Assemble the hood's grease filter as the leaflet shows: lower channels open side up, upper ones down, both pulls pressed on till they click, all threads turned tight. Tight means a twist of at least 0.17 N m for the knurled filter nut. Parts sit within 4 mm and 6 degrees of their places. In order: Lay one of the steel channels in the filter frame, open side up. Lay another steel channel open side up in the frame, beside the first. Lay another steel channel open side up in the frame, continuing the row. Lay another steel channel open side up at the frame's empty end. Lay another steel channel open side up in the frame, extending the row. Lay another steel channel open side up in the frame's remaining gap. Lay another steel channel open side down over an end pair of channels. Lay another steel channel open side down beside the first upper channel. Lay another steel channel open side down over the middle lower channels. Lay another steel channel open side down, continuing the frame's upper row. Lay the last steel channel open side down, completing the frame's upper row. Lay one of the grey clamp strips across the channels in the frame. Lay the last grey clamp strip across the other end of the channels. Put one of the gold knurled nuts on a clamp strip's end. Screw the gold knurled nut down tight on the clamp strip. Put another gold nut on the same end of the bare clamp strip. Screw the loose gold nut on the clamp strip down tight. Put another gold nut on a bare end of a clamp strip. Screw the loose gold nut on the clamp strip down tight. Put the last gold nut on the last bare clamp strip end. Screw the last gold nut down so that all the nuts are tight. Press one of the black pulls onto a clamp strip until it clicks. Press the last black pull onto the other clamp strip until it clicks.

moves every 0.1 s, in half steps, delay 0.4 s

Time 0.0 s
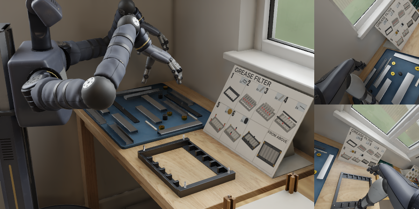C523 R503633609500600500600500510096t515488623i521606624m504606625r487607622l472604602e460615534 L494638717500600500400500490096t515512623i521394624m504394625r487393622l472396602e443644768

hold
R500496500 L500496500
R500488500e500488500 L500488500e500488500
R500476500e500476500 L500476500e500476500
R498464500e500464500 L498464500e500464500
R498454500e500458500 L498456500e502458498
R500448500e502454502 L500448500e504452499
R500450500e502454502 L500450500e502452498
R500454500e500454500 L500452500e502454498
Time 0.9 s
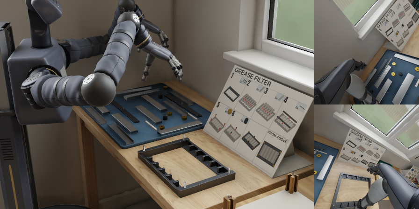C523 R503629609500600500600500510096t515488623i521606624m504606625r487607622l472604602e460612534 L495634717500600500400500490096t515512623i521394624m504394625r487393622l472396602e443641768

R500456500e500456500 L500456500e500456500
R500456500e500458500 L500456500e500456500
R500460500e500460500 L500460500e500458500
R500460500e500460500 L500460500e500460500
R500462500e500460500 L500462500e500460500
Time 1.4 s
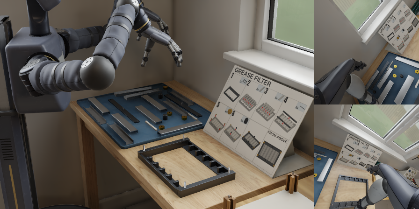C523 R503615609500600500600500510096t515488623i521606624m504606625r487607622l472604602e460598534 L495620717500600500400500490096t515512623i521394624m504394625r487393622l472396602e444627768

R500460500e500460500 L498458500e500460500
R498462500e500460498 L498462500e498462500
R498458500e500458498 L500458500e498458500
R500454500e500454500 L500454500e500454500
R500452500e500454500 L500452500e500454500
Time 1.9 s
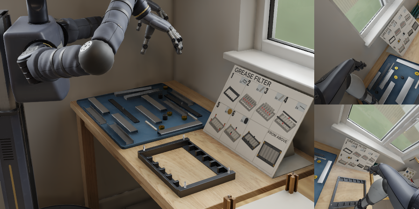C523 R503605610500600500600500510096t515488623i521606624m504606625r487607622l472604602e460589535 L495611717500600500400500490096t515512623i521394624m504394625r487393622l472396602e444618768

R500454500e500454500 L500456500e500456500
R500458500e498456498 L500460500e498456502
R500466500e498460498 L500466500e495462503
R500478500e498470498 L500476500e495472503
R500490500 L500488500
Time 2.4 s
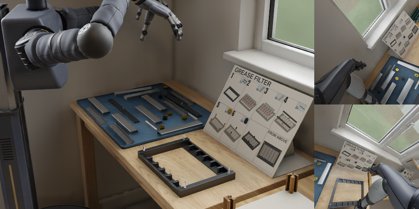C523 R503593609500600500600500510096t515488623i521606624m504606625r487607622l472604602e460577534 L495599717500600500400500490096t515512623i521394624m504394625r487393622l472396602e444606768

hold
hold
hold
hold
R495504479500502500500
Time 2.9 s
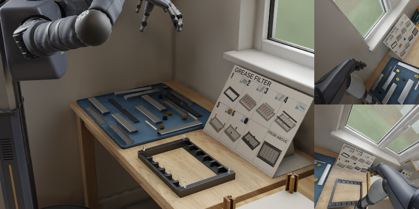C523 R503587609500600500600500510096t515488623i521606624m504606625r487607622l472604602e460569534 L494593717500600500400500490096t515512623i521394624m504394625r487393622l472396602e443598768

R493512452500504500500
R489522422500506500500
R484528399500508500500
R482532386500510500500
R482534384500510500500
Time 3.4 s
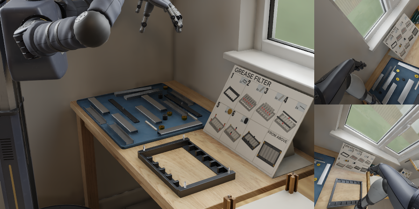C523 R503588607500600500600500509096t515488623i521606624m504606625r487607622l472604602e459569533 L495593718500600500400500490096t515512623i521394624m504394625r487393622l472396602e443598768

R482536384500510500500
R482534386500510500500
R482532388500510500500
R483530394500510500500
R488524415498508500500
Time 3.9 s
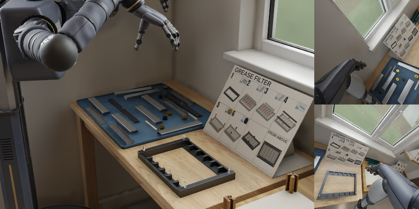C523 R499596579500600500600500501096t515488623i521606624m504606625r487607622l472604602e439580517 L495592717500600500400500490096t515512623i521394624m504394625r487393622l472396602e443598768

R492516442498506500500
R496508471
hold
R500500500
hold
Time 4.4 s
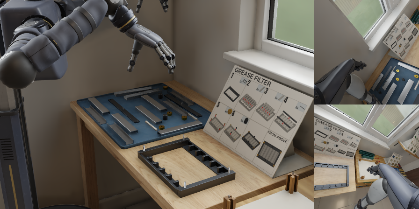C523 R496604553500600500600500493096t515488623i521606624m504606625r487607622l472604602e414588509 L494592717500600500400500490096t515512623i521394624m504394625r487393622l472396602e443598768

hold
B500500496
B500500490
B500500482
B500500474
R498500498 B500500467
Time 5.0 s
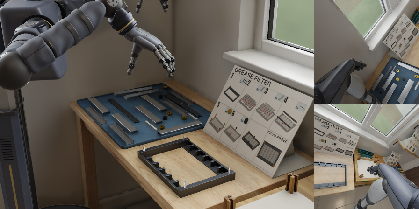C523 R495604550500600500600500492096t515488623i521606624m504606625r487607622l472604602e411589509 L495592717500600500400500490096t515512623i521394624m504394625r487393622l472396602e443598768

L499500496 B500500460
R498500498 B500500454
L500500498 B500500448
B500500442
B500500436
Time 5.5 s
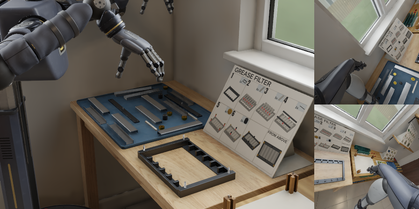C523 R487604541500600500599500483096t515488623i521606624m504606625r487607622l472604602e401589507 L500592707500600500400500499096t515512623i521394624m504394625r487393622l472396602e452598763

B500500431
R498500500 B500500427
B500500424
R498500500 B500500421
L500498500 B500500418
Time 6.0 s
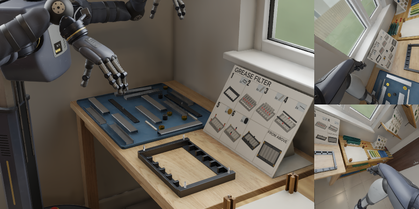C523 R459605519500600500592500460096t515488623i521606624m504606625r487607622l472604602e366589506 L512593677500600500403500523096t515512623i521394624m504394625r487393622l472396602e480598742

R498498500 B500500415
B500500414
L498500500 B500500414
B500500414
B500500414
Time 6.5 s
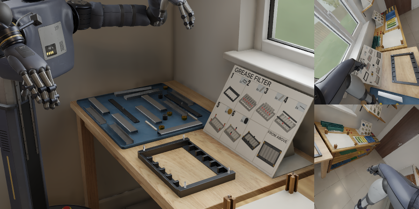C523 R423605503500600500578500438096t515488623i521606624m504606625r487607622l472604602e334589514 L515592642500600500412500547096t515512623i521394624m504394625r487393622l472396602e499598716

B500500416
B500500418
B500500420
B500500423
B500500428
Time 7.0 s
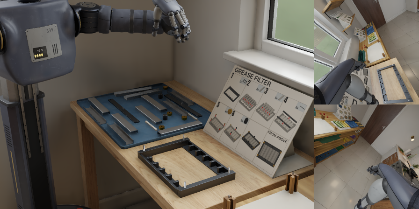C523 R376604497500600500555500416096t515488623i521606624m504606625r487607622l472604602e295589535 L507592600500600500431500573096t515512623i521394624m504394625r487393622l472396602e515598675

B500500433
R502500500 B500500438
B500500443
B500500448
L502500502 B500500455
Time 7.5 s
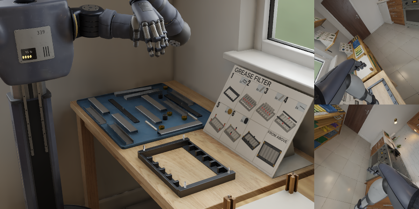C523 R335604504500600500529500404096t515488623i521606624m504606625r487607622l472604602e267589565 L489592566500600500454500589096t515512623i521394624m504394625r487393622l472396602e518598636

B500500462
R502500500 B500500469
B500500475
L502500500 B500500483
R504498499 B500500491
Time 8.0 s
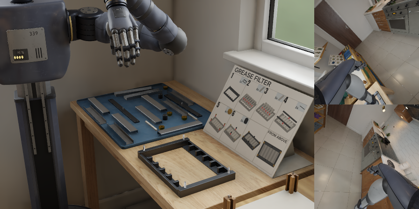C523 R308605516500600500510500401096t515488623i521606624m504606625r487607622l472604602e253589590 L472592547500600500472500596096t515512623i521394624m504394625r487393622l472396602e514598608

B502500497
L504500503 B509500500
B521500501
L501502494 B533500501
B543500500
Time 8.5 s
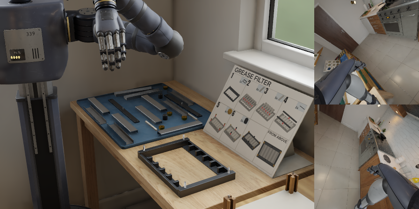C523 R300604521500600500503500400096t515488623i521606624m504606625r487607622l472604602e249589599 L465592541500600500479500598096t515512623i521394624m504394625r487393622l472396602e510598597

B552500500
R501502496 B559500500
B564500500
B567500500
B568500500
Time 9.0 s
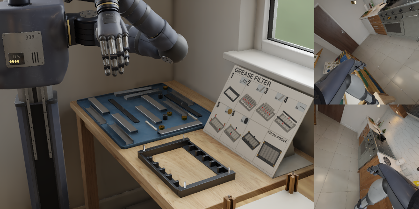C523 R303604506500600499503500400096t515488623i521606624m504606625r487607622l472604602e251589587 L469592526500600500479500598096t515512623i521394624m504394625r487393622l472396602e513598585

B566500500
B562500500
B557500500
B549500500
B540500500
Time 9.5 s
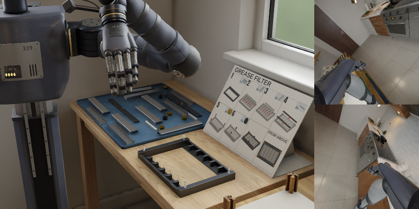C523 R311605468500600500503500400096t515488623i521606624m504606625r487607622l472604602e260589547 L477593488500600500479500598096t515512623i521394624m504394625r487393622l472396602e521598545

B529500500
B518500500
hold
B500500504
B499500510
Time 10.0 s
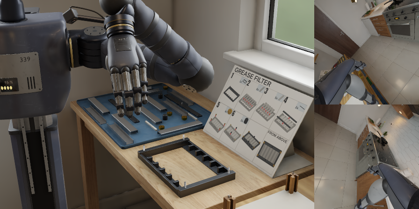C523 R316605445500600500503500400096t515488623i521606624m504606625r487607622l472604602e264589526 L482593465500600500479500598096t515512623i521394624m504394625r487393622l472396602e526598524

B500500517
B500500523
L505502497 B500500530
R502500500 B500500536
B500500542
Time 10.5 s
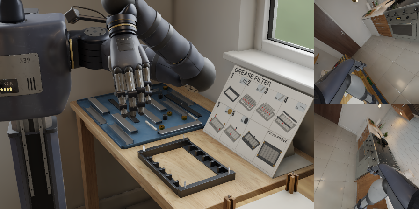C523 R320604442500600499506499400096t515488623i521606624m504606625r487607622l472604602e266589519 L484592466500600500477500597096t515512623i521394624m504394625r487393622l472396602e528598523

B500500547
R502500498 B500500553
L502502498 B500500558
B500500562
L502500502 B500500566
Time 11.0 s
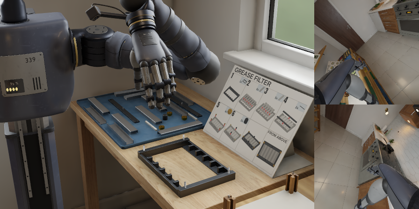C523 R336604433500600500518500402096t515488623i521606624m504606625r487607622l472604602e272589505 L496592477500600500465500594096t515512623i521394624m504394625r487393622l472396602e532598537

B500500571
B500500575
L500500502 B500500578
R502500500 B500500580
B500500582
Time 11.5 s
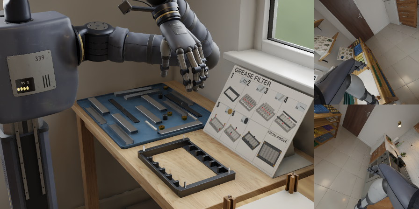C523 R368605422500600500539500408096t515488623i521606624m504606625r487607622l472604602e289589480 L514592501500600500445500583096t515512623i521394624m504394625r487393622l472396602e535598567

B500500584
B500500586
R500498502500498500500 B500500588
B500500588
B500500588
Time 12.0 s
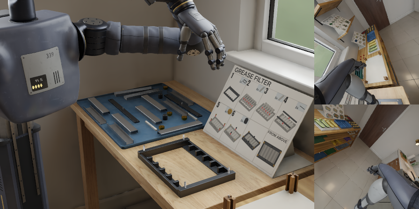C523 R416605420500600500567500426096t515488623i521606624m504606625r487607622l472604602e326589447 L529592542500600500421500561096t515512623i521394624m504394625r487393622l472396602e527598615

B500500587
B500500586
B500500584
B500500583
B500500580
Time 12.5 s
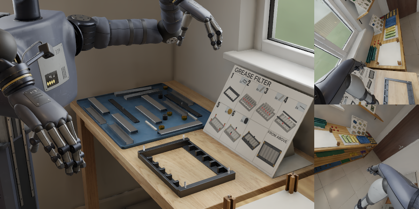C523 R458604432500600500586500449096t515488623i521606624m504606625r487607622l472604602e359589433 L531592581500600500407500536096t515512623i521394624m504394625r487393622l472396602e511598646

B500500577
B500500573
R498500498 B500500570
B500500566
B500500561
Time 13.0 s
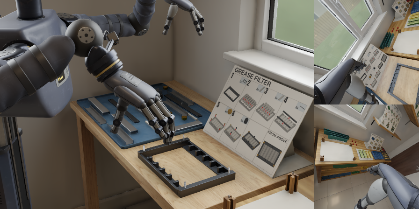C523 R496604457500600500597500477096t515488623i521606624m504606625r487607622l472604602e402589428 L521592621500600500400500506096t515512623i521394624m504394625r487393622l472396602e481598677

B500500556
B500500551
L500500498 B500500546
B500500540
R498500498 B500500534
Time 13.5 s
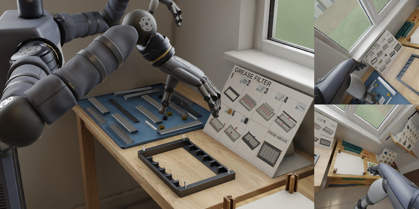C523 R520604484500600500600500501096t515488623i521606624m504606625r487607622l472604602e437589433 L504592650500600500402500482096t515512623i521394624m504394625r487393622l472396602e451598695

R498500498500502500500 B500500528
B500500522
B500500515
R498500498 L502500498 B500500508
hold
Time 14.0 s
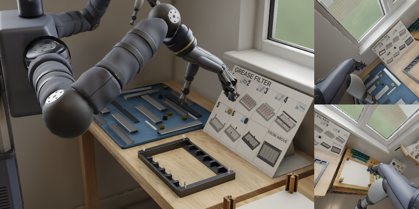C523 R531604503500600500599500517096t515488623i521606624m504606625r487607622l472604602e458589442 L490592665500600500406500467096t515512623i521394624m504394625r487393622l472396602e430598702

R500500498
hold
hold
hold
hold
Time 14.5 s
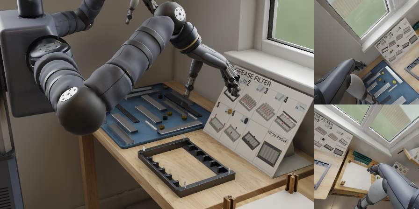C523 R534604508500600500598500520096t515488623i521606624m504606625r487607622l472604602e464589445 L487592668500600500407500463096t515512623i521394624m504394625r487393622l472396602e423598703

Li501500500r500505501
Lm501500500r500528499l501515506
Li502500500m502500500r501560478l505546502
Lr502560452l507564478
Lr503536447l506549454
Lr502509465l503521458
Ll500500478
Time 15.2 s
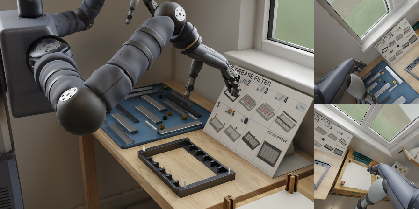C523 R534604508500600500598500520096t515488623i521606624m504606625r487607622l472604602e464589445 L487592668500600500407500463096t515512623i522394624m505394625r486424620l473413609e424598703

Ll500498493
L500508500t500494501i501510501m500507500r500500499l501499496
L498530500t500488501i501515501m500512500e472502510
L498558500i500514501m500512500e451506517
L496588499t500487500i500511500m500512500e432510521
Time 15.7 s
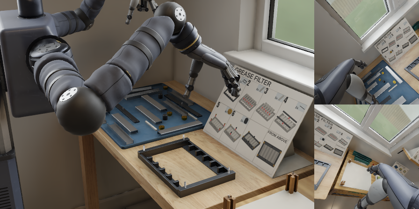C523 R534604508500600500598500520096t515488623i521606624m504606625r487607622l472604602e464589445 L487592668500600500407500463096t515512623i523394624m506394625r490460567l478461563e424598703

L494610499t500487500i500512500m500512500
L494620499t500486500i500511500m500512500
L494622497t500487500i500511500m500512500
L496622497t500489500i500512500m500512500
L494624497t500490500i500513500m500512500
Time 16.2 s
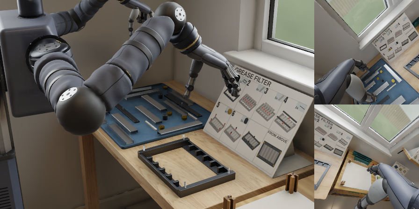C523 R534604508500600500598500520096t515488623i521606624m504606625r487607622l472604602e464589445 L486607668500600500407500463071t515497624i524412626m506409625r490460566l479461559e415600706

L494624499t500491500i500513500m500512500
L494622499t500491500i500506500m500512500
L494622497t500490500i500506500m500505500
L494624497t500491500m500505500
L494624497t500496499i499506499m500503499
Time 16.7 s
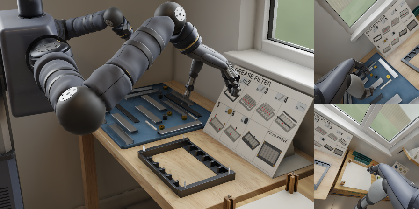C523 R534604508500600500598500520096t515488623i521606624m504606625r487607622l472604602e464588445 L485640667500600500407500463034t515479624i524431626m506428625r490460566l479461559e401610706

L485618494500498500500t500501500i500502500m500502500
L462606484500494500500t500496499i500503499m500502499
L435588473500490498500t501486496i499506498m500506498r500500497l500500498
L412558463500486498500t500499500i500499500m501500500r500499500l500501500
L414540464500486500500t500496499i500501499m500503499r500500499l500500499
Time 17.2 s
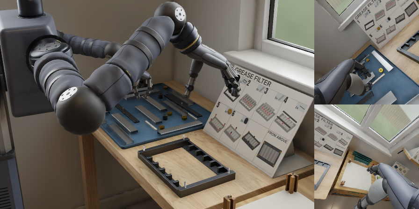C523 R534604508500600500598500520096t515488623i521606624m504606625r487607622l472604602e464588445 L483673666500600500407500463013t515468624i523441625m506438625r490460566l479461559e393621703

L445538476t499507502i501495501m500498501r500500502l500500501
L475538488500496500500m500499501r500500501
L492522497
hold
hold
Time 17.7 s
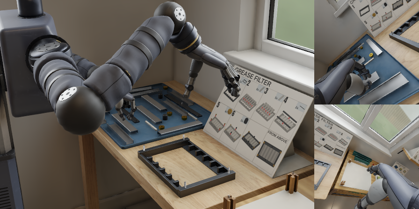C523 R533604508500600500598500520096t515488623i521606624m504606625r487607622l472604602e464588445 L465691658500600500411500454006t515463623i523443624m506441624r490460565l479461559e383627700

hold
hold
hold
hold
hold
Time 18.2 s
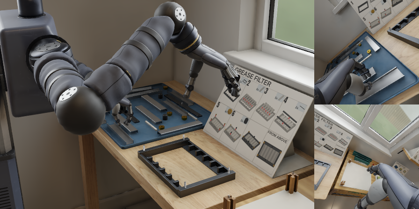C523 R534604508500600500598500520096t515488623i521606624m504606625r487607622l472604602e464588445 L464695658500600500411500453012t515467624i524440625m506440625r490460566l478461559e381629698

L500514500e506502501
L500528500
L500532500
L498530498502500502500
L498524498
L500518500500500500500
L500510500
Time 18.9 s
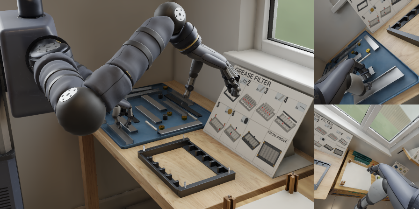C523 R534604508500600500598500520096t515488623i521606624m504606625r487607622l472604602e464589445 L464699658500600500411500453012t515467624i524440625m506440625r490460566l478461559e382630698

hold
Lm500496502
hold
Lt500497501i500503501m500500502
Lt500496500i500504500m500502501
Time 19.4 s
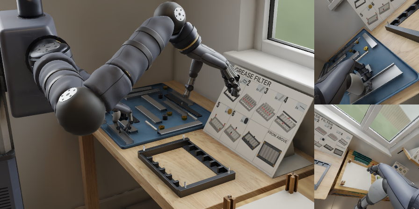C523 R533604508500600500598500520096t515488623i521606624m504606625r487607622l472604602e464589445 L464703657500600500411500454011t515467624i524440625m506443624r490460566l478461559e382632697

Lt500496500i500505500m500503501
L500504502t500495500i500507500m500503501
Lt500496500m500503501
Lt500496500i500505499m500499500
Lt501497499i499502499m500501499
Lt501493497i499503498m500503498r500500497l501500498
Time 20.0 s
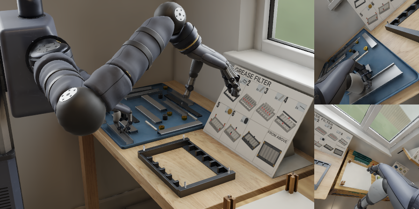C523 R534604508500600500598500520096t515488623i521606624m504606625r487607622l472604602e464589445 L464703657500600500411500454003t515463624i524444626m506446625r490460566l478461559e382633697

L500498502t501492496
L500480500500502500500t501491497i499505498m500504498r500500497l501499497
L505456495500506500500r500500497l501500497
L521436479500520498500r500500497
L538432461501536496500i499504499r500500497l500500498
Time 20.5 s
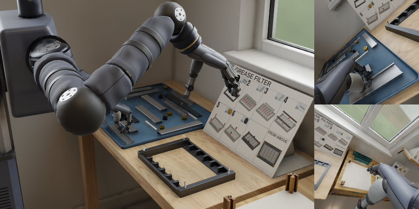C523 R534604508500600500598500520096t515488623i521606624m504606625r487607622l472604602e464589445 L464703657500600500411500454000t515461624i524447626m506447625r490460565l479461558e382632697

L552450447501550496500
L559474438501558496500r500500497l500500498
L564488434501560494500e559508498
L564492436499562494500r500499497l500499498
L562492436499562494500
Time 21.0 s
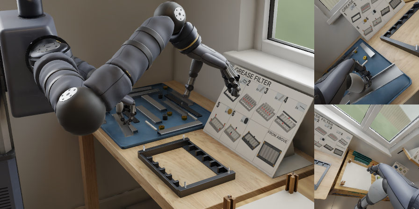C523 R534604508500600500598500520096t515488623i521606624m504606625r487607622l472604602e464589445 L469690652502600501404502471000t515461624i524448626m506447624r490460560l479460555e385629699

L562492436497562493500
L564492436497562495500
L564492436497562495500m500504498r499499499l500499499
L564492436495562495500
L563494438495560495500
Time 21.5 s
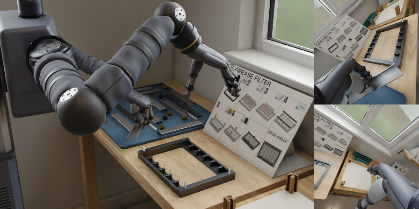C523 R534604508500600500598500520096t515488623i521606624m504606625r487607622l472604602e464589445 L486687635506600499404506527000t515461624i524448626m506447624r490459557l478459552e400631698

L563504440494558497500r500498499
L557518443496554497500
L538528463496536497500
L516534484496518497500
L503528496
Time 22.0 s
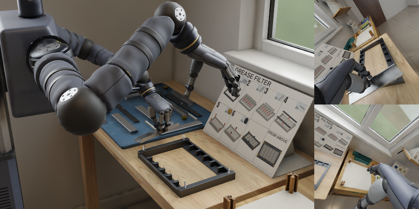C523 R534604508500600500598500520096t515488623i521606624m504606625r487607622l472604602e464589445 L503686618507599492433511574000t515461624i524448626m507447624r490458556l478458551e424627694

L498514500
L500504500
hold
L500500500
hold
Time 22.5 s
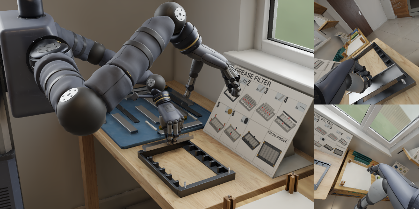C523 R534604508500600500598500520096t515488623i521606624m504606625r487607622l472604602e464589445 L510693611506599488452514587000t515461624i524448626m507447624r490457556l478458551e436629685

hold
hold
L498506500500498500500
L498514500500496500500
L498520500
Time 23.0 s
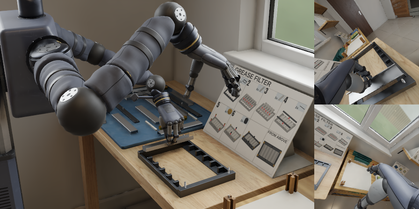C523 R534604508500600500598500520096t515488623i521606624m504606625r487607622l472604602e464589445 L510693611507599488452514586000t515461624i524448626m507447624r490457556l478458551e436630685

L498522500
L498518502
L498510502t501491497i499503499m499505498
L500512498509500505500
L503520494519500511500
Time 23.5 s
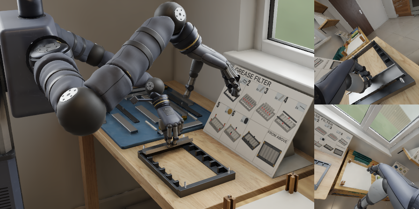C523 R534604508500600500598500520096t515488623i521606624m504606625r487607622l472604602e464589445 L510696611507599488450514586000t515461624i524448626m507447624r490457556l478458551e436631685

L505524493525500512500e544482474
L505522493525500512500
L503512496515500508500
L498504498506500503500
hold
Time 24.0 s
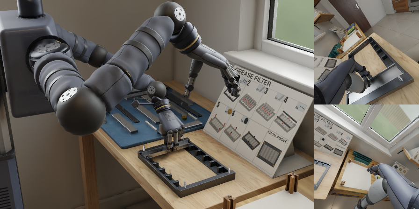C523 R534604508500600500598500520096t515488623i521606624m504606625r487607622l472604602e464589445 L510702611501600499450501587000t515461624i524447626m506447625r490457556l478458551e441631681

hold
hold
L500500500
Lt501496499i500501500m500503499
Lt500499500i500499500m500501500
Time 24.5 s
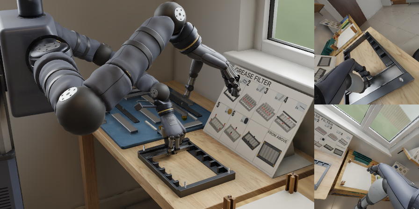C523 R534604508500600500598500520096t515488623i521606624m504606625r487607622l472604602e464589445 L510703611497600506450494586000t515461624i524448626m506448625r490457556l478458551e444629679

Lt500501500i500498500m500498500
Lt500503500i500497500m500497500
Lt500504500i500496500m500496500
Lt500505500i500493500m500495500r500501502l500501501
Lt500502500m500495500r500504504l500501503
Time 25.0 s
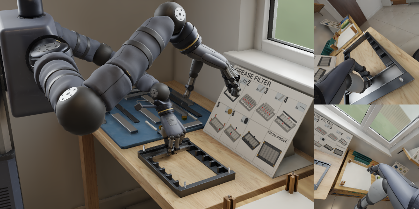C523 R534604508500600500598500520096t515488623i521606624m504606625r487607622l472604602e464589445 L510703611497600506450494586001t515462625i524447626m506447625r490457556l478458551e444629679

Li500497500r500501505
Lr500501503l501501506
Lr500499505l501500503
L500498500l500500503
L502492498l500500502
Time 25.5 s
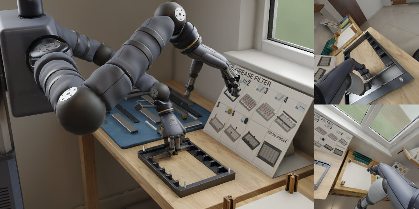C523 R534604508500600500598500520096t515488623i521606624m504606625r487607622l472604602e464589445 L510704611497600506450494586011t515467624i524440626m506441625r490459558l478459553e444629679

L502476498r500500502
L500456498
L493436509500496500500
L480420525500488500500r500501501l501501501
L458432551500476500500
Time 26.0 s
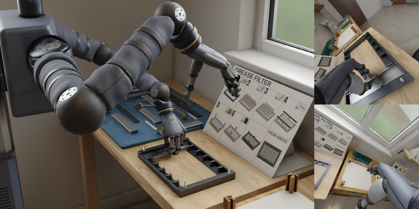C523 R534604508500600500598500520096t515488623i521606624m504606625r487607622l472604602e464589445 L511702610497600506450494586011t515466624i524440626m506440625r490459564l478460558e444629679

L436462580498464500500
L421488600498456500500
L414502605498452500500e375482569
L412506605498452500500e371478556
L414508605498452500500e368474544
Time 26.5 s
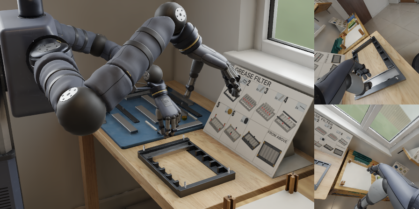C523 R534605508500600500598500520096t515488623i521606624m504606625r487607622l472604602e464589445 L505686618497600505439494579011t515466624i524440626m507440625r490460566l479461559e439622688

L414506605500452500500e370466532
L414506605500452498500e374456522
L414506607500452498500
L414508605500450500500
L414508605500450500500
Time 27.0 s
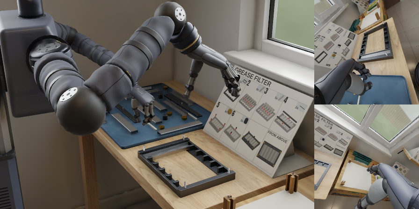C523 R534604508500600500598500520096t515488623i521606624m504606625r487607622l472604602e464589445 L479687648497600502409496542011t515466624i524440626m506440625r490460566l479461559e399614705

L416508605500452498500
L414506605500452498500
L414506605500452498500
L416506605500452498500
L417508601500452498500
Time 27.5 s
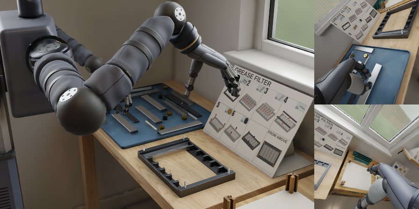C523 R534604508500600500598500520096t515488623i521606624m504606625r487607622l472604602e464589445 L458688673498600501400498502011t515466624i524440626m506440625r490460566l479461559e375602706

L432516583500460500500
L458530553500474500500
L482532526500488500500
L495518509
hold
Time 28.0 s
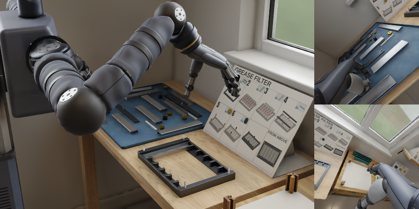C523 R534604508500600500598500520096t515488623i521606624m504606625r487607622l472604602e464589445 L436690700500600501408500460011t515466624i524440626m506440625r490460566l479461559e359584701

hold
hold
hold
hold
L500502498
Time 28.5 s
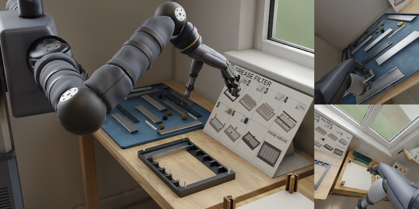C523 R534604508500600500598500520096t515488623i521606624m504606625r487607622l472604602e464589445 L432695705500600500412500453011t515466624i524440626m506440625r490460566l479461559e359585701

hold
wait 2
L500514500
L498528500500498500500
L498534502
L500530502
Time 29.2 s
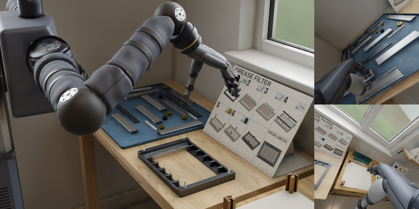C523 R534604508500600500598500520096t515488623i521606624m504606625r487607622l472604602e464589445 L432695705500600500412500453011t515466624i524440626m506440625r490460566l479461559e359585701

L500524500
L500518498
L500510500
L500506500
Lm500497502
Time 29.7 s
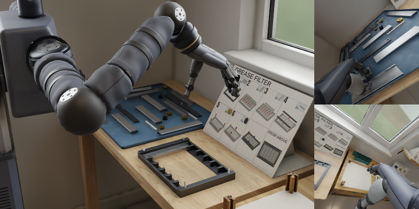C523 R534604508500600500598500520096t515488623i521606624m504606625r487607622l472604602e464589445 L431702705500600500412500452011t515466624i524440626m506440625r490460566l479461559e362590703

Lm500496503
Lt500496500i500506500m500500502
Lt500495500m500502502
Lt500495500i499507499m500503501
Lt500495500i499506499m500504500
L500498500t500495500m500502500
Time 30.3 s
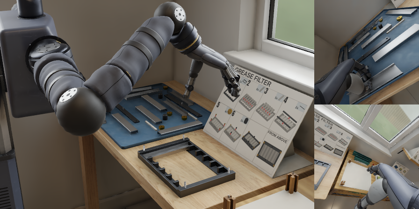C523 R534604508500600500598500520096t515488623i521606624m504606625r487607622l472604602e464589445 L432703705500600501412501452010t515466624i524440626m506443624r490460566l479461559e363591703

L500478498t500496499i500502500
L505454493500504500500t501492496i499503498m500502498r500500498l500500498
L522436471500512498500t501491496i499504498m500503498r500500497
L542434445500522498500t501491497i499505498m500505498l501500497
L562456422500534498500r500500497l501499497
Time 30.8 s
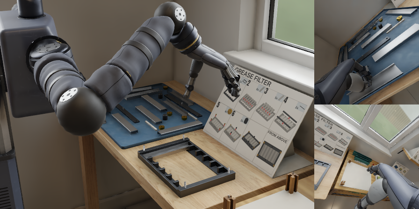C523 R534604508500600500598500520096t515488623i521606624m504606625r487607622l472604602e464589445 L432703704500600500412500452000t515462625i524447626m506447625r490460566l479461559e363591703

L574480408501542496500r500500497
L581494398501544496500i499504499r500500497l500500498
L581496398501544496500r500500497l500500498
L579494396501544496500l500500498
L579492398499544496500r500499497l500499498e569562510
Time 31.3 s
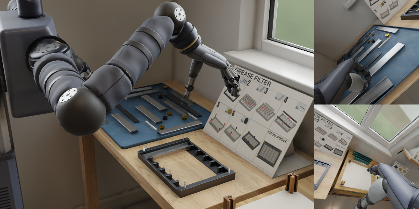C523 R533604508500600500598500520096t515488623i521606624m504606625r487607622l472604602e464589445 L442689692502600501405502470000t515457623i524449625m506449624r490460562l479460556e361586702

L581492398499544496500t500498500i499501500m500501500e586556508
L583494401501544494500r499498500l500499500
L581496398499544496500i499502499l500500501
L579494398499544496500t500496499i500503499r500500502l500500502
L581492398499544496500i500503499m500502499
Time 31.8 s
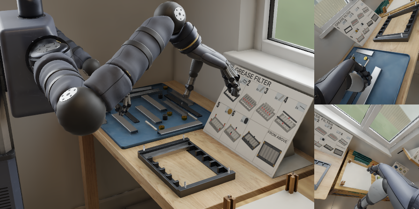C523 R534604508500600500598500520096t515488623i521606624m504606625r487607622l472604602e464589445 L464688665505600499401505510000t515458624i524450625m506449624r490459558l479460553e375603706

L581494398497544495500r500500501e625516475
L581494398497544495500r500500501
L581494400499542496500
L581494398498542498500
L579494400496544497500
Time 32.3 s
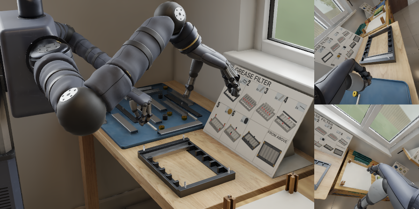C523 R534604508500600500598500520096t515488623i521606624m504606625r487607622l472604602e464589445 L488686635508600495415509552000t515458624i524450626m507449625r490459560l478459554e410616703

L576504406496542497500
L568518417496536497500
L542532445496522497500
L516538476498510498500
L503530496
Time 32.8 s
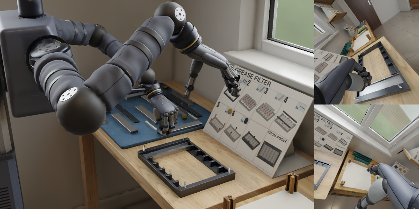C523 R534604508500600500598500520096t515488623i521606624m504606625r487607622l472604602e464589445 L508685611507599491440512579000t515458624i524450626m507449625r490459560l478459554e438613692

L500516502
hold
hold
hold
L498500500
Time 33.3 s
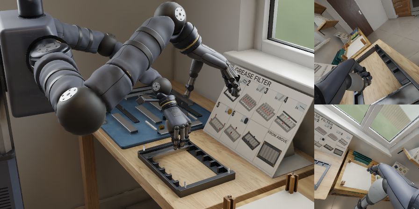C523 R534604508500600500598500520096t515488623i521606624m504606625r487607622l472604602e464589445 L516693601507599488452514586000t515458624i524450626m507449625r490459560l478459554e450619679

L498498500
L500482500
L500466500e505476509
L500458500e505470511
L500462502e503476508
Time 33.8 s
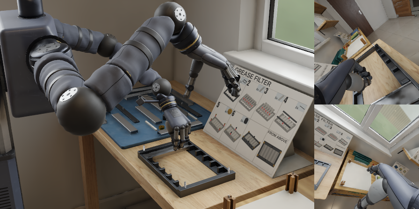C523 R534604508500600500598500520096t515488623i521606624m504606625r487607622l472604602e464589445 L516693601507599488451514586000t515458624i524450626m507449625r490459560l478459554e449620679

L500476502e501486504
Le500494502
hold
hold
L483500520500492500500i499502499
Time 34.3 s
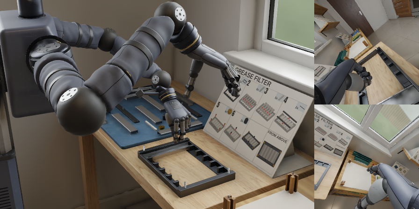C523 R534604508500600500598500520096t515488623i521606624m504606625r487607622l472604602e464589445 L516685601507599488451514586000t515458624i524450626m507449625r490459560l478459554e450615682

L464502543502480500500t500499499i499499499m499499499r500500501l501500501
L441504572502468502500t500505500i500493501m500495500r500501503l501502503
L426506591502460502500t500508500i501490501m500492500r500501505l500501504
L417506601501456504500t500508501i500492500m500492501r500501505l500501504
L415506603501454504500t500505500r500500502l500500502
L417508603503452505500r500500501
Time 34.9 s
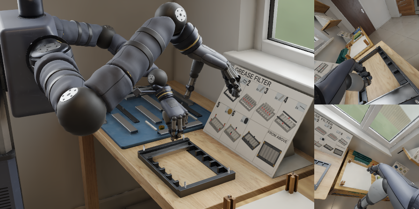C523 R534605508500600500598500520096t515488623i521606624m504606625r487607622l472604602e464589445 L513685606508599490446513583000t515458624i524449625m507449625r490459560l478459555e446612686

L417508603503452505500
L417506603503452505500
L417508603501452504500
L417508603501454504500
L416508605501454504500
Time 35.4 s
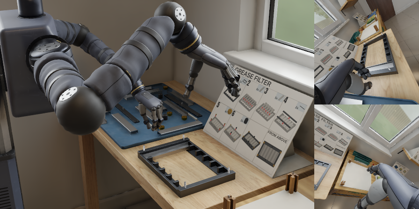C523 R534604508500600500598500520096t515488623i521606624m504606625r487607622l472604602e464589445 L491686631508600494417510555011t515466624i524440625m506440625r490460566l479461559e415615702

L418508605501454506500
L417508603501452506500
L417508603499452506500
L417506603499454504500
L419506604499454504500
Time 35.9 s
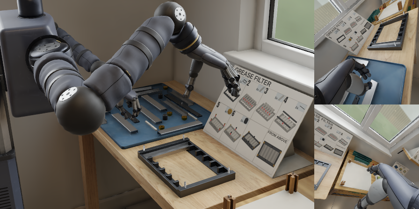C523 R534604508500600500598500520096t515488623i521606624m504606625r487607622l472604602e464589445 L468688659506600499401506515012t515466624i524440625m506439625r490460566l479461559e382608706

L424510596499456504500
L446524567499468504500
L471536536500482502500
L490528515
hold
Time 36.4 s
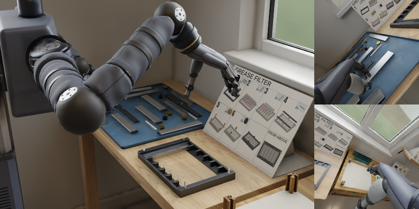C523 R534604508500600500598500520096t515488623i521606624m504606625r487607622l472604602e464589445 L446690686502600500404502472012t515466624i524440625m506439625r490460566l479461559e364590704

hold
hold
hold
L500514502500500502500
L497528504500498502500
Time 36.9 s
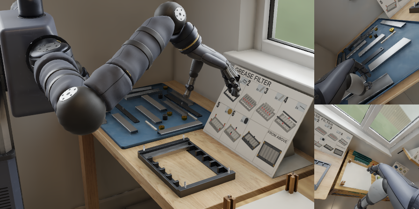C523 R534604508500600500598500520096t515488623i521606624m504606625r487607622l472604602e464589445 L438696696501600500410500457012t515466624i524440625m506439625r490460566l479461559e362589703

L498532502
L500526500
L498522502
L498518500
L500510500
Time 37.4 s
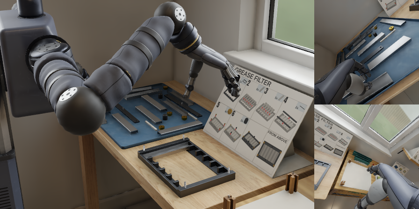C523 R534604508500600500598500520096t515488623i521606624m504606625r487607622l472604602e464589445 L437698697500600500410500457012t515466624i524440625m506439625r490460566l479461559e364591703

hold
L500500500
hold
Lt500496500i500504500m500505500
hold
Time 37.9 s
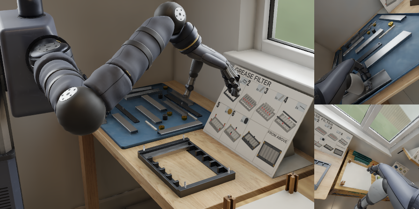C523 R534604508500600500598500520096t515488623i521606624m504606625r487607622l472604602e464589445 L437704697500600500410500456012t515466624i524440625m506439625r490460566l479461559e366594704

Lt500496500i500505500m500506500
Lt500496500i500505500m500506500
Lt500496500i500505500m500505500
Lt500496500i500505500m500502499
Lt500498499i500501499m500502498
Lt501493497i499502498m500504497r500500498l500500499
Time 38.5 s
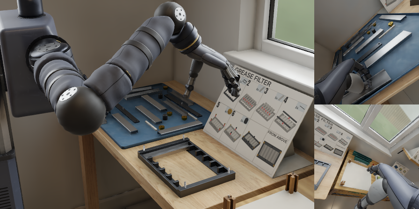C523 R534604508500600500598500520096t515488623i521606624m504606625r487607622l472604602e464589445 L437704697500600500410500456002t515462624i524445625m506445626r490460566l479461559e366594704

L500500498t501492497i499503498m500505498r500500497l501500497
L508500485t501491497
L516498470r500500497
L520498462r500500497l501499498
L517498466l501499498
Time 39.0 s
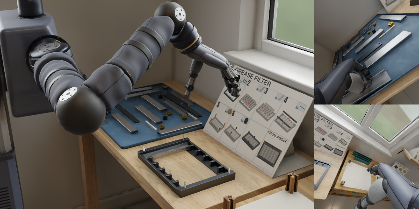C523 R534604508500600500598500520096t515488623i521606624m504606625r487607622l472604602e464589445 L437704697500600500410500456000t515461624i524447625m507447625r490460564l479461558e366594704

L511500479m499504498r500500497l500500498
L503500494l500500498
Lr500499497l500500498
hold
Lt501494498i499503499m500503499
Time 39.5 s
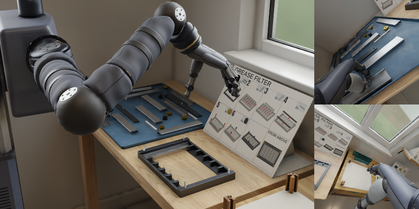C523 R534604508500600500598500520096t515488623i521606624m504606625r487607622l472604602e464589445 L441703689500600500410500456000t515461624i524447625m507447625r490460560l479460554e368598705

Lt500498500i500501500m500501500r500501501
Lt500501500i500499500m500499500l500500501
Lt500502500i500498500m500498500
Lt500503500i500496500m500496500
Lt500504500i500495500m500495500
Lm500494500r500500501l500500501
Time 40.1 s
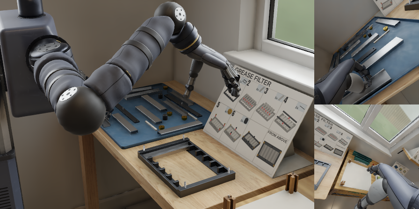C523 R534604508500600500598500520096t515488623i521606624m504606625r487607622l472604602e464589445 L441703689500600500410500456000t515461624i524446625m507447626r491459558l479460553e368598705

Li500497500r500500502l500500502
hold
Lr499500505
L500500502r499499504l500500502
L492500515502498500500
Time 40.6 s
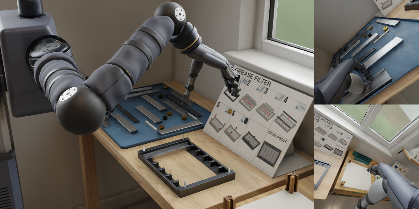C523 R534604508500600500598500520096t515488623i521606624m504606625r487607622l472604602e464589445 L441703689500600500410500456009t515466624i524441625m507442626r491460559l479460554e368598705

L486500530502496500500r500500502l500500502
L481502536500494500500r500500502l500500502
L481502534
L489500521500498500500
Ll501500501
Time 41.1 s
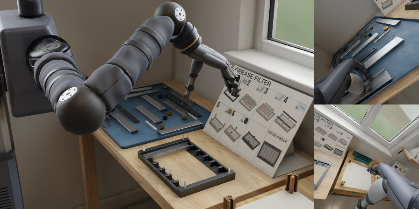C523 R534604508500600500598500520096t515488623i521606624m504606625r487607622l472604602e464589445 L441703690500600500410500456011t515466624i524440625m507439626r490460564l478460557e368598705

hold
L500500500
Lt500496500i500504500m500505500l500501501
Lt500495500i500505500m500506500
Li500505500m500506500
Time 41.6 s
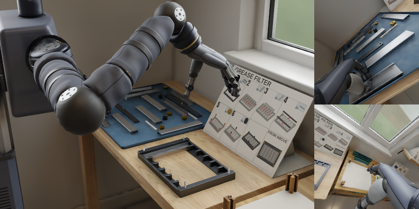C523 R534604508500600500598500520096t515488623i521606624m504606625r487607622l472604602e464589445 L437704697500600500412500453012t515466624i524440625m507439626r490460566l478460559e366595704

Lt500495500i500505500m500506499
L500496500t500496500i500505500m500505499
L502474498m500501500
L507450491500504500500t500496498i499502499m499502499r500500499l501500499
L527436467500514498500t501490496i498502498m499504498r500500497l501500497
L547436442500526498500m499505497
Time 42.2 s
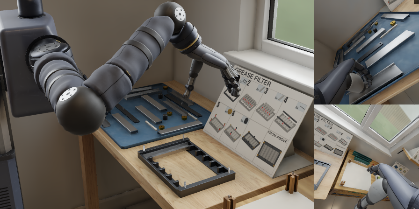C523 R534604508500600500598500520096t515488623i521606624m504606625r487607622l472604602e464589445 L437704697500600500412500453001t515462625i524445626m507446626r490460566l478461560e366595704

L564456418501538496500t501489497i499504499m500506498r500500497
L579480402501546496500t501491497m500505498r500500497l501499497
L583492397501548496500i499506498
L584494395499548496500r500500497
L582494395499548496500r500500497l500500498
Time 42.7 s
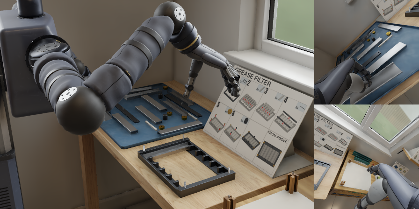C523 R533604508500600500598500520096t515488623i521606624m504606625r487607622l472604602e464589445 L442692690500600501407501462000t515461624i523446625m506447625r490460564l479461558e364590703

L584494395499548494500e587562502
L584492395499548494500i499504499r500499497l500500498e598556496
L585492397499548496500e604550491
L583494397499548496500e613540484
L581494396499550496500r500499498l500499499
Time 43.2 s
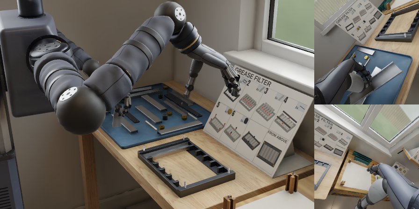C523 R534604508500600500598500520096t515488623i521606624m504606625r487607622l472604602e464589445 L464688664504600499400504504000t515461624i523447625m507448626r490460560l479460554e377606706

L581492396499550496500
L584492395497548495500
L583492397497548495500r499498499l500499499
L583494397497548495500
L579504402497544495500
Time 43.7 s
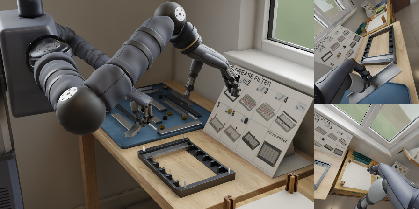C523 R534604508500600500598500520096t515488623i521606624m504606625r487607622l472604602e464589445 L487687636507600496412508547000t515461624i523447626m507448626r490459557l479460552e407618703

L571516413496540497500
L544530444496526497500
L518538474496512497500
L503532496
L500516500
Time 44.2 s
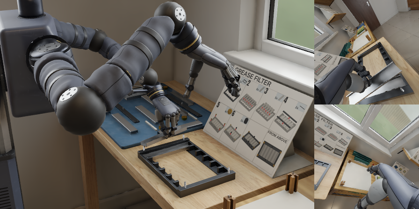C523 R534604508500600500598500520096t515488623i521606624m504606625r487607622l472604602e464589445 L510686609507599490441512580000t515461624i523447626m507448626r490457556l478458551e441618688

L500506500500500500500
hold
hold
hold
hold
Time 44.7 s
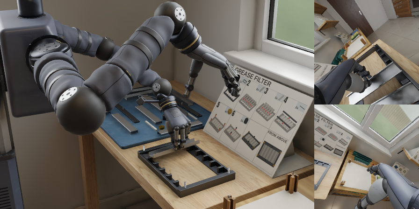C523 R534604508500600500598500520096t515488623i521606624m504606625r487607622l472604602e464589445 L516693601507599488452514586000t515461624i523447626m507448626r490457556l478458551e448624679

hold
L500498502
hold
hold
hold
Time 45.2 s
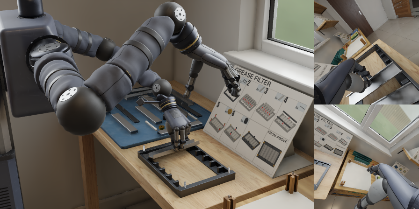C523 R534604508500600500598500520096t515488623i521606624m504606625r487607622l472604602e464589445 L516694601507599488452514586000t515461624i523447626m507448626r490457556l478458551e448624679

L496504501500506500500t500491497
L493510503498512498500
L496520501498510498500e495514495
L500524502e497512493
L500518502e499508496
L498510502e500502498
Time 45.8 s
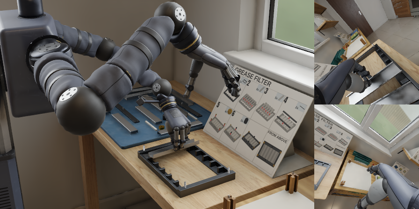C523 R534604508500600500598500520096t515488623i521606624m504606625r487607622l472604602e464589445 L516694601506599488453514587000t515461624i523447626m507448626r490457556l478458551e447624679

L498512498509500505500
L503518494521500511500
L503524492524500514500
L505522495525500512500
L503512496515500508500
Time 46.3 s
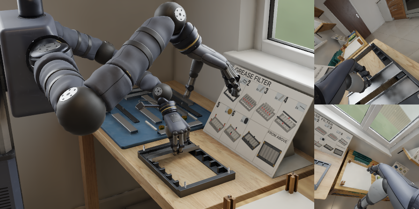C523 R534604508500600500598500520096t515488623i521606624m504606625r487607622l472604602e464589445 L515698602507599486457515589000t515461624i523447626m507448626r490457556l478458551e447627678

hold
hold
L500500500t500494498i500504498m500503498
Lt500498499i500501499m500501499
Lt500501500i500499500m500499500
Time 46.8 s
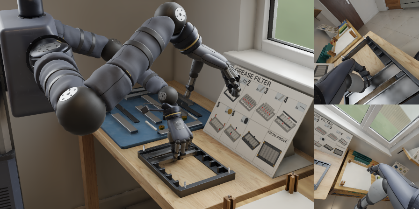C523 R534605508500600500598500520096t515488623i521606624m504606625r487607622l472604602e464588445 L516704601497600504457495590000t515461624i523447626m507448626r490457556l478458551e455623670

Lt500502500i500497500m500498500
Lt500503500i500496500m500496500
Lt500504500i499495500m500495500
Lt500504500i500495500m500494500r500502504l500501504
Lt500502500r500501504l500501503
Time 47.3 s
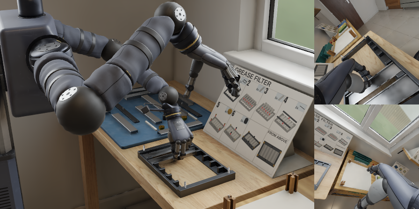C523 R534604508500600500598500520096t515488623i521606624m504606625r487607622l472604602e464588445 L516704601497600504457495590001t515462624i524446626m507447625r490457556l478458551e455623670

Lr500502507l501502506
Lr500500504l500500503
Lr500500504l500500503
L500494498r500500502l500500502
L501488496r500500502
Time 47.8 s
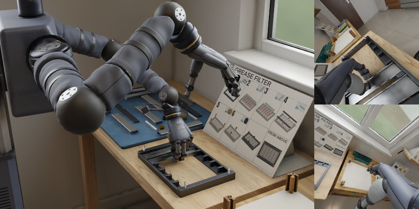C523 R534604508500600500598500520096t515488623i521606624m504606625r487607622l472604602e464588445 L516704601497600504457495590011t515467624i523440625m507440625r490459559l478459553e455623670

L500472498
L500456500r500500501l501500501
L500438500r500501501
L500430500e505456519
L500438502497500495500r500501501l500501501
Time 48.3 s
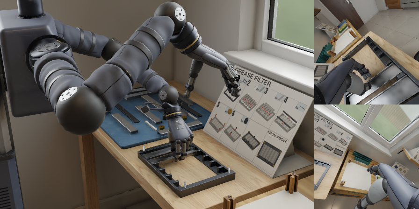C523 R534604508500600500598500520096t515488623i521606624m504606625r487607622l472604602e464588445 L516702600497600504457495590012t515467624i524439625m507440625r490459564l478460558e456621671

L498454502493500493500
L498476502493500495500
hold
hold
hold
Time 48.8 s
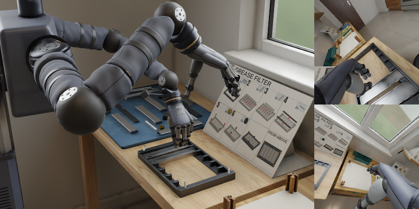C523 R534605508500600500598500520096t515488623i521606624m504606625r487607622l472604602e464589445 L516687600498600503457496590012t515467624i524439625m507440625r490460566l479461559e456614675

hold
hold
B504500501
B516500501
B529500500
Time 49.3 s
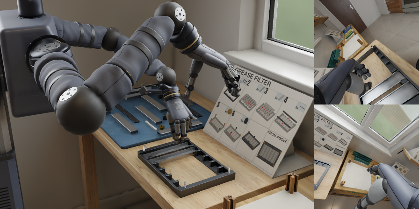C523 R534604508500600500598500520096t515488623i521606624m504606625r487607622l472604602e464589445 L516684600501600500456500590012t515467624i524439625m507440625r490460566l478461560e454613677

L508504503500500502500 B534500499
B527500499
L500500500 B513500499
hold
hold
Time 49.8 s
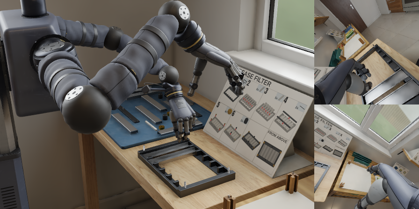C523 R538604510501600500598499520096t515488623i521606624m504606625r487607622l472604602e470589447 L521684603501600500456500590012t515467624i524439625m507440625r490460566l478461560e460613680

hold
hold
hold
hold
hold
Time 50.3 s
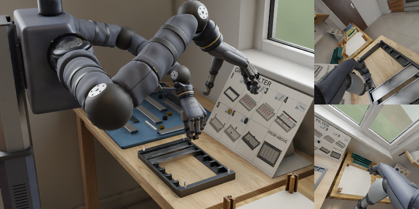C523 R545604512500600500598500519096t515488623i521606624m504606625r487607622l472604602e476589449 L528684605500600500457500590012t515467624i524439625m507440625r490460566l478461560e467613682

L495496503500498500500
L497500524500490500500
L499504552500480500500
L498506585500468500500
L494504610500458500500
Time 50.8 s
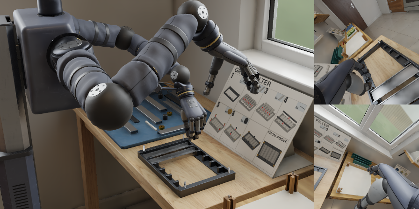C523 R546605513500600500598500520096t515488623i521606624m504606625r487607622l472604602e477589449 L528684605500600500456500590012t515467624i524439625m507440625r490460566l478461560e467613682

L490504624500452500500e432486563
L492506626500450500500e431486557
L494506628500450500500e430488551
L494506626500450500500e431494543
L494506628500450500500e432496537
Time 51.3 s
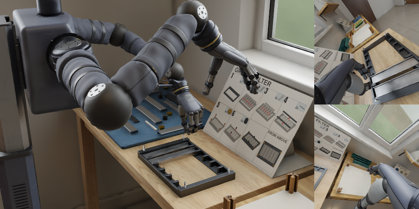C523 R546604513500600500598500520096t515488623i521606624m504606625r487607622l472604602e477589449 L527685625500600500434500575012t515466624i524439625m507440625r490460566l478461560e454611695

L492506628500450500500e439498530
L492506628500450500500e444498524
L494506626502450500500e453500518
L496506629502450500500e458498514
L494506628500450500500e464500511
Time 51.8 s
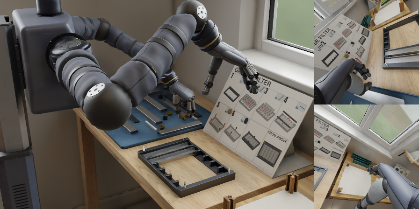C523 R546604513500600500598500520096t515488623i521606624m504606625r487607622l472604602e477589449 L525687659500600500407500537012t515466624i524439625m507440625r490460566l478461560e436609706

L492506628500450500500e473500508
L492506626502450500500e481500505
L494506624502450500500
L496508615502454500500
L495522580500468500500
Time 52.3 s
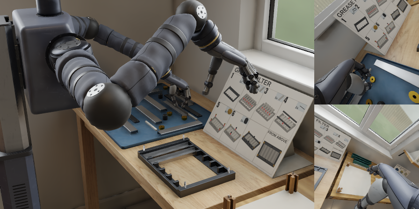C523 R546604513500600500598500520096t515488623i521606624m504606625r487607622l472604602e477589449 L522688690500600499400500496012t515466624i524439625m507440625r490460566l478461560e426609709

L498532542500484498500
L500526514502494500500
hold
hold
hold
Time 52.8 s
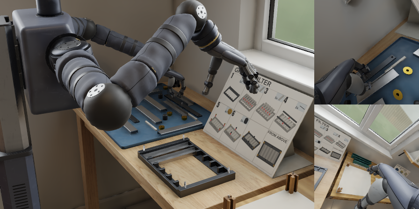C523 R546604513500600500598500520096t515488623i521606624m504606625r487607622l472604602e477589449 L520691720500600499410500457012t515466624i524439625m507440625r490460566l478461560e424610709

hold
hold
hold
L500500498
hold
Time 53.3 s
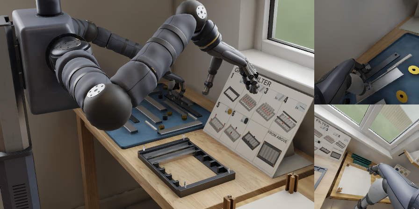C523 R546604513500600500598500520096t515488623i521606624m504606625r487607622l472604602e477589449 L520694722500600500411500454012t515466624i524439625m507440625r490460566l478461560e425612708

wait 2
L502516500
L504530501500498498500
L504536501
L504530501
L502526500
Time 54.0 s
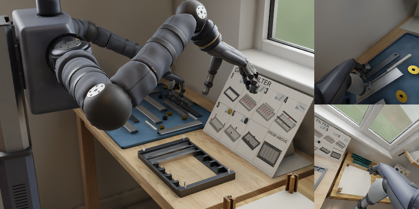C523 R546604513500600500598500520096t515488623i521606624m504606625r487607622l472604602e477589449 L520695721500600500411500454012t515466624i524439625m507440625r490460566l478461560e425612708

L502518500
L500510500
hold
L500500500
hold
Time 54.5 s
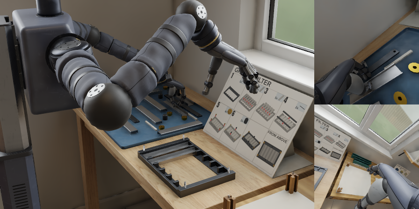C523 R546604513500600500598500520096t515488623i521606624m504606625r487607622l472604602e477589449 L521703721501600500411501454012t515466624i524439625m507440625r490460566l478461560e428616706

Lt500496500i500504500m500504500
Lt500495500i500505500m500505500
Lt500495500i500505500m500505500
Lt500495500i500506500m500506500
Lt500495500i500505500m500505500
Lt500497500i500505500m500504500
Lt500496498i499502498m499502498l501500499
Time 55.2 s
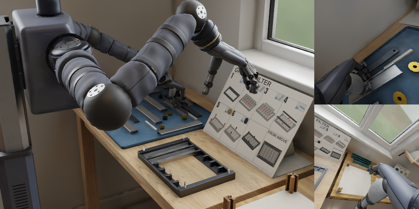C523 R546604513500600500598500520096t515488623i521606624m504606625r487607622l472604602e477589449 L521704722501600500411501454007t515464624i524442626m507442625r490460566l478461560e428617706

Lt501491496i499503498m499503497r500500497l501499497
L498498500t501490496
L500476498t501490497i499504499m500505498r500500497
L501452490500502500500i499505498r500500497l501500498e490470513
L499436465500512500500l501500498
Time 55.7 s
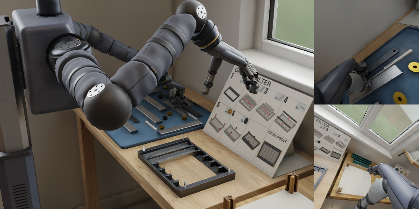C523 R546604513500600500598500520096t515488623i521606624m504606625r487607622l472604602e477589449 L521703722501600500411501454000t515462625i524447626m507447626r490460566l478461560e428617706

L497434433500522498500r500500497l500500498
L498454403500532498500i499504499r500500497l500500498
L499478383500540498500
L498492372501544496500r500499497l500499498
L498494372501544496500e510500497
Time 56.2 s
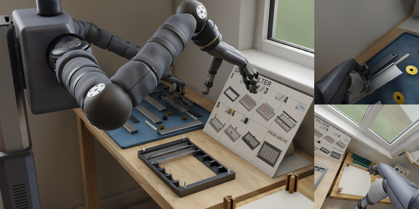C523 R546604513500600500598500520096t515488623i521606624m504606625r487607622l472604602e477589449 L521695718501600501410501457000t515461624i524447625m507447625r490460562l479460556e426612708

L498494372499544496500e521498495
L498494370499544496500r500499499l500499498
L496494370498544498500
L496496372498544498500
L498494372499544496500r500499499
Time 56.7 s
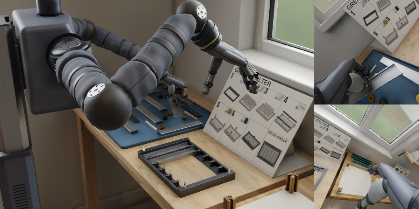C523 R546604513500600500598500520096t515488623i521606624m504606625r487607622l472604602e477589449 L521689688504600501401504491000t515461624i524447626m507447625r490460558l478460553e424611709

L498494372499544496500e554502477
L498492372498544498500
L498492372496544497500
L498494372496544497500
L498494374496544497500e573494454
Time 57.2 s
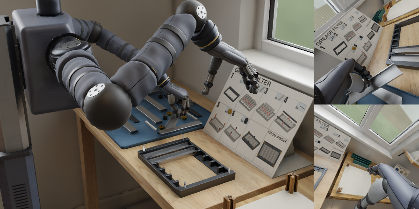C523 R546604513500600500598500520096t515488623i521606624m504606625r487607622l472604602e477589449 L521687654507600498405508531000t515461624i524447626m507447625r490459557l478459551e433613706

L498494372496544497500e578488447
L498496374497542495500e579484439
L499506381496540497500e577488430
L499518395498536498500e567496427
L499532433498522498500e542508445
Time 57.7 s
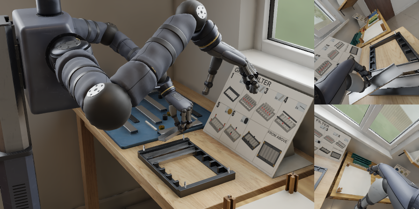C523 R546604513500600500598500520096t515488623i521606624m504606625r487607622l472604602e477588449 L521686620508599493425511566000t515461624i524447626m507447625r490458556l478459551e451613696

L498538473498510500500e516518470
L499530496e504518486
L500514500
hold
hold
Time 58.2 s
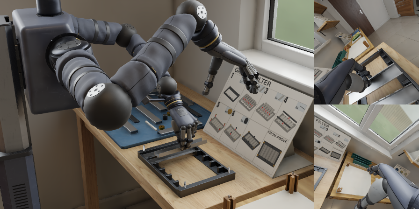C523 R546605513500600500598500520096t515488623i521606624m504606625r487607622l472604602e477589449 L522689591508599489451514586000t515461624i524447626m507447625r490458556l478459551e469611680

hold
hold
L495506503498498498500
L493514505
L495520503
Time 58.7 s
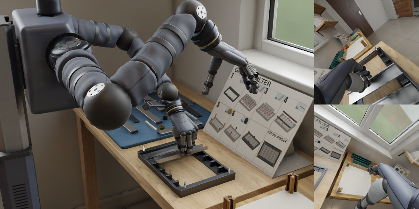C523 R546604513500600500598500520096t515488623i521606624m504606625r487607622l472604602e477589449 L522693591507599488452514587000t515461624i524447626m507447625r490458556l478459551e470613678

L500522500498500500500
L498518500
L497512504502500500500
L502512502511500506500
L503518494519500511500
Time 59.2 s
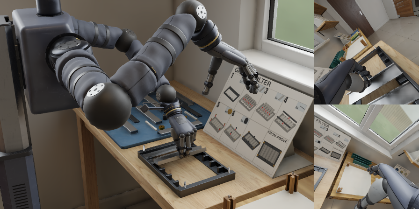C523 R546604513500600500598500520096t515488623i521606624m504606625r487607622l472604602e477589449 L521697591508599487451515586000t515461624i524447626m507447625r490458556l478459551e468616678

L503522492524500514500
L503522492525500512500
L503512496515500506500
L502502498506500503500
hold
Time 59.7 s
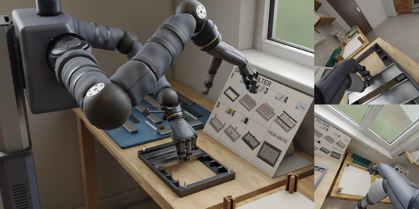C523 R546604513500600500598500520096t515488623i521606624m504606625r487607622l472604602e477589449 L521701591503600495451505587000t515460624i524447626m507447626r490458556l478459551e472616673

L500500502
hold
Lt502491497i498505498r499499500
Lt501495499i499502499m499502499r500499500
Lt499500500i501500500m500500501r500501500
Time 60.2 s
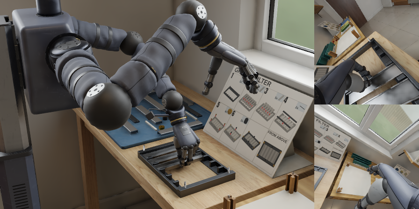C523 R546604513500600500598500520096t515488623i521606624m504606625r487607622l472604602e477589449 L521703591498600505451495587000t515460624i524447626m507447626r490458556l478459551e475615669

Lt500501500i501498500m500498500r500501500
L500500500t500502500i500497500m501497500
Lt500504500i500496500m500496499
Lt500506500i500494500m500494500r500500502l500501501
Lt500504500i500495500r500502503l501502505
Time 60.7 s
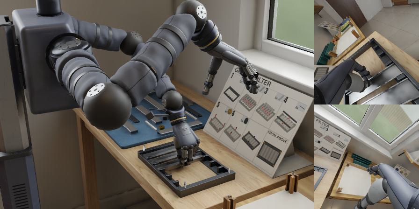C523 R546604513500600500598500520096t515488623i521606624m504606625r487607622l472604602e477589449 L521704591498600505451495587000t515461625i524447626m507447626r490458556l478459551e475615669

Lr500501506l500501504
Li499499500m499499500r500501504l500501503
Lr500500503l500501504
L500498498r500500502l501501504
L501492496r500500502l501500504
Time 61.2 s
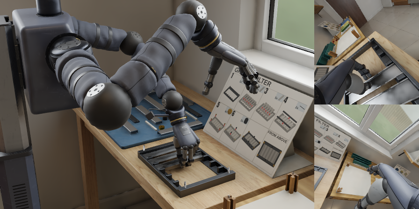C523 R546604513500600500598500520096t515488623i521606624m504606625r487607622l472604602e477589449 L521704591498600505451495587012t515467625i524440626m507440626r490460559l478460553e475616669

L502478498r500500502
L500458500r500500502
L497438510500496500500r500500502e501460522
L493422523500488500500e492446539
L484430554500474500500
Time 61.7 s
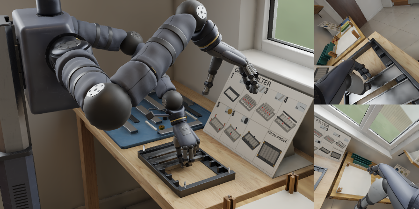C523 R546604513500600500598500520096t515488623i521606624m504606625r487607622l472604602e477589449 L521703590498600505451495587013t515467625i523439626m506439626r490460563l479461558e475615669

L475456589498458500500
L469484615498446500500
L466498624500440500500
L466504626500438500500
L466506624500438500500e401514569
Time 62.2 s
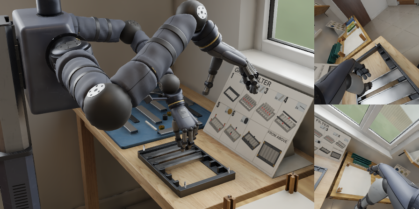C523 R546605513500600500598500520096t515488623i521606624m504606625r487607622l472604602e477589449 L520687596498600505443495582013t515467625i523439626m506439626r490460566l479461560e472605678

L466506624500440500500
L466506626500440500500
L466506626500438500500
L466506626500438500500e413496532
L466504624500440500500e422488525
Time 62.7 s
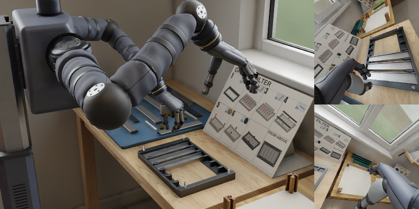C523 R546604513500600500598500520096t515488623i521606624m504606625r487607622l472604602e477589449 L511685628497600502409497541013t515467625i523439626m506439626r490460566l479461560e447610700

L466504624500440500500e426486520
L466504624500440500500e433486515
L466506626502440500500e444486510
L466506626502438500500e452486507
L466504624502438500500
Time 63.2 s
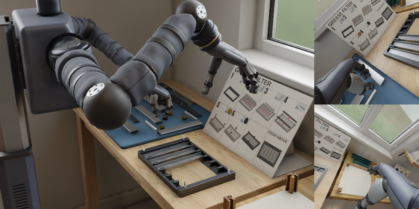C523 R546604513500600500598500520096t515488623i521606624m504606625r487607622l472604602e477589449 L501687661497600499401497486013t515467625i523439626m506439626r490460566l479461560e422609710

L466504624502440500500
L466504624502440500500
L466504626502440498500
L466504626502440498500
L468504627500438500500e498492502
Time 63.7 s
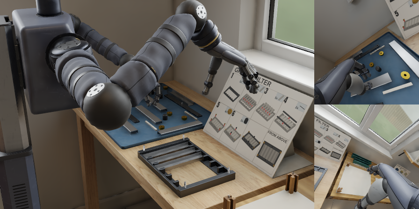C523 R546604513500600500598500520096t515488623i521606624m504606625r487607622l472604602e477589449 L492688694499600498424498435013t515467625i523439626m506439626r490460566l479461560e407606712

L468504625500438500500e510494501
L468502623502440500500
L466504622502440500500
L466504622502440502500
L469504621502442500500
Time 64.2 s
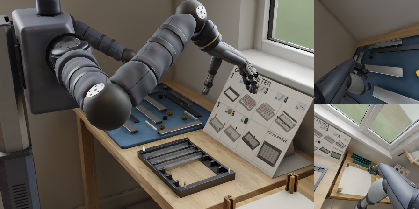C523 R546604513500600500598500520096t515488623i521606624m504606625r487607622l472604602e477589449 L482689728500600498470498404013t515467625i523439626m506439626r490460566l479461560e402604713

L474514597502452500500
L483528560502470500500
L494530525502488502500
L499516508502496500500
hold
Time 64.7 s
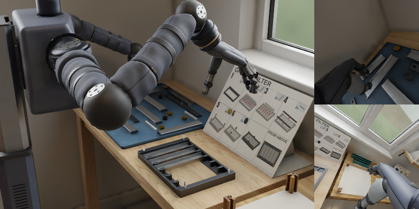C523 R546604513500600500598500520096t515488623i521606624m504606625r487607622l472604602e477589449 L473690761501600499525499403013t515467625i523439626m506439626r490460566l479461560e409607712

L498500500502500500500
hold
L500508500
L502522500500504502500
L502532498e517510494
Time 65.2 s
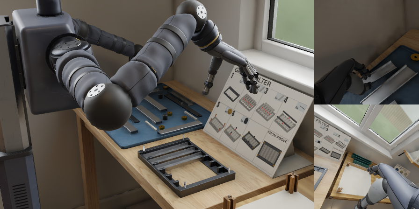C523 R546604513500600500598500520096t515488623i521606624m504606625r487607622l472604602e477589449 L470695769501600500539499408013t515467625i523439626m506439626r490460566l479461560e416611711

L502532498
L500524500502502500500
L500522500
L500514502
L500506500
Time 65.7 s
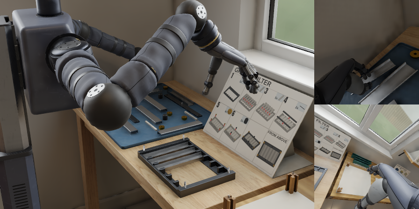C523 R546604513500600500598500520096t515488623i521606624m504606625r487607622l472604602e477589449 L470699769499600500537500407013t515467625i523439626m506439626r490460566l479461560e418613710

hold
hold
hold
Lt500494500i500505500m500505500
hold
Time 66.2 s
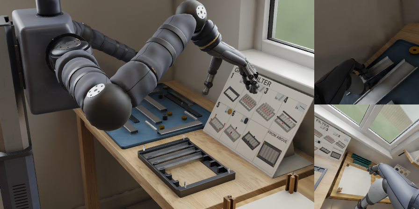C523 R546604513500600500598500520096t515488623i521606624m504606625r487607622l472604602e477589449 L470703769499600501537501407012t515467625i523439626m506440625r490460566l479461560e420615709

Lt500493500i500506500m500505500
Lt500494500i500506500m500505500
L500488498t500498500i500506500m500505500
L501464496t501494498i500502499m500501499
L507442477500510500500t501490496i499503497m500503497r500500498l500500498
L516432444500524500500t501488495r500500497l501500497
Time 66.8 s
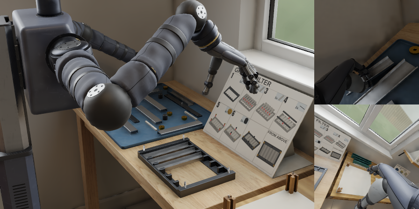C523 R546604513500600500598500520096t515488623i521606624m504606625r487607622l472604602e477589449 L470704769499600501537501407002t515462625i524444626m506445625r490460566l479461560e420615709

L525444411500538500500t501488496i499505497m500506497
L534470388498548500500r500500497l501499497
L538492374498554500500t501491498m499507498r500500497e473484504
L539498370498556500500e486490502
L539498370498556502500t501490497r500500497l500500498e494494501
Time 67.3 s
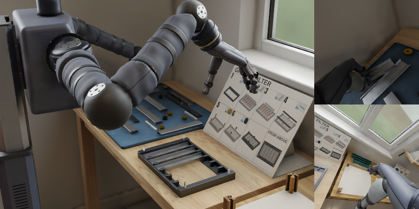C523 R546604513500600500598500520096t515488623i521606624m504606625r487607622l472604602e477589449 L472694763499600501529501404000t515459624i524446626m506445625r490460564l479461558e412609711

L537498370500556502500e502500500
L539498368500556500500
L539498370498556500500t501489496r500499498l500499498
L539498370498556500500
L539496370498554500500e535512495
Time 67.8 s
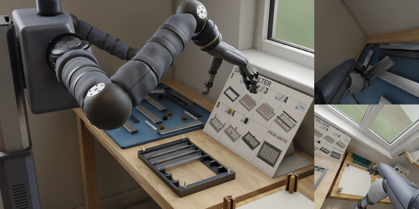C523 R546604513500600500598500520096t515488623i521606624m504606625r487607622l472604602e477589449 L482689731499600501481501402000t515459625i524446626m506446626r490460560l479460555e406605713

L538496372498554500500t501489497r499499499l500499499e544514492
L538496372498556500500e548514491
L537498370498556500500e557516486
R500500500 L539496370500556500500i498506498m500506497r500499499l500500499e563516483
L538496372500556500500e568518477
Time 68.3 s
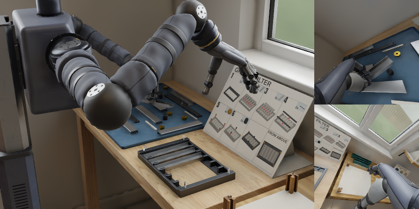C523 R546604513500600500598500520096t515488623i521606624m504606625r487607622l472604602e477589449 L494689693499600501432500427000t515459625i524446626m506446626r490459557l479459552e414608711

L538496372498554500500e573516472
L537498370498554500500e577512469
L537496370498556500500e580510461
L538496372500556500500e583506455
L538496372500554500500e586500448
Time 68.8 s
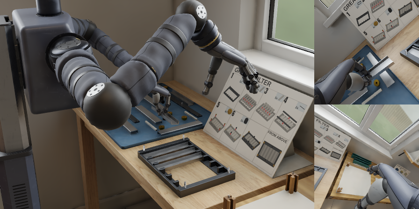C523 R546604513500600500598500520096t515488623i521606624m504606625r487607622l472604602e477589449 L504688662499600501406500466000t515459625i524446626m506446626r490458556l478458551e427612708

L539496370498554500500e587496440
L539494370498556500500e587490432
L536496372498556500500e583486425
L536496372498554500500e583478415
L538496372498554500500
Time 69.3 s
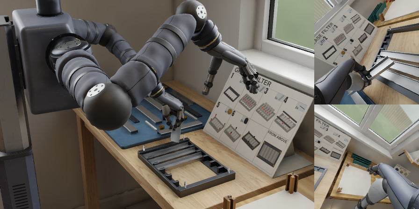C523 R546604513500600500598500520096t515488623i521606624m504606625r487607622l472604602e477589449 L515687628499600501401499516000t515459625i524446626m506446626r490458556l478458551e449614697

L540494372498556500500
L538500376498554500500
L535510384498548500500
L527524409498538500500e521538408
L515538450498522498500e497562449
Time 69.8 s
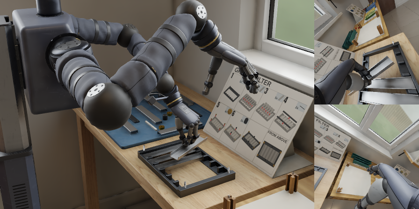C523 R546604513500600500598500520096t515488623i521606624m504606625r487607622l472604602e477589449 L525687594499600501422499562000t515459625i524446626m506446626r490458556l478458551e473609676

L504540484e489558478
L500526500500502500500e489540494
L500512502e492522499
hold
hold
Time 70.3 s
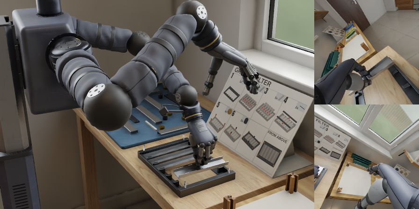C523 R546605513500600500598500520096t515488623i521606624m504606625r487607622l472604602e477589449 L534692567499600501451499587000t515459625i524446626m506446626r490458556l478458551e482616650

hold
hold
L500498500508502499500e501502490
L502498498516502498500e505502479
L503498496516502500500e503506476
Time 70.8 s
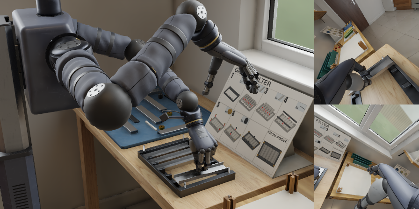C523 R546605513500600500598500520096t515488623i521606624m504606625r487607622l472604602e477589449 L534695567499600501452499588000t515459625i524446626m506446626r490458556l478458551e481619650

L502500498512502500500
L502510500e495516489
L502520500e491526493
L500518498e491526493
L501510496498500500500e490522497
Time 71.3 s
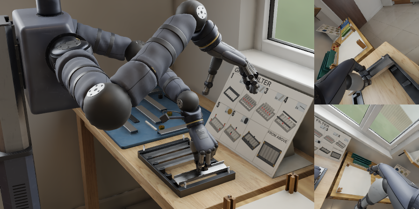C523 R546605513500600500598500520096t515488623i521606624m504606625r487607622l472604602e477589449 L534695567499600509453492588000t515459625i524446626m506446626r490458556l478458551e481619647

L498512502491500495500m499507496r500499500e480534515
L495518507479500489500e467550534
L495524509476500486500i499505499e458558538
L497524510476498486500e463550531
L499514506e477528519
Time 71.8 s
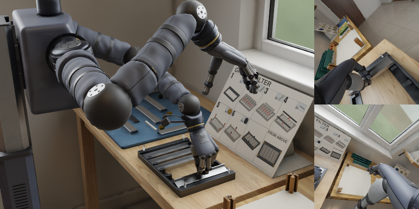C523 R546604513500600500598500520096t515488623i521606624m504606625r487607622l472604602e477589449 L535698567500599511453490588000t515459625i524446626m506446626r490458556l478458551e480625644

L500504502494500497500
hold
hold
Lt501491497i499504498m500505498
Lt500497499i500501499m500502499
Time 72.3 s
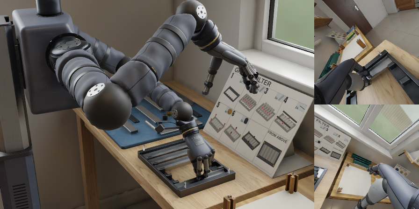C523 R546604513500600500598500520096t515488623i521606624m504606625r487607622l472604602e477589449 L534703568510599494453510588000t515460625i524446626m506446625r490457556l478458551e471636652

Lt500501500i500499500m500499500
Lt500502500i500498500m500498500
Lt500503500i500497500m500496500
Lt500504500i499495500m500496500
Lt500506500i500494500m500495500r500502503l500502504
Lt500504499r500502506l500501503
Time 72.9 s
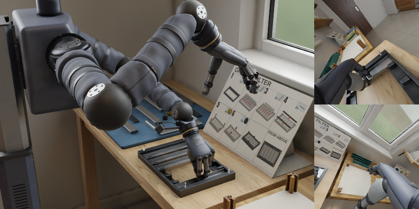C523 R546604513500600500598500520096t515488623i521606624m504606625r487607622l472604602e477589449 L534703568509599493453510588000t515461625i524446626m506446626r490457556l478458551e471636652

Li500498500r500501504l501502506
Li500500499r500500502
Lr500500502l500500503
L498496502l500500502
L497488504r500500502
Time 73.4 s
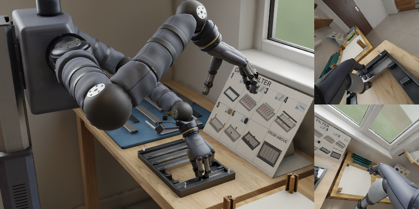C523 R546605513500600500598500520096t515488623i521606624m504606625r487607622l472604602e477589449 L534703568510599493453510588012t515467625i524439626m506440626r490459559l478460553e471636652

L499468504r500500502
L499446506r500500502l501500501
L495426520500492500500r500500502
L488422541500480502500
L479444578500464502500r500501501l500500501
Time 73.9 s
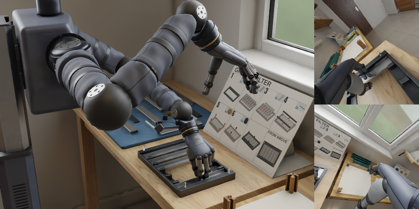C523 R546605513500600500598500520096t515488623i521606624m504606625r487607622l472604602e477589449 L534702568510599493453510588012t515467624i524439625m506439626r490459563l478461558e471636653

L470474609502452502500r500501501
L466496624502444502500
L465502628500442502500
L465506628499440504500e417518571
L465508628501440504500
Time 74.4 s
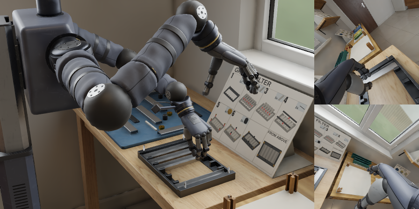C523 R546605513500600500598500520096t515488623i521606624m504606625r487607622l472604602e477589449 L531686577510599495441510580012t515467624i524439625m506439626r490459565l479461559e468631666

L467508629501440504500
L465508630501440504500
L465508630499440504500e425496544
L465508630499442504500e430490540
L465508630499442504500e432488535
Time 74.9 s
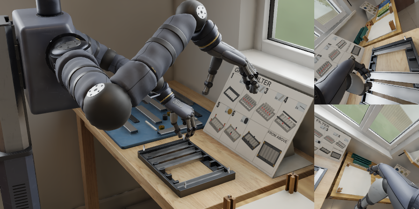C523 R546604513500600500598500520096t515488623i521606624m504606625r487607622l472604602e477589449 L522685611509600500408509539012t515467624i524439625m506439626r490460566l479461560e447637686

L465508628500440502500e437486529
L467506629500440502500e444482526
L467506629499440504500e450480525
L467506631499440504500e454480522
L467506631500442502500e459480518
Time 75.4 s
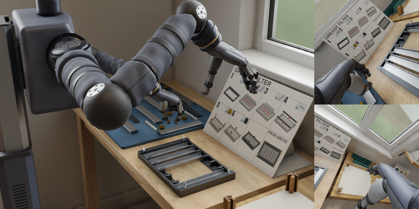C523 R546604513500600500598500520096t515488623i521606624m504606625r487607622l472604602e477588449 L511687649506600503402506480012t515467624i524439625m506439626r490460566l479461560e423635698

L465506628500442502500e465478517
L465504628500440502500
L467504629500440502500
L467504629498442502500
L467504629498442500500
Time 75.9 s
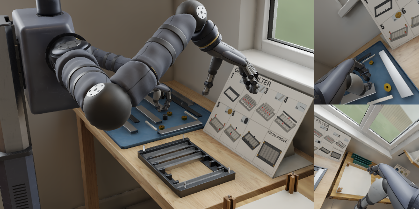C523 R546605513500600500598500520096t515488623i521606624m504606625r487607622l472604602e477589449 L503688679502600503423504436012t515467624i524439625m506439626r490460566l479461560e413631703

L465504630500440500500e497486506
L465504628500442500500e507488505
L467504629498442500500
L467504629498440500500
L467504629500442500500
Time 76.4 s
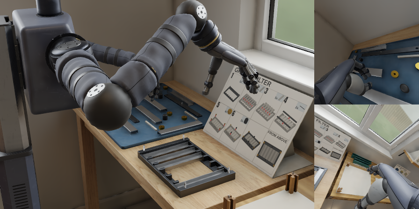C523 R546604513500600500598500520096t515488623i521606624m504606625r487607622l472604602e477589449 L493689714500600502468502405012t515467624i524439625m506439626r490460566l479461560e407626706

L468504627500442500500
L469508617500446500500
L478520582500462500500
L490532543502480500500
L498524516
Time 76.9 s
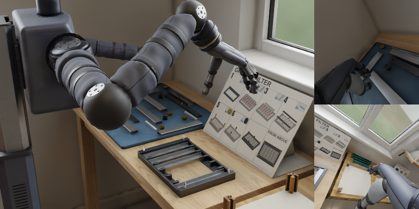C523 R546604513500600500598500520096t515488623i521606624m504606625r487607622l472604602e477589449 L484690748500600500522500402012t515467624i524439625m506439626r490460566l479461560e412626706

L501508504502498500500
hold
hold
L500500500
hold
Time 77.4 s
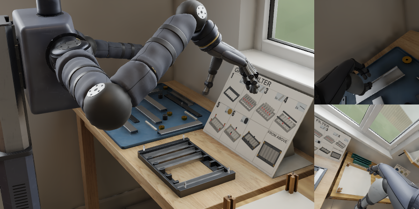C523 R546605513500600500598500520096t515488623i521606624m504606625r487607622l472604602e477589449 L478696766500600499549499413012t515467624i524439625m506439626r490460566l479461560e424628703

L500508500
L502520498502502500500
L504528499
L502528500
L502524500
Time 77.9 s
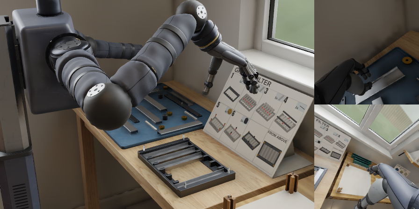C523 R546604513500600500598500520096t515488623i521606624m504606625r487607622l472604602e477589449 L479696767500600499550499413012t515467624i524439625m506439626r490460566l479461560e424628702

L500520500
L500512500
hold
hold
hold
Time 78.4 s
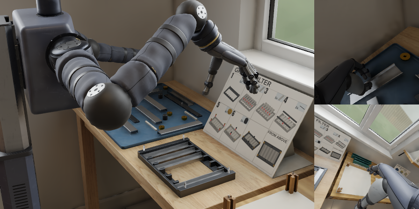C523 R546604513500600500598500520096t515488623i521606624m504606625r487607622l472604602e477589449 L479703767500600500549500413012t515467624i524439625m506439626r490460566l479461560e427630700

Lt500495500i500504500m500506500
hold
Lt500495500i500504500m500506499
Lt500495500i500504500m500506499
Lt500495500i500504500
Lt500495500i500504500m501500500
L500502500t500498499i500503500m500501499
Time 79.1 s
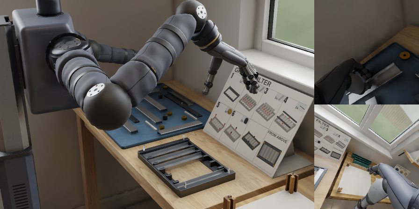C523 R546604513500600500598500520096t515488623i521606624m504606625r487607622l472604602e477589449 L479704767500600500549500413006t515464625i524442625m506443626r490460566l479461560e428631700

Lt500494497i499501499m500504498l500500499
Lt501490496i499503498m499506497r500500497l500500497
Ll501500497
L500488498m499505498r500500497
L501464496500502500500r500500497l501499498e477482517
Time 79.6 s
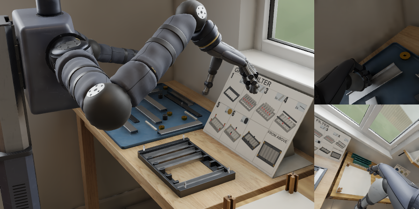C523 R546604513500600500598500520096t515488623i521606624m504606625r487607622l472604602e477589449 L479703767500600500549500413000t515461625i524446626m507446626r490460566l479461560e428630700

L505442479500510498500l501500498
L511432449502526500500
L518444414502542500500i499504499r500500497l500500498
L524468388502554500500
L528490373502560502500
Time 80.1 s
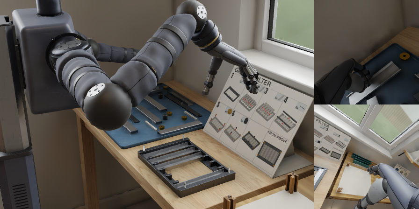C523 R546605513500600500598500520096t515488623i521606624m504606625r487607622l472604602e477589449 L479701766500600500549500413000t515460624i524446625m506447625r490460562l479460556e426629701

L531498369502564502500r500499498l500499498e463490507
L533498369502564500500e473490506
L531496369500564500500
L529496369500564500500r499499499l500499499
L531496371502562498500
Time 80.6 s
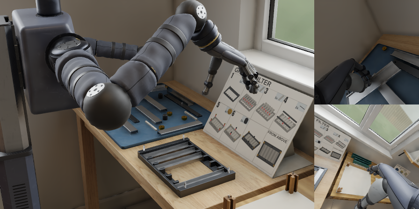C523 R546604513500600500598500520096t515488623i521606624m504606625r487607622l472604602e477589449 L485689743500600503512503401000t515460624i523446625m506447625r490460559l479460554e409625706

L531498369502562498500
L531496371500562498500r500499499l500500499e513510494
L530496373500564498500e517510494
L531496371500564498500e523514491
L529496371500562498500e530520488
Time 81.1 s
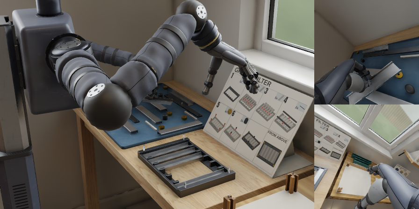C523 R546604513500600500598500520096t515488623i521606624m504606625r487607622l472604602e477589449 L494689709502600505456505411000t515460624i523446625m506447625r490459557l478458552e405625706

L530496373500562498500e536520485
L530496373500562498500e541520484
L528496373500562498500e547518482
L528496373499562496500e555516480
L530496373498562498500
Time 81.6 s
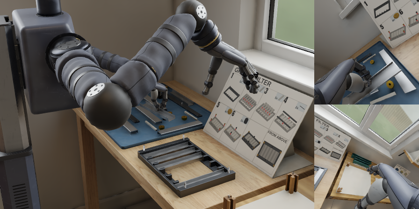C523 R546604513500600500598500520096t515488623i521606624m504606625r487607622l472604602e477589449 L502688675506600504414507450000t515460624i523446625m506447625r490458556l478458551e410629704

L532496373498562498500
L530496373498562498500
L530496375498562498500
L530494375498562498500e591486458
L530494373496562497500e598476451
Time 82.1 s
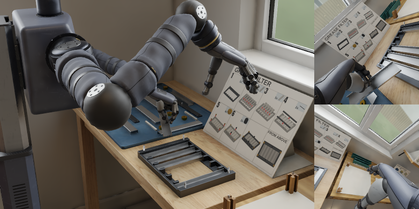C523 R546604513500600500598500520096t515488623i521606624m504606625r487607622l472604602e477589449 L512687637509600500401509510000t515460624i523446625m506447625r490458556l478458551e428635697

L532496373496562497500
L532502377496560497500
L531512385496558499500
L523526412498544500500
L513536453498522500500
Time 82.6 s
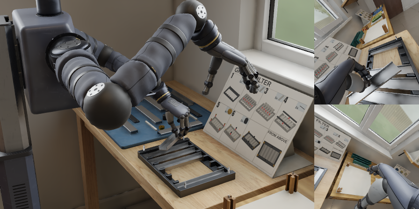C523 R546604513500600500598500520096t515488623i521606624m504606625r487607622l472604602e477588449 L520686607510599494419511558000t515460624i523446625m506447625r490458556l478458551e447633688

L504536484498508500500t500491497m500504498r500499500
L500524498
L500510500
hold
L500500500
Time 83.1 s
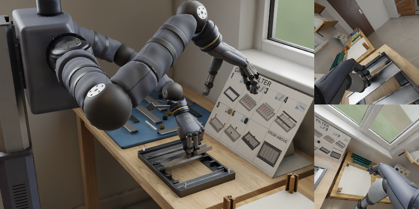C523 R546605513500600500598500520096t515488623i521606624m504606625r487607622l472604602e477588449 L526691581507599489451513586000t515460624i523446625m506447625r490458556l478458551e467629671

hold
hold
hold
L501502504498508500500
L501506506494514499500
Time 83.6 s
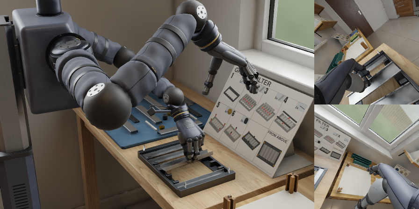C523 R546605513500600500598500520096t515488623i521606624m504606625r487607622l472604602e477588449 L526694581507599488452514587000t515460624i523446625m506447625r490457556l478458551e467630670

L501514504
L500522502498504500500
L497518504
L497510504502500500500
L500512498511500506500
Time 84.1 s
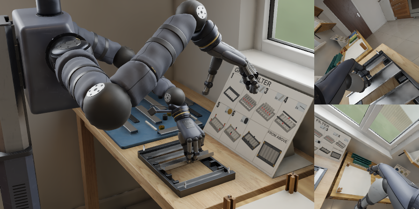C523 R546605513500600500598500520096t515488623i521606624m504606625r487607622l472604602e477588449 L527695581507599486457515589000t515460624i523446625m506447625r490457556l478458551e466631670

L503520492521500511500
L505524493524500514500
L505522495523500511500
L503512496515500506500
hold
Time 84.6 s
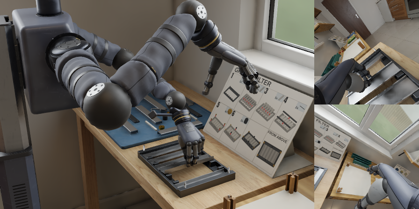C523 R546604513500600500598500520096t515488623i521606624m504606625r487607622l472604602e477588449 L526699582505599488458513590000t515460624i524446625m506447625r490457556l478458551e467632668

hold
hold
Lt500494498m500503498
Lt500498500i500501500m500501500
Lt500501500i500499500m500499500
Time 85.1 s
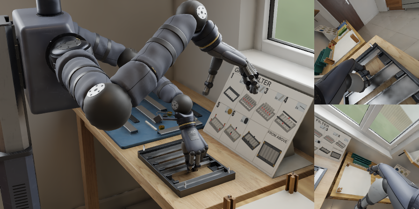C523 R546605513500600500598500520096t515488623i521606624m504606625r487607622l472604602e477588449 L527704581497600504458495591000t515460624i524446625m506447625r490457556l478458551e472630660

Lt500502500i500497500m500498500
Lt500503500i500496500m500496500
Lt500504500i500495500m500495500
Lt500504500m500495500r500501502l500501504
Lr500502506l500501503
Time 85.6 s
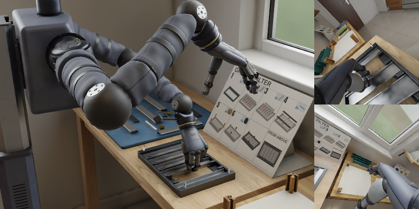C523 R546605513500600500598500520096t515488623i521606624m504606625r487607622l472604602e477588449 L527703581497600503458496591000t515461625i524445626m506446626r490457556l478458551e472630660

Lr500501504l501502506
Lr500501503l500500503
Lr500502503l500500503
L500496498r500502504l500500502
L501486496e508488501
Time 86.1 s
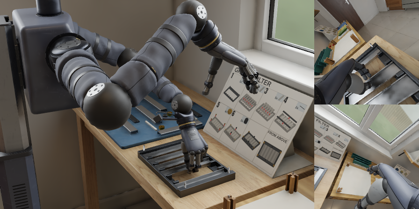C523 R546605513500600500598500520096t515488623i521606624m504606625r487607622l472604602e477588449 L527703581497600503458496591011t515466625i524440625m506440625r490458558l478459553e472630660

L500466498r500500502e511476508
L500446502500498500500r500499501l501500501
L501428520500494500500r500499501
L500422542500486500500
L501444581500474500500l500501501
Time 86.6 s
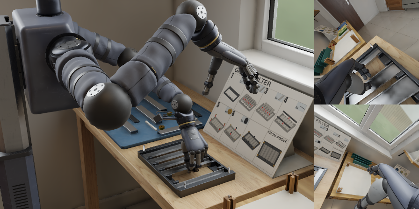C523 R546605513500600500598500520096t515488623i521606624m504606625r487607622l472604602e477589449 L527702580497600503458496591011t515466625i524440625m506440625r490461564l478460558e473629660

L500474611498466500500
L500496629498460500500e443486589
L499504633500458500500
L501506632500458500500
L501506632500458500500
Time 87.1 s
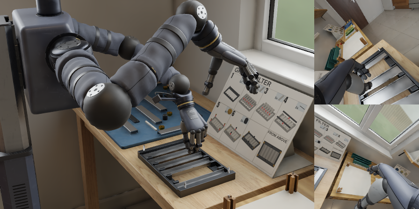C523 R546605513500600500598500520096t515488623i521606624m504606625r487607622l472604602e477588449 L527686589497600503448496586011t515466625i524440625m506440625r490460566l479460559e471620672

L501506632500458500500
L499504633500458500500e436486551
L499506633500458500500
L501506634500458498500
L501506632500458498500
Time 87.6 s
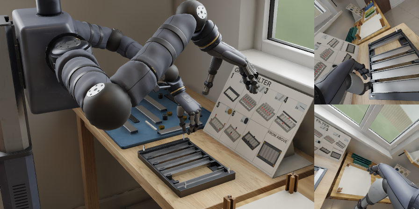C523 R546605513500600500598500520096t515488623i521606624m504606625r487607622l472604602e477588449 L527686624497600501420497560011t515466625i524440625m506440625r490460566l479461560e454618693

L501504632500458498500
L501504632500458500500e461486521
L499506631502458500500
L501504632502458498500
L501506632502458498500
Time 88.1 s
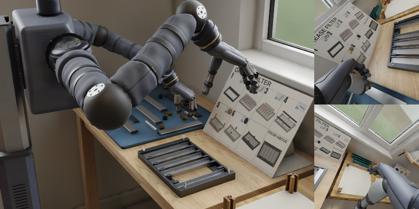C523 R546604513500600500598500520096t515488623i521606624m504606625r487607622l472604602e477589449 L526688659498600499403498525011t515466625i524440625m506440625r490460566l479461560e437615703

L501506634502458498500
L501506632500458498500
L500506629500458500500e506498499
L501508619502462500500e513498496
L500520583502474498500e517510492
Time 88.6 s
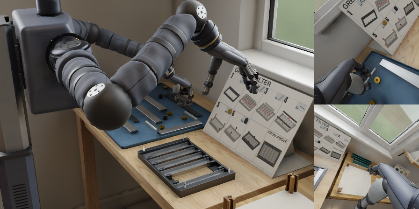C523 R546604513500600500598500520096t515488623i521606624m504606625r487607622l472604602e477589449 L526689698499600499402499483011t515466625i524440625m506440625r490460566l479461560e427614707

L500532544502486498500e516518490
L500526516502494500500e511510493
Le507504497
hold
hold
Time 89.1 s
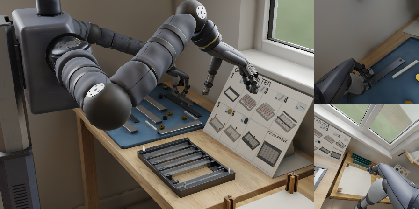C523 R546604513500600500598500520096t515488623i521606624m504606625r487607622l472604602e477589449 L526692726500600499411499454011t515466625i524440625m506440625r490460566l479461560e429614707

L502512498
L504526499500500498500
L502528498
L500524500
L500518500
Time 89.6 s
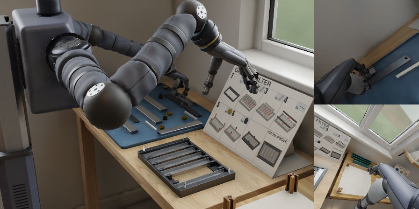C523 R546604513500600500598500520096t515488623i521606624m504606625r487607622l472604602e477588449 L526695728500600500412500452011t515466625i524440625m506440625r490460566l479461560e431616706

L500516500
L492510497
L487504492
L483500492
L483502492
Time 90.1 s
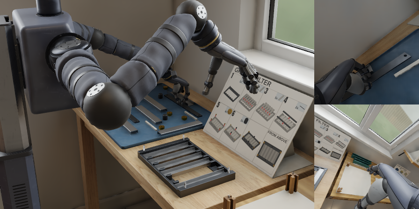C523 R546604513500600500598500520096t515488623i521606624m504606625r487607622l472604602e477588449 L526702728501600500412500452011t515466625i524440625m506440625r490460566l479461560e433619703

hold
L496500497
hold
hold
L500492502
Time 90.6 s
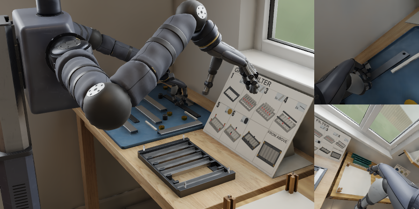C523 R546604513500600500598500520096t515488623i521606624m504606625r487607622l472604602e477588449 L523703726501600500412501452012t515466625i524439625m506440625r490460566l479461560e430619705

L502482502i500501500
L503468505
L503456510
L501450536
L499454564i500499500
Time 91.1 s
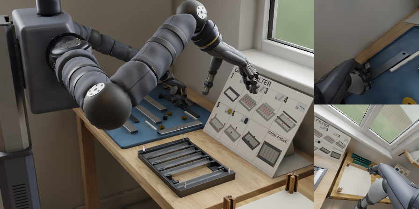C523 R546604513500600500598500520096t515488623i521606624m504606625r487607622l472604602e477588449 L523702726500600500412500452011t515466625i524439625m506440625r490460566l479461560e429619705

L500472587
L499494593500502500500
L501518567
L499532534
L501524510502500500500
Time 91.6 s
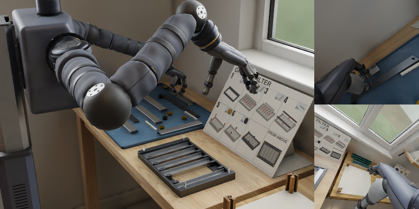C523 R546604513500600500598500520096t515488623i521606624m504606625r487607622l472604602e477588449 L523691733500600500412500452011t515466625i524440625m506440625r490460566l479461560e428614707

L499508504
hold
hold
L500516500
L500530500
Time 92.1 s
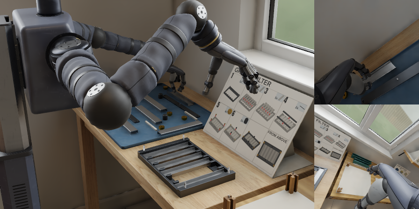C523 R546605513500600500598500520096t515488623i521606624m504606625r487607622l472604602e477588449 L523695748500600500412500452012t515466625i524439625m506440625r490460566l479461560e434618704

L500534500
L500528500
L498524500
L500518500
L500510500
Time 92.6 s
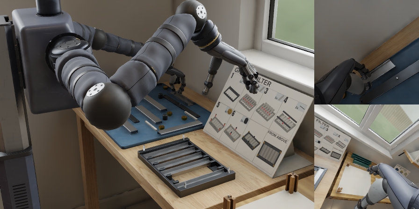C523 R546604513500600500598500520096t515488623i521606624m504606625r487607622l472604602e477588449 L522698748500600500412500452012t515466625i524439625m506440625r490460566l479461560e436620702

L500504500
hold
hold
Lt500494500i500505500m500505500
hold
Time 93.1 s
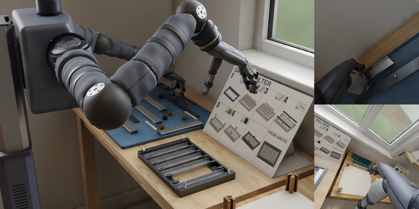C523 R546604513500600500598500520096t515488623i521606624m504606625r487607622l472604602e477588449 L523703748500600500412500452011t515466625i524439625m506440625r490460566l479461560e439623699

Lt500494500i500506500m500505500
Lt500494500i500506500m500505500
L500488498i500506500m500505500e497486510
L501466496500502500500t501495498i499502499m500502499
L501444482500506500500t501490496i499503498m499503497r500500497l501500498
L501432452500514500500
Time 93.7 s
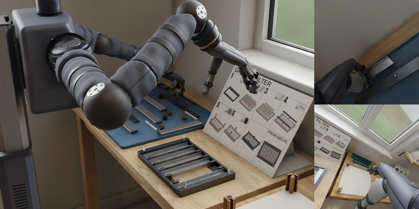C523 R546604513500600500598500520096t515488623i521606624m504606625r487607622l472604602e477588449 L523704748500600500412500452002t515461625i524444626m506445625r490460566l479461560e439623699

L499442419500522500500t501489497i499505498m499506497r500500497l501499497
L501466391500528500500i499506498r500500497l501500497
L502488375498532502500t501491497r500500497e474486512
L502496371498534502500r500500497l500500498e485490508
L502496371500534500500t501490497r500500497l500500498e495498503
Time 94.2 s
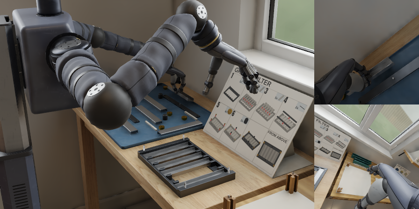C523 R546605513500600500598500520096t515488623i521606624m504606625r487607622l472604602e477588449 L523694743500600501410501457000t515459624i524445626m506445625r490460564l479461558e432616705

L502496371500534500500e500502500
L502496371498534500500r500499497l500499498e507502497
L502496373498534500500
L504494373498534502500
L504496371500534502500r499499499l500499499
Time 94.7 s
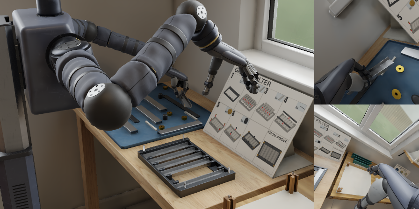C523 R546605513500600500598500520096t515488623i521606624m504606625r487607622l472604602e477589449 L524689712500600501401500484000t515459625i524446626m506446625r490460560l479461554e425612708

L502496371500534500500
L502496371500534500500e541508482
L502496373498534500500i498506498r500498499l500499499e546508478
L504494373498534500500e552510473
L502496373500532500500e555512467
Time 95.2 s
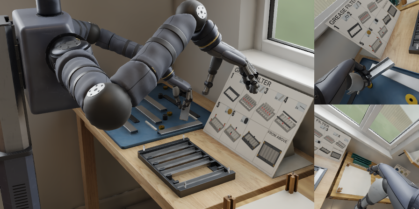C523 R546604513500600500598500520096t515488623i521606624m504606625r487607622l472604602e477589449 L525688678500600501401500515000t515459625i524446626m506445626r490459557l479460552e430614706

L502496373500532500500
L502494373500534500500
L502494373500534502500
L502494373498534500500
L502496373498534500500e566506437
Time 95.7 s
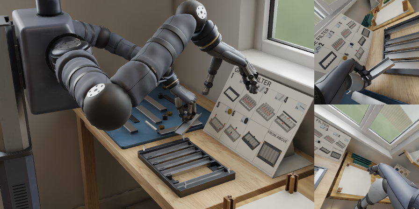C523 R546605513500600500598500520096t515488623i521606624m504606625r487607622l472604602e477589449 L526687644500600501410500544000t514459625i524446626m506446626r490457556l478458551e442617700

L502496373500534500500e567502429
L504494373500532500500e564502420
L501502377500532500500e557508415
L502514385498530500500e547514414
L500528413498522500500
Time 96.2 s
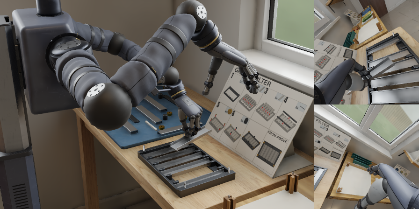C523 R546605513500600500598500520096t515488623i521606624m504606625r487607622l472604602e477589449 L528686606500600500431500572000t514459625i524446626m506446626r490457556l478458551e464620682

L500538456500512498500
L500534488
L500520500
L500508500498500500500
hold
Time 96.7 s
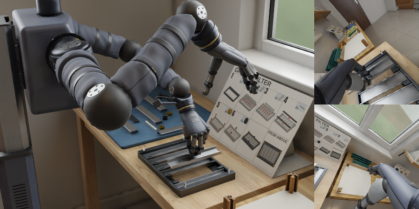C523 R546605513500600500598500520096t515488623i521606624m504606625r487607622l472604602e477589449 L529690578499600501451499587000t514459625i524446626m506446626r490457556l478458551e474624663

L500500500
hold
hold
hold
L500500502502498500500
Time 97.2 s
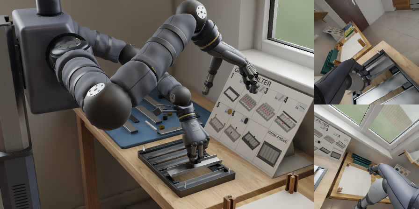C523 R546604513500600500598500520096t515488623i521606624m504606625r487607622l472604602e477589449 L529694577500600500452500588000t514459625i524446626m506446626r490457556l478458551e474626662

L498504502504496501500
L498514500
L498522500502500502500
L500518498
L503510496500500500500
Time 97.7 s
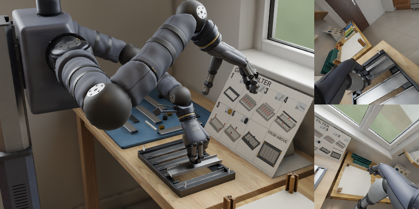C523 R546604513500600500598500520096t515488623i521606624m504606625r487607622l472604602e477589449 L529694578500600501451499587000t514459625i524446626m506446626r490457556l478458551e474626662

L500510500496500497500
L497514504494500497500
L497516506496500497500
L499514504498500498500
L500510500
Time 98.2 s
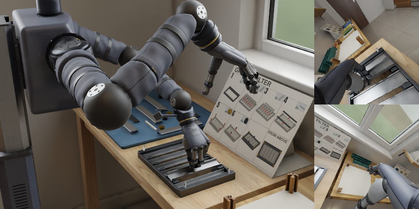C523 R546605513500600500598500520096t515488623i521606624m504606625r487607622l472604602e477589449 L529698577499600502451497587000t514459625i524446626m506446626r490457556l478458551e474628660

hold
hold
hold
Lt501495498i499503499m500503499
Lt500499500i500501500m500501500
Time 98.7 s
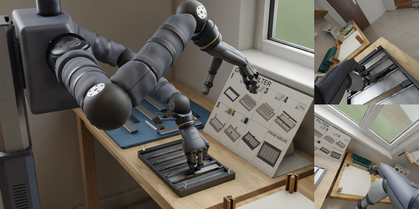C523 R546605513500600500598500520096t515488623i521606624m504606625r487607622l472604602e477589449 L529702578501600500450501587000t514459625i524446626m506446626r490457556l478458551e472630660

L500498500t500502500i500498500m500498500
Lt500503500i500497500m500497500
Lt500504500i500496500m500496500
Lt500507500i500494500m500494500r500501502l500501501
Lt500507500i500496500m500497500r500503503l500500503
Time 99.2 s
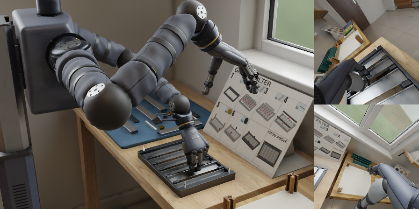C523 R546605513500600500598500520096t515488623i521606624m504606625r487607622l472604602e477589449 L529702578501600500451501587000t514460625i524445626m506445626r490457556l478458551e472630660

Lt501508499i500498499m500499499r500502506l500501504
Lt501508500r500501504l501502506
Lr500500503
L497498504t500507501r500500502l500501502
L497494504r500500502l500500502
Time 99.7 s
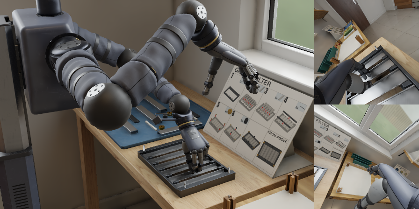C523 R546605513500600500598500520096t515488623i521606624m504606625r487607622l472604602e477589449 L529701578501600500451501587009t515463624i524439626m506439626r490459558l478459553e472630660

L500482502t500507502r500500502
L500462500t500502501r500500502
L496440512498496500500t500497500r500500502e506466529
L489426533500488500500r500500502
L481438562500478500500t500496500
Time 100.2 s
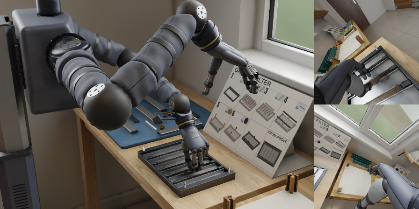C523 R546605513500600500598500520096t515488623i521606624m504606625r487607622l472604602e477589449 L528701578501600500450501587015t515470624i524439625m506440625r490459563l478461558e472630661

L471464593500466500500
L464490614500460502500
L461502620500458502500
L461506620500456502500
L461508620500456502500
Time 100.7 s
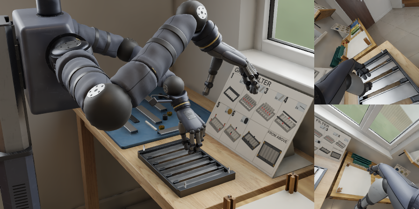C523 R546605513500600500598500520096t515488623i521606624m504606625r487607622l472604602e477589449 L526686587502600500441501580013t515467624i524439625m506440625r490460566l478460559e470623671

L463508620502456500500e410496566
L462506622502456500500
L461506620500456502500
L461506620500456502500
L463508620502456500500
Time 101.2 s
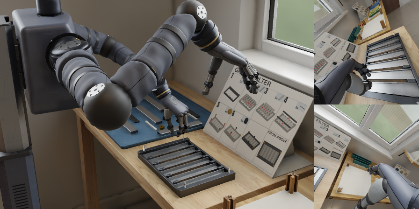C523 R546605513500600500598500520096t515488623i521606624m504606625r487607622l472604602e477589449 L515686619501600499414501551012t515466624i524439625m506440625r490460566l478460559e448625693

L463506620502456500500e417474531
L463506620500456502500e421468527
L463506620500456502500e426468522
L462508622500456500500e431468516
L460506622500456500500
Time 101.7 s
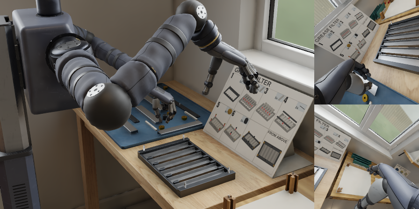C523 R546604513500600500598500520096t515488623i521606624m504606625r487607622l472604602e477589449 L504688651501600500401501512012t515466624i524439625m506440625r490460566l478460559e423622706

L463506618502458500500
L464506614502458502500
L471516593500466500500
L482530558500480500500
L492530525500490500500
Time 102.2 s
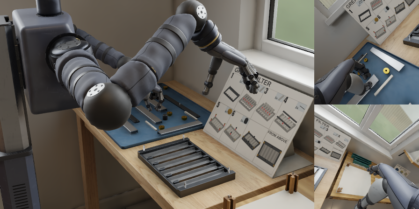C523 R546604513500600500598500520096t515488623i521606624m504606625r487607622l472604602e477589449 L494689683501600500404501472012t515466624i524439625m506440625r490460566l478460559e404613711

L499516506
L500504500
hold
hold
Lt500509500i500492500m501491500
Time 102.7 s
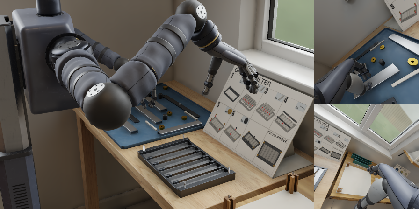C523 R546604513500600500598500520096t515488623i521606624m504606625r487607622l472604602e477589449 L488695700500600499412500452012t515466624i524439625m506440625r490460566l478460559e397610711

Lt500515500i500486500m501485500
hold
Lm500493500
hold
hold
hold
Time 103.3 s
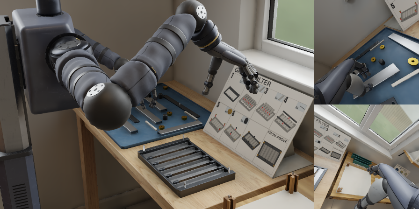C523 R546604513500600500598500520096t515488623i521606624m504606625r487607622l472604602e477589449 L488695700500600500412500452025t515473625i524433625m506432625r490460566l478460559e397611711

hold
L502508500
L502522500502502500500
L502530500
L500530500
L500524500
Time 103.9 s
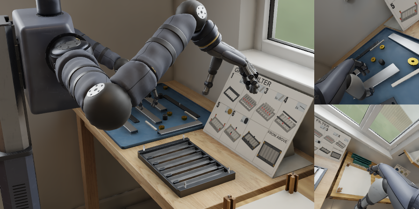C523 R546604513500600500598500520096t515488623i521606624m504606625r487607622l472604602e477589449 L488695700500600500412500452041t515481624i524425625m507425625r490460566l478460559e397611711

L500520500
L500514500
hold
hold
hold
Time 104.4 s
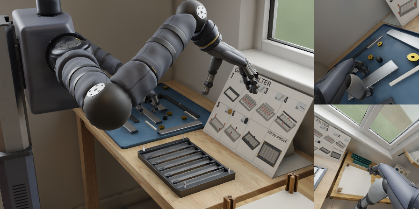C523 R546604513500600500598500520096t515488623i521606624m504606625r487607622l472604602e477589449 L488702700500600501412500453041t515481624i524425625m507425625r490460566l478460559e399615710

Lt500494500i500504500m500505500
hold
Li500504500m500505500
Lt500496500i500504500m500505500
Lt500501500i500504500m499500500
Li500501500m500499500
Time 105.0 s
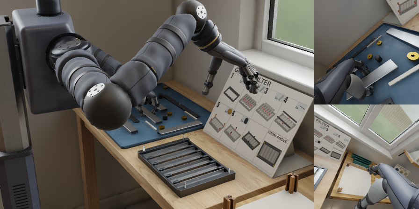C523 R546604513500600500598500520096t515488623i521606624m504606625r487607622l472604602e477589449 L488703700500600501412501452036t515479624i524427625m506428625r490460566l478460559e399615710

Lt500495499m500502499
Lt501489498i500502500m500505499r500500498l501500498
Lt501486497i499504499m500506498r500500497
Lt501488498i499505499l501500497
L500486498500502502500i499506499m500507498r500500497
L503462494r500500497l500500498
L509442477500508500500l500500498
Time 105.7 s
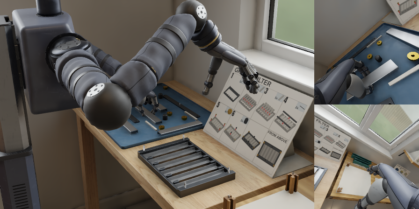C523 R546604513500600500598500520096t515488623i521606624m504606625r487607622l472604602e477589449 L488703700500600501412501452030t515476624i524430626m506430625r490460565l479460558e399615710

L518436444500520500500t500488497r500500497l500499498e507478507
L529448411500530500500e526494504
L536472388500538500500r500499497l500499498e545516496
L540490374500542500500
L541494370500544500500
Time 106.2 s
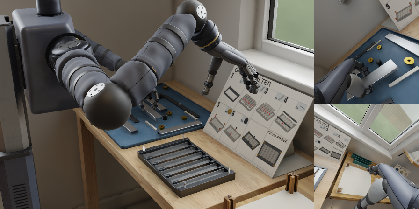C523 R546604513500600500598500520096t515488623i521606624m504606625r487607622l472604602e477589449 L490695696500600500410500457029t515476625i523431626m507431625r490460561l479460555e398612710

L540494372498544500500r499499498l500499498
L540494372498544500500e580530477
L540496372500542500500e589526470
L542494373500542500500r500498499
L542494373500544500500
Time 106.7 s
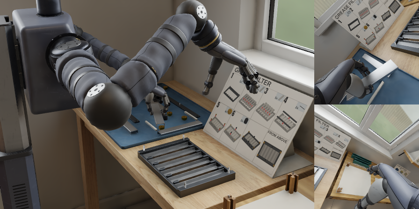C523 R546604513500600500598500520096t515488623i521606624m504606625r487607622l472604602e477589449 L501689662500600501400500496029t515475624i523431626m507431625r490459557l478459552e414619708

L540494372498544500500
L540494372498544500500e599508443
L540494374500542500500e600500436
L542494375500542500500e595496427
L540492372498544500500e591494418
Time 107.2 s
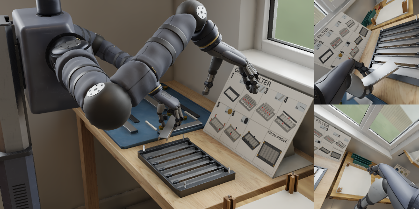C523 R546605513500600500598500520096t515488623i521606624m504606625r487607622l472604602e477588449 L512688632500600501405499531029t515475624i523431626m507431625r490457556l478458551e434624701

L540494372498544500500e585490411
L540494372498542500500
L540498376500542500500
L537512384500540498500
L529526411498530498500
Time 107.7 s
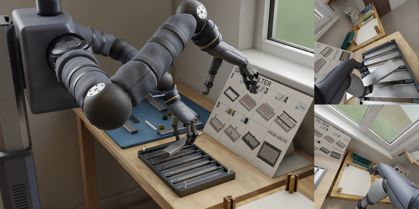C523 R546605513500600500598500520096t515488623i521606624m504606625r487607622l472604602e477588449 L523686598499600501425499566029t515475624i523431626m507431625r490457556l478458551e460625683

L515538454498516500500
L506536487
L500524500
L500512502
hold
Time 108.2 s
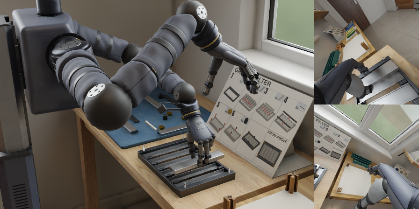C523 R546605513500600500598500520096t515488623i521606624m504606625r487607622l472604602e477589449 L533690569499600501451499587029t515475624i523431626m507431625r490457556l478458551e477624656

hold
hold
hold
hold
L499504504499502494500
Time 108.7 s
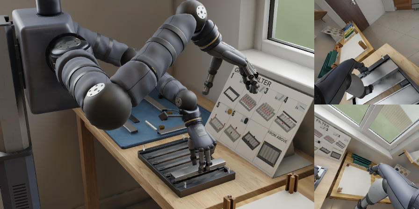C523 R546605513500600500598500520096t515488623i521606624m504606625r487607622l472604602e477589449 L533695569499600500452499588029t515475624i523431626m507431625r490457556l478458551e476627652

L501510506497504492500
L501516506497502493500
L499516504
L498512500
L496508497
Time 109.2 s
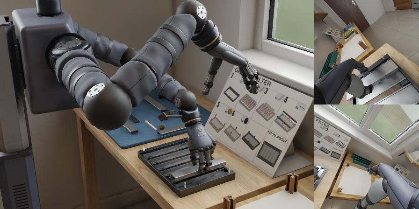C523 R546605513500600500598500520096t515488623i521606624m504606625r487607622l472604602e477589449 L533695569502600500452501588029t515475624i523431626m507431625r490457556l478458551e476627653

L498508498499500504500
L500508500497500506500
L502508502
L502508502497500504500t502489497
hold
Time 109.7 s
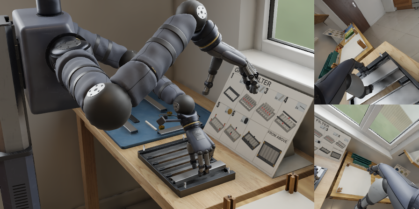C523 R546605513500600500598500520096t515488623i521606624m504606625r487607622l472604602e477589449 L533699569504600499453503588029t515475624i523431626m507431625r490457556l478458551e475630653

hold
hold
Lt500494499i500503499m500503499
Lt499500500i500501500m500499500
Lt500501500i500498500m500498500
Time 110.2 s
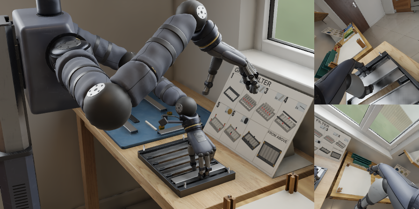C523 R546605513500600500598500520096t515488623i521606624m504606625r487607622l472604602e477589449 L533701570500600497453503588029t516475624i523431626m507431625r490457556l478458551e474631652

Lt500502500i500497500m500497500
hold
hold
L500498502r500501502l500501501e504492503
L500492502t500501500r500504504l501503503
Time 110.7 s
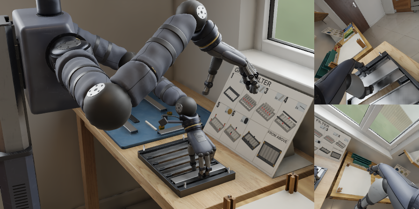C523 R546605513500600500598500520096t515488623i521606624m504606625r487607622l472604602e477589449 L533700570500600497453503588033t516477624i523429626m507429625r490457556l478458551e474631652

L500478502t499501500r500501505l500501504
L498458502r500501503l500501503
L495440520500494500500r500499505l500500506
L489430549500486500500
L482446584500478500500
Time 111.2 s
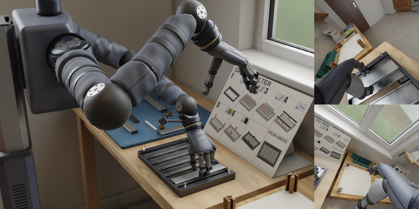C523 R546605513500600500598500520096t515488623i521606624m504606625r487607622l472604602e477588449 L533699570500600497453503588035t516478624i524428626m507428625r490459558l478460553e475630652

L474474611500472500500r500500502e457480603
L470496627500466502500
L469504631502464502500r500501501
L471506629502464502500r500501501
L471506629502464500500
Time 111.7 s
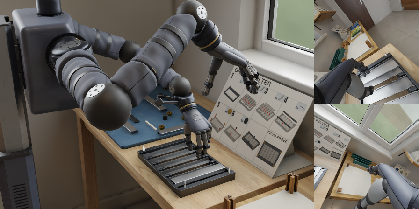C523 R546605513500600500598500520096t515488623i521606624m504606625r487607622l472604602e477588449 L530685582501600497442503582036t515479624i524427626m507428625r490459564l478461559e473623666

L469506629500464500500
L469506631500466502500e414486566
L471506631502466502500e417480559
L473504630502464500500e416482549
L471506629502464500500e417478543
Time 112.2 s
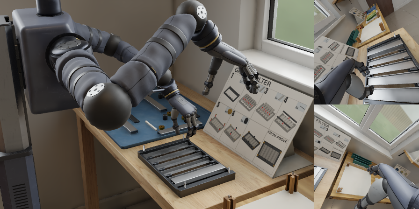C523 R546605513500600500598500520096t515488623i521606624m504606625r487607622l472604602e477589449 L521686620502600498417503556036t515479624i524427626m507428625r490460566l478460559e448623694

L471504631500464502500
L469506629500464502500
L471506629502464502500
L471504631502464500500
L471504631500464500500
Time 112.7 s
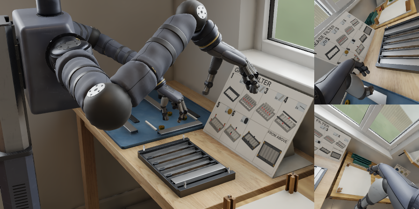C523 R546604513500600500598500520096t515488623i521606624m504606625r487607622l472604602e477589449 L514687652502600499404502529036t515479624i524427626m507428625r490460566l478460559e430618705

L471504631500466500500
L471506629502464502500
L471504629502464502500e469478506
L471504631500464500500e475480505
L473504630500464500500e479484503
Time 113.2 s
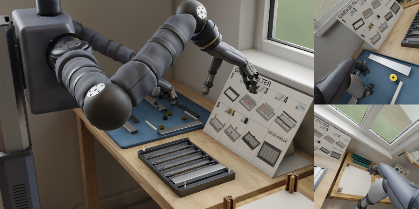C523 R546604513500600500598500520096t515488623i521606624m504606625r487607622l472604602e477589449 L505688686502600499400501496036t515479624i524427626m507428625r490460566l478460559e411612711

L472506625502466500500e488490502
L477514604502472500500
L485528564502482500500
L494530527500492500500
L499518510
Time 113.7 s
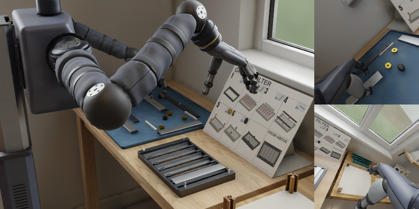C523 R546605513500600500598500520096t515488623i521606624m504606625r487607622l472604602e477589449 L497690721501600499407500464036t515479624i524427626m507428625r490460566l478460559e402607712

hold
hold
hold
L498514498502498500500t500502500i500498500m500497500
L499528496
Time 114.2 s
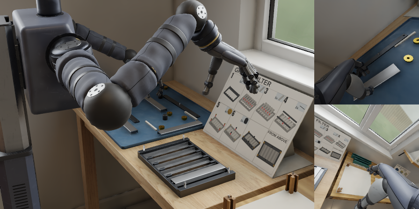C523 R546604513500600500598500520096t515488623i521606624m504606625r487607622l472604602e477589449 L494695733501600500412500453036t515479624i524427626m507428625r490460566l478460559e403608712

L499532496t500502500
L500528500500500502500
L500522500
L500518498
hold
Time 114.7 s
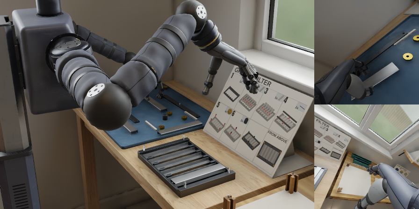C523 R546604513500600500598500520096t515488623i521606624m504606625r487607622l472604602e477589449 L494699733500600501412501453040t515480624i524426626m507425625r490460566l478460559e403610711

hold
hold
hold
L500500500t500496500i500505500m500505500
Lt500495500
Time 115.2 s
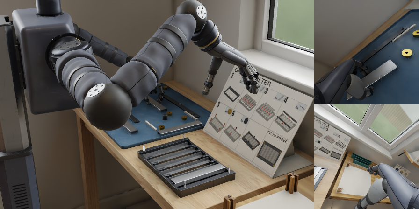C523 R546604513500600500598500520096t515488623i521606624m504606625r487607622l472604602e477589449 L494703733500600500412500453040t515481624i524426626m507425625r490460566l478460559e405612711

Lt500495500i500505500m500505500
Lt500496500i500506500m500505500
Lt500501500i500501500m500506500
Lt500498499i500502499m500501499
Lt501492499i500503499m499502499r500500499l501500499
Lt501486497i499505498m499503498r500500497l501500497
L500496500i499505499
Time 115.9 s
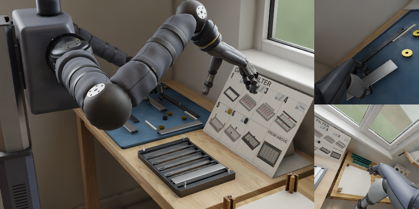C523 R546604513500600500598500520096t515488623i521606624m504606625r487607622l472604602e477589449 L494703733500600500412500453032t515477624i524430626m507430626r490460566l478460559e405612711

L500476498i499507499m500505499r500500497
L501452492500502498500m500506498r500500497l501500498
L507438465500510498500l501500498
L512438433500518498500r500500497l500500498
L520456402503528496500r500500497l500500498
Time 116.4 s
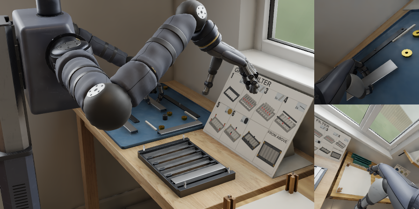C523 R546604513500600500598500520096t515488623i521606624m504606625r487607622l472604602e477589449 L494703732499600500412500453030t515476624i523431625m506431625r490460563l479460557e405612711

L523482384503534496500
L526496374501536496500r500499497l500499498
L526496376499536496500e527510498
L524496376499538494500
L524496374501538494500m500505499r499499499l500499499
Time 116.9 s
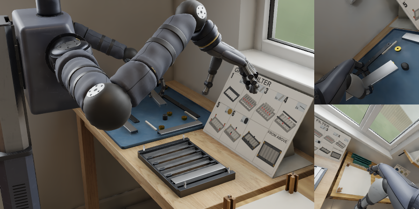C523 R546604513500600500598500520096t515488623i521606624m504606625r487607622l472604602e477589449 L498689713503600502405503470029t515476624i524432626m506431625r490460559l479460554e401608712

L524496374499536496500
L526496376499536496500
L526496376499536496500m500505498r500498499
L524496374499536494500e559522484
L524494376497536493500
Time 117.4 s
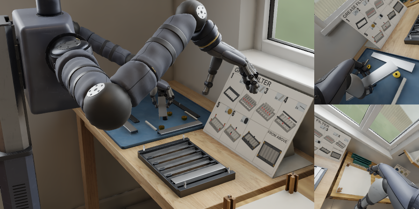C523 R546604513500600500598500520096t515488623i521606624m504606625r487607622l472604602e477589449 L505689683507600501400507501029t515476624i524432626m506431625r490459557l478459552e407611711

L524494376497536495500
L526496376497536495500
L526496376497536495500
L526494376497536495500
L526494376497536495500e587506454
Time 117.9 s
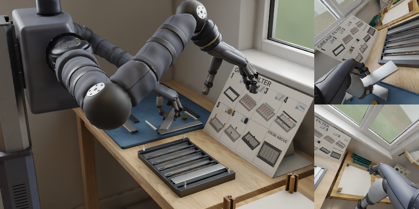C523 R546604513500600500598500520096t515488623i521606624m504606625r487607622l472604602e477588449 L512687650511599497406512533029t515476624i524432626m507431625r490457556l478459551e421618707

L526494376497538495500e590498448
L525496378497538495500e589494440
L523496378495536495500e589490432
L523498378494534497500
L524508386496532497500
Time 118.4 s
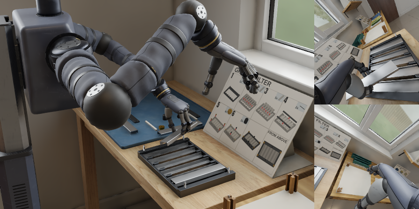C523 R546605513500600500598500520096t515488623i521606624m504606625r487607622l472604602e477589449 L520686617513599490423516562029t515476624i524432626m507431625r490457556l478459551e442623698

L522520400496530497500
L513532437496518497500
L506538475498508498500
L498530498
L498514502
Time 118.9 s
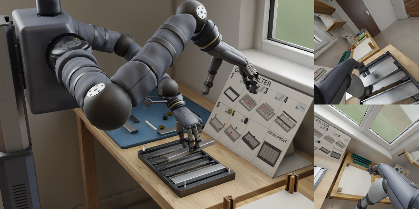C523 R546605513500600500598500520096t515488623i521606624m504606625r487607622l472604602e477589449 L527687585511598483447520582029t515476624i524432626m507431625r490457556l478459551e466620679

L500506502
hold
hold
hold
hold
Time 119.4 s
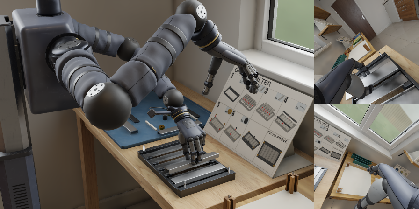C523 R546604513500600500598500520096t515488623i521606624m504606625r487607622l472604602e477589449 L528694579511598481453522585029t515476624i524432626m507431625r490457556l478459551e471622670

hold
L495504503498500500500
L495510505496500497500
L495516505496500497500
L498516502
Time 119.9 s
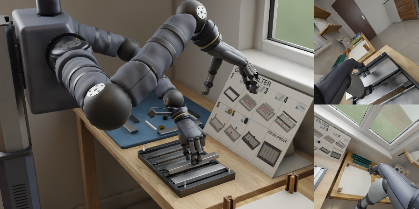C523 R546604513500600500598500520096t515488623i521606624m504606625r487607622l472604602e477589449 L528694579511598481453522585029t515476624i524432626m507431625r490457556l478459551e471622670

L498512498
L496508497
L498508500499500504500
L500508502497500506500e505498495
L504508501497500504500e503502494
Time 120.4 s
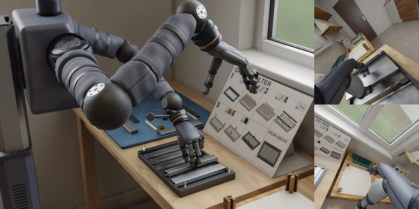C523 R546604513500600500598500520096t515488623i521606624m504606625r487607622l472604602e477589449 L527698580512597479453524585029t515476624i524432626m507431625r490457556l478459551e470624671

L504506501497500504500e499508496
L500504500e496506499
Le498502500
hold
hold
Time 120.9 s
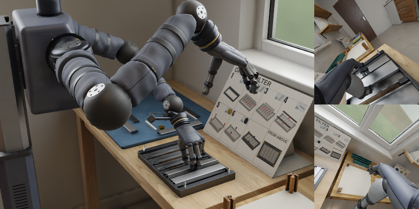C523 R546605513500600500598500520096t515488623i521606624m504606625r487607622l472604602e477589449 L527700580509597477452524585029t515476624i524432626m507431625r490457556l478459551e470626669

L500498502t500492498i499505498m500503499
Lt500497500i500502500m500501500
L499492504t500501500i500499500m500499500
L497484504t500502500i500497500m500498500
L499466506m500497500
L499450510i500496500r500501502l500501502e509458520
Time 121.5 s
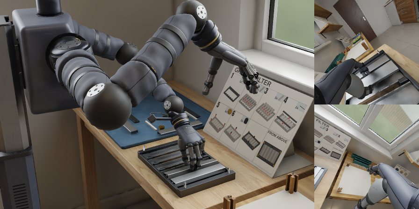C523 R546605513500600500598500520096t515488623i521606624m504606625r487607622l472604602e477589449 L527700580508597477452524584030t515477624i523432625m507431625r490457556l478459551e470626669

L499438532502500500500i500498500r500503503l500501504
L497436562506500503500r500501505l500501503
L493458592508500503500r500501503l501502503
L492482614508500503500r500499505l501502503
L492498624509500505500r500501505l501501503e444492565
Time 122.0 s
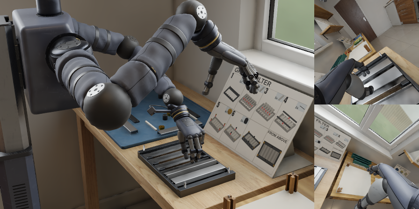C523 R546605513500600500598500520096t515488623i521606624m504606625r487607622l472604602e477589449 L527690583509597478452524585036t514479624i524428625m507428625r490458558l478459553e470618675

L492500624509502505500r500501505e445492557
L494500624510502503500l500500502e446492551
L494500624510500503500
L492500624512500504500
L492500624511500506500
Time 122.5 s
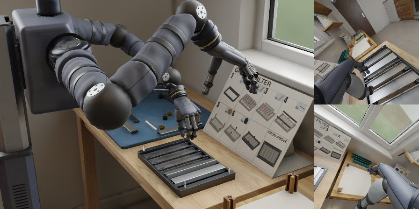C523 R546604513500600500598500520096t515488623i521606624m504606625r487607622l472604602e477589449 L525684609506599484451516586036t514479624i524428625m507428625r490459564l479461557e461613688

L492502626509500505500e462490527
L495504622510500503500e464488523
L494518610510500503500e478500513
L495536592508500503500e485514504
L496548556e497522495
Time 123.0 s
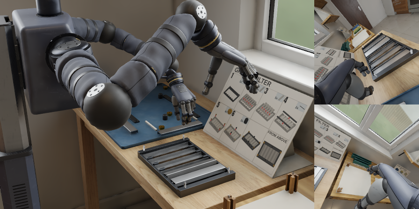C523 R546604513500600500598500520096t515488623i521606624m504606625r487607622l472604602e477589449 L522684643502600493451507587036t514479624i524428625m507428625r490460566l478461559e446611700

L499550524
L499532504502500500500
hold
hold
hold
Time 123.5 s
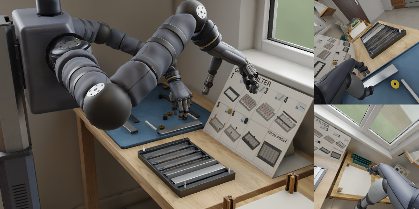C523 R546604513500600500598500520096t515488623i521606624m504606625r487607622l472604602e477589449 L521694666500600499451501587036t514479624i524428625m507428625r490460566l478461559e441614702

L501474496t501496500i500504500m500504500
L502452486t501497500i500502500m500502500
L505446450502500500500t501493499i500504499m500504499r500499498l501499499
L505458412t500501500i500501500m500501500r500499500l501499501e529470494
L507476384502502502500t500497500i500502500m500503500r500500499l500499500
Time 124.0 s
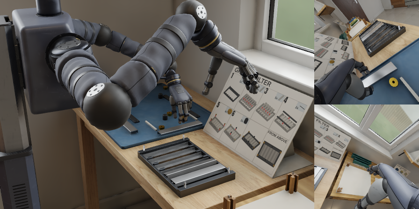C523 R546604513500600500598500520096t515488623i521606624m504606625r487607622l472604602e477589449 L520695666500600500451500587036t515479624i524428625m507428625r490460566l478461559e441615702

L506492372504500503500t500501501m500501501r500501501l500500501
L505500365t500497500m500502500
L507498366502500500500t500501500m500499500e570484451
L507500368502500500500
L507498368502500500500t500501500m500499500
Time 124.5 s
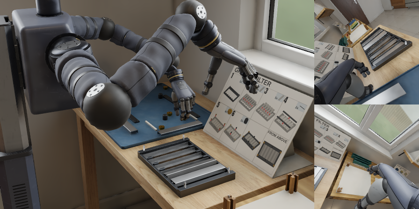C523 R546604513500600500598500520096t515488623i521606624m504606625r487607622l472604602e477589449 L522685646499600501452498588027t515474624i524432625m507432625r490459565l479460559e446608701

L505500367502500502500
L507500368504500503500e569496413
L506504372e561498410
L507510384502500500500e549508412
L503526422e530520434
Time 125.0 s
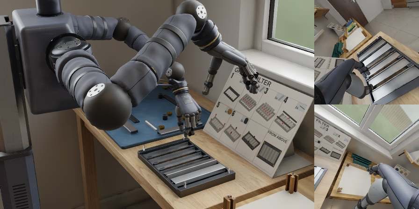C523 R546604513500600500598500520096t515488623i521606624m504606625r487607622l472604602e477589449 L525684611498600504452496588027t515474624i524432625m507432625r490460566l479461559e464606687

L501536464
L499530492
L500516500
hold
hold
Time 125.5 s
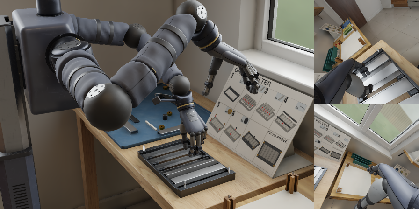C523 R546605513500600500598500520096t515488623i521606624m504606625r487607622l472604602e477589449 L526688583496600506452493587027t515474624i524432625m507432625r490460566l479461559e479607666

hold
hold
hold
hold
L500512500
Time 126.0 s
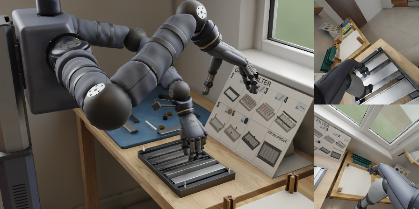C523 R546605513500600500598500520096t515488623i521606624m504606625r487607622l472604602e477589449 L526692583496600506452493587027t515474624i524432625m507432625r490460566l479461559e479610663

L500524500
L498528500
L498522500
L500516500
L500512500
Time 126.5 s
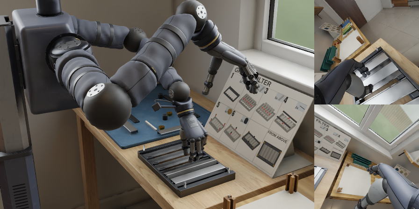C523 R546604513500600500598500520096t515488623i521606624m504606625r487607622l472604602e477589449 L526693583497600506452493587027t515474624i524432625m507432625r490460566l479461559e479611663

L500508500
L500506502
hold
L500504502i500499500
L500504500
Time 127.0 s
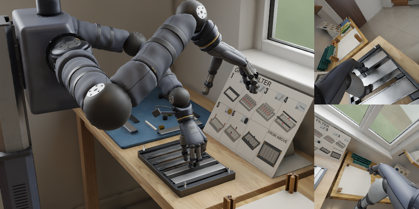C523 R546604513500600500598500520096t515488623i521606624m504606625r487607622l472604602e477589449 L526698582497600506452493587027t515474624i523433625m507432625r490460566l479461559e478615662

L500502498m499500500
L502502498
L503502496i501498501
L503502496
L503502496
L503502496
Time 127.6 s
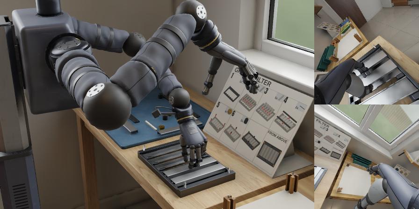C523 R546604513500600500598500520096t515488623i521606624m504606625r487607622l472604602e477589449 L526698582497600506452493587026t515474624i523433625m506433625r490460566l479461559e478615662

L503500496m501499500
L501500496i500501500m501499501
L501500496
L503500496
L503498496i499500500
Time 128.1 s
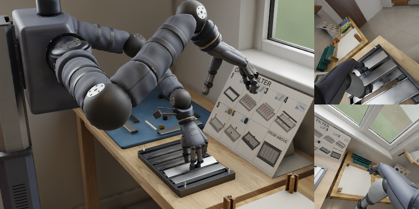C523 R546605513500600500598500520096t515488623i521606624m504606625r487607622l472604602e477589449 L527699581496600506452493587027t515474624i524431626m506433625r490460566l479461559e479615661

Lm500500499
hold
hold
L500498500
L500496500
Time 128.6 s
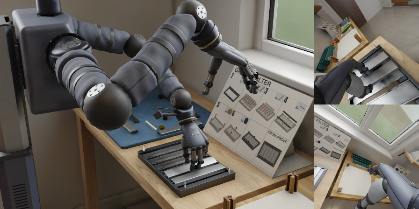C523 R546604513500600500598500520096t515488623i521606624m504606625r487607622l472604602e477589449 L528699580496600506452493587027t515474624i524432626m507432626r490460566l479461559e479616660

L500494500
L500492502
L500490502
L500484500
L498478500
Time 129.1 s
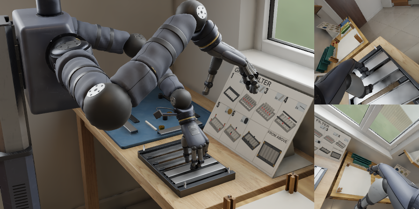C523 R546604513500600500598500520096t515488623i521606624m504606625r487607622l472604602e477589449 L528698580497600506452493587027t515474624i523432626m507432625r490460566l479461559e479615660

L498470500e505474507
L500466500
L500476500
L500490500
hold
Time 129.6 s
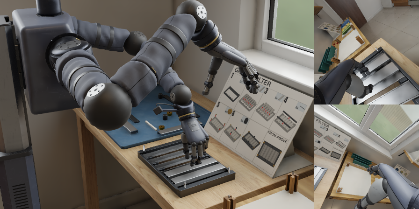C523 R546605513500600500598500520096t515488623i521606624m504606625r487607622l472604602e477589449 L528693580497600506452493587027t515474624i523432626m507432625r490460566l479461559e480612661

hold
L498482512t500505500i500496499m500496500
L498464530t500507500i500493499m500494500
L496470572i500494500
L493488608498500498500e460486583
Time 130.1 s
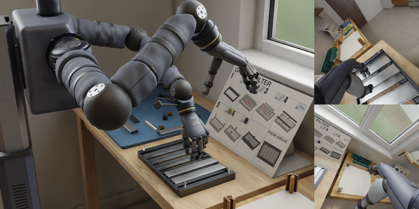C523 R546604513500600500598500520096t515488623i521606624m504606625r487607622l472604602e477589449 L528690580497600506452493587027t515474624i523432626m507432625r490460566l479461559e480609662

L492498630496500497500e444492595
L491498636e434498592
L491500636498500500500e430506583
L491502634498500500500e429506573
L491500632496500499500e428508564
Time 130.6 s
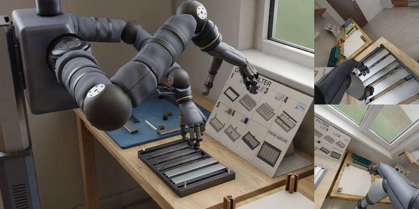C523 R546605513500600500598500520096t515488623i521606624m504606625r487607622l472604602e477589449 L526685597498600505452494587040t515481624i523425625m507426625r490460566l479461560e475606674

L493498634e427508556
L491500634498500500500e435508545
L491504632498500500500e440510536
L493518622e452518523
L493532606498500500500e468524512
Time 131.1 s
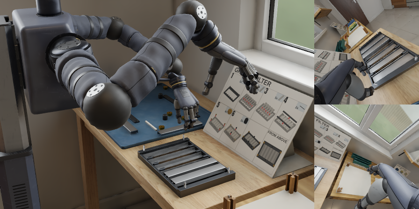C523 R546605513500600500598500520096t515488623i521606624m504606625r487607622l472604602e477589449 L523684637499600502452498587040t515481624i523425626m507426625r490460566l479461560e452607698

L497546566e486526500
L500552528
L499536506
L500512500
hold
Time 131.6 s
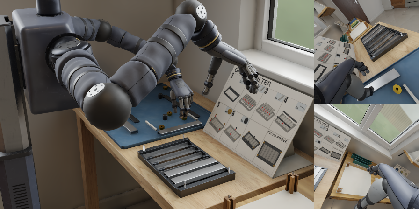C523 R546604513500600500598500520096t515488623i521606624m504606625r487607622l472604602e477589449 L521689664500600500451500587040t515481624i523425626m507426625r490460566l479461560e441610703

hold
L501512496506500501500
L503522494512500504500
L503524494510500503500
L502520498506500503500
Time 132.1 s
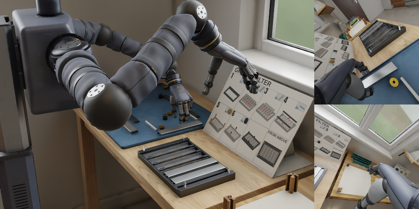C523 R546604513500600500598500520096t515488623i521606624m504606625r487607622l472604602e477589449 L521695666500600500451500587040t515481624i523425626m507426625r490460566l479461560e441614702

L498518500
L500512502
L500506502
L497504506m500499501
L495502509
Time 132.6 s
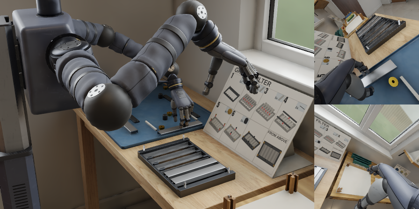C523 R546605513500600500598500520096t515488623i521606624m504606625r487607622l472604602e477589449 L521700665497600506452493587040t515481624i523425626m507426625r490460566l479461560e444615700

L494502511
L492504511m499499501
L495502509
L495496505
L498490502500500500500i501501500
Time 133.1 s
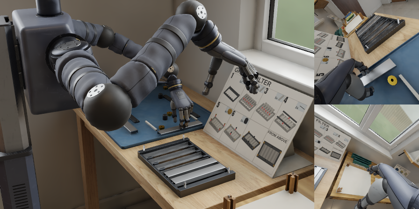C523 R546605513500600500598500520096t515488623i521606624m504606625r487607622l472604602e477589449 L521701666497600506452493587041t515481624i523425626m507425625r490460566l479461560e444616700

L503490494492500497500
L505492491487500494500m500501500
L503496492491500495500
Lm501501499
hold
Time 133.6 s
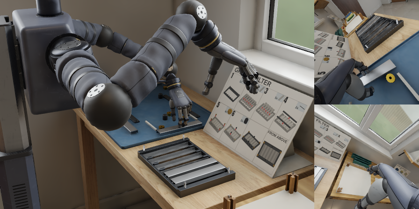C523 R546605513500600500598500520096t515488623i521606624m504606625r487607622l472604602e477589449 L520699668498600506451494587041t515481624i524425626m506424626r490460566l479461560e443615701

Li499500500
L500502500
L502510500500504502500
L502518498500510502500e516508486
L502522498e514508488
L500520500
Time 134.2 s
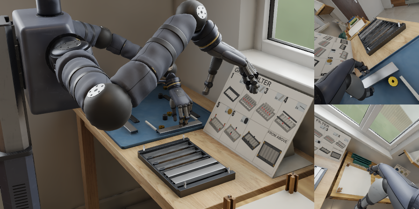C523 R546604513500600500598500520096t515488623i521606624m504606625r487607622l472604602e477589449 L521699666501600500451500587041t515481624i524426626m507425625r490460566l479461560e441617701

L498512500
hold
hold
hold
Lt500496500i500505499m500504500
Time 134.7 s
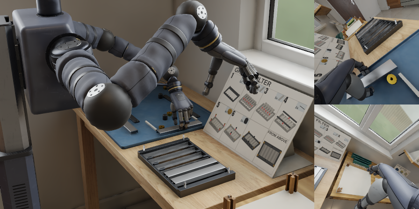C523 R546605513500600500598500520096t515488623i521606624m504606625r487607622l472604602e477589449 L521703666500600500455500589041t515481624i523426626m507425625r490460566l479461560e444619698

Li500506499
Lt500496500i500505500m500504500
Lt500496500i500504500m500504500
Li500499500m500504500
Lt500501500m500505500
Lt500497500i500502500m500501500
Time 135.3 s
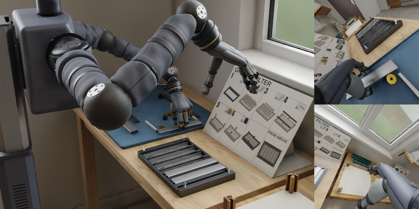C523 R546604513500600500598500520096t515488623i521606624m504606625r487607622l472604602e477589449 L521703666500600500455500589034t515478624i523430625m507429625r490460566l479461560e444619698

Lt500492499i500505500m499502499r500499498l500500498
Lt501487497i500507499m499503498r500500497
Ll501500497
L500496500t501488497i499507498m500506498r500500497
L500478500r500500497l501499497
L500454498r500500497
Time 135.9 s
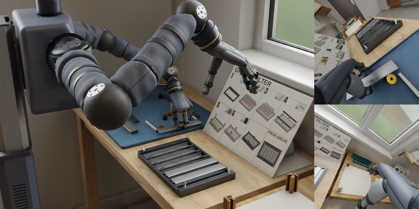C523 R546604513500600500598500520096t515488623i521606624m504606625r487607622l472604602e477589449 L521703666500600500455500589030t515477625i524431625m506431625r490460565l479461559e444619698

L499432490r500500497l500500498
L499422478498500500500r500500497l500500498e493456519
L500434445496500499500
L500454413494498497500r500499498l500499498
L497478391492498497500
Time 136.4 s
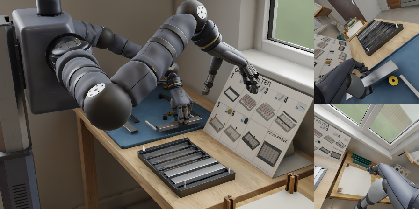C523 R546605513500600500598500520096t515488623i521606624m504606625r487607622l472604602e477589449 L521697666500600500455500589029t515476624i524432625m506431625r490460561l479460555e443617700

L499492383490498497500e529500484
L497500380490498497500r499499499l500499499e538500477
L499500379493498495500e542500472
L499498379493498495500e547500466
L497500378490498497500r500499499e552502459
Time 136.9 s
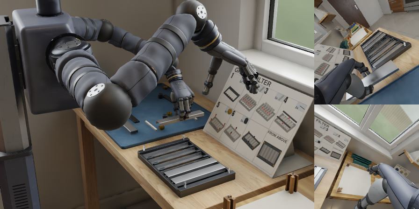C523 R546605513500600500598500520096t515488623i521606624m504606625r487607622l472604602e477589449 L521684646502600496454505589029t515476624i524432625m506431625r491459558l479459552e444610702

L497500380490498497500e553500455
L499502383493498495500e556500447
L499512393493498495500e550510445
L497528407492498497500e538526447
L498538443
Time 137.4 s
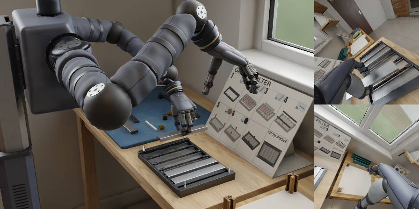C523 R546604513500600500598500520096t515488623i521606624m504606625r487607622l472604602e477589449 L522685610506599488453514587029t515476624i524432625m506431625r490458556l478458551e459610691

L499538478498500498500
L500528498
L498514500
L500504500
hold
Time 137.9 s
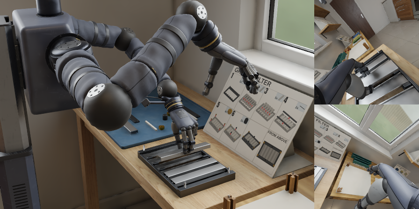C523 R546605513500600500598500520096t515488623i521606624m504606625r487607622l472604602e477589449 L522691590508598484452518586029t515476624i524432625m506431625r490458556l478458551e467614680

hold
hold
L500508500495498503500
L500518498493496507500
L500522498495498507500e501510492
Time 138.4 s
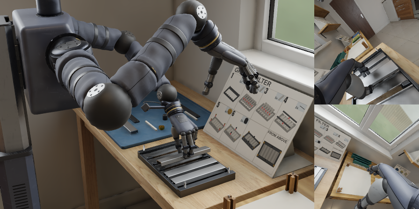C523 R546605513500600500598500520096t515488623i521606624m504606625r487607622l472604602e477589449 L522694590509598483453519586029t515476624i524432625m506431625r490458556l478458551e467617679

L500518500e501510492
L502512500e501504496
L502508502500500498500
L502506502501500496500
L500508500503500494500
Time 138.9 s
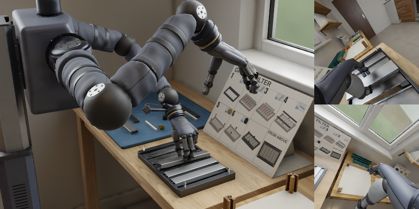C523 R546605513500600500598500520096t515488623i521606624m504606625r487607622l472604602e477589449 L522697589505598480451520585029t515476624i524432625m506431625r490458556l478458551e467619678

L498510498503500494500
L498506498
L498504500500500498500
hold
hold
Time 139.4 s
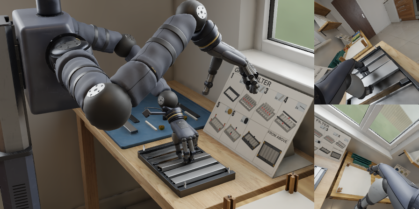C523 R546604513500600500598500520096t515488623i521606624m504606625r487607622l472604602e477589449 L522700589509598481451521585029t515476624i524432625m506431625r490458556l478458551e468620677

hold
Lt500490498i499506499m500505499r500499499
Lt500495499i500503499m500502499
Lt500501500i500499500m500499500r500501500
Lt500502500i500498500m500498500r500501500
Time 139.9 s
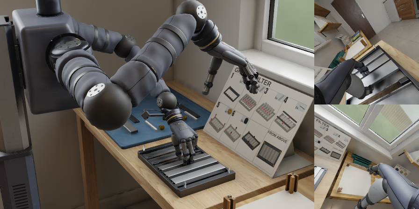C523 R546604513500600500598500520096t515488623i521606624m504606625r487607622l472604602e477589449 L522701589510598482452521585029t515476624i524432625m506431625r490458556l478458551e468620677

L500498502i500498500m500498500
hold
hold
Li500499500m500499500r500501502l500501502
L498498502i500498500r500501506l501503503
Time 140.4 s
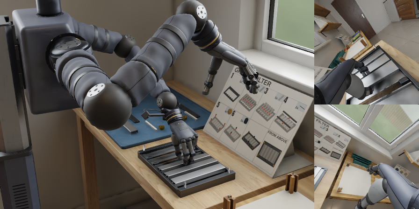C523 R546604513500600500598500520096t515488623i521606624m504606625r487607622l472604602e477589449 L522701589510598481451521585033t515478624i524430625m506430625r490458556l478458551e468620677

L498492502l501503503
L497484504l501501504
L497468504502498500500r500500502l500500504
L497454506r500500502l500500502
L485444522502490502500r500500502l500500502
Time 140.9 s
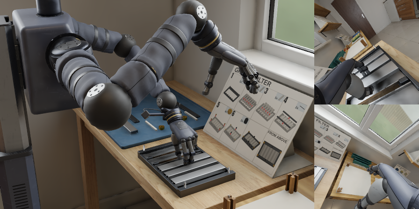C523 R546605513500600500598500520096t515488623i521606624m504606625r487607622l472604602e477589449 L522700590510598482451521585035t515478624i524428625m507428625r490460560l479460553e467620677

L467442546502478502500r500500502l500500502
L451456572504464503500r500500502
L438482592504454503500r500500502
L433502604505448505500
L430508607505446507500
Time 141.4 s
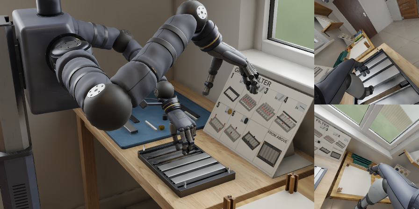C523 R546605513500600500598500520096t515488623i521606624m504606625r487607622l472604602e477589449 L520689593510598483447519582035t515478624i524428625m507428625r490460564l479461558e465617682

L430510605505446507500
L430510605503446507500e385500538
L428510605503446507500e392486533
L430510607503446508500e397476528
L430510607503446508500e404468521
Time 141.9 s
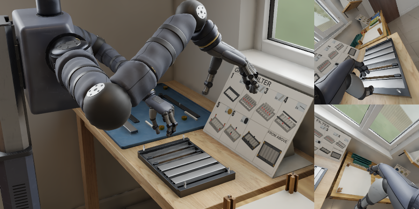C523 R546604513500600500598500520096t515488623i521606624m504606625r487607622l472604602e477589449 L503686619512599492416514552035t515478624i524428625m506428625r490460566l478461559e435626700

L430510607503446508500e413458518
L430510605501446508500e419450515
L430510605499446508500e428442512
L433510604499448508500
L435510602499450508500
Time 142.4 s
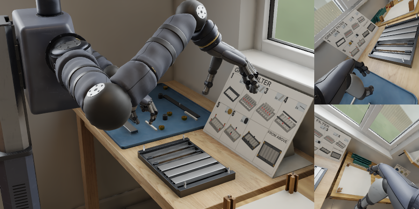C523 R546604513500600500598500520096t515488623i521606624m504606625r487607622l472604602e477589449 L484688647508600499400508505035t515478624i524428625m507428625r490460566l478461559e406622707

L450518582499460506500
L469532548499476504500
L487532520499490504500
L497516506
hold
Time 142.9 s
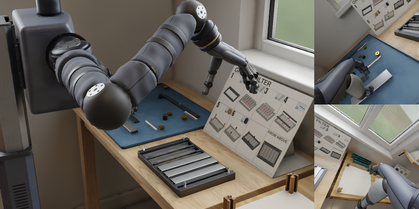C523 R546604513500600500598500520096t515488623i521606624m504606625r487607622l472604602e477589449 L466690674502600500409502459035t515478624i524428625m506428625r490460566l478461559e387607710

hold
L500502500t500502500i500499500m500498500
L500514500502500500500t500503500i500498500m500497500
L502526500
L502530500
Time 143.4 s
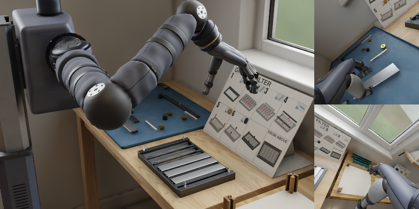C523 R546604513500600500598500520096t515488623i521606624m504606625r487607622l472604602e477589449 L463695678500600499412500452035t515478624i524428625m506428625r490460566l478461559e385606710

L502526500500500498500i500499500
L500522500
L500516498
L500510498
hold
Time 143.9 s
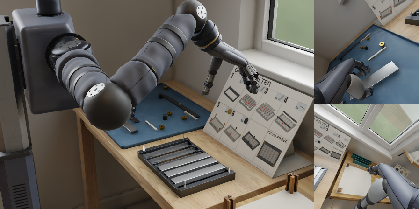C523 R546604513500600500598500520096t515488623i521606624m504606625r487607622l472604602e477589449 L463701679500600500412500452040t515481624i524426625m507425625r490460566l478461559e387610709

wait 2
Lt500495500i500504500m500505500
hold
Li500504500
Lt500497500i500504500m500505500
Lt500501500i500504500m499500500
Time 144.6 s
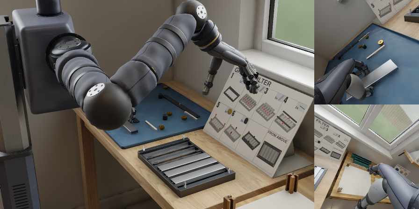C523 R546604513500600500598500520096t515488623i521606624m504606625r487607622l472604602e477589449 L463703678501600500412501452041t515481624i524425625m507425625r490460566l478461559e387612709

Li500504500
Lt500497500i499500500m500501500
Lt501491499i500501500m500504499r500500498l501500499
Lt501486497i499503499m500506498r500500497l501500497
Lt501489498i500505499
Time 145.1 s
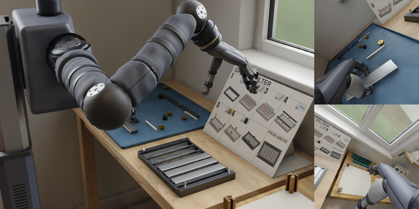C523 R546604513500600500598500520096t515488623i521606624m504606625r487607622l472604602e477589449 L463703678501600500412501452032t515478624i524431625m506430625r490460566l478461559e387611709

L500486500t501489497i499506498m500507498r500500497
L502462498500502500500t500489498r500500497l501499497
L513442482502514498500
L526436457502536498500r500500497
L539448437500552498500i500505499r500500497l500500498
L547470428501560496500
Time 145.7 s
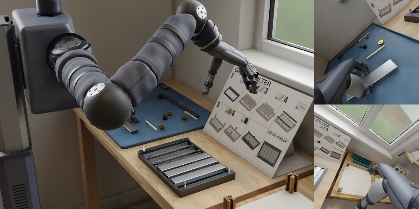C523 R546604513500600500598500520096t515488623i521606624m504606625r487607622l472604602e477589449 L463702678500600500412501452030t515476624i524431625m506431625r490460563l479461556e387611709

L551486423501564494500
L551492423499566494500r499499498l500499499e548524501
L554494419499566494500
L557494415499566494500
L560494408497566493500t501488497r500499499l500499499
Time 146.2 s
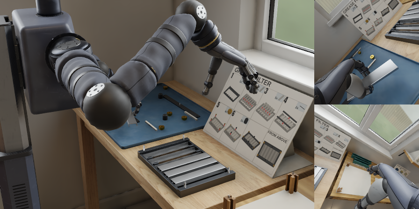C523 R546604513500600500598500520096t515488623i521606624m504606625r487607622l472604602e477589449 L472689665503600501401503490029t515476624i524431625m506432625r491460558l479460553e391610710

L567492400495564493500
L572492395495558493500e628510480
L572490393495550495500r500498499
L572490391495544495500
L572492391495536495500
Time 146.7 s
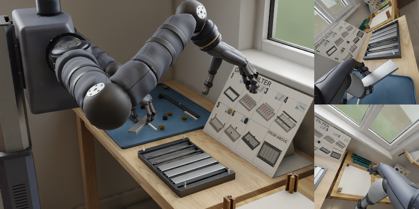C523 R546604513500600500598500520096t515488623i521606624m504606625r487607622l472604602e477588449 L488688642508600496413509549029t515476624i524431625m506432625r490459557l478459551e413617709

L570498395495530495500
L564510402493528495500
L549524426495522495500
L526538461e540512459
L508536489498504500500
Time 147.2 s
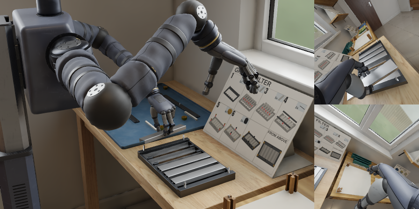C523 R546605513500600500598500520096t515488623i521606624m504606625r487607622l472604602e477588449 L506686616509599489439514578029t515476624i524431625m506431625r490457556l478458551e441618701

L500524500
L500510500
hold
L500500500
hold
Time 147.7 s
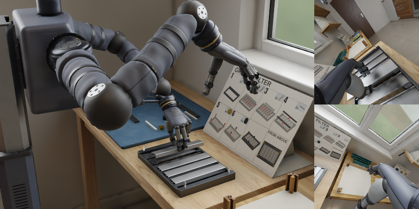C523 R546605513500600500598500520096t515488623i521606624m504606625r487607622l472604602e477588449 L517693600509598484452518586029t515476624i524431625m506431625r490457556l478458551e458620687

hold
hold
L496510501501500490500
L494518501502500484500
L494520501500500488500
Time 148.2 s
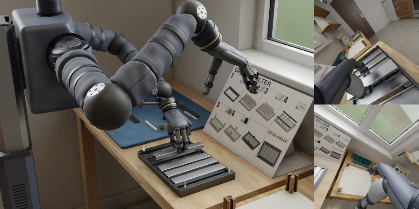C523 R546605513500600500598500520096t515488623i521606624m504606625r487607622l472604602e477588449 L517694599509598484452519586029t515476624i524431625m506431625r490457556l478458551e458620687

L498516502
L498514502
L496508497500500502500
L498508498499500504500
L502508500497500506500
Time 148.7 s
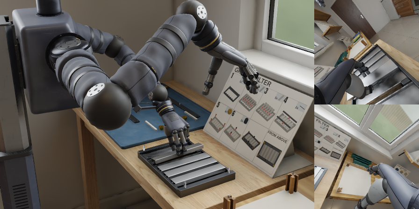C523 R546605513500600500598500520096t515488623i521606624m504606625r487607622l472604602e477588449 L516697599517597484454522586029t515476624i524431625m506431625r490457556l478458551e456624688

L502508502
L504506503499500504500
L502504500500500502500
L502500500
hold
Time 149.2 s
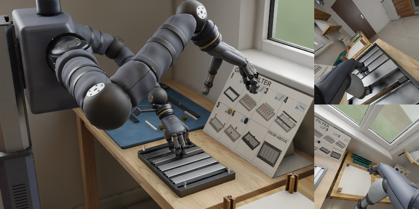C523 R546604513500600500598500520096t515488623i521606624m504606625r487607622l472604602e477588449 L516700599515598483453522586029t515476624i524431625m506431625r490457556l478458551e456624687

hold
Lt501494499i500502500m500503499
Lt500499500i500501500m500501500
Lt500502500i500499500m500498500
L498500500t500502500i500498500m500498500
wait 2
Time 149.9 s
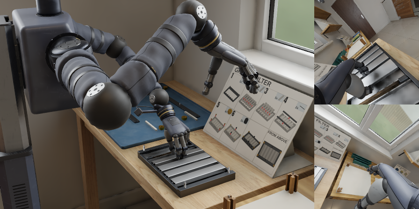C523 R546604513500600500598500520096t515488623i521606624m504606625r487607622l472604602e477588449 L517701600513598483453522586031t515477624i524431625m506431625r490457556l478458551e457623686

L500498502m500499500
L500496502r500501502l500501501
L500492502m500499500r500502504l500501503
L498486502i500499500r500501503l500501503
L497472504r500502506l501502506
L495454505500498500500r500500504l500500504
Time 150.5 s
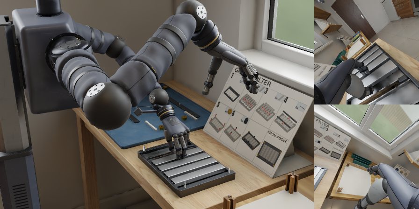C523 R546604513500600500598500520096t515488623i521606624m504606625r487607622l472604602e477588449 L516701600513598483453522586034t515478624i524429625m506429625r490457556l478458551e457623686

L487442522500490502500r500500504l500500503
L471438548502474502500r500500502l500500502
L456452579502460502500r500500502
L445478603504448503500
L437500614503444505500r500500502l501500501
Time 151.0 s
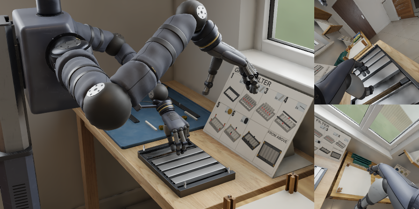C523 R546605513500600500598500520096t515488623i521606624m504606625r487607622l472604602e477588449 L516695601513598483452522585035t515478624i524428625m506428625r490459562l479461557e456621689

L437506616503442505500r500501501
L437506616501442506500
L437508614501442506500e385476526
L435508614501446506500
L433508614501448506500
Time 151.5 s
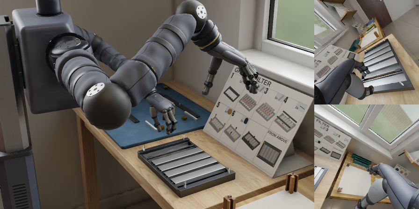C523 R546604513500600500598500520096t515488623i521606624m504606625r487607622l472604602e477588449 L504685622516598490424519562035t515478624i524428625m506428625r490459565l478461559e428625702

L431508613501452506500
L430506611501456506500
L428506611501460506500
L426506609499464506500
L424506608499468506500
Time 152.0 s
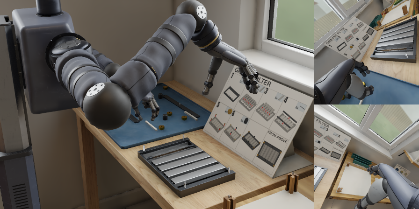C523 R546604513500600500598500520096t515488623i521606624m504606625r487607622l472604602e477588449 L486687653514599499402514517035t515478624i524428625m506428625r490460566l479461559e398618708

L422506608499470506500
L420506606497474506500
L419506604497478506500
L419504604497480506500e470438484
L416504605497480506500e468452481
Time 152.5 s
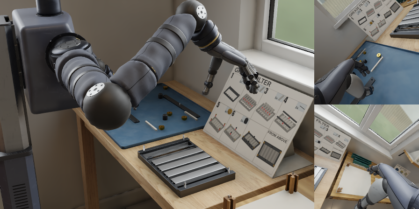C523 R546604513500600500598500520096t515488623i521606624m504606625r487607622l472604602e476588449 L466688682509600503402509481035t515478624i524428625m506428625r490460566l479461559e380597709

L417506603497480506500e468468481
L419506600497480506500
L436514582499484504500
L458530551500490502500
L480532523
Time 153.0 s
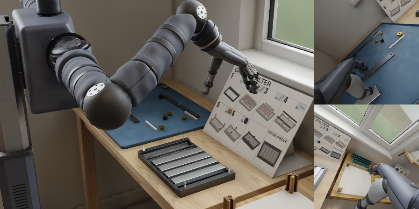C523 R546604513500600500598500520096t515488623i521606624m504606625r487607622l472604602e477588449 L444689710504600501408504462035t515478624i524428625m506428625r490460566l479461559e372578706

L495518507
hold
hold
hold
L502514502500498500500t500503500i500497500m500497500
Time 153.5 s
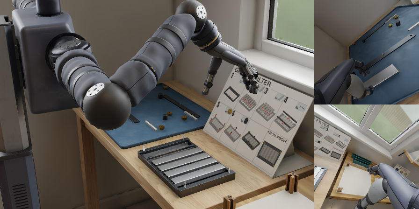C523 R546604513500600500598500520096t515488623i521606624m504606625r487607622l472604602e477588449 L429694727501600500413501451035t515478624i524428625m506428625r490460566l479461559e366580703

L502528502
L504530503500500502500
L502524502
L500522500
L500516500
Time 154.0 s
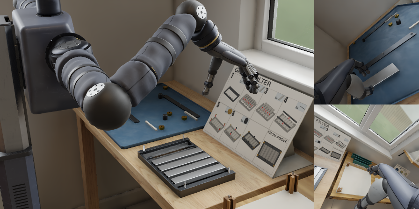C523 R546604513500600500598500520096t515488623i521606624m504606625r487607622l472604602e477588449 L429696727501600500413501451036t515479624i524427625m506428625r490460566l479461559e367581703

L500510500
hold
hold
hold
Lt500494500i500505500m500505500
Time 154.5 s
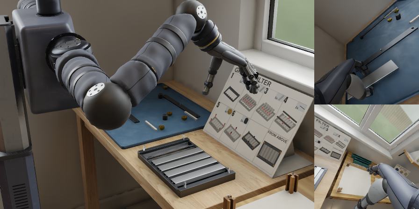C523 R546604513500600500598500520096t515488623i521606624m504606625r487607622l472604602e477588449 L430703728500600500413500451041t515481624i524425625m506425625r490460566l479461559e369586705

hold
Li500505500m500505500
Lt500496500i500505500m500505500
Lt500500499i499500500m500501500
Lt500495499i499502500m500502499
Lt501490498i499503499m500503498r500500497l500500498
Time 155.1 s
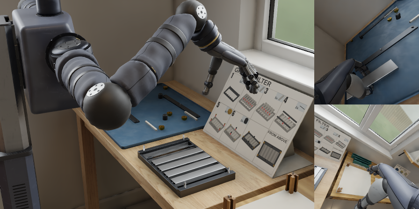C523 R546604513500600500598500520096t515488623i521606624m504606625r487607622l472604602e477588449 L430703728500600500413500451033t515477624i524429625m506429626r490460566l479461559e370586705

Lt501488498i500505499m500505498
L500486498l501500497
L503464496i500506499m499506499r500500497
L511446481500504498500l501500498
L528436458500508498500r500500497l500500498
L548446430502514498500m500506498r500500497l500500498
L562470408503518496500t500493499i499504500m500504499l500500498
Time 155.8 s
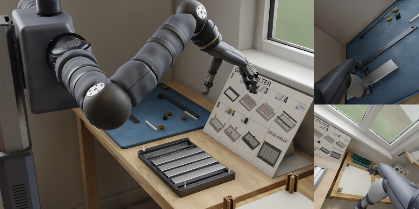C523 R546604513500600500598500520096t515488623i521606624m504606625r487607622l472604602e477588449 L430701728500600500413500451030t515475624i524430625m507430625r490460563l479461557e368584705

L569490397501520494500i499503499m500503499r500499497l500499498
L572496395501520496500t499503502i500502501m501502502r499500507l500500506
L551498423500514498500t499503502i501502501m501502502
L523498465500506498500t499502502m500502501l500501506
Lt500498501i500505500m500505500
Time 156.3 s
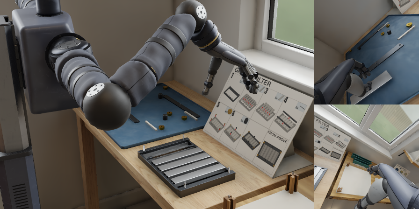C523 R546605513500600500598500520096t515488623i521606624m504606625r487607622l472604602e477588449 L439689714502600502409502459013t516465622i523436625m506437624r491460559l479461554e369577704

Lt500496500i500505500m500505500
L500500500t500495500i500505500m500505500
L500500500t500495500i500505500m500505500
Lt500496500i500506500m500505500
L495500507t500508500i500492500m500492500
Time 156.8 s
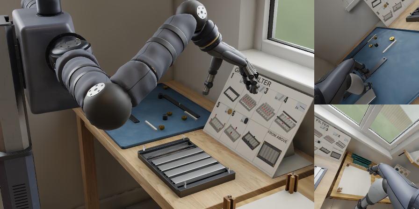C523 R546604513500600500598500520096t515488623i521606624m504606625r487607622l472604602e477588449 L450689699504600502405505468009t515465625i524441626m506441625r490460566l479461560e373582707

L484500524500496502500t500517500i500482501m500483500
L469502546500490502500t500520500i500480500m500480500
L454506570497486504500i500486499m500486500
L443506587497484504500
L438506594497484504500
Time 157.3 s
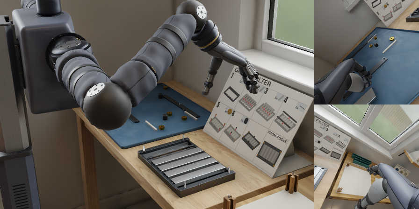C523 R546605513500600500598500520096t515488623i521606624m504606625r487607622l472604602e477588449 L450689699504600502405505468000t515461624i524447626m506446625r490460566l479461560e373582707

L446514581497486504500
L464526551500490502500
L485532522
L497520508
L500506502500500502500
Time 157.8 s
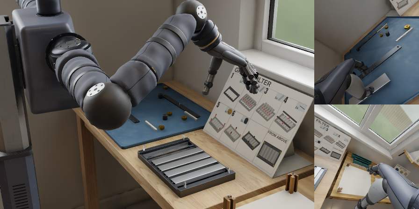C523 R546604513500600500598500520096t515488623i521606624m504606625r487607622l472604602e477588449 L437690717501600501410501457040t515481624i524426625m507426625r490460566l479461560e369577704

hold
hold
hold
L500514500
L500528500500498498500
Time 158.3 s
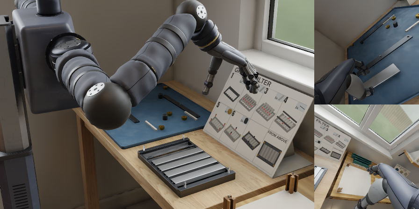C523 R546604513500600500598500520096t515488623i521606624m504606625r487607622l472604602e477588449 L432695725500600500412500453040t515481624i524426625m507425625r490460566l479461560e368580704

L500532500
L500528500
L498522498
L500518498
L500510500
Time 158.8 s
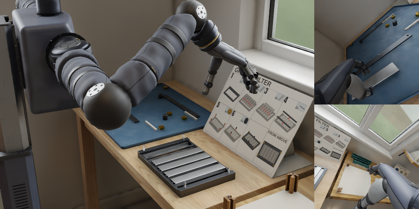C523 R546604513500600500598500520096t515488623i521606624m504606625r487607622l472604602e477588449 L432698724500600500412500453040t515481624i524426625m507425625r490460566l479461560e369583705

hold
hold
hold
Lt500494500i500504500m500505500
hold
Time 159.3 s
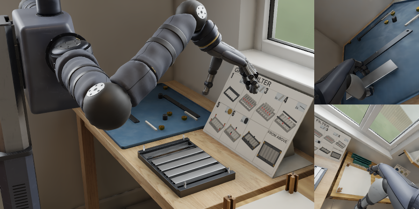C523 R546604513500600500598500520096t515488623i521606624m504606625r487607622l472604602e477588449 L432703724501600500412500452040t515481624i524426625m507425625r490460566l479461560e370587706

Lt500494500i500504500m500505500
Lt500495500i500504500m500505500
Lt500501500m500501500
Lt500498499i499500500m500502499
Lt500493498i499501499m500503498r500500499l500500499
Lt501487497i499502499m500505498r500500497l501500497
L500486498t501487497i500504499
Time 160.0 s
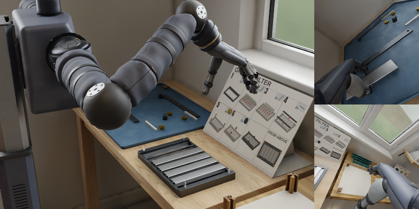C523 R546604513500600500598500520096t515488623i521606624m504606625r487607622l472604602e477588449 L432703724501600500412501452031t515477625i524430625m507430626r490460566l479461560e371587706

L503460496m499506499r500500497
L513442480502504498500i500505499m499506498r500500497l501499497
L531434450502510498500t500490498
L552446421501516496500r500500497
L565470400501520496500r500499497l500500498
L572490391503522494500
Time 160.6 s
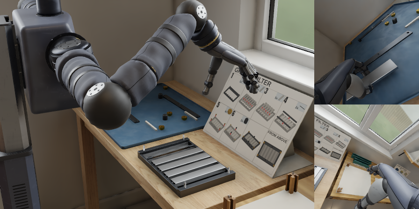C523 R546604513500600500598500520096t515488623i521606624m504606625r487607622l472604602e477588449 L433700724501600500412500452030t515475624i524430625m507430625r490460563l479461557e369584705

L575496387501522494500r500499497l500500498
L575494387501524494500
L575494387501526494500
L573494387501530494500r500499499l500499499
L575494387501536494500
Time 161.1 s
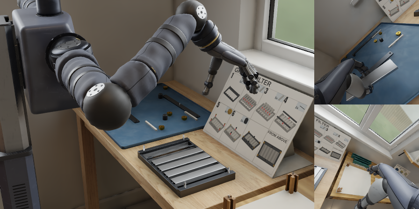C523 R546605513500600500598500520096t515488623i521606624m504606625r487607622l472604602e477588449 L447689703504600502406504465030t515475624i524430625m506431625r490460559l479460554e371581706

L574494389501540494500
L575494387499544494500t500489498r500499499l500499499
L574492389499548494500
L574492389499552494500e592560495
L574492389497556492500e606546491
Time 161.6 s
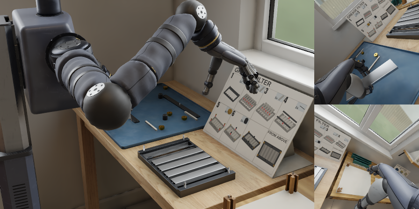C523 R546604513500600500598500520096t515488623i521606624m504606625r487607622l472604602e477588449 L467688674509600501401509491030t515475624i524430625m506431625r490459557l478459552e382599710

L574494389497562493500
L574494389497564493500
L576492390497564495500
L566498402497558495500
L553504425497546495500
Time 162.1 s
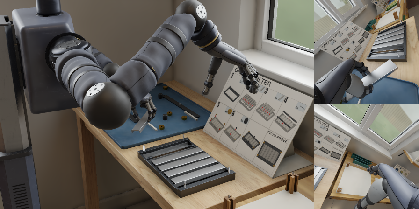C523 R546604513500600500598500520096t515488623i521606624m504606625r487607622l472604602e477588449 L488686644514599495408515535030t515475624i524430625m506431625r490458556l478458551e404617709

L541510441496536497500
L535514452496530497500
L525528469498520498500e553496465
L512540486
L501532494500502500500
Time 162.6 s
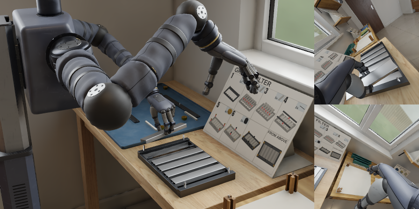C523 R546605513500600500598500520096t515488623i521606624m504606625r487607622l472604602e477588449 L507686616512598485442520579030t515475624i524430625m506431625r490458556l478458551e445612700

L500514498500502500500
L500506500
hold
hold
hold
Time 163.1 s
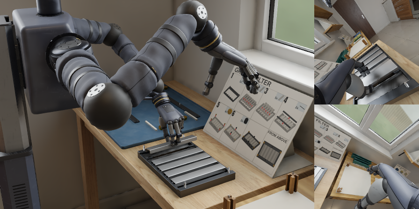C523 R546605513500600500598500520096t515488623i521606624m504606625r487607622l472604602e477588449 L511693610511598482452521585030t515475624i524430625m506431625r490458556l478458551e453613695

hold
hold
L496510501493500503500
L494520501487500504500e480534501
L496522501490500503500e482534499
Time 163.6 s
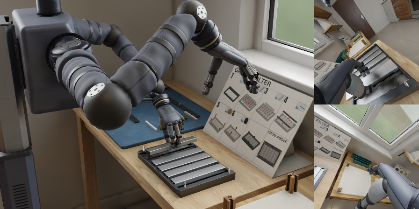C523 R546605513500600500598500520096t515488623i521606624m504606625r487607622l472604602e477588449 L511694610511598482453521586030t515475624i524430625m506431625r490458556l478458551e453614694

L500518502e490522497
L502512502e497512495
L502508500e499508496
L502508500501500496500e502502498
L500510500503500494500e504500499
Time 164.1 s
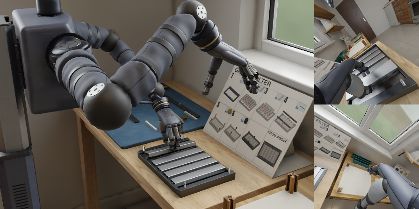C523 R546605513500600500598500520096t515488623i521606624m504606625r487607622l472604602e477589449 L511697610509597476452525584030t515475624i524430625m506431625r490458556l478458551e450619694

L498508500e504498499
L496506499503500496500
L498504500
hold
hold
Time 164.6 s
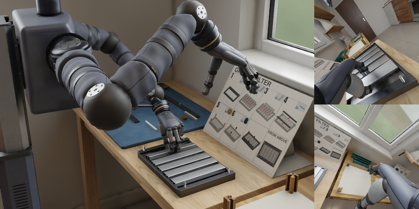C523 R546605513500600500598500520096t515488623i521606624m504606625r487607622l472604602e477589449 L511700610511597477453525585030t515475624i524430625m506431625r490458556l478458551e450621694

Lt500492498i499503499m500504499r500499500
Lt500497500i500501500m500501500
Lt500501500i500499500m500499500r500501500
Lt500502500i500498500m500498500r500501500
Li500498500
hold
Li500501500
L500498502i500502500
L498494502
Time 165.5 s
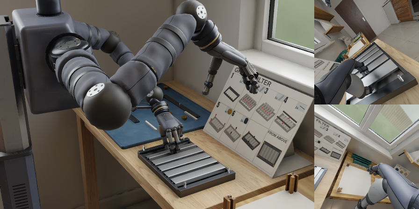C523 R546604513500600500598500520096t515488623i521606624m504606625r487607622l472604602e477588449 L511701610512597478453525585033t515477625i524429625m506429625r490458556l478458551e451620693

L497488504t500501500r500501502l500501501
L497482504i500499500r500501504l501503503
L498474502m500499500l501502505
L500466500i500498501r500501506
L500454500
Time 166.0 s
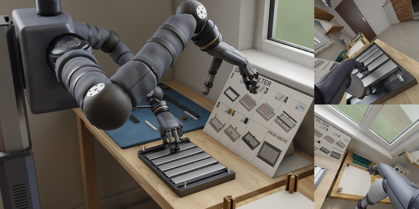C523 R546605513500600500598500520096t515488623i521606624m504606625r487607622l472604602e477588449 L511700610512597478453525585033t515477624i523430625m506428625r490458556l478458551e451620694

L500446500r500500504l500499503e508448511
L500450500r500500502e507454509
L500462500r500500502l500500502e503468507
L498480500l500500501e501480504
Lr499500501e502492500
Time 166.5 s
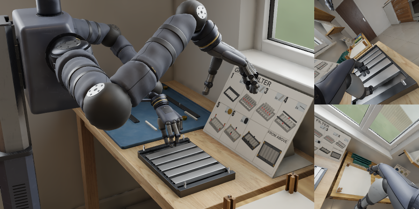C523 R546605513500600500598500520096t515488623i521606624m504606625r487607622l472604602e477588449 L510691611513597478453525585035t515478624i524428626m506428625r491460563l479461556e452610697

Ll500500501
L500500500
Lr500500501
hold
Lt500504501i499495501m500504498
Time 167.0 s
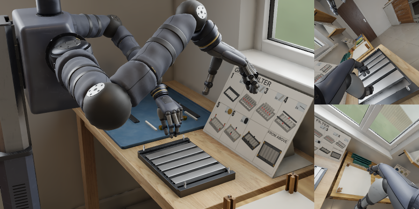C523 R546604513500600500598500520096t515488623i521606624m504606625r487607622l472604602e477588449 L510684611512597478453525585035t515478624i524428626m506427625r490460565l478460558e453605697

Lt500514502i497484502m499517487
Lt500525501i496476501m499525471l501501500
Lt501528498i495473497m500524456
Lt500521497i494482496
Lm501504482
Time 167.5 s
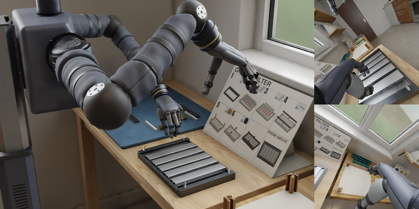C523 R546604513500600500598500520096t515488623i521606624m504606625r487607622l472604602e477588449 L510684611512597478453525585038t515480625i523425626m506430624r490460566l478460559e453605697

Lt500505499m501501494
Lm500499495
L502500502500498500500t501492501i500504501m500499496
L516500518500492500500t500486502i500511502
L531502539502484502500t500485501i500512501
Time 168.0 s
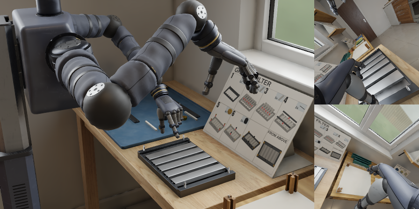C523 R546604513500600500598500520096t515488623i521606624m504606625r487607622l472604602e477588449 L510684611512597478453525585070t515511623i515395624m506457578r490460566l479461559e453605697

L551504566504472503500i500513496
L569504585506464503500i500511491e489496508
L577504594505460505500i501513483e480512511
L579508600505458507500i501511486
L578506604505456505500t500496494i501510491
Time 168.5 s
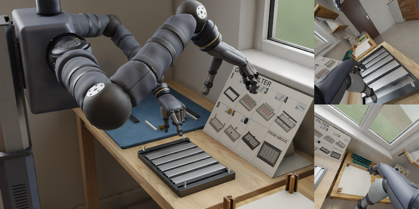C523 R546604513500600500598500520096t515488623i521606624m504606625r487607622l472604602e477588449 L516685619514597481443523579050t515498626i515409625m506456574r490460566l479461559e452603698

L574506606505454505500t501490486
L563506610505454505500t501489483i501505499
L550506616503452507500t500490487i500503500
L533506624503450507500t500491493
L518506628503450507500t499500501i500503500r500500499e480504511
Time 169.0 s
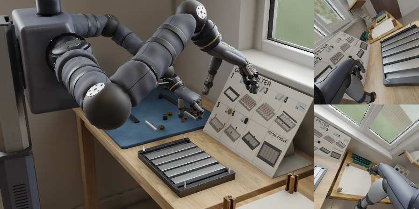C523 R546604513500600500598500520096t515488623i521606624m504606625r487607622l472604602e477588449 L534686643514598490419518555037t516493622i516426608m506456574r490460566l479461559e450605699

L502506628503452507500t500498500i501505499m500500498r500499498l500499498
L486506625503454508500t501497500i500499500m500501500r500499500l500500501
L470506623501454508500t501498498i500500499l500500501
L460504622501456506500t501497499i500497501m500500501r500500501
L452506620501458506500e461494521
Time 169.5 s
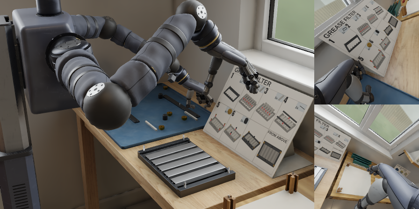C523 R546604513500600500598500520096t515488623i521606624m504606625r487607622l472604602e477588449 L543688675510599497402511515022t516481608i517430607m506456574r490460566l479461559e447607701

L451506618499458506500i500499501e465492517
L453506615499458506500e474494512
L457510605499462506500
L469524572499474506500
L482532538499486504500
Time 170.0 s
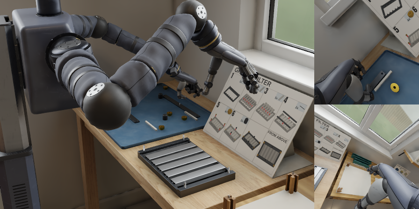C523 R546604513500600500598500520096t515488623i521606624m504606625r487607622l472604602e477588449 L533690707504600500403504474019t517477606i517430608m506456574r490460566l479461560e437607706

L494524513500494500500
hold
L502500500
hold
hold
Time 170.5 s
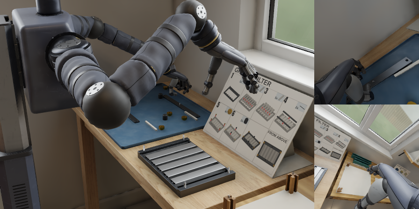C523 R546605513500600500598500520096t515488623i521606624m504606625r487607622l472604602e476588449 L524695727500600499413500451019t517477606i517429608m506456574r490460566l479461560e433609707

L500516498
L500532498
L500542500
L502544502502500500500
L500542500
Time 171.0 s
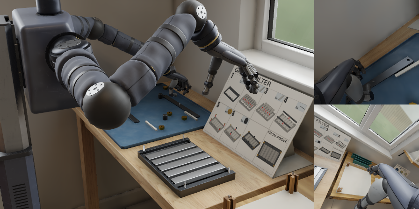C523 R546604513500600500598500520096t515488623i521606624m504606625r487607622l472604602e476588449 L525695727500600500413500451019t517477606i517429608m506456574r490460566l479461560e433609707

L500534500
L500526500
L500520500
L500512500
hold
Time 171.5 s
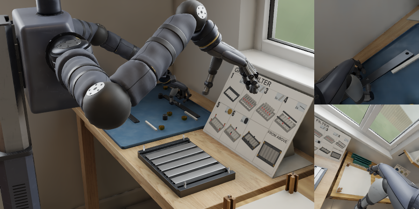C523 R546604513500600500598500520096t515488623i521606624m504606625r487607622l472604602e476588449 L525707727500600500413500451019t517477606i517429608m506456574r490460566l479461560e437616703

hold
hold
Lt500495500i500504501
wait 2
Li501504500
Lt500503500i500504500
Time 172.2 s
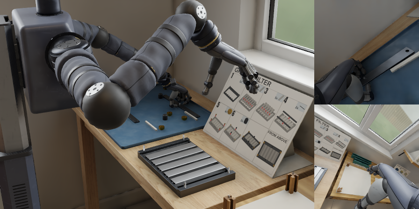C523 R546604513500600500598500520096t515488623i521606624m504606625r487607622l472604602e476588449 L525709727500600500413501451018t517477606i517430607m506456574r490460566l479461560e438617702

Li500504500
Lt501500500i500501500
Lt501494498i501505498m500500498r500500498l500500498
Lt501489497i501508496m500500497r500500497l501500497
Lt501489497i502510496m500500497
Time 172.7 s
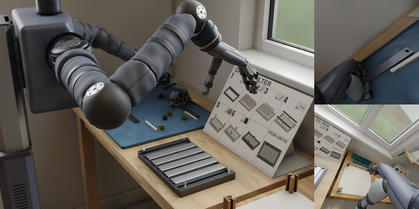C523 R546604513500600500598500520096t515488623i521606624m504606625r487607622l472604602e476588449 L525709727501600500413501451011t517472606i518435607m506456574r490460566l479461560e438617702

L498498500t501488496i502511495m500500497r500500497l501499497
L498488500i502512495m500500497r500500497
L500472502t501488495m500500497l500500498
L500454500m500500497r500500497l500500498e490468517
L498454500
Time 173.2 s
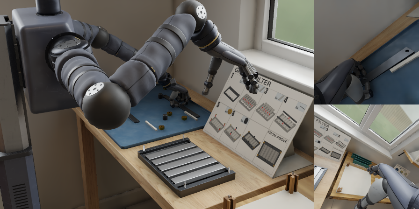C523 R546604513500600500598500520096t515488623i521606624m504606625r487607622l472604602e476588449 L525709727500600500413501451010t517472606i518436607m506456571r490460564l479461557e438617702

L500464500i502512494m500500497r500499497l500499498
L500482500
Lm500500497r500499498l500499498
L500498500
Lm500499498r500499498
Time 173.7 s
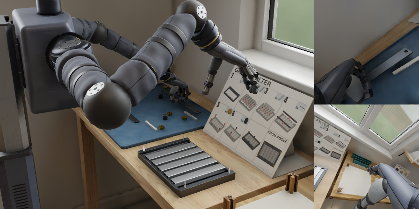C523 R546604513500600500598500520096t515488623i521606624m504606625r487607622l472604602e476588449 L525701727500600500413500451010t518471607i518437608m506456567r490460559l479460554e435611705

hold
hold
L501476496r499499499l500499499
L502452484
L505448454
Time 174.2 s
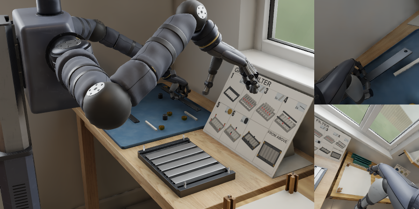C523 R546604513500600500598500520096t515488623i521606624m504606625r487607622l472604602e476588449 L525699727500600500413500451010t518471607i518437608m506456563r490458557l478459552e434611706

L507462422500500502500
L512476401
L513490393e521500493
L512496391502502502500e526504490
L512494391e528510486
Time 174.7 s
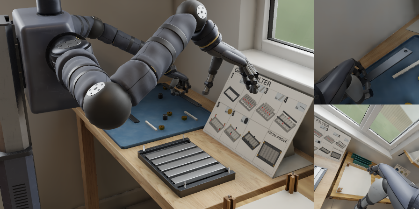C523 R546604513500600500598500520096t515488623i521606624m504606625r487607622l472604602e476588449 L525692723500600500413500451010t518471607i518437608m506455563r490457556l478458551e432608707

L511494393e537510481
L511496393500500500500e542510478
L512496391e546514472
L512496391e549518467
L514494391e552514463
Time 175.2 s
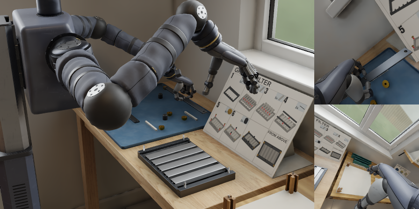C523 R546605513500600500598500520096t515488623i521606624m504606625r487607622l472604602e477589449 L529689695499600501413500451010t518471607i518437608m506455563r490457556l478458551e437608706

L511494393502500502500e555514457
L511494393e557516452
L512494391e556516447
L511494393e555514443
L511494393e553514437
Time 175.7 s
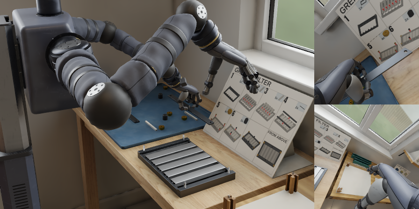C523 R546604513500600500598500520096t515488623i521606624m504606625r487607622l472604602e477588449 L533688667499600502413500451010t518471607i518437608m506455563r490457556l478458551e449612698

L511496393502502500500e552516431
L512496391e551514424
L511494393e548512422
L511496393t499488494e544510415
L511500395e539512413
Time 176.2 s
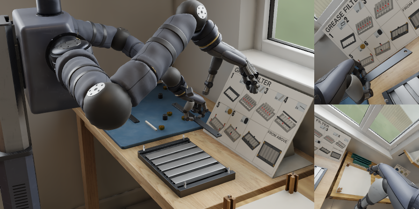C523 R546604513500600500598500520096t515488623i521606624m504606625r487607622l472604602e477588449 L536686638498600502413500451010t518471607i518437608m506455563r490457556l478458551e464616684

L510508402500500500500e531514413
L507524434
L503534468
L501530492500500500500
L500514498
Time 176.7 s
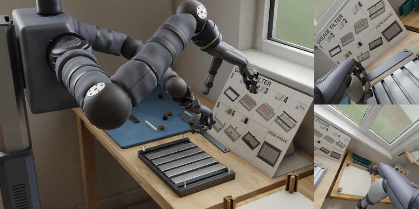C523 R546604513500600500598500520096t515488623i521606624m504606625r487607622l472604602e477588449 L540686609498600503412500452010t517471607i518436608m506455563r490457556l478458551e476619663

L500504502
hold
hold
L500502502494498499500
L501504504486496500500
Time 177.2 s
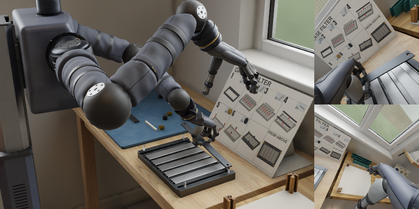C523 R546604513500600500598500520096t515488623i521606624m504606625r487607622l472604602e477588449 L541692600497600504412500452010t516471607i518436608m506455563r490457556l478458551e478623653

L503504505486496500500
L502502502492498501500
L500504500
L500508500
L500510500
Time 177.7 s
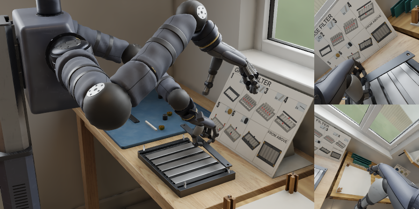C523 R546605513500600500598500520096t515488623i521606624m504606625r487607622l472604602e476588449 L541693600498600499413498451010t516471607i518436608m506455563r490457556l478458551e477624654

L500508500
L500508500
L500506500
L500506500
L500504500
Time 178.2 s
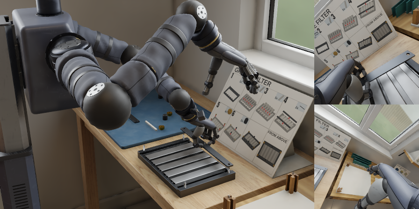C523 R546605513500600500598500520096t515488623i521606624m504606625r487607622l472604602e476588449 L542694600497600495414495450010t516471607i518436608m506455563r490457556l478458551e476626655

L498504500
L498504500
hold
hold
hold
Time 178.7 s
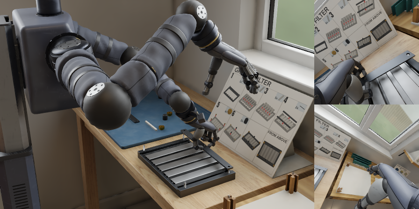C523 R546605513500600500598500520096t515488623i521606624m504606625r487607622l472604602e476588449 L542696600497600496414495450010t516471607i518436608m506455563r490457556l478458551e476627654

L500500502498498498500
L500502502
hold
L498502500500500498500
L498504500
L500504500498500500500
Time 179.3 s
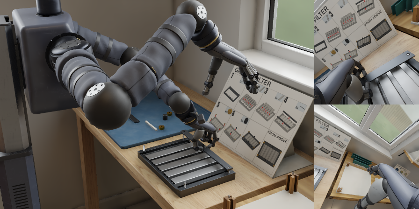C523 R546605513500600500598500520096t515488623i521606624m504606625r487607622l472604602e476588449 L542697600498600495414496449010t516471607i518436608m506455563r490457556l478458551e475627655

L500504502
L500504502
L500502500498500498500
L500502500
L498502500496500497500
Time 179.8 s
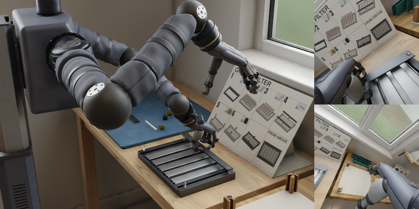C523 R546605513500600500598500520096t515488623i521606624m504606625r487607622l472604602e476588449 L542698600499600494414496449010t516471607i518436608m506455563r490457556l478458551e475628655

L500502502e499498506
L500502502e501496504
L500500500498500500500e502496502
hold
hold
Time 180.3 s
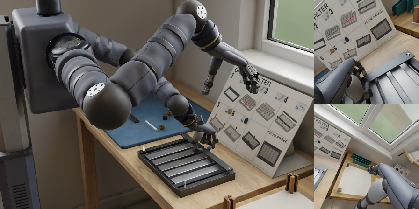C523 R546605513500600500598500520096t515488623i521606624m504606625r487607622l472604602e476588449 L541699600500600492414496449010t516471607i518436608m506455563r490457556l478458551e474629656

L500508500
L500516500
L500516500
L500510500
hold
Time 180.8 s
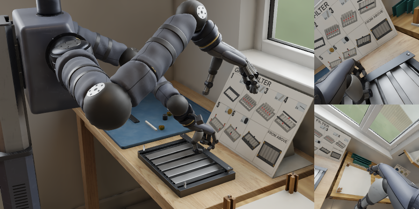C523 R546604513500600500598500520096t515488623i521606624m504606625r487607622l472604602e477588449 L542700600501600491414496449010t516471607i518436608m506455563r490457556l478458551e475628656

hold
hold
L500500502t501494497i501507497
Lt501500500i500501500
Lt500502500i500498500
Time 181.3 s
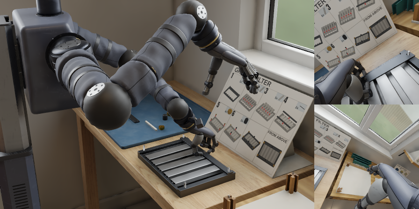C523 R546605513500600500598500520096t515488623i521606624m504606625r487607622l472604602e477588449 L542703600501600491414496449010t516471607i518436608m506455563r490457556l478458551e474630655

Lt499503501i499497500
Lt499505500i500496500
Lt499505500i499495500m500501503r500501502l500501501
Lt500503499m500501506r500502506l501503503
Lm500500507r500501504l500501504
Lm500500506r500501503l501502504
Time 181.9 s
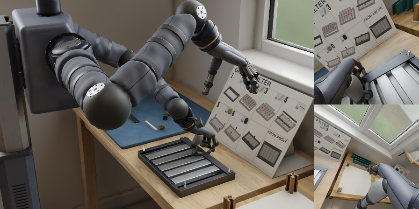C523 R546605513500600500598500520096t515488623i521606624m504606625r487607622l472604602e477588449 L542703600501600491414496450014t516474607i517434608m506455563r490457556l478458551e474630655

Lt501500500m500500506r500501505l501501506
Lr500501505
Lr500500504
L500494500r500500502
L498488500
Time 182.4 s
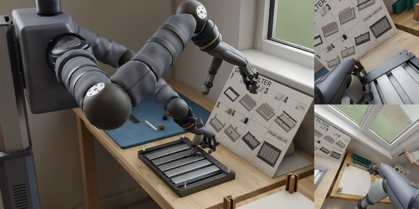C523 R546604513500600500598500520096t515488623i521606624m504606625r487607622l472604602e477588449 L542703600501600491414496449019t516477606i517430608m506456571r490459560l478460555e474630655

L500476500
L500458500
L493440509
L480426527e501462549
L464436553e488462571
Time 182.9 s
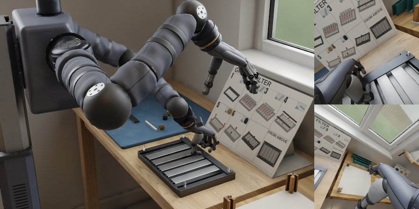C523 R546605513500600500598500520096t515488623i521606624m504606625r487607622l472604602e477588449 L541701600501600491414496450019t517477607i517430608m506456574r490460566l479461559e474629655

L446464581502500500500e465474592
L431490599502502500500e445486599
L426502607502502500500e433488600
L426504605e426486594
L428506605504500503500e421484588
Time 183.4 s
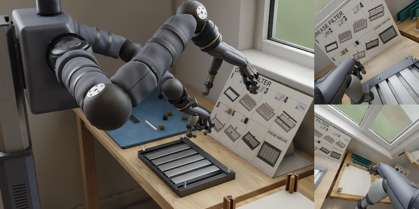C523 R546605513500600500598500520096t515488623i521606624m504606625r487607622l472604602e477588449 L536686608501600491414497449019t517477607i517430608m506456574r490460566l479461559e474622666

L428506605e413480583
L428506605504502501500e404476577
L426506605e397472570
L426506605e390470561
L428504605502500500500e387466553
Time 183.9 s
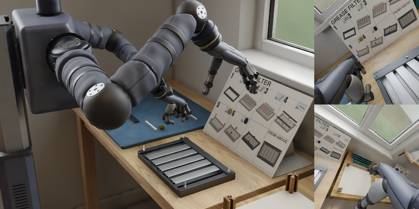C523 R546605513500600500598500520096t515488623i521606624m504606625r487607622l472604602e476588449 L517686635501600494413498450019t517477607i517430608m506456574r490460566l479461559e455618691

L428504605e383464542
L428504605504500501500e382462532
L426506605e384458522
L426506605502502500500
L428506605502502500500
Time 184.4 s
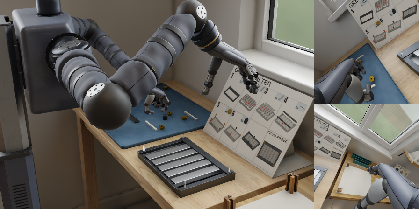C523 R546605513500600500598500520096t515488623i521606624m504606625r487607622l472604602e477588449 L497687663501600496413499451019t517477607i517430608m506456574r490460566l479461559e427611708

L428506605
L428504605502500500500
L429504603502500500500
L431506599504500501500
L444514581
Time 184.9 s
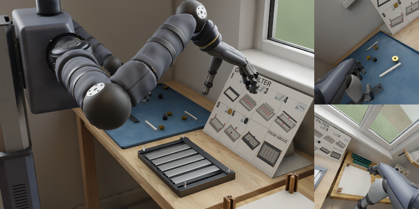C523 R546604513500600500598500520096t515488623i521606624m504606625r487607622l472604602e477588449 L477689691501600498412500452019t517477607i517430608m506456574r490460566l479461559e396600713

L465530549
L485532522
hold
hold
hold
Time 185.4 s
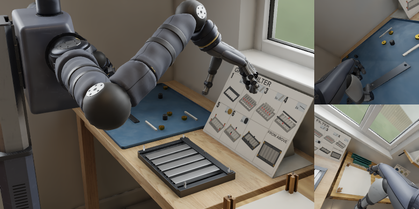C523 R546604513500600500598500520096t515488623i521606624m504606625r487607622l472604602e477588449 L460691715500600500412500452019t517477607i517430608m506456574r490460566l479461559e376592708

hold
hold
L500518502
L500534502500502500500
L500544500
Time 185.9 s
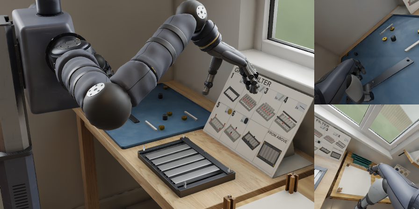C523 R546604513500600500598500520096t515488623i521606624m504606625r487607622l472604602e477588449 L459695716500600500412500452019t517477607i517430608m506456574r490460566l479461559e377593709

L500546500
L500542500
L500536502
L500528500
L500520498
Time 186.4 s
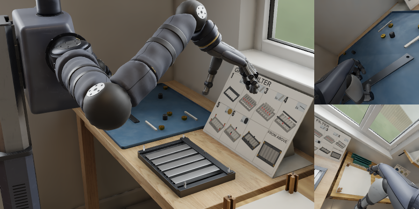C523 R546604513500600500598500520096t515488623i521606624m504606625r487607622l472604602e477588449 L459702716500600500412500453019t517477607i517430608m506456574r490460566l479461559e381595710

L500510500
hold
hold
Li500499501
Lt500496500i500503501
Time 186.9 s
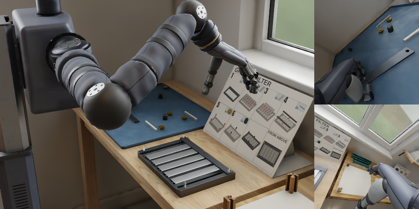C523 R546604513500600500598500520096t515488623i521606624m504606625r487607622l472604602e477588449 L459709717501600500412501453018t517477606i517430607m506456574r490460566l479461559e386599711

Lt500495500i500504501
hold
Li501504500
Lt500503501i500504501
Li500504501
Lt501502500i500500501
Lt501496499i501503499m500500499r500499499l500499499
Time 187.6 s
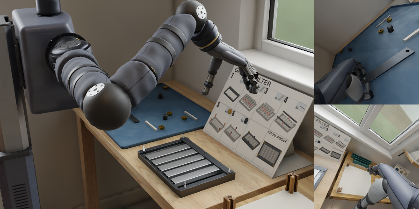C523 R546605513500600500598500520096t515488623i521606624m504606625r487607622l472604602e477588449 L459709717501600500412501453013t517473606i517434607m506456574r490460566l479461559e386600711

Lt501490497i501507496m500500497r500500497l500500498
Lt501488496i502510495l501500497
L498504500m500500497r500500497l501500497
L498494500t501488496i502512495m500500497r500500497
L500480500m500500497l501500498
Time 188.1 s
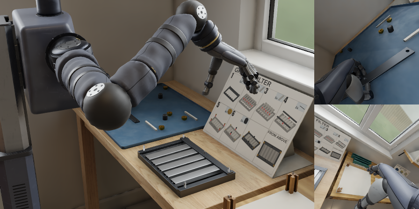C523 R546605513500600500598500520096t515488623i521606624m504606625r487607622l472604602e477588449 L459709717501600500412501453011t517473606i518437607m506456573r490460565l479461559e386600711

L500462500m500500497r500500497l500500498
L498454500
L500460498t501488494m500500497r500499497l500500498
L500472498
Lm500500497r500499498l500499498
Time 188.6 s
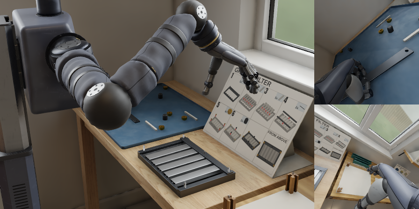C523 R546605513500600500598500520096t515488623i521606624m504606625r487607622l472604602e477588449 L459708717500600500412500453010t517471607i518437607m506456569r490460561l479461555e385599711

hold
hold
L500498500m500499499r500499499l500499499
L500498500
hold
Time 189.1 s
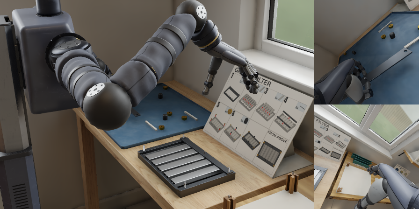C523 R546604513500600500598500520096t515488623i521606624m504606625r487607622l472604602e477588449 L459699717500600500412500453010t518471607i518437608m506456565r490459558l479461553e380595710

L500496500r499499499l500499500
L503476496
L508456489
L520452462
L536462434
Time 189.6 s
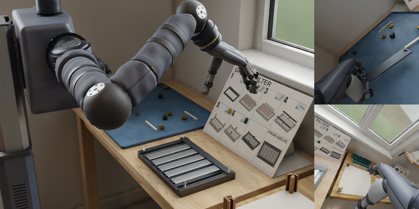C523 R546604513500600500598500520096t515488623i521606624m504606625r487607622l472604602e477588449 L459699717500600500412500453010t518471607i518437608m506455563r490458556l478459551e380595710

L546478416500500502500
L551490410
L551496408e570524516
L550496406502500500500
L551492408
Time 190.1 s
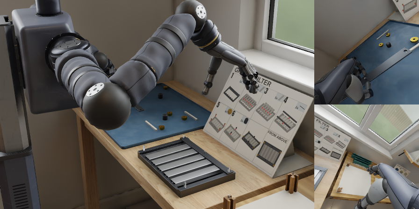C523 R546604513500600500598500520096t515488623i521606624m504606625r487607622l472604602e477588449 L464690707500600500412500452010t518471607i518437608m506455563r489458556l478458551e378593709

L548496406
L548496406
L544496403500500502500
L542496403e606536481
L538496400e609536469
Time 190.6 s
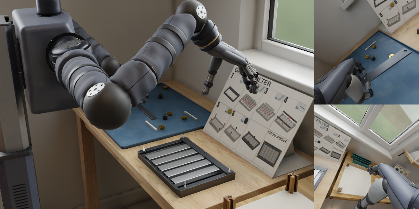C523 R546604513500600500598500520096t515488623i521606624m504606625r487607622l472604602e477588449 L478689683500600501412500452010t518471607i518437608m506455563r489458556l478458551e397600713

L536494400502500500500e604538462
L533494400t499488494r500499500e600542454
L529496399e597540445
L525496398e592538436
L523494396502500500500e587538430
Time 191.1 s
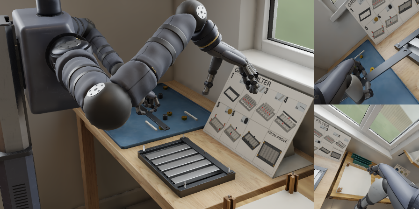C523 R546604513500600500598500520096t515488623i521606624m504606625r487607622l472604602e477588449 L490688657499600501412500452010t518471607i518437608m506455563r489458556l478458551e423610709

L519496396e582538423
L515496395e574534418
L513494397e567530411
L511494395e560530408
L509496394e552528402
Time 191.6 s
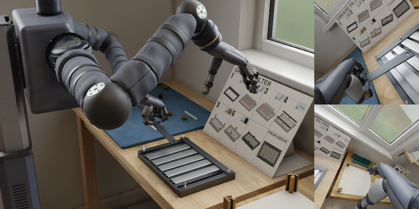C523 R546604513500600500598500520096t515488623i521606624m504606625r487607622l472604602e477588449 L497686630499600503412500452010t517471607i518436608m506455563r490457556l478458551e449621694

L509496394502500500500
L509496396
L508502398e530518401
L509508406e515524409
L505524438e491538438
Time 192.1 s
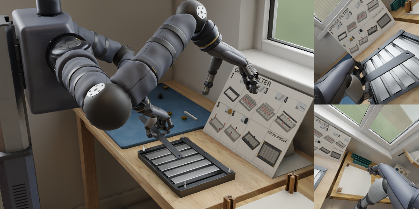C523 R546604513500600500598500520096t515488623i521606624m504606625r487607622l472604602e477589449 L501685602499600503412500452010t517471607i518436608m506455563r490457556l478458551e466629671

L502534472e476542470
L499528492e477534491
L500514498e484522496
L500504500e490512499
L500500500500500500500
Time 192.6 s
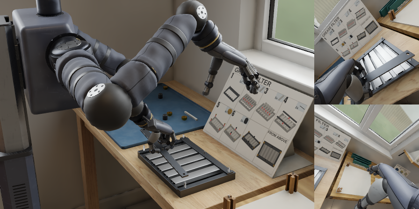C523 R546605513500600500598500520096t515488623i521606624m504606625r487607622l472604602e477588449 L503689580498600504412500452010t516471607i518436608m506455563r490457556l478458551e472637647

hold
hold
L500502502492498501500e486512510
L499504504486498500500
L499504504486498500500
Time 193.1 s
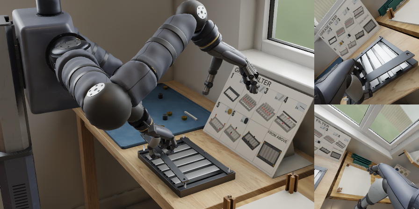C523 R546605513500600500598500520096t515488623i521606624m504606625r487607622l472604602e477588449 L504692579498600504412500452010t516471607i518436608m506455563r490457556l478458551e468642645

L500504502490498499500
L500506500
L500508500
L500508500
L500508502
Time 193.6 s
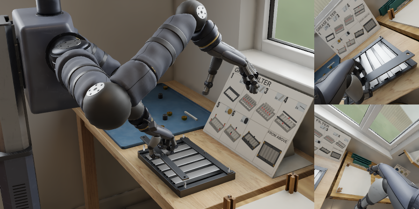C523 R546604513500600500598500520096t515488623i521606624m504606625r487607622l472604602e476588449 L504693579498600495413496451010t516471607i518436608m506455563r490457556l478458551e465644649

L500508502
L500508500
L500506500
L500504500
L500504500
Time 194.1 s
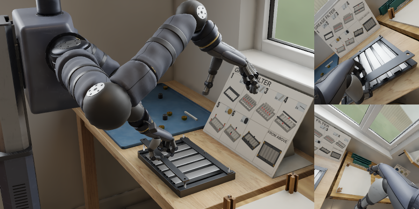C523 R546605513500600500598500520096t515488623i521606624m504606625r487607622l472604602e476588449 L504695580498600494413496451010t516471607i518436608m506455563r490457556l478458551e464645649

L498504500
L498502500
hold
hold
L500502500
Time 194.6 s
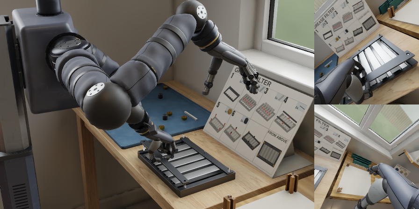C523 R546605513500600500598500520096t515488623i521606624m504606625r487607622l472604602e476588449 L504697580498600495413496451010t516471607i518436608m506455563r490457556l478458551e464646649

L500504500
L500504500
L500504500498500500500
L500504500
hold
L500502500
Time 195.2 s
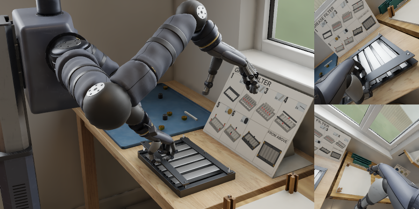C523 R546605513500600500598500520096t515488623i521606624m504606625r487607622l472604602e476588449 L504698580498600495413496451010t516471607i518436608m506455563r490457556l478458551e464646649

L500504500498500500500
L498504500
L498502502498500498500
L498502502496500497500
L500504502496500497500
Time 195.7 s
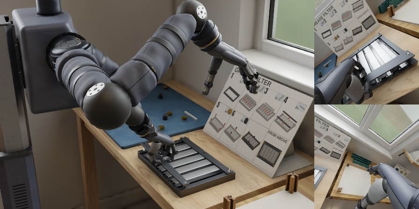C523 R546605513500600500598500520096t515488623i521606624m504606625r487607622l472604602e476588449 L504699579498600494413495451010t516471607i518436608m506455563r490457556l478458551e463647649

hold
L500500500498500500500
hold
hold
L500506500
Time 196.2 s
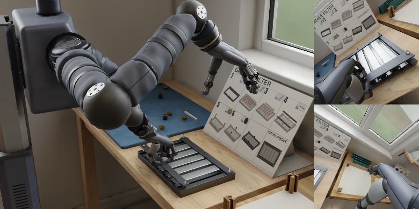C523 R546604513500600500598500520096t515488623i521606624m504606625r487607622l472604602e476588449 L504700580500600491413496451010t516471607i518436608m506455563r490457556l478458551e462647650

L500514500
L500516500
L500510502498500498500
L500504502
hold
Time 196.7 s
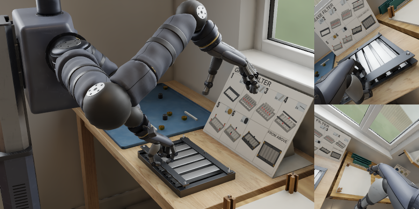C523 R546605513500600500598500520096t515488623i521606624m504606625r487607622l472604602e476588449 L504701579500600490413495451010t516471607i518436608m506455563r490457556l478458551e462648650

L500500500
hold
Lt501491496i501509496
Lt500497499i500503499
Lt500501500i500499500
Lt500503500i500498500
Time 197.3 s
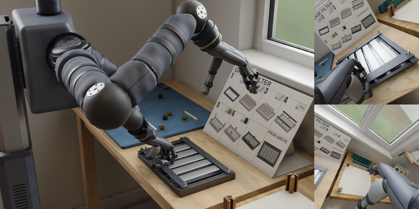C523 R546604513500600500598500520096t515488623i521606624m504606625r487607622l472604602e476588449 L504703580501599490413496451010t516471607i518436608m506455563r490457556l478458551e461648650

Lt500504500i500496500
Lt499505501i499495500
Lt500504500i499495500m500501505r500502503l501502502
Lm500502507r500501503l500501502
Lt501500499m500502508r500502507l501502505
Lm500500506r500500504l500501503
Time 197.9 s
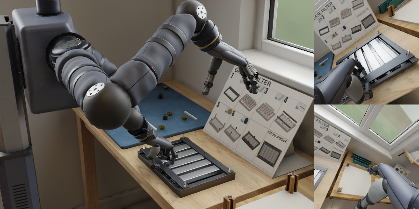C523 R546605513500600500598500520096t515488623i521606624m504606625r487607622l472604602e476588449 L504703579501599490413496451013t516473607i518434608m506455563r490457556l478458551e461648650

Lm500499504r500501503
Lr500500502l500500502
L500498500r500500502
L500492500m500500501r500500502
L500484500r500500502l501500502
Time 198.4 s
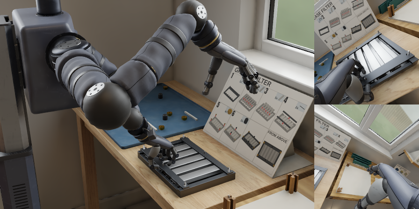C523 R546604513500600500598500520096t515488623i521606624m504606625r487607622l472604602e476588449 L504703580501599490413496451018t517477607i517430608m506457572r490459562l478460556e461648650

L498472500e512490502
L498462500e516486502
L500446500r500501501l500500501e516482500
L500434500e516482500
L500440500e516482498
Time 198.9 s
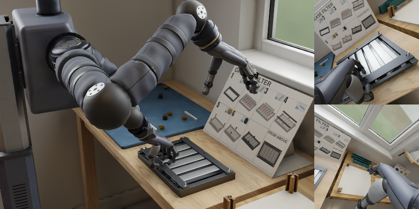C523 R546605513500600500598500520096t515488623i521606624m504606625r487607622l472604602e476588449 L504701579501599490413496451018t517476606i517430608m506456574r490459565l478461558e461648651

L500456500
L500476500
hold
hold
hold
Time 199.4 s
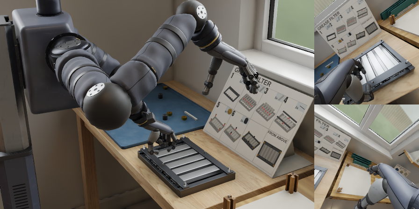C523 R546605513500600500598500520096t515488623i521606624m504606625r487607622l472604602e477588449 L504687579501599489413496451018t517476606i517430608m506456574r490460566l478461559e465644651

Lt500501501i500499502m500500501
Lt501506508i500492510m499499511
Lt502518517i502479517m498487534
Lt499527516i502470513m499456547
Lt500528508i505475505m501442538
Lt498519501i506487500m502456518
Lt498509499i505495500m502476502
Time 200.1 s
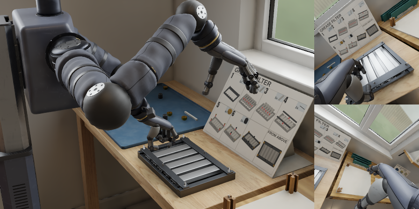C523 R546605513500600500598500520096t515488623i521606624m504606625r487607622l472604602e477588449 L504684579501599490413496451021t517478608i517427611m506457577r490460566l478461560e466643651

Lt498504499m500489499
hold
Lm500496500
Lt500498500i500501500m500502500
L500500516502496500500t500486501i500509500m500511500
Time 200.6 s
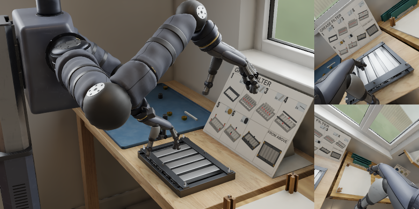C523 R546605513500600500598500520096t515488623i521606624m504606625r487607622l472604602e477588449 L504684579501599490413496451096t516511623i523394624m506401626r490460566l478461560e466643651

L500500540502490500500t500483501i500511500m500513500
L500500573502482500500t500485501m500513500
L500498601502474500500t500486500i500509499m500513500e474496567
L501498621504468501500t500486500i500512500m500512500e469492576
L502498628504466501500t500486500i500513500m500512500e462490579
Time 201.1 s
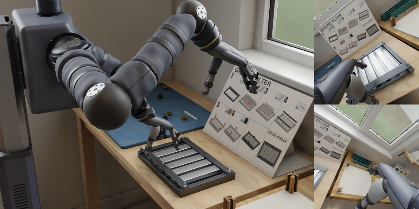C523 R546605513500600500598500520096t515488623i521606624m504606625r487607622l472604602e477588449 L504684581501600490414496450095t515508624i523399626m506397625r490460566l478461560e466643652

L500500629506466503500t500490500i500513500m500512500e457488577
L500500629506466503500t500498500i500510500m500510500e455484572
L502500630506466503500t500499500i500505500m500505500e452482570
L502500630504468503500t500502500i500499500m501500500e452478566
L502500628504468503500t500494499i500502499m500502499r500500499l501500499e451476560
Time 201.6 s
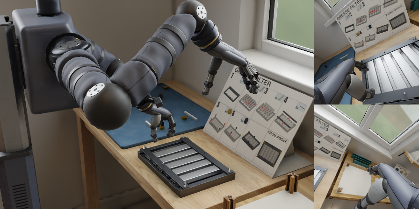C523 R546605513500600500598500520096t515488623i521606624m504606625r487607622l472604602e477589449 L504684607503600493428497431051t515484624i523418625m506418625r490460566l478461560e458642669

L502500628506466503500t500498500i500502500m500502500r500499500l501500500e454476554
L501510621506468503500t500494499i500504499m500503499r500500499e455480544
L501526609504472503500t501487497i499507499m500507498r500500497l500500498e461486533
L501542577502480500500t500497500i500501500m500501500r500501500l500501500e471498516
L501552538502490500500t500494499i500502500m500503500r500500498l500500498e484510502
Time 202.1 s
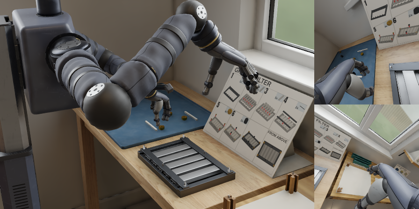C523 R546604513500600500598500520096t515488623i521606624m504606625r487607622l472604602e477588449 L503684642502600497452498412039t515480624i523426625m507426625r490460566l478461559e444637687

L499542510t499509502i501496501m500496502r500500502l500500502e495512495
L500518500t499507501
hold
hold
L498502500
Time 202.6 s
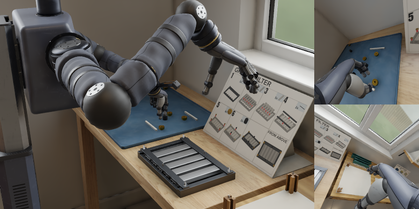C523 R546604513500600500598500520096t515488623i521606624m504606625r487607622l472604602e477588449 L503692666500600500472500404025t516471623i523431625m506431624r490460565l479461558e435635694

L500516500
L500530500
L498534500
L498530500
L500526500
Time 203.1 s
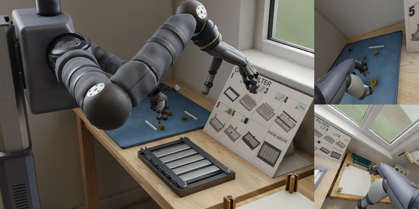C523 R546604513500600500598500520096t515488623i521606624m504606625r487607622l472604602e477589449 L503695666500600500472500404035t515478624i524428625m506428625r490460566l479461560e435635694

L500520500
L500510500
hold
hold
Lt500496500i500503500m500504500
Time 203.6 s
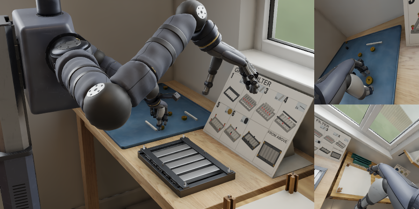C523 R546604513500600500598500520096t515488623i521606624m504606625r487607622l472604602e477589449 L503703666500600500472500404035t515478624i524428625m506428625r490460566l479461560e435638692

Li500504500m500505500
Lt500496500i500504500m500505500
Lt500496500i500504500m500505500
Li500504500m500505500
Lt500497500i500504500m500505500
Lt500497500i500504500m500505500
Lt500501500i500504500m500500499
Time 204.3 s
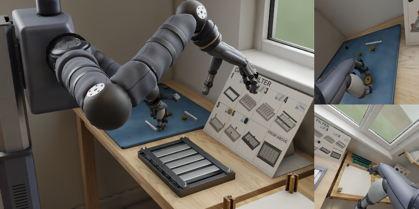C523 R546604513500600500598500520096t515488623i521606624m504606625r487607622l472604602e477589449 L503704666500600500472500404027t515475624i524432625m506433625r490460566l479461560e435639691

Li500505500m500500499
Lt500496499i500501500m500503499
Lt501490498i499502499m500506499r500499498l500500498
Lt501489498r500500497l501500497
L500496500t501489498i499503499
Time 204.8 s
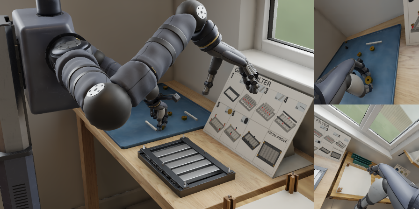C523 R546604513500600500598500520096t515488623i521606624m504606625r487607622l472604602e477589449 L503704666500600500472500404020t515473624i524437625m506437626r490460566l479461560e435639691

L500476500i499504499m500505498r500500497l501499497
L498452500m500506497r500500497
L495430489l500500498e508476513
L492420475500502500500t500490497r500500497l500500498e515476510
L482432441500508500500t500489497m499506498l500500498e523492493
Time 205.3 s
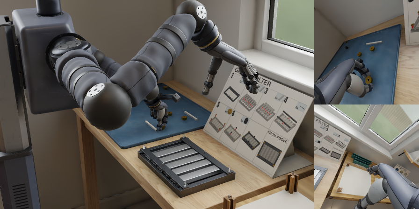C523 R546605513500600500598500520096t515488623i521606624m504606625r487607622l472604602e477589449 L503703666500600500472500404018t515471624i524437625m506438626r490460563l479461557e435638692

L473458407500514502500t500487496i499506498m499507497r500499497l500499498e530514474
L466480384500516502500t501486496r500499497l500499498e550510461
L463494376500516500500l500499498e584474462
L463500376500516500500r500499498e611442455
L463502380500516502500t500487496l500499499e616438436
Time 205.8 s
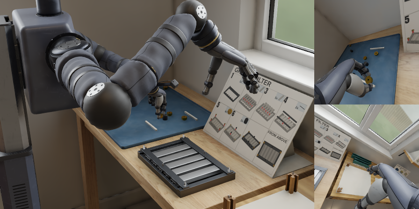C523 R546604513500600500598500520096t515488623i521606624m504606625r487607622l472604602e477588449 L501687660501600500470500405018t515471624i523437625m507438625r490460560l479460554e437635693

L462502383500516502500e605450416
L463504392500514502500r499498499e586466407
L475516424500510502500e550490430
L488526460e518510460
L494524485498502502500
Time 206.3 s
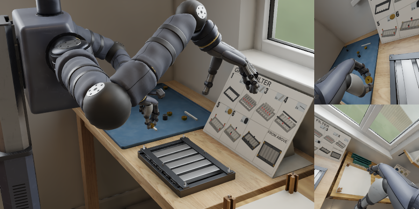C523 R546604513500600500598500520096t515488623i521606624m504606625r487607622l472604602e476588449 L491684625501600501455501411017t515471624i523438625m506439625r490458556l478458551e465625676

L499514496
hold
hold
hold
L500506498502500500500
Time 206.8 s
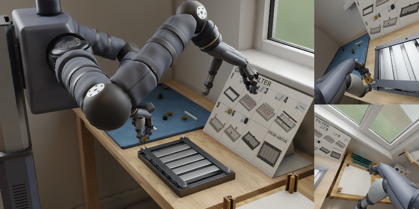C523 R546605513500600500598500520096t515488623i521606624m504606625r487607622l472604602e477588449 L487689610500600500449500414017t515471624i523438625m506439625r490457556l478458551e472626666

L500512500504500501500
L498512500
L498508500
L500506500
L500506500
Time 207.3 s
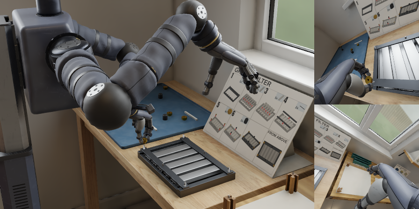C523 R546604513500600500598500520096t515488623i521606624m504606625r487607622l472604602e477588449 L487690610500600501449501414017t515471624i523438625m506439625r490457556l478458551e472626666

L500506500
L500508500
hold
hold
hold
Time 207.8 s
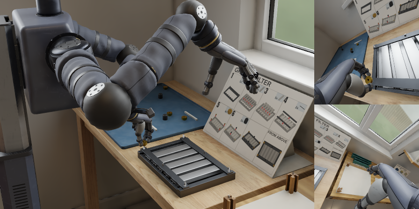C523 R546604513500600500598500520096t515488623i521606624m504606625r487607622l472604602e477588449 L486692610500600502449502414017t515471624i523438625m506439625r490457556l478458551e471627665

L500504500
L500508500
L500510500
L500508500500508500500
L500504500498544500500e509466520
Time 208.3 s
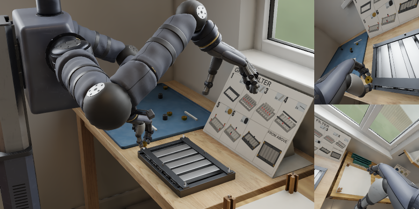C523 R546604513500600500598500520096t515488623i521606624m504606625r487607622l472604602e477588449 L486693610500600502449502414017t515471624i523438625m506439625r490457556l478458551e471628664

L500498500496584499500
L500496500496604499500e493438564
L500498498498608500500
L500498498498608502500e469444576
L498498498500600502500e448468583
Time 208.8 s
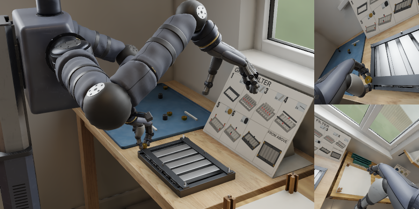C523 R546605513500600500598500520096t515488623i521606624m504606625r487607622l472604602e477588449 L487695610500600502438501421017t515470624i523438625m506438625r490457556l478458551e472626666

L498496500498564500500
hold
Lt499488497m500508497
hold
L498498498500500500500t499491498i500505499m500506498e496506501
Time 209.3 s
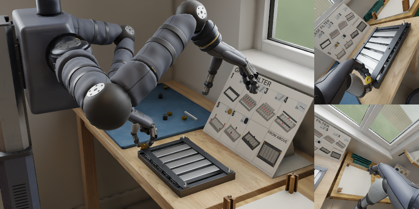C523 R546605513500600500598500520096t515488623i521606624m504606625r487607622l472604602e477589449 L487695610499600501400499505017t515471624i523438625m506438625r490457556l478458551e465612684

L498496498t500497499i500501499m500502499e491510505
L500494498500492500500t501501500i500499500m500499500e487522504
L500494498500454500500t501502500i500497500m500498500e490558484
L500496500500412500500t501503500i500496501m500497500
L498502500500388500500t501503499i500495500m500496499e510592427
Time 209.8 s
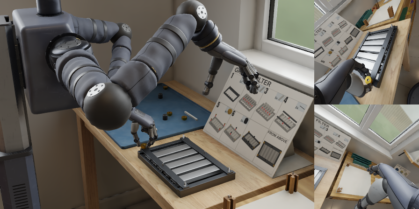C523 R546605513500600500598500520096t515488623i521606624m504606625r487607622l472604602e477588449 L487695610500600500401500516018t514471624i523438625m506438625r490457556l478458551e463611687

L498506500502388500500t500502500e512582417
L500504500502424500500m500496500r500501502l500501501
L498504502502468500500i500498500r500502504l501502503
Lr500501503l500501502
Lt500501500r500501506l501501505
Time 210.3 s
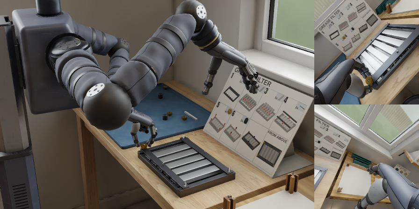C523 R546604513500600500598500520096t515488623i521606624m504606625r487607622l472604602e477588449 L487694610500600499407500463025t515474624i524434626m506435625r490457556l478458551e461627680

L500500500t500496500i500503500m501503500r500501507l501501506
Lt500495500i500504500m501505500
Li500504500
Lt500496500i500504500m500505500
Lt500499500i500504500m500501500
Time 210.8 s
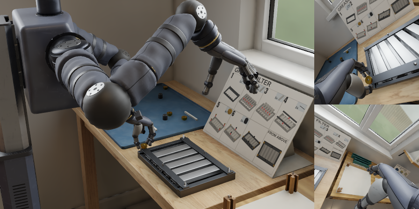C523 R546604513500600500598500520096t515488623i521606624m504606625r487607622l472604602e476588449 L486695610500600500424500434030t515476624i524431625m506431625r490459561l478460555e462634673

Lt500501500i500504500
Lt500498500i500501500m500502499
Lt501492498i499502499m499505498r500500499l500500499
Lt501488497i499503499m499507498r500500497l500500497
Li499504499l501500497
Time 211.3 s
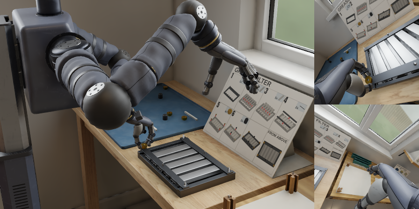C523 R546604513500600500598500520096t515488623i521606624m504606625r487607622l472604602e476588449 L486695610500600500424500435021t515471625i524436625m507435626r490460566l479461559e462634673

L500500500500504500500i499505499r500500497
L500500500500536500500r500500497l501499498
L500500500500574500500l500500498e507438549
L500500500500596500500t500489497r500500497l500500498
L500498500500600500500t500488497m500506498r500499497l500500498e497412562
L500498500500600500500t500486496i500505498m500507497l500499498
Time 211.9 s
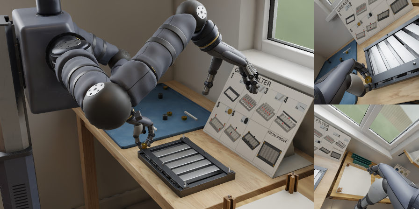C523 R546605513500600500598500520096t515488623i521606624m504606625r487607622l472604602e476588449 L487695610500600500422500438018t515470624i523437625m506436626r490460562l479461556e462634673

L500500500498600502500i500506498r500499497l500499498e471430559
L500500500498600502500l500499498e464446553
L500498502498594500500r500499498e477450535
L502498500498562500500
L502498500498524500500e497486504
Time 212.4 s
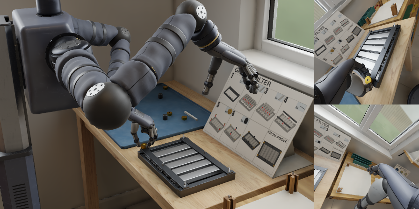C523 R546604513500600500598500520096t515488623i521606624m504606625r487607622l472604602e477588449 L486695610500600501402500519017t515470624i523438625m506437625r490459558l479460553e462615687

hold
hold
L502496498t500489497i499504499m500505498r500499499l500499500
L502496498500492500500t500496499i500502499m500502499
L500494498500454500500t500501500i500499500m500499500r500501500l500501500
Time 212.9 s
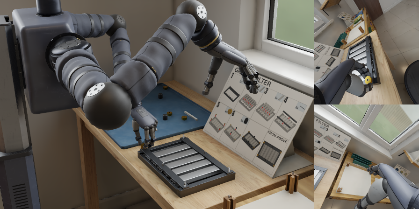C523 R546604513500600500598500520096t515488623i521606624m504606625r487607622l472604602e477588449 L486695610500600500427500568017t515470624i524438625m506437625r490458556l478459551e457604694

L500494500500412500500t500502500i500498500m500498500r500501500l500501500e475588492
L500496500500390500500t501502500i500496500m500496500
L500500500500386498500t501503500i500495500m500496500e504606442
L500504500502386498500t500503500i500495500m500496500r500501504l501501502
L500506500502392500500m500497500l501501505e510594419
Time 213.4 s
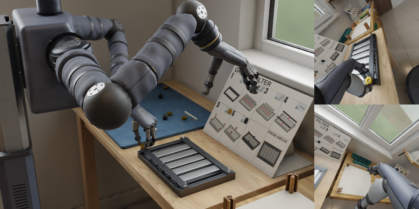C523 R546605513500600500598500520096t515488623i521606624m504606625r487607622l472604602e476588449 L486694610500600500413500550020t514472625i524438625m506436625r490458556l478459551e455608695

L496504499502430500500r500501507
L498502500
Lr500501503l500500502
Lr500500502l500500502
L498500500t500495500i500503500m501504500r500500503l500501503
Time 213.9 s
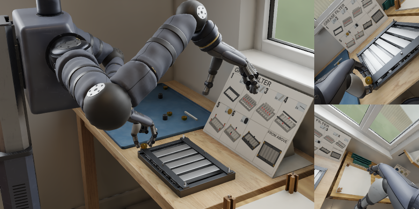C523 R546605513500600500598500520096t515488623i521606624m504606625r487607622l472604602e477588449 L487695610500600499410499457029t515475624i524431625m506431625r490459560l478460554e454634681

Li500504500m501505500
Lt500495500
Lt500495500i500504500m500505500
Li500504500m499500500
Lt500501500
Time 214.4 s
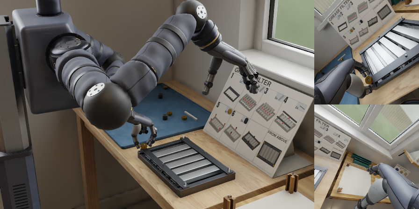C523 R546604513500600500598500520096t515488623i521606624m504606625r487607622l472604602e477588449 L486695610500600500412500452026t515474624i524432625m506432625r490460565l478461558e455637678

Lt500496499i499500500m500503499
Lt501491497i499502499m500506498r500500498l501499499
L500500500500506500500r500500497l501499497
L500500500500542500500t501490497i499504499
L502500500500580500500t500490497m500505498r500500497e497430564
L502500500498600500500r500500497l500500498
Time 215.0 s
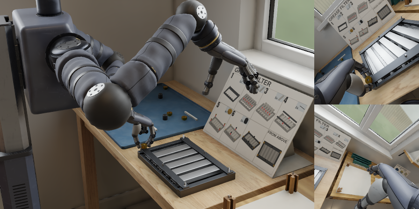C523 R546605513500600500598500520096t515488623i521606624m504606625r487607622l472604602e477588449 L486695610500600500412500452020t515471625i524436625m506435625r490460566l478461559e455637678

L502500500498606500500t500488497i499504499m500505498l500500498e493404566
L500498500498606500500t500486496m500505498r500500497l501499498
L500498500500606502500t501485496i500504499m500506498r500500497l501499498e516392531
L502500498500606502500l500499498
L502500498498600500500t500485496r500499497l500500498e561386468
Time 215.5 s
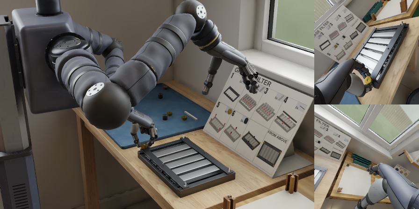C523 R546604513500600500598500520096t515488623i521606624m504606625r487607622l472604602e476588449 L486695610500600500400500508018t515470624i523437625m506437625r490460562l479460556e454626688

L502498498498564500500l500500498
hold
hold
Lr499499499l500499499
Lt500489497i499503499m500504499
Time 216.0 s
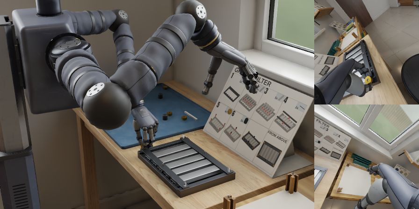C523 R546604513500600500598500520096t515488623i521606624m504606625r487607622l472604602e477589449 L486695610501600501446500584017t516470624i524438625m506437625r491459558l479459552e461598692

L502498498t500497499i500501499m500502499r500499500
L501496496500494500500t500501500i500499500m500499500r501501501l500501501
L501496496500458500500t500502500i500498500m500498500
L500496498498418500500t500503500i500496500m500496500e440600536
L499498504500398500500t500502499i500495500m500495500
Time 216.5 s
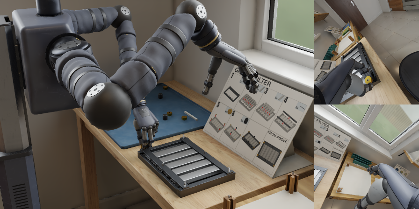C523 R546604513500600500598500520096t515488623i521606624m504606625r487607622l472604602e477589449 L486695610500600500450500586018t516470625i524437625m506437625r490458556l478458551e463594690

L500498502500394500500t500503499r499500503l501501503e467612487
L500500500500392500500t500502500i500497501r499501504l500501503
L500500498500392498500m500499500r499500507e505600440
L500504500502392498500l500501505
L500506500502400500500e511586421
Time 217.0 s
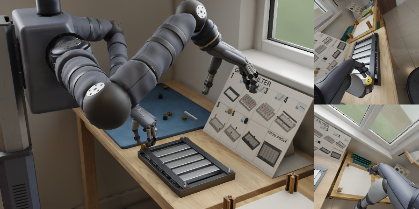C523 R546604513500600500598500520096t515488623i521606624m504606625r487607622l472604602e477588449 L486694610500600500411500545027t515475624i524433625m506432625r491460557l478460552e454610695

L496506499502436500500r500500502
hold
L500500500r500500501l500500501
L500500500500498500500
hold
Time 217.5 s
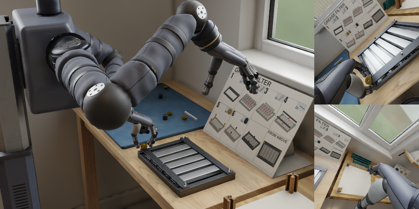C523 R546605513500600500598500520096t515488623i521606624m504606625r487607622l472604602e476588449 L487695610500600499410499456030t515476625i524431626m506431625r490460565l478461558e454635681

hold
Lt500495500i500505500m500504500
Lt500494500i500506500
Li500506500m500505500
Lt500495500i500507500m500505500
Lt499500500i500507500m500505500
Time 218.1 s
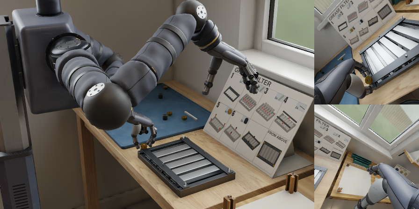C523 R546604513500600500598500520096t515488623i521606624m504606625r487607622l472604602e477588449 L486695610500600500412500452030t515476625i524431626m506431625r490460566l478461559e454638678

Lt500496499i499503499m500501499
Lt500490497i498504498m500503498r500500498l501499498
L498500500t501484495i498506497m500505497r500500497l501499497
L500500500500508500500t501490497i499505498m500504498
L500500500500544500500r500500497l501499497
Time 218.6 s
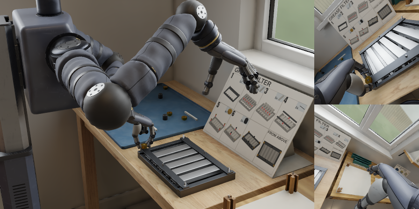C523 R546604513500600500598500520096t515488623i521606624m504606625r487607622l472604602e477588449 L487695610500600500412500452019t515472625i525438627m506436626r490460566l478461559e454638678

L500498500500582500500r500500497e497430562
L500498500500600500500l500500498
L500498500498604500500t500489497r500500497l500500498e493404566
L500498500498606500500t500487496i499506498l500500498
L500498500498606500500t500486496m500505498r500499497l500499498e514394532
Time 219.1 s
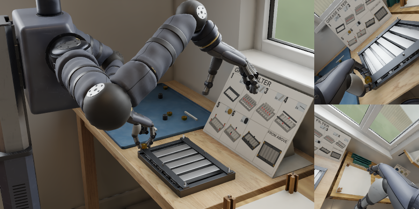C523 R546605513500600500598500520096t515488623i521606624m504606625r487607622l472604602e477588449 L486695610500600500404500471018t516470624i524438625m506436625r490460562l479460556e454631684

L500498498498606500500l500499498
L502498498498600500500i499506498r500499498
L502496500498562502500r500499498l500499499
L502496500500524502500
L502498498500504500500
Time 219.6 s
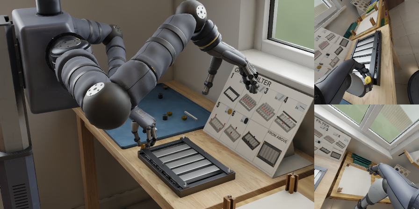C523 R546604513500600500598500520096t515488623i521606624m504606625r487607622l472604602e476588449 L486695610500600501416500554017t515470624i524438625m506436624r490460559l479460553e454611695

Lt501488497m500504499r499499499
Lt501486496m500505498
L502498498t500490497i499505499m500504499r500499500
L502496498t500497499i500502499m500501499r501500500
L502494498500492500500t500501500i500499500m500499500
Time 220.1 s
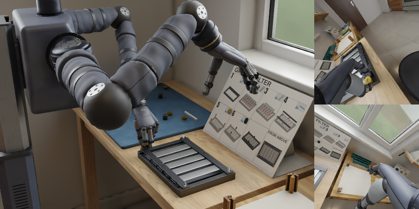C523 R546605513500600500598500520096t515488623i521606624m504606625r487607622l472604602e476588449 L486695610500600500450500587017t516470624i524438625m506436624r490458556l478458551e462595691

L500494498500458500500t500502500i500498500m500498500r500501500e466550523
L500496500500420500500t500502500i500496500m500496500e445594531
L498498502500398500500t500502500i500495500m500496500
L500500502500394500500m500498500e468612485
L500500500500394500500i500496500m500499500r500501502l500501501
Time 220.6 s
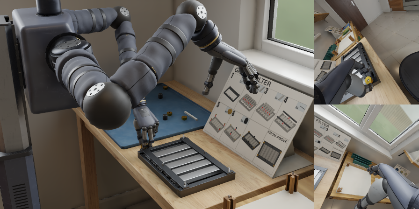C523 R546605513500600500598500520096t515488623i521606624m504606625r487607622l472604602e476588449 L487695610500600500445500584021t516473625i524438625m506436624r491458556l478458551e460599693

L500502498502394498500m500499501r500501506l500500503e507598440
L498504498502392498500r500501506l500501504
L498506500502400498500m500499501l501503504e509586421
L496504499502436500500t499501500m500499500r500500502l501502505
L498502500r500500502
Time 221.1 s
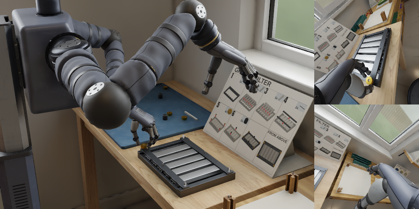C523 R546604513500600500598500520096t515488623i521606624m504606625r487607622l472604602e477588449 L487694610500600499402500518028t516475625i524432625m506432624r490459557l478458551e452621692

Lr500500502
L498502500500500500500r500500502l500500502
Lt500495500i500503500m500504500r500500502l500500501
Lt500494500i500504500m500505500
Li500504500m500505500
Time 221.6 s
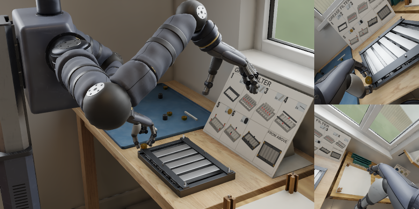C523 R546605513500600500598500520096t515488623i521606624m504606625r487607622l472604602e476588449 L486695610500600500412500452030t515476625i524431625m506431625r490460563l479461558e454638678

Lt500495500i500504500m500505500
Lt500498500i500504500m500501500
Lt500500499i500504501
L500500500t500496499i499500500m500502499
Lt501491498i499502499m500505498r500500499l500500499
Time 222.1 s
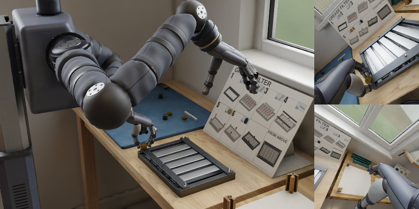C523 R546605513500600500598500520096t515488623i521606624m504606625r487607622l472604602e476588449 L486695610500600500412500452022t515471625i524434625m506434625r490460566l479461560e453638678

L500500500500506500500t501488497i499504498m500507498r500500497l501500497
L500500500500542500500
L502500500500582500500r500500497e499432564
L502498500500602500500r500500497l501500497
L500498500500604500500t501488497i499504499e492406568
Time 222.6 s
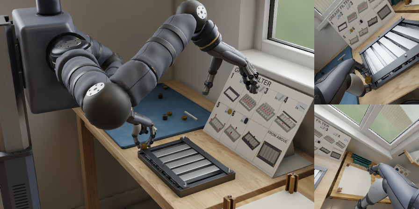C523 R546605513500600500598500520096t515488623i521606624m504606625r487607622l472604602e476588449 L486695610500600500412500452019t515470624i524436626m506435625r490460566l479461559e454638678

L500500500498606500500t500486496i499505499r500500497e499398552
L500500500498606502500t500485495i499506498m499507497r500500497l500500498
L500498498498606502500l500500498e540386504
L502498498498598500500t500485496r499499498
L502498498498562500500r499499498l500499499
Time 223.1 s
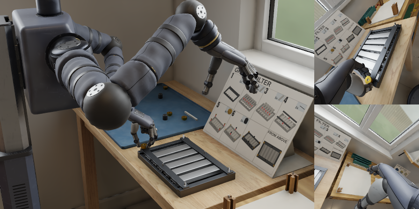C523 R546604513500600500598500520096t515488623i521606624m504606625r487607622l472604602e477588449 L486695610500600501404500528018t516470624i524437625m506437625r491460561l480461555e453617694

hold
hold
Lt499484495m501505498r500499499l500499499
L502498498t499488497i500503499m500504499
L502496498t500496499i500501499m500502499
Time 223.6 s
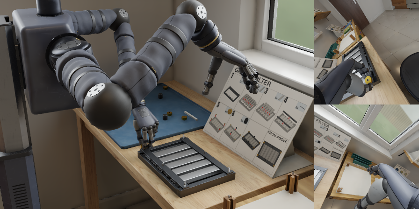C523 R546605513500600500598500520096t515488623i521606624m504606625r487607622l472604602e477589449 L486695610501600500449500586017t516470624i523438625m505437625r490459558l479461553e462596692

L500494498500494500500t500501500i500499500m499500500r500501500l500501501
L501496496500458500500t500502500i500498500m500498500e466550523
L500496498500418500500t500503500i500497501m500497500
L498498502500396500500t500502499i500495500m500495499e443620514
L499500504500392500500t500503499i500496500m500496500r500500502l501501502
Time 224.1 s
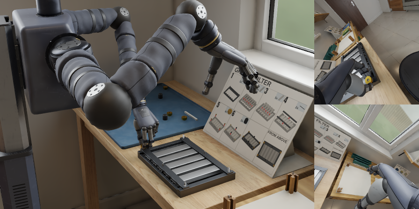C523 R546604513500600500598500520096t515488623i521606624m504606625r487607622l472604602e477589449 L486695610500600500449500586019t516471625i524437625m506437625r490458556l478459551e462596692

L502500500500392498500t500502500i500497500m500497500r500499505l501501505e492604460
L502500498502392498500r500500505
L500502498502392498500m501499500e511596423
L498506500500400500500i500499500r500500502l500500502
L496504499500436500500t499500500r500500502l500500502
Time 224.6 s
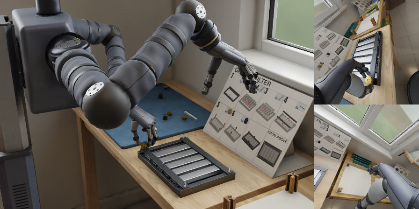C523 R546604513500600500598500520096t515488623i521606624m504606625r487607622l472604602e476588449 L486694610499600500407500536027t516475624i524433625m505433625r490460557l478460553e452617694

L498502502502474500500r500500502
Lr500500502l500500502
Lr500500502
Lt500495499i500503500m500504500
Lt500494499i500504500
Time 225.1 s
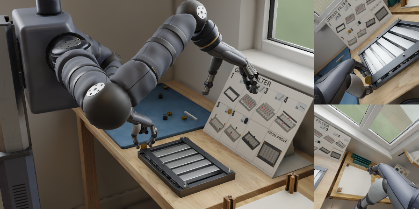C523 R546604513500600500598500520096t515488623i521606624m504606625r487607622l472604602e476588449 L486695610500600499411499454030t515476625i524431625m506431625r490459563l479461558e452639678

Lt500494500i500504500m500504500
Li500504500m500505500
Lt500502500i500504500
Li500504500m499500500
Li500505500m500499500
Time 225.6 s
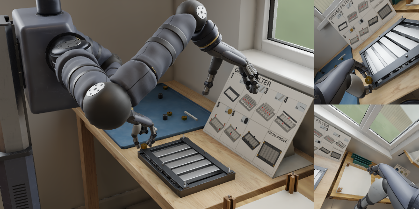C523 R546605513500600500598500520096t515488623i521606624m504606625r487607622l472604602e476588449 L486695610500600500413500451023t515472624i524433625m506434625r490459566l478461560e452640678

Lt501495499i499501499m500502499l501500499
Lt501489498i499503499m500506498r500500498l501499498
Lt501484496i499505497m500508497r500500497l501500497
L498500500500506500500t501490498i499505499m500505498
L500500500500542500500r500500497l501500497e505462533
L502500500500582500500t501492498r500500497
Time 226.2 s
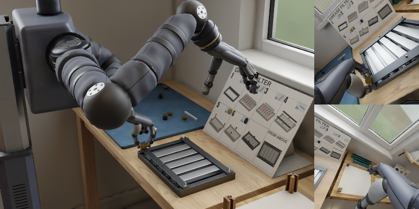C523 R546605513500600500598500520096t515488623i521606624m504606625r487607622l472604602e476588449 L487695610500600500413500451020t515472624i524437625m506436625r490459566l479461560e453639678

L500500500500602500500l501499498e493412576
L500500500498606500500t500489497m500505498r500500497l500500498
L500500500498606500500t500488497i499505498m500506498l500500498e498400554
L500500500498606500500t500486496i499506498r500499497l500500498
L500500498500608500500l500499498e544384502
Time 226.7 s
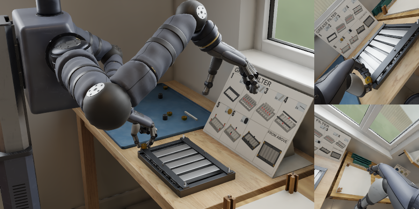C523 R546604513500600500598500520096t515488623i521606624m504606625r487607622l472604602e476588449 L487695610500600501401500489018t515470624i523438625m506437625r490460561l479461555e453632684

L500500498498600502500
L502498500498562502500r499499498
L502498500498524500500
L502500500500504500500r499499499l500499499
hold
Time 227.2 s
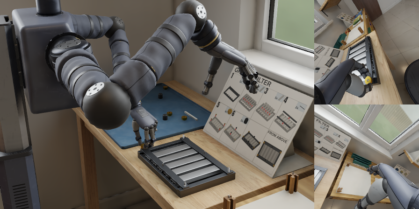C523 R546604513500600500598500520096t515488623i521606624m504606625r487607622l472604602e476588449 L486695610501600501435500576017t515470624i523438625m506437625r491459558l479460552e456606695

Lt500489497i500504499r500499499
Lt499491498i500503499m500504499
hold
L500498500t500495499i500502500m500502500
L500496500t500499500i499500500m500500499
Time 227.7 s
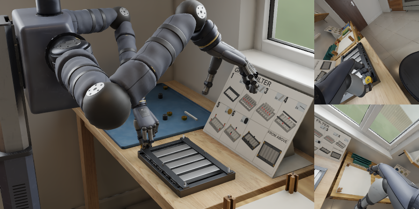C523 R546604513500600500598500520096t515488623i521606624m504606625r487607622l472604602e477588449 L486695610500600500450500586018t515470624i523438625m506437625r490458556l478459551e462595691

L500496498500478500500t500501500i500499500m500499500
L501498496500436500500t500503500i499497500m500497500e449582533
L498498500500406500500t500503499i500496500m500496500
L498498502500396498500i500496500m500496500e454616499
L500498502500394498500i500497500m500496500r500501502l500501501
L502500498500392498500t500501500i500498500r500501504l501502503e499602447
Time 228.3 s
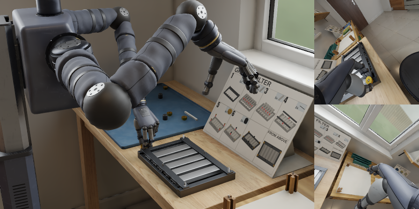C523 R546605513500600500598500520096t515488623i521606624m504606625r487607622l472604602e476588449 L487695610500600500445500583021t515473625i523437625m507437625r490457556l478459551e460597693

L500504498500392500500i500498500l500502505
L500504498502394500500r500501506e512592417
L498504498502418500500
L496502497502458498500r500500504l501500502
L498502500r500500502
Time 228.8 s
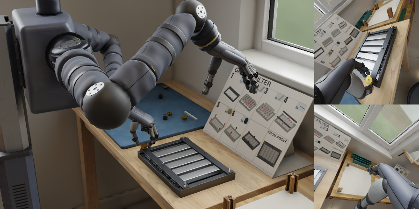C523 R546604513500600500598500520096t515488623i521606624m504606625r487607622l472604602e476588449 L487694610500600500400500507029t515475624i523432625m507431625r490458557l478460552e451626690

Lr500500502l501500502
Ll500500502
Lt500496500i500505500m500505500r500501502l500500502
hold
Li500505500m500505500
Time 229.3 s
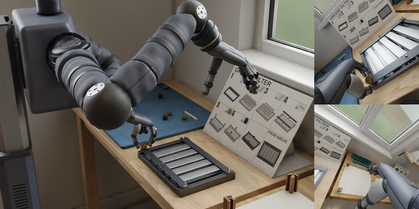C523 R546605513500600500598500520096t515488623i521606624m504606625r487607622l472604602e476588449 L486695610500600500413500451030t515476624i523431625m507430625r490459564l479461557e452640678

Lt500497501i500505500m500506500
Lt500497501i500505500m500506500
Lt500496500i500501500m500501499
Li500502499m500502498
Lt500491497i499504498m499505497r500499498l500500498
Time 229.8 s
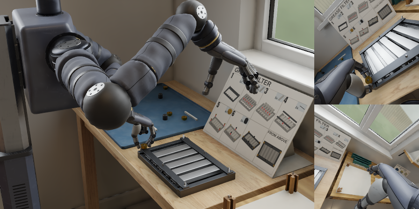C523 R546605513500600500598500520096t515488623i521606624m504606625r487607622l472604602e476588449 L486695610500600500412500452022t515472624i524435625m507435626r490460566l479461559e452640678

Lt501487496i499508498m499508497r500500497l501500497
Lt501487496
L500500500500522500500t501491498i499506499m500507498r500500497l501499497
L500500500500564500500m500506498r500500497e501446551
L500500500500594500500l500500498
L500500500500604502500r500500497l500500498e493408574
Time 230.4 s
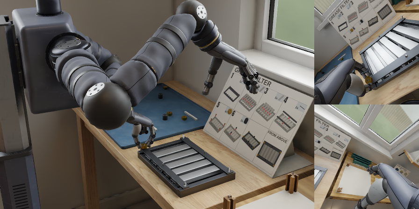C523 R546605513500600500598500520096t515488623i521606624m504606625r487607622l472604602e476588449 L486695610500600500412500452018t515470624i524437625m506437625r490460565l479461558e452640678

L500500500500606502500t500489497i499505498m500506498l500500498e497402562
L500500500498606500500t500487496i499506498r500499497l500499498
L498500500498606500500t500486496m500507498l500499498e525392522
L498500500498606502500r500499498
L500498500498582502500l500499499
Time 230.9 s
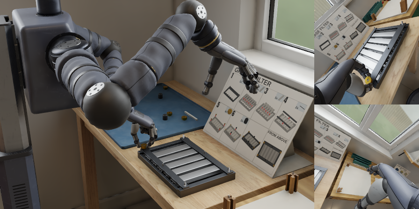C523 R546604513500600500598500520096t515488623i521606624m504606625r487607622l472604602e476588449 L487695610500600501402500518017t516471625i524438626m506438625r490460560l479460554e452621693

L502498500498540502500r499499499l500499499
hold
hold
Lt499488496i499505498m500506497r500499499
L500498500500500500500t499494498i500503499m500503499
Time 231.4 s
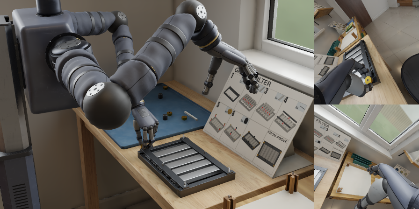C523 R546605513500600500598500520096t515488623i521606624m504606625r487607622l472604602e477588449 L486695610500600501446500584017t516470624i524439625m506438626r490459557l478459552e460598693

L500496500t500501500i500501500m500501500r500501500
L500496498500478500500t500501500i500499500m500499500r500501501
L498496498500436500500t500502500i500497500m500497500e447582531
L498496502500406500500t500502500i500495500m500495500
L500498502500394498500t500504500i500493500m500493500r500500502l500501501e454616499
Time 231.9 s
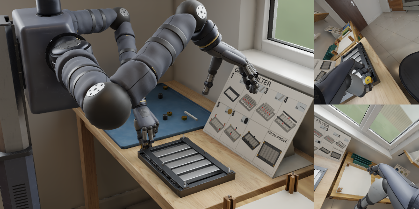C523 R546605513500600500598500520096t515488623i521606624m504606625r487607622l472604602e477588449 L486695610500600500450500586018t516471624i524438625m506438626r490458556l478458551e462596692

L500500502502392498500t500503500r500501504l501503503
L502500498502392498500l501502505e499602447
L500502498500394500500t499500500r500501506
L500504498500394498500l500500502e512592419
L498506500502416498500m500501500r500499503l500500502
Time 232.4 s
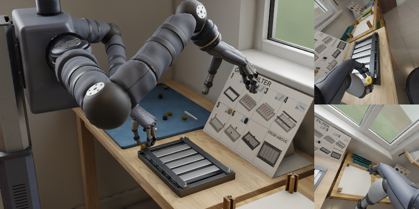C523 R546604513500600500598500520096t515488623i521606624m504606625r487607622l472604602e477588449 L486695610499600500410499544026t516475625i524434625m506433626r490459557l478458551e451615695

L498502498502458500500r500500502
L498500498502488500500r500500502l500500502
L500500500l500500502
hold
Lt500494500i500505500m500506500l501500502
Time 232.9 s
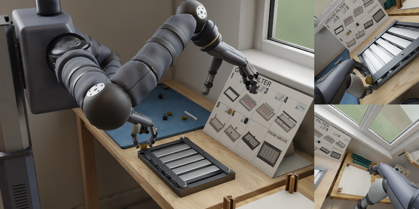C523 R546605513500600500598500520096t515488623i521606624m504606625r487607622l472604602e477588449 L486695610500600499412500453031t515476625i524430625m506430626r490460564l478461557e452640678

hold
Li500505500m500506499
Lt500495500i500505500m500506499
Lt500500499i500505500m500501499
Li500505500
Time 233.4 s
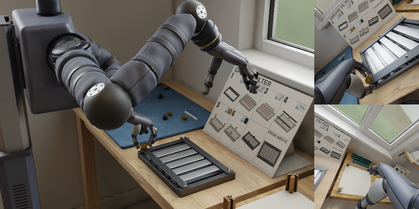C523 R546604513500600500598500520096t515488623i521606624m504606625r487607622l472604602e477588449 L486695610500600500413500451029t515476625i524431625m506432626r490460566l478461559e452641677

Lt500494498i499502499m500503498r500500499l500500499
Lt501488497i499503498m500506498r500500497l500500497
hold
Lt501489498i499504499r500500497
L500500500500524500500r500500497l501499498
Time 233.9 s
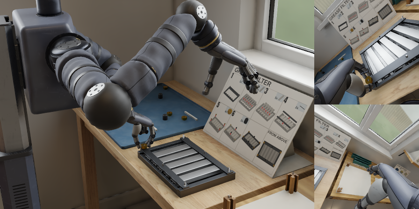C523 R546604513500600500598500520096t515488623i521606624m504606625r487607622l472604602e477588449 L487695610500600500413500451020t515472624i524438626m506436625r490460566l479461560e452640677

L500500500500564500500m500506498r500500497l501499498e499446552
L500500500500594500500r500500497l501499498
L500500500500604500500i499505498r500500497l500500498e493408574
L500500500498606500500t501488497m500507498l500500498
L500500500498606502500t501486496i499506498m500507497r500499497l500500498e505398547
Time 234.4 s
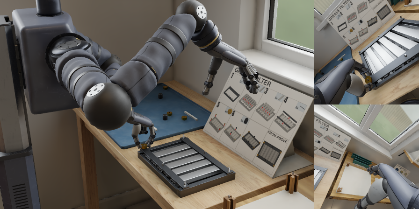C523 R546604513500600500598500520096t515488623i521606624m504606625r487607622l472604602e477588449 L486695610500600500407500463018t515470624i524437625m506436625r490460562l479460556e452636682

L500500500498606502500l500500498
L500500498498606502500m500507497l500499498e558378488
L500498498498582500500r499499499
L502498500498540500500t501485496
hold
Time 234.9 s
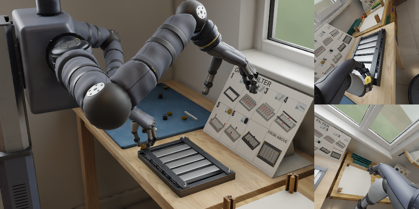C523 R546604513500600500598500520096t515488623i521606624m504606625r487607622l472604602e477588449 L486695610500600501411500546018t515470624i523438625m506437625r490460559l479460553e451616695

Lr500498499
L500500498500500500500t500487496i499505498m500506498
Lt499490497i500504499m500505498
hold
L500498498t500495499i500502500m500502500
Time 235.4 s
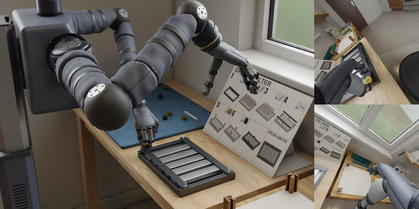C523 R546605513500600500598500520096t515488623i521606624m504606625r487607622l472604602e477589449 L486695610500600500450500586017t516470624i524438625m506437625r490459557l478459551e461597692

L500496500t500499500i499500500m500500501
L500496498500478500500t500501500i499498500m500498500
L501498496500436500500t500502500i500497500m500497499e447582533
L498498500500406500500t500502500i500496500m500496499
L498498502500394500500t501503499i500495500m500495500r500501502l500501502e452618497
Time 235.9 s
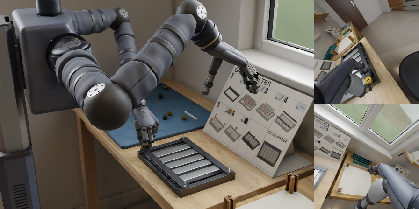C523 R546604513500600500598500520096t515488623i521606624m504606625r487607622l472604602e477589449 L486695610500600500450500586019t515471625i524438625m506437625r490457556l478459551e461596692

L500500502500392500500r500500504l501503503
L502500500500392498500t500502500r500501504l500502505e497600447
L502502500502392498500i500499500r500502507l500501503
L500504498502394498500l500500502e512592417
L498506500502416500500t500499500l501500502
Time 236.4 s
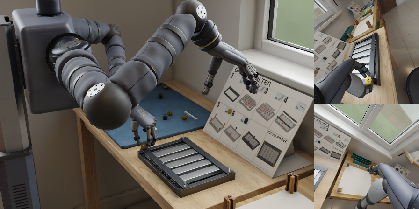C523 R546604513500600500598500520096t515488623i521606624m504606625r487607622l472604602e477588449 L486695610499600500410499545026t515475625i523433625m506433625r490457556l478459551e451616695

L498502500502456500500i500499500r500500502
hold
Lr500500501l500500502
hold
Lt500495500i500504500m500505500l500500502
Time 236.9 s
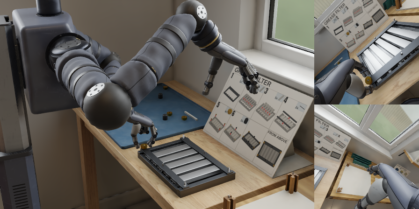C523 R546605513500600500598500520096t515488623i521606624m504606625r487607622l472604602e477588449 L487695610500600500412500453030t515476625i523431625m506431625r490460565l479461557e451641678

hold
Lt500495500i500504500m500505500
Lt500495500i500504500m500505500
Li500504500m500501500
Lt499500500i500504500
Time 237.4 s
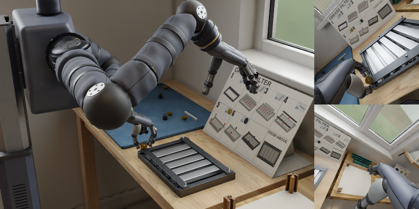C523 R546605513500600500598500520096t515488623i521606624m504606625r487607622l472604602e477588449 L486695610500600500413500451026t515474625i523432625m506433625r490460566l479461559e451641677

Lt500498499i501500500m500502499
Lt500492498i500502499m500505498r500500499l500500499
Lt501486496i499504498m500508497r500500497l500500497
Lt501484495i499507498m500509497l501500497
L500500500500524500500r500500497l501499497
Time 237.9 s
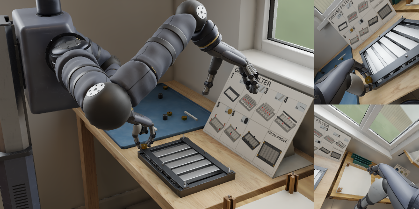C523 R546605513500600500598500520096t515488623i521606624m504606625r487607622l472604602e477588449 L486695610500600500413500451020t515471625i524436626m506436626r490460566l479461560e451641677

L500500500500564500500r500500497l501499497e498446554
L500500500498594500500
L500500500498604500500r500500497l500500498e493408576
L500500500498606500500t501485496i499505499r500500497l500500498
L500500500500606500500e508398546
L500500498500606500500
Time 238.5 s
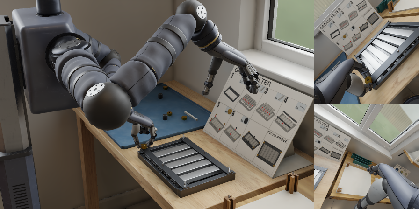C523 R546604513500600500598500520096t515488623i521606624m504606625r487607622l472604602e477588449 L486695610500600501402500480017t516470624i524438625m506437625r490460562l479460555e451636682

L500500498498606502500r500499498l500499499e563374487
L502500500498584502500
L502500500498542502500
Lm499507497r499499499l500499499
L500500500500500500500
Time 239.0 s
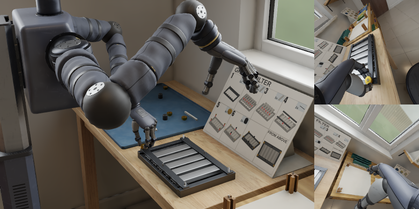C523 R546604513500600500598500520096t515488623i521606624m504606625r487607622l472604602e476588449 L486695610501600501428500569017t515470624i524438625m506437625r490460558l479460553e453611696

hold
Lr500498499
L502498498t500492498i499503499m500504499r500499500
Lt500501500i500501500m501500500r500501500
L500496498500478500500t500502500i500498500m500498500
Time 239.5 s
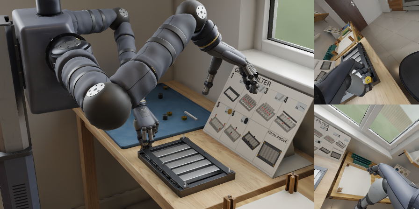C523 R546604513500600500598500520096t515488623i521606624m504606625r487607622l472604602e477588449 L486695610500600500450500586017t516470624i524438625m506437625r490459557l478459551e461597692

L500496498500436500500t500502500i500497500m500497500r500501500
L498498500500406500500t500502500i500495500m499496500e432620525
L499500504500396500500t500503499i500494500m500495500r500500502l500501501
L502500500500394498500r500500504l501503503e478606469
L500500500500392498500t499502500r500501503l501502505
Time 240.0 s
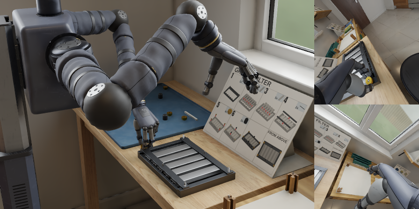C523 R546605513500600500598500520096t515488623i521606624m504606625r487607622l472604602e477588449 L487695610500600500440500580021t516473625i524437625m506436625r490459556l478458551e460599693

L500500498502392498500t499500500r500501506l500501503e510596429
L500506500502394500500l500500502
L498506498502416500500r500500504l500500502
L496504497502458500500r500500502e506534460
L498500500502488498500r500500502
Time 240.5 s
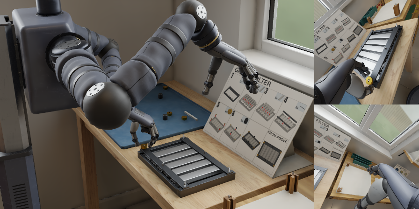C523 R546605513500600500598500520096t515488623i521606624m504606625r487607622l472604602e476588449 L486695610500600499400500498031t516477624i524431625m506431625r490460560l479461555e449627691

L500500502l501500502
L500500500500500500500
Lt500495500i500505500m501505500l500500502
Ll500500501
Li500505500m500505500
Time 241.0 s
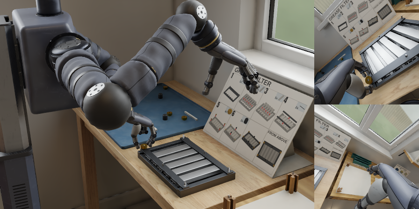C523 R546604513500600500598500520096t515488623i521606624m504606625r487607622l472604602e477588449 L486695610500600500412500452030t515476624i524431625m506431625r490460565l478461557e451641678

Lt500496500i500505500m500505500
Lt500496500i500505500m500501500
Lt500501500i500503500
Lt500495498i499502499m500503498
Lt501490497i499504498m499506497r500500497l500500498
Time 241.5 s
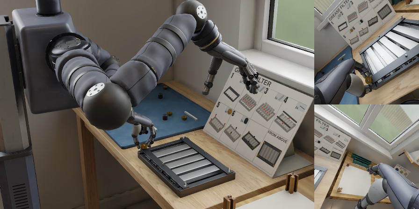C523 R546605513500600500598500520096t515488623i521606624m504606625r487607622l472604602e477588449 L486695610500600500412500452021t515472624i524436625m506435626r490460566l479461559e451641678

Ll501500497
Li499505499r500500497
L500500500500524500500i499505499m500505499r500500497l501499497
L500500500500564500500r500500497
L500500500500594500500l500500498e495420574
L500500500500604500500r500500497l500500498
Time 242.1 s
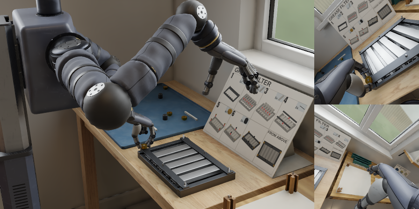C523 R546605513500600500598500520096t515488623i521606624m504606625r487607622l472604602e476588449 L486695610500600500412500452018t515470624i524437625m506437625r490460563l479461557e451641678

L500500500498606502500t500489497i499505498m500505498l500500498e495404564
L500500500498606502500t500487497i499506498m500505498r500499497l500499498e507398548
L500500500498606500500t500486496m500506498l500499498
L498500498498606500500e560376490
L500498500498582502500t499486496i499506498r500499499l500499499
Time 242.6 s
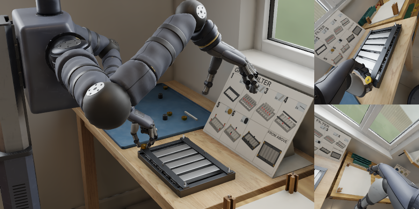C523 R546604513500600500598500520096t515488623i521606624m504606625r487607622l472604602e476588449 L486695610500600501404500528018t516471624i524438625m506437625r490460559l479460553e449622693

L502498500500540502500l500499499
hold
Lr499499499
hold
Lt500493498i499503499m500503499r500499500
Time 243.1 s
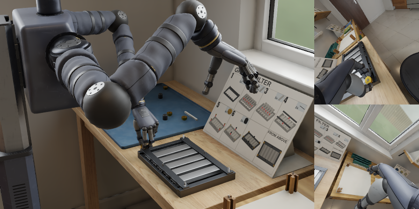C523 R546605513500600500598500520096t515488623i521606624m504606625r487607622l472604602e476588449 L486695610500600500449500586017t516470624i524438625m506438625r490459557l478459551e459599693

L500496500t500501500i500501500m500501500r501501501
L500496498500478500500t500502500i500499500m500499500
L500496498500436500500t500503500i500497500m500497500e441588534
L498498502500404500500t500502500i500495500m500495500
L499498504500394498500t500503500i500494500m500494500r500500502l500501501e448620497
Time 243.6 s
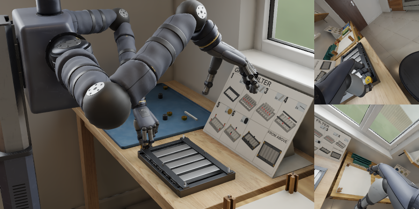C523 R546604513500600500598500520096t515488623i521606624m504606625r487607622l472604602e476588449 L486695610500600500450500586018t516471624i524438625m506438625r490458556l478458551e461597692

L502500502500392498500t500502500r499500504l501502505
L502500498500392498500r499501503l500501504e500600445
L500502498502392500500i500499500r499500506l501502504
L500504498502394500500l500501504e512592415
L498504500502416498500m501500500r500500504l501501504
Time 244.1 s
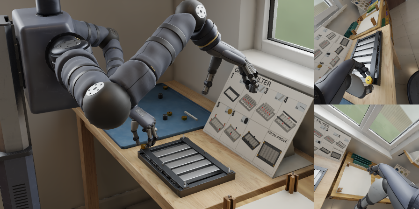C523 R546604513500600500598500520096t515488623i521606624m504606625r487607622l472604602e476588449 L486695610500600500403500526029t515476624i524432625m506431626r491459559l478459552e448623694

L498502500502456498500r500500502l500500503
hold
Lr500500501
hold
Lt500495500i500504500m500506500
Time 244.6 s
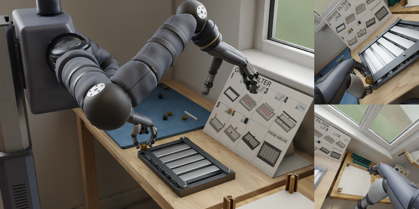C523 R546604513500600500598500520096t515488623i521606624m504606625r487607622l472604602e477588449 L486695610500600500412500453030t515476624i524431625m506431626r490460565l479461558e450641679

hold
Li500504500m500506500
Lt500496500i500504500m500506500
Lt500496500i500504500m500501499
Lt500501500i500504500
Lt500498499i499500500m499503499
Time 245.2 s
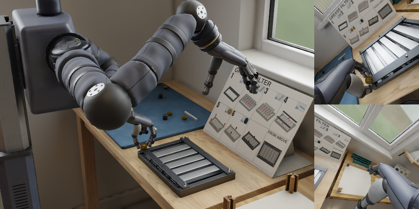C523 R546605513500600500598500520096t515488623i521606624m504606625r487607622l472604602e477588449 L486695610500600500413500451023t515473624i524434625m507435626r490460566l478461559e450642677

Lt500493498i499502499m499507498r500500499l501500499
Lt500488497i499504499m499508498r500500497l501500497
hold
L498500500500524500500i500504499m500507498r500500497
L500500500500564500500r500500497l501499497e498446554
L500500500500594500500i499505498
L500500500498604500500t500489497m500508497r500500497e493408576
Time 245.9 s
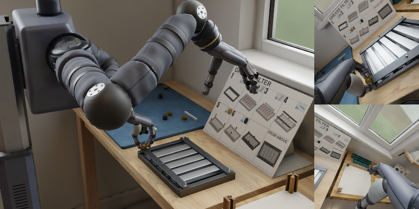C523 R546605513500600500598500520096t515488623i521606624m504606625r487607622l472604602e477588449 L487695610500600500413500451018t515471624i523437625m506437626r490460565l479461558e450642677

L500500500498606502500t500487497r500499497l500500498
L500500500500608502500t500486496i499505499m500508497l500500498e507400548
L498500500498608500500r500499497e531386525
L498500498498606500500l500499499
L500500500498582502500r500499498l500499499
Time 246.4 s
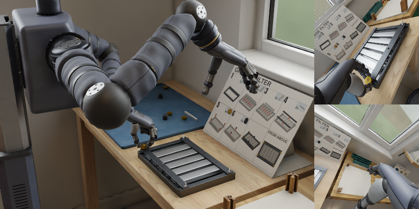C523 R546604513500600500598500520096t515488623i521606624m504606625r487607622l472604602e476588449 L486695610500600501400500508017t516470624i523438625m506438626r490460561l479460554e449628690

L502498500498540502500
hold
Lr499499499l500499499
hold
L500498498500500500500t499493498i500503499m500504498r500499500
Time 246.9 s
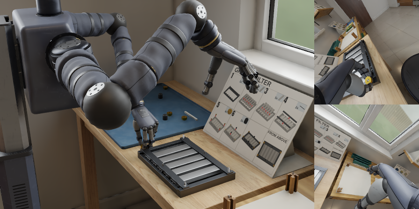C523 R546604513500600500598500520096t515488623i521606624m504606625r487607622l472604602e477588449 L486696610500600501446500584017t516470624i523438625m506438626r490459557l479459552e459600694

Lt500501500i500501500m500501500r501501500l500501501
L500496498500478500500t500502500i500498500m500499500
L498496498500436500500t500502500i500497500m500497500e441588530
L498498502500404500500t500502500i500495500m500495500
L499498504500394500500t500503500i500494500m500493500r500501502l501500502e448620495
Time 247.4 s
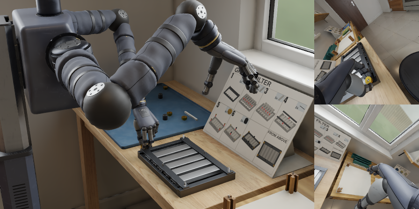C523 R546604513500600500598500520096t515488623i521606624m504606625r487607622l472604602e477588449 L486695610500600500450500586017t516471624i523438625m506438626r490458556l478458551e460598693

L502500502500392498500t500502500r500501504l500500503
L502500498502392498500r499501507l500501503e500600443
L500502498502392500500l501503503
L500504500502392498500t499500500m500500499l501502503e510590413
L498504500502414498500r500500502l501501503
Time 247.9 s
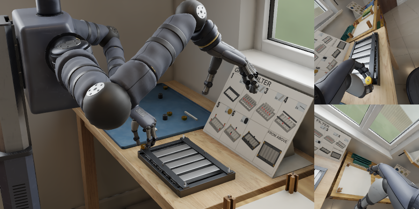C523 R546604513500600500598500520096t515488623i521606624m504606625r487607622l472604602e477589449 L486695610499600500406500535028t516476625i523432625m506432626r491459557l478459553e448624694

L498502500502456498500r500500502
Lr500500502
Ll500500501
hold
Lt500494500i500504500m500504500l500499501
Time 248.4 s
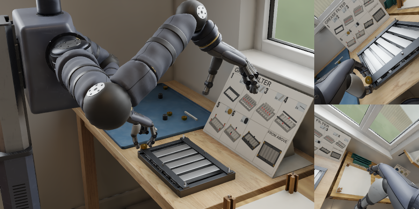C523 R546604513500600500598500520096t515488623i521606624m504606625r487607622l472604602e476588449 L486695610500600499411500455030t515476625i523431625m506430625r490460564l479462557e449642678

Ll500499501
Lt500494500i500504500m500504500
Lt500495500i500505500m500504500
Lt500500499m500504500
Li501500500m500504500
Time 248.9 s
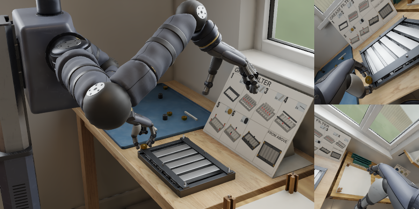C523 R546605513500600500598500520096t515488623i521606624m504606625r487607622l472604602e476588449 L486695610500600500413500450026t515474625i523433625m506432625r490460566l479461559e449643677

L500500500t500493498i500502499m500501499
Lt501487497i499504498m500503498r500499498l500500498
Lr500500497l501500497
Li499504499
L502500500500524500500t501490498r500500497l501499497
L502500500500564500500i499505499m500504499r500500497e502446557
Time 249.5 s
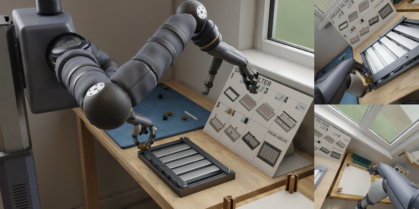C523 R546605513500600500598500520096t515488623i521606624m504606625r487607622l472604602e476588449 L486695610500600500413500450020t515471624i524436625m506436625r490460566l479461559e449643677

L502500500500594500500t501489497l500500498
L502500500498606500500t501487496m500505498r500500497l500500498e493408578
L502500500498608502500t501485496i499505499m500505498l500500498
L500498500498608502500r500499497l500499498e507396549
L500500498498608500500l500499498
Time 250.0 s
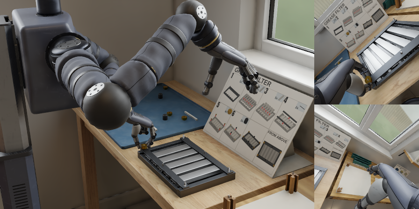C523 R546604513500600500598500520096t515488623i521606624m504606625r487607622l472604602e476588449 L486696610500600501402500478018t515469625i523437625m506436625r490460561l479460555e449634686

L500500498498608500500r500499498e564372493
L502498498498584500500
L504498499498542502500
L502498498t501485495i500505498r499499499l500499499
hold
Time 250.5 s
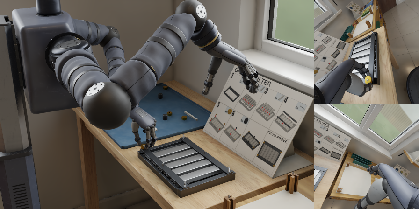C523 R546604513500600500598500520096t515488623i521606624m504606625r487607622l472604602e477588449 L486696610500600501427500569017t515469625i523437625m506436625r490459557l478459552e455606696

hold
Lt500493498i499503499m500503499
L501496496500494500500t500501500i499500500m500501500r501501500l500501501
L501494494500458500500t500502500i499499500m500499500
L501496496500418500500t500502500i500497500m500497500e427614530
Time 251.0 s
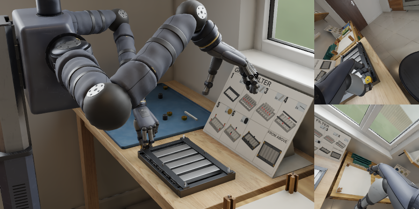C523 R546604513500600500598500520096t515488623i521606624m504606625r487607622l472604602e477588449 L486696610500600500449500586017t516469624i524437625m506436625r490458556l478458551e460598693

L498498502500396498500t500501500i500496500m500495500e434626509
L499498504500392498500t500504500i500495500m500495500r500501502l501500501
L502500500500392498500t500504499r499499504l501502503e486606454
L502502498502392500500t500502499r500501505l501502506
L500502498502392500500e510596419
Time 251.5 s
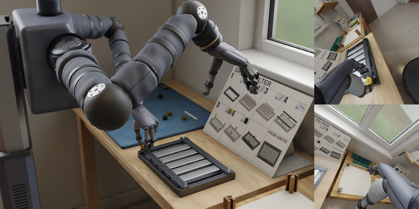C523 R546605513500600500598500520096t515488623i521606624m504606625r487607622l472604602e477588449 L486695610499600500427499568023t515474625i523436625m506436625r491459556l478459552e452610696

L498504500502398498500r500499504
L496504499502434498500r500499504l500500502
Lt500500501l500500502
Le507498495
L500500502500498500500r500501501
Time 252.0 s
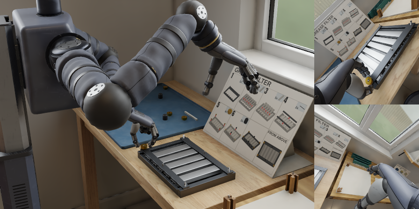C523 R546605513500600500598500520096t515488623i521606624m504606625r487607622l472604602e477588449 L487695610499600499405499469030t515476624i523431625m506431625r491460562l479461557e448641680

hold
hold
Lt500494500i501503501m501503501
Lt500493500m501504501
Li500504500m500504500
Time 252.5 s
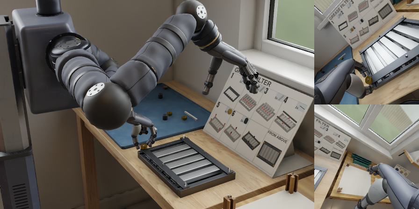C523 R546604513500600500598500520096t515488623i521606624m504606625r487607622l472604602e477588449 L486695610500600500413500450030t515476625i523431625m506431625r490459565l478461559e449643677

Lt500494500i500507500m500506500
Lt500500499i500507500m500506500
Lt500498499i500501500m500501500
Lt500492497i499502498m500502498
Lt501485496i499504498m500504497r500500497l501499498
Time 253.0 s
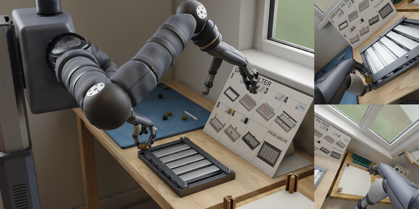C523 R546604513500600500598500520096t515488623i521606624m504606625r487607622l472604602e477588449 L486695610500600500413500450021t515471625i524434626m506434625r490460566l478461559e449644677

L500500500500508500500t501483495i499507498m500506497
L502500500500544500500l501499497
L502500500500582500500t501485496m499507498r500500497e498434568
L502500500500602500500t502485496l500500498
L502500500498608500500r500500497l500500498e493404574
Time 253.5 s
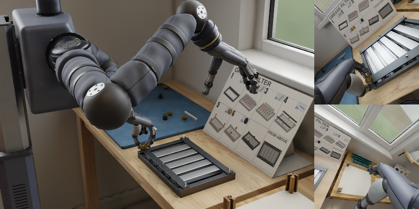C523 R546605513500600500598500520096t515488623i521606624m504606625r487607622l472604602e477588449 L486696610500600500413500450018t515469624i524436625m506436625r490460564l479461558e449644677

L500498500498608500500
L500500500498608500500r500500497l500500498e519392539
L500500498498608500500
L500498498498600502500r499499498l500499498
L502498498498562502500
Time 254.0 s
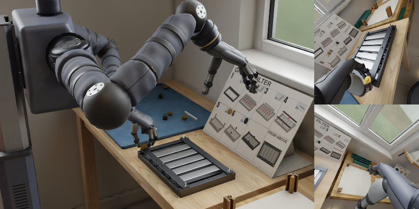C523 R546604513500600500598500520096t515488623i521606624m504606625r487607622l472604602e477588449 L486696610500600501404500527017t515469624i524438625m505437625r491460560l479460555e448627692

L502498498498524500500
Lt500484495m501505498r500499499l500499498
hold
Lt500488497i499504499m500504499
L502498498t500496499i500501499m499502499l500500501
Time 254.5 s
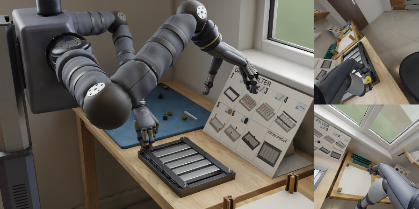C523 R546605513500600500598500520096t515488623i521606624m504606625r487607622l472604602e476588449 L486696610500600500449500586017t516470625i524438625m505437625r490459558l478459553e459600694

L501496496500494500500t501501500i500499500m499500500r500501501
L501496496500462500500t501502500i500498500m500498500e465550519
L500496498500424502500t501503500i500496500m500496500
L500498502500406500500t501503500i500495500m500495500e438614509
L500500502500402498500t500503499i500495500m500496500r500500502l501502503
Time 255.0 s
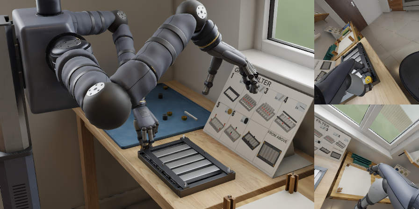C523 R546604513500600500598500520096t515488623i521606624m504606625r487607622l472604602e477588449 L486695610500600500450500586018t516471625i524437625m505437625r490459557l478458551e459599694

L502500500500400498500m501497500r500499505l500501503e483598463
L502500500502400500500t499501500l501502505
L502502500502402500500t499500500r500500503
L500506500502408498500r500500502l501501503e508580426
L498504500502440498500r500500502l500500502
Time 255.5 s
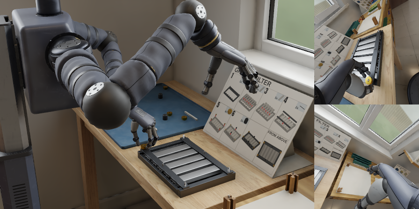C523 R546604513500600500598500520096t515488623i521606624m504606625r487607622l472604602e476588449 L486695610500600499406500533029t516476625i524432625m505432625r490460559l478459554e447621695

Lr500500502l500500502
Lr500500502
hold
Lt500496500i500504500m500504500r500501501
Lt500495500i500505500m500505500
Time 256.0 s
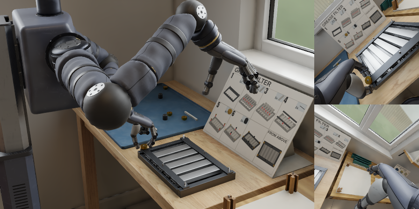C523 R546604513500600500598500520096t515488623i521606624m504606625r487607622l472604602e477588449 L487695610500600500407500464030t515476624i524431625m506430625r490459564l479461558e448640681

Li500505500m500505500
Lt500496500i499505500m500505500
Lt500496500i500505500m500505500
Lt500501500i500505500m500501500
Lt500497499i500502499m500502499
Lt500491497i499503498m500504497r500499498l500500498
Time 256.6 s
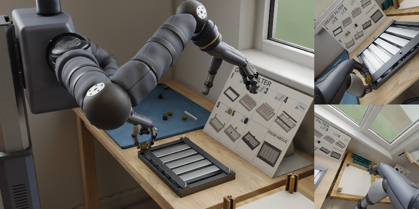C523 R546605513500600500598500520096t515488623i521606624m504606625r487607622l472604602e477588449 L487696610500600500407500464022t515472624i524435625m506435625r490460566l479461559e448641680

Lt501486496i498504498m500506497r500500497l501500497
Lt501490498i499504499m500505498
L500498500500506500500i499505499r500500497l501499497
L500500500500542500500r500500497
L500500500500582500500t501490497m499506498l500500498e494430568
L500500502498604500500r500500497l500500498
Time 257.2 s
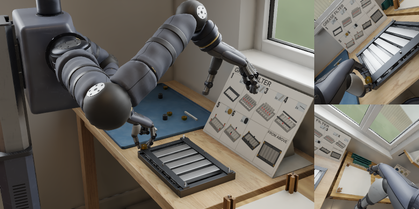C523 R546605513500600500598500520096t515488623i521606624m504606625r487607622l472604602e477588449 L487696610500600500407500464018t515470624i524438625m507436625r490460564l479461558e448641680

L500500502498608500500t500488496i499505498m500506498l500500498e499400564
L500498500498608500500t500486496i499506498r500499497l500499498
L500500498500606502500t499486496m500506498l500499498e540388520
L500500498498606502500e575366484
L500498498498600500500r499499499l500499499
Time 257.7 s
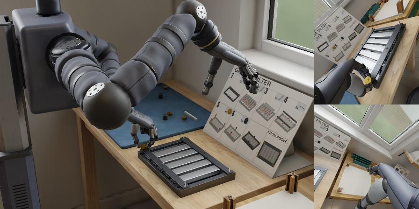C523 R546604513500600500598500520096t515488623i521606624m504606625r487607622l472604602e476588449 L487696610500600501401500513017t516470624i524438625m506437625r490460560l479460554e447629691

L502498500498564500500
L504498501
Lt499486496r500499499
hold
Lt499489497i499504499m500504498
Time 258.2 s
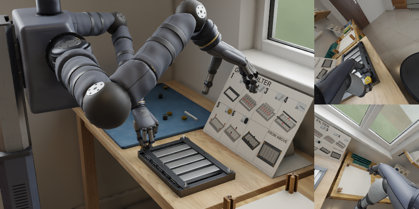C523 R546604513500600500598500520096t515488623i521606624m504606625r487607622l472604602e476588449 L486696610501600500454500589017t516470624i524439625m506438625r490459557l479459552e461598692

L502498498t499497499i500502499m500502499
L500496498502494500500t500501500i500499500m500499500r500501501
L501496496500458500500t500502500i500498500m500498500
L498496498500418500500t500503500i500496500m500496500e407628559
L497498504500396500500t501501499i500495500m500495500
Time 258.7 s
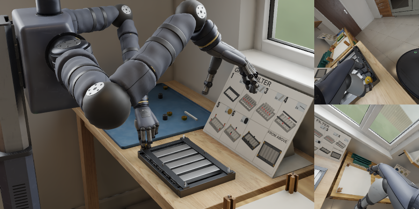C523 R546604513500600500598500520096t515488623i521606624m504606625r487607622l472604602e476588449 L486696610500600500463501593017t517470624i524439625m506438625r490458556l478458551e465593689

L499498504500390498500t500502500i500495500m500495500r500500502l500501501e436628499
L502500502500390498500t499501500i500496500r500501506l501502505
L502500498500390498500e492602444
L500504498500390500500t499500500l500501503
L500504498502398500500r500500502l500500502e510590419
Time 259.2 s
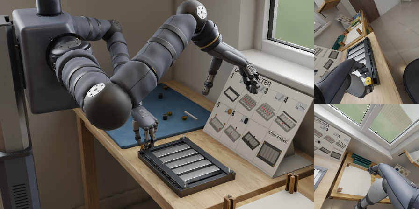C523 R546604513500600500598500520096t515488623i521606624m504606625r487607622l472604602e477589449 L486695610500600500424500565025t517475624i524435625m506434625r490459557l478458551e450613697

L498504500502434500500r500500502l500500502
Lm501500500r500500502
Lr500500502l500500502
hold
Lt499496500i500503500m500504500
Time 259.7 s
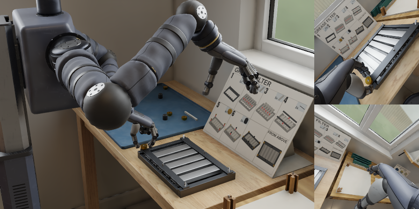C523 R546605513500600500598500520096t515488623i521606624m504606625r487607622l472604602e476588449 L487695610500600499404499473030t516476624i524431625m506431625r490460563l478461556e447639683

Lt499495500i500504500m500505500
hold
Lt500496500i500504500m500505500
Lt500496500i500504500m499500500
Lt500501500i500504500
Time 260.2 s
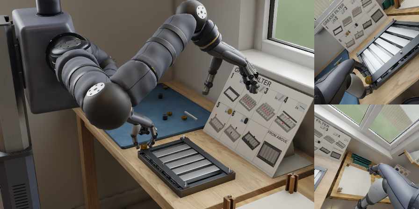C523 R546604513500600500598500520096t515488623i521606624m504606625r487607622l472604602e477588449 L486696610500600500407500463027t515475624i524432625m507433625r490460566l478461559e447642680

Li500504500m500499500
Lt501495499i499501500m500503499
Lt501489498i499503499m500506499r500500498l501500498
Lt501490498r500500497
L498500500500506500500t501490497i499504498m500505498l501500497
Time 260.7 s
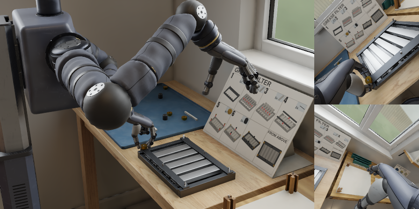C523 R546604513500600500598500520096t515488623i521606624m504606625r487607622l472604602e477588449 L487696610500600500407500463021t515472625i524437625m506435625r490460566l478461559e447642680

L500500500500542500500r500500497
L500500500500584500500r500500497l500500498e497430566
L500500500500604500500l500500498
L500500500498608500500t500489497i500504499m500505498r500500497l500499498e501400565
L500498500498608500500t500487497i500505499m500506498l500499498
L500498500498608502500t500486496r500499497l500499498e541382522
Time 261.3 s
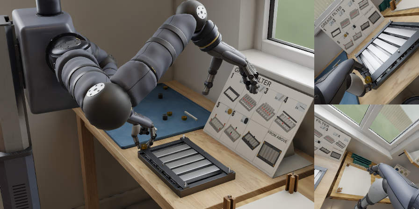C523 R546605513500600500598500520096t515488623i521606624m504606625r487607622l472604602e477588449 L486696610500600500402500483018t515470624i523438625m506436625r490460562l479461556e447635687

L501500496498608502500l500499498
L500498498498600500500m500507498l500499498e603354446
L502498500498564500500i499504499m500506498r499499498
hold
hold
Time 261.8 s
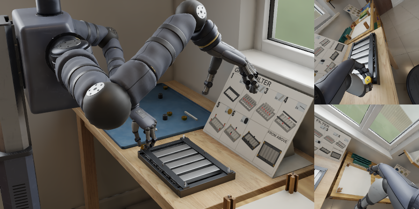C523 R546604513500600500598500520096t515488623i521606624m504606625r487607622l472604602e477588449 L486696610500600501424499565017t515470624i524438625m506437625r490460559l479459553e450613697

Lt499485496r500498499
L502498498t499489497i499503499m500504498r500499500
L502496498t500497499i500501499m500502499
L500496498500494500500t500501500i500499500m500499500r500501500
L499496494500458500500t500502500i500498500m500498500r500501500
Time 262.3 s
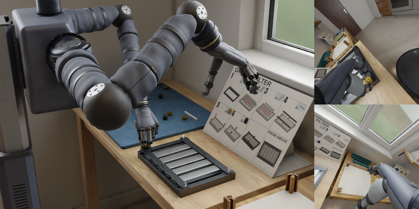C523 R546605513500600500598500520096t515488623i521606624m504606625r487607622l472604602e476588449 L486696610500600500463500593017t516470624i524439625m506437625r490458556l478458551e464593689

L499496496500418500500t500503500i500497500m500496500e400634563
L499498506500394500500t501501499i500495500m500495500
L501498506500388498500t500502499i500495500m500496500r500501504l500501504e432632496
L502500502500388498500t499501500m500497500l500501503
L502500498500390498500i500498500r500501507l501502506e494600443
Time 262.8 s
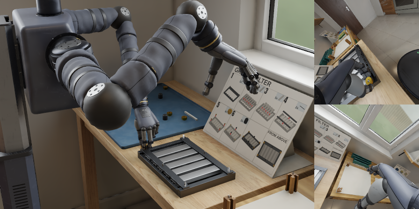C523 R546605513500600500598500520096t515488623i521606624m504606625r487607622l472604602e476588449 L486695609500600500452500588023t515475625i524437625m506436625r490458556l478458551e460599693

L500504498502390500500
L500504500502396500500i500499500r500500504l500500503
L498504500502432500500r500500502l500500502
L498502500502474498500r500500502l500500502
Le507500495
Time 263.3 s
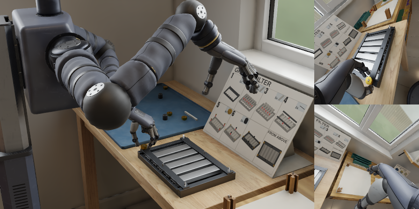C523 R546604513500600500598500520096t515488623i521606624m504606625r487607622l472604602e477588449 L486695610500600499400500510030t515476624i524432625m506431625r490460561l478460555e445631691

hold
hold
Lt500496500i500503500m500504500
Lt500495500
Lt500495500i500504500m500505500
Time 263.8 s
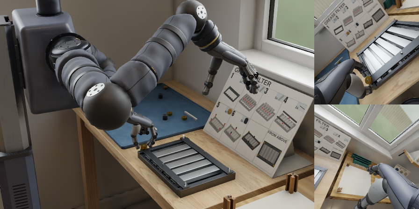C523 R546605513500600500598500520096t515488623i521606624m504606625r487607622l472604602e477588449 L486696610500600500408500461030t515476624i524431625m506431625r490460566l479461559e446643679

Lt500495500i500504500m500505500
Lt500496500m500505500
Lt500501500i500504501m500499500
Li500504501
Li500505500
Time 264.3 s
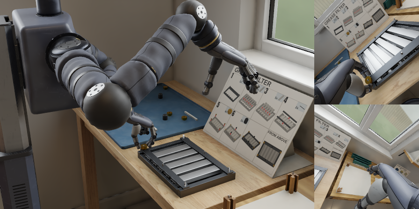C523 R546604513500600500598500520096t515488623i521606624m504606625r487607622l472604602e477588449 L486696610500600500408500461023t515472624i524434625m506434625r490460566l479461559e446643679

Lt500494499i499502499m500503499
Lt501489498i499503498m500506499r500500498l500500498
L498500500500506500500t501491498m500505499r500500497l501500497
L500500500500544500500i499504499
L502500500500584500500t500492498i499505499m500505498r500500497l501499497e494430570
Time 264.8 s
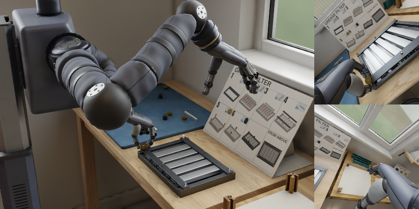C523 R546605513500600500598500520096t515488623i521606624m504606625r487607622l472604602e477588449 L487696610500600500408500461021t515472625i524438626m506434625r490460566l479461559e446643679

L500500502500604500500t500490497m500506498r500500497
L500500502498608500500t500488497i499505498l500500498e500400569
L500500500498610502500t500486496i499506498m500506498r500500497l500500498
L500500500498610502500t500485496l500500498e541382526
L500500498498610502500r500499497l500499498
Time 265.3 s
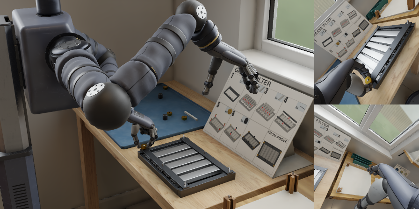C523 R546604513500600500598500520096t515488623i521606624m504606625r487607622l472604602e477588449 L487696610500600501400500500018t516471625i524438625m506437625r490460562l479460556e446637686

L500498498498602500500m500507497l500499498
L504498501498564500500
L504498501r500499499
L502498500500504500500
hold
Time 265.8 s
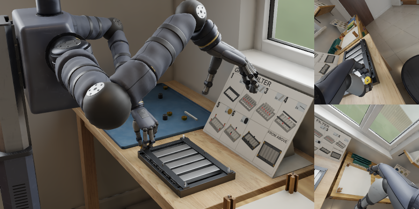C523 R546604513500600500598500520096t515488623i521606624m504606625r487607622l472604602e477588449 L486696610500600501446499584017t515470624i524439625m506437625r490459558l479459553e454607696

Lt499488497i499504499m500504499
L502498498t499496499i500502499m500502499
L502496498500494500500t500501500i500499500m500499500
L501496496500458500500t500503500i500498500m500498500e446568541
L498496498500420500500t500503500i500497500m500497500
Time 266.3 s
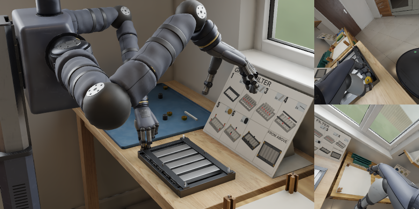C523 R546604513500600500598500520096t515488623i521606624m504606625r487607622l472604602e477588449 L486696610500600500463500593017t516470625i524439625m506437625r490458557l478459552e464594690

L499498504500396500500t500502499i500496500m500495500e400646534
L501500506500388498500t500502499i500494500r500502503l500501502
L502500500500388498500m500497500r500501506l500502506e465616465
L502500498500388498500t499501500
L502502498502388498500t499500500r500501504l500501503e505600422
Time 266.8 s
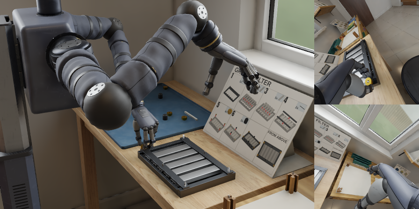C523 R546605513500600500598500520096t515488623i521606624m504606625r487607622l472604602e476588449 L486695609499600500431499572024t516475625i524436625m506434625r490458557l478459552e453607696

L498504500502392500500r500500502l501500502
L496502497502428498500r500500502
L496502497l501500502
L500502500502494500500r500500502
Ll500500501
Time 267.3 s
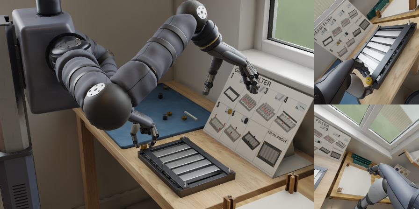C523 R546605513500600500598500520096t515488623i521606624m504606625r487607622l472604602e477588449 L487695610500600500402500480031t515477624i524431625m506431625r491460563l478461557e444637687

L500500500500500500500
Lt500497500i500503500m500503500
Lt500495500i500505500m500505500
hold
Lt500496500i500505500m500505500
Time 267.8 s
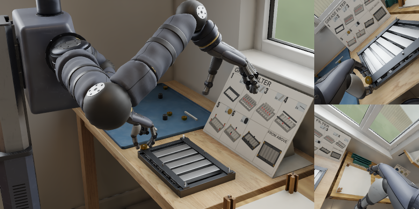C523 R546604513500600500598500520096t515488623i521606624m504606625r487607622l472604602e477588449 L486696610500600500409500459031t515477624i524431625m506431625r491460566l479461559e445645678

Lt500496500i500505500m500500501
Li500505500m500499500
Lt500499500i500501500m500502499
Lt500494498i499503499m500505498r500500499l500500499
L500500500500504500500t500493498r500500497l500500497
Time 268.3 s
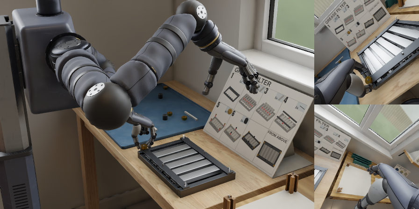C523 R546605513500600500598500520096t515488623i521606624m504606625r487607622l472604602e477588449 L487696610500600500409500459021t515472624i524436625m506435626r491460566l479461559e445645678

L500500500500540500500t500491497i499504498m500505498l501500497e503464537
L500500500500582500500i499505498r500500497
L500500502500606500500t501490497r500500497l501499498e494408584
L498500502498612500500t501489497m500505499l500500498
L500498502498612502500t500487497i499505499r500500497l500500498e512392558
L498500500498612502500i499506498m499506498r499500497l500500498
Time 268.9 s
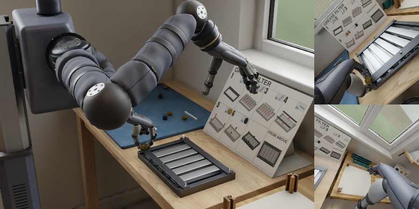C523 R546605513500600500598500520096t515488623i521606624m504606625r487607622l472604602e476588449 L487696610500600501405500469018t515471624i524438625m506436625r491460563l479461557e445643681

L498500498498612502500l500499498e575364499
L500500498498606502500r500499498l500499498
L504498503498568500500r500499498l500499498e579392455
L506498503498526500500
L502498500
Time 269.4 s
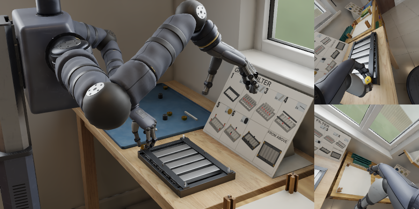C523 R546604513500600500598500520096t515488623i521606624m504606625r487607622l472604602e476588449 L486696610500600501422499563018t516470624i523438625m506436625r491460559l479461554e448617697

L502498500t499486496i499504499r500498499l500499499
Lt499489497i499504499m501504499r500499500
L502498498t499496499i500502499m500502499
L502496498500496500500t500501500i500500499m500500499r500501501l500501501
L501496496500466500500t500502500i500498500m499498500r500501500e450562535
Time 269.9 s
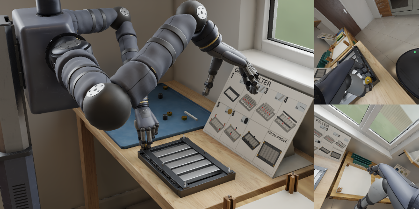C523 R546605513500600500598500520096t515488623i521606624m504606625r487607622l472604602e476588449 L486696610500600500463500593017t517470624i524439625m505437625r490459557l478459551e462595691

L499496496500430500500t500503500i500497500m500497500
L500498502500404500500t500502499i500495500m500495500e398642534
L501498506502390498500
L502498502502382498500t499502500i500497500m500497500r500501502l501500502e456622465
L502500498500380498500i500498501r499499505
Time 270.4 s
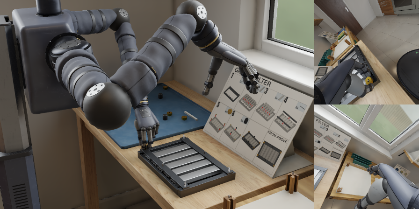C523 R546605513500600500598500520096t515488623i521606624m504606625r487607622l472604602e477589449 L486696609499600500448500586022t517474625i524437624m505436625r490459557l478459552e453608697

L502502498500380498500i500498501m501499501r500500506l501501505e502606417
L500504500502380498500t499500500r500500504l500501503
L498504500502400498500i500499500r500500502e507578408
L496504497502446500500r500500502l500500502
hold
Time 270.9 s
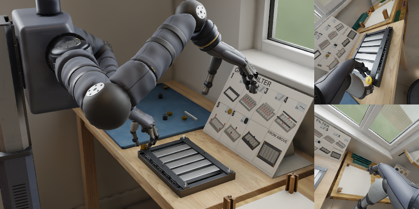C523 R546605513500600500598500520096t515488623i521606624m504606625r487607622l472604602e477588449 L487695610499600500401499513029t516476624i524433625m505431625r490460559l479460553e442634691

Lr500500502
Lr500500502l500500502
Lt500495500i500504500m500506500
hold
Li500504500m500506499
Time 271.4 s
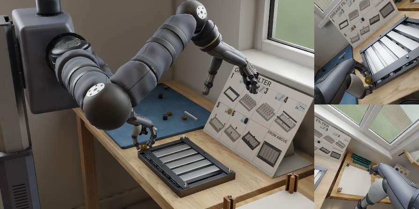C523 R546605513500600500598500520096t515488623i521606624m504606625r487607622l472604602e477588449 L487696610500600500415500448030t515476624i524431625m506431626r490460564l478461557e443649675

Lt500496500i500505500m500501499
Lt500496500
Lt500501500i500505500
Lt500497499i499501499m500503499
Lt501487496i499506498m499508498r500500498l501500498
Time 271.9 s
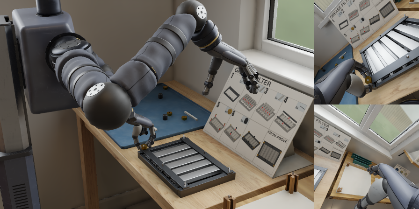C523 R546605513500600500598500520096t515488623i521606624m504606625r487607622l472604602e476588449 L487696610500600500414500448022t515472624i524435625m506435626r490460566l478461559e443649675

Lt502477492i498510496m499512496r500500497
Lt502475491i498512496m499512495l501500497
L500498500500520500500m500512495r500500497
L500498500500564500500r500500497l501500498
L500498502500598500500l500500498e495422588
L500498502498610500500r500500497l500500498
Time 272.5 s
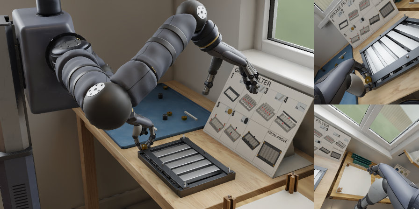C523 R546605513500600500598500520096t515488623i521606624m504606625r487607622l472604602e476588449 L486696610500600500414500448017t516469624i524438625m506436625r490460563l479461557e443649675

L500498502498608500500e497404576
L500498500498598500500t500476491r500499497l500499498
L500498500498584500500e519416535
L500498500498568500500
L500498500498558500500t499476491r499499498l500499498
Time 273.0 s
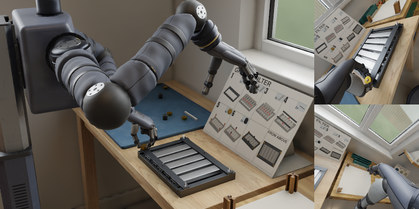C523 R546604513500600500598500520096t515488623i521606624m504606625r487607622l472604602e476588449 L486696610500600501401500516016t517469624i523438625m506437625r490460560l479461554e442636689

L500498498498556502500
L500498498498556502500e563414481
L501498496500554500500
L500498498500544500500t497476491r500499499
L500498498500524500500
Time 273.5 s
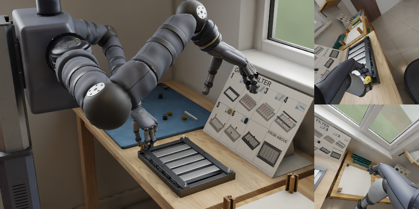C523 R546604513500600500598500520096t515488623i521606624m504606625r487607622l472604602e477588449 L486696610501600501433500574016t518469624i523438625m506438625r490458557l478459552e447615698

Lt494476491m500509496
hold
hold
L500496498t495487496i499506498m500505498
L500496498500494502500t500499500i500501500m500501500
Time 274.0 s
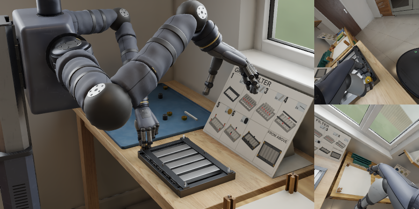C523 R546605513500600500598500520096t515488623i521606624m504606625r487607622l472604602e477589449 L486696610501600500463500593015t520469624i523438625m506439625r490458556l478459551e462596691

L499498496500464502500t500501500i500499500m500499500e451562533
L499500496500428500500t500502500i500497500m500497500e408622548
L499500504500432498500t500501499i500495500m500496500
L501500506500464498500t499503499i500494500m500494500r500501502l500501502
Lt497503500m500495500r500501504l500501503
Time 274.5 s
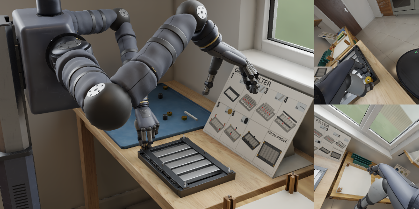C523 R546605513500600500598500520096t515488623i521606624m504606625r487607622l472604602e477588449 L486696609499600500453500589019t520473625i523438625m506438625r490458556l478459551e458601694

Lt496503500r500502507
Lt496500500m501500500r500501506l501501505
Lt497495500i501503500m501504500r500501507l501501506
Lt499496500r500500504
Lt500496500m500504500
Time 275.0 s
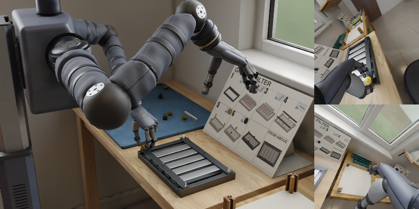C523 R546604513500600500598500520096t515488623i521606624m504606625r487607622l472604602e477588449 L487696610500600500429500570028t518475624i523432625m506431625r490459558l478460553e448615698

Lt500501500i500503500m500504500
Li500503500m500504500
Li500504500m500505500
Li500504500m500499500
Li500504500
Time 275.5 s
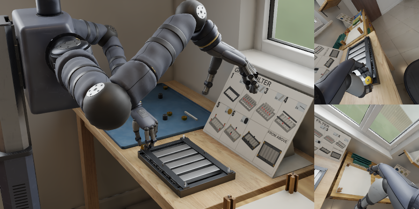C523 R546604513500600500598500520096t515488623i521606624m504606625r487607622l472604602e477589449 L486696610500600500429500570022t515473624i524435625m507436625r490460566l479461559e447615698

Li500504500
Lt501493499i499502500m499505499
Lt501485496i498505498m499509497r500500497l500500497
Lt501487497l501500497
L500500500500514500500t501486496i499507497m500508497r500500497
L500500500500536500500t501484495i499508497m500509496r500500497l501499498
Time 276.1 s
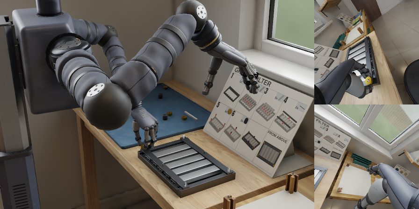C523 R546605513500600500598500520096t515488623i521606624m504606625r487607622l472604602e477589449 L486696610500600500429500570021t515474624i524439625m507436625r490460566l479461559e448615698

L500500500500552500500t501482495i499509497l500500498
L500500498500556500500m500509496r500500497l500500498
L500498500500542500500t499483495r500500497l500500498
L500498500500520500500t497480494i498509497m500509497l500499498
Lt495478492i498511496m500510496r500499497l500499498
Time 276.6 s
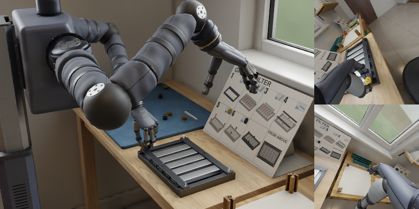C523 R546604513500600500598500520096t515488623i521606624m504606625r487607622l472604602e477589449 L486696610500600500438500578017t516471624i524440625m506438625r490460563l479460556e451611697

Lt495475490i498512495l500499498
Lt494475490m500511495
Lr500499499l500499499
Lt493476491l500499499
L498498498
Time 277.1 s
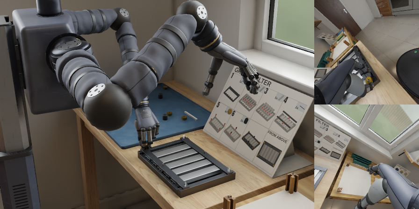C523 R546605513500600500598500520096t515488623i521606624m504606625r487607622l472604602e477589449 L487696610500600500463500593016t520471624i524440625m506440625r490460559l479460553e462596691

Lt492476491r499499499
hold
hold
Lt496483494i498508497m500508496
Lt498495498i500502499m500502499
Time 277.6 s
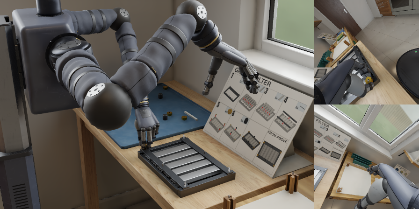C523 R546605513500600500598500520096t515488623i521606624m504606625r487607622l472604602e477589449 L487696610500600500463500593015t519470624i524440625m506440625r490458557l478458551e462597691

Lt500501500i500499500m500499500
Lt500502500i500498500m500498500
Lt500503500i500496500m500497500
Lt499503500i500495500m500495500r500500501
Lt497507500i500491501m500490500r500500502l500500503
Lt497504500i500492501m500492500r500502506l501502505
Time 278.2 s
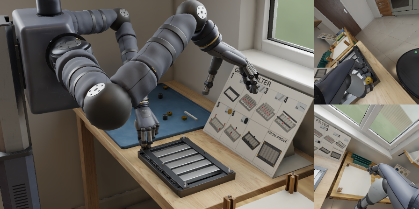C523 R546604513500600500598500520096t515488623i521606624m504606625r487607622l472604602e477589449 L486696610500600500463500593019t519473624i524439624m506438625r490458556l478458551e462597691

Lt497503500r500501504l501503505
Ll501502505
Lr501501503l500500503
L500498500l500500502
L500494500r500501503l500500502
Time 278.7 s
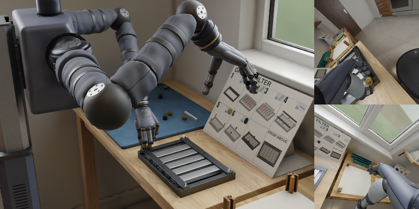C523 R546605513500600500598500520096t515488623i521606624m504606625r487607622l472604602e477589449 L486696610500600500463500593035t517479624i524430625m506429625r490459560l478459554e462596691

L498486500r500500502
L500478502
L501464506500498500500r500500502
L505454519500492500500
L515462553500476500500
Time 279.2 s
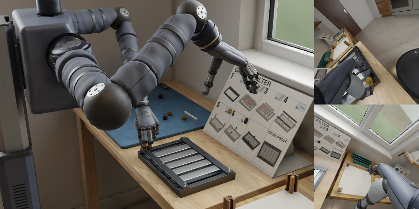C523 R546605513500600500598500520096t515488623i521606624m504606625r487607622l472604602e477589449 L486695610500600500463500593036t516479624i524428625m506428625r490460564l478461559e462596691

L526478589500460502500
L533492612500450500500
L535502620500446500500
L535508620500444500500
L535508620500446500500
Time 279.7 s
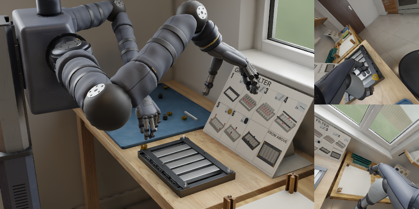C523 R546605513500600500598500520096t515488623i521606624m504606625r487607622l472604602e477589449 L489685620500600500448500586036t516479624i524428625m506428625r490460566l478461559e453588699

L535508620500446500500
L535508620500446500500
L537508620502446500500
L537508620502446500500
L535508620502444500500
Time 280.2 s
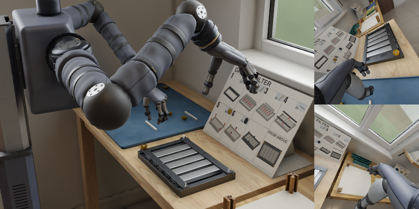C523 R546604513500600500598500520096t515488623i521606624m504606625r487607622l472604602e477589449 L497686649500600500416500554036t516479624i524428625m506428625r490460566l478461559e434592709

L536506618500444498500
L534508614500448498500
L531512606502454500500
L522524570502468500500
L511532534502482500500e517514494
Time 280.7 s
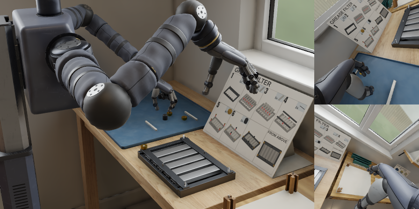C523 R546604513500600500598500520096t515488623i521606624m504606625r487607622l472604602e477589449 L507689684500600499400500501036t516479624i524428625m506428625r490460566l478461559e421597712

L505524511
hold
hold
L498502498
L500516500
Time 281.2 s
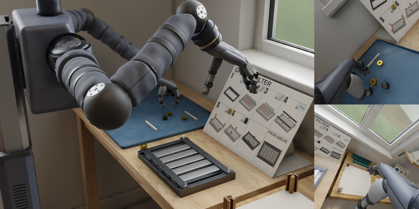C523 R546604513500600500598500520096t515488623i521606624m504606625r487607622l472604602e477588449 L512694701500600500403500476036t516479624i524428625m506428625r490460566l478461559e424600711

L500530500500500498500
L500534500
L500530500
L500524500
L500518500
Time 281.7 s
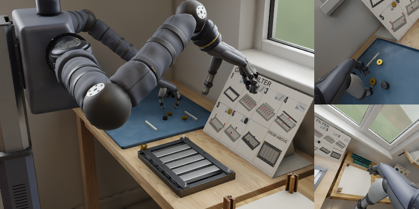C523 R546604513500600500598500520096t515488623i521606624m504606625r487607622l472604602e477588449 L512698701500600500403500476036t516479624i524428625m506428625r490460566l478461559e425603711

L500510500
hold
hold
hold
Lt499496500i499505500m500504500
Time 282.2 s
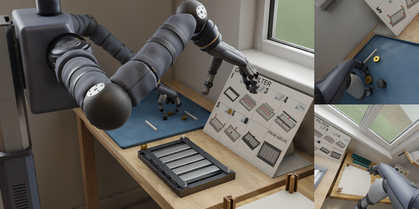C523 R546604513500600500598500520096t515488623i521606624m504606625r487607622l472604602e477588449 L512704701500600500403500476036t516479624i524428625m506428625r490460566l478461559e426606710

hold
Lt500496500i500505500m500504500
Lt500496500i500505500m500504500
Li500505500m500504500
Lt500497500i500505500m500504500
Lt500497500i500506500m500504500
Lt500496500i500504500m500504500
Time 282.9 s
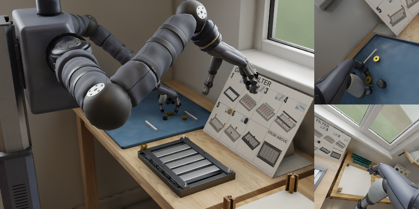C523 R546604513500600500598500520096t515488623i521606624m504606625r487607622l472604602e477588449 L512704701501600500403501476027t515475624i524433625m506432625r490460566l478461559e426607710

Lt500501500i500500499m500504500
Lt500499500i500503499m501500500
Lt501493499i499506499m500502499r500499499l501500499
Lt501488497i499507498m500503498r500500497l501500497
L500486498i499506498
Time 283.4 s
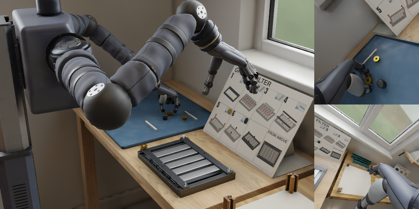C523 R546604513500600500598500520096t515488623i521606624m504606625r487607622l472604602e477588449 L512704701501600500403501476020t515473625i524439626m506438625r490460566l478461559e426607710

L501460496500498500500t501488497i499507498m500505498r500500497
L503440476500490500500r500500497l500500498
L508432443498476500500r500500497l500500498e502482502
L513442407500462500500t502487497i498508498m499506498r500500497l500500498e529498492
L519464381500450500500t502486496i498508497r500500497l501499498e568518475
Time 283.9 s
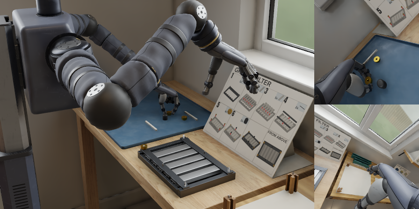C523 R546605513500600500598500520096t515488623i521606624m504606625r487607622l472604602e477588449 L512702701501600500403501476018t515472624i524440625m506438625r490460564l479461557e425606710

L521484368500444502500t502484496i498509497m500507498l501499498
L523490364500442502500r500499497l500499498
L522490362500442500500l500500498e620546420
L520490361500442500500l500499498e619546404
L520490363500442502500e611546389
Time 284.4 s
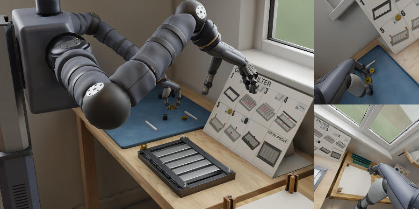C523 R546604513500600500598500520096t515488623i521606624m504606625r487607622l472604602e476588449 L515688680501600500415501447017t515472624i524441626m506439625r491460560l479460554e430604709

L519492365500442502500m499507497r499499499l500499499e599546375
L516500389500454502500e572538389
L510518431500472500500
L505524468500486500500t503485496r500498499
L502516488500494500500
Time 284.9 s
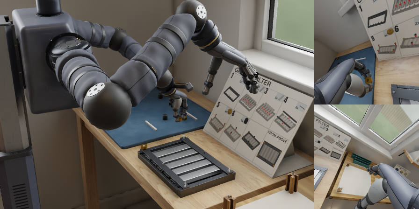C523 R546604513500600500598500520096t515488623i521606624m504606625r487607622l472604602e477588449 L522685644501600500454500411017t515472624i524441626m507438625r491459557l479459551e460616688

L501506496
hold
hold
L500500500
hold
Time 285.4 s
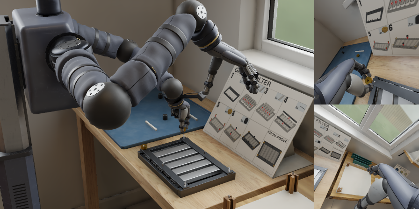C523 R546604513500600500598500520096t515488623i521606624m504606625r487607622l472604602e477588449 L524689631501600500472500404017t515472624i524441626m506439625r490457556l478458551e470623670

hold
hold
L500500502
hold
hold
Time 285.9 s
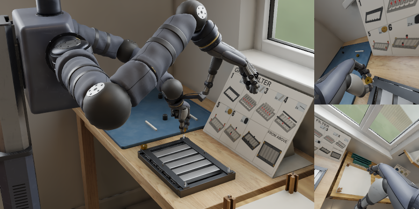C523 R546604513500600500598500520096t515488623i521606624m504606625r487607622l472604602e476588449 L524689631501600500472500404017t516472624i524441626m506439625r490457556l478458551e470624670

hold
L502508502
L503516505500498498500
L501516504
L500510502
L500506500
L500506500
L500506500
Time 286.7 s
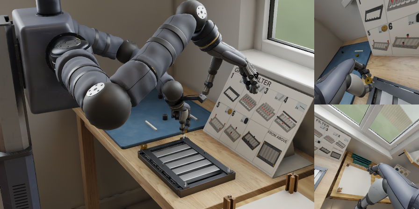C523 R546605513500600500598500520096t515488623i521606624m504606625r487607622l472604602e476588449 L524691632501600500472501404017t516472624i524441626m506439625r490457556l478458551e470624670

L500506500
L500506500t501485495
hold
hold
hold
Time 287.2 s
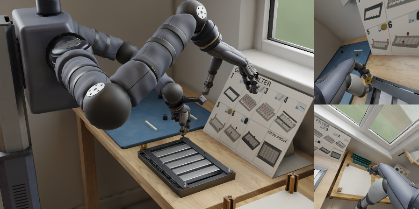C523 R546604513500600500598500520096t515488623i521606624m504606625r487607622l472604602e476588449 L524693632501600500473501404017t516472624i524441626m506439625r490457556l478458551e470626669

Le493510503
Le482532499
Le470550496
Le467556489
L500500500500502498500e458568484
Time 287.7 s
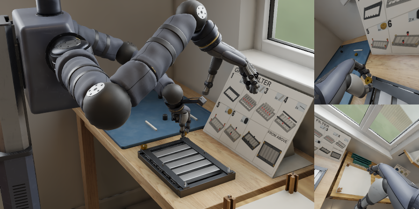C523 R546605513500600500598500520096t515488623i521606624m504606625r487607622l472604602e476588449 L525693632501600500473501404017t515472624i524441626m506439625r490457556l478458551e470626669

L498502502e460564480
Le469550477
hold
hold
hold
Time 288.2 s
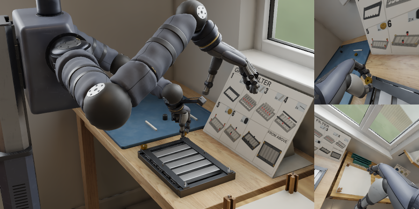C523 R546604513500600500598500520096t515488623i521606624m504606625r487607622l472604602e477588449 L525693632502600500472500404017t515472624i524441626m506439625r490457556l478458551e463638667

L500504500
L500508500
L500510502
L500510500500506500500
L498504500500548502500
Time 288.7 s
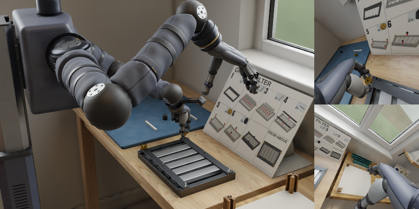C523 R546605513500600500598500520096t515488623i521606624m504606625r487607622l472604602e477588449 L525693632502600500472501404017t515472624i524441626m506439625r490457556l478458551e459644664

L498498500499594504500
L498498500502616502500
L496500499500620500500e458450597
L496498501500622500500
L496500501500620502500
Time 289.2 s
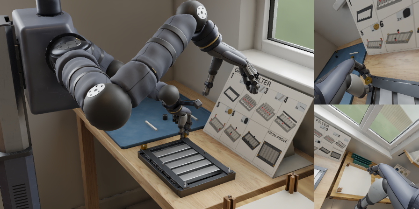C523 R546605513500600500598500520096t515488623i521606624m504606625r487607622l472604602e477588449 L525695631500600500441500419017t515472624i524441626m506439625r490457556l478458551e456642672

L496500501498610502500e483430560
L496500501498602500500
L496500501498588500500
L497498504498572500500t499486497
L497498504498560502500
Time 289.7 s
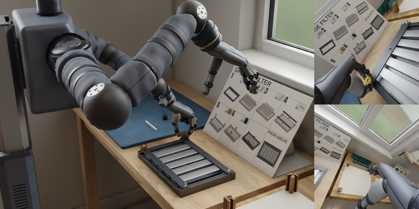C523 R546605513500600500598500520096t515488623i521606624m504606625r487607622l472604602e477588449 L524695631500600501400499503017t516471624i525440626m506439625r490457556l478458551e448631689

L499500504500556500500
L499500504500554500500
L501498504500554500500
L501500504500564500500e501550480
L501500504500574500500e505564468
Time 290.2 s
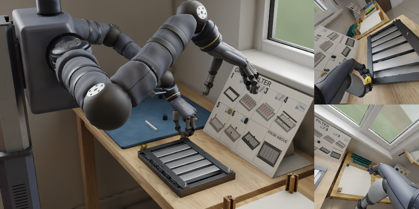C523 R546605513500600500598500520096t515488623i521606624m504606625r487607622l472604602e476588449 L524695631500600501429500571017t515471624i525440626m506438625r490457556l478458551e453612695

L501500504500586502500
L501500504500602502500
L501500504500616500500
L502500502500622500500e581492398
L502500502500622500500
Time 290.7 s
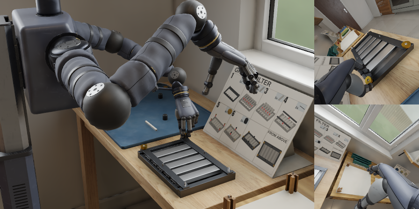C523 R546604513500600500598500520096t515488623i521606624m504606625r487607622l472604602e476588449 L524695631500600501484499599016t516470624i525440626m506438625r490457556l478458551e457621688

L502500502500622500500
L502500500502622500500
L502500500504620501500
L502498500502598502500
L502498500502554502500
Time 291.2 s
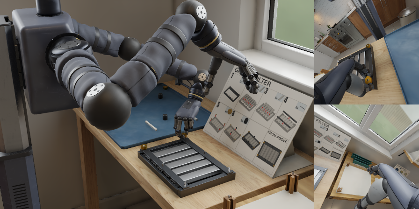C523 R546604513500600500598500520096t515488623i521606624m504606625r487607622l472604602e477588449 L524695631501600499572500569016t515470624i525440626m506438625r490457556l478458551e472621669

hold
hold
hold
Lt500492498i499506498m500504498
L502496500500492500500t500499500i500501500m500501500
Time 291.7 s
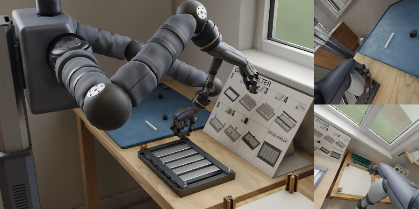C523 R546605513500600500598500520096t515488623i521606624m504606625r487607622l472604602e477588449 L524695631500600500600500498016t515471624i525440626m506438625r490457556l478458551e481619650

L500496498500456500500t500501500i500499500m500499500
L500496498500416500500t500503500i500497500m500498500
L500496498498396500500t500504499i499497499m500497499
L500498500498390500500t500506500i500491499m500494500r500501502l500501501e458514595
L498500502500390500500t500503500i499492499m500495500r500502504l500501504
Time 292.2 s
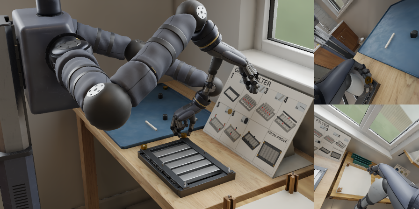C523 R546605513500600500598500520096t515488623i521606624m504606625r487607622l472604602e477588449 L524695631500600500600500504018t515471625i525439626m506437626r490457556l478458551e481619649

L498500502500390500500i499494499l500501503
L498500500498390500500i499499500r500501506l501501505e423516600
L498500500498392498500i499501500l500500503
L496500499498396498500r500500504l500500503
L496500499498400498500i500501500l500500502
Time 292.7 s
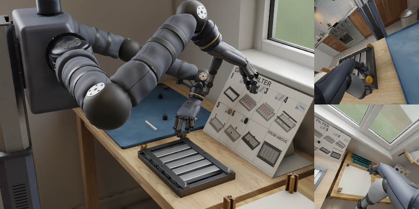C523 R546604513500600500598500520096t515488623i521606624m504606625r487607622l472604602e476588449 L524695631500600501555499584032t515477624i525429625m506431626r490459558l478459553e472622668

L498500500498410500500r500500502e452486550
L498502498498420500500r500500502l500500501
L498500498500426500500l500500501e467506521
L496500497500430500500
L496502497500428500500e460550494
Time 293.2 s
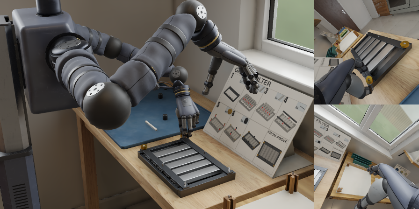C523 R546604513500600500598500520096t515488623i521606624m504606625r487607622l472604602e476588449 L524694631500600501463499593031t515476624i524430625m506430626r490459564l478460558e453625689

L500500500500420498500l501501501e458570480
L500500500500410498500r500501500
L502500500500400500500
L502502498500392500500
L500504498502390500500
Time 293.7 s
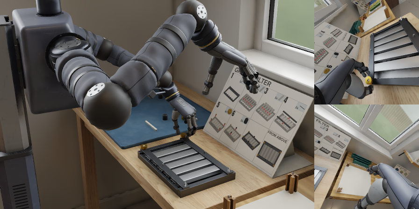C523 R546604513500600500598500520096t515488623i521606624m504606625r487607622l472604602e477588449 L524695631499600500413499549031t515476624i524430625m506430626r490459566l478460559e444628694

L498506500502402500500e527548421
L498504500502442500500
hold
hold
L498502500502500502500
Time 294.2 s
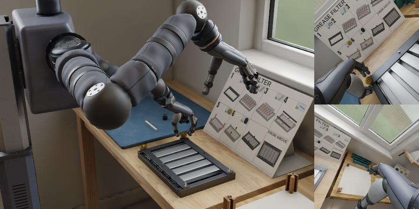C523 R546604513500600500598500520096t515488623i521606624m504606625r487607622l472604602e477588449 L524695631500600499408500460031t515476624i524430625m506430626r490460566l479461560e441647680

hold
Lt500495500i500505500m500505500
hold
Lt500495500i500505500m500506500
L500500502t500495500i500505500m500506500
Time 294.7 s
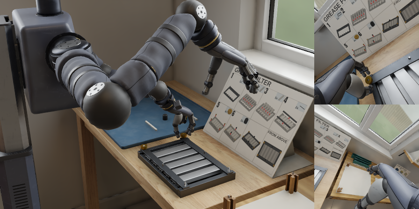C523 R546604513500600500598500520096t515488623i521606624m504606625r487607622l472604602e477588449 L524695631500600500416500446031t515476624i524430625m506430626r490460566l479461560e444650674

Lt500496500i500505500m500506500
Lt500501500i500503500m500500499
Lt501495498i499502499m500503498
Lt501489497i499504498m500505497r500500498l500500498
Lt501485496i499505498m500507497r500500497
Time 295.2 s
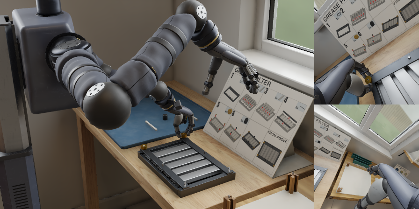C523 R546604513500600500598500520096t515488623i521606624m504606625r487607622l472604602e476588449 L524695631500600500416500446019t515471625i524437626m506437627r490460566l479461560e444649674

Lt501490498i499504499m500505498l501500497
L500500500500514500500r500500497
L502500500500554500500i499505499r500500497l501499497
L502500502500590500500
L500500502498606500500t500489497r500500497l500500498e481440578
L500500502498606500500t500488496i499505498m500506498r500500497l500500498
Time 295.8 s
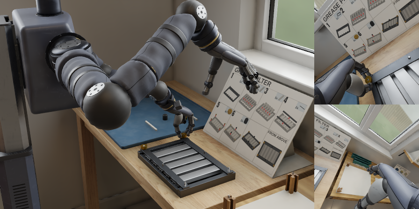C523 R546605513500600500598500520096t515488623i521606624m504606625r487607622l472604602e476588449 L524695631500600500414500449018t515470624i524437625m506437625r490460563l479461557e444649674

L500500502498598500500t500486496i499506498l500500498
L500500500498590500500i499507498r500499498l500499498
L500500500498582500500t499487496
L500500502498576500500l500499499
L502500502498572500500r499499499l500499499
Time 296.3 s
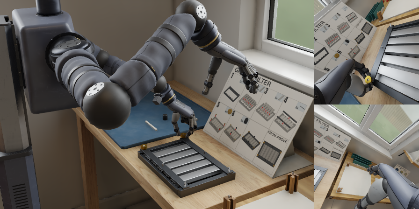C523 R546604513500600500598500520096t515488623i521606624m504606625r487607622l472604602e476588449 L524695631499600501403499526017t516470624i524437625m506437625r491460559l479460554e440638689

L502500500500572500500
L502500500500580500500
L502500500500594500500r500498499
L502500500500604500500
L502500500500608502500
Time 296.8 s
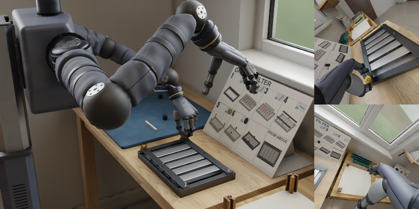C523 R546604513500600500598500520096t515488623i521606624m504606625r487607622l472604602e476588449 L524695631500600500444500583017t516469624i524437625m506437625r490459557l479459552e447626693

L500500500500610502500
L500500498500610500500e580476404
L500500498502610500500
L500500500502610500500
L500500500502610500500
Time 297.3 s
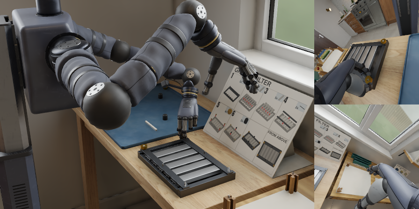C523 R546604513500600500598500520096t515488623i521606624m504606625r487607622l472604602e476588449 L524695631500600500529500596017t516469624i524437625m506437625r490457556l478459551e461627680

L500500500504612501500
L500500500504588501500
L500500500504544503500
hold
L498500500502502500500t498492498i499505499m500505499
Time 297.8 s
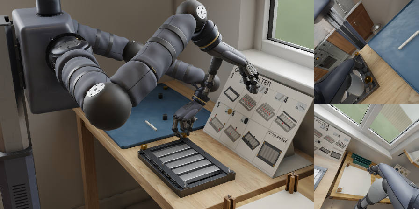C523 R546604513500600500598500520096t515488623i521606624m504606625r487607622l472604602e477588449 L524695631501600498596499528017t516469624i524437625m506437625r490457556l478459551e478621656

hold
hold
L500500500m500504498
hold
hold
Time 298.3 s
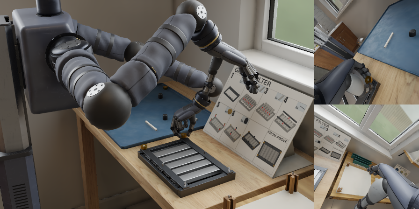C523 R546604513500600500598500520096t515488623i521606624m504606625r487607622l472604602e477588449 L524695631500600500600500498018t515470624i524437626m506437626r490457556l478459551e480620649

L500498500t499495499i500502499m500502499
L500496500500492500500t501500500i500501500m500500501
L500496500500452500500t500502500i500498500m500499500e495498523
L500496500500408500500t500503500i500497500m500498500
L500496500500384500500t500504500i500496500m500496500
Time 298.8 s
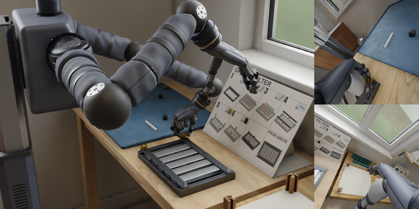C523 R546604513500600500598500520096t515488623i521606624m504606625r487607622l472604602e477588449 L524695631500600500600500498018t515470624i524437626m506437625r490457556l478459551e480620649

L500500502498380500500t500504500i500494500m500494500r500501502l500501502e449520604
L500500502498380500500i500496500r500502504l500501504
L498498502498378500500r500501503l500501503
L498498500500378500500m500500499r500501506l501501505e412516607
L500498500498382498500i500501500
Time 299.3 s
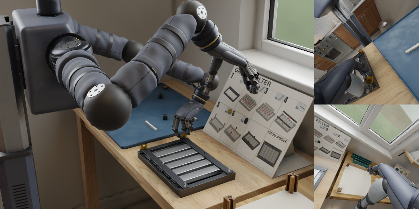C523 R546605513500600500598500520096t515488623i521606624m504606625r487607622l472604602e477589449 L524695631500600501580500560026t515474624i524433626m506433626r490457556l478459551e477622658

L498498500498394498500r500501505l501501504
L498498500498408498500r500500502l500500502
L498500500498414500500r500500502
L498500498498418500500l500500501e453522520
L497500495498420500500e444560498
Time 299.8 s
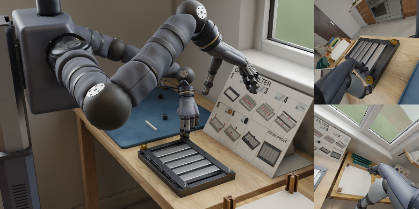C523 R546604513500600500598500520096t515488623i521606624m504606625r487607622l472604602e477589449 L524695631500600501485499599031t515476624i524430626m506430625r490459563l479461558e457626685

L499498496500416498500e439588473
L500500502500410498500
L502500502500398500500
L502500500502388500500
L502502498502380500500
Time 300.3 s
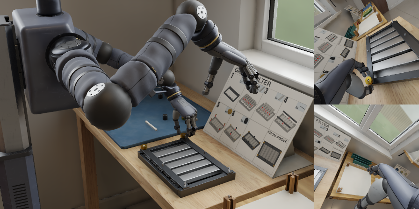C523 R546605513500600500598500520096t515488623i521606624m504606625r487607622l472604602e477588449 L524695631499600500420499560030t515476624i524431626m506430625r490460566l479461560e443631692

L502506500502382500500
L498506500502418500500
L498502500504464501500
hold
hold
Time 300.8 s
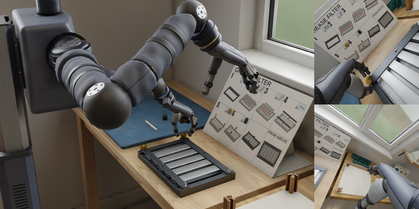C523 R546604513500600500598500520096t515488623i521606624m504606625r487607622l472604602e476588449 L524695631500600499405500468030t515476624i524431626m506430625r490460566l479461560e437651677

Lt500497500i500504500m500502500
Lt500495500i500506500m500504500
Lt500495500i500506499
Lt500495500i500507499m500504500
Lt500501500i500506500m500504500
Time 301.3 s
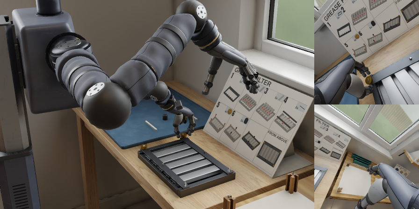C523 R546604513500600500598500520096t515488623i521606624m504606625r487607622l472604602e476588449 L524695631500600500417500444030t515476624i524431626m506430625r490460566l479461560e439656667

L500500500t500501500i499500500m500504500
Li499499500m500504501
Lt500498499i499501499m500499500
Lt501493499i500506499m500502499l500500499
Lt501489497i499508498m500504497r500500497l500500497
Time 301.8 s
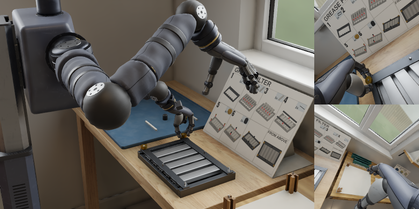C523 R546604513500600500598500520096t515488623i521606624m504606625r487607622l472604602e476588449 L524695631500600500417500444020t515473625i525438626m506436625r490460566l479461560e439656667

L498500500500504500500t501489498m500505498l501500497
L500500500500540500500r500500497
L500500500500586500500i499507498r500500497l501499498
L500500502498612500500l500500498e482442596
L498500502498618500500t501488497i499507498r500500497l500500498
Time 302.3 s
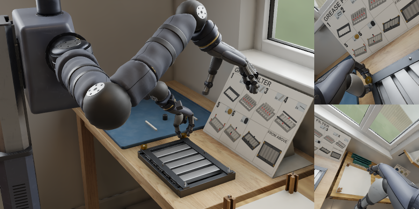C523 R546604513500600500598500520096t515488623i521606624m504606625r487607622l472604602e476588449 L524695631500600500417500444018t515471624i524439626m506437625r490460564l479461558e439656667

L500500502498608500500t501487496i498508498m500505498r500500497l500500498
L500500500498596500500t501486496i498509497m500506498l500499498
L500500502498588500500r500499497l500499498
L500500502498586500500l500499498
L500500502500586502500
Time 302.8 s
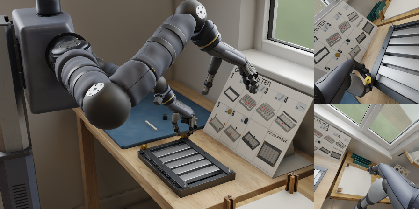C523 R546604513500600500598500520096t515488623i521606624m504606625r487607622l472604602e476588449 L524695631500600501403500524018t515471624i524439626m506438625r490460560l479461555e436646684

L502500502500588500500r499499499l500499499
L502500502498592500500
L502500502498602500500
L502500502500612500500i498510497r500499499e587478432
L502500500502618500500
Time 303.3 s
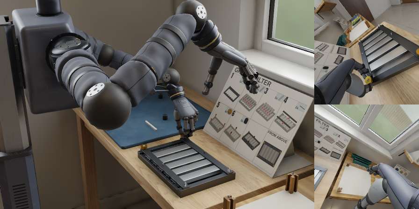C523 R546604513500600500598500520096t515488623i521606624m504606625r487607622l472604602e476588449 L524695631500600501450499587017t515471624i524439626m506438625r490459557l479459552e445633690

L502500500502620502500e593462400
L500500500502622502500
L500500500502622500500
L500500500502620500500
L502500500502618502500e535476414
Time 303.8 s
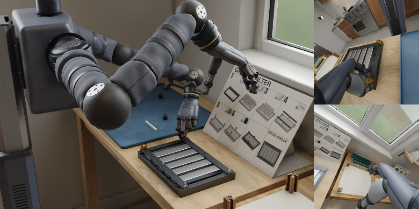C523 R546604513500600500598500520096t515488623i521606624m504606625r487607622l472604602e477588449 L524696631501600500544500590017t516470624i524438626m506438625r490458556l478458551e463629676

L502500500502582502500
L502500500502536500500t499487496i498511497m500505498
hold
hold
L500498500t500489497i499509497m500505498
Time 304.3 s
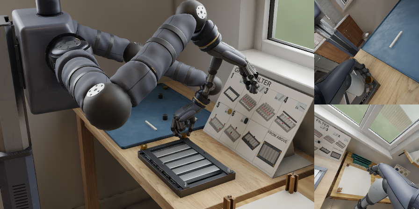C523 R546604513500600500598500520096t515488623i521606624m504606625r487607622l472604602e477589449 L524695631500600499600500502017t516470624i524438626m506438625r490457556l478458551e480621649

L500496498502492500500t501495499i499504499m500502499
L502496498500452500500t501500500i500499500m500499500
L500496500500408500500t501502500i499498500m500498500
L500496500500386500500t500503500i499497500m500497500e466516580
L500498502500382500500t500504500i499497500m500496500
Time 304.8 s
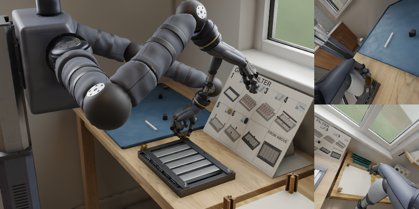C523 R546605513500600500598500520096t515488623i521606624m504606625r487607622l472604602e477589449 L524695631500600500600500500018t514471624i524439626m506437625r490457556l478458551e480621649

L500500502498380500500t500504500i500493499m500495500r500500503l500501502
L498500502498380500500t500502500r500501504l501503503e418528609
L498500502498380500500i500497499r500503504l501502505
L498500500498382500500r500502505l500501503
L498500500498394498500i500501500r500500504l500500502e421508570
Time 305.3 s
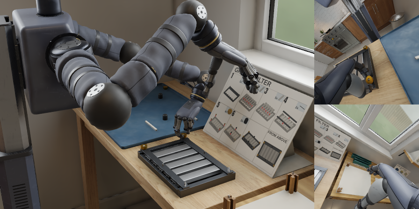C523 R546604513500600500598500520096t515488623i521606624m504606625r487607622l472604602e477589449 L524695631500600501565499576026t515474624i524434626m506433625r490457556l478458551e474624663

L498500500500406498500r500500504l501501502
L496502497500412500500l501500502e446506537
L497502495498414500500r500500502e443538514
L498500498498414498500l500500501e437570489
L500498500500410498500r500500501l500500502e445574472
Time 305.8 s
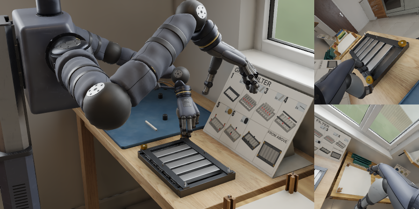C523 R546604513500600500598500520096t515488623i521606624m504606625r487607622l472604602e477588449 L524695631500600501468499595030t515476624i524430625m506430625r490460563l478461556e452630687

L498500500500406500500
L500502500502398500500
L500502500502388500500
L502504498502380500500
L500506498502386500500
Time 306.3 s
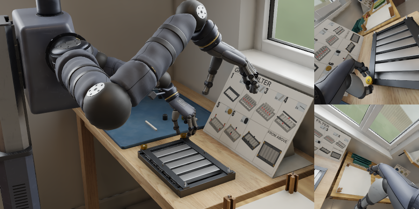C523 R546604513500600500598500520096t515488623i521606624m504606625r487607622l472604602e477588449 L524695631500600500409500543030t515476624i524430625m506430625r490460566l479461559e438641688

L498506498502428500500
hold
L498502502504496503500
hold
hold
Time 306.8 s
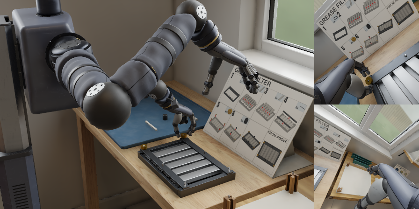C523 R546605513500600500598500520096t515488623i521606624m504606625r487607622l472604602e477588449 L524695631501600499416500446030t515476624i524430625m506430625r490460566l479461560e437658665

L500500498500500500500
hold
Lt500495500i500505500m500505500
hold
Li500505500m500505500
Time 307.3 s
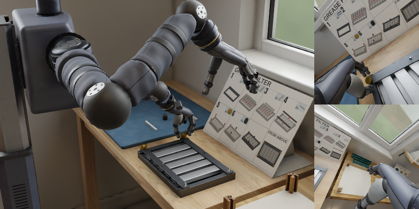C523 R546605513500600500598500520096t515488623i521606624m504606625r487607622l472604602e477588449 L524695631500600500417500444030t515476624i524430625m506430625r490460566l479461560e438658664

Lt500499500i500505500m500505500
Lt500501500i500505500m500505500
Li500505500m500501500
Lt500496499i500501499m500502499
Lt501489498i499502499m500503498r500500498l500499498
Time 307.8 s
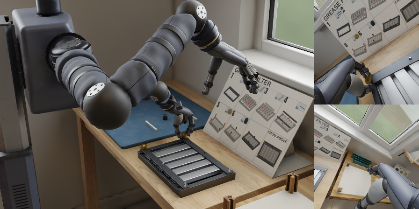C523 R546604513500600500598500520096t515488623i521606624m504606625r487607622l472604602e477588449 L524696631500600500417500444022t515472624i524435625m506435625r490460566l479461560e438658664

Lt501489497i499504498m500505498r500500497l501500497
hold
L500500500500526500500t501491498i499506498m499506498r500500497l501500497e496488530
L500500500500572500500r500500497
L500500502500606500500l500500498
L500500502498618500500t500490498r500500497l500500498
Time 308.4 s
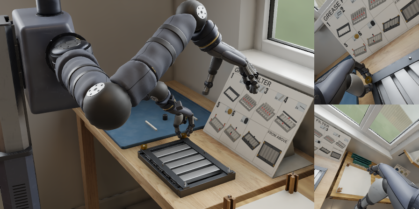C523 R546604513500600500598500520096t515488623i521606624m504606625r487607622l472604602e477588449 L524696631500600500417500444019t515471624i524437625m507437625r490460564l479461558e438658664

L500500502498614500500t500488497i499506499l500500498
L500498502498602500500t500487496i499507498m500506497r500499497l500499498
L500500502498592500500t500486496l500499498
L500500500498588500500e543442522
L500500502500588500500r499499498l500499499
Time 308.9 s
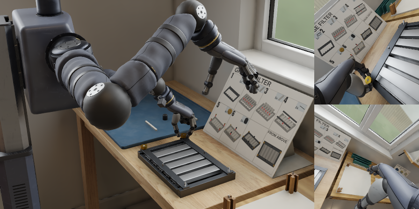C523 R546604513500600500598500520096t515488623i521606624m504606625r487607622l472604602e477588449 L524696631500600501400500508018t516471624i524438625m506438625r490460560l479461555e435649681

L502500502500590500500t500487496l500499499
L502498500498592502500
L502498500498598502500t499487496r500498499l500499499
L502500500500610500500
L502500500500618500500
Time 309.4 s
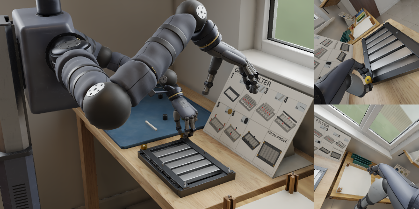C523 R546604513500600500598500520096t515488623i521606624m504606625r487607622l472604602e476588449 L524696631500600501441499581017t515470624i524438625m506438625r490459557l479460552e444634689

L500500500500620502500e594462404
L500500498502620502500
L500500500502620500500
L500498500502620500500
L500498498502620500500e538472415
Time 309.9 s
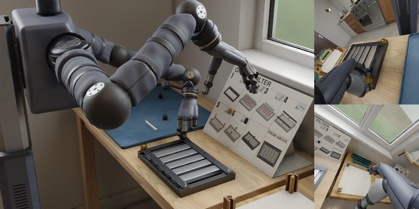C523 R546604513500600500598500520096t515488623i521606624m504606625r487607622l472604602e477588449 L524696631501600500531500595017t516470624i524438625m506438625r490457556l478458551e462631675

L500498498502590502500
L500498500502544502500
hold
hold
hold
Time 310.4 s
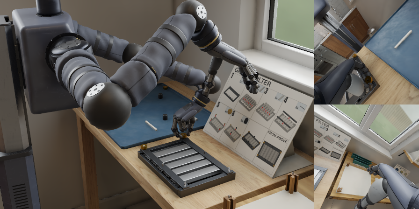C523 R546604513500600500598500520096t515488623i521606624m504606625r487607622l472604602e477588449 L524696631501600499599499517017t515470624i524438625m506438625r490457556l478458551e479622651

hold
L500498498
Lt498488496m501507498
hold
hold
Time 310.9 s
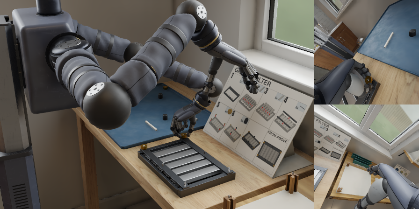C523 R546605513500600500598500520096t515488623i521606624m504606625r487607622l472604602e476588449 L524696631500600500600500498017t515470624i524438625m506438625r490457556l478458551e480621648

L500496498t499491498i499506498m500505498
L500494498500492498500t500497500i500502500m499502500
L500494498500452498500t500501500i500499500m499499500
L500494498500408500500t501502500i500498500m500498500
L498498500500384502500t501504499i499497499m500496499e466520580
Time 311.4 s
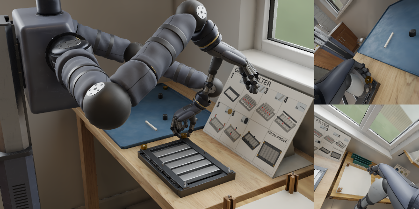C523 R546604513500600500598500520096t515488623i521606624m504606625r487607622l472604602e476588449 L524696631500600500600500498017t514470624i524438625m507437625r490457556l478458551e480621648

L499500504500380500500t501504500i499496500m500495500
L499500504500380500500
L497500504498380500500i500497500r500502502l500501502e418530607
L498500502498380500500m500499500r500501504l500501503
L498500502498382500500r500502507l501502506
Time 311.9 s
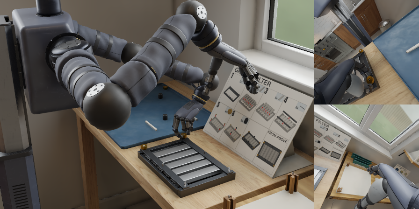C523 R546605513500600500598500520096t515488623i521606624m504606625r487607622l472604602e476588449 L524695630500600501580500560024t514473624i524435625m506434625r490457556l478458551e476624658

L498500500498390498500r500501506l501501504
L496500499498400498500r500500504
L496500497500408500500r500500502l500500502e437522531
L496502497500410500500r500500502e437552503
L498502498500408498500e431584472
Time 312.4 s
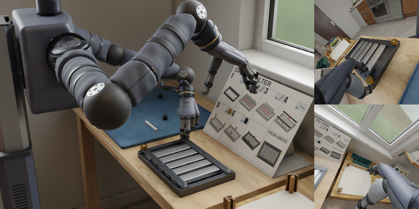C523 R546604513500600500598500520096t515488623i521606624m504606625r487607622l472604602e477588449 L524695631499600501484499599029t515476624i524431625m506431625r490459561l478460555e456631683

L500500500500404498500r500500502l500500501e438588451
L500500500500398498500r500501501l500500501
L500502500502390500500
L500504500502384500500
L500504500502380500500l501501501
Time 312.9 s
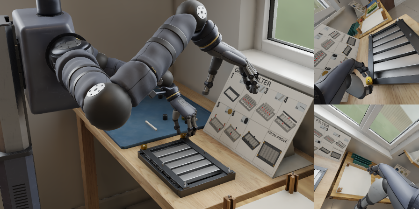C523 R546604513500600500598500520096t515488623i521606624m504606625r487607622l472604602e477588449 L524695631499600500411500545030t515476624i524431625m506431625r490459565l478460558e435646684

L498506498502394500500
L498504498504438501500
L498502500504478501500
hold
hold
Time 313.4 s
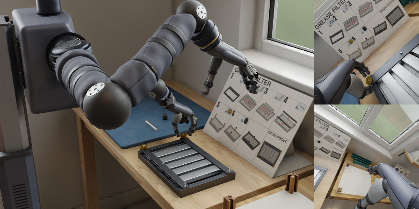C523 R546605513500600500598500520096t515488623i521606624m504606625r487607622l472604602e476588449 L524695631500600498411499455030t515476624i524431625m506431625r490460566l479461559e433659666

hold
hold
L500500498
L500502498
hold
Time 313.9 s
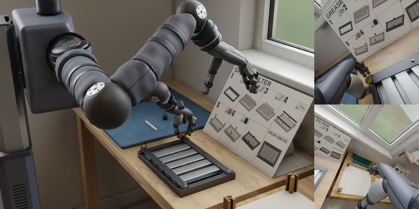C523 R546604513500600500598500520096t515488623i521606624m504606625r487607622l472604602e476588449 L524695631501600500420500440030t515476624i524431625m506431625r490460566l479461560e435662658

hold
Lt500499500i500501500m500502500
Lt500496500i500504500m500505500
Lm500505500
Lt500496500i500504500m500505500
Lt500497500i500504500
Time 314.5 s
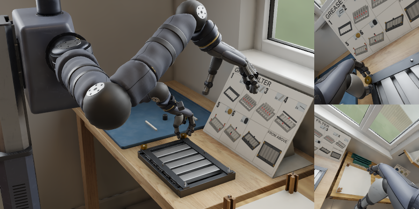C523 R546604513500600500598500520096t515488623i521606624m504606625r487607622l472604602e476588449 L524696631500600500420500440030t515476624i524431625m506431625r490460566l479461560e436662657

Lt500497500i500504500m500500499
Lt500501500i500504500m500500499
Li500505500
Lt501496499i499501499m500504499
Lt501490498i499503499m500506499r500499498l500500498
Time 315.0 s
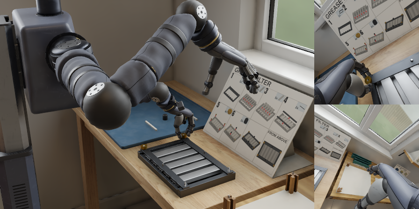C523 R546604513500600500598500520096t515488623i521606624m504606625r487607622l472604602e476588449 L524696631500600500420500440020t515471624i524436625m506436626r490460566l479461560e436662657

L500500500500502500500t501491498r500500497
L500500502500534500500t501491498i499504499m500505498l501500497e492488539
L500500502500582500500r500500497
L500500502500612500500t500490498i499504499m500506498r500500497l501499497
L500500502498620500500t499488497i499505498
L500498500498612500500t499487496i499506498m500506498r500500497l500500498
L500498500498602500500t499487496l500500498
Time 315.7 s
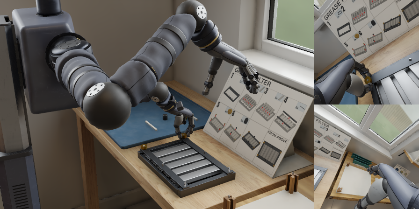C523 R546605513500600500598500520096t515488623i521606624m504606625r487607622l472604602e476588449 L524696631500600500415500448018t515470624i524438625m506437625r490460563l479461557e435661660

L502500502498596500500r500499497l500500498
L502498502498594500500l500499498
L502498502498594500500t499487496
L504500501498596500500i499505498r499499499l500499499
L504500501498600500500
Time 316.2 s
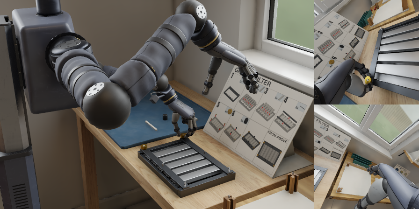C523 R546604513500600500598500520096t515488623i521606624m504606625r487607622l472604602e476588449 L524696631499600501410499543017t516470624i524439625m506437625r490460559l479460554e435647683

L504498501498610500500
L504500499498618500500t498487496r500499499l500499499
L505500497500620500500
L503498496500620500500
L503498496500622500500
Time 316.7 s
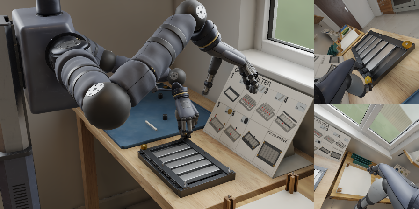C523 R546604513500600500598500520096t515488623i521606624m504606625r487607622l472604602e476588449 L524696631500600501475499597017t516470624i524438625m506437625r490459557l478459552e449638683

L503500496500622500500
L501498496502622500500t497488496m500507497r500499499
L501498496502614500500
L501498494502574502500
hold
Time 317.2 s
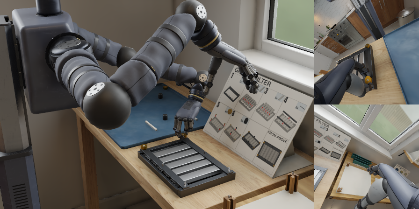C523 R546604513500600500598500520096t515488623i521606624m504606625r487607622l472604602e477588449 L524696631501600500573500568017t516470624i524438625m506437625r490458556l478458551e472629662

hold
hold
L501496496t497491498i499504499m500505498
L501494496500494500500t499497499i500501499m500502499e503488507
L501494496500454500500t500501500i500499500m500499500e499490524
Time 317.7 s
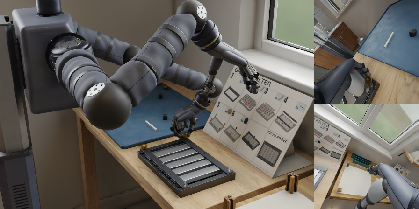C523 R546604513500600500598500520096t515488623i521606624m504606625r487607622l472604602e477588449 L524696631500600500600500499017t516470624i524438625m507437625r490457556l478458551e479624647

L501494496500410500500t500502500i500498500m500498500
L500496498500386500500t500503500i500497500m500497500e467518578
L500500502500382500500t501504500i500497500m500496500
L498500502498382500500
L498500502498382500500t500502500m500498500r500501502l500501501
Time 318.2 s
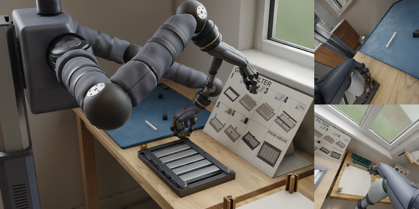C523 R546605513500600500598500520096t515488623i521606624m504606625r487607622l472604602e477589449 L524696631500600500599500512019t515471624i524436625m507436625r490457556l478458551e479623649

L498500502500382500500i499498500r500502506l501503503
L498500502500384498500m500499500r500501504l500501504
L498500500498390498500r500503504l500501503
L498500500498398498500r500501505l500499504
L498500498498404498500l501501505e433526529
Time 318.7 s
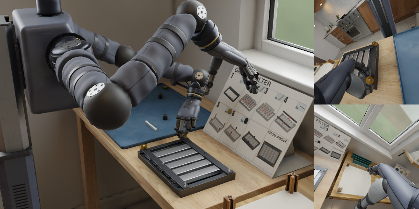C523 R546605513500600500598500520096t515488623i521606624m504606625r487607622l472604602e476588449 L524695631500600501538500592028t516475624i524433625m507432625r490457556l478458551e464631673

L498500498500408498500t499501500
L498502498500410500500r500500502e452536497
L500502500500410500500r500500501
L500502498500408498500
L500500498502402498500
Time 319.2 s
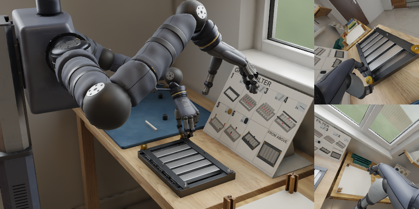C523 R546604513500600500598500520096t515488623i521606624m504606625r487607622l472604602e477588449 L524695631499600500445500583029t516475624i523431625m507431625r490460564l478460557e443638687

L500500498502390500500
L500502500502382500500
L500506500502382500500
L498506500504412501500
L498502498504458501500
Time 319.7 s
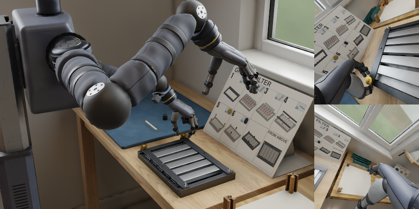C523 R546604513500600500598500520096t515488623i521606624m504606625r487607622l472604602e477588449 L524695631500600499401500514030t515476624i523431625m507431625r490460566l479461559e434650681

hold
hold
hold
hold
Lt500496500i500504500m500505500
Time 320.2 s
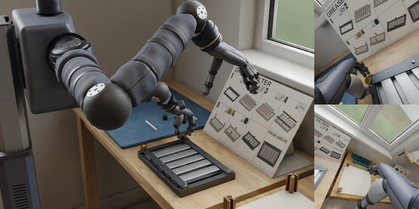C523 R546605513500600500598500520096t515488623i521606624m504606625r487607622l472604602e477588449 L524696631501600500423500436030t515476624i523431625m507431625r490460566l479461559e437661659

hold
Lm500505500
Lt500497500i500504500m500505500
Lt500497500i500504500m500505500
Lt500501500m500500499
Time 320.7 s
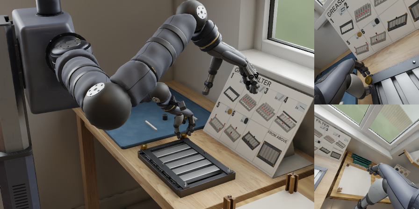C523 R546605513500600500598500520096t515488623i521606624m504606625r487607622l472604602e476588449 L524696631500600500423500436029t515476624i523431625m507431625r490460566l479461559e437661659

Li500504500m500499499
Lt500496499i500501499m499504498
Lt501490498i499503499m499507498r500499498l500500498
Lt501491499r500500497
L500500500500510500500t501491498i499504499l501500497
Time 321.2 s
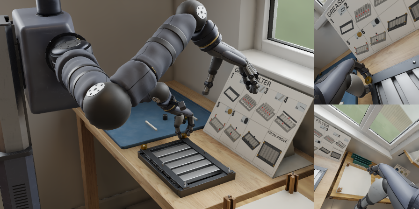C523 R546605513500600500598500520096t515488623i521606624m504606625r487607622l472604602e476588449 L524696631500600500423500436020t515472624i524437625m507436626r490460566l479461559e437661659

L500500500500552500500r500500497e486482555
L500502500500594500500r500500497l501499497
L500502500500614500500m500506498
L500500500498616500500t499490497i500504499r500500497l500500498
L500500500498608500500t499488497i500505499m500506498l500500498
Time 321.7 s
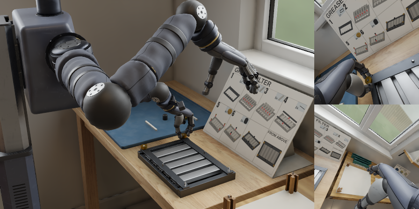C523 R546605513500600500598500520096t515488623i521606624m504606625r487607622l472604602e476588449 L524696631500600500414500449018t515471624i523438625m506437625r490460563l479461557e436659663

L500500500498602500500t499487496m500507497r500499497l500500498
L500500500498596500500i499505498l500499498
L500500502498592500500e545444525
L502500502498590500500m500507498r499499499l500499499
L502500500498590500500
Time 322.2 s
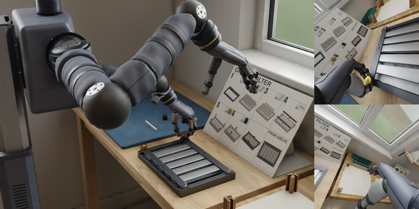C523 R546604513500600500598500520096t515488623i521606624m504606625r487607622l472604602e476588449 L524696631500600501407499536018t516471624i524438625m506438625r491460559l479460553e434648682

L502500500498594502500
L502500500500602502500t498487497r500499499l500499499
L502500500500612500500
L502500498500616500500
L502500498500618500500e596456409
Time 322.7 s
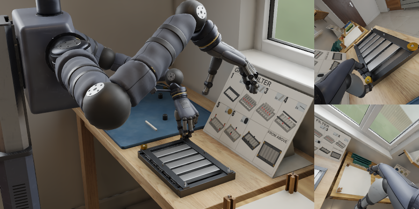C523 R546604513500600500598500520096t515488623i521606624m504606625r487607622l472604602e476588449 L524696631500600500465500594017t516471624i523438625m506438625r490459557l478459552e446636687

L502500498502620500500
L502500498502620500500
L502500498502618502500t497488496r500499500
L500500498502618502500
L501500496502586500500
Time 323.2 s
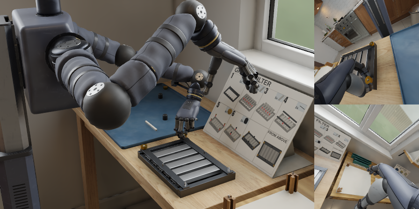C523 R546604513500600500598500520096t515488623i521606624m504606625r487607622l472604602e477588449 L524696631501600499562500579017t516470624i523438625m506438625r490458556l478458551e467629670

L501500496502538500500
L500500498502510500500
hold
Lt496489497
L501498496t498495499i500502500m500503499
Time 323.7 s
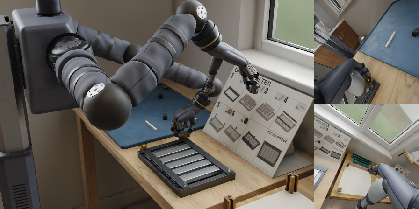C523 R546605513500600500598500520096t515488623i521606624m504606625r487607622l472604602e477588449 L524696631500600499600500499017t516470624i524437625m506438625r490457556l478458551e479623649

L500496498500498500500t500501500i500499500m500499500
L500496498500468500500t501502500i500498500m500498500e498496512
L500496498502424500500t501503500i500497500m500497500
L500498500502396500500t500504500i500497500m500496500
L500500502500390500500t500503500i500497500
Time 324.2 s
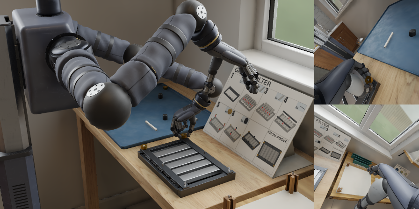C523 R546604513500600500598500520096t515488623i521606624m504606625r487607622l472604602e477588449 L524696631500600500600500498018t515471624i524437625m506438625r490457556l478458551e480623648

L499500504498388500500m500496500r500501502l500501503e443528601
L499498504498388500500t500501500r500502506
L498498502498388500500i500499500r500501505l501502506
L498500500500390500500r500501503l500501503
L498500502500392500500r500500502l500500503e416520577
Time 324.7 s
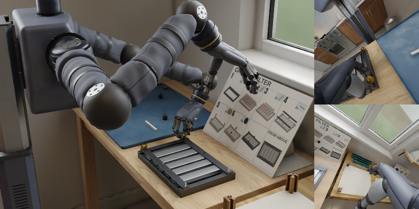C523 R546605513500600500598500520096t515488623i521606624m504606625r487607622l472604602e476588449 L525695630500600501574500567027t516475624i524432625m506433626r490457556l478458551e475626659

L498500500498396498500r500500502l500500502
L498500500498402498500r500500502
L498500498498410498500r500500502e441516532
L498500498500416498500r500500502l500500501
L498500500500416500500
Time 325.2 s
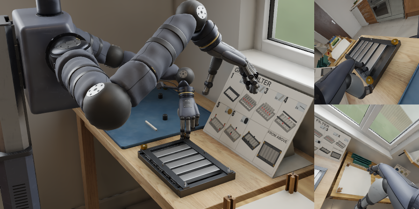C523 R546605513500600500598500520096t515488623i521606624m504606625r487607622l472604602e477588449 L524695631499600501483499598030t515476624i524431625m506431626r490459562l478460557e454633682

L500500498500416500500
L500500498500408500500r500501501l501501501
L500500498500400498500
L500500500502394498500
L500500500502390500500
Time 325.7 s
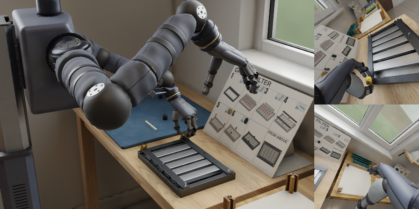C523 R546604513500600500598500520096t515488623i521606624m504606625r487607622l472604602e477588449 L524695631499600500413499549030t515476624i524431625m506431626r490459565l478460559e439639689

L500502500502388500500
L500506500502388500500
L498506498502420502500
L496504497502464502500
hold
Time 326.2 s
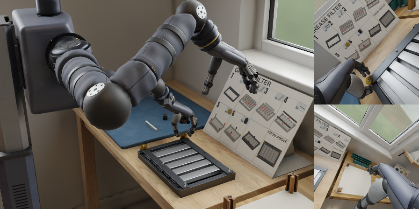C523 R546604513500600500598500520096t515488623i521606624m504606625r487607622l472604602e477588449 L524695631500600499406500466030t515476624i524431625m506431626r490460566l479461559e437652676

hold
hold
hold
Lt500496500i500504500m500505499
hold
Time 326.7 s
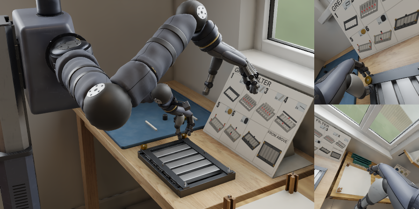C523 R546604513500600500598500520096t515488623i521606624m504606625r487607622l472604602e477588449 L524696631500600500431500427030t515476624i524431625m506431626r490460566l479461559e441659660

Li500504500m500505500
Lt499497500i500504500m500504500
Lt499497500i500504500m500504500
Lt499496500i500504500m501500500
Lt500499500i499501500m500501500
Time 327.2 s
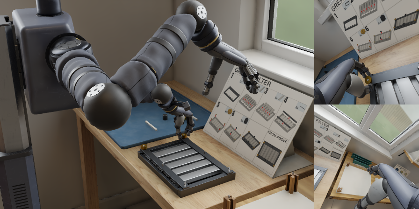C523 R546605513500600500598500520096t515488623i521606624m504606625r487607622l472604602e477588449 L524696631500600500431500427023t516472624i524434625m506435625r490460566l479461559e441659660

L500500500t501489497i499505499m500506498r500500498l500500499
Lt502480493i498509496m499511495r500500497l500500497
Lt502483494i499508497m500509496l501500497
L500500500500514500500t502482494i499509497m500510496r500500497
L502500500500558500500t502483495r500500497l501499497e482480558
L502500500500598500500
L500498502500616500500t501482495r500500497
L500498500498618500500t501478493i498509497m500510496r500500497l500500498e484438599
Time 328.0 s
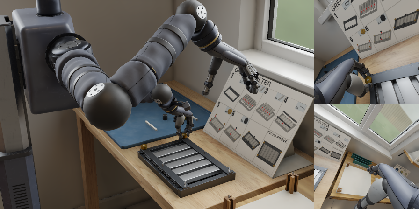C523 R546605513500600500598500520096t515488623i521606624m504606625r487607622l472604602e477588449 L524696631500600500431500427017t515470624i524438625m506437625r490460563l479461557e441659660

L500500500498610500500t501476492i498510497m500511496l500500498
L500500500498602500500t501475491i498511496m499512495r499499498
L500498500498594500500l500499499
L502498500496586499500r499499499l500499499
L502500500498582500500r500499499e541454510
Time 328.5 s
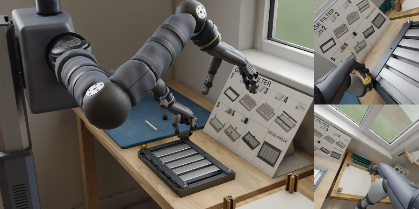C523 R546604513500600500598500520096t515488623i521606624m504606625r487607622l472604602e476588449 L524696631499600501400499500016t516470624i524439625m506438625r491460559l479460554e436649680

L502500500498582500500
L502498500498582500500t500475490r500499499l500499499
L502500500498592500500
L502500498500604500500
L502500498500612500500t499476491r500498499
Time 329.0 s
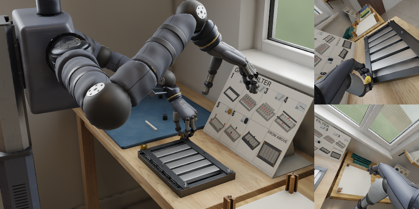C523 R546604513500600500598500520096t515488623i521606624m504606625r487607622l472604602e477588449 L524696631500600501434499575015t517469624i525439625m505439625r490459557l479459552e443634690

L502500498500618500500
L503500496500616502500e591462402
L503500496502610502500
L501498496502596500500
L500498498502576500500t497476491i497512496
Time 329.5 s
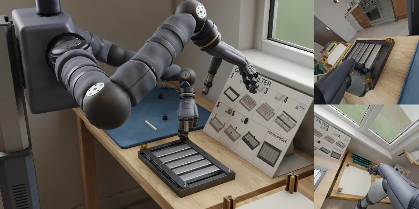C523 R546604513500600500598500520096t515488623i521606624m504606625r487607622l472604602e477588449 L524696631501600500515500599015t517469624i525438625m505438625r490458556l478458551e459631679

L500500498502564500500
L500500498502560500500
L498498498502560500500
L500500498502558500500t495477491i498513496m501511495e513486465
L500500498502546500500
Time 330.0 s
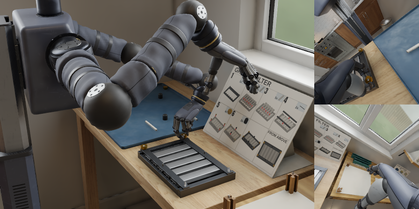C523 R546605513500600500598500520096t515488623i521606624m504606625r487607622l472604602e477589449 L524696631501600499587500549015t518469624i525438625m505439625r490457556l478458551e476624658

L498498498502524500500
hold
Lt492477491
hold
L500500500502502500500
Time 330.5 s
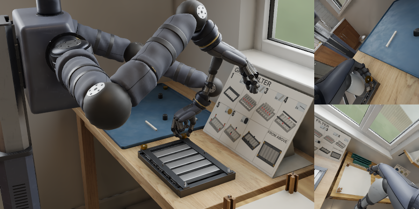C523 R546604513500600500598500520096t515488623i521606624m504606625r487607622l472604602e476588449 L524696631501600499600500502015t519468624i524437625m505439625r490457556l478458551e480621649

Lt496483494i498510497m500508497
L500498500t498494498i499504499m500503499
L500496500500494500500t500501500i500499500m500499500
L500496500500454500500t499502500i500498500m500498500
L500496500500412500500t499503500i500497500m500497500
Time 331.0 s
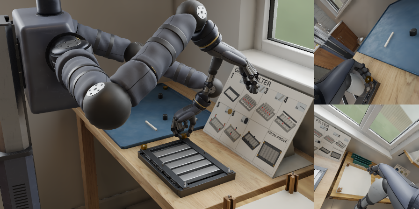C523 R546604513500600500598500520096t515488623i521606624m504606625r487607622l472604602e476588449 L524696631500600500600500499015t519469624i524437625m506439625r490457556l478458551e480621647

L500498502500390500500t500504500i500496500m500496500e468516582
L498500502498386500500t498505500i500495500m500494500r500502504l500502504
L498498502498384500500t497503500i499497500l500501503
L500498502498384500500m501497500r500502507l501502506e422526606
L500500502500384500500r500501504l500500503
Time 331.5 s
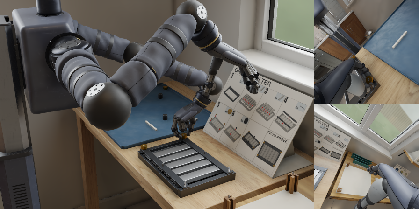C523 R546605513500600500598500520096t515488623i521606624m504606625r487607622l472604602e476588449 L524696631500600500595500530021t519472624i525434626m506436625r490457556l478458551e479622652

L498500500498386500500t499500500r500500504l500500503
L498502500498392498500t499500500r500500502l500500502
L498504500500400498500r500500502e433502559
L498504498498430498500r500500502
L498502498496468497500l501500501
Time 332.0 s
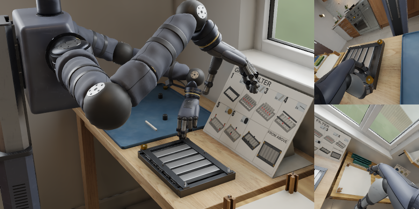C523 R546604513500600500598500520096t515488623i521606624m504606625r487607622l472604602e477588449 L525696631499600501521499598030t516476624i524430626m506431625r490459562l478460556e462628678

Lr500501501
Lr500501501
Ll500501501
hold
hold
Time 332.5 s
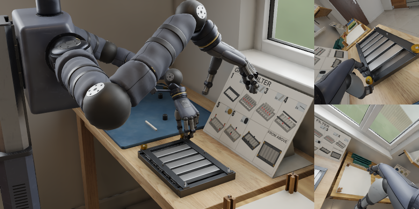C523 R546604513500600500598500520096t515488623i521606624m504606625r487607622l472604602e477588449 L524696631500600500451500587030t515476624i524430626m507430625r490459565l479460559e447630690

L498500502
hold
hold
Li500502500m500501500
Lt500496500i500507500m500505500
hold
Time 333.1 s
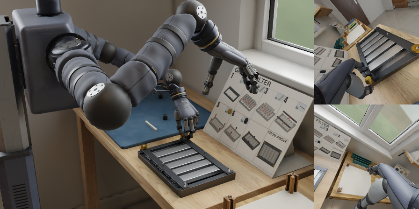C523 R546604513500600500598500520096t515488623i521606624m504606625r487607622l472604602e477588449 L524696631500600500451500587030t515476624i524430626m507430625r490460566l479461560e447630690

Lt500496500i500507499m500505500
Lt500497500i500507499m500505500
Lt500501500i500502499m500505500
Lm500501500
Lt501489497i499506498m499504498r500500499l500500499
Lt502479494i498511497m499509496r500500497l501500497
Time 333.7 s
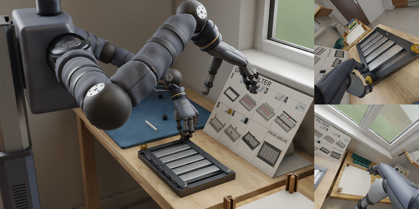C523 R546605513500600500598500520096t515488623i521606624m504606625r487607622l472604602e477588449 L524696631500600500451500587020t515472624i524437626m507436626r490460566l479461560e447630690

Lt501484496i498508498m499507497
Lt501483495i498510497m500508496r500500497
L500500500502514500500t501483494m500509496r500500497l501500497
L500500500502536500500r500500497
L500500500500552500500m500508496r500500497
L500498500498558500500t499483495i498511496r500500497l500500498
L498498500500544500500t498482495i498512496l500500498
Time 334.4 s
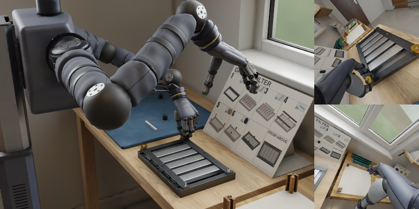C523 R546604513500600500598500520096t515488623i521606624m504606625r487607622l472604602e477588449 L524696631500600500451500587017t516471624i524438625m506438625r490460563l479461557e447630690

L498498500500520500500t496479493i498514495m500508497r500499498l500499498
Lt496476491i498515494m500509496r499499498
Lt496475491m500510496l500499499
Lt497477492i498514495
Lt498489497i499507498m500505498
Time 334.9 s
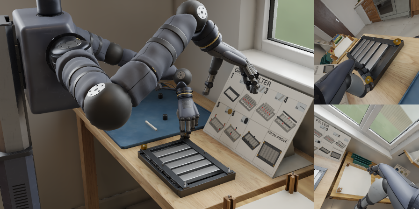C523 R546605513500600500598500520096t515488623i521606624m504606625r487607622l472604602e477588449 L524696631500600500490500600016t519470624i524438625m506440624r491461559l479461553e454630684

Lt500501500i500499500m500499500r501500501
Lt500502500i499498500m500498500l500500501
Lt499503500i499497500m500497500
Lt499503500i499496500m500496500
Lt498508500i500491500m500491500r500500502l500500502
Lt497506500r499500504l500501504
Lt497504500r499501504
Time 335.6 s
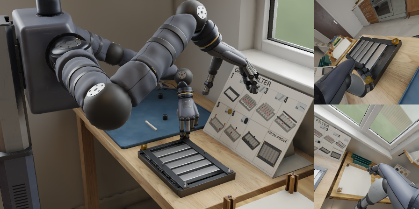C523 R546605513500600500598500520096t515488623i521606624m504606625r487607622l472604602e477588449 L524696631500600500490500600019t520472624i525437625m506438625r491460558l479460552e454630684

Ll500500503
Lt498500500r500500502l500500502
Lr500500502
L500498500r500500502l500500502
L500490500r500500502
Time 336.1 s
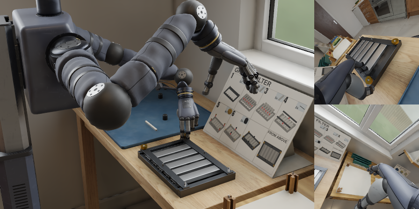C523 R546605513500600500598500520096t515488623i521606624m504606625r487607622l472604602e477588449 L524696631500600500490500600035t517479624i524428625m506429625r490460562l478461556e454630684

L500482500l501500501
L500468500r500499501l501500501e502480512
L498452500
L500442502
L500442500
L500458500
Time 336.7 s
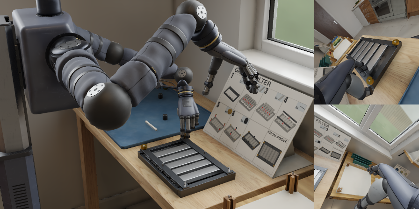C523 R546605513500600500598500520096t515488623i521606624m504606625r487607622l472604602e477588449 L524694631500600500490500600036t515479624i524428625m506428625r490460565l478461559e454630685

L498482500
hold
hold
hold
hold
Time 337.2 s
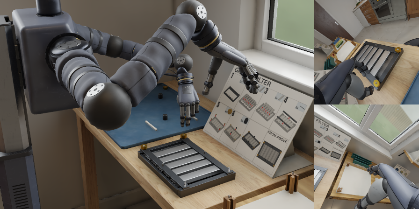C523 R546604513500600500598500520096t515488623i521606624m504606625r487607622l472604602e477588449 L524681631500600500490500600036t515479624i524427625m506428625r490460566l479461560e455624689

hold
L502500498
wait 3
B500500495
B500500483
B500500473
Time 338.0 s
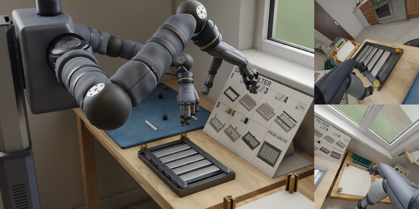C523 R546605513500600500598500520096t515488623i521606624m504606625r487607622l472604602e477588449 L524681631500600500490500600036t515479624i524427625m506428625r490460566l479461560e455623689

R499500496 B500500475
B502500488
R500500502 B513500498
B528500501
L507504507 B540500498
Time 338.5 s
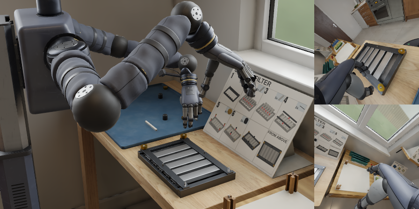C523 R543604506500600500599500514096t515488623i521606624m504606625r487607622l472604602e471588447 L527681625500600499496501600036t515479624i524427625m506428625r490460566l479461560e460623687

B542500496
B534500496
B518500497
B505500492
B499500482
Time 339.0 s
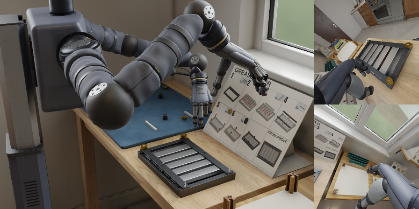C523 R557605510500600500599500514096t515488623i521606624m504606625r487607622l472604602e483589450 L542681629500600499496501600036t515479624i524427625m506428625r490460566l479461560e475623690

L490494497 B499500467
R503502496 B500500452
R510506497 L508506497 B500500440
B500500432
L496496497502502500500 B500500429
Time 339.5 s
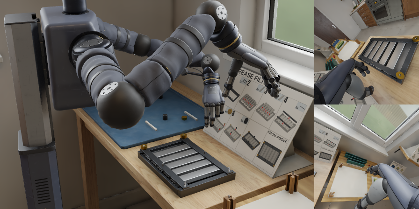C523 R556604505500600500600500509096t515488623i521606624m504606625r487607622l472604602e483589450 L547680625500600500501500600036t515479624i524427625m506428625r490460566l479461560e483623690

R490496499 B500500429
B500500433
B501500441
R504500503 B501500453
B500500468
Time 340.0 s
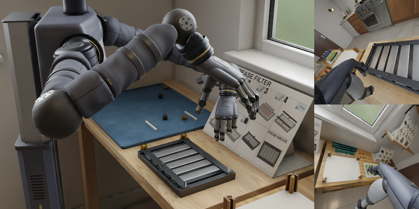C523 R536605477500600500599500486096t515488623i521606624m504606625r487607622l472604602e454589441 L555680595500600500525500597036t515479624i524427625m506428625r490460566l479461560e507623675

R502498502 L499500504 B500500484
R501498504 L499500506498498500500
hold
hold
hold
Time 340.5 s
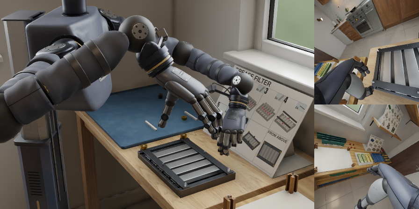C523 R517605459500600500595500469096t515488623i521606624m504606625r487607622l472604602e426589438 L556681572500600501541500591036t515479624i524427625m506428625r490460566l479461560e524623657

hold
hold
hold
hold
R500502500 L500502500
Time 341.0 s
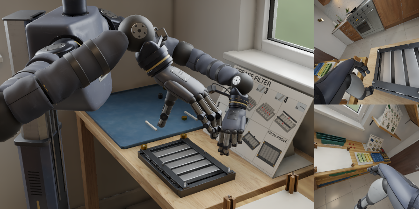C523 R517605459500600500595500469096t515488623i521606624m504606625r487607622l472604602e425589438 L557681573500600500541500591036t515479624i524427625m506428625r490460566l479461560e524623657

R500510500e500510500 L500510500e500510500
R500520500e500520500 L500520500e500520500
R500522500e502524500 L500522500e500522500
L500512500e500514500
hold
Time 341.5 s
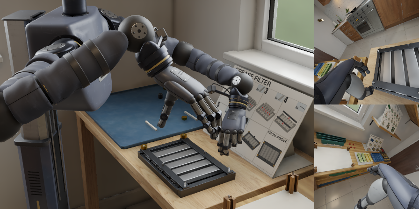C523 R517605459500600500595500469096t515488623i521606624m504606625r487607622l472604602e425589438 L557681573500600500541500591036t515479624i524427625m506428625r490460566l479461560e524623657

hold
hold
hold
L494502525500492500500m501499500
L488502555500484500500i500501500m501500500
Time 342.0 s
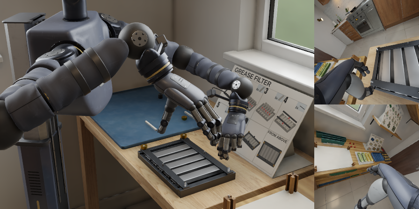C523 R517608459500600500595500469096t515488623i521606624m504606625r487607622l472604602e426593438 L557684573500600500541500591036t515479624i524427625m506428625r490460566l479461560e524627657

L481504590500476500500
L474504611500468500500
L470506625500464500500e428476621
L470506627500464500500e419466616
L470506627500462502500e413462603
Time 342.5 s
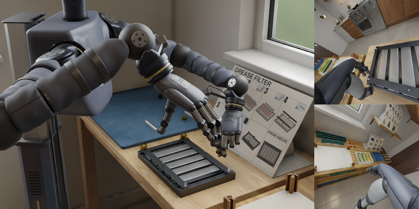C523 R517608459500600500595500469096t515488623i521606624m504606625r487607622l472604602e426592438 L555685580500600500534500594036t515479624i524428625m507428625r490460566l479461560e522627663

L470506627500462502500
L469508629500464500500
L471508629500464500500
L472506627500462502500
L472506627500462502500
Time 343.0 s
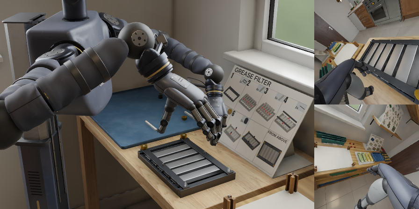C523 R517608459500600500595500469096t515488623i521606624m504606625r487607622l472604602e426592438 L546686617500600500497500600035t515479624i524428625m507428625r490460566l479461560e497618697

L470506627502464500500
L471506629502464500500
L471508629500462500500
L471508629500462500500
L470508625502464500500
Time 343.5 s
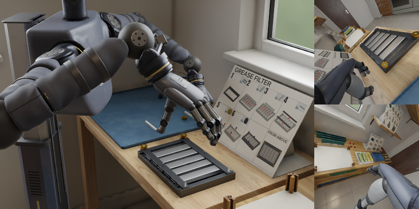C523 R517608459500600500595500469096t515488623i521606624m504606625r487607622l472604602e425592438 L537688651500600500464500593035t515479624i524428625m507428625r490460566l479461560e473601711

L473510615500466500500e463472503
L482522582500476500500
L490534543500488500500
L496528516
hold
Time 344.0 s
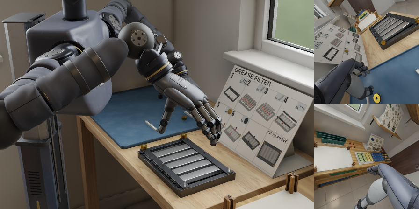C523 R517608459500600500595500469096t515488623i521606624m504606625r487607622l472604602e425592438 L530690681500600500437500578035t515479624i524428625m507428625r490460566l479461560e462588713

hold
hold
hold
hold
L500514498500498500500
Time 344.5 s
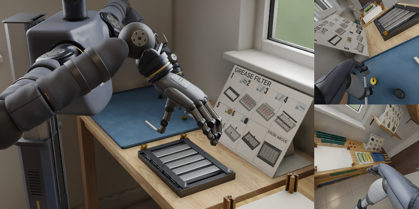C523 R517608459500600500595500469096t515488623i521606624m504606625r487607622l472604602e426592438 L528695690500600500431500572035t515479624i524428625m507428625r490460566l479461560e460589714

L501528496
L501534496
L500530498
L500524500
L500518500
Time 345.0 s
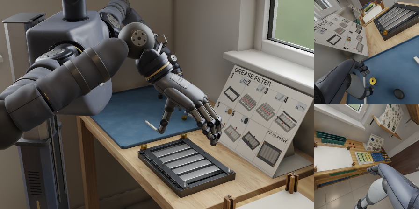C523 R517608459500600500595500469096t515488623i521606624m504606625r487607622l472604602e426593438 L528698689500600500430500572035t515479624i524428625m507428625r490460566l479461560e462590714

L500510500
hold
hold
Lt500496500i500504500m500503500
Li500505500m500504500
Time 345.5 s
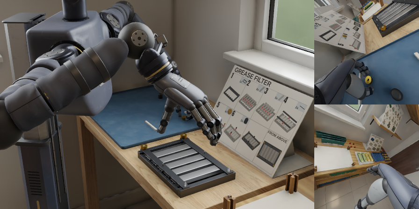C523 R517608459500600500595500469096t515488623i521606624m504606625r487607622l472604602e426592438 L528704689500600500430500572035t515479624i524428625m507428625r490460566l479461560e464594713

Lt500496500i500505500
Lt500496500i500505500m500504500
Li500505500m500504500
Lt500497500i500505500m500504500
Lt500496500i500506500m500504500
Li500501500m500504501
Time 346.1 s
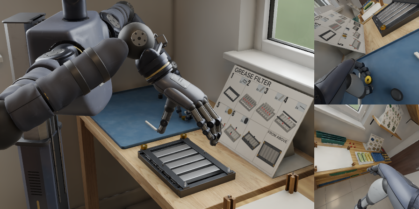C523 R517608459500600500595500469096t515488623i521606624m504606625r487607622l472604602e426592438 L528704689500600500430500572027t515475624i524433625m507432625r490460566l479461560e464594713

Lt500501500m500504500
Lt500497499i499504499m499501500
Lt501491498i499507498m499502498r500500498l500500498
Lt501488497i499507498m499503498r500500497
L500496500m500503498l501500497
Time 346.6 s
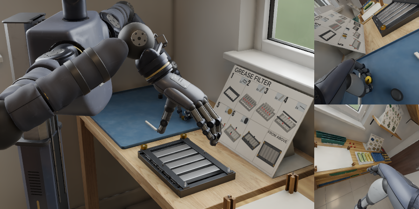C523 R517608459500600500595500469096t515488623i521606624m504606625r487607622l472604602e426592438 L528704689500600500430500572021t515473625i524437626m507437626r490460566l479461560e464594713

L500476498t501489497r500500497
L503452490i498507498r500500497l501500498
L513436465m500504499l500500498
L521436436500498502500r500500497l500500498
L530458415t502489498l500500498
L536480404500498500500t502489497m500505498r500499497l500499498
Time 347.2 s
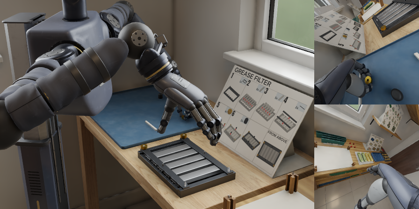C523 R517608459500600500595500469096t515488623i521606624m504606625r487607622l472604602e426593438 L528702689500600500430500572018t515471624i524439626m506437625r490460563l479461557e463593714

L536494400t502488497i499508498l500499498
L534496402498498500500l500499498
L532496402r499499498l500499498
L533494394500496500500t502487497
L535494382500492500500i498508497m500505498r500499499l500499499
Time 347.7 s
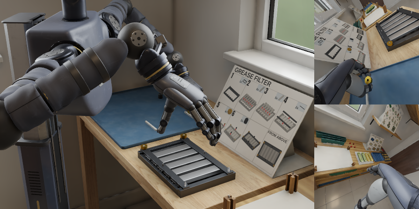C523 R517608459500600500595500469096t515488623i521606624m504606625r487607622l472604602e426593438 L534690672500600500430500571018t515471624i524439626m506437625r490460559l479460554e464590713

L530494375500488500500t502486496i498509497r500498499
L522494374500486500500m500506498e552598459
L510494372500480498500e552602447
L500496373500474498500
L490494371500470498500
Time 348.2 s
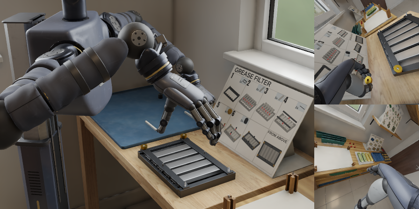C523 R517608459500600500595500469096t515488623i521606624m504606625r487607622l472604602e426592438 L544689644499600500428500569017t515471624i524439626m506438625r490458556l478458551e475606710

L480494372500466500500
L467494374500462500500
L459496377502458500500
L451496380502456500500e529588353
L444496381502454500500e521574341
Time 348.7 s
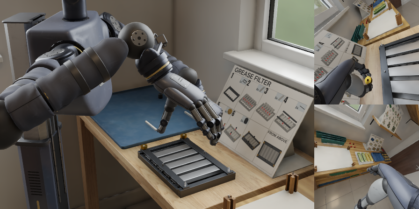C523 R517608459500600500595500469096t515488623i521606624m504606625r487607622l472604602e426592438 L546687610500600500415500553017t515471624i524439626m506438625r490457556l478458551e489633695

L442496383502452500500e508562333
L441496387502452500500e494548331
L446496397502458500500e483530348
L452496408500464498500e442534356
R500500502 L464504428500470500500e418534381
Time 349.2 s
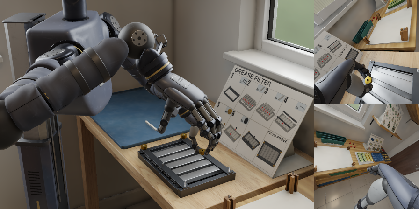C523 R517608459500600500595500469096t515488623i521606624m504606625r487607622l472604602e426592438 L535686574500600499401500513017t515471624i524439626m506438625r490457556l478458551e498660651

L474522454502480502500e447518432
L487528478502490500500e491500477
L495520491500496498500e510494497
L498508498e510496501
L500502500e506498501
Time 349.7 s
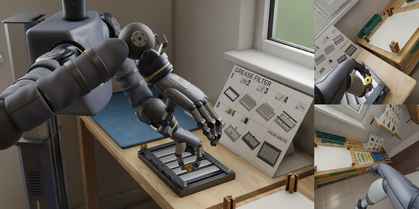C523 R517608459500600500595500469096t515488623i521606624m504606625r487607622l472604602e426592438 L524685551500600499402500480017t515471624i524439626m506438625r490457556l478458551e488668620

Le502500500
hold
L500500500
L498504500
L496510499498500500500e505498507
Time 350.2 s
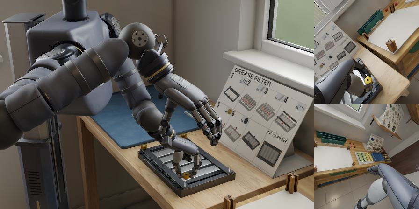C523 R517608459500600500595500469096t515488623i521606624m504606625r487607622l472604602e426593438 L522689548500600500403500475017t515471624i524439626m506438625r490457556l478458551e488668618

L496514499e507498511
L498512502498500500500e503500508
L498508500
L500506500
L500504500
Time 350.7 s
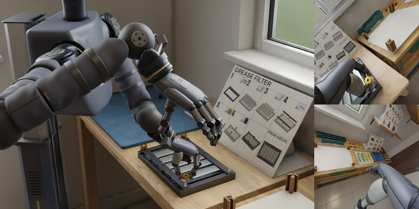C523 R517608459500600500595500469096t515488623i521606624m504606625r487607622l472604602e426593438 L521690548500600500403500475017t515471624i524439626m506438625r490457556l478458551e489667618

L500506500
L500506500
hold
hold
hold
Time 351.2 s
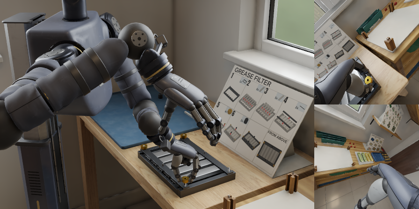C523 R517608459500600500595500469096t515488623i521606624m504606625r487607622l472604602e426592438 L521692548500600499403500475017t515471624i524439626m506438625r490457556l478458551e489668619

L500504500
L500508500
L500510502
L500508502500508500500
L500504500502546500500
L500498502502586500500e549482582
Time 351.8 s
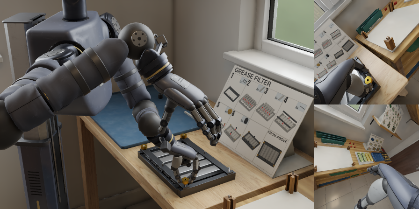C523 R517608459500600500595500469096t515488623i521606624m504606625r487607622l472604602e426592438 L521694548500600499403500475017t515471624i524439626m506438625r490457556l478458551e488668619

L500498502500608500500
L500500502500614502500
L498498502500614502500e568444592
L498498502498612502500
L498500502498614502500
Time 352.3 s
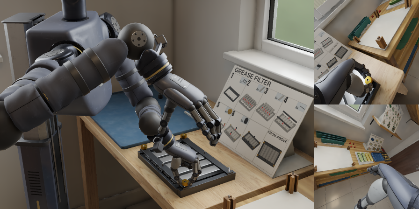C523 R517608459500600500595500469096t515488623i521606624m504606625r487607622l472604602e426592438 L521695548500600500400500507017t515471624i524439626m506438625r490457556l478458551e493667628

L498500502498612502500
L500498502498602502500
L502498502498594502500
L502498500498590502500
L502498500500590502500
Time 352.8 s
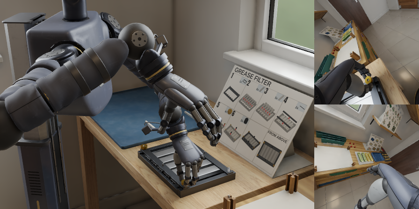C523 R517608459500600500595500469096t515488623i521606624m504606625r487607622l472604602e426593438 L521695548500600501455499589017t516471624i524439626m506438625r490457556l478458551e510652650

L500498500500592500500
L500500500500600500500
L500500500500610500500
L500498500500614502500
L500498500500614502500
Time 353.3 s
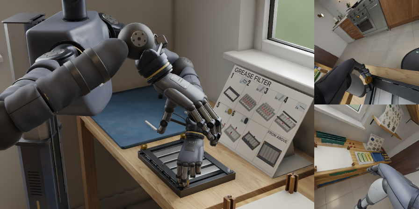C523 R517608459500600500595500469096t515488623i521606624m504606625r487607622l472604602e426593438 L521695548500600500540500592017t516471624i524439626m506438625r490457556l478458551e523636646

L500500500500614500500e498472389
L500498500500614498500
L500498500502614498500t500487496
L500500500502614498500
L500500500500614498500
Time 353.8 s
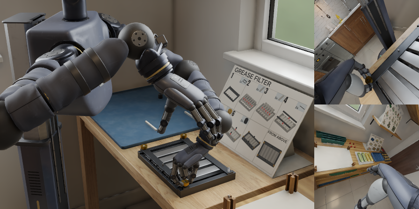C523 R517608459500600500595500469096t515488623i521606624m504606625r487607622l472604602e426593438 L521695548499600499598501518017t516471624i524439626m506438625r490457556l478458551e526632623

L500498500500600498500
L498498498502558498500
L498498498502520498500
hold
hold
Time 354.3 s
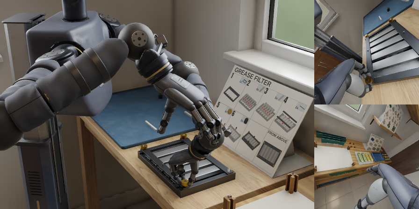C523 R517608459500600500595500469096t515488623i521606624m504606625r487607622l472604602e426593438 L521695548499600499566500425017t515471624i524439626m506438625r490457556l478458551e523626600

Lt500491498i499506498m500504498
L500496500500492500500t500498500i500502500m500501500
L500494500500456500500t500501500i500499500m500499500
L500494498500414500500t500502500i500498500m500498500
L500498500500394500500t500504500i499497500m500497500
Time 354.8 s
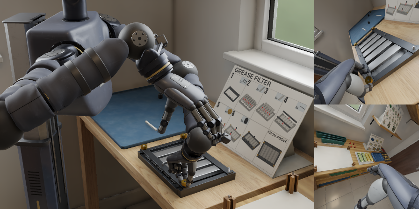C523 R517608459500600500595500469096t515488623i521606624m504606625r487607622l472604602e426593438 L521695548500600500544500410017t515471624i524439626m506438625r490457556l478458551e522624597

L502500502500390500500t500506500i499494500m500495500r500501501l500500501
L502500502500390500500t500503500i499493499m500495500r500502504l501502503
L502500502500390500500i500495499l500501503e508530598
L500500502500390502500i500498499r500502507l501502505
L500500502500390500500r500501505l500501503
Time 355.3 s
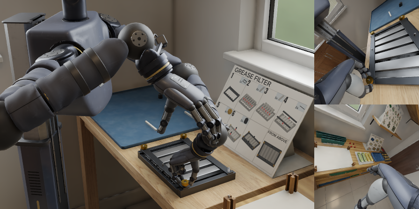C523 R517608459500600500595500469096t515488623i521606624m504606625r487607622l472604602e426593438 L521694548500600500588500453024t515474624i524435626m506435625r490457556l478458551e523628604

L500500502500392500500i500501500r500500504e491524606
L500500502498392500500r500500502l500500502
L498500502498394500500r500500502
L496500499498396500500r500500502e461538573
L498500500500398500500l500500502e450550553
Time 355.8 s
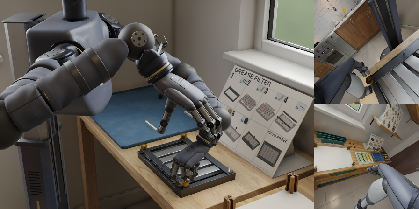C523 R517608459500600500595500469096t515488623i521606624m504606625r487607622l472604602e426593438 L521694548500600501581500558031t515476624i524430625m506431625r490460563l478461556e524638634

L498502500500398498500
L498500500500396498500
L498502500500394498500l501500501
L498502500500392498500
L498504498501394496500
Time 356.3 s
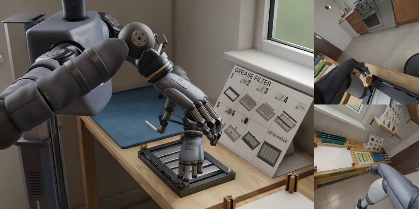C523 R517608459500600500595500469096t515488623i521606624m504606625r487607622l472604602e426592438 L521694548499600501509500600031t515476624i524430625m506431625r490460566l478461559e516645649

L500502500501428496500
hold
L500500500502496498500
L500502500502500500500
Lt500497500i500504500m500503500
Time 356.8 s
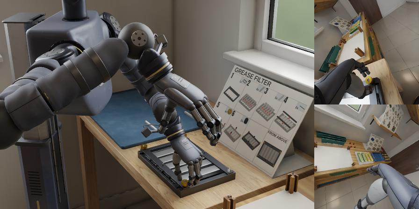C523 R517608459500600500595500469096t515488623i521606624m504606625r487607622l472604602e426592438 L521695548499600499425500566031t515476624i524430625m506431625r490460566l479461560e499662645

Lt500495500i500505500m500505500
Li500505500m500505500
Lt500496500i500505500m500505500
Lt500501500i500505500m500505500
Li500505500m500505500
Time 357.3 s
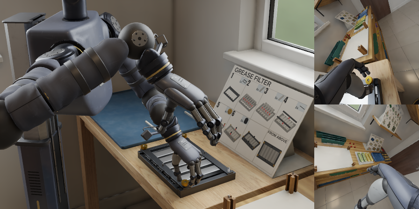C523 R517608459500600500595500469096t515488623i521606624m504606625r487607622l472604602e426592438 L521695548499600500421500561026t515474624i524433625m506433625r490460566l479461560e496664642

Lt500497499i500502499m500501499
Lt500491498i499503498m500503498r500500499l500500498
Lt501485497i499505498m499505497r500500497
Lt501485496i499507498m499507497l501500497
L500500500500506500500r500500497
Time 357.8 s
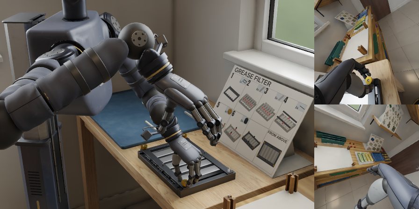C523 R517608459500600500595500469096t515488623i521606624m504606625r487607622l472604602e426592438 L521695548500600500421500561021t515474624i524438626m506438626r490460566l479461560e496664642

L500500500500542500500r500500497l501500498
L498500500500586500500i498507498l500500498
L498500502500606500500r500500497l500500498
L500500502498610500500
L500500502498606502500r500500497l500500498
L500500500498602502500
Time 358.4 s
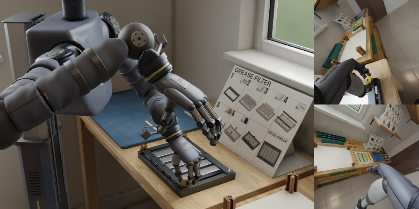C523 R517608459500600500595500469096t515488623i521606624m504606625r487607622l472604602e426592438 L521695548499600500429499571017t515471624i524439625m506438625r490460562l479460557e498662645

L500500500500602502500t500487497r500499498l500499498
L500500500500602502500
L500500500500606502500
L500500500500612502500r499499499l500499499
L500500500500614500500
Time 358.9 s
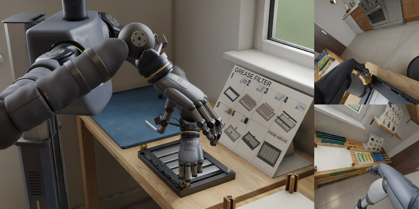C523 R517608459500600500595500469096t515488623i521606624m504606625r487607622l472604602e425592438 L521695548500600500517500598017t516471624i523438625m505438625r490460558l479460554e517644649

L500500500500616500500e512466391
L500500500500616500500t499487496i499508497r500499499l500499499
L500500500500616500500
L498500500500616500500
L498500498502616500500e484466413
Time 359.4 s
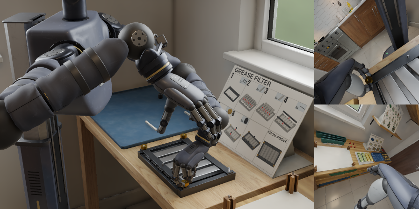C523 R517608459500600500595500469096t515488623i521606624m504606625r487607622l472604602e426592438 L521695548500600500591500541017t516470624i524438625m505438625r490459557l478459552e524636629

L498500498502616498500
L498500500500616498500
L498500500500592500500e488494472
L498500500502546500500
hold
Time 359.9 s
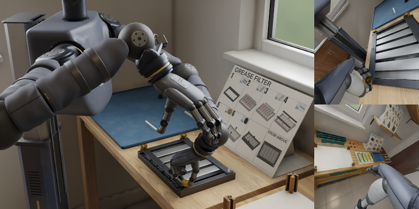C523 R517608459500600500595500469096t515488623i521606624m504606625r487607622l472604602e426593438 L521695548499600499574500433017t515470624i524438625m505438625r490458556l478458551e523627600

hold
L498500500500502498500
hold
hold
L500498500t499493498i499504499m500503499
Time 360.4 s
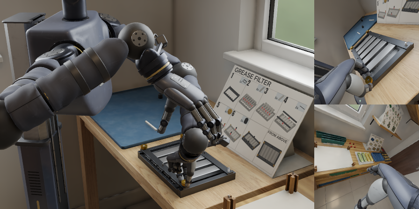C523 R517608459500600500595500469096t515488623i521606624m504606625r487607622l472604602e426592438 L521695548499600500531500405017t515471624i524438625m505439625r490458556l478458551e521626597

L500496500500492500500t500499500i500500501m500501500
L500494500500456500500t500502500i500498500m500499500
L500496500500416500500t500503500i500498500m500498500
L500498500500394502500t500504500i500497499m500496499
L502500500500390502500i500497500m500496500e512524556
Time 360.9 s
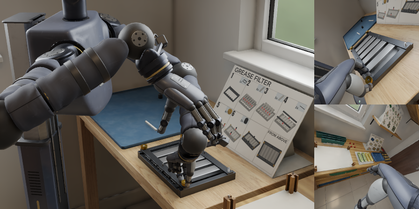C523 R517608459500600500595500469096t515488623i521606624m504606625r487607622l472604602e426592438 L521695548500600500531500405017t515471624i524438625m505438625r490458556l478458551e521625597

L502500502500392500500i500497500m500497500e522510572
L500500502500392500500i500497500m500497500r500500503l501502502
L500498502500390500500r500501504l500501503e512524597
L500500502500390500500m501498500r500502507l500501504
L502500502500392500500l500501503
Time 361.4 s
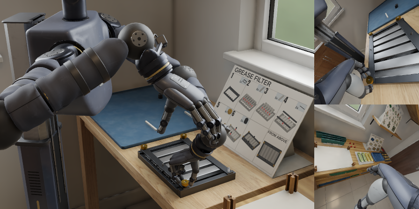C523 R517608459500600500595500469096t515488623i521606624m504606625r487607622l472604602e425592438 L521695548500600500590500457026t515475624i524433625m505434625r490458556l478458551e524631609

L500500502498392500500r500500504l501503504
L500500502498392500500r500500502l501502503
L498500502498392500500r500500502l501501503
L496500499498394500500r500500502e452550570
L496498499498396500500e433572547
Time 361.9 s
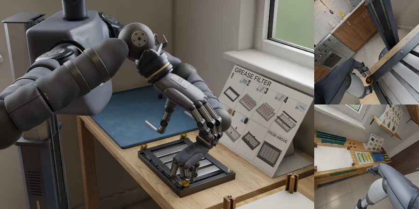C523 R517608459500600500595500469096t515488623i521606624m504606625r487607622l472604602e425592438 L521695548500600501590500544029t515476624i524431625m506431625r490460562l478459555e524637629

L498500500500396500500r500500501l500499501
L500500500500396498500
L498502498501396496500e422568483
L498504498500396498500
L498502500500426498500
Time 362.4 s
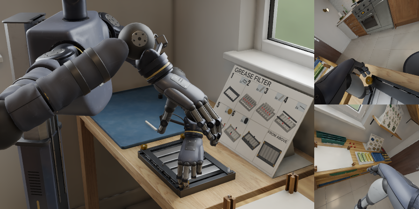C523 R517608459500600500595500469096t515488623i521606624m504606625r487607622l472604602e426593438 L521695548499600500504500600030t515476624i524431625m506431625r490459566l479461559e510651650

L500500500501468496500
hold
hold
L498500500502500500500t500497500i499502500m500502500
Lt500495500i499504500m500504500
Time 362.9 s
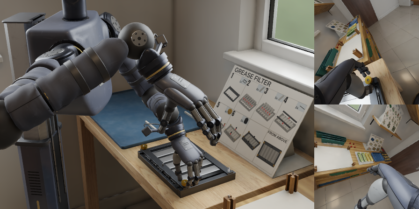C523 R517608459500600500595500469096t515488623i521606624m504606625r487607622l472604602e425592438 L521695548499600499431500572030t515476624i524431625m506431625r490460566l479461560e494664645

Lt500495500i500504500m500504500
Lt500495500i500504500m500504500
Lt500501500i500504500m500504500
Lt500501500i500504500m500504500
Li500502500m500499500
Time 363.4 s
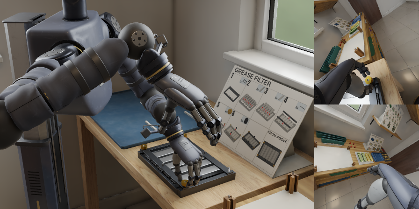C523 R517608459500600500595500469096t515488623i521606624m504606625r487607622l472604602e425592438 L521695548500600500430500571026t515474624i524433625m506432625r490460566l479461560e494664644

Lt500493498m500502499r500500499
Lt501487497i499503498m500504498r500500497l500500498
Lt501486496i499505498m500506498
L500500500500504500500t501488497r500500497l501500497
L500500500500538500500r500500497
L500500500500582500500i499506498r500500497l501499498
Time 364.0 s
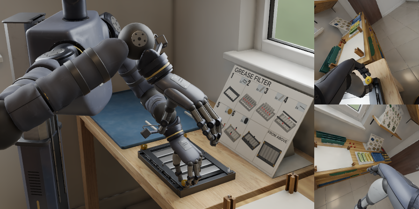C523 R517608459500600500595500469096t515488623i521606624m504606625r487607622l472604602e425592438 L521695548500600500430500571020t515472624i524437626m506436625r490460566l479461559e495664644

L500500500498606500500t501488497m499506498r500500497l500500498
L502500500498608502500t501487496r500500497l500500498
L502500500498606502500l500500498
L502500500500604502500r500499497l500499498
L500500500500606502500
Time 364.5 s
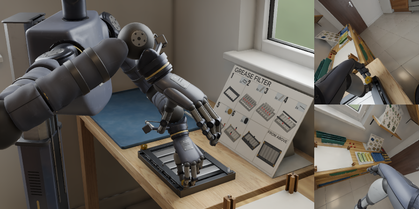C523 R517608459500600500595500469096t515488623i521606624m504606625r487607622l472604602e426592438 L521695548500600501462499593018t515470624i524438625m507437625r490460561l479460556e501660648

L500500498498612502500t499487497l500499498
L500500498498614502500
L500500498500614500500r499499499
L498500498500614500500
L498500498500616500500
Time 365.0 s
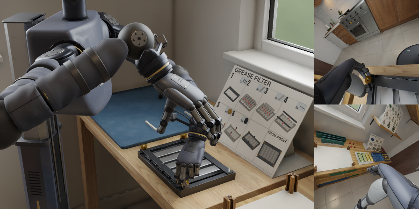C523 R517608459500600500595500469096t515488623i521606624m504606625r487607622l472604602e425592438 L521696548500600501555499583017t516470624i524437625m506437625r490459557l479459553e518643644

L498500498500616500500t498488496i499507498r500498499l500499499e505450392
L498500500500614500500
L498500500502614498500
L498500500502614498500
L498500500500616498500
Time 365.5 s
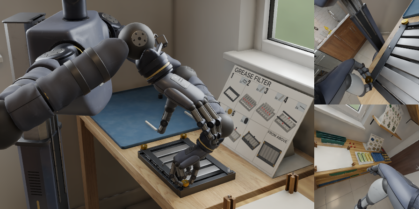C523 R517608459500600500595500469096t515488623i521606624m504606625r487607622l472604602e426592438 L521696548500600499600500494017t516470624i524437625m506437625r490458556l478459552e523636619

L498500500500616500500
L498500500502590500500e493494479
L498500500502546498500
hold
hold
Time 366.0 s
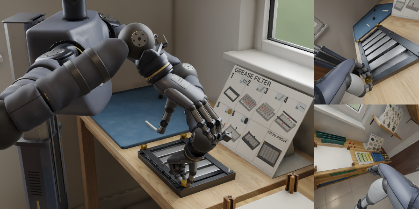C523 R517608459500600500595500469096t515488623i521606624m504606625r487607622l472604602e426592438 L521696548499600499545499411017t515470624i524437625m506437625r490457556l478458551e522627599

hold
hold
L498498500t499490497i499505499m500504498
L498496500500492500500t500497499i500502499m500501499
L500496500500454500500t500501500i500499500m500499500
L500496500500412500500t500502500i500498500m500498500
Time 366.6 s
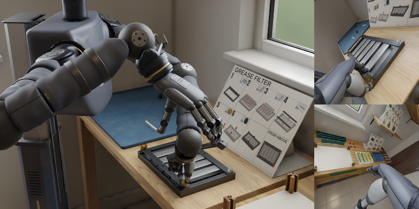C523 R517608459500600500595500469096t515488623i521606624m504606625r487607622l472604602e426593438 L521695548500600500516500401017t515470624i524437625m506437625r490457556l478458551e521626596

L500496500500390500500t500503500i500497500m500497500
L502498502500386500500t500504500i500497500m500496500e515514551
L502500502500388500500m500497500
L502500502500388500500i500498500m500497500r500502504l500502503e519520581
L500502502500386500500r500501503l500501503
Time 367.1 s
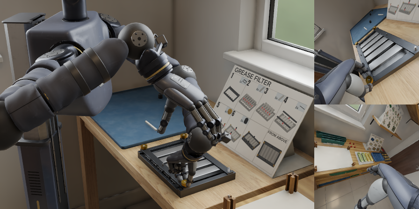C523 R517608459500600500595500469096t515488623i521606624m504606625r487607622l472604602e426593438 L521695547500600500556500417021t515472624i524435625m506435625r490457556l478458551e521628598

L500498502500386500500i500498500r500502507l501502506
L500500502498386500500m501499500r500501504l500500504e496532611
L500500502498386500500r500500504e484536611
L500500502498388500500r500500502l500500502
L500500502500388500500r500500502
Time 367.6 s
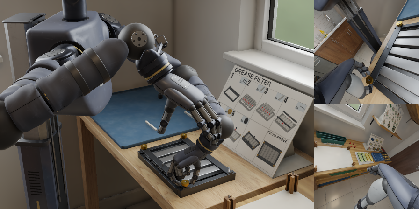C523 R517608459500600500595500469096t515488623i521606624m504606625r487607622l472604602e426593438 L521695548500600501600500507029t515475624i524432625m506431625r490458559l478459553e524634616

L498500500498390500500r500500502e445552575
L496500499498392498500r500500502l501500501e426572552
L496500501500392498500r500501501
L500498500500390498500r500501501l500501501
L500502498500390498500l500501501e417568484
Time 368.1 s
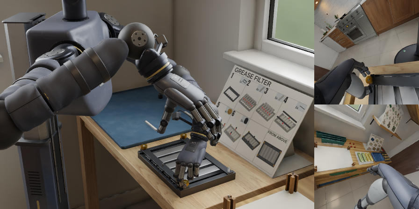C523 R517608459500600500595500469096t515488623i521606624m504606625r487607622l472604602e426592438 L521695548499600501536500593030t515475624i524430625m507430625r490459564l478460558e516646646

L498504498500390498500
L498502500501424496500
L500498500501468496500
hold
hold
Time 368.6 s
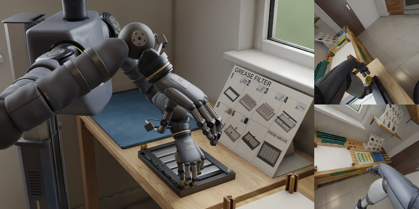C523 R517608459500600500595500469096t515488623i521606624m504606625r487607622l472604602e426592438 L521695548498600500449499586030t515475624i524430625m507430625r490460566l478461559e500660648

L500500500500500498500t500499500i500501500m500502500
Lt500496500i500504500m500504500
hold
Lt500496500i500504500m500504500
L500500500t500497500i500504500m500504500
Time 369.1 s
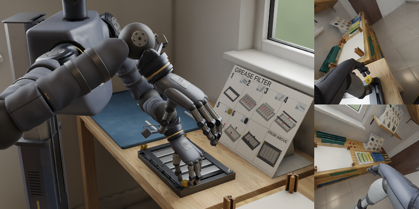C523 R517608459500600500595500469096t515488623i521606624m504606625r487607622l472604602e426592438 L521695548499600500430500571030t515475624i524430625m507430625r490460566l478461559e492666643

Lt500502500i500504500m500504500
Lt500502500i500504500m500504500
Lt500498500i499500500m499500500
Lt501492499i499502499m499502499r500500499l501500499
Lt501486497i499504499m500504498r500500497l501500497
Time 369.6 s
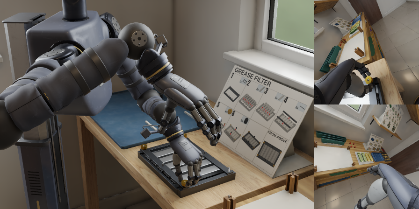C523 R517608459500600500595500469096t515488623i521606624m504606625r487607622l472604602e426592438 L521695548500600500430500571021t515472624i524436625m507436625r490460566l478461559e491666643

L500500502500504500500t501486496i499506498m500506497
L500500500500538500500t501486496i499507498m500507497r500500497
L500502500500582500500i499508498r500500497l501500497
L500500500500604500500m500507498
L500500500500608502500i499507498r500500497
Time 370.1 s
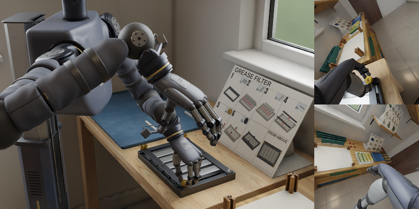C523 R517608459500600500595500469096t515488623i521606624m504606625r487607622l472604602e426592438 L521695548500600500430500571018t515470624i524437625m506437625r490460564l479461558e491666643

L500500500500610502500r500500497l500500498
L500500500498610502500e561446468
L500500500498610502500
L500500500498612502500t500487496r500499498l500499499
L500500500500614502500
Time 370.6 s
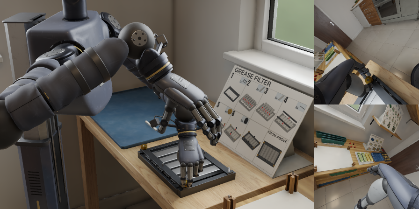C523 R517608460500600500595500469096t515488623i521606624m504606625r487607622l472604602e426592438 L521696548500600501500499600017t515470624i524438625m506438625r490460560l479461554e507654650

L500500500500616500500
L500500500500616500500t499487496r499499499l500499499
L500500500500616500500
L498500500500614500500e511446395
L500500500500614500500r500498499l500499499
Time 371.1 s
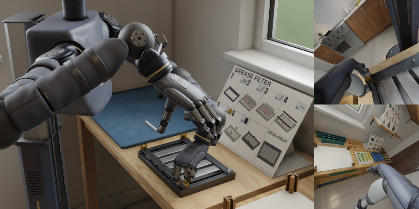C523 R517608459500600500595500469096t515488623i521606624m504606625r487607622l472604602e425592438 L521696548500600500585500552017t516470624i524438625m506438625r491459557l479460552e520643635

L500500498502616498500
L500500498502616498500
L500500500500614498500
L500500500500614498500
L498500500500586498500
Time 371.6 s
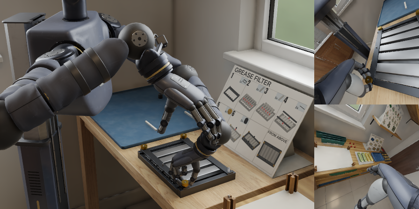C523 R517608459500600500595500469096t515488623i521606624m504606625r487607622l472604602e426593438 L521696548499600499588500453017t515470624i524438625m506438625r490458556l478459551e523631608

L500500500502542500500
hold
hold
hold
L498498500t500494499i499503499m500503499
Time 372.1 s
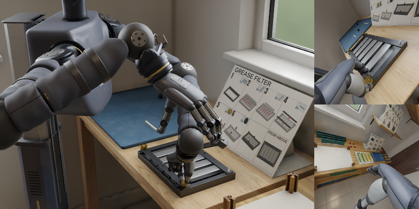C523 R517608459500600500595500469096t515488623i521606624m504606625r487607622l472604602e426593438 L521696548499600500517500401017t515470624i524438625m506438625r490457556l478458551e521625596

L498496500500492500500t500501500i500499500m500499500
L500496500498454500500t500502500i500498500m500498500
L500496500500412500500t500503500i500497500m500497500
L500498500500390500500t500504500i500497500m500497500
L502500502500386500500i500497500m500497500e513520548
L502500502500386500500t500502500i500497500m500496500r500501501l500501501e521514566
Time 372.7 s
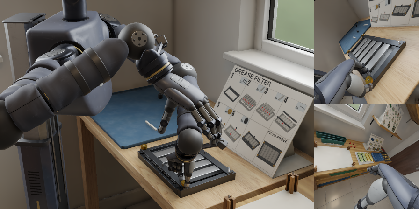C523 R517608459500600500595500469096t515488623i521606624m504606625r487607622l472604602e426593438 L521695548499600500522500402020t515472624i524436625m506436625r490457556l478458551e521625596

L502500502500388500500r500501502
L500500502500388500500r500502506l501502505
L500500502500386500500i500499500r500501504l501501504e503532606
L500500502500386500500l501502504
L500498502498386500500r500502503l500501505
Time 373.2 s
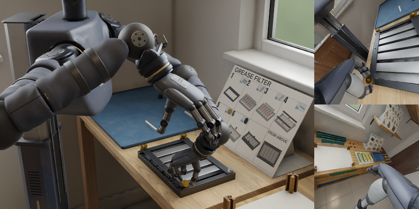C523 R517608459500600500595500469096t515488623i521606624m504606625r487607622l472604602e426592438 L521695548500600500594500466028t515475624i524432625m506432625r490458556l478459551e523631606

L498500500498386500500r500502503e473540605
L498500500498388500500r500501503
L496500499498390500500r500500502e445554575
L498498500498392498500e428568554
L498500502500392498500r500499502
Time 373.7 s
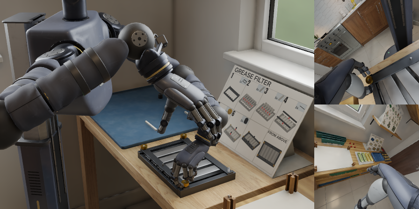C523 R517608459500600500595500469096t515488623i521606624m504606625r487607622l472604602e425592438 L521695548500600501577499564030t515476624i524431625m506431625r490460562l478461558e522639633

L498498500500392498500
L498502498500390498500e415570484
L498504498501390496500
L498502500501424496500
L500498498499468496500
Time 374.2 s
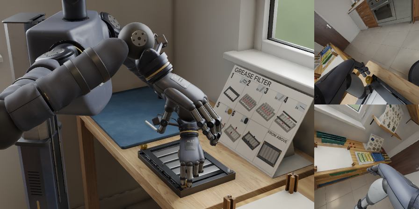C523 R517608460500600500595500469096t515488623i521606624m504606625r487607622l472604602e426592438 L521695548499600501487499599030t515476624i524431625m506431625r490460565l478461560e508653649

hold
hold
Lt500498500i500502500m500503500
Lt500496500i500505500m500505500
Lt500496500m500505500
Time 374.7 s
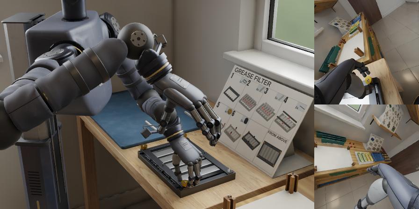C523 R517608459500600500595500469096t515488623i521606624m504606625r487607622l472604602e426592438 L521696548499600499430500571030t515476624i524431625m506431625r490460566l478461560e491666643

Lt500496500i500505500m500505500
Lt500501500i500505500m500505500
Li500505500m500505500
Li500503500m500500499
Lt501494499i499502499m500503498r500500499
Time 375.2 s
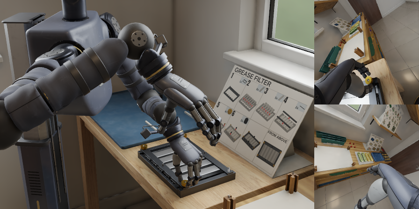C523 R517608459500600500595500469096t515488623i521606624m504606625r487607622l472604602e426592438 L521696548500600500430500572022t515472624i524436625m506436625r490460566l478461560e491666643

L498500502t501488497i499504498m500505497r500500497l501499498
hold
L500500502500502500500t501491498r500500497l501499497
L500500500500536500500i499505498r500500497
L498500500502582500500r500500497l500500498
L500500502500606500500t500490498m499506498r500500497l500500498
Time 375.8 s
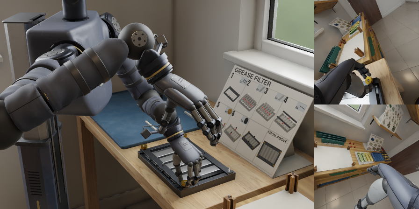C523 R517608459500600500595500469096t515488623i521606624m504606625r487607622l472604602e426592438 L521696548500600500430500572019t515472624i524438625m506438625r490460565l478461559e491666643

L500500502498610502500t500488497i499506499m499507498r500500497l500500498
L500500502498608502500t500487497l500499498
L500500500500608502500i498507498r500499497l500499498
L500500500500610502500t500488497i498508498m500507497l500499498e549460442
L500500500500612502500l500499498
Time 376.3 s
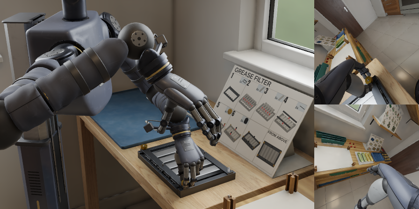C523 R517608459500600500595500469096t515488623i521606624m504606625r487607622l472604602e426592438 L521696548500600501472499596018t516471624i524438625m506438625r490460561l479460555e502658649

L502500500498614502500r499499499l500499498
L500500500498616500500
L500500500500616500500
L500500500502616500500t499488496r500499499e512456389
L500500498502614500500e509444392
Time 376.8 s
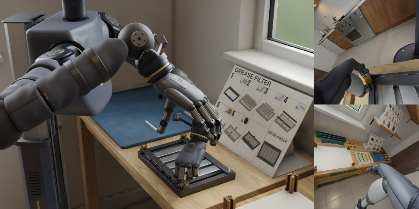C523 R517608459500600500595500469096t515488623i521606624m504606625r487607622l472604602e426592438 L521696548500600500565500576017t516471624i523438625m506438625r490459557l478459552e518645639

L500500498500614500500
L500500500500616500500e490460416
L500500500500616498500
L500500498500614498500t498488497r500499500
L500500498500614498500e491484466
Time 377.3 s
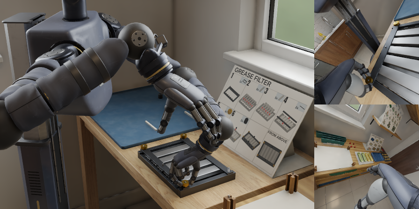C523 R517608459500600500595500469096t515488623i521606624m504606625r487607622l472604602e426592438 L521696548500600500598500482017t516471624i523438626m506439625r490458556l478458551e523634613

L500500498500586498500
L500500498502542500500
hold
hold
L498500500i499506498
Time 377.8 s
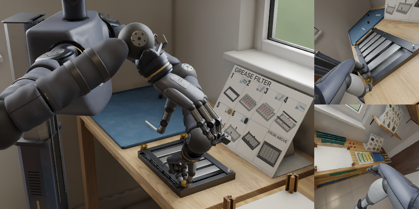C523 R517608459500600500595500469096t515488623i521606624m504606625r487607622l472604602e426592438 L521696548499600499534500406017t515471624i523438626m506438625r490457556l478458551e521626597

L498498500t500494499i500503499m500503499
L498496498498494500500t500501500i500499500m500499500
L498496498498454500500t500502500i500498500m500498500
L500496500500412500500t500503500i499498500m500498500
L502498500502390500500t500504500i499497500m500497500
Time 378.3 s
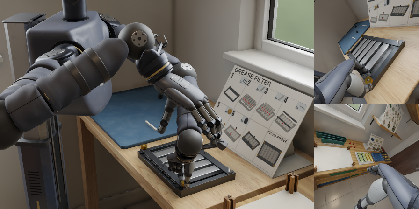C523 R517608459500600500595500469096t515488623i521606624m504606625r487607622l472604602e426592438 L521696548499600500517501401018t514471624i524438626m506438625r490457556l478458551e521626596

L502500502502386500500i500494500m500495500r500502502l500501502e513516548
L500500502500388500500t501502500i500494499r500502504l500501503
L502498502500388500500i500497499r500502507l501502506e518520583
L500500502500386500500m501499500l500501504
L500500502500386500500i500501500r500500503
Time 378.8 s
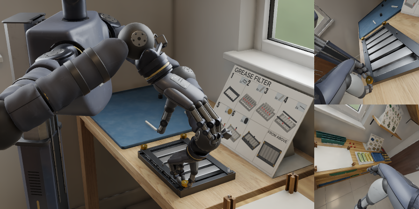C523 R517608459500600500595500469096t515488623i521606624m504606625r487607622l472604602e426592438 L521695547499600500572500431025t514474624i523434626m506434625r490457556l478458551e521630600

L500500502500386500500r500500502l500500502e496534611
L500500502498386500500r500500502
L500500502498388500500e473538605
L498500502498388500500r500500502l501500501
L496500499500390500500e445552575
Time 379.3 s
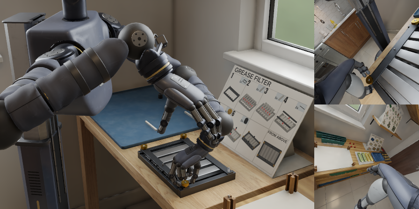C523 R517608459500600500595500469096t515488623i521606624m504606625r487607622l472604602e425592438 L521695548500600501593500537030t515476624i523430625m507431625r490459563l478460557e523638627

L496500499500392498500r500501501l500500501e430568553
L498500500500392498500l500501501
L500498500498392498500e424564509
L500500500500390498500
L498504500501390496500
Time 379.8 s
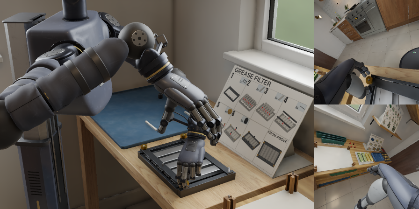C523 R517608460500600500595500469096t515488623i521606624m504606625r487607622l472604602e426592438 L521695548498600501526500596030t515476624i523430625m507431625r490459566l479460558e516646646

L498502498501422496500
L498500498501466496500
hold
hold
Lt500498500i500501500m500503500
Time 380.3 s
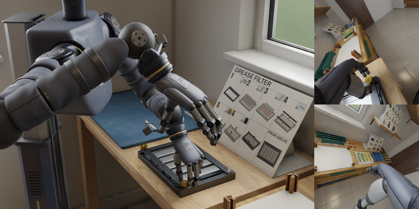C523 R517608459500600500595500469096t515488623i521606624m504606625r487607622l472604602e426592438 L521696548498600499435499576030t515476624i523430625m507431625r490460566l479461559e495664646

Lt500496500i500504500m500505500
Lm500505500
Lt500496500i500504500m500505500
Lt500496500i500504500m500505500
Lt500501500i500504500m500505500
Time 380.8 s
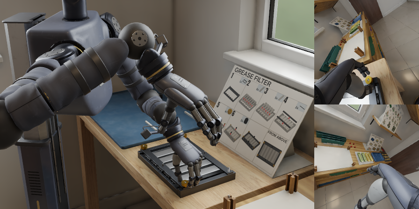C523 R517608459500600500595500469096t515488623i521606624m504606625r487607622l472604602e426592438 L521696548500600500429500571028t515475624i523431625m507432625r490460566l479461559e491666643

Li500504500m500500499
Lt500497500i501500500m500502499
Lt500491498i500502499m499505498r500500499l500500499
Lt501486496i499504498m499508497r500500497l501500497
L500500502500504500500t501489498m499506498
L500500500500538500500t501490498m500507498r500500497
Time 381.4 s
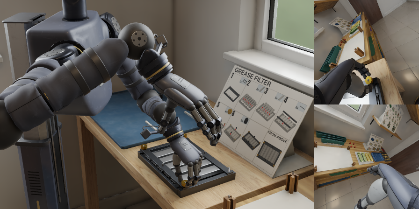C523 R517608459500600500595500469096t515488623i521606624m504606625r487607622l472604602e426592438 L521696548500600500430500571021t515473624i523437625m507437626r490460566l479461559e491666643

L500500500500582500500r500500497l501499497
L500500502500604502500t500490497i500504499
L500500502500608502500t500488497i500505499m500507497r500500497
L500500500498610502500t499486496i499506499m500508496r500500497l500500498
L500500500498610502500m500509496l500500498
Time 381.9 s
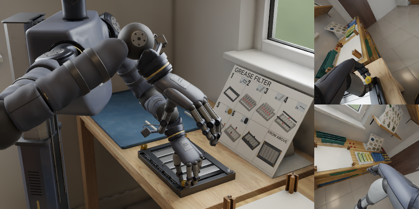C523 R517608459500600500595500469096t515488623i521606624m504606625r487607622l472604602e426592438 L521696548500600500444500583018t516471625i523437625m506438626r490460563l479461556e493665645

L500500500500610502500r500499497
L500500500500612502500i499506498l500499499
L500500500498614502500l500499499
L500500500498616502500
L500500500500616500500r499499499l500499499
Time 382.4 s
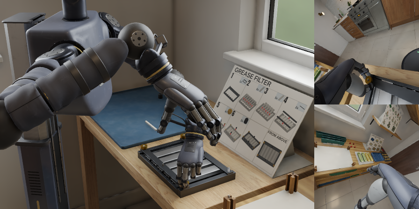C523 R517608459500600500595500469096t515488623i521606624m504606625r487607622l472604602e425592438 L521696548500600500539499592017t516470624i523437625m506438625r491460559l479460553e514648647

L500500500500616500500
L500500500500616500500e507448394
L500500500502614498500t498487496r500498499
L500500500502614498500
L500500500500616498500
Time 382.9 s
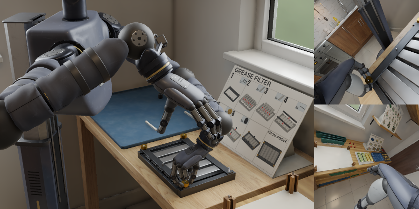C523 R517608459500600500595500469096t515488623i521606624m504606625r487607622l472604602e426592438 L521696548500600499600500503017t516470624i524438625m506438625r490459556l478459551e523637618

L500500500500616500500
L500500500502614498500
L498500500502586498500
L498500500500542500500
hold
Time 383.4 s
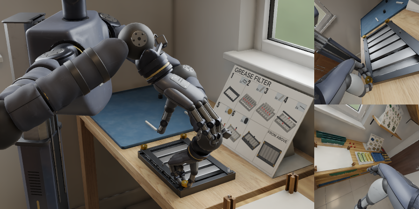C523 R517608459500600500595500469096t515488623i521606624m504606625r487607622l472604602e426592438 L521696548499600499553499415017t515471624i524438625m507438626r490457556l478458551e521628599

Lt499491497i499503499m500506497
Lm500506498
L498498498t499496499i500501500m500503499
L500496498t500500501i501500500m499500500
L500496500500472500500t500501500i500499500m500499500
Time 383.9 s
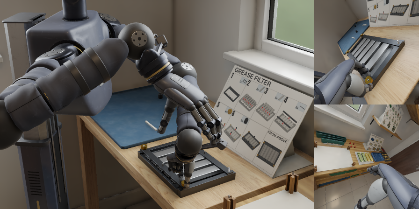C523 R517608459500600500595500469096t515488623i521606624m504606625r487607622l472604602e425592438 L521696548499600499516500401017t515471624i524438625m507438625r490457556l478458551e521625596

L500496500500426498500t500503500i500498500m500498500
L500498500502396500500t500504500i499497500m500497500
L502500500500388500500t500504500i500495500m500493499r500502502l500501501e510522542
L502500502500386500500i500495500m500495499r500501504l500501503e520514559
L502498502500386500500t500501500i500497500r500503505l501503504
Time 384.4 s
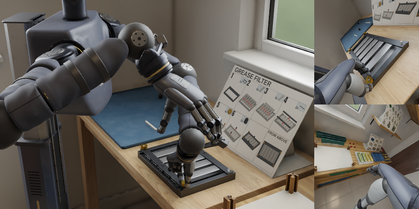C523 R517608459500600500595500469096t515488623i521606624m504606625r487607622l472604602e425592438 L521695548499600500531500405021t515472625i524436625m506436626r490457556l478458551e521626597

L500498502500386502500r500501506l501501506
L500500502500388500500l500500504e507532604
L500500502500388500500r500500504l500501503
L500500502498386500500l500500502
L500500502498386500500r500500502
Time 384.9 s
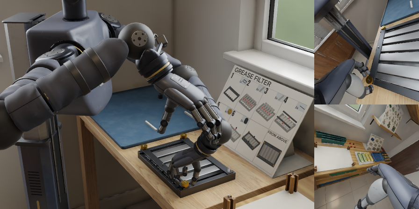C523 R517608459500600500595500469096t515488623i521606624m504606625r487607622l472604602e425592438 L521695548500600501599500488031t515476625i524430625m506430625r490460561l479461555e523634614

L498500502498386500500l500500501
L498500502498388500500r500500501e456544585
L496500499498392500500e431568561
L496500499500392498500
L498498500500392498500e425564518
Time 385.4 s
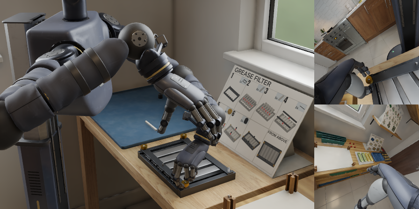C523 R517608459500600500595500469096t515488623i521606624m504606625r487607622l472604602e426593438 L521695548499600501560500580031t515476625i524430625m506430625r490460565l478461559e520642641

L500500500501392496500
L498504498501388496500
L498502498499406496500
L498498498498450498500
L500498500
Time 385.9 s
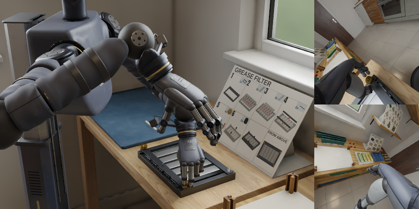C523 R517608459500600500595500469096t515488623i521606624m504606625r487607622l472604602e426592438 L521695548498600500475499597031t515476625i524430625m506430625r490460566l478461559e506655650

hold
hold
L500498500502500498500t500494500i500504500m500505500
hold
Li500504500
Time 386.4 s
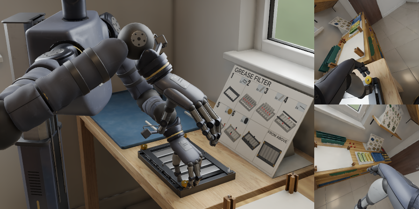C523 R517608459500600500595500469096t515488623i521606624m504606625r487607622l472604602e426592438 L521696548499600499430500571031t515476625i524430625m506430625r490460566l478461559e491666644

Lt500495500i500505500m500505500
L500500500t500500499m500505500
Li500505500
Lt500494498i500502499m500502499
Lt502483496i499505498m499505497r500500498l501499498
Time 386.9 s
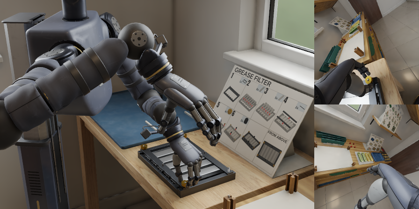C523 R517608459500600500595500469096t515488623i521606624m504606625r487607622l472604602e426592438 L521696548500600500430500571021t515471625i524435625m506435625r490460566l478461559e491666643

Lt503474492i498509497m499509496r500500497
Lt503473490i498511496m499511495l501499497
L500500498500522500500t503474491r500500497
L500500498500564500500t503475491i498512496r500500497l500500498
L500500498498598500500l500500498
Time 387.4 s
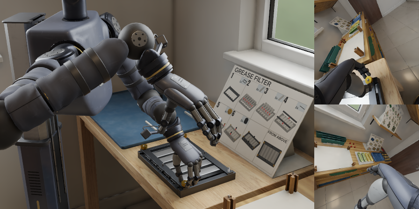C523 R517608459500600500595500469096t515488623i521606624m504606625r487607622l472604602e426592438 L521696548500600500430500571018t515470624i524437625m506437625r490460565l479461558e491666643

L500500500498610502500r500500497l500500498
L500500500498610502500
L500500498500608502500r500499497l500499498
L500500498500608502500e553456453
L500500498498610502500
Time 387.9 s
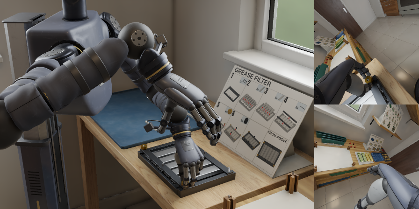C523 R517608460500600500595500469096t515488623i521606624m504606625r487607622l472604602e426592438 L521696548500600501473500596016t515469624i523437625m505438625r490460561l479460555e500660649

L500500500498612502500t502475491r499499498l500499498
L498500500500614502500
L498500498500614500500
L498500500500614500500r500498499
L496500499500612500500e509454394
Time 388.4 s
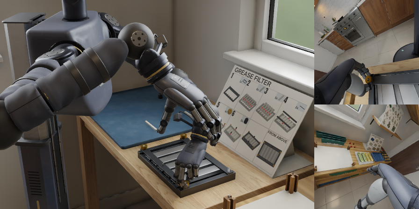C523 R517608459500600500595500469096t515488623i521606624m504606625r487607622l472604602e426593438 L521696548500600500566500575016t516469624i523437625m505438625r490459558l478459552e517645641

L498500500500612500500e506446400
L498500500500608500500
L498500500502594500500
L498500502502580498500t500476491
L498500502500566498500
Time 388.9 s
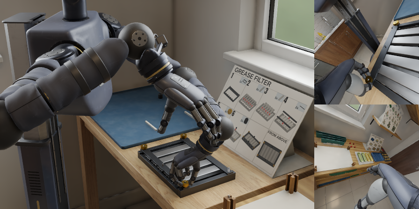C523 R517608459500600500595500469096t515488623i521606624m504606625r487607622l472604602e426592438 L521696548500600499598500482016t515469624i523437625m505438625r490457556l478458551e523636615

L500500502500558500500
L500500502500556500500
L500500502500556498500
L500500502500554498500t497476491
L500500502502546500500
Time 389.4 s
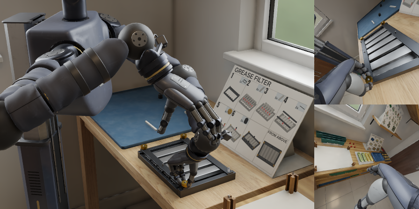C523 R517608459500600500595500469096t515488623i521606624m504606625r487607622l472604602e426592438 L521696548499600499555500416016t517469624i523437625m505438625r490457556l478458551e521628598

L500500502502526500500t495476490m501509496
hold
L502500502t493476490
hold
Lt495485496i499508498m501505498
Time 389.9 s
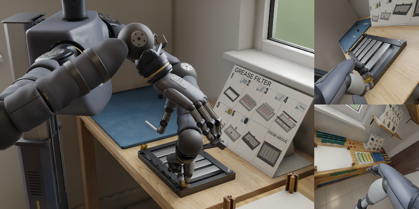C523 R517608459500600500595500469096t515488623i521606624m504606625r487607622l472604602e426592438 L521696548499600500517500402016t519469624i523436625m505439624r490457556l478458551e521625596

L502498502t499497500i500501500m500501500
L502496502498482500500t500501500i500499500m500499500
L502496500498438500500t500502500i500497500m500497500
L500498500500400500500t500503499i500496499m500497499
L500498500502384500500t500505500i500495500m500495500r500501501l500501501
L502500502500382500500t498505500i500497500m500495500r500501502e518518557
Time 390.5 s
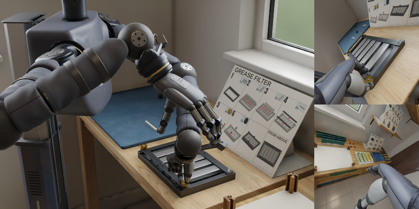C523 R517608459500600500595500469096t515488623i521606624m504606625r487607622l472604602e426592438 L521696548500600500517500402018t519470625i523436626m505438625r490457556l478458551e521625596

L500500502500382500500t497503500r500502506l501502505
L500498502500382500500t497501500m501498500r500501504l501501504e517524593
L500500502498382502500t498500500r500503504l501502504
L500500500498382500500r500501505l501502503
L500500500500382500500t499500500l501501503
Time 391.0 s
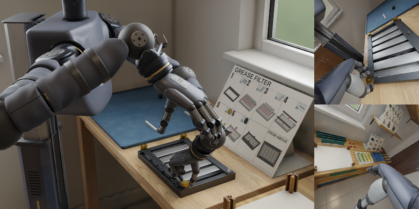C523 R517608459500600500595500469096t515488623i521606624m504606625r487607622l472604602e426593438 L521695548500600500584500446028t519475624i524431625m505432625r490458556l478459551e522631604

L498500500498384500500l500500502
L498504502498386500500r500500502
L498504502498402500500r500500501l500499501e461540577
L498500500496442499500
hold
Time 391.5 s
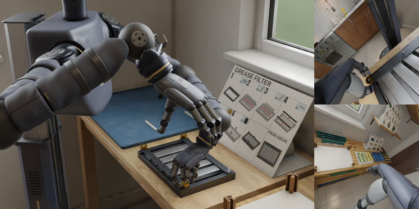C523 R517608459500600500595500469096t515488623i521606624m504606625r487607622l472604602e426592438 L521695548500600501581499558030t516476624i523431625m506430625r490460565l479462558e521641636

hold
hold
hold
hold
L498500502
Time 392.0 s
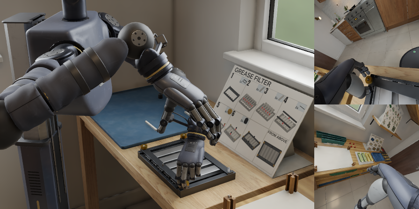C523 R517608460500600500595500469096t515488623i521606624m504606625r487607622l472604602e426593438 L521696548500600500537500593030t515476624i523431625m506430625r490460566l479461559e516646646

hold
hold
Lt500498500i500501500m500501500
Lt500495500i500505500m500504500
hold
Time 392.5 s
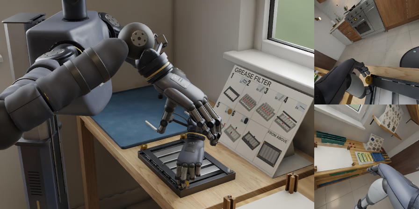C523 R517608459500600500595500469096t515488623i521606624m504606625r487607622l472604602e426593438 L521696548500600500537500593030t515476624i523431625m506430625r490460566l479461559e516646646

Lt500495500i500505500m500504500
Lt500496500i500505500m500504500
Lt500501500i500505500m500504500
Li500500499m500504500
Lt500492498i499504499m500502499
Lt501479494i499508497m500506497r500500498l500500498
Lt502474491i498512496m499510495r500500497
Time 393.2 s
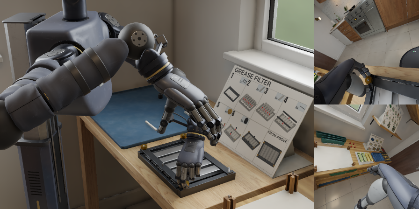C523 R517608459500600500595500469096t515488623i521606624m504606625r487607622l472604602e426593438 L521696548500600499537501593020t515472625i524437626m506436625r490460566l479461559e516646647

Lt502480493i499510496m499509496l501500497
L498500498500516500500t502480493i498511496r500500497
L500500498500538500500i498511497m500510496r500500497l501499498
L500498500500554500500t501479493l500500498
L498498500500556500500t500476492i498512496m500510496r500500497l500500498
L498500500500540500500t498474490i498514495l500500498
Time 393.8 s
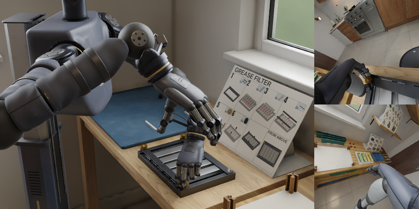C523 R517608460500600500595500469096t515488623i521606624m504606625r487607622l472604602e426593438 L521696548500600500541500591016t516469624i524438625m506437625r490460563l479461556e516646646

L498500500500520502500t496473489i498515494m500510495r500499497l500499498
Ll500499498
Lt494473489m500509496r500499498
L496498501t497476491i498514495m500508496
Lt497489497i499506499m500504499
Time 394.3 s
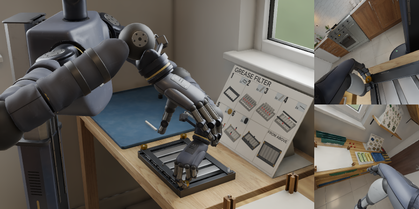C523 R517608459500600500595500469096t515488623i521606624m504606625r487607622l472604602e426593438 L521696548500600499571500570016t521469624i524437625m505439624r490460559l479460554e519643638

Lt500501500i500499500m501500500r500500501l500500501
Lt500502500i500498500m501498500
Lt500503500i500496500m500497500
L500500500t500503500i500495500m500496500
Lt498507500i500492500m500492500r500500502l500500502
Lt496507500m501493500r500500504l500500503
Lt496505500
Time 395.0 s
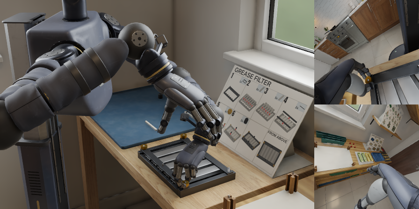C523 R517608459500600500595500469096t515488623i521606624m504606625r487607622l472604602e426593438 L521696548499600500572501569019t521471625i524437625m505437625r491459558l478459553e520643638

Lt496502500l500500503
Lm500499501r500500502
hold
L500498500r500500502l500500501
L500490500r500500502
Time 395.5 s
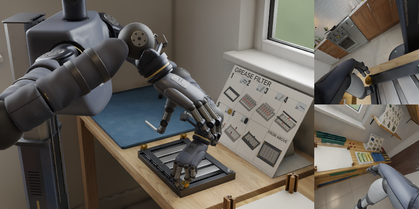C523 R517608459500600500595500469096t515488623i521606624m504606625r487607622l472604602e426593438 L521696548499600500572501569035t517479625i524428625m506429625r491459562l478460555e520643638

L500480502r500500502l501501502
L501466506500496498500
L503452510500492500500
L510456544500476500500
L518470585502456500500
L524486615500440500500
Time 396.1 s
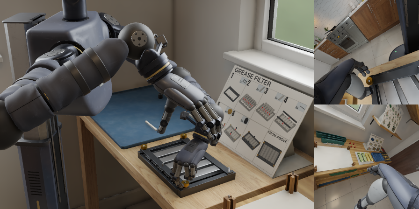C523 R517608459500600500595500469096t515488623i521606624m504606625r487607622l472604602e426593438 L521694548499600500572501569036t515479625i524428625m506428626r491459565l478460558e520642638

L525498623500434500500
L525504623500434502500e436476638
L525504621500434502500
L525502621502434500500
L525504623502434500500
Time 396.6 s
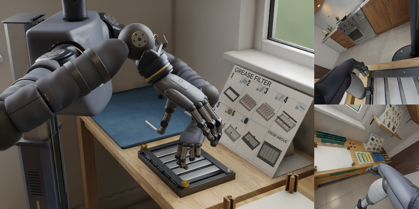C523 R517608459500600500595500469096t515488623i521606624m504606625r487607622l472604602e426593438 L525685567500600500543500590036t515479625i524428625m506428626r491459566l479461559e513639667

L525504623500434500500
L525504623500434500500
L523504620500434500500
L521504620502434500500
L517504620502434500500
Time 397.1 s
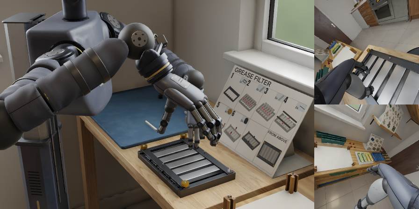C523 R517608459500600500595500469096t515488623i521606624m504606625r487607622l472604602e426592438 L530686596500600500489500599036t515479625i524428625m506428626r491459566l479461559e496630692

L515504621502434500500
L511502621500434500500
L507502620500432500500
L503504620500432500500
L501504621500432500500
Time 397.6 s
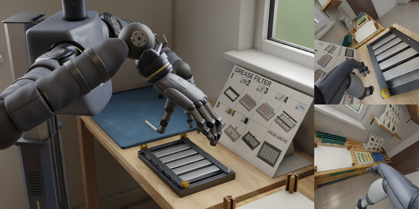C523 R517608459500600500595500469096t515488623i521606624m504606625r487607622l472604602e426592438 L536687632500600500429500571036t515479625i524428625m506428626r491459566l479461559e474608710

L497504621500432500500
L495502620502432500500
L493502620502432500500
L489504620500434500500e482476499
L485504621500434500500e482482499
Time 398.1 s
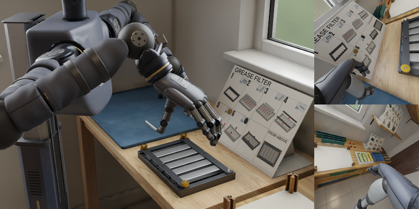C523 R517608459500600500595500469096t515488623i521606624m504606625r487607622l472604602e426592438 L537688661500600500403500523036t515479625i524428625m506428626r491459566l479461559e467591713

L481502620500432500500
L475502620502432502500
L473502619502434502500
L471504619502434500500
L469504619502434500500
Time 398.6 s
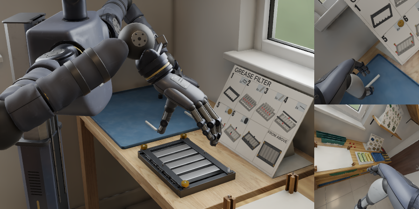C523 R517608459500600500595500469096t515488623i521606624m504606625r487607622l472604602e426593438 L533688697500600499410500457036t515479625i524428625m506428626r491459566l479461559e462581713

L465504618502434500500
L465502618500434500500
L465502620500434500500
L465502618502434500500
L465502618502434502500
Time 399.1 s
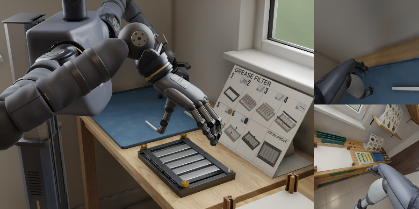C523 R517608459500600500595500469096t515488623i521606624m504606625r487607622l472604602e426593438 L526689725500600500446500416036t515479625i524428625m506428626r491459566l479461559e461580712

L465502618502434502500
L467504615500436500500
L471504607502440500500
L475510587502452500500
L482526556500468500500
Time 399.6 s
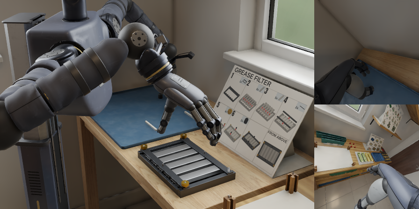C523 R517608459500600500595500469096t515488623i521606624m504606625r487607622l472604602e426593438 L515690760500600500511500401036t515479625i524428625m506428626r491459566l479461559e464587713

L490532529502482502500
L496518512
L500504502502500500500
hold
hold
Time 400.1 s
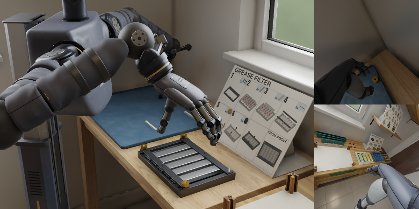C523 R517608460500600500595500469096t515488623i521606624m504606625r487607622l472604602e426593438 L508694782500600499552499415036t515479625i524428625m506428626r491459566l479461559e472605711

hold
hold
L502500500
hold
hold
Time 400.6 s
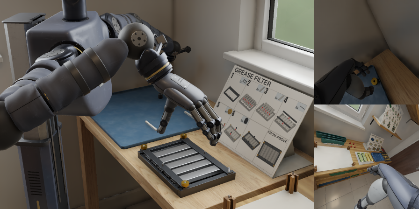C523 R517608459500600500595500469096t515488623i521606624m504606625r487607622l472604602e426593438 L507695783500600500553500415036t515479625i524428625m506428626r491459566l479461559e472606711

hold
L500514500
L502528500
L502534498
L502528500
L500524500
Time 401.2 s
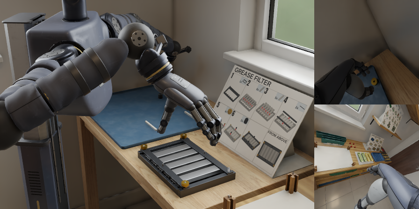C523 R517608459500600500595500469096t515488623i521606624m504606625r487607622l472604602e426593438 L508695783500600500553500415036t515479625i524428625m506428626r491459566l479461559e472606711

L500518500
hold
L500504500
hold
hold
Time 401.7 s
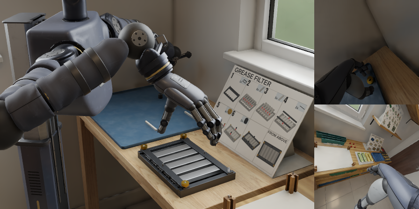C523 R517608460500600500595500469096t515488623i521606624m504606625r487607622l472604602e426593438 L508703783500600500553500415036t515479625i524428625m506428626r491459566l479461559e475613709

Lt500495500i500504500m500505500
Lt500494500m500506500
Li500504500
Lt500495500i500504500m501506500
Lt500495500i500504500m501506500
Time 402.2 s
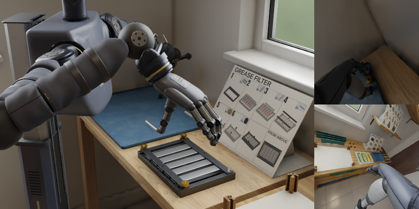C523 R517608459500600500595500469096t515488623i521606624m504606625r487607622l472604602e426593438 L508704783500600500553500415036t515479625i524428625m506428626r491459566l479461559e476615708

Lt500495500i500504500m500506500
Lt500495499i500505500m500506499
Lt500497499i499501500m500502499
Lt500492498i499503499m500504498r499500499l500500499
Lt501486496i499505498m499506497r499500497l500500497
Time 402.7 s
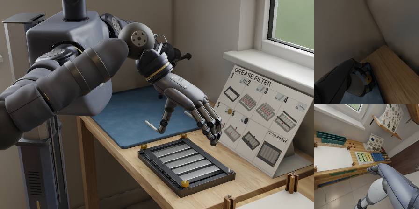C523 R517608459500600500595500469096t515488623i521606624m504606625r487607622l472604602e426593438 L508704783500600500553500415020t515471625i524434625m507437626r491459566l479461559e476615708

L500494498t501485496i499506498m499507497
L500474498t501485495i499507498m499508497r500500497
L501452492t501486496m500506498r500500497l501499498
L507438467500506500500i499509498l501499498
L513436435500512500500r500500497l501499498
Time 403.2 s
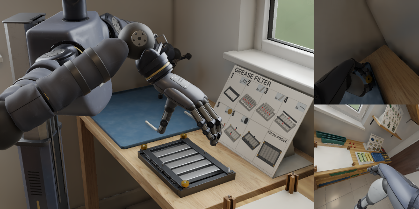C523 R517608460500600500595500469096t515488623i521606624m504606625r487607622l472604602e426593438 L508704783500600500553500415016t515469624i524435625m506440625r490460563l479460557e475614709

L520456404500516500500r500499497l500500498
L525480382498520500500
L528496373498522500500r500499497l500500498
L530498373498524500500
L531498371498524500500
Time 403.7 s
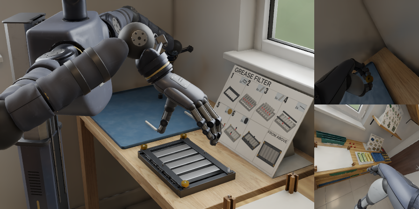C523 R517608460500600500595500469096t515488623i521606624m504606625r487607622l472604602e426593438 L510691774500600501548501412016t515469624i525435626m506440625r490460560l479459554e469599713

L529496371498524500500r500499499l500499499
L529498371498524500500
L531498371498522500500
L528498373500522500500
L528498373500524500500
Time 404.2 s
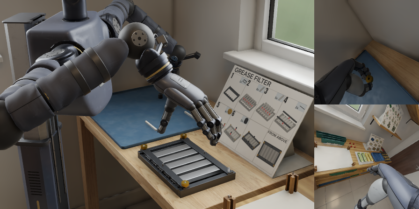C523 R517608459500600500595500469096t515488623i521606624m504606625r487607622l472604602e426593438 L519689737500600501526501404016t515469624i525435626m506440625r490459557l478459552e465588713

L528498373498524500500
L530498373498522502500
L530498373500522502500e545574480
L528498373500524500500
L528498373500524500500
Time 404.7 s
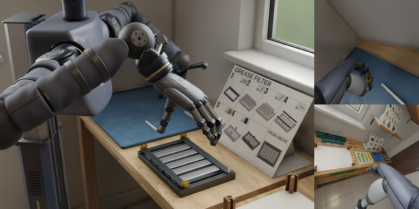C523 R517608460500600500595500469096t515488623i521606624m504606625r487607622l472604602e426593438 L526688706500600501507501400015t515469624i525435626m506440625r490458556l478458551e468595713

L526498372500524500500
L528498373498524500500
L528498373498524500500e566570435
L528498373500522500500e573560426
L528496373500522500500i497509497m500505498r500499499e584532421
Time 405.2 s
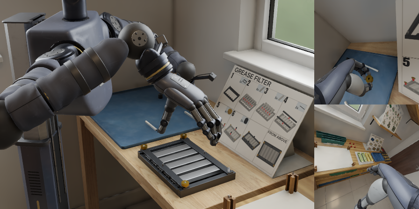C523 R517608459500600500595500469096t515488623i521606624m504606625r487607622l472604602e426592438 L534687673500600501486501401015t515469624i525435626m506440625r490458556l478458551e480615707

L528496373498524500500e594502419
L530496373498524500500e593488412
L528498375500522500500e584492405
L528496373500522500500e571494399
L528496373498524500500e570478395
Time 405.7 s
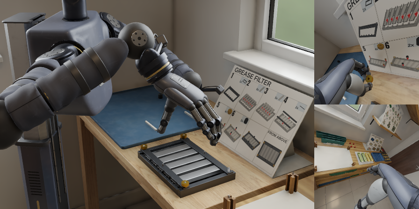C523 R517608459500600500595500469096t515488623i521606624m504606625r487607622l472604602e426592438 L543686639500600500465500406016t515469624i524435626m506440625r490457556l478458551e499631689

L526496372498524500500e570452391
L528496375500524500500e559454387
L528494375500522500500e536476388
L528496377498522500500t500487496e519492394
L525498384498522500500e510494400
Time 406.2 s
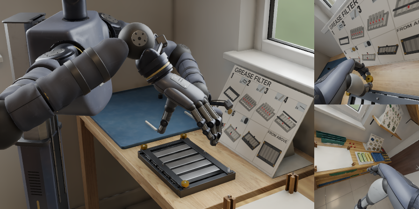C523 R517608459500600500595500469096t515488623i521606624m504606625r487607622l472604602e426593438 L552686601500600500444500417016t515469624i523435625m506440625r490457556l478458551e525625658

L518510418498516500500
L508524455498508500500
L505524482498504500500
L503514494
hold
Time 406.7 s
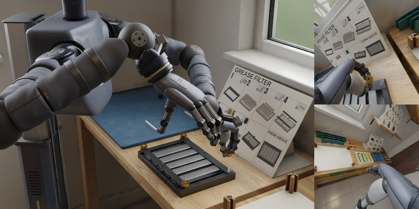C523 R517608459500600500595500469096t515488623i521606624m504606625r487607622l472604602e426592438 L559685573500600501430500428016t515469624i523435625m506440625r490457556l478458551e531621635

hold
hold
L494504501502500498500
L490508503
L490510503502500498500
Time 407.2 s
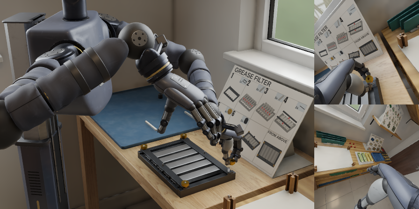C523 R517608459500600500595500469096t515488623i521606624m504606625r487607622l472604602e426592438 L560689569500600500428500430016t515469624i523435625m506440625r490457556l478458551e531623629

L493510503
L496508499
L498508500
L500506500
L500506502
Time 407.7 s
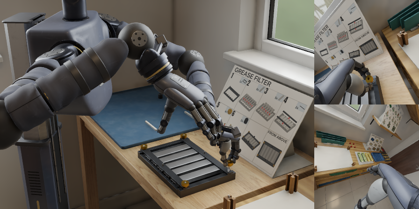C523 R517608459500600500595500469096t515488623i521606624m504606625r487607622l472604602e425592438 L558691569501600501428502430016t515469624i523435625m506440625r490457556l478458551e530624628

L500506500
L500506500
L500504500
hold
hold
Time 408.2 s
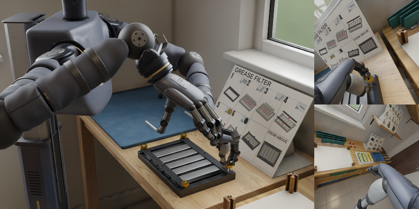C523 R517608459500600500595500469096t515488623i521606624m504606625r487607622l472604602e425592438 L558693569501600501428502430016t515469624i523435625m506440625r490457556l478458551e530625628

Lt500487496m500504499
hold
Le493518503
Le483538506
Le477548507
Le473550504
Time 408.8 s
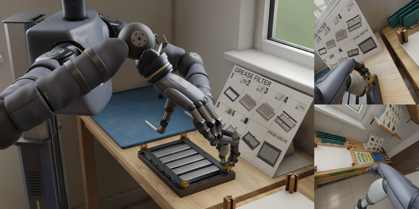C523 R517608459500600500595500469096t515488623i521606624m504606625r487607622l472604602e425592438 L558694569501600501428502430016t515469624i523435625m506440625r490457556l478458551e529626628

Le475544503
hold
hold
hold
L500504500
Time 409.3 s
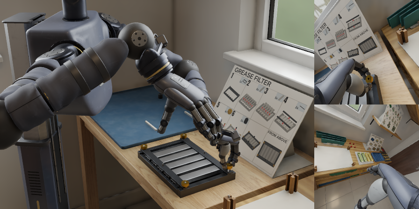C523 R517608459500600500595500469096t515488623i521606624m504606625r487607622l472604602e426592438 L558694569501600501429501430016t514469624i523435625m506440626r490457556l478458551e525635629

L500508500
L500510500
L500508500500508500500
L502502500500546500500
L506498499498586502500
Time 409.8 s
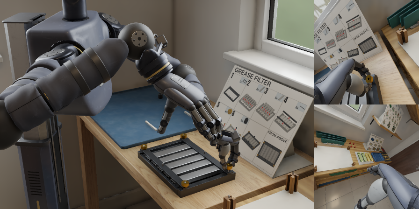C523 R517608459500600500595500469096t515488623i521606624m504606625r487607622l472604602e426592438 L558694569501600501428502430016t514469624i523435625m506440626r490457556l478458551e523638629

L506498499498608502500e517460595
L502498498498612502500t503487496i499509497
L500498498500614502500e507448592
L500498498500614502500
L498498498498612502500e505438563
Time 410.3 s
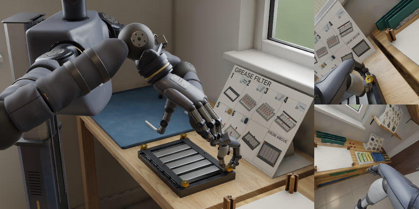C523 R517608459500600500595500469096t515488623i521606624m504606625r487607622l472604602e426593438 L558695569500600501406501465016t513469624i523436625m506440626r490457556l478458551e525633642

L496498497498608502500
L496498497498592502500
L496498497498572502500e521430493
L496498499498560502500
L496498499500550502500
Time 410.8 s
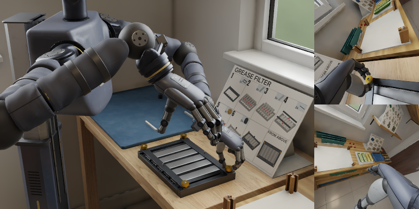C523 R517608460500600500595500469096t515488623i521606624m504606625r487607622l472604602e426592438 L559695569500600502422499563016t514469624i523436625m506440626r490457556l478458551e527618660

L498498500500542500500
L498498500500544500500e496526501
L498498502500550500500e486562512
L498498502500558500500
L498498502502574500500e487572478
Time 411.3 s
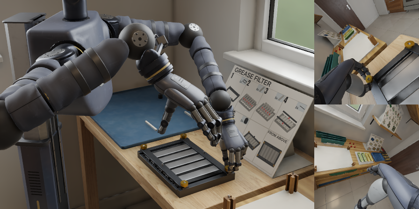C523 R517608459500600500595500469096t515488623i521606624m504606625r487607622l472604602e425592438 L559695569500600501468499595016t514469624i523435625m506440626r490457556l478458551e531605656

L498498502502588502500
L497500504500600502500t501488497m500505497
L498500502500610500500
L498498502500614500500
L498498502502614500500e505488365
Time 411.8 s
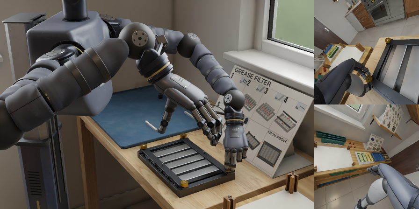C523 R517608459500600500595500469096t515488623i521606624m504606625r487607622l472604602e426593438 L559695569501600501517499599016t515469624i523435625m506440626r490457556l478458551e529617655

L500498502504612501500
L499498504502612498500
L499498504502612500500
L501498504502610500500
L502498502502576500500
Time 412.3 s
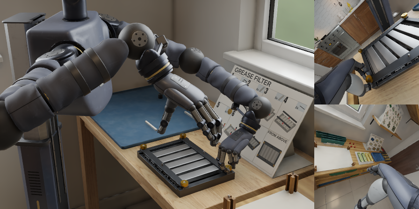C523 R517608459500600500595500469096t515488623i521606624m504606625r487607622l472604602e426593438 L559696568500600500591500541016t514469624i523435625m506440625r490457556l478458551e531622627

L502498502502532500500
hold
hold
L502496502t501490497i499509497
L502494502498492498500t501496499i500504499m500502499
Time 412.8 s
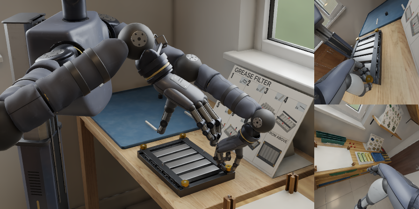C523 R517608459500600500595500469096t515488623i521606624m504606625r487607622l472604602e426593438 L558695569500600501587500451016t514469624i523435625m506440625r490457556l478458551e526620603

L501494504498454498500t500501500i500499500m500499500
L499494506498412498500t500502500i500498500m500498500
L499496506498392500500t501503500i499497500m500497500
L499498504498386500500t501503500i500495500m500496500e522514616
L500500502498386500500t501504500m500493500r500501504l500501501
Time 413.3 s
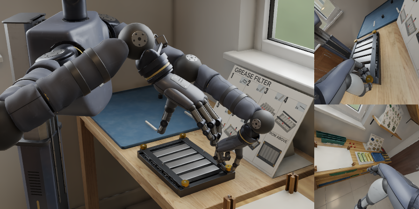C523 R517608459500600500595500469096t515488623i521606624m504606625r487607622l472604602e426593438 L558695569500600501587501450016t514469624i524435625m506440625r490457556l478458551e526620603

L498500500498386502500i500499500m500494500l501503503e499512635
L498498498496386501500r500502507l501502505
L498496500496386499500t501501500i500501500l500501503
L498496500496394499500r500500504l500500502e480498608
L496498499496402501500m501500500r500500502l500500502
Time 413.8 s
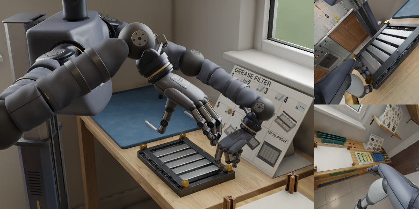C523 R517608459500600500595500469096t515488623i521606624m504606625r487607622l472604602e426592438 L559695570501600502593498537027t514474624i524430625m506434625r490457556l478459551e531623627

L498496498496410501500r500500502
L496496497496418499500e485494550
L496498497496426499500r500500502l500500502e476520539
L496500499498430500500r500501501
L498498500500428500500e469548516
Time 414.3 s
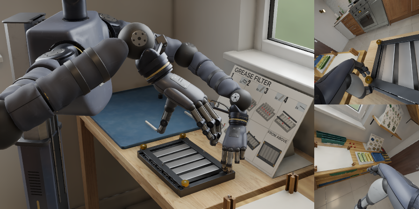C523 R517608460500600500595500469096t515488623i521606624m504606625r487607622l472604602e426593438 L559695570501600502523498597030t515476624i524431625m506430626r490459564l478461556e527623655

L500498498498422500500l501500501e463566505
L500500500500412498500
L502500500500400498500
L502500498500392498500
L500504498500388498500
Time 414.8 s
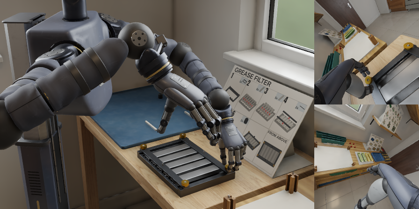C523 R517608459500600500595500469096t515488623i521606624m504606625r487607622l472604602e426592438 L558695570500600501456499590030t515476624i524431625m507430626r490460566l478461559e521628664

L500504500500400498500e488548417
L498504500502442500500
L498502500502480500500
hold
L500500502502500500500
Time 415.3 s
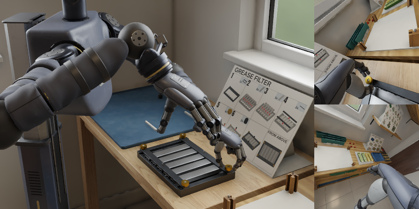C523 R517608459500600500595500469096t515488623i521606624m504606625r487607622l472604602e426592438 L558695570500600500402500520030t515476624i524431625m507430626r490460566l479461559e514646654

hold
hold
hold
Lt500498500m500502500
Lt500495500i500504500m500506500
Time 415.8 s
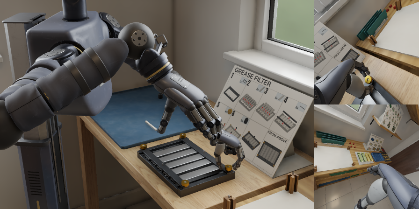C523 R517608460500600500595500469096t515488623i521606624m504606625r487607622l472604602e426593438 L558695570501600500400501494030t515476624i524431625m507430626r490460566l479461559e513649647

hold
Lt500495500i500504500m500506500
Lt500496500i500504500m500501499
Lt500496500i500504500
Lt500501500i500504500
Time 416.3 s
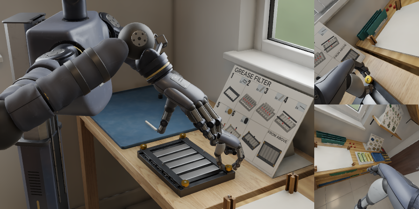C523 R517608459500600500595500469096t515488623i521606624m504606625r487607622l472604602e426593438 L558695570500600501400500494025t515473624i524433625m507433626r490460566l479461559e513649647

Lt500496498i500501499m499504499
Lt500490497i499503498m499507498r500499498l500500498
Lt501488496i499504498m499507498r500500497
L498500500500502500500t501491498i499504499l501500497
L500500500500532500500r500500497
L502500502500576500500r500500497l501500497
L502500502500604502500e515446581
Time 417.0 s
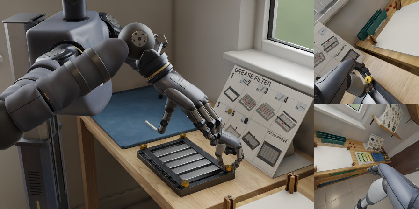C523 R517608459500600500595500469096t515488623i521606624m504606625r487607622l472604602e426593438 L558695570500600501400500494018t515470624i524436625m506436625r490460565l479461559e513649647

L502500502500610502500t500490497i499504499r499500497l500500498
L502500502498602502500t499488497i499505499l500500498
L500500500498592502500t499487496i499506498m501506498r500499497l500500498
L500500500498582500500t498487496l500499498
L502500500498574500500r500499498
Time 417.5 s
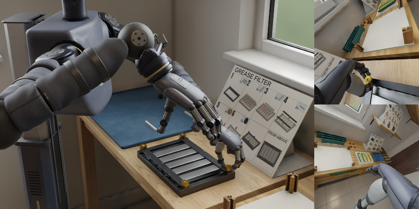C523 R517608460500600500595500469096t515488623i521606624m504606625r487607622l472604602e426592438 L558695570500600502413499548018t517469624i524436625m505437625r491460561l480461555e515643657

L502500500498570500500r499499499
L502500500500572500500
L502500500500576502500r500499499l500499499
L502500498500586502500
L500500498500596500500
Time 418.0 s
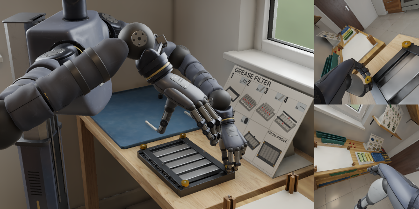C523 R517608459500600500595500469096t515488623i521606624m504606625r487607622l472604602e425592438 L558695570500600501472499596017t516469624i523437625m507437625r490459557l479460552e521629664

L500500498500604500500r500498499l500499500
L500500498502610502500e525488382
L500500498502612502500
L498500498502612500500
L498500498502612500500
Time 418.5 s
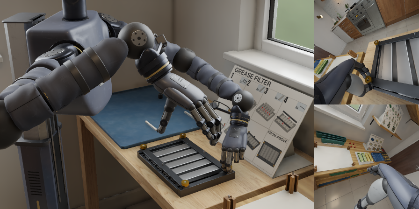C523 R517608460500600500595500469096t515488623i521606624m504606625r487607622l472604602e426592438 L559696570501600500555499583017t516469624i524436625m507437625r490458556l478459551e527628647

L498500500502612500500
L498500500502614500500e481478390
L498500500504606499500
L498500500504568499500
hold
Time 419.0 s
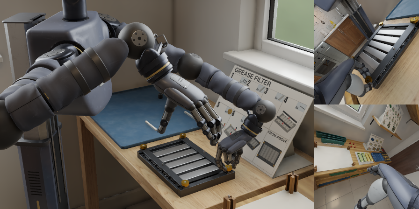C523 R517608460500600500595500469096t515488623i521606624m504606625r487607622l472604602e426592438 L559695570500600499600500507017t516469624i524436625m507437625r490457556l478458551e529625621

hold
hold
hold
Lt497487496
L498498500t499493498i500503499m500503499
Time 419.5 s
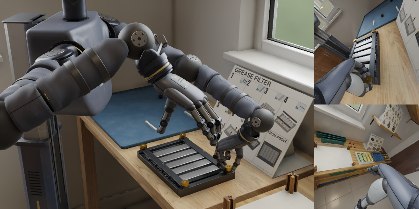C523 R517608459500600500595500469096t515488623i521606624m504606625r487607622l472604602e426593438 L559695570500600500586499449017t516469624i524436625m507437625r490457556l478458551e527621605

Lt501500500i500500501m500501500
L498496500500474500500t500501500i500498500m500498500
L498496500500428500500t500502500i500497500m500497500
L498498502500394500500t499503500i500496500m500496500e519510579
L499498504500380500500i500497500
L501498504498378500500i499500500
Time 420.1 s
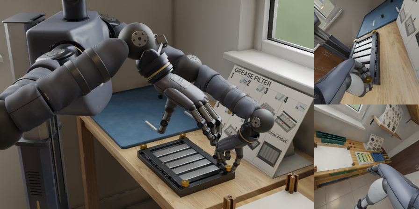C523 R517608459500600500595500469096t515488623i521606624m504606625r487607622l472604602e426593438 L559695570500600500586500449019t516470624i524436625m507436625r490457556l478458551e527621605

L502498502498378500500i500501500e500524643
L500498502498378500500t500501500i500501500m500498500r500502504l501502502
L498498500498378500500i500499500r500501503l500501502e477512634
L500498500496386499500t500502500i500498500r500502507l501502505
L500498502496402499500r500500504l500500504
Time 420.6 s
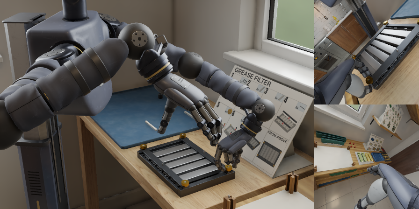C523 R517608459500600500595500469096t515488623i521606624m504606625r487607622l472604602e425592438 L558695570501600501594499535027t515474624i524432625m507432625r490457556l478458551e530625626

L498500502498414500500r500500504l500501503
L498498500500420498500r500500502l500500502
L498498498498424498500r499500502l500500502e477520533
L496500497498424500500e455566520
L498502500498418500500r500500502e439596501
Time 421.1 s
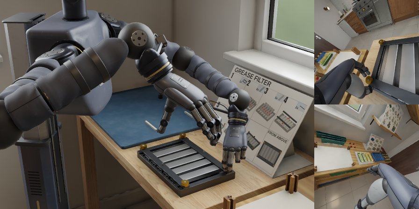C523 R517608460500600500595500469096t515488623i521606624m504606625r487607622l472604602e425592438 L559695570500600501510499600030t515476624i524431625m507430625r490459562l479460556e524627660

L502500502500408500500r500501501l500500501
L502500502500396500500
L500500498500388498500r500501501l501501501
L500504498502382498500
L500506500502390498500
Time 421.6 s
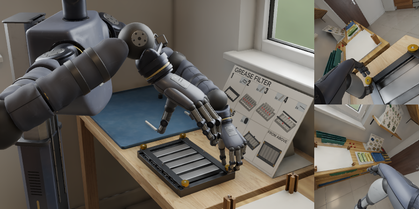C523 R517608460500600500595500469096t515488623i521606624m504606625r487607622l472604602e425592438 L558695570500600500441500581030t515476624i524431625m507430625r490459565l478460558e513642663

L498504500502432500500
L496502501502474500500
L500502502
hold
L500500500
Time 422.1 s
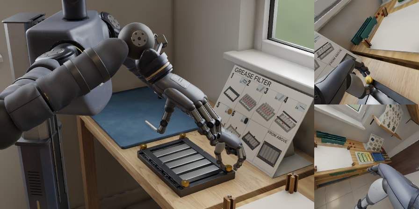C523 R517608459500600500595500469096t515488623i521606624m504606625r487607622l472604602e425592438 L559695570500600499400500504030t515476624i524431625m507430625r490460566l479461559e507655648

Lt500495500i500504500m500505500
hold
Lm500505500
Lt500496500i500504500m500506500
Lt500496500i500504500
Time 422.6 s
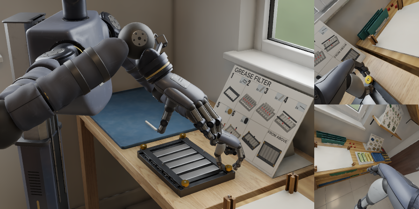C523 R517608460500600500595500469096t515488623i521606624m504606625r487607622l472604602e426592438 L558695570500600500400500492030t515476624i524431625m507430625r490460566l479461559e506656644

Lt499501500i500504500m500501499
Lt500496499i500501500m499503499
Lt500490497i499502499m499505497r500500497l500500498
Lt501487496i499504498m499507497
Lt501490498i499503499m500505498r500500497l501500497
L500500500500512500500t501490498i499505499m500506498r500500497l501499497
L502500500500554500500r500500497
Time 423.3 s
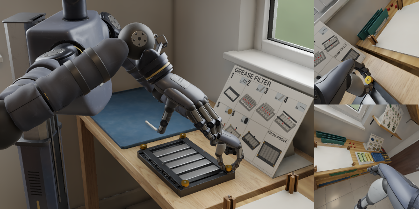C523 R517608459500600500595500469096t515488623i521606624m504606625r487607622l472604602e425592438 L558695570500600500400500492020t515471625i524436626m506436626r490460566l479461559e506656644

L502500500500596500500r500500497l500500498e520458584
L500500500500614500500t500489497r500500497l500500498
L500500500500614502500t500486496i500505498m500506498l500500498
L500500500498604502500t500485496i500506498m500507498r500499497l500499498
L500500500498592502500l500499498
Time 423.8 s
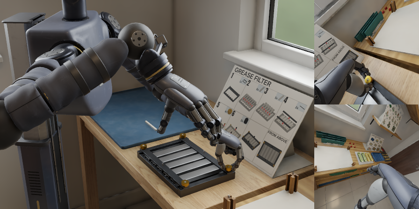C523 R517608459500600500595500469096t515488623i521606624m504606625r487607622l472604602e425592438 L558696570500600501400500509018t516470624i523437625m506437625r490460562l479460555e507655648

L500500500498586500500
L500500500498582500500
L500500500500584502500r500499499l500499499
L500500498500588502500
L500500498500594502500
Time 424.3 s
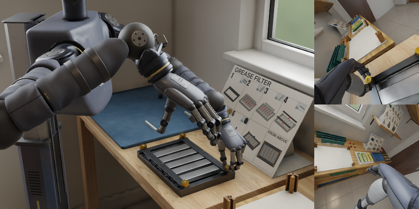C523 R517608459500600500595500469096t515488623i521606624m504606625r487607622l472604602e426592438 L559696570500600501457499590017t516470624i524437625m506438626r490459557l478459552e516637663

L498500498500606500500r499499499
L498500500500618500500
L498502500500622500500
L498502500502622500500
L498500500502622500500
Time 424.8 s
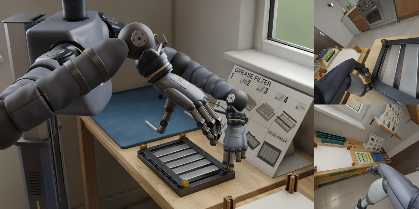C523 R517608459500600500595500469096t515488623i521606624m504606625r487607622l472604602e426592438 L559696570500600501527499596017t516469625i524437625m506438626r490458556l478458551e522634654

L498502500502622500500
L498502500504622501500
L498500502504610499500t499486495i498507498r500499500e487476419
L498500502504568499500
L498500502502526500500
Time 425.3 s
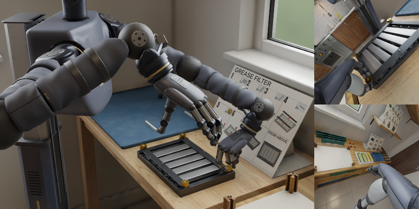C523 R517608459500600500595500469096t515488623i521606624m504606625r487607622l472604602e426592438 L559696570501600499598499521017t516470625i524437625m506438626r490458556l478458551e528627622

hold
hold
L500498500t499490497i500504499m500504498
L500496500500492498500t500497500i500501500m500501500
L498496500500452498500t500501500i500499500m500499500
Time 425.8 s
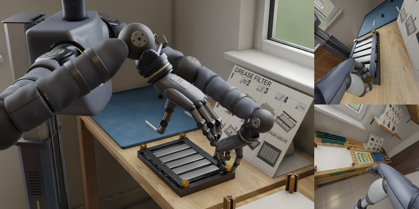C523 R517608459500600500595500469096t515488623i521606624m504606625r487607622l472604602e426592438 L558696570500600500586500449017t516470624i523437625m506438626r490457556l478458551e526623605

L498496502500408500500t500502500i499498500m500498500
L500498502500386500500t500503500i499497500m500497500
L502500502500382500500t501504500i500495500m500494500e511526621
L500500502498382500500t500504500m500494500r500500503l500501501
L500498502498382500500t500502500r500501504l501502505
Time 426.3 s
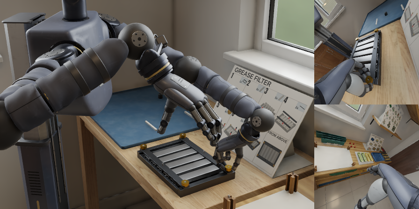C523 R517608459500600500595500469096t515488623i521606624m504606625r487607622l472604602e426592438 L558695569501600500592499462020t516472625i524436625m506437626r490457556l478458551e527623607

L500498502498380500500t499500500r500502507l500502504e477530636
L500498502498382500500l501501506
L498500502498392500500r500500503
L498500502498402498500r500500502l501500504
L498500500498408498500r500500502l500500502e469512562
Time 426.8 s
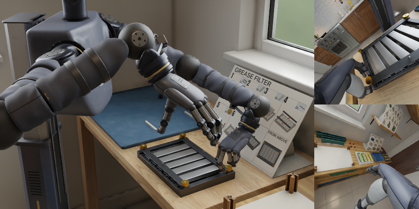C523 R517608459500600500595500469096t515488623i521606624m504606625r487607622l472604602e426593438 L558695570501600502579499562031t516477625i523431625m506431626r490457558l478459552e527631636

L496500497498410500500e456542540
L496500497498410500500r500501501e439572516
L500500500498406498500r500501501
L502500500500402498500e450566481
L500502500500392498500
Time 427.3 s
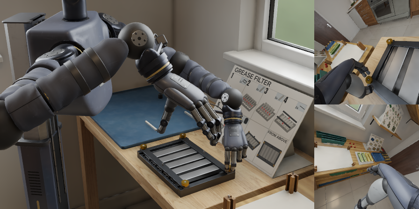C523 R517608459500600500595500469096t515488623i521606624m504606625r487607622l472604602e426593438 L558695570500600502494498600030t515476625i523431625m506430626r490459564l479461559e519634660

L500502500500384498500
L500502498502382498500
L498504498502394498500e477540404
L498504500502438498500
hold
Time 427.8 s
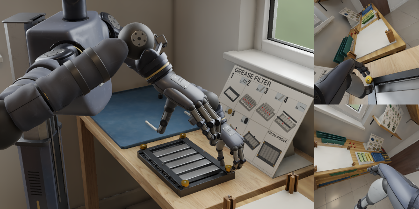C523 R517608460500600500595500469096t515488623i521606624m504606625r487607622l472604602e426593438 L558695570499600500419499559030t515476625i523431625m506430626r490460566l478461559e506652658

L500502502502496500500
hold
L498500500502500500500
hold
Lt500494500i500504500m500506500
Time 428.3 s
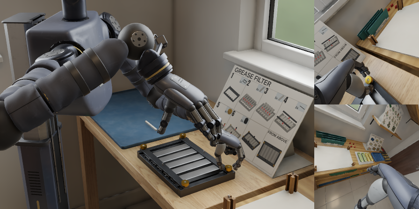C523 R517608459500600500595500469096t515488623i521606624m504606625r487607622l472604602e426592438 L558696570500600500400500492030t515476625i523431625m506430626r490460566l478461559e501661641

L500500500
Lt500494500i500504500m500506500
Lt500495499i500505500m500506499
Lt500500499m500501499
L500500500t500498499i500501500m500502499
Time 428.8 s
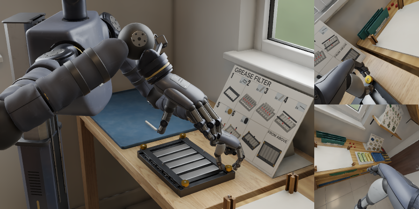C523 R517608459500600500595500469096t515488623i521606624m504606625r487607622l472604602e426592438 L558696570500600501400500492029t515475625i523431625m506431626r490460566l478461559e501661641

Lt500492498i500502499m500504498r500500499l501500499
Lt501486497i499504499m500507498r500500497l501500497
L500500500500514500500t501488497m500505498
L502500500500558500500t501490497m500505498r500500497
L502500500500600500500i499504498r500500497l501500498
L500500500500616502500t501489497m500505498l501500498e533444592
L500500500498616502500t500488497i500504498m500506498r500500497l500500498
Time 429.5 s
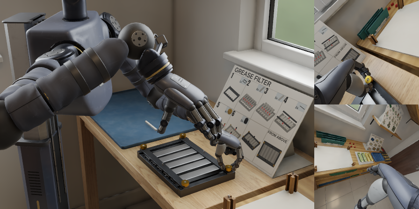C523 R517608459500600500595500469096t515488623i521606624m504606625r487607622l472604602e426592438 L558696570500600501400500492018t515470624i524436625m506437625r490460565l479461558e501661641

L500498500498606502500t500487497i500506499r500499497l500500498
L500498500498596502500t500486496m500507498l500500498
L500500498498592502500r500499497l500499498
L500500498498590500500l500499498
L500498498498594500500r500499498
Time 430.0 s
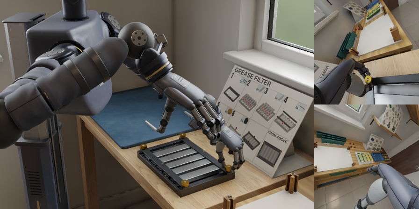C523 R517608460500600500595500469096t515488623i521606624m504606625r487607622l472604602e426592438 L558696570500600502425499566018t516469624i523436625m506437625r490460561l479460555e507650659

L500500498500598502500
L498500498500604502500r500498499l500499499
L498500498500612502500
L498500498500618502500e539460384
L498500498500618500500
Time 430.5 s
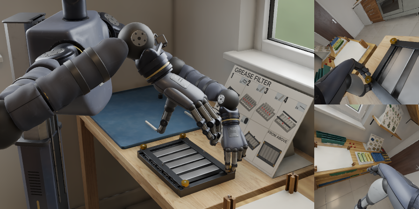C523 R517608460500600500595500469096t515488623i521606624m504606625r487607622l472604602e425592438 L559696570501600501501499600017t516469624i524437625m506437626r490459557l478459552e517639658

L498500500502620500500
L496500499502620500500
L496500499502620500500
L496500499502620500500e484470403
L498500502504594499500
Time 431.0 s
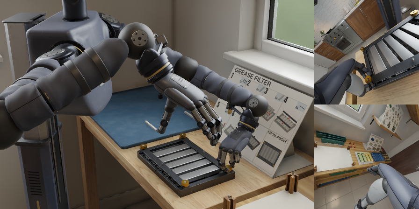C523 R517608459500600500595500469096t515488623i521606624m504606625r487607622l472604602e426592438 L559696570501600500586500552017t516469624i524437625m506437625r490457556l478458551e527631632

L498500502504548499500
hold
L498500502
hold
L498498502t499493498i499503499m500503499
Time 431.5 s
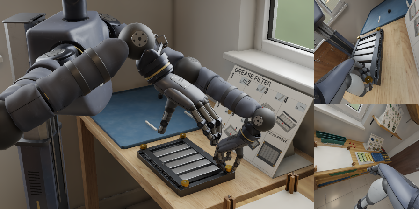C523 R517608459500600500595500469096t515488623i521606624m504606625r487607622l472604602e426592438 L559696570500600499589500454017t517470624i524437625m506438625r490457556l478458551e526623606

L498496502t500499500i500499500m500501500
L498496502500474500500t500501500i500498500m500498500
L498496502500428500500t500502500i500497500m500497500
L500498502500394500500t500503500i500496500m500496500
L502500502500384500500t500504500i500496500m500494500r500501502l500501501e513524607
L502500502500382500500t499504500r500503503l501503503
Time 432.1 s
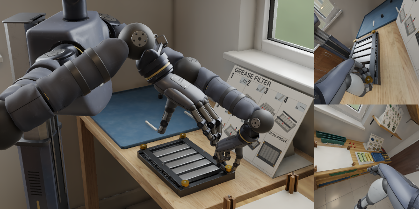C523 R517608459500600500595500469096t515488623i521606624m504606625r487607622l472604602e426592438 L558696570500600500586500449019t517471625i524436625m506438626r490457556l478458551e526623605

L500498502498380500500t499502500r500502506l501502505
L500498502498380500500r500501504e480536639
L500500502498382500500t499499500r500500503l500500502
L500500502498388500500r499499504l500499503
L498500502498396500500
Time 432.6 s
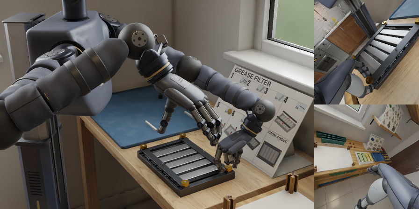C523 R517608459500600500595500469096t515488623i521606624m504606625r487607622l472604602e426592438 L558695569500600501595499533029t516476625i524431625m506431626r490458557l478460552e528628625

L498498500498404498500r500500502l500500503
L496500497498406498500r500500502e456536550
L496500497498404500500r500501501e436572523
L500500500498404500500e435576503
L502500500500404498500
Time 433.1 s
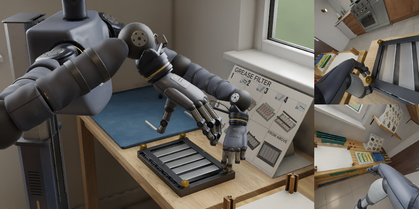C523 R517608459500600500595500469096t515488623i521606624m504606625r487607622l472604602e425592438 L559695570500600501512499599030t515476625i524431625m506430626r490459564l478460558e519636658

L500500500500398498500
L500500500500390498500
L500502500502384498500
L500504498502382498500
L498504498502414498500
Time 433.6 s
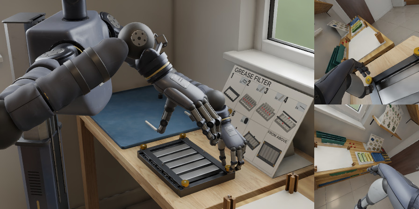C523 R517608460500600500595500469096t515488623i521606624m504606625r487607622l472604602e425592438 L558695570499600500431499573030t515476625i524431625m506430626r490460566l478461559e505653658

L498502500502462498500
hold
hold
L500500500502500500500t500497500i499502500m500502500
Lt500493500i499505500m500506500
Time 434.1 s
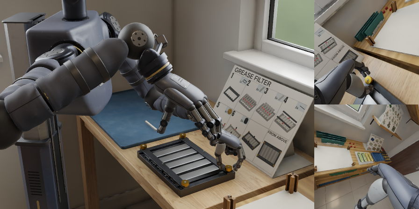C523 R517608459500600500595500469096t515488623i521606624m504606625r487607622l472604602e426592438 L558696569500600499400500492030t515476625i524431625m506430626r490460566l478461559e498663639

hold
Lt500494500i500505500m500506500
Lt500500499i500505500m500506500
Li500505500m500501499
Lt500493498i500502499m500503498
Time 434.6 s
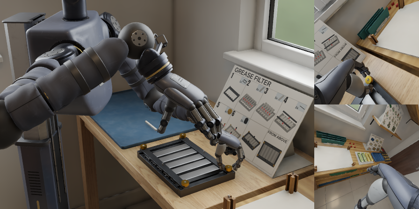C523 R517608459500600500595500469096t515488623i521606624m504606625r487607622l472604602e426592438 L558696570500600500400500491026t515473625i524433625m506432626r490460566l478461559e498663639

Lt501486497i499503499m500504498r500500498l501500498
L498500502500502500500t502481495i499505497m500507497r500500497
L500500502500534500500i499506498l501499497
L502500500500580500500t501485496i499507498r500500497e521472578
L500500500500610500500r500500497l501500498
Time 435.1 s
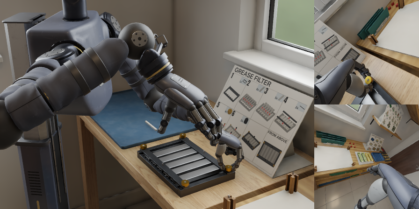C523 R517608459500600500595500469096t515488623i521606624m504606625r487607622l472604602e425592438 L558696570500600501400500491019t515471624i524437626m506437625r490460565l478461559e498663639

L500500500498618502500l500500498
L500500500498612502500r500500497l500500498
L500500500498604502500
L500500500498598502500r500499497l500499498
L500500500498596502500
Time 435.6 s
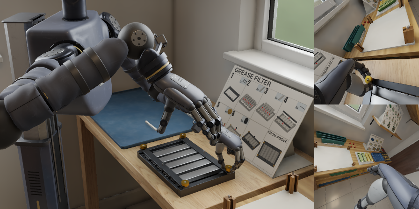C523 R517608460500600500595500469096t515488623i521606624m504606625r487607622l472604602e425592438 L558696570500600502413499548017t515469624i524436625m507437625r490460561l479460555e501658652

L500500500498596500500
L500500498500598500500r500499498l500499498
L500500498500600502500
L498500498500608502500
L498500498500616500500r500498499
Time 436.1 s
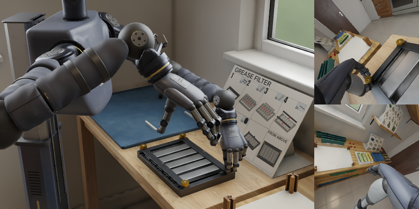C523 R517608459500600500595500469096t515488623i521606624m504606625r487607622l472604602e425592438 L558696570500600501486499599017t515469625i524437625m507437625r490459558l478459552e513643660

L498500498500618500500
L498500498500618500500
L498500500502620500500
L496500499502620500500e502450373
L496500499502618500500
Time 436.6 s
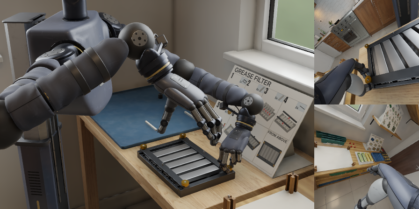C523 R517608460500600500595500469096t515488623i521606624m504606625r487607622l472604602e426592438 L559696570501600500581499558017t515470625i524437625m507437625r490457556l478458551e525634634

L498500500502608500500
L498500500502566500500
L498500500502524498500
hold
hold
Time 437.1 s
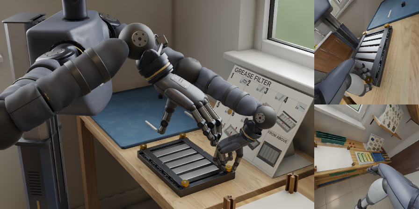C523 R517608459500600500595500469096t515488623i521606624m504606625r487607622l472604602e426592438 L558696570500600499594500467017t516470625i524437625m507438625r490457556l478458551e527625609

L498498502t499489497i499505499m499504499
L498496502500492500500t500497500i500501500m500501500
L500496500500454500500t500501500i500499500m500499500
L500496500500410498500t500502500i500498500m501498500e519502553
L500498502500386498500t500503500i500496500m500496500
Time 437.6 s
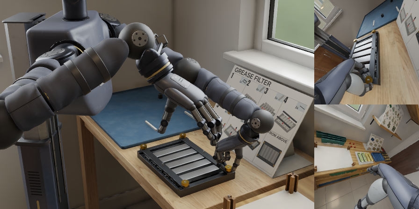C523 R517608459500600500595500469096t515488623i521606624m504606625r487607622l472604602e426592438 L558696570500600500586500449018t516470625i524437625m507438625r490457556l478458551e525624604

L501498504500382500500t501504500i500496500m500495500e517520622
L502500502498382502500t500504499i500496500m500495500r500501502l500501501
L500500502498382500500m500497500r500502506l501502505
L500500502498382500500t499501499r500502505l500502504
L500498502498384498500r500502507l501501506
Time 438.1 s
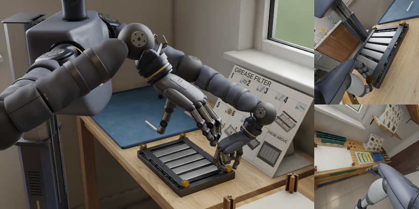C523 R517608459500600500595500469096t515488623i521606624m504606625r487607622l472604602e425592438 L558695569501600501599499512024t516474625i524434626m507435625r490457556l478458551e528625615

L500498502498392498500t499499500
L498500500496400499500r500501504l501500504
L498500500496406499500l500500502e465520564
L496500497498408498500r500500502e450550539
L498498498498408498500e434580513
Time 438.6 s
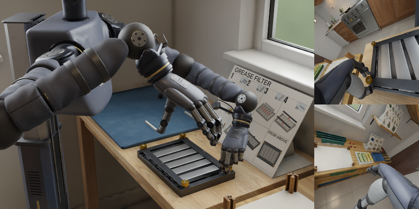C523 R517608459500600500595500469096t515488623i521606624m504606625r487607622l472604602e426592438 L558695570500600502539498592031t515477624i524431626m507431625r490460563l478461556e524633648

L500500500498404498500e434580495
L500500502500402498500
L500500500502394498500
L500500498502386498500
L502502498500382498500
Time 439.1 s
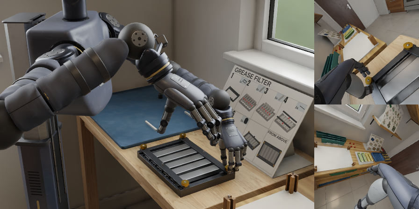C523 R517608459500600500595500469096t515488623i521606624m504606625r487607622l472604602e426592438 L558695570499600500455499589030t515476624i524431626m507431625r490460566l479461559e512644661

L500504498500390498500e477538404
L498504500502430498500
hold
L500500502502496498500
hold
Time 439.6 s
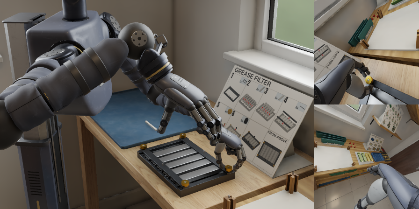C523 R517608459500600500595500469096t515488623i521606624m504606625r487607622l472604602e426592438 L558696570499600499401499510030t515476624i524431626m507431625r490460566l479460559e500660648

L498500500502500500500
hold
hold
Lt500496500i500506500m500504500
Lt500495500m500505500
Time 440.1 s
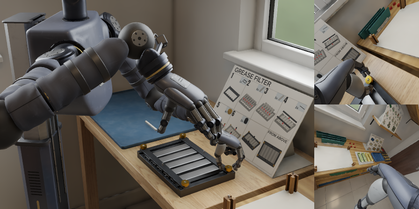C523 R517608460500600500595500469096t515488623i521606624m504606625r487607622l472604602e426592438 L558696570500600500401500489030t515476624i524431626m507431625r490460566l479460559e499662640

Li500506500m500505500
Lt500496500i500504500m500505500
Lt500496500i500502499m500505500
Lt500499500i500504499m499501500
Lt501494498i499506498m499503498r500500498l500500499
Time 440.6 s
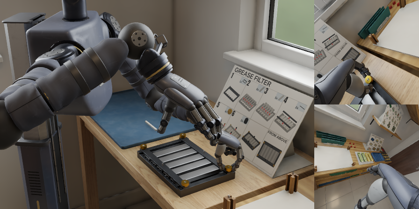C523 R517608459500600500595500469096t515488623i521606624m504606625r487607622l472604602e426592438 L558696570500600501401500489022t515472624i524435626m507435625r490460566l479460559e499662639

Lt501490497i499507498m499504497r500500497l501500497
L500500500500508500500
L500500500500548500500t501490497i499508498m500505498r500500497
L500498500500590500500r500500497l500500498e524466586
L500498500500612500500t501491498l500500498
L500498500498616502500t501489497r500500497l500500498
L500498500498608502500t501488497i498508498m500506499r500500497l500499498
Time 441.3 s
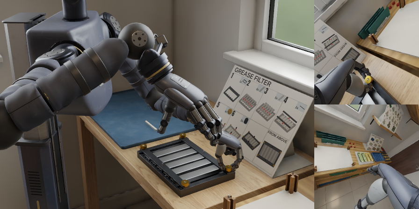C523 R517608459500600500595500469096t515488623i521606624m504606625r487607622l472604602e426592438 L558696570500600501400500491018t515470624i524437626m506437625r490460564l479460557e499662640

L498498500498598502500t501486496i498509497m500506498l500499498
L498498500498592502500r500499497l500499498
L500500500498590502500l500499498e543450494
L500498500500590500500t502486496
L500498500500594500500r499499499l500499499
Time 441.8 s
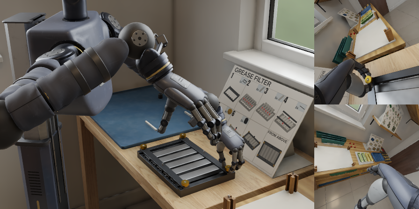C523 R517608460500600500595500469096t515488623i521606624m504606625r487607622l472604602e426592438 L558696570500600501434499575017t515470624i524438626m506438625r491460560l479460554e507650660

L500498500500598502500
L500498500500604502500
L498500500500612500500r500498499
L498500500500616500500e537458380
L498500500500618500500t501488497i498508498m500505498
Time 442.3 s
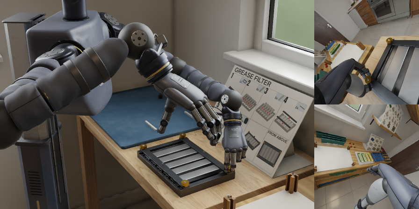C523 R517608459500600500595500469096t515488623i521606624m504606625r487607622l472604602e425592438 L559696570501600501511499599017t515470624i524438625m506438625r491459557l478459551e518639656

L498500500500618500500t501486496
L498500500502618500500e498456370
L498500500502618500500
L498498500502612498500
L498498500502574498500
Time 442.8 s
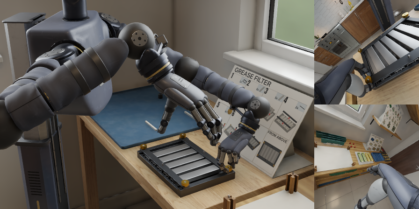C523 R517608459500600500595500469096t515488623i521606624m504606625r487607622l472604602e425592438 L558696570501600500590500543017t515470624i524438625m506438625r490457556l478458551e527630629

L500500500502532500500
hold
Lt499487497m501503499
Lt499492498i499505498m501502499
L498498500t500497499i500502499m500501499
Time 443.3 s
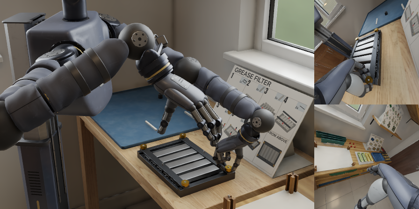C523 R517608459500600500595500469096t515488623i521606624m504606625r487607622l472604602e426593438 L558696570500600500588500452017t516471624i524438626m506439625r490457556l478458551e526623605

L498496500500494498500t500501500i500499500m499500500
L500496500498456498500t500502500i500498500m499498500e510498526
L500496500498410500500t500503500i500497500m500497500
L502498502500386500500t500504500i500496500m500495500
L502500502500380500500i500494500m500495500r500501502l500500502e515526623
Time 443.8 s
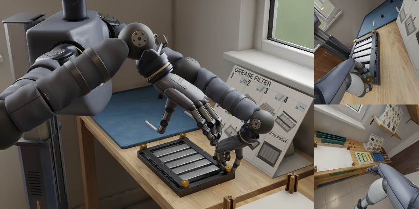C523 R517608459500600500595500469096t515488623i521606624m504606625r487607622l472604602e426592438 L558696570500600501586501449018t515471624i524438626m506438625r490457556l478458551e525623604

L502500502498378500500t500501500m500496500r500502506l501502505
L499498504498378500500i500498499r500501505l500501503
L499498504498378500500r500501503l501502505e478528638
L500498502498380500500r500502503l500501504
L498500500496392499500r500502504
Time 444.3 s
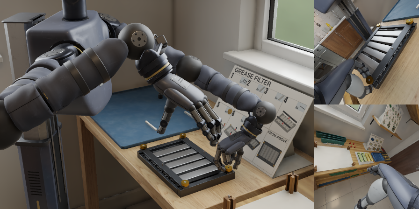C523 R517608459500600500595500469096t515488623i521606624m504606625r487607622l472604602e425592438 L558696569501600501598499522028t515476624i524432626m506433625r490457556l478458551e529626621

L498500500496404499500m501499500
L498500500498410500500l501500501
L498500500498412500500r500499501e462534541
L498500498498412498500r500499501e441576518
L498502500500408498500e428596494
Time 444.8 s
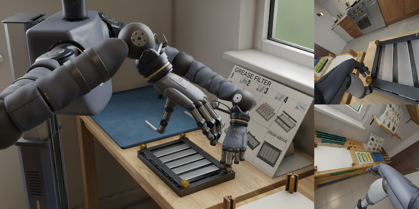C523 R517608460500600500595500469096t515488623i521606624m504606625r487607622l472604602e426592438 L558695570500600502528498596030t515476624i524430625m506431625r490460563l478461558e523633654

L502500502500404498500
L502500502500394498500
L502500500500386498500
L500502498500380498500
L500504500502380500500e471546391
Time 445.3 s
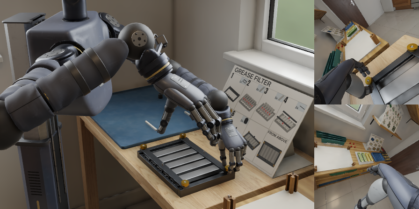C523 R517608459500600500595500469096t515488623i521606624m504606625r487607622l472604602e426593438 L558695569500600501449499586030t515476624i524430625m507430625r490460566l479461559e511645662

L498506500502414500500e490522418
L498502500502460498500
hold
hold
Lt500498500m500501500
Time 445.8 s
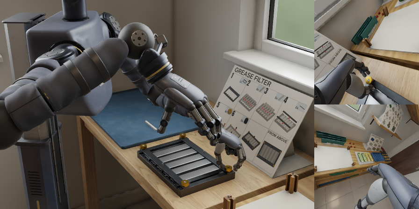C523 R517608459500600500595500469096t515488623i521606624m504606625r487607622l472604602e426592438 L558696570500600499400500501030t515476624i524430625m507430625r490460566l479461559e500661643

Lt500495500i500503500m500504500
hold
Lt500495500i500504500m500504500
Lt500496500i500504500m500504500
Lt500501500m500504500
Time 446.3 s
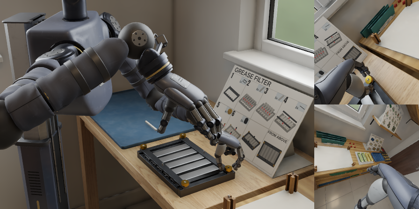C523 R517608459500600500595500469096t515488623i521606624m504606625r487607622l472604602e426592438 L558696570501600500401501483029t515475624i524430625m507431625r490460566l479461559e500662639

Li500504500m500505500
Li500504500m500499500
Li500502501
Lt501491498i499502499m499504498
Lt501482495i498506498m499509497r500500497l500500498
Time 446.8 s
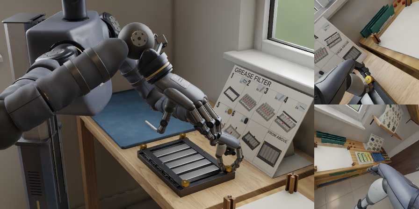C523 R517608459500600500595500469096t515488623i521606624m504606625r487607622l472604602e426592438 L558696570501600500401501483020t515471625i524435625m507435625r490460566l479461559e500662639

Lt501484495
L500500500500502500500t501484495i499508497m500508497l500500497
L500500500502534500500t502484495m500508497r500500497
L502500500502580500500l501499498e519474578
L502500502500608502500r500500497l501499498
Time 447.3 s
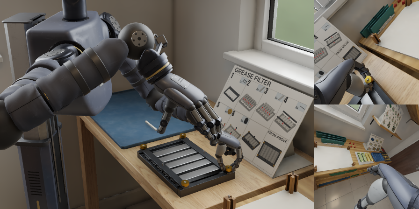C523 R517608459500600500595500469096t515488623i521606624m504606625r487607622l472604602e426592438 L558696570501600500401501483018t515470624i524437625m506437625r490460564l479461558e500662639

L500500502498616502500t501481494m500509497r500500497l500499498
L500500500498612502500t501479493i498509497m499510496l500500498
L500500500498604502500t500476491i498511496m499511495r500499497l500500498
L498500500498596502500l500500498
L500500500498592502500e546442505
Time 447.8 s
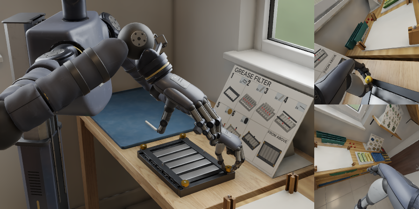C523 R517608460500600500595500469096t515488623i521606624m504606625r487607622l472604602e426593438 L558696570500600501409499541017t516470624i524437625m506438625r491460560l479460555e503657651

L500500500498592500500i498511497r499499499l500499498
L502500500498590500500
L500500498500590502500
L500500498502598502500r500498499
L500500498500610500500
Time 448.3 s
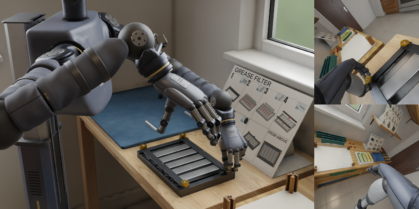C523 R517608459500600500595500469096t515488623i521606624m504606625r487607622l472604602e426592438 L558696570500600501485499599016t516469624i524437625m505438625r490459557l478459552e516640661

L498500498500618500500e539466384
L498500498502618500500
L498500498502610502500
L498500498502600502500t499477491
L496500497502584500500
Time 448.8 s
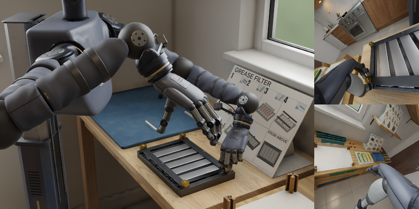C523 R517608460500600500595500469096t515488623i521606624m504606625r487607622l472604602e426592438 L559696570501600500571499571016t516469624i524437625m505438625r490457556l478459551e525634640

L496500499502568498500
L496500499502560500500
L496500499504558501500t497477491
L496500499504558501500e490482458
L496500499502558498500
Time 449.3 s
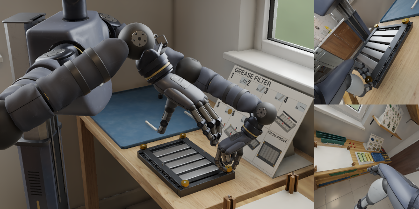C523 R517608459500600500595500469096t515488623i521606624m504606625r487607622l472604602e426592438 L559696570500600499600500501016t517469624i524437625m505438624r490457556l478459551e528627617

L498500500502540500500t494477491
L498500502
hold
hold
L498498502t495486496i499507498m501506498
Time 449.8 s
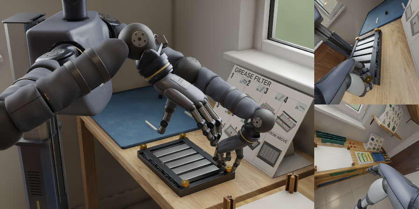C523 R517608459500600500595500469096t515488623i521606624m504606625r487607622l472604602e426593438 L559696569500600500588499452015t519469624i523437625m505439624r490457556l478459551e526623605

L498496502500494498500t499498500i500501500m500501500
L498496502500456498500t500501500i500499500m500499500
L498496500500414500500t500502500i500497500m500497500
L498496500500392500500t500503499i500496499m500496499
L500498502500386500500t500503499i500495500m500495500r500501501l500501501
L501500504498384500500t498503499m500495500r500501502l501503503e504532630
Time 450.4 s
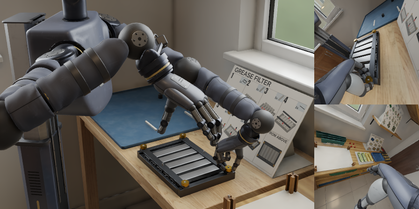C523 R517608459500600500595500469096t515488623i521606624m504606625r487607622l472604602e426593438 L558696569500600500587500451017t519470624i523437625m505439625r490457556l478459551e526623605

L502498502498386500500t497502500m501496501r500502506l500501504
L500498502498386500500r500501504l500501503
L498500500498386500500r500503504l500499504
L500502502498390500500r500501505l501501504e466520608
L500504500498398500500
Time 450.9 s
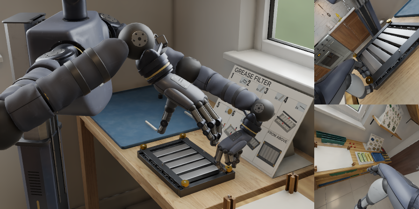C523 R517608459500600500595500469096t515488623i521606624m504606625r487607622l472604602e425592438 L559696570501600501587499549028t518475624i523431625m505432624r490458557l479461552e527631634

L498502500496430499500t499500500l501501502
L498500498496470497500l500500502
Lr500500501
L500502500500500500500
Li500501500m500501500
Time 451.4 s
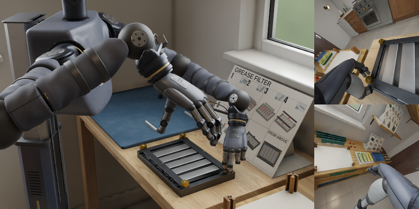C523 R517608460500600500595500469096t515488623i521606624m504606625r487607622l472604602e426592438 L558696570499600501509499600030t516476624i523431625m506431625r490460565l479461558e519636658

Lt500496500i500505500m500504500
hold
Li500505500m500505500
Lt500497500i500505500m500505500
Lt500497500i500505500
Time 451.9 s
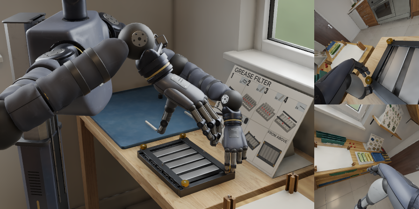C523 R517608459500600500595500469096t515488623i521606624m504606625r487607622l472604602e426592438 L558696570500600500502500600030t515476624i523431625m506431625r490460566l479461560e519636659

Lt500501500i500501500m500501500
Lt501490497i499505498m500505498r500500499l500500499
Lt502479493i498510496m500509495r500500497l501500497
Lt503473490i498513495m499512494
Lr500500497
L500500500500516500500i498514495m499512495r500500497l501500497
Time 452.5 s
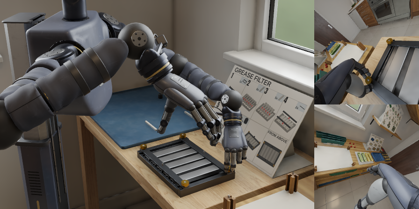C523 R517608459500600500595500469096t515488623i521606624m504606625r487607622l472604602e426592438 L558696570500600500503500600021t515473624i524437626m506437626r490460566l479461560e519636659

L500500500500538500500t502475491m500512495r500500497
L500498498500552500500r500500497
L500498500500556500500r500500497l500500498
L498498500500542500500
Lt497475491m501509496r500499498l500499498
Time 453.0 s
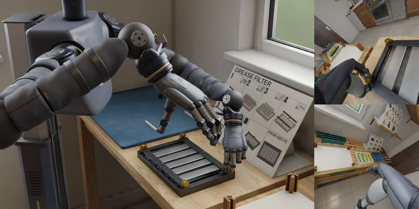C523 R517608459500600500595500469096t515488623i521606624m504606625r487607622l472604602e426592438 L558696570500600500511500599016t516470623i524438625m505439624r490460562l479461556e519636658

hold
L498498500500502500500t494476491r499499498
hold
Lr499499499l500499499
Lt497478492i498513495m500509496
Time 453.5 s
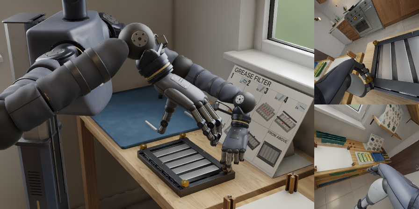C523 R517608459500600500595500469096t515488623i521606624m504606625r487607622l472604602e426592438 L559696570500600500542500591015t520469624i524438625m506440624r491460558l479460553e523635650

Lt497490497i499506498m500504498
Lt500501500i500499500m500499500r500501500l500501501
Lt500502500i500498500m500498500
Lt500502500i500497500m500497500
Lt499503500i500496500m500496500
Lt497507500i500492500m500490500r500500503l501500502
Lt496507500r500500504
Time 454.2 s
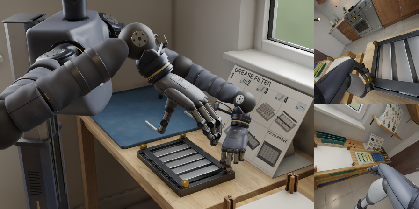C523 R517608459500600500595500469096t515488623i521606624m504606625r487607622l472604602e426592438 L558696569500600500543500590018t521471624i524437625m506439625r490459557l478460552e523635649

Lt496504500r500500507l501501505
Li500498500r500499504
Lt498500500r500499503l500500504
Lr500500502l500500502
L500498500r500500502
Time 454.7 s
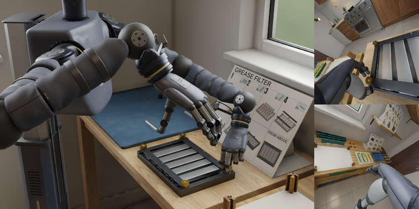C523 R517608459500600500595500469096t515488623i521606624m504606625r487607622l472604602e426592438 L558696569500600500543500590035t517479624i524429625m506428625r490460561l479461555e523635649

L500490500l500500501
L500482502r500500501
L497470504500498500500
L495458505e507478519
L480456525500488500500
L460462555500476500500
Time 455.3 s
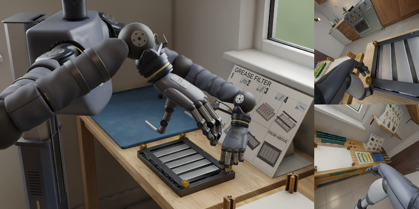C523 R517608459500600500595500469096t515488623i521606624m504606625r487607622l472604602e426592438 L558695569500600500543500590036t515479624i524428625m506428625r490460565l479461559e523635650

L442476581500468500500
L434490592500462500500
L430500595500460502500
L428500593500460502500
L431498589500462502500
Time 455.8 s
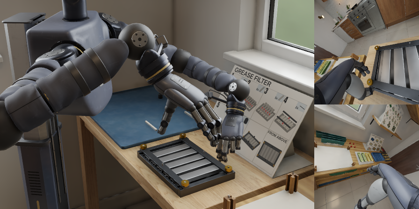C523 R517609459500600500595500469096t515488623i521606624m504606625r487607622l472604602e426592438 L554686575501600500535499594036t515479624i524428625m506428625r490460566l478461559e521631661

L435500586500464500500
L450506568500472500500
L468514542500482502500
L485514518500492502500
L495510507500496500500
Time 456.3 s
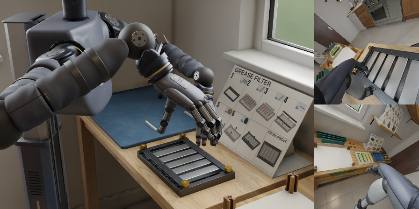C523 R517608459500600500595500469096t515488623i521606624m504606625r487607622l472604602e426592438 L534684601501600500496500600036t515479624i524428625m506428625r490460566l478461559e495623696

hold
L500502502
hold
hold
L500490500
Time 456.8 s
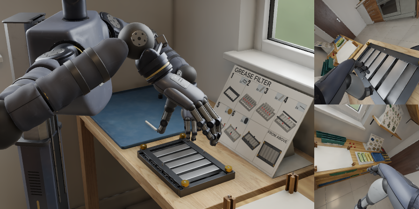C523 R517608459500600500595500469096t515488623i521606624m504606625r487607622l472604602e426592438 L528687609501600500484500599036t515479624i524428625m506428625r490460566l478461559e489620701

L500482500502500502500
L500486500
hold
hold
hold
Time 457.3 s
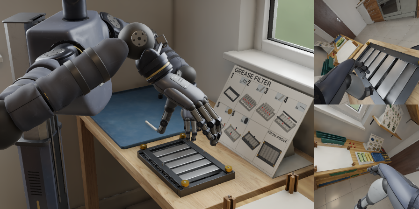C523 R517608459500600500595500469096t515488623i521606624m504606625r487607622l472604602e426592438 L528686610501600500484500599036t515479624i524428625m506428625r490460566l478461559e489619702

B492500500
B478500500
B463500501
B452500502
B444500502
B441500502
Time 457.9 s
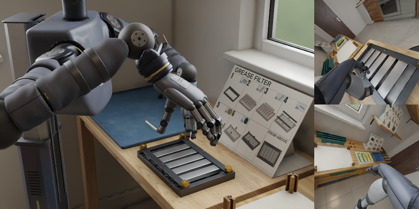C523 R517609459500600500595500469096t515488623i521606624m504606625r487607622l472604602e424592438 L527685610499600501484499599036t515479624i524428625m506428625r490460566l478461559e488619702

L500500500 B442500502
B448500502
B458500501
B472500500
B487500500
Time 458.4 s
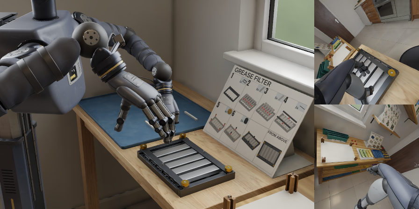C523 R491608463500600500595500469096t515488623i521606624m504606625r487607622l472604602e399592442 L501684613500600501484499599036t515479624i524428625m506428625r490460566l478461559e463619705

hold
hold
hold
hold
hold
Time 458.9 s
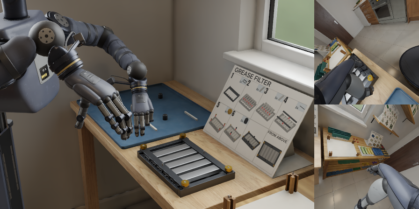C523 R471608466501600500595499469096t515488623i521606624m504606625r487607622l472604602e381592445 L481684617500600501483499599036t515479624i524428625m506428625r490460566l478461559e444619708

hold
hold
hold
hold
hold
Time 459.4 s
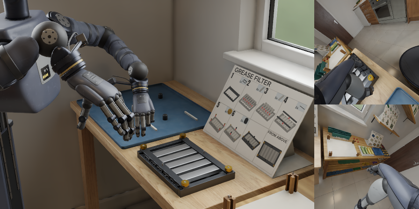C523 R472608466500600500595500469096t515488623i521606624m504606625r487607622l472604602e381592445 L482684616500600501483499599036t515479624i524428625m506428625r490460566l478461559e444619708

L508504485t500499500i500501500
L516512470498500500500t500491499i499504500m500504500r500500499l501500499
L517524468t500497500i499501500m500501500r499500500l501500500
L511536479t500489498i499506499m500505499r500500498l500500498
L503540490t500503501i500499500m500500501r500500501l500500501
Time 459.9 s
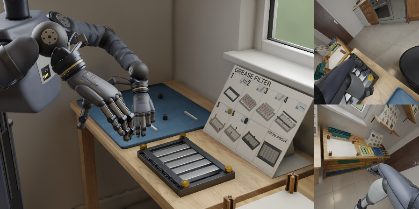C523 R472608466500600500595500469096t515488623i521606624m504606625r487607622l472604602e381592445 L483684616500600501483499599036t515479624i524428625m506428625r490460566l478461559e444619708

L500536498
L500530502
L500522500500500498500
L500512500
hold
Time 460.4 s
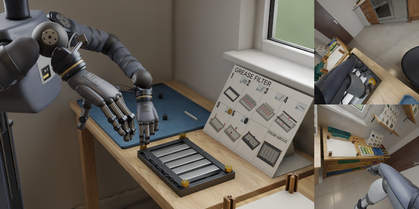C523 R473608466500600500595500469096t515488623i521606624m504606625r487607622l472604602e381592445 L486692610500600500483500599026t515472623i523432625m506431625r490460565l479461559e448626703

hold
Lt500495500i500503500m500505500
Li500504500m500506500
Lt500495500i500504500
Lt500495500i500504500m500506500
Lt500498500i500504500m500506500
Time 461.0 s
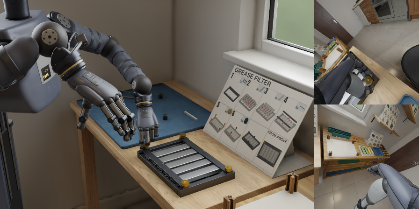C523 R473608466500600500595500469096t515488623i521606624m504606625r487607622l472604602e381592445 L486696611500600500483500599032t515477624i523430625m506430626r490460566l479461560e448628702

Lt500501500i500504500m500503500
Li500504500m500500499
Lt500497499i501500500m500503498
Lt501486497i500504499m500508497r500500498l500500499
Lt501478494i499508497m500512496r500500497l501500497
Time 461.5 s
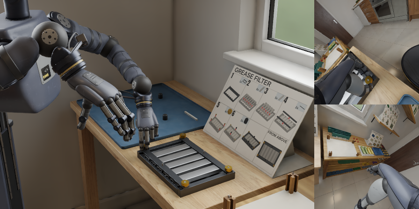C523 R473608466500600500595500469096t515488623i521606624m504606625r487607622l472604602e381592445 L486696611500600500483500599020t515472625i523436625m506437627r490460566l479461560e448627702

L500500500500504500500t501482495m500510496
L500500500500524500500t501481494i498508497m499511495r500500497
L500500500500544500500t501480493i498509497m499512495r500500497l501500497
L500500500500554500500
L498498500500552500500r500500497
L498498500500534502500t497478492i499511496m500511495r500500497l500500498
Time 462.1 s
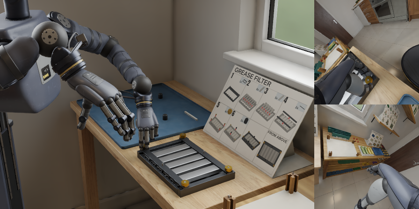C523 R473608466500600500595500469096t515488623i521606624m504606625r487607622l472604602e381592445 L486696611500600500485500599017t516470624i524438625m507438626r490460564l479461558e448627702

L496498499500514502500t497475491i498513496m500512495l500500498
Lt496473489i498514495m500512494r500499497l500500498
Ll500499498
Lt496479493i499511497m500509496l500499499
Lt498493498i500504499m500503499r500500501l500500501
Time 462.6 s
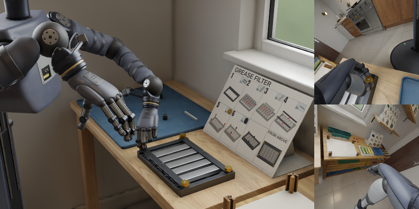C523 R473608466500600500595500469096t515488623i521606624m504606625r487607622l472604602e381592445 L486696611500600500524500597015t520469624i524437625m505441625r490460559l479461554e454629698

Lt500501500i500499500m500499500
Lt500502500i500498500m500498500r500501501
Lt500503500i500497500m500497500
Lt500504500i500495500m500496500
Lt498508500i500493500m501489499r500500503l500500502
Lt497506500m501489499r500500504l500500504
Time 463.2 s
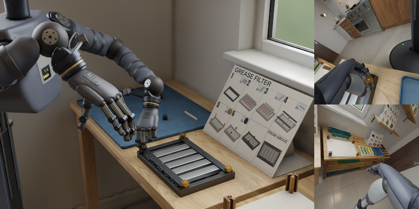C523 R473608466500600500595500469096t515488623i521606624m504606625r487607622l472604602e381592445 L486696610500600500525500597018t520471625i524436625m505439626r490460558l479460553e454629698

L502500500t496503500m501493500r500501504l500501503
Lr500500502l501501503
Lm500501500r500500502l500500502
L500498500l501500502
L500496500r500500502
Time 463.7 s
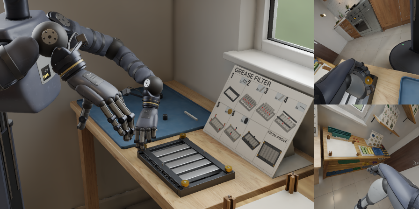C523 R473608466500600500595500469096t515488623i521606624m504606625r487607622l472604602e381592445 L486696611500600500525500597036t518479625i524428625m506428625r491460562l478461556e454629698

L500488500l500500501
L500478502
L501464506500498500500r499499501
L504454515500494500500
L513460550500482500500
L524474588500468500500
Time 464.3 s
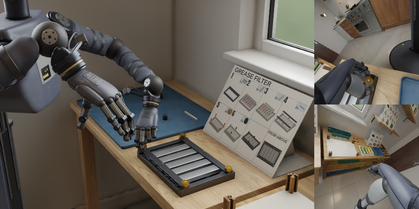C523 R473608466500600500595500469096t515488623i521606624m504606625r487607622l472604602e381592445 L486695611500600500525500597036t515479625i524428625m506428625r491461565l479461559e454628698

L530492613500460500500
L533504622500456500500
L533508622500456500500
L533508622500454500500
L535508622500454500500
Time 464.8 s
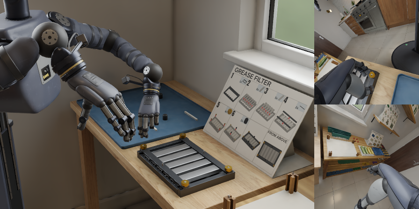C523 R473608466500600500595500469096t515488623i521606624m504606625r487607622l472604602e381592445 L489686621500600500512500599036t515479625i524428625m506428625r490460566l478461559e448620706

L533510624500456500500
L533510622500456500500
L535510622502456500500
L534510618502456500500
L529510609500460500500
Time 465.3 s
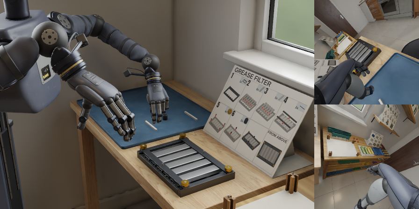C523 R473608466500600500595500469096t515488623i521606624m504606625r487607622l472604602e381592445 L497687653500600500471500596036t515479625i524428625m506428625r490460566l478461559e432607716

L521520578500472498500
L512530544502484498500
L504524517
L501508504500498500500
hold
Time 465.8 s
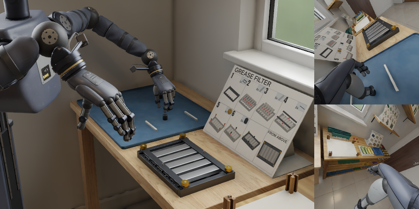C523 R473608466500600500595500469096t515488623i521606624m504606625r487607622l472604602e381592445 L505690685500600499436500577036t515479625i524428625m506428625r490460566l478461559e426600718

hold
hold
hold
L500514498
L500528498502500500500
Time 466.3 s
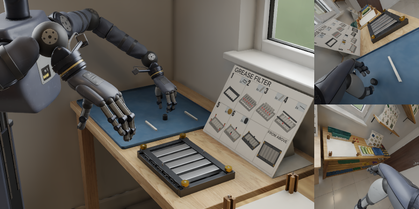C523 R473608466500600500595500469096t515488623i521606624m504606625r487607622l472604602e381592445 L507694691500600499430501572036t515479625i524428625m506428625r490460566l478461559e427602718

L500532498
L500528498
L500524500e513508496
L500518500e513506496
L502508500e504504499
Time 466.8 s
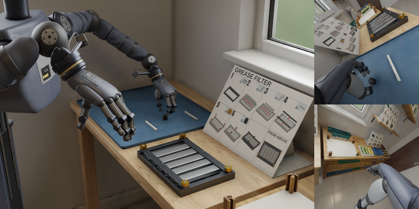C523 R473608466500600500595500469096t515488623i521606624m504606625r487607622l472604602e381592445 L507698691500600500431500572036t515479625i524428625m506428625r490460566l478461559e428604718

hold
hold
hold
Lt500495500i500504500m500503500
Lt500494500i500505500m500504500
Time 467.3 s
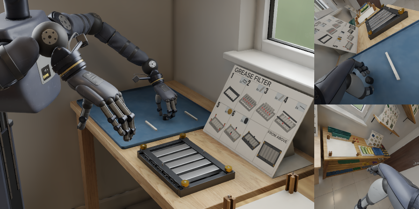C523 R473608466500600500595500469096t515488623i521606624m504606625r487607622l472604602e381592445 L507703691500600500431500572036t515479625i524428625m506428625r490460566l478461559e430606717

Li500505500m500504500
Lt500495500i500505500m500504500
Lt499495500i500505500m500504500
Lt499495500i500505500m500504500
Lt500495500i500505500m500504500
Lt500495500i500505500m500504500
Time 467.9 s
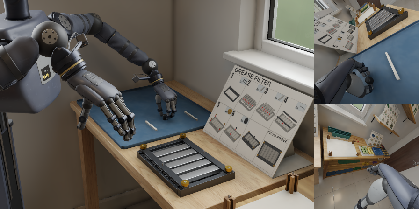C523 R473608466500600500595500469096t515488623i521606624m504606625r487607622l472604602e381593445 L507702691500600501431500572026t516473625i524433625m506432625r490460566l478461559e430606717

Lt500500499i500500499m500504501
Lt501493498i499504499m500502499
Lt502482494i498508497m500506497r500500498l501499498
Lt503473490i498513496m500509495r500500497
L500496498t502479492i498510496m500508496l501499497
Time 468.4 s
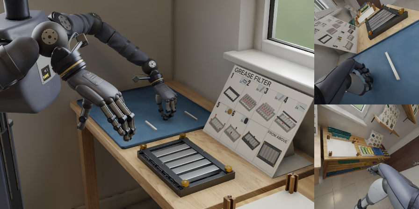C523 R473608466500600500595500469096t515488623i521606624m504606625r487607622l472604602e381593445 L507702691500600500431500572016t515469625i524438626m506436625r490460566l478461559e430606717

L501476496t502481493i498511496m500509496r500500497
L504452488r500500497l500500498
L514440460500504500500l500500498
L524442429500506502500r500500497l500500498
L536460400500508500500
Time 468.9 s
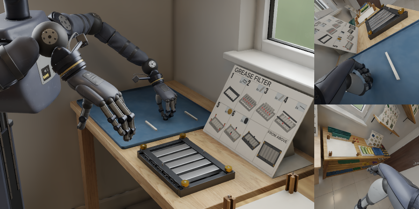C523 R473608466500600500595500469096t515488623i521606624m504606625r487607622l472604602e381593445 L507702690500600500431500572013t515466624i524438625m506437625r490460563l479460557e429605717

L545482383500510500500r500499497l500499498
L546492377498510500500
L546492377498510500500
L544492377500510500500r500499498l500499498
L544492375500508500500e574538448
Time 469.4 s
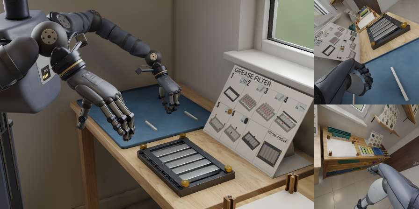C523 R472608466500600500595500469096t515488623i521606624m504606625r487607622l472604602e381593445 L512689677500600501433499575013t515466624i524439625m506437625r490460559l478460554e431604717

L544492377500508500500
L544492377500510500500t503480493m499510496r500498499
L544494377500510500500t503479492i498512496m499511495
L544492377500510498500t503477491i498513496
L543492381500510498500t503476491m500512495
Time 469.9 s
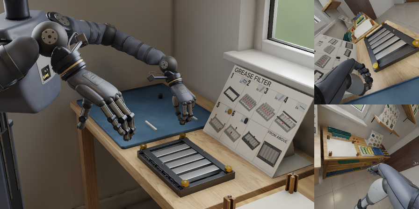C523 R473608466500600500595500469096t515488623i521606624m504606625r487607622l472604602e381592445 L524688644500600500440500580013t515466624i524439625m506437625r490459556l478458551e449617707

L540494391500508498500t504473489i498515495m500513494e561512414
L527510423500506500500e540508435
L514524460
L504524484
L501512496498500498500
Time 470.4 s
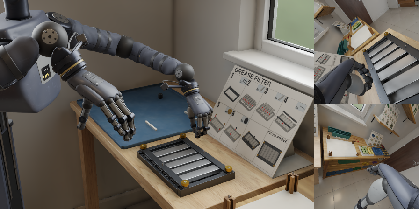C523 R473608466500600500595500469096t515488623i521606624m504606625r487607622l472604602e381592445 L537686612499600501448499585013t515466624i524439625m505437625r490457556l478458551e468625686

L500504500
hold
hold
L498508502
L497514506
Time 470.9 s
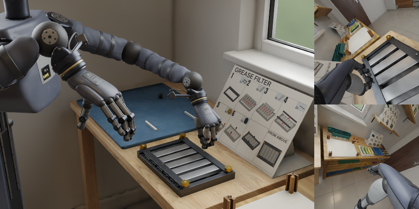C523 R473608466500600500595500469096t515488623i521606624m504606625r487607622l472604602e381592445 L541689600499600500450499587012t515466624i525440625m506438625r490457556l478458551e474627675

L497514504
L500510502
L500508500
L500506500
L500506500
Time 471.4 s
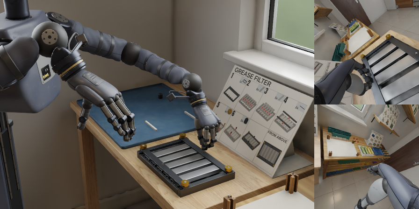C523 R473608466500600500595500469096t515488623i521606624m504606625r487607622l472604602e381592445 L541691601500600500450500587012t515466624i525440625m506438625r490457556l478458551e474628676

L500506500
L500506500
L500506500
hold
hold
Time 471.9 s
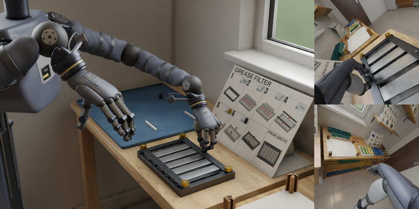C523 R473608466500600500595500469096t515488623i521606624m504606625r487607622l472604602e381592445 L541693601500600500450500587012t515466624i525440625m506438625r490457556l478458551e473629675

hold
L500502500t505469486i496516493m500514493
L500506500i496517493m500515493
L500508500
L500510500t505468485
L500514500
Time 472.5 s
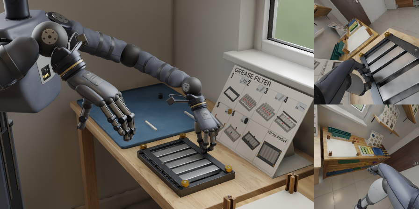C523 R473608466500600500595500469096t515488623i521606624m504606625r487607622l472604602e381592445 L541694601500600500450500587012t515466624i525440625m506438625r490457556l478458551e473630675

L500516500
L500520500
L500522500
L500524500
L500524500
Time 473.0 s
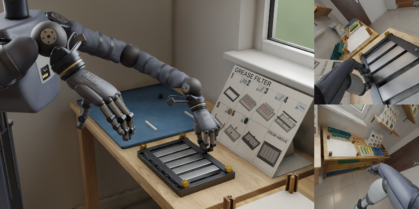C523 R472608466500600500595500469096t515488623i521606624m504606625r487607622l472604602e381592445 L541695601501600500450500587012t515466624i525440625m506438624r490457556l478458551e473630675

Lt504467485i496514494m499513494
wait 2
L500514502
L502506502
L502500500
L502496500
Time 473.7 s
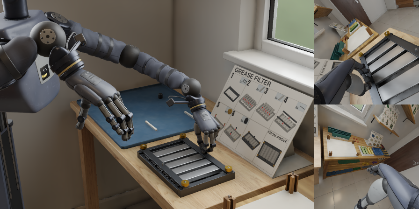C523 R472608466500600500595500469096t515488623i521606624m504606625r487607622l472604602e381592445 L541696601501600500450501587012t514467624i524441625m506438624r490457556l478458551e473631674

L502494500
hold
L502494500
hold
hold
L500498500t502483494i498508497m500508497
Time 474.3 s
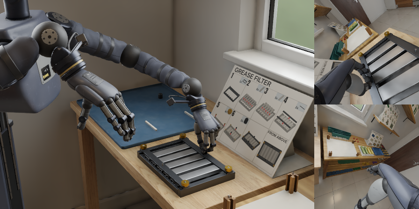C523 R473608466500600500595500469096t515488623i521606624m504606625r487607622l472604602e381592445 L541695601500600500450500587012t514466624i524440625m506438624r490457556l478458551e473630675

L500500500t500501500i500501500m500501500
Lt500502500i500499500m500499500
L500500500t500502500i500497500m500497500
L500496500t500502500i500496500m500496500
L500490500t500508500i500492500m500491500r500501502l500501501
L500480500t501512500i500491500r500504504l501503503
L498470502t501508500i499493500m500496500r500501505l500501504
L497460510500498500500m501499500r500501503l501501503
L492458525500494500500r500500506l500499504
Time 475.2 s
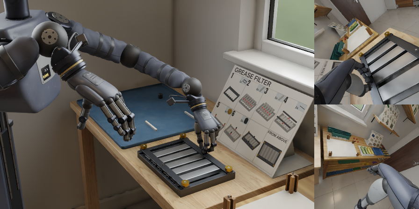C523 R473608466500600500595500469096t515488623i521606624m504606625r487607622l472604602e381592445 L541695601500600500450500587019t514470624i524437625m506435625r490457556l478458551e473630675

L485472564500482500500l501501504e475472561
L477490602500470500500t500499500l501501504
L470500623500464502500r500500502
L468504627500464502500
L470506627500464500500
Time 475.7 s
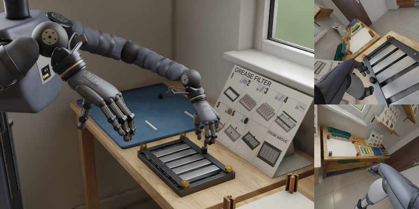C523 R473608466500600500595500469096t515488623i521606624m504606625r487607622l472604602e381592445 L540685605500600500447500585036t515479624i524428625m506428625r490460563l478460556e471625683

L472506627500464500500
L472506627500462500500
L470506627500462500500
L470506627500464502500
L470504627500464502500
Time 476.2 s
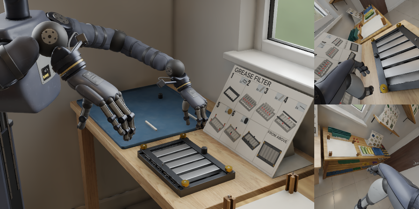C523 R473608466500600500595500469096t515488623i521606624m504606625r487607622l472604602e381592445 L532686634500600500425500566035t515479624i524428625m507428625r490460566l479461559e456620701

L472504627500462500500
L470506627502462500500
L470506627502464500500
L470506627500464500500
L472504627500462500500
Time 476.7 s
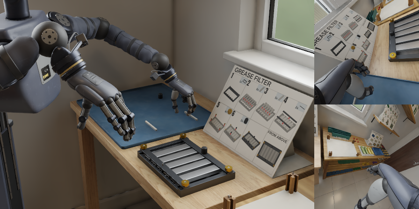C523 R473608466500600500595500469096t515488623i521606624m504606625r487607622l472604602e381592445 L523687671500600500406500534035t515478624i524428625m507428625r490460566l479461559e434607716

L472504627500462500500
L472504625500464500500
L470506627500464500500
L470506627502462500500
L472504627502462500500
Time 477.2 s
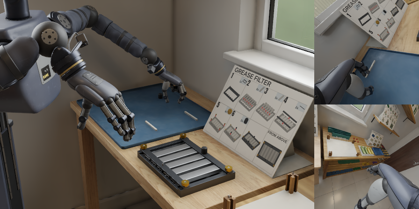C523 R473608466500600500595500469096t515488623i521606624m504606625r487607622l472604602e381592445 L516688701500600500400500503035t515478624i524428625m507428625r490460566l479461559e425598719

L472504625500464500500
L473506615500468500500
L480518582502476500500
L489528547502486500500
L497522522
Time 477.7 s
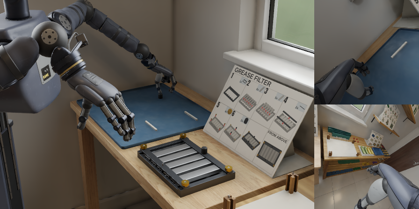C523 R473608466500600500595500469096t515488623i521606624m504606625r487607622l472604602e381592445 L506689738500600500406500466035t515478624i524428625m507428625r490460566l479461559e421593720

hold
hold
hold
hold
L498514500i500499500
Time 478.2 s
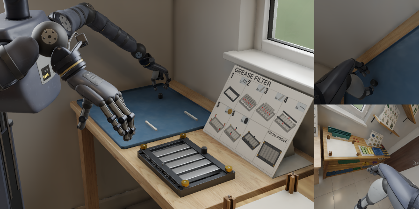C523 R473608466500600500595500469096t515488623i521606624m504606625r487607622l472604602e381592445 L503694754500600500412500452035t515478624i524428625m507428625r490460566l479461559e423596719

L496528497500498500500t501495499i500501500m500501500
L496532497t500499500
L498528498t500495499i500502500m500502500
L500522500t500492498i500504499m500504499r500500497l500499498
L500518500t500499500i500501500m500501500r499500500l500499500
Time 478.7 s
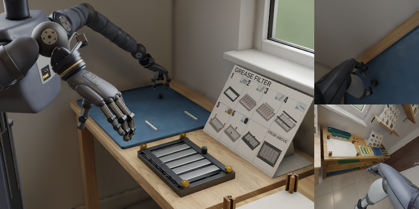C523 R473608466500600500595500469096t515488623i521606624m504606625r487607622l472604602e381592445 L502695754500600500412500452035t515478624i524428625m507428625r490460566l479461559e423597719

Lt500504501m500499501r500500501l500500501
Li500498501r500500502
hold
L500500500
Lt500496500i500504500m500505500
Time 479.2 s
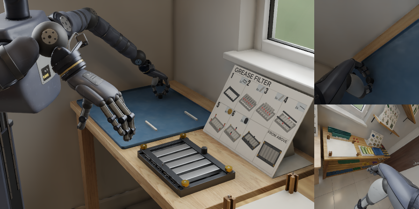C523 R473608466500600500595500469096t515488623i521606624m504606625r487607622l472604602e381592445 L502702753500600500413500451025t515471623i524431625m507431624r490460564l479461558e425601719

Lt500495500i500505500m500506500
Lt500495500i500506500
Lt500495500i500506500m500506500
Lt500496500i500506500m500506500
Lt500496500i500506500m500506500
Lt500501500i500506500m500501500
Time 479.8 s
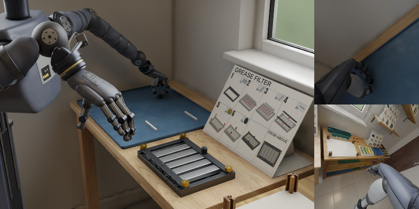C523 R473608466500600500595500469096t515488623i521606624m504606625r487607622l472604602e381592445 L502702753500600500413500451027t515474624i524432626m507433626r490460566l479461560e425601719

Lt500495498i500503499m500503498
Lt501483495i499507497m499508496r500500497l500500498
Lt503473490i498510495m499512494l501500497
L500496500t502479493i498508497m499509496r500500497
L501474496i498510497m500510496r500500497l501499497
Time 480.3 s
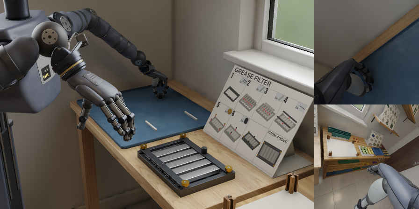C523 R473608466500600500595500469096t515488623i521606624m504606625r487607622l472604602e381592445 L502702753500600500413500451017t515471625i524439626m507439626r490460566l479461560e425601719

L500450488500504500500r500500497
L499440453500512500500t503480493i498511496l500500498
L498446415500522502500i498511496m499511495r500500497l500500498
L500464385500530500500t503478492i497512495l500500498e473464504
L501484369500534500500t503475491i497513495m499513494r500499497l500499498e479482503
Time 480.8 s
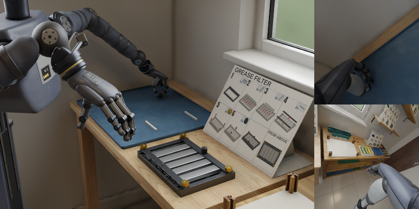C523 R473608466500600500595500469096t515488623i521606624m504606625r487607622l472604602e381592445 L502700753500600500413500451013t515468624i524439625m506440625r490460563l479461557e425600719

L500496361498534500500t503473490i497514495l500499498e488494502
L499496363498534502500m499513494
L497498362498536502500r499499498
L497498362500536500500l500499499
L499496363500536500500
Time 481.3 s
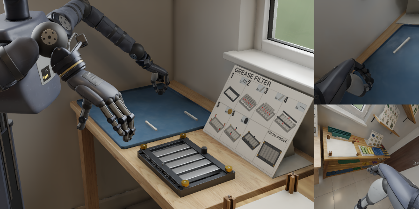C523 R473608466500600500595500469096t515488623i521606624m504606625r487607622l472604602e381592445 L502689727500600501404501473013t515468624i524440625m507440625r490459558l479460553e418589720

L499496363498536500500
L499498365498536502500i498515494r500498499
L499496365500536500500
L499496365500536500500
L501494363498534500500
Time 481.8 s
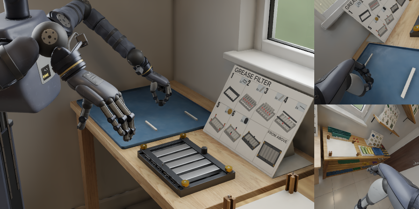C523 R473608466500600500595500469096t515488623i521606624m504606625r487607622l472604602e381592445 L503688694500600501400500502013t515468624i524439626m506440625r490458556l478459551e420591720

L501496363498534502500
L501496365500536500500
L499496365500536500500e570554462
L499494365498534500500
L499494365498534500500
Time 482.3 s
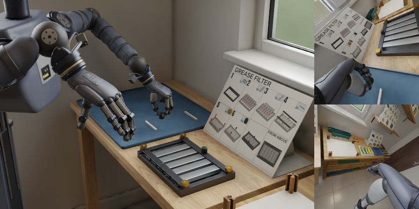C523 R473608466500600500595500469096t515488623i521606624m504606625r487607622l472604602e381592445 L503687654500600500407500537012t515468624i525440625m506440625r490457556l478458551e433606716

L499496365500536500500
L499496365500536500500
L499494365500534500500
L499496366500534500500e576528408
L499498377498532500500e568518407
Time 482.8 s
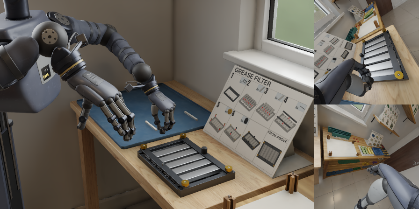C523 R473608466500600500595500469096t515488623i521606624m504606625r487607622l472604602e381592445 L504686621500600500422500562012t515468624i525440625m506440625r490457556l478458551e448618706

L500512413498522500500
L499524453498512500500
L498522484
L501512496500502498500
L500504498
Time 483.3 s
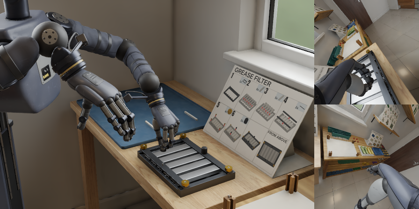C523 R473608466500600500595500469096t515488623i521606624m504606625r487607622l472604602e381592445 L504685586500600500445500584012t515468624i525440625m506440625r490457556l478458551e469627683

Lt504474490i496515494
L500500500
hold
hold
hold
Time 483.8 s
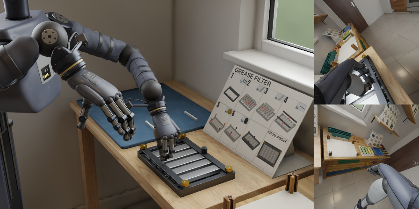C523 R473608466500600500595500469096t515488623i521606624m504606625r487607622l472604602e381592445 L504689580500600500451500587012t515468624i525440625m506440625r490457556l478458551e471630677

L498508502500500502500
L496516501
L496516501500500502500
L498510502
L500506500
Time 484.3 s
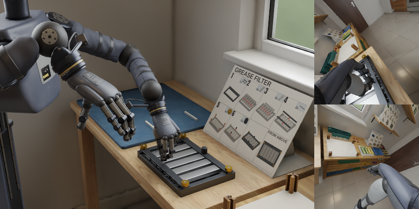C523 R473608466500600500595500469096t515488623i521606624m504606625r487607622l472604602e381592445 L505689580500600500451500587013t515468624i524440625m506441625r490457556l478458551e471630677

L500506500
L500506500
L500506500
L500506500
L500506500
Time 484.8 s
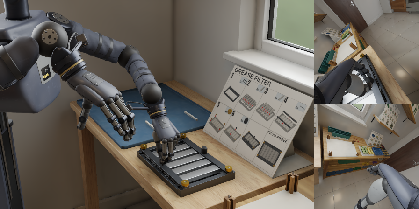C523 R473608466500600500595500469096t515488623i521606624m504606625r487607622l472604602e381592445 L504692580499600500451499587013t515468624i524440625m506441625r490457556l478458551e471632677

hold
hold
hold
L500502500t504470487i497518493m499514493
L500506500t505469486i497518492m499515493
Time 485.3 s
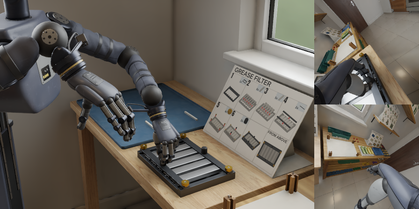C523 R473608466500600500595500469096t515488623i521606624m504606625r487607622l472604602e381592445 L504694580499600500451499587013t515468624i524440625m506441625r490457556l478458551e470632677

L500508500
L500510500
L500512500
L500516500
L500518500
L500520502
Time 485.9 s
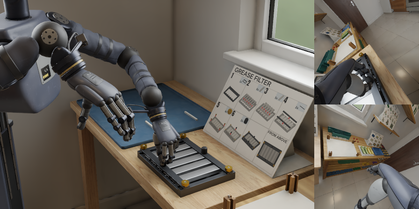C523 R473608466500600500595500469096t515488623i521606624m504606625r487607622l472604602e381592445 L504695580499600500451500587012t516468624i525441625m505442625r490457556l478458551e470633677

L500522502
L500522502
Lt503468486i496514494m501513493
L500522502
hold
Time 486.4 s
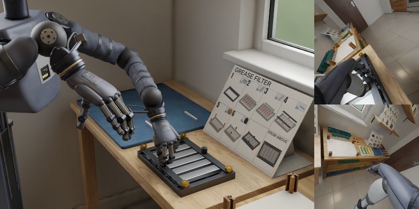C523 R472608466500600500595500469096t515488623i521606624m504606625r487607622l472604602e381592445 L504695580500600499451500587011t516469624i525441625m505443624r490457556l478458551e470633677

hold
L496514499
L496506499
L496502499
L496498499
L496496499
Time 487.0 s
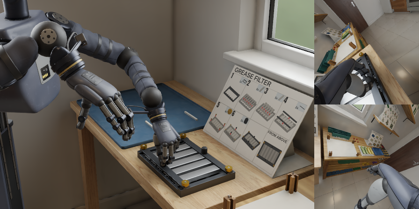C523 R472608466500600500595500469096t515488623i521606624m504606625r487607622l472604602e381592445 L504695580500600499450501587012t517469624i525441625m506443624r490457556l478458551e470633677

L498494498
hold
Li496517494m499516492
hold
hold
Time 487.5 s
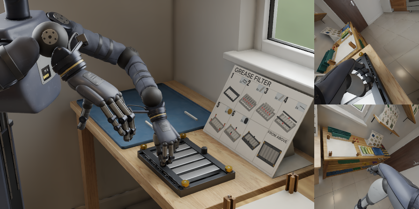C523 R473608466500600500595500469096t515488623i521606624m504606625r487607622l472604602e381592445 L504695580499600500450499587012t517468624i525440625m506441625r490457556l478458551e470633677

L496498497t501484495i498509497m499508496
L496502499t500499500i500500499m499500500
Lt500501500i500498500m500498500
L498500500t500502500i500497500m500497500
L498496500t501503500i500496500m501496500
L498490500t500507500i500492500m500490500r500501502l500501501
L500480500t499515500i500485500m500482499r500504503l500501503
L500470502t499518500i499481500m500478499r500501505
L498454502t499514500i499486500m500485500r500501504l501502506
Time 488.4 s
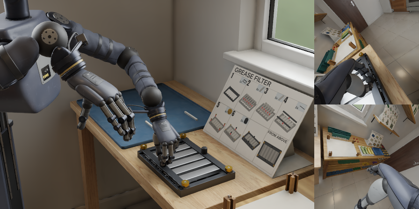C523 R473608466500600500595500469096t515488623i521606624m504606625r487607622l472604602e381592445 L504695580499600500451500587017t516471624i525437625m506439625r490457556l478458551e470633677

L492438501r500500507l501501504
L473416502r500501505l500500503e510464516
L455402504r500500504l500500502e510458518
L455412504500500498500r500500502e508464515
L465436501
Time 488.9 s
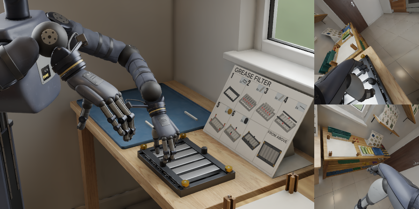C523 R473608466500600500595500469096t515488623i521606624m504606625r487607622l472604602e381592445 L503688580499600500451500587056t516488624i524418625m507417625r490459560l478460555e471630678

L482468501l501500501
hold
L500500500
hold
hold
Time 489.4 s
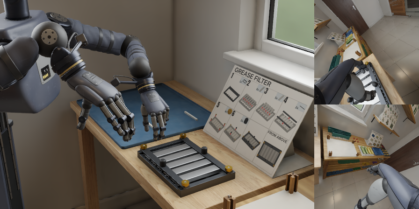C523 R472608466500600500595500469096t515488623i521606624m504606625r487607622l472604602e381592445 L494666580500600500451501587060t515491624i524416625m507415625r490460566l478461559e473621682

hold
hold
hold
hold
hold
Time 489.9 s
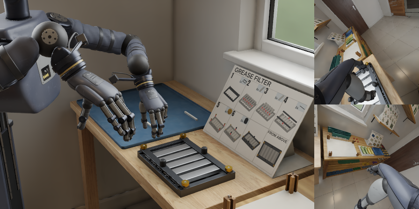C523 R473608466500600500595500469096t515488623i521606624m504606625r487607622l472604602e381592445 L494666580500600500450500587060t515491624i524416625m507415625r490460566l479461559e473621682

hold
hold
hold
hold
hold
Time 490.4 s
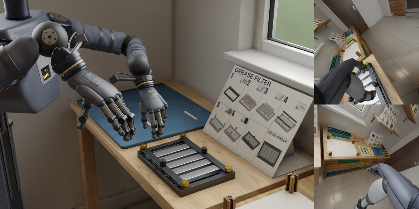C523 R473608466500600500595500469096t515488623i521606624m504606625r487607622l472604602e381592445 L494666580500600500450500587060t515491624i524416625m507415625r490460566l479461559e473621682

done
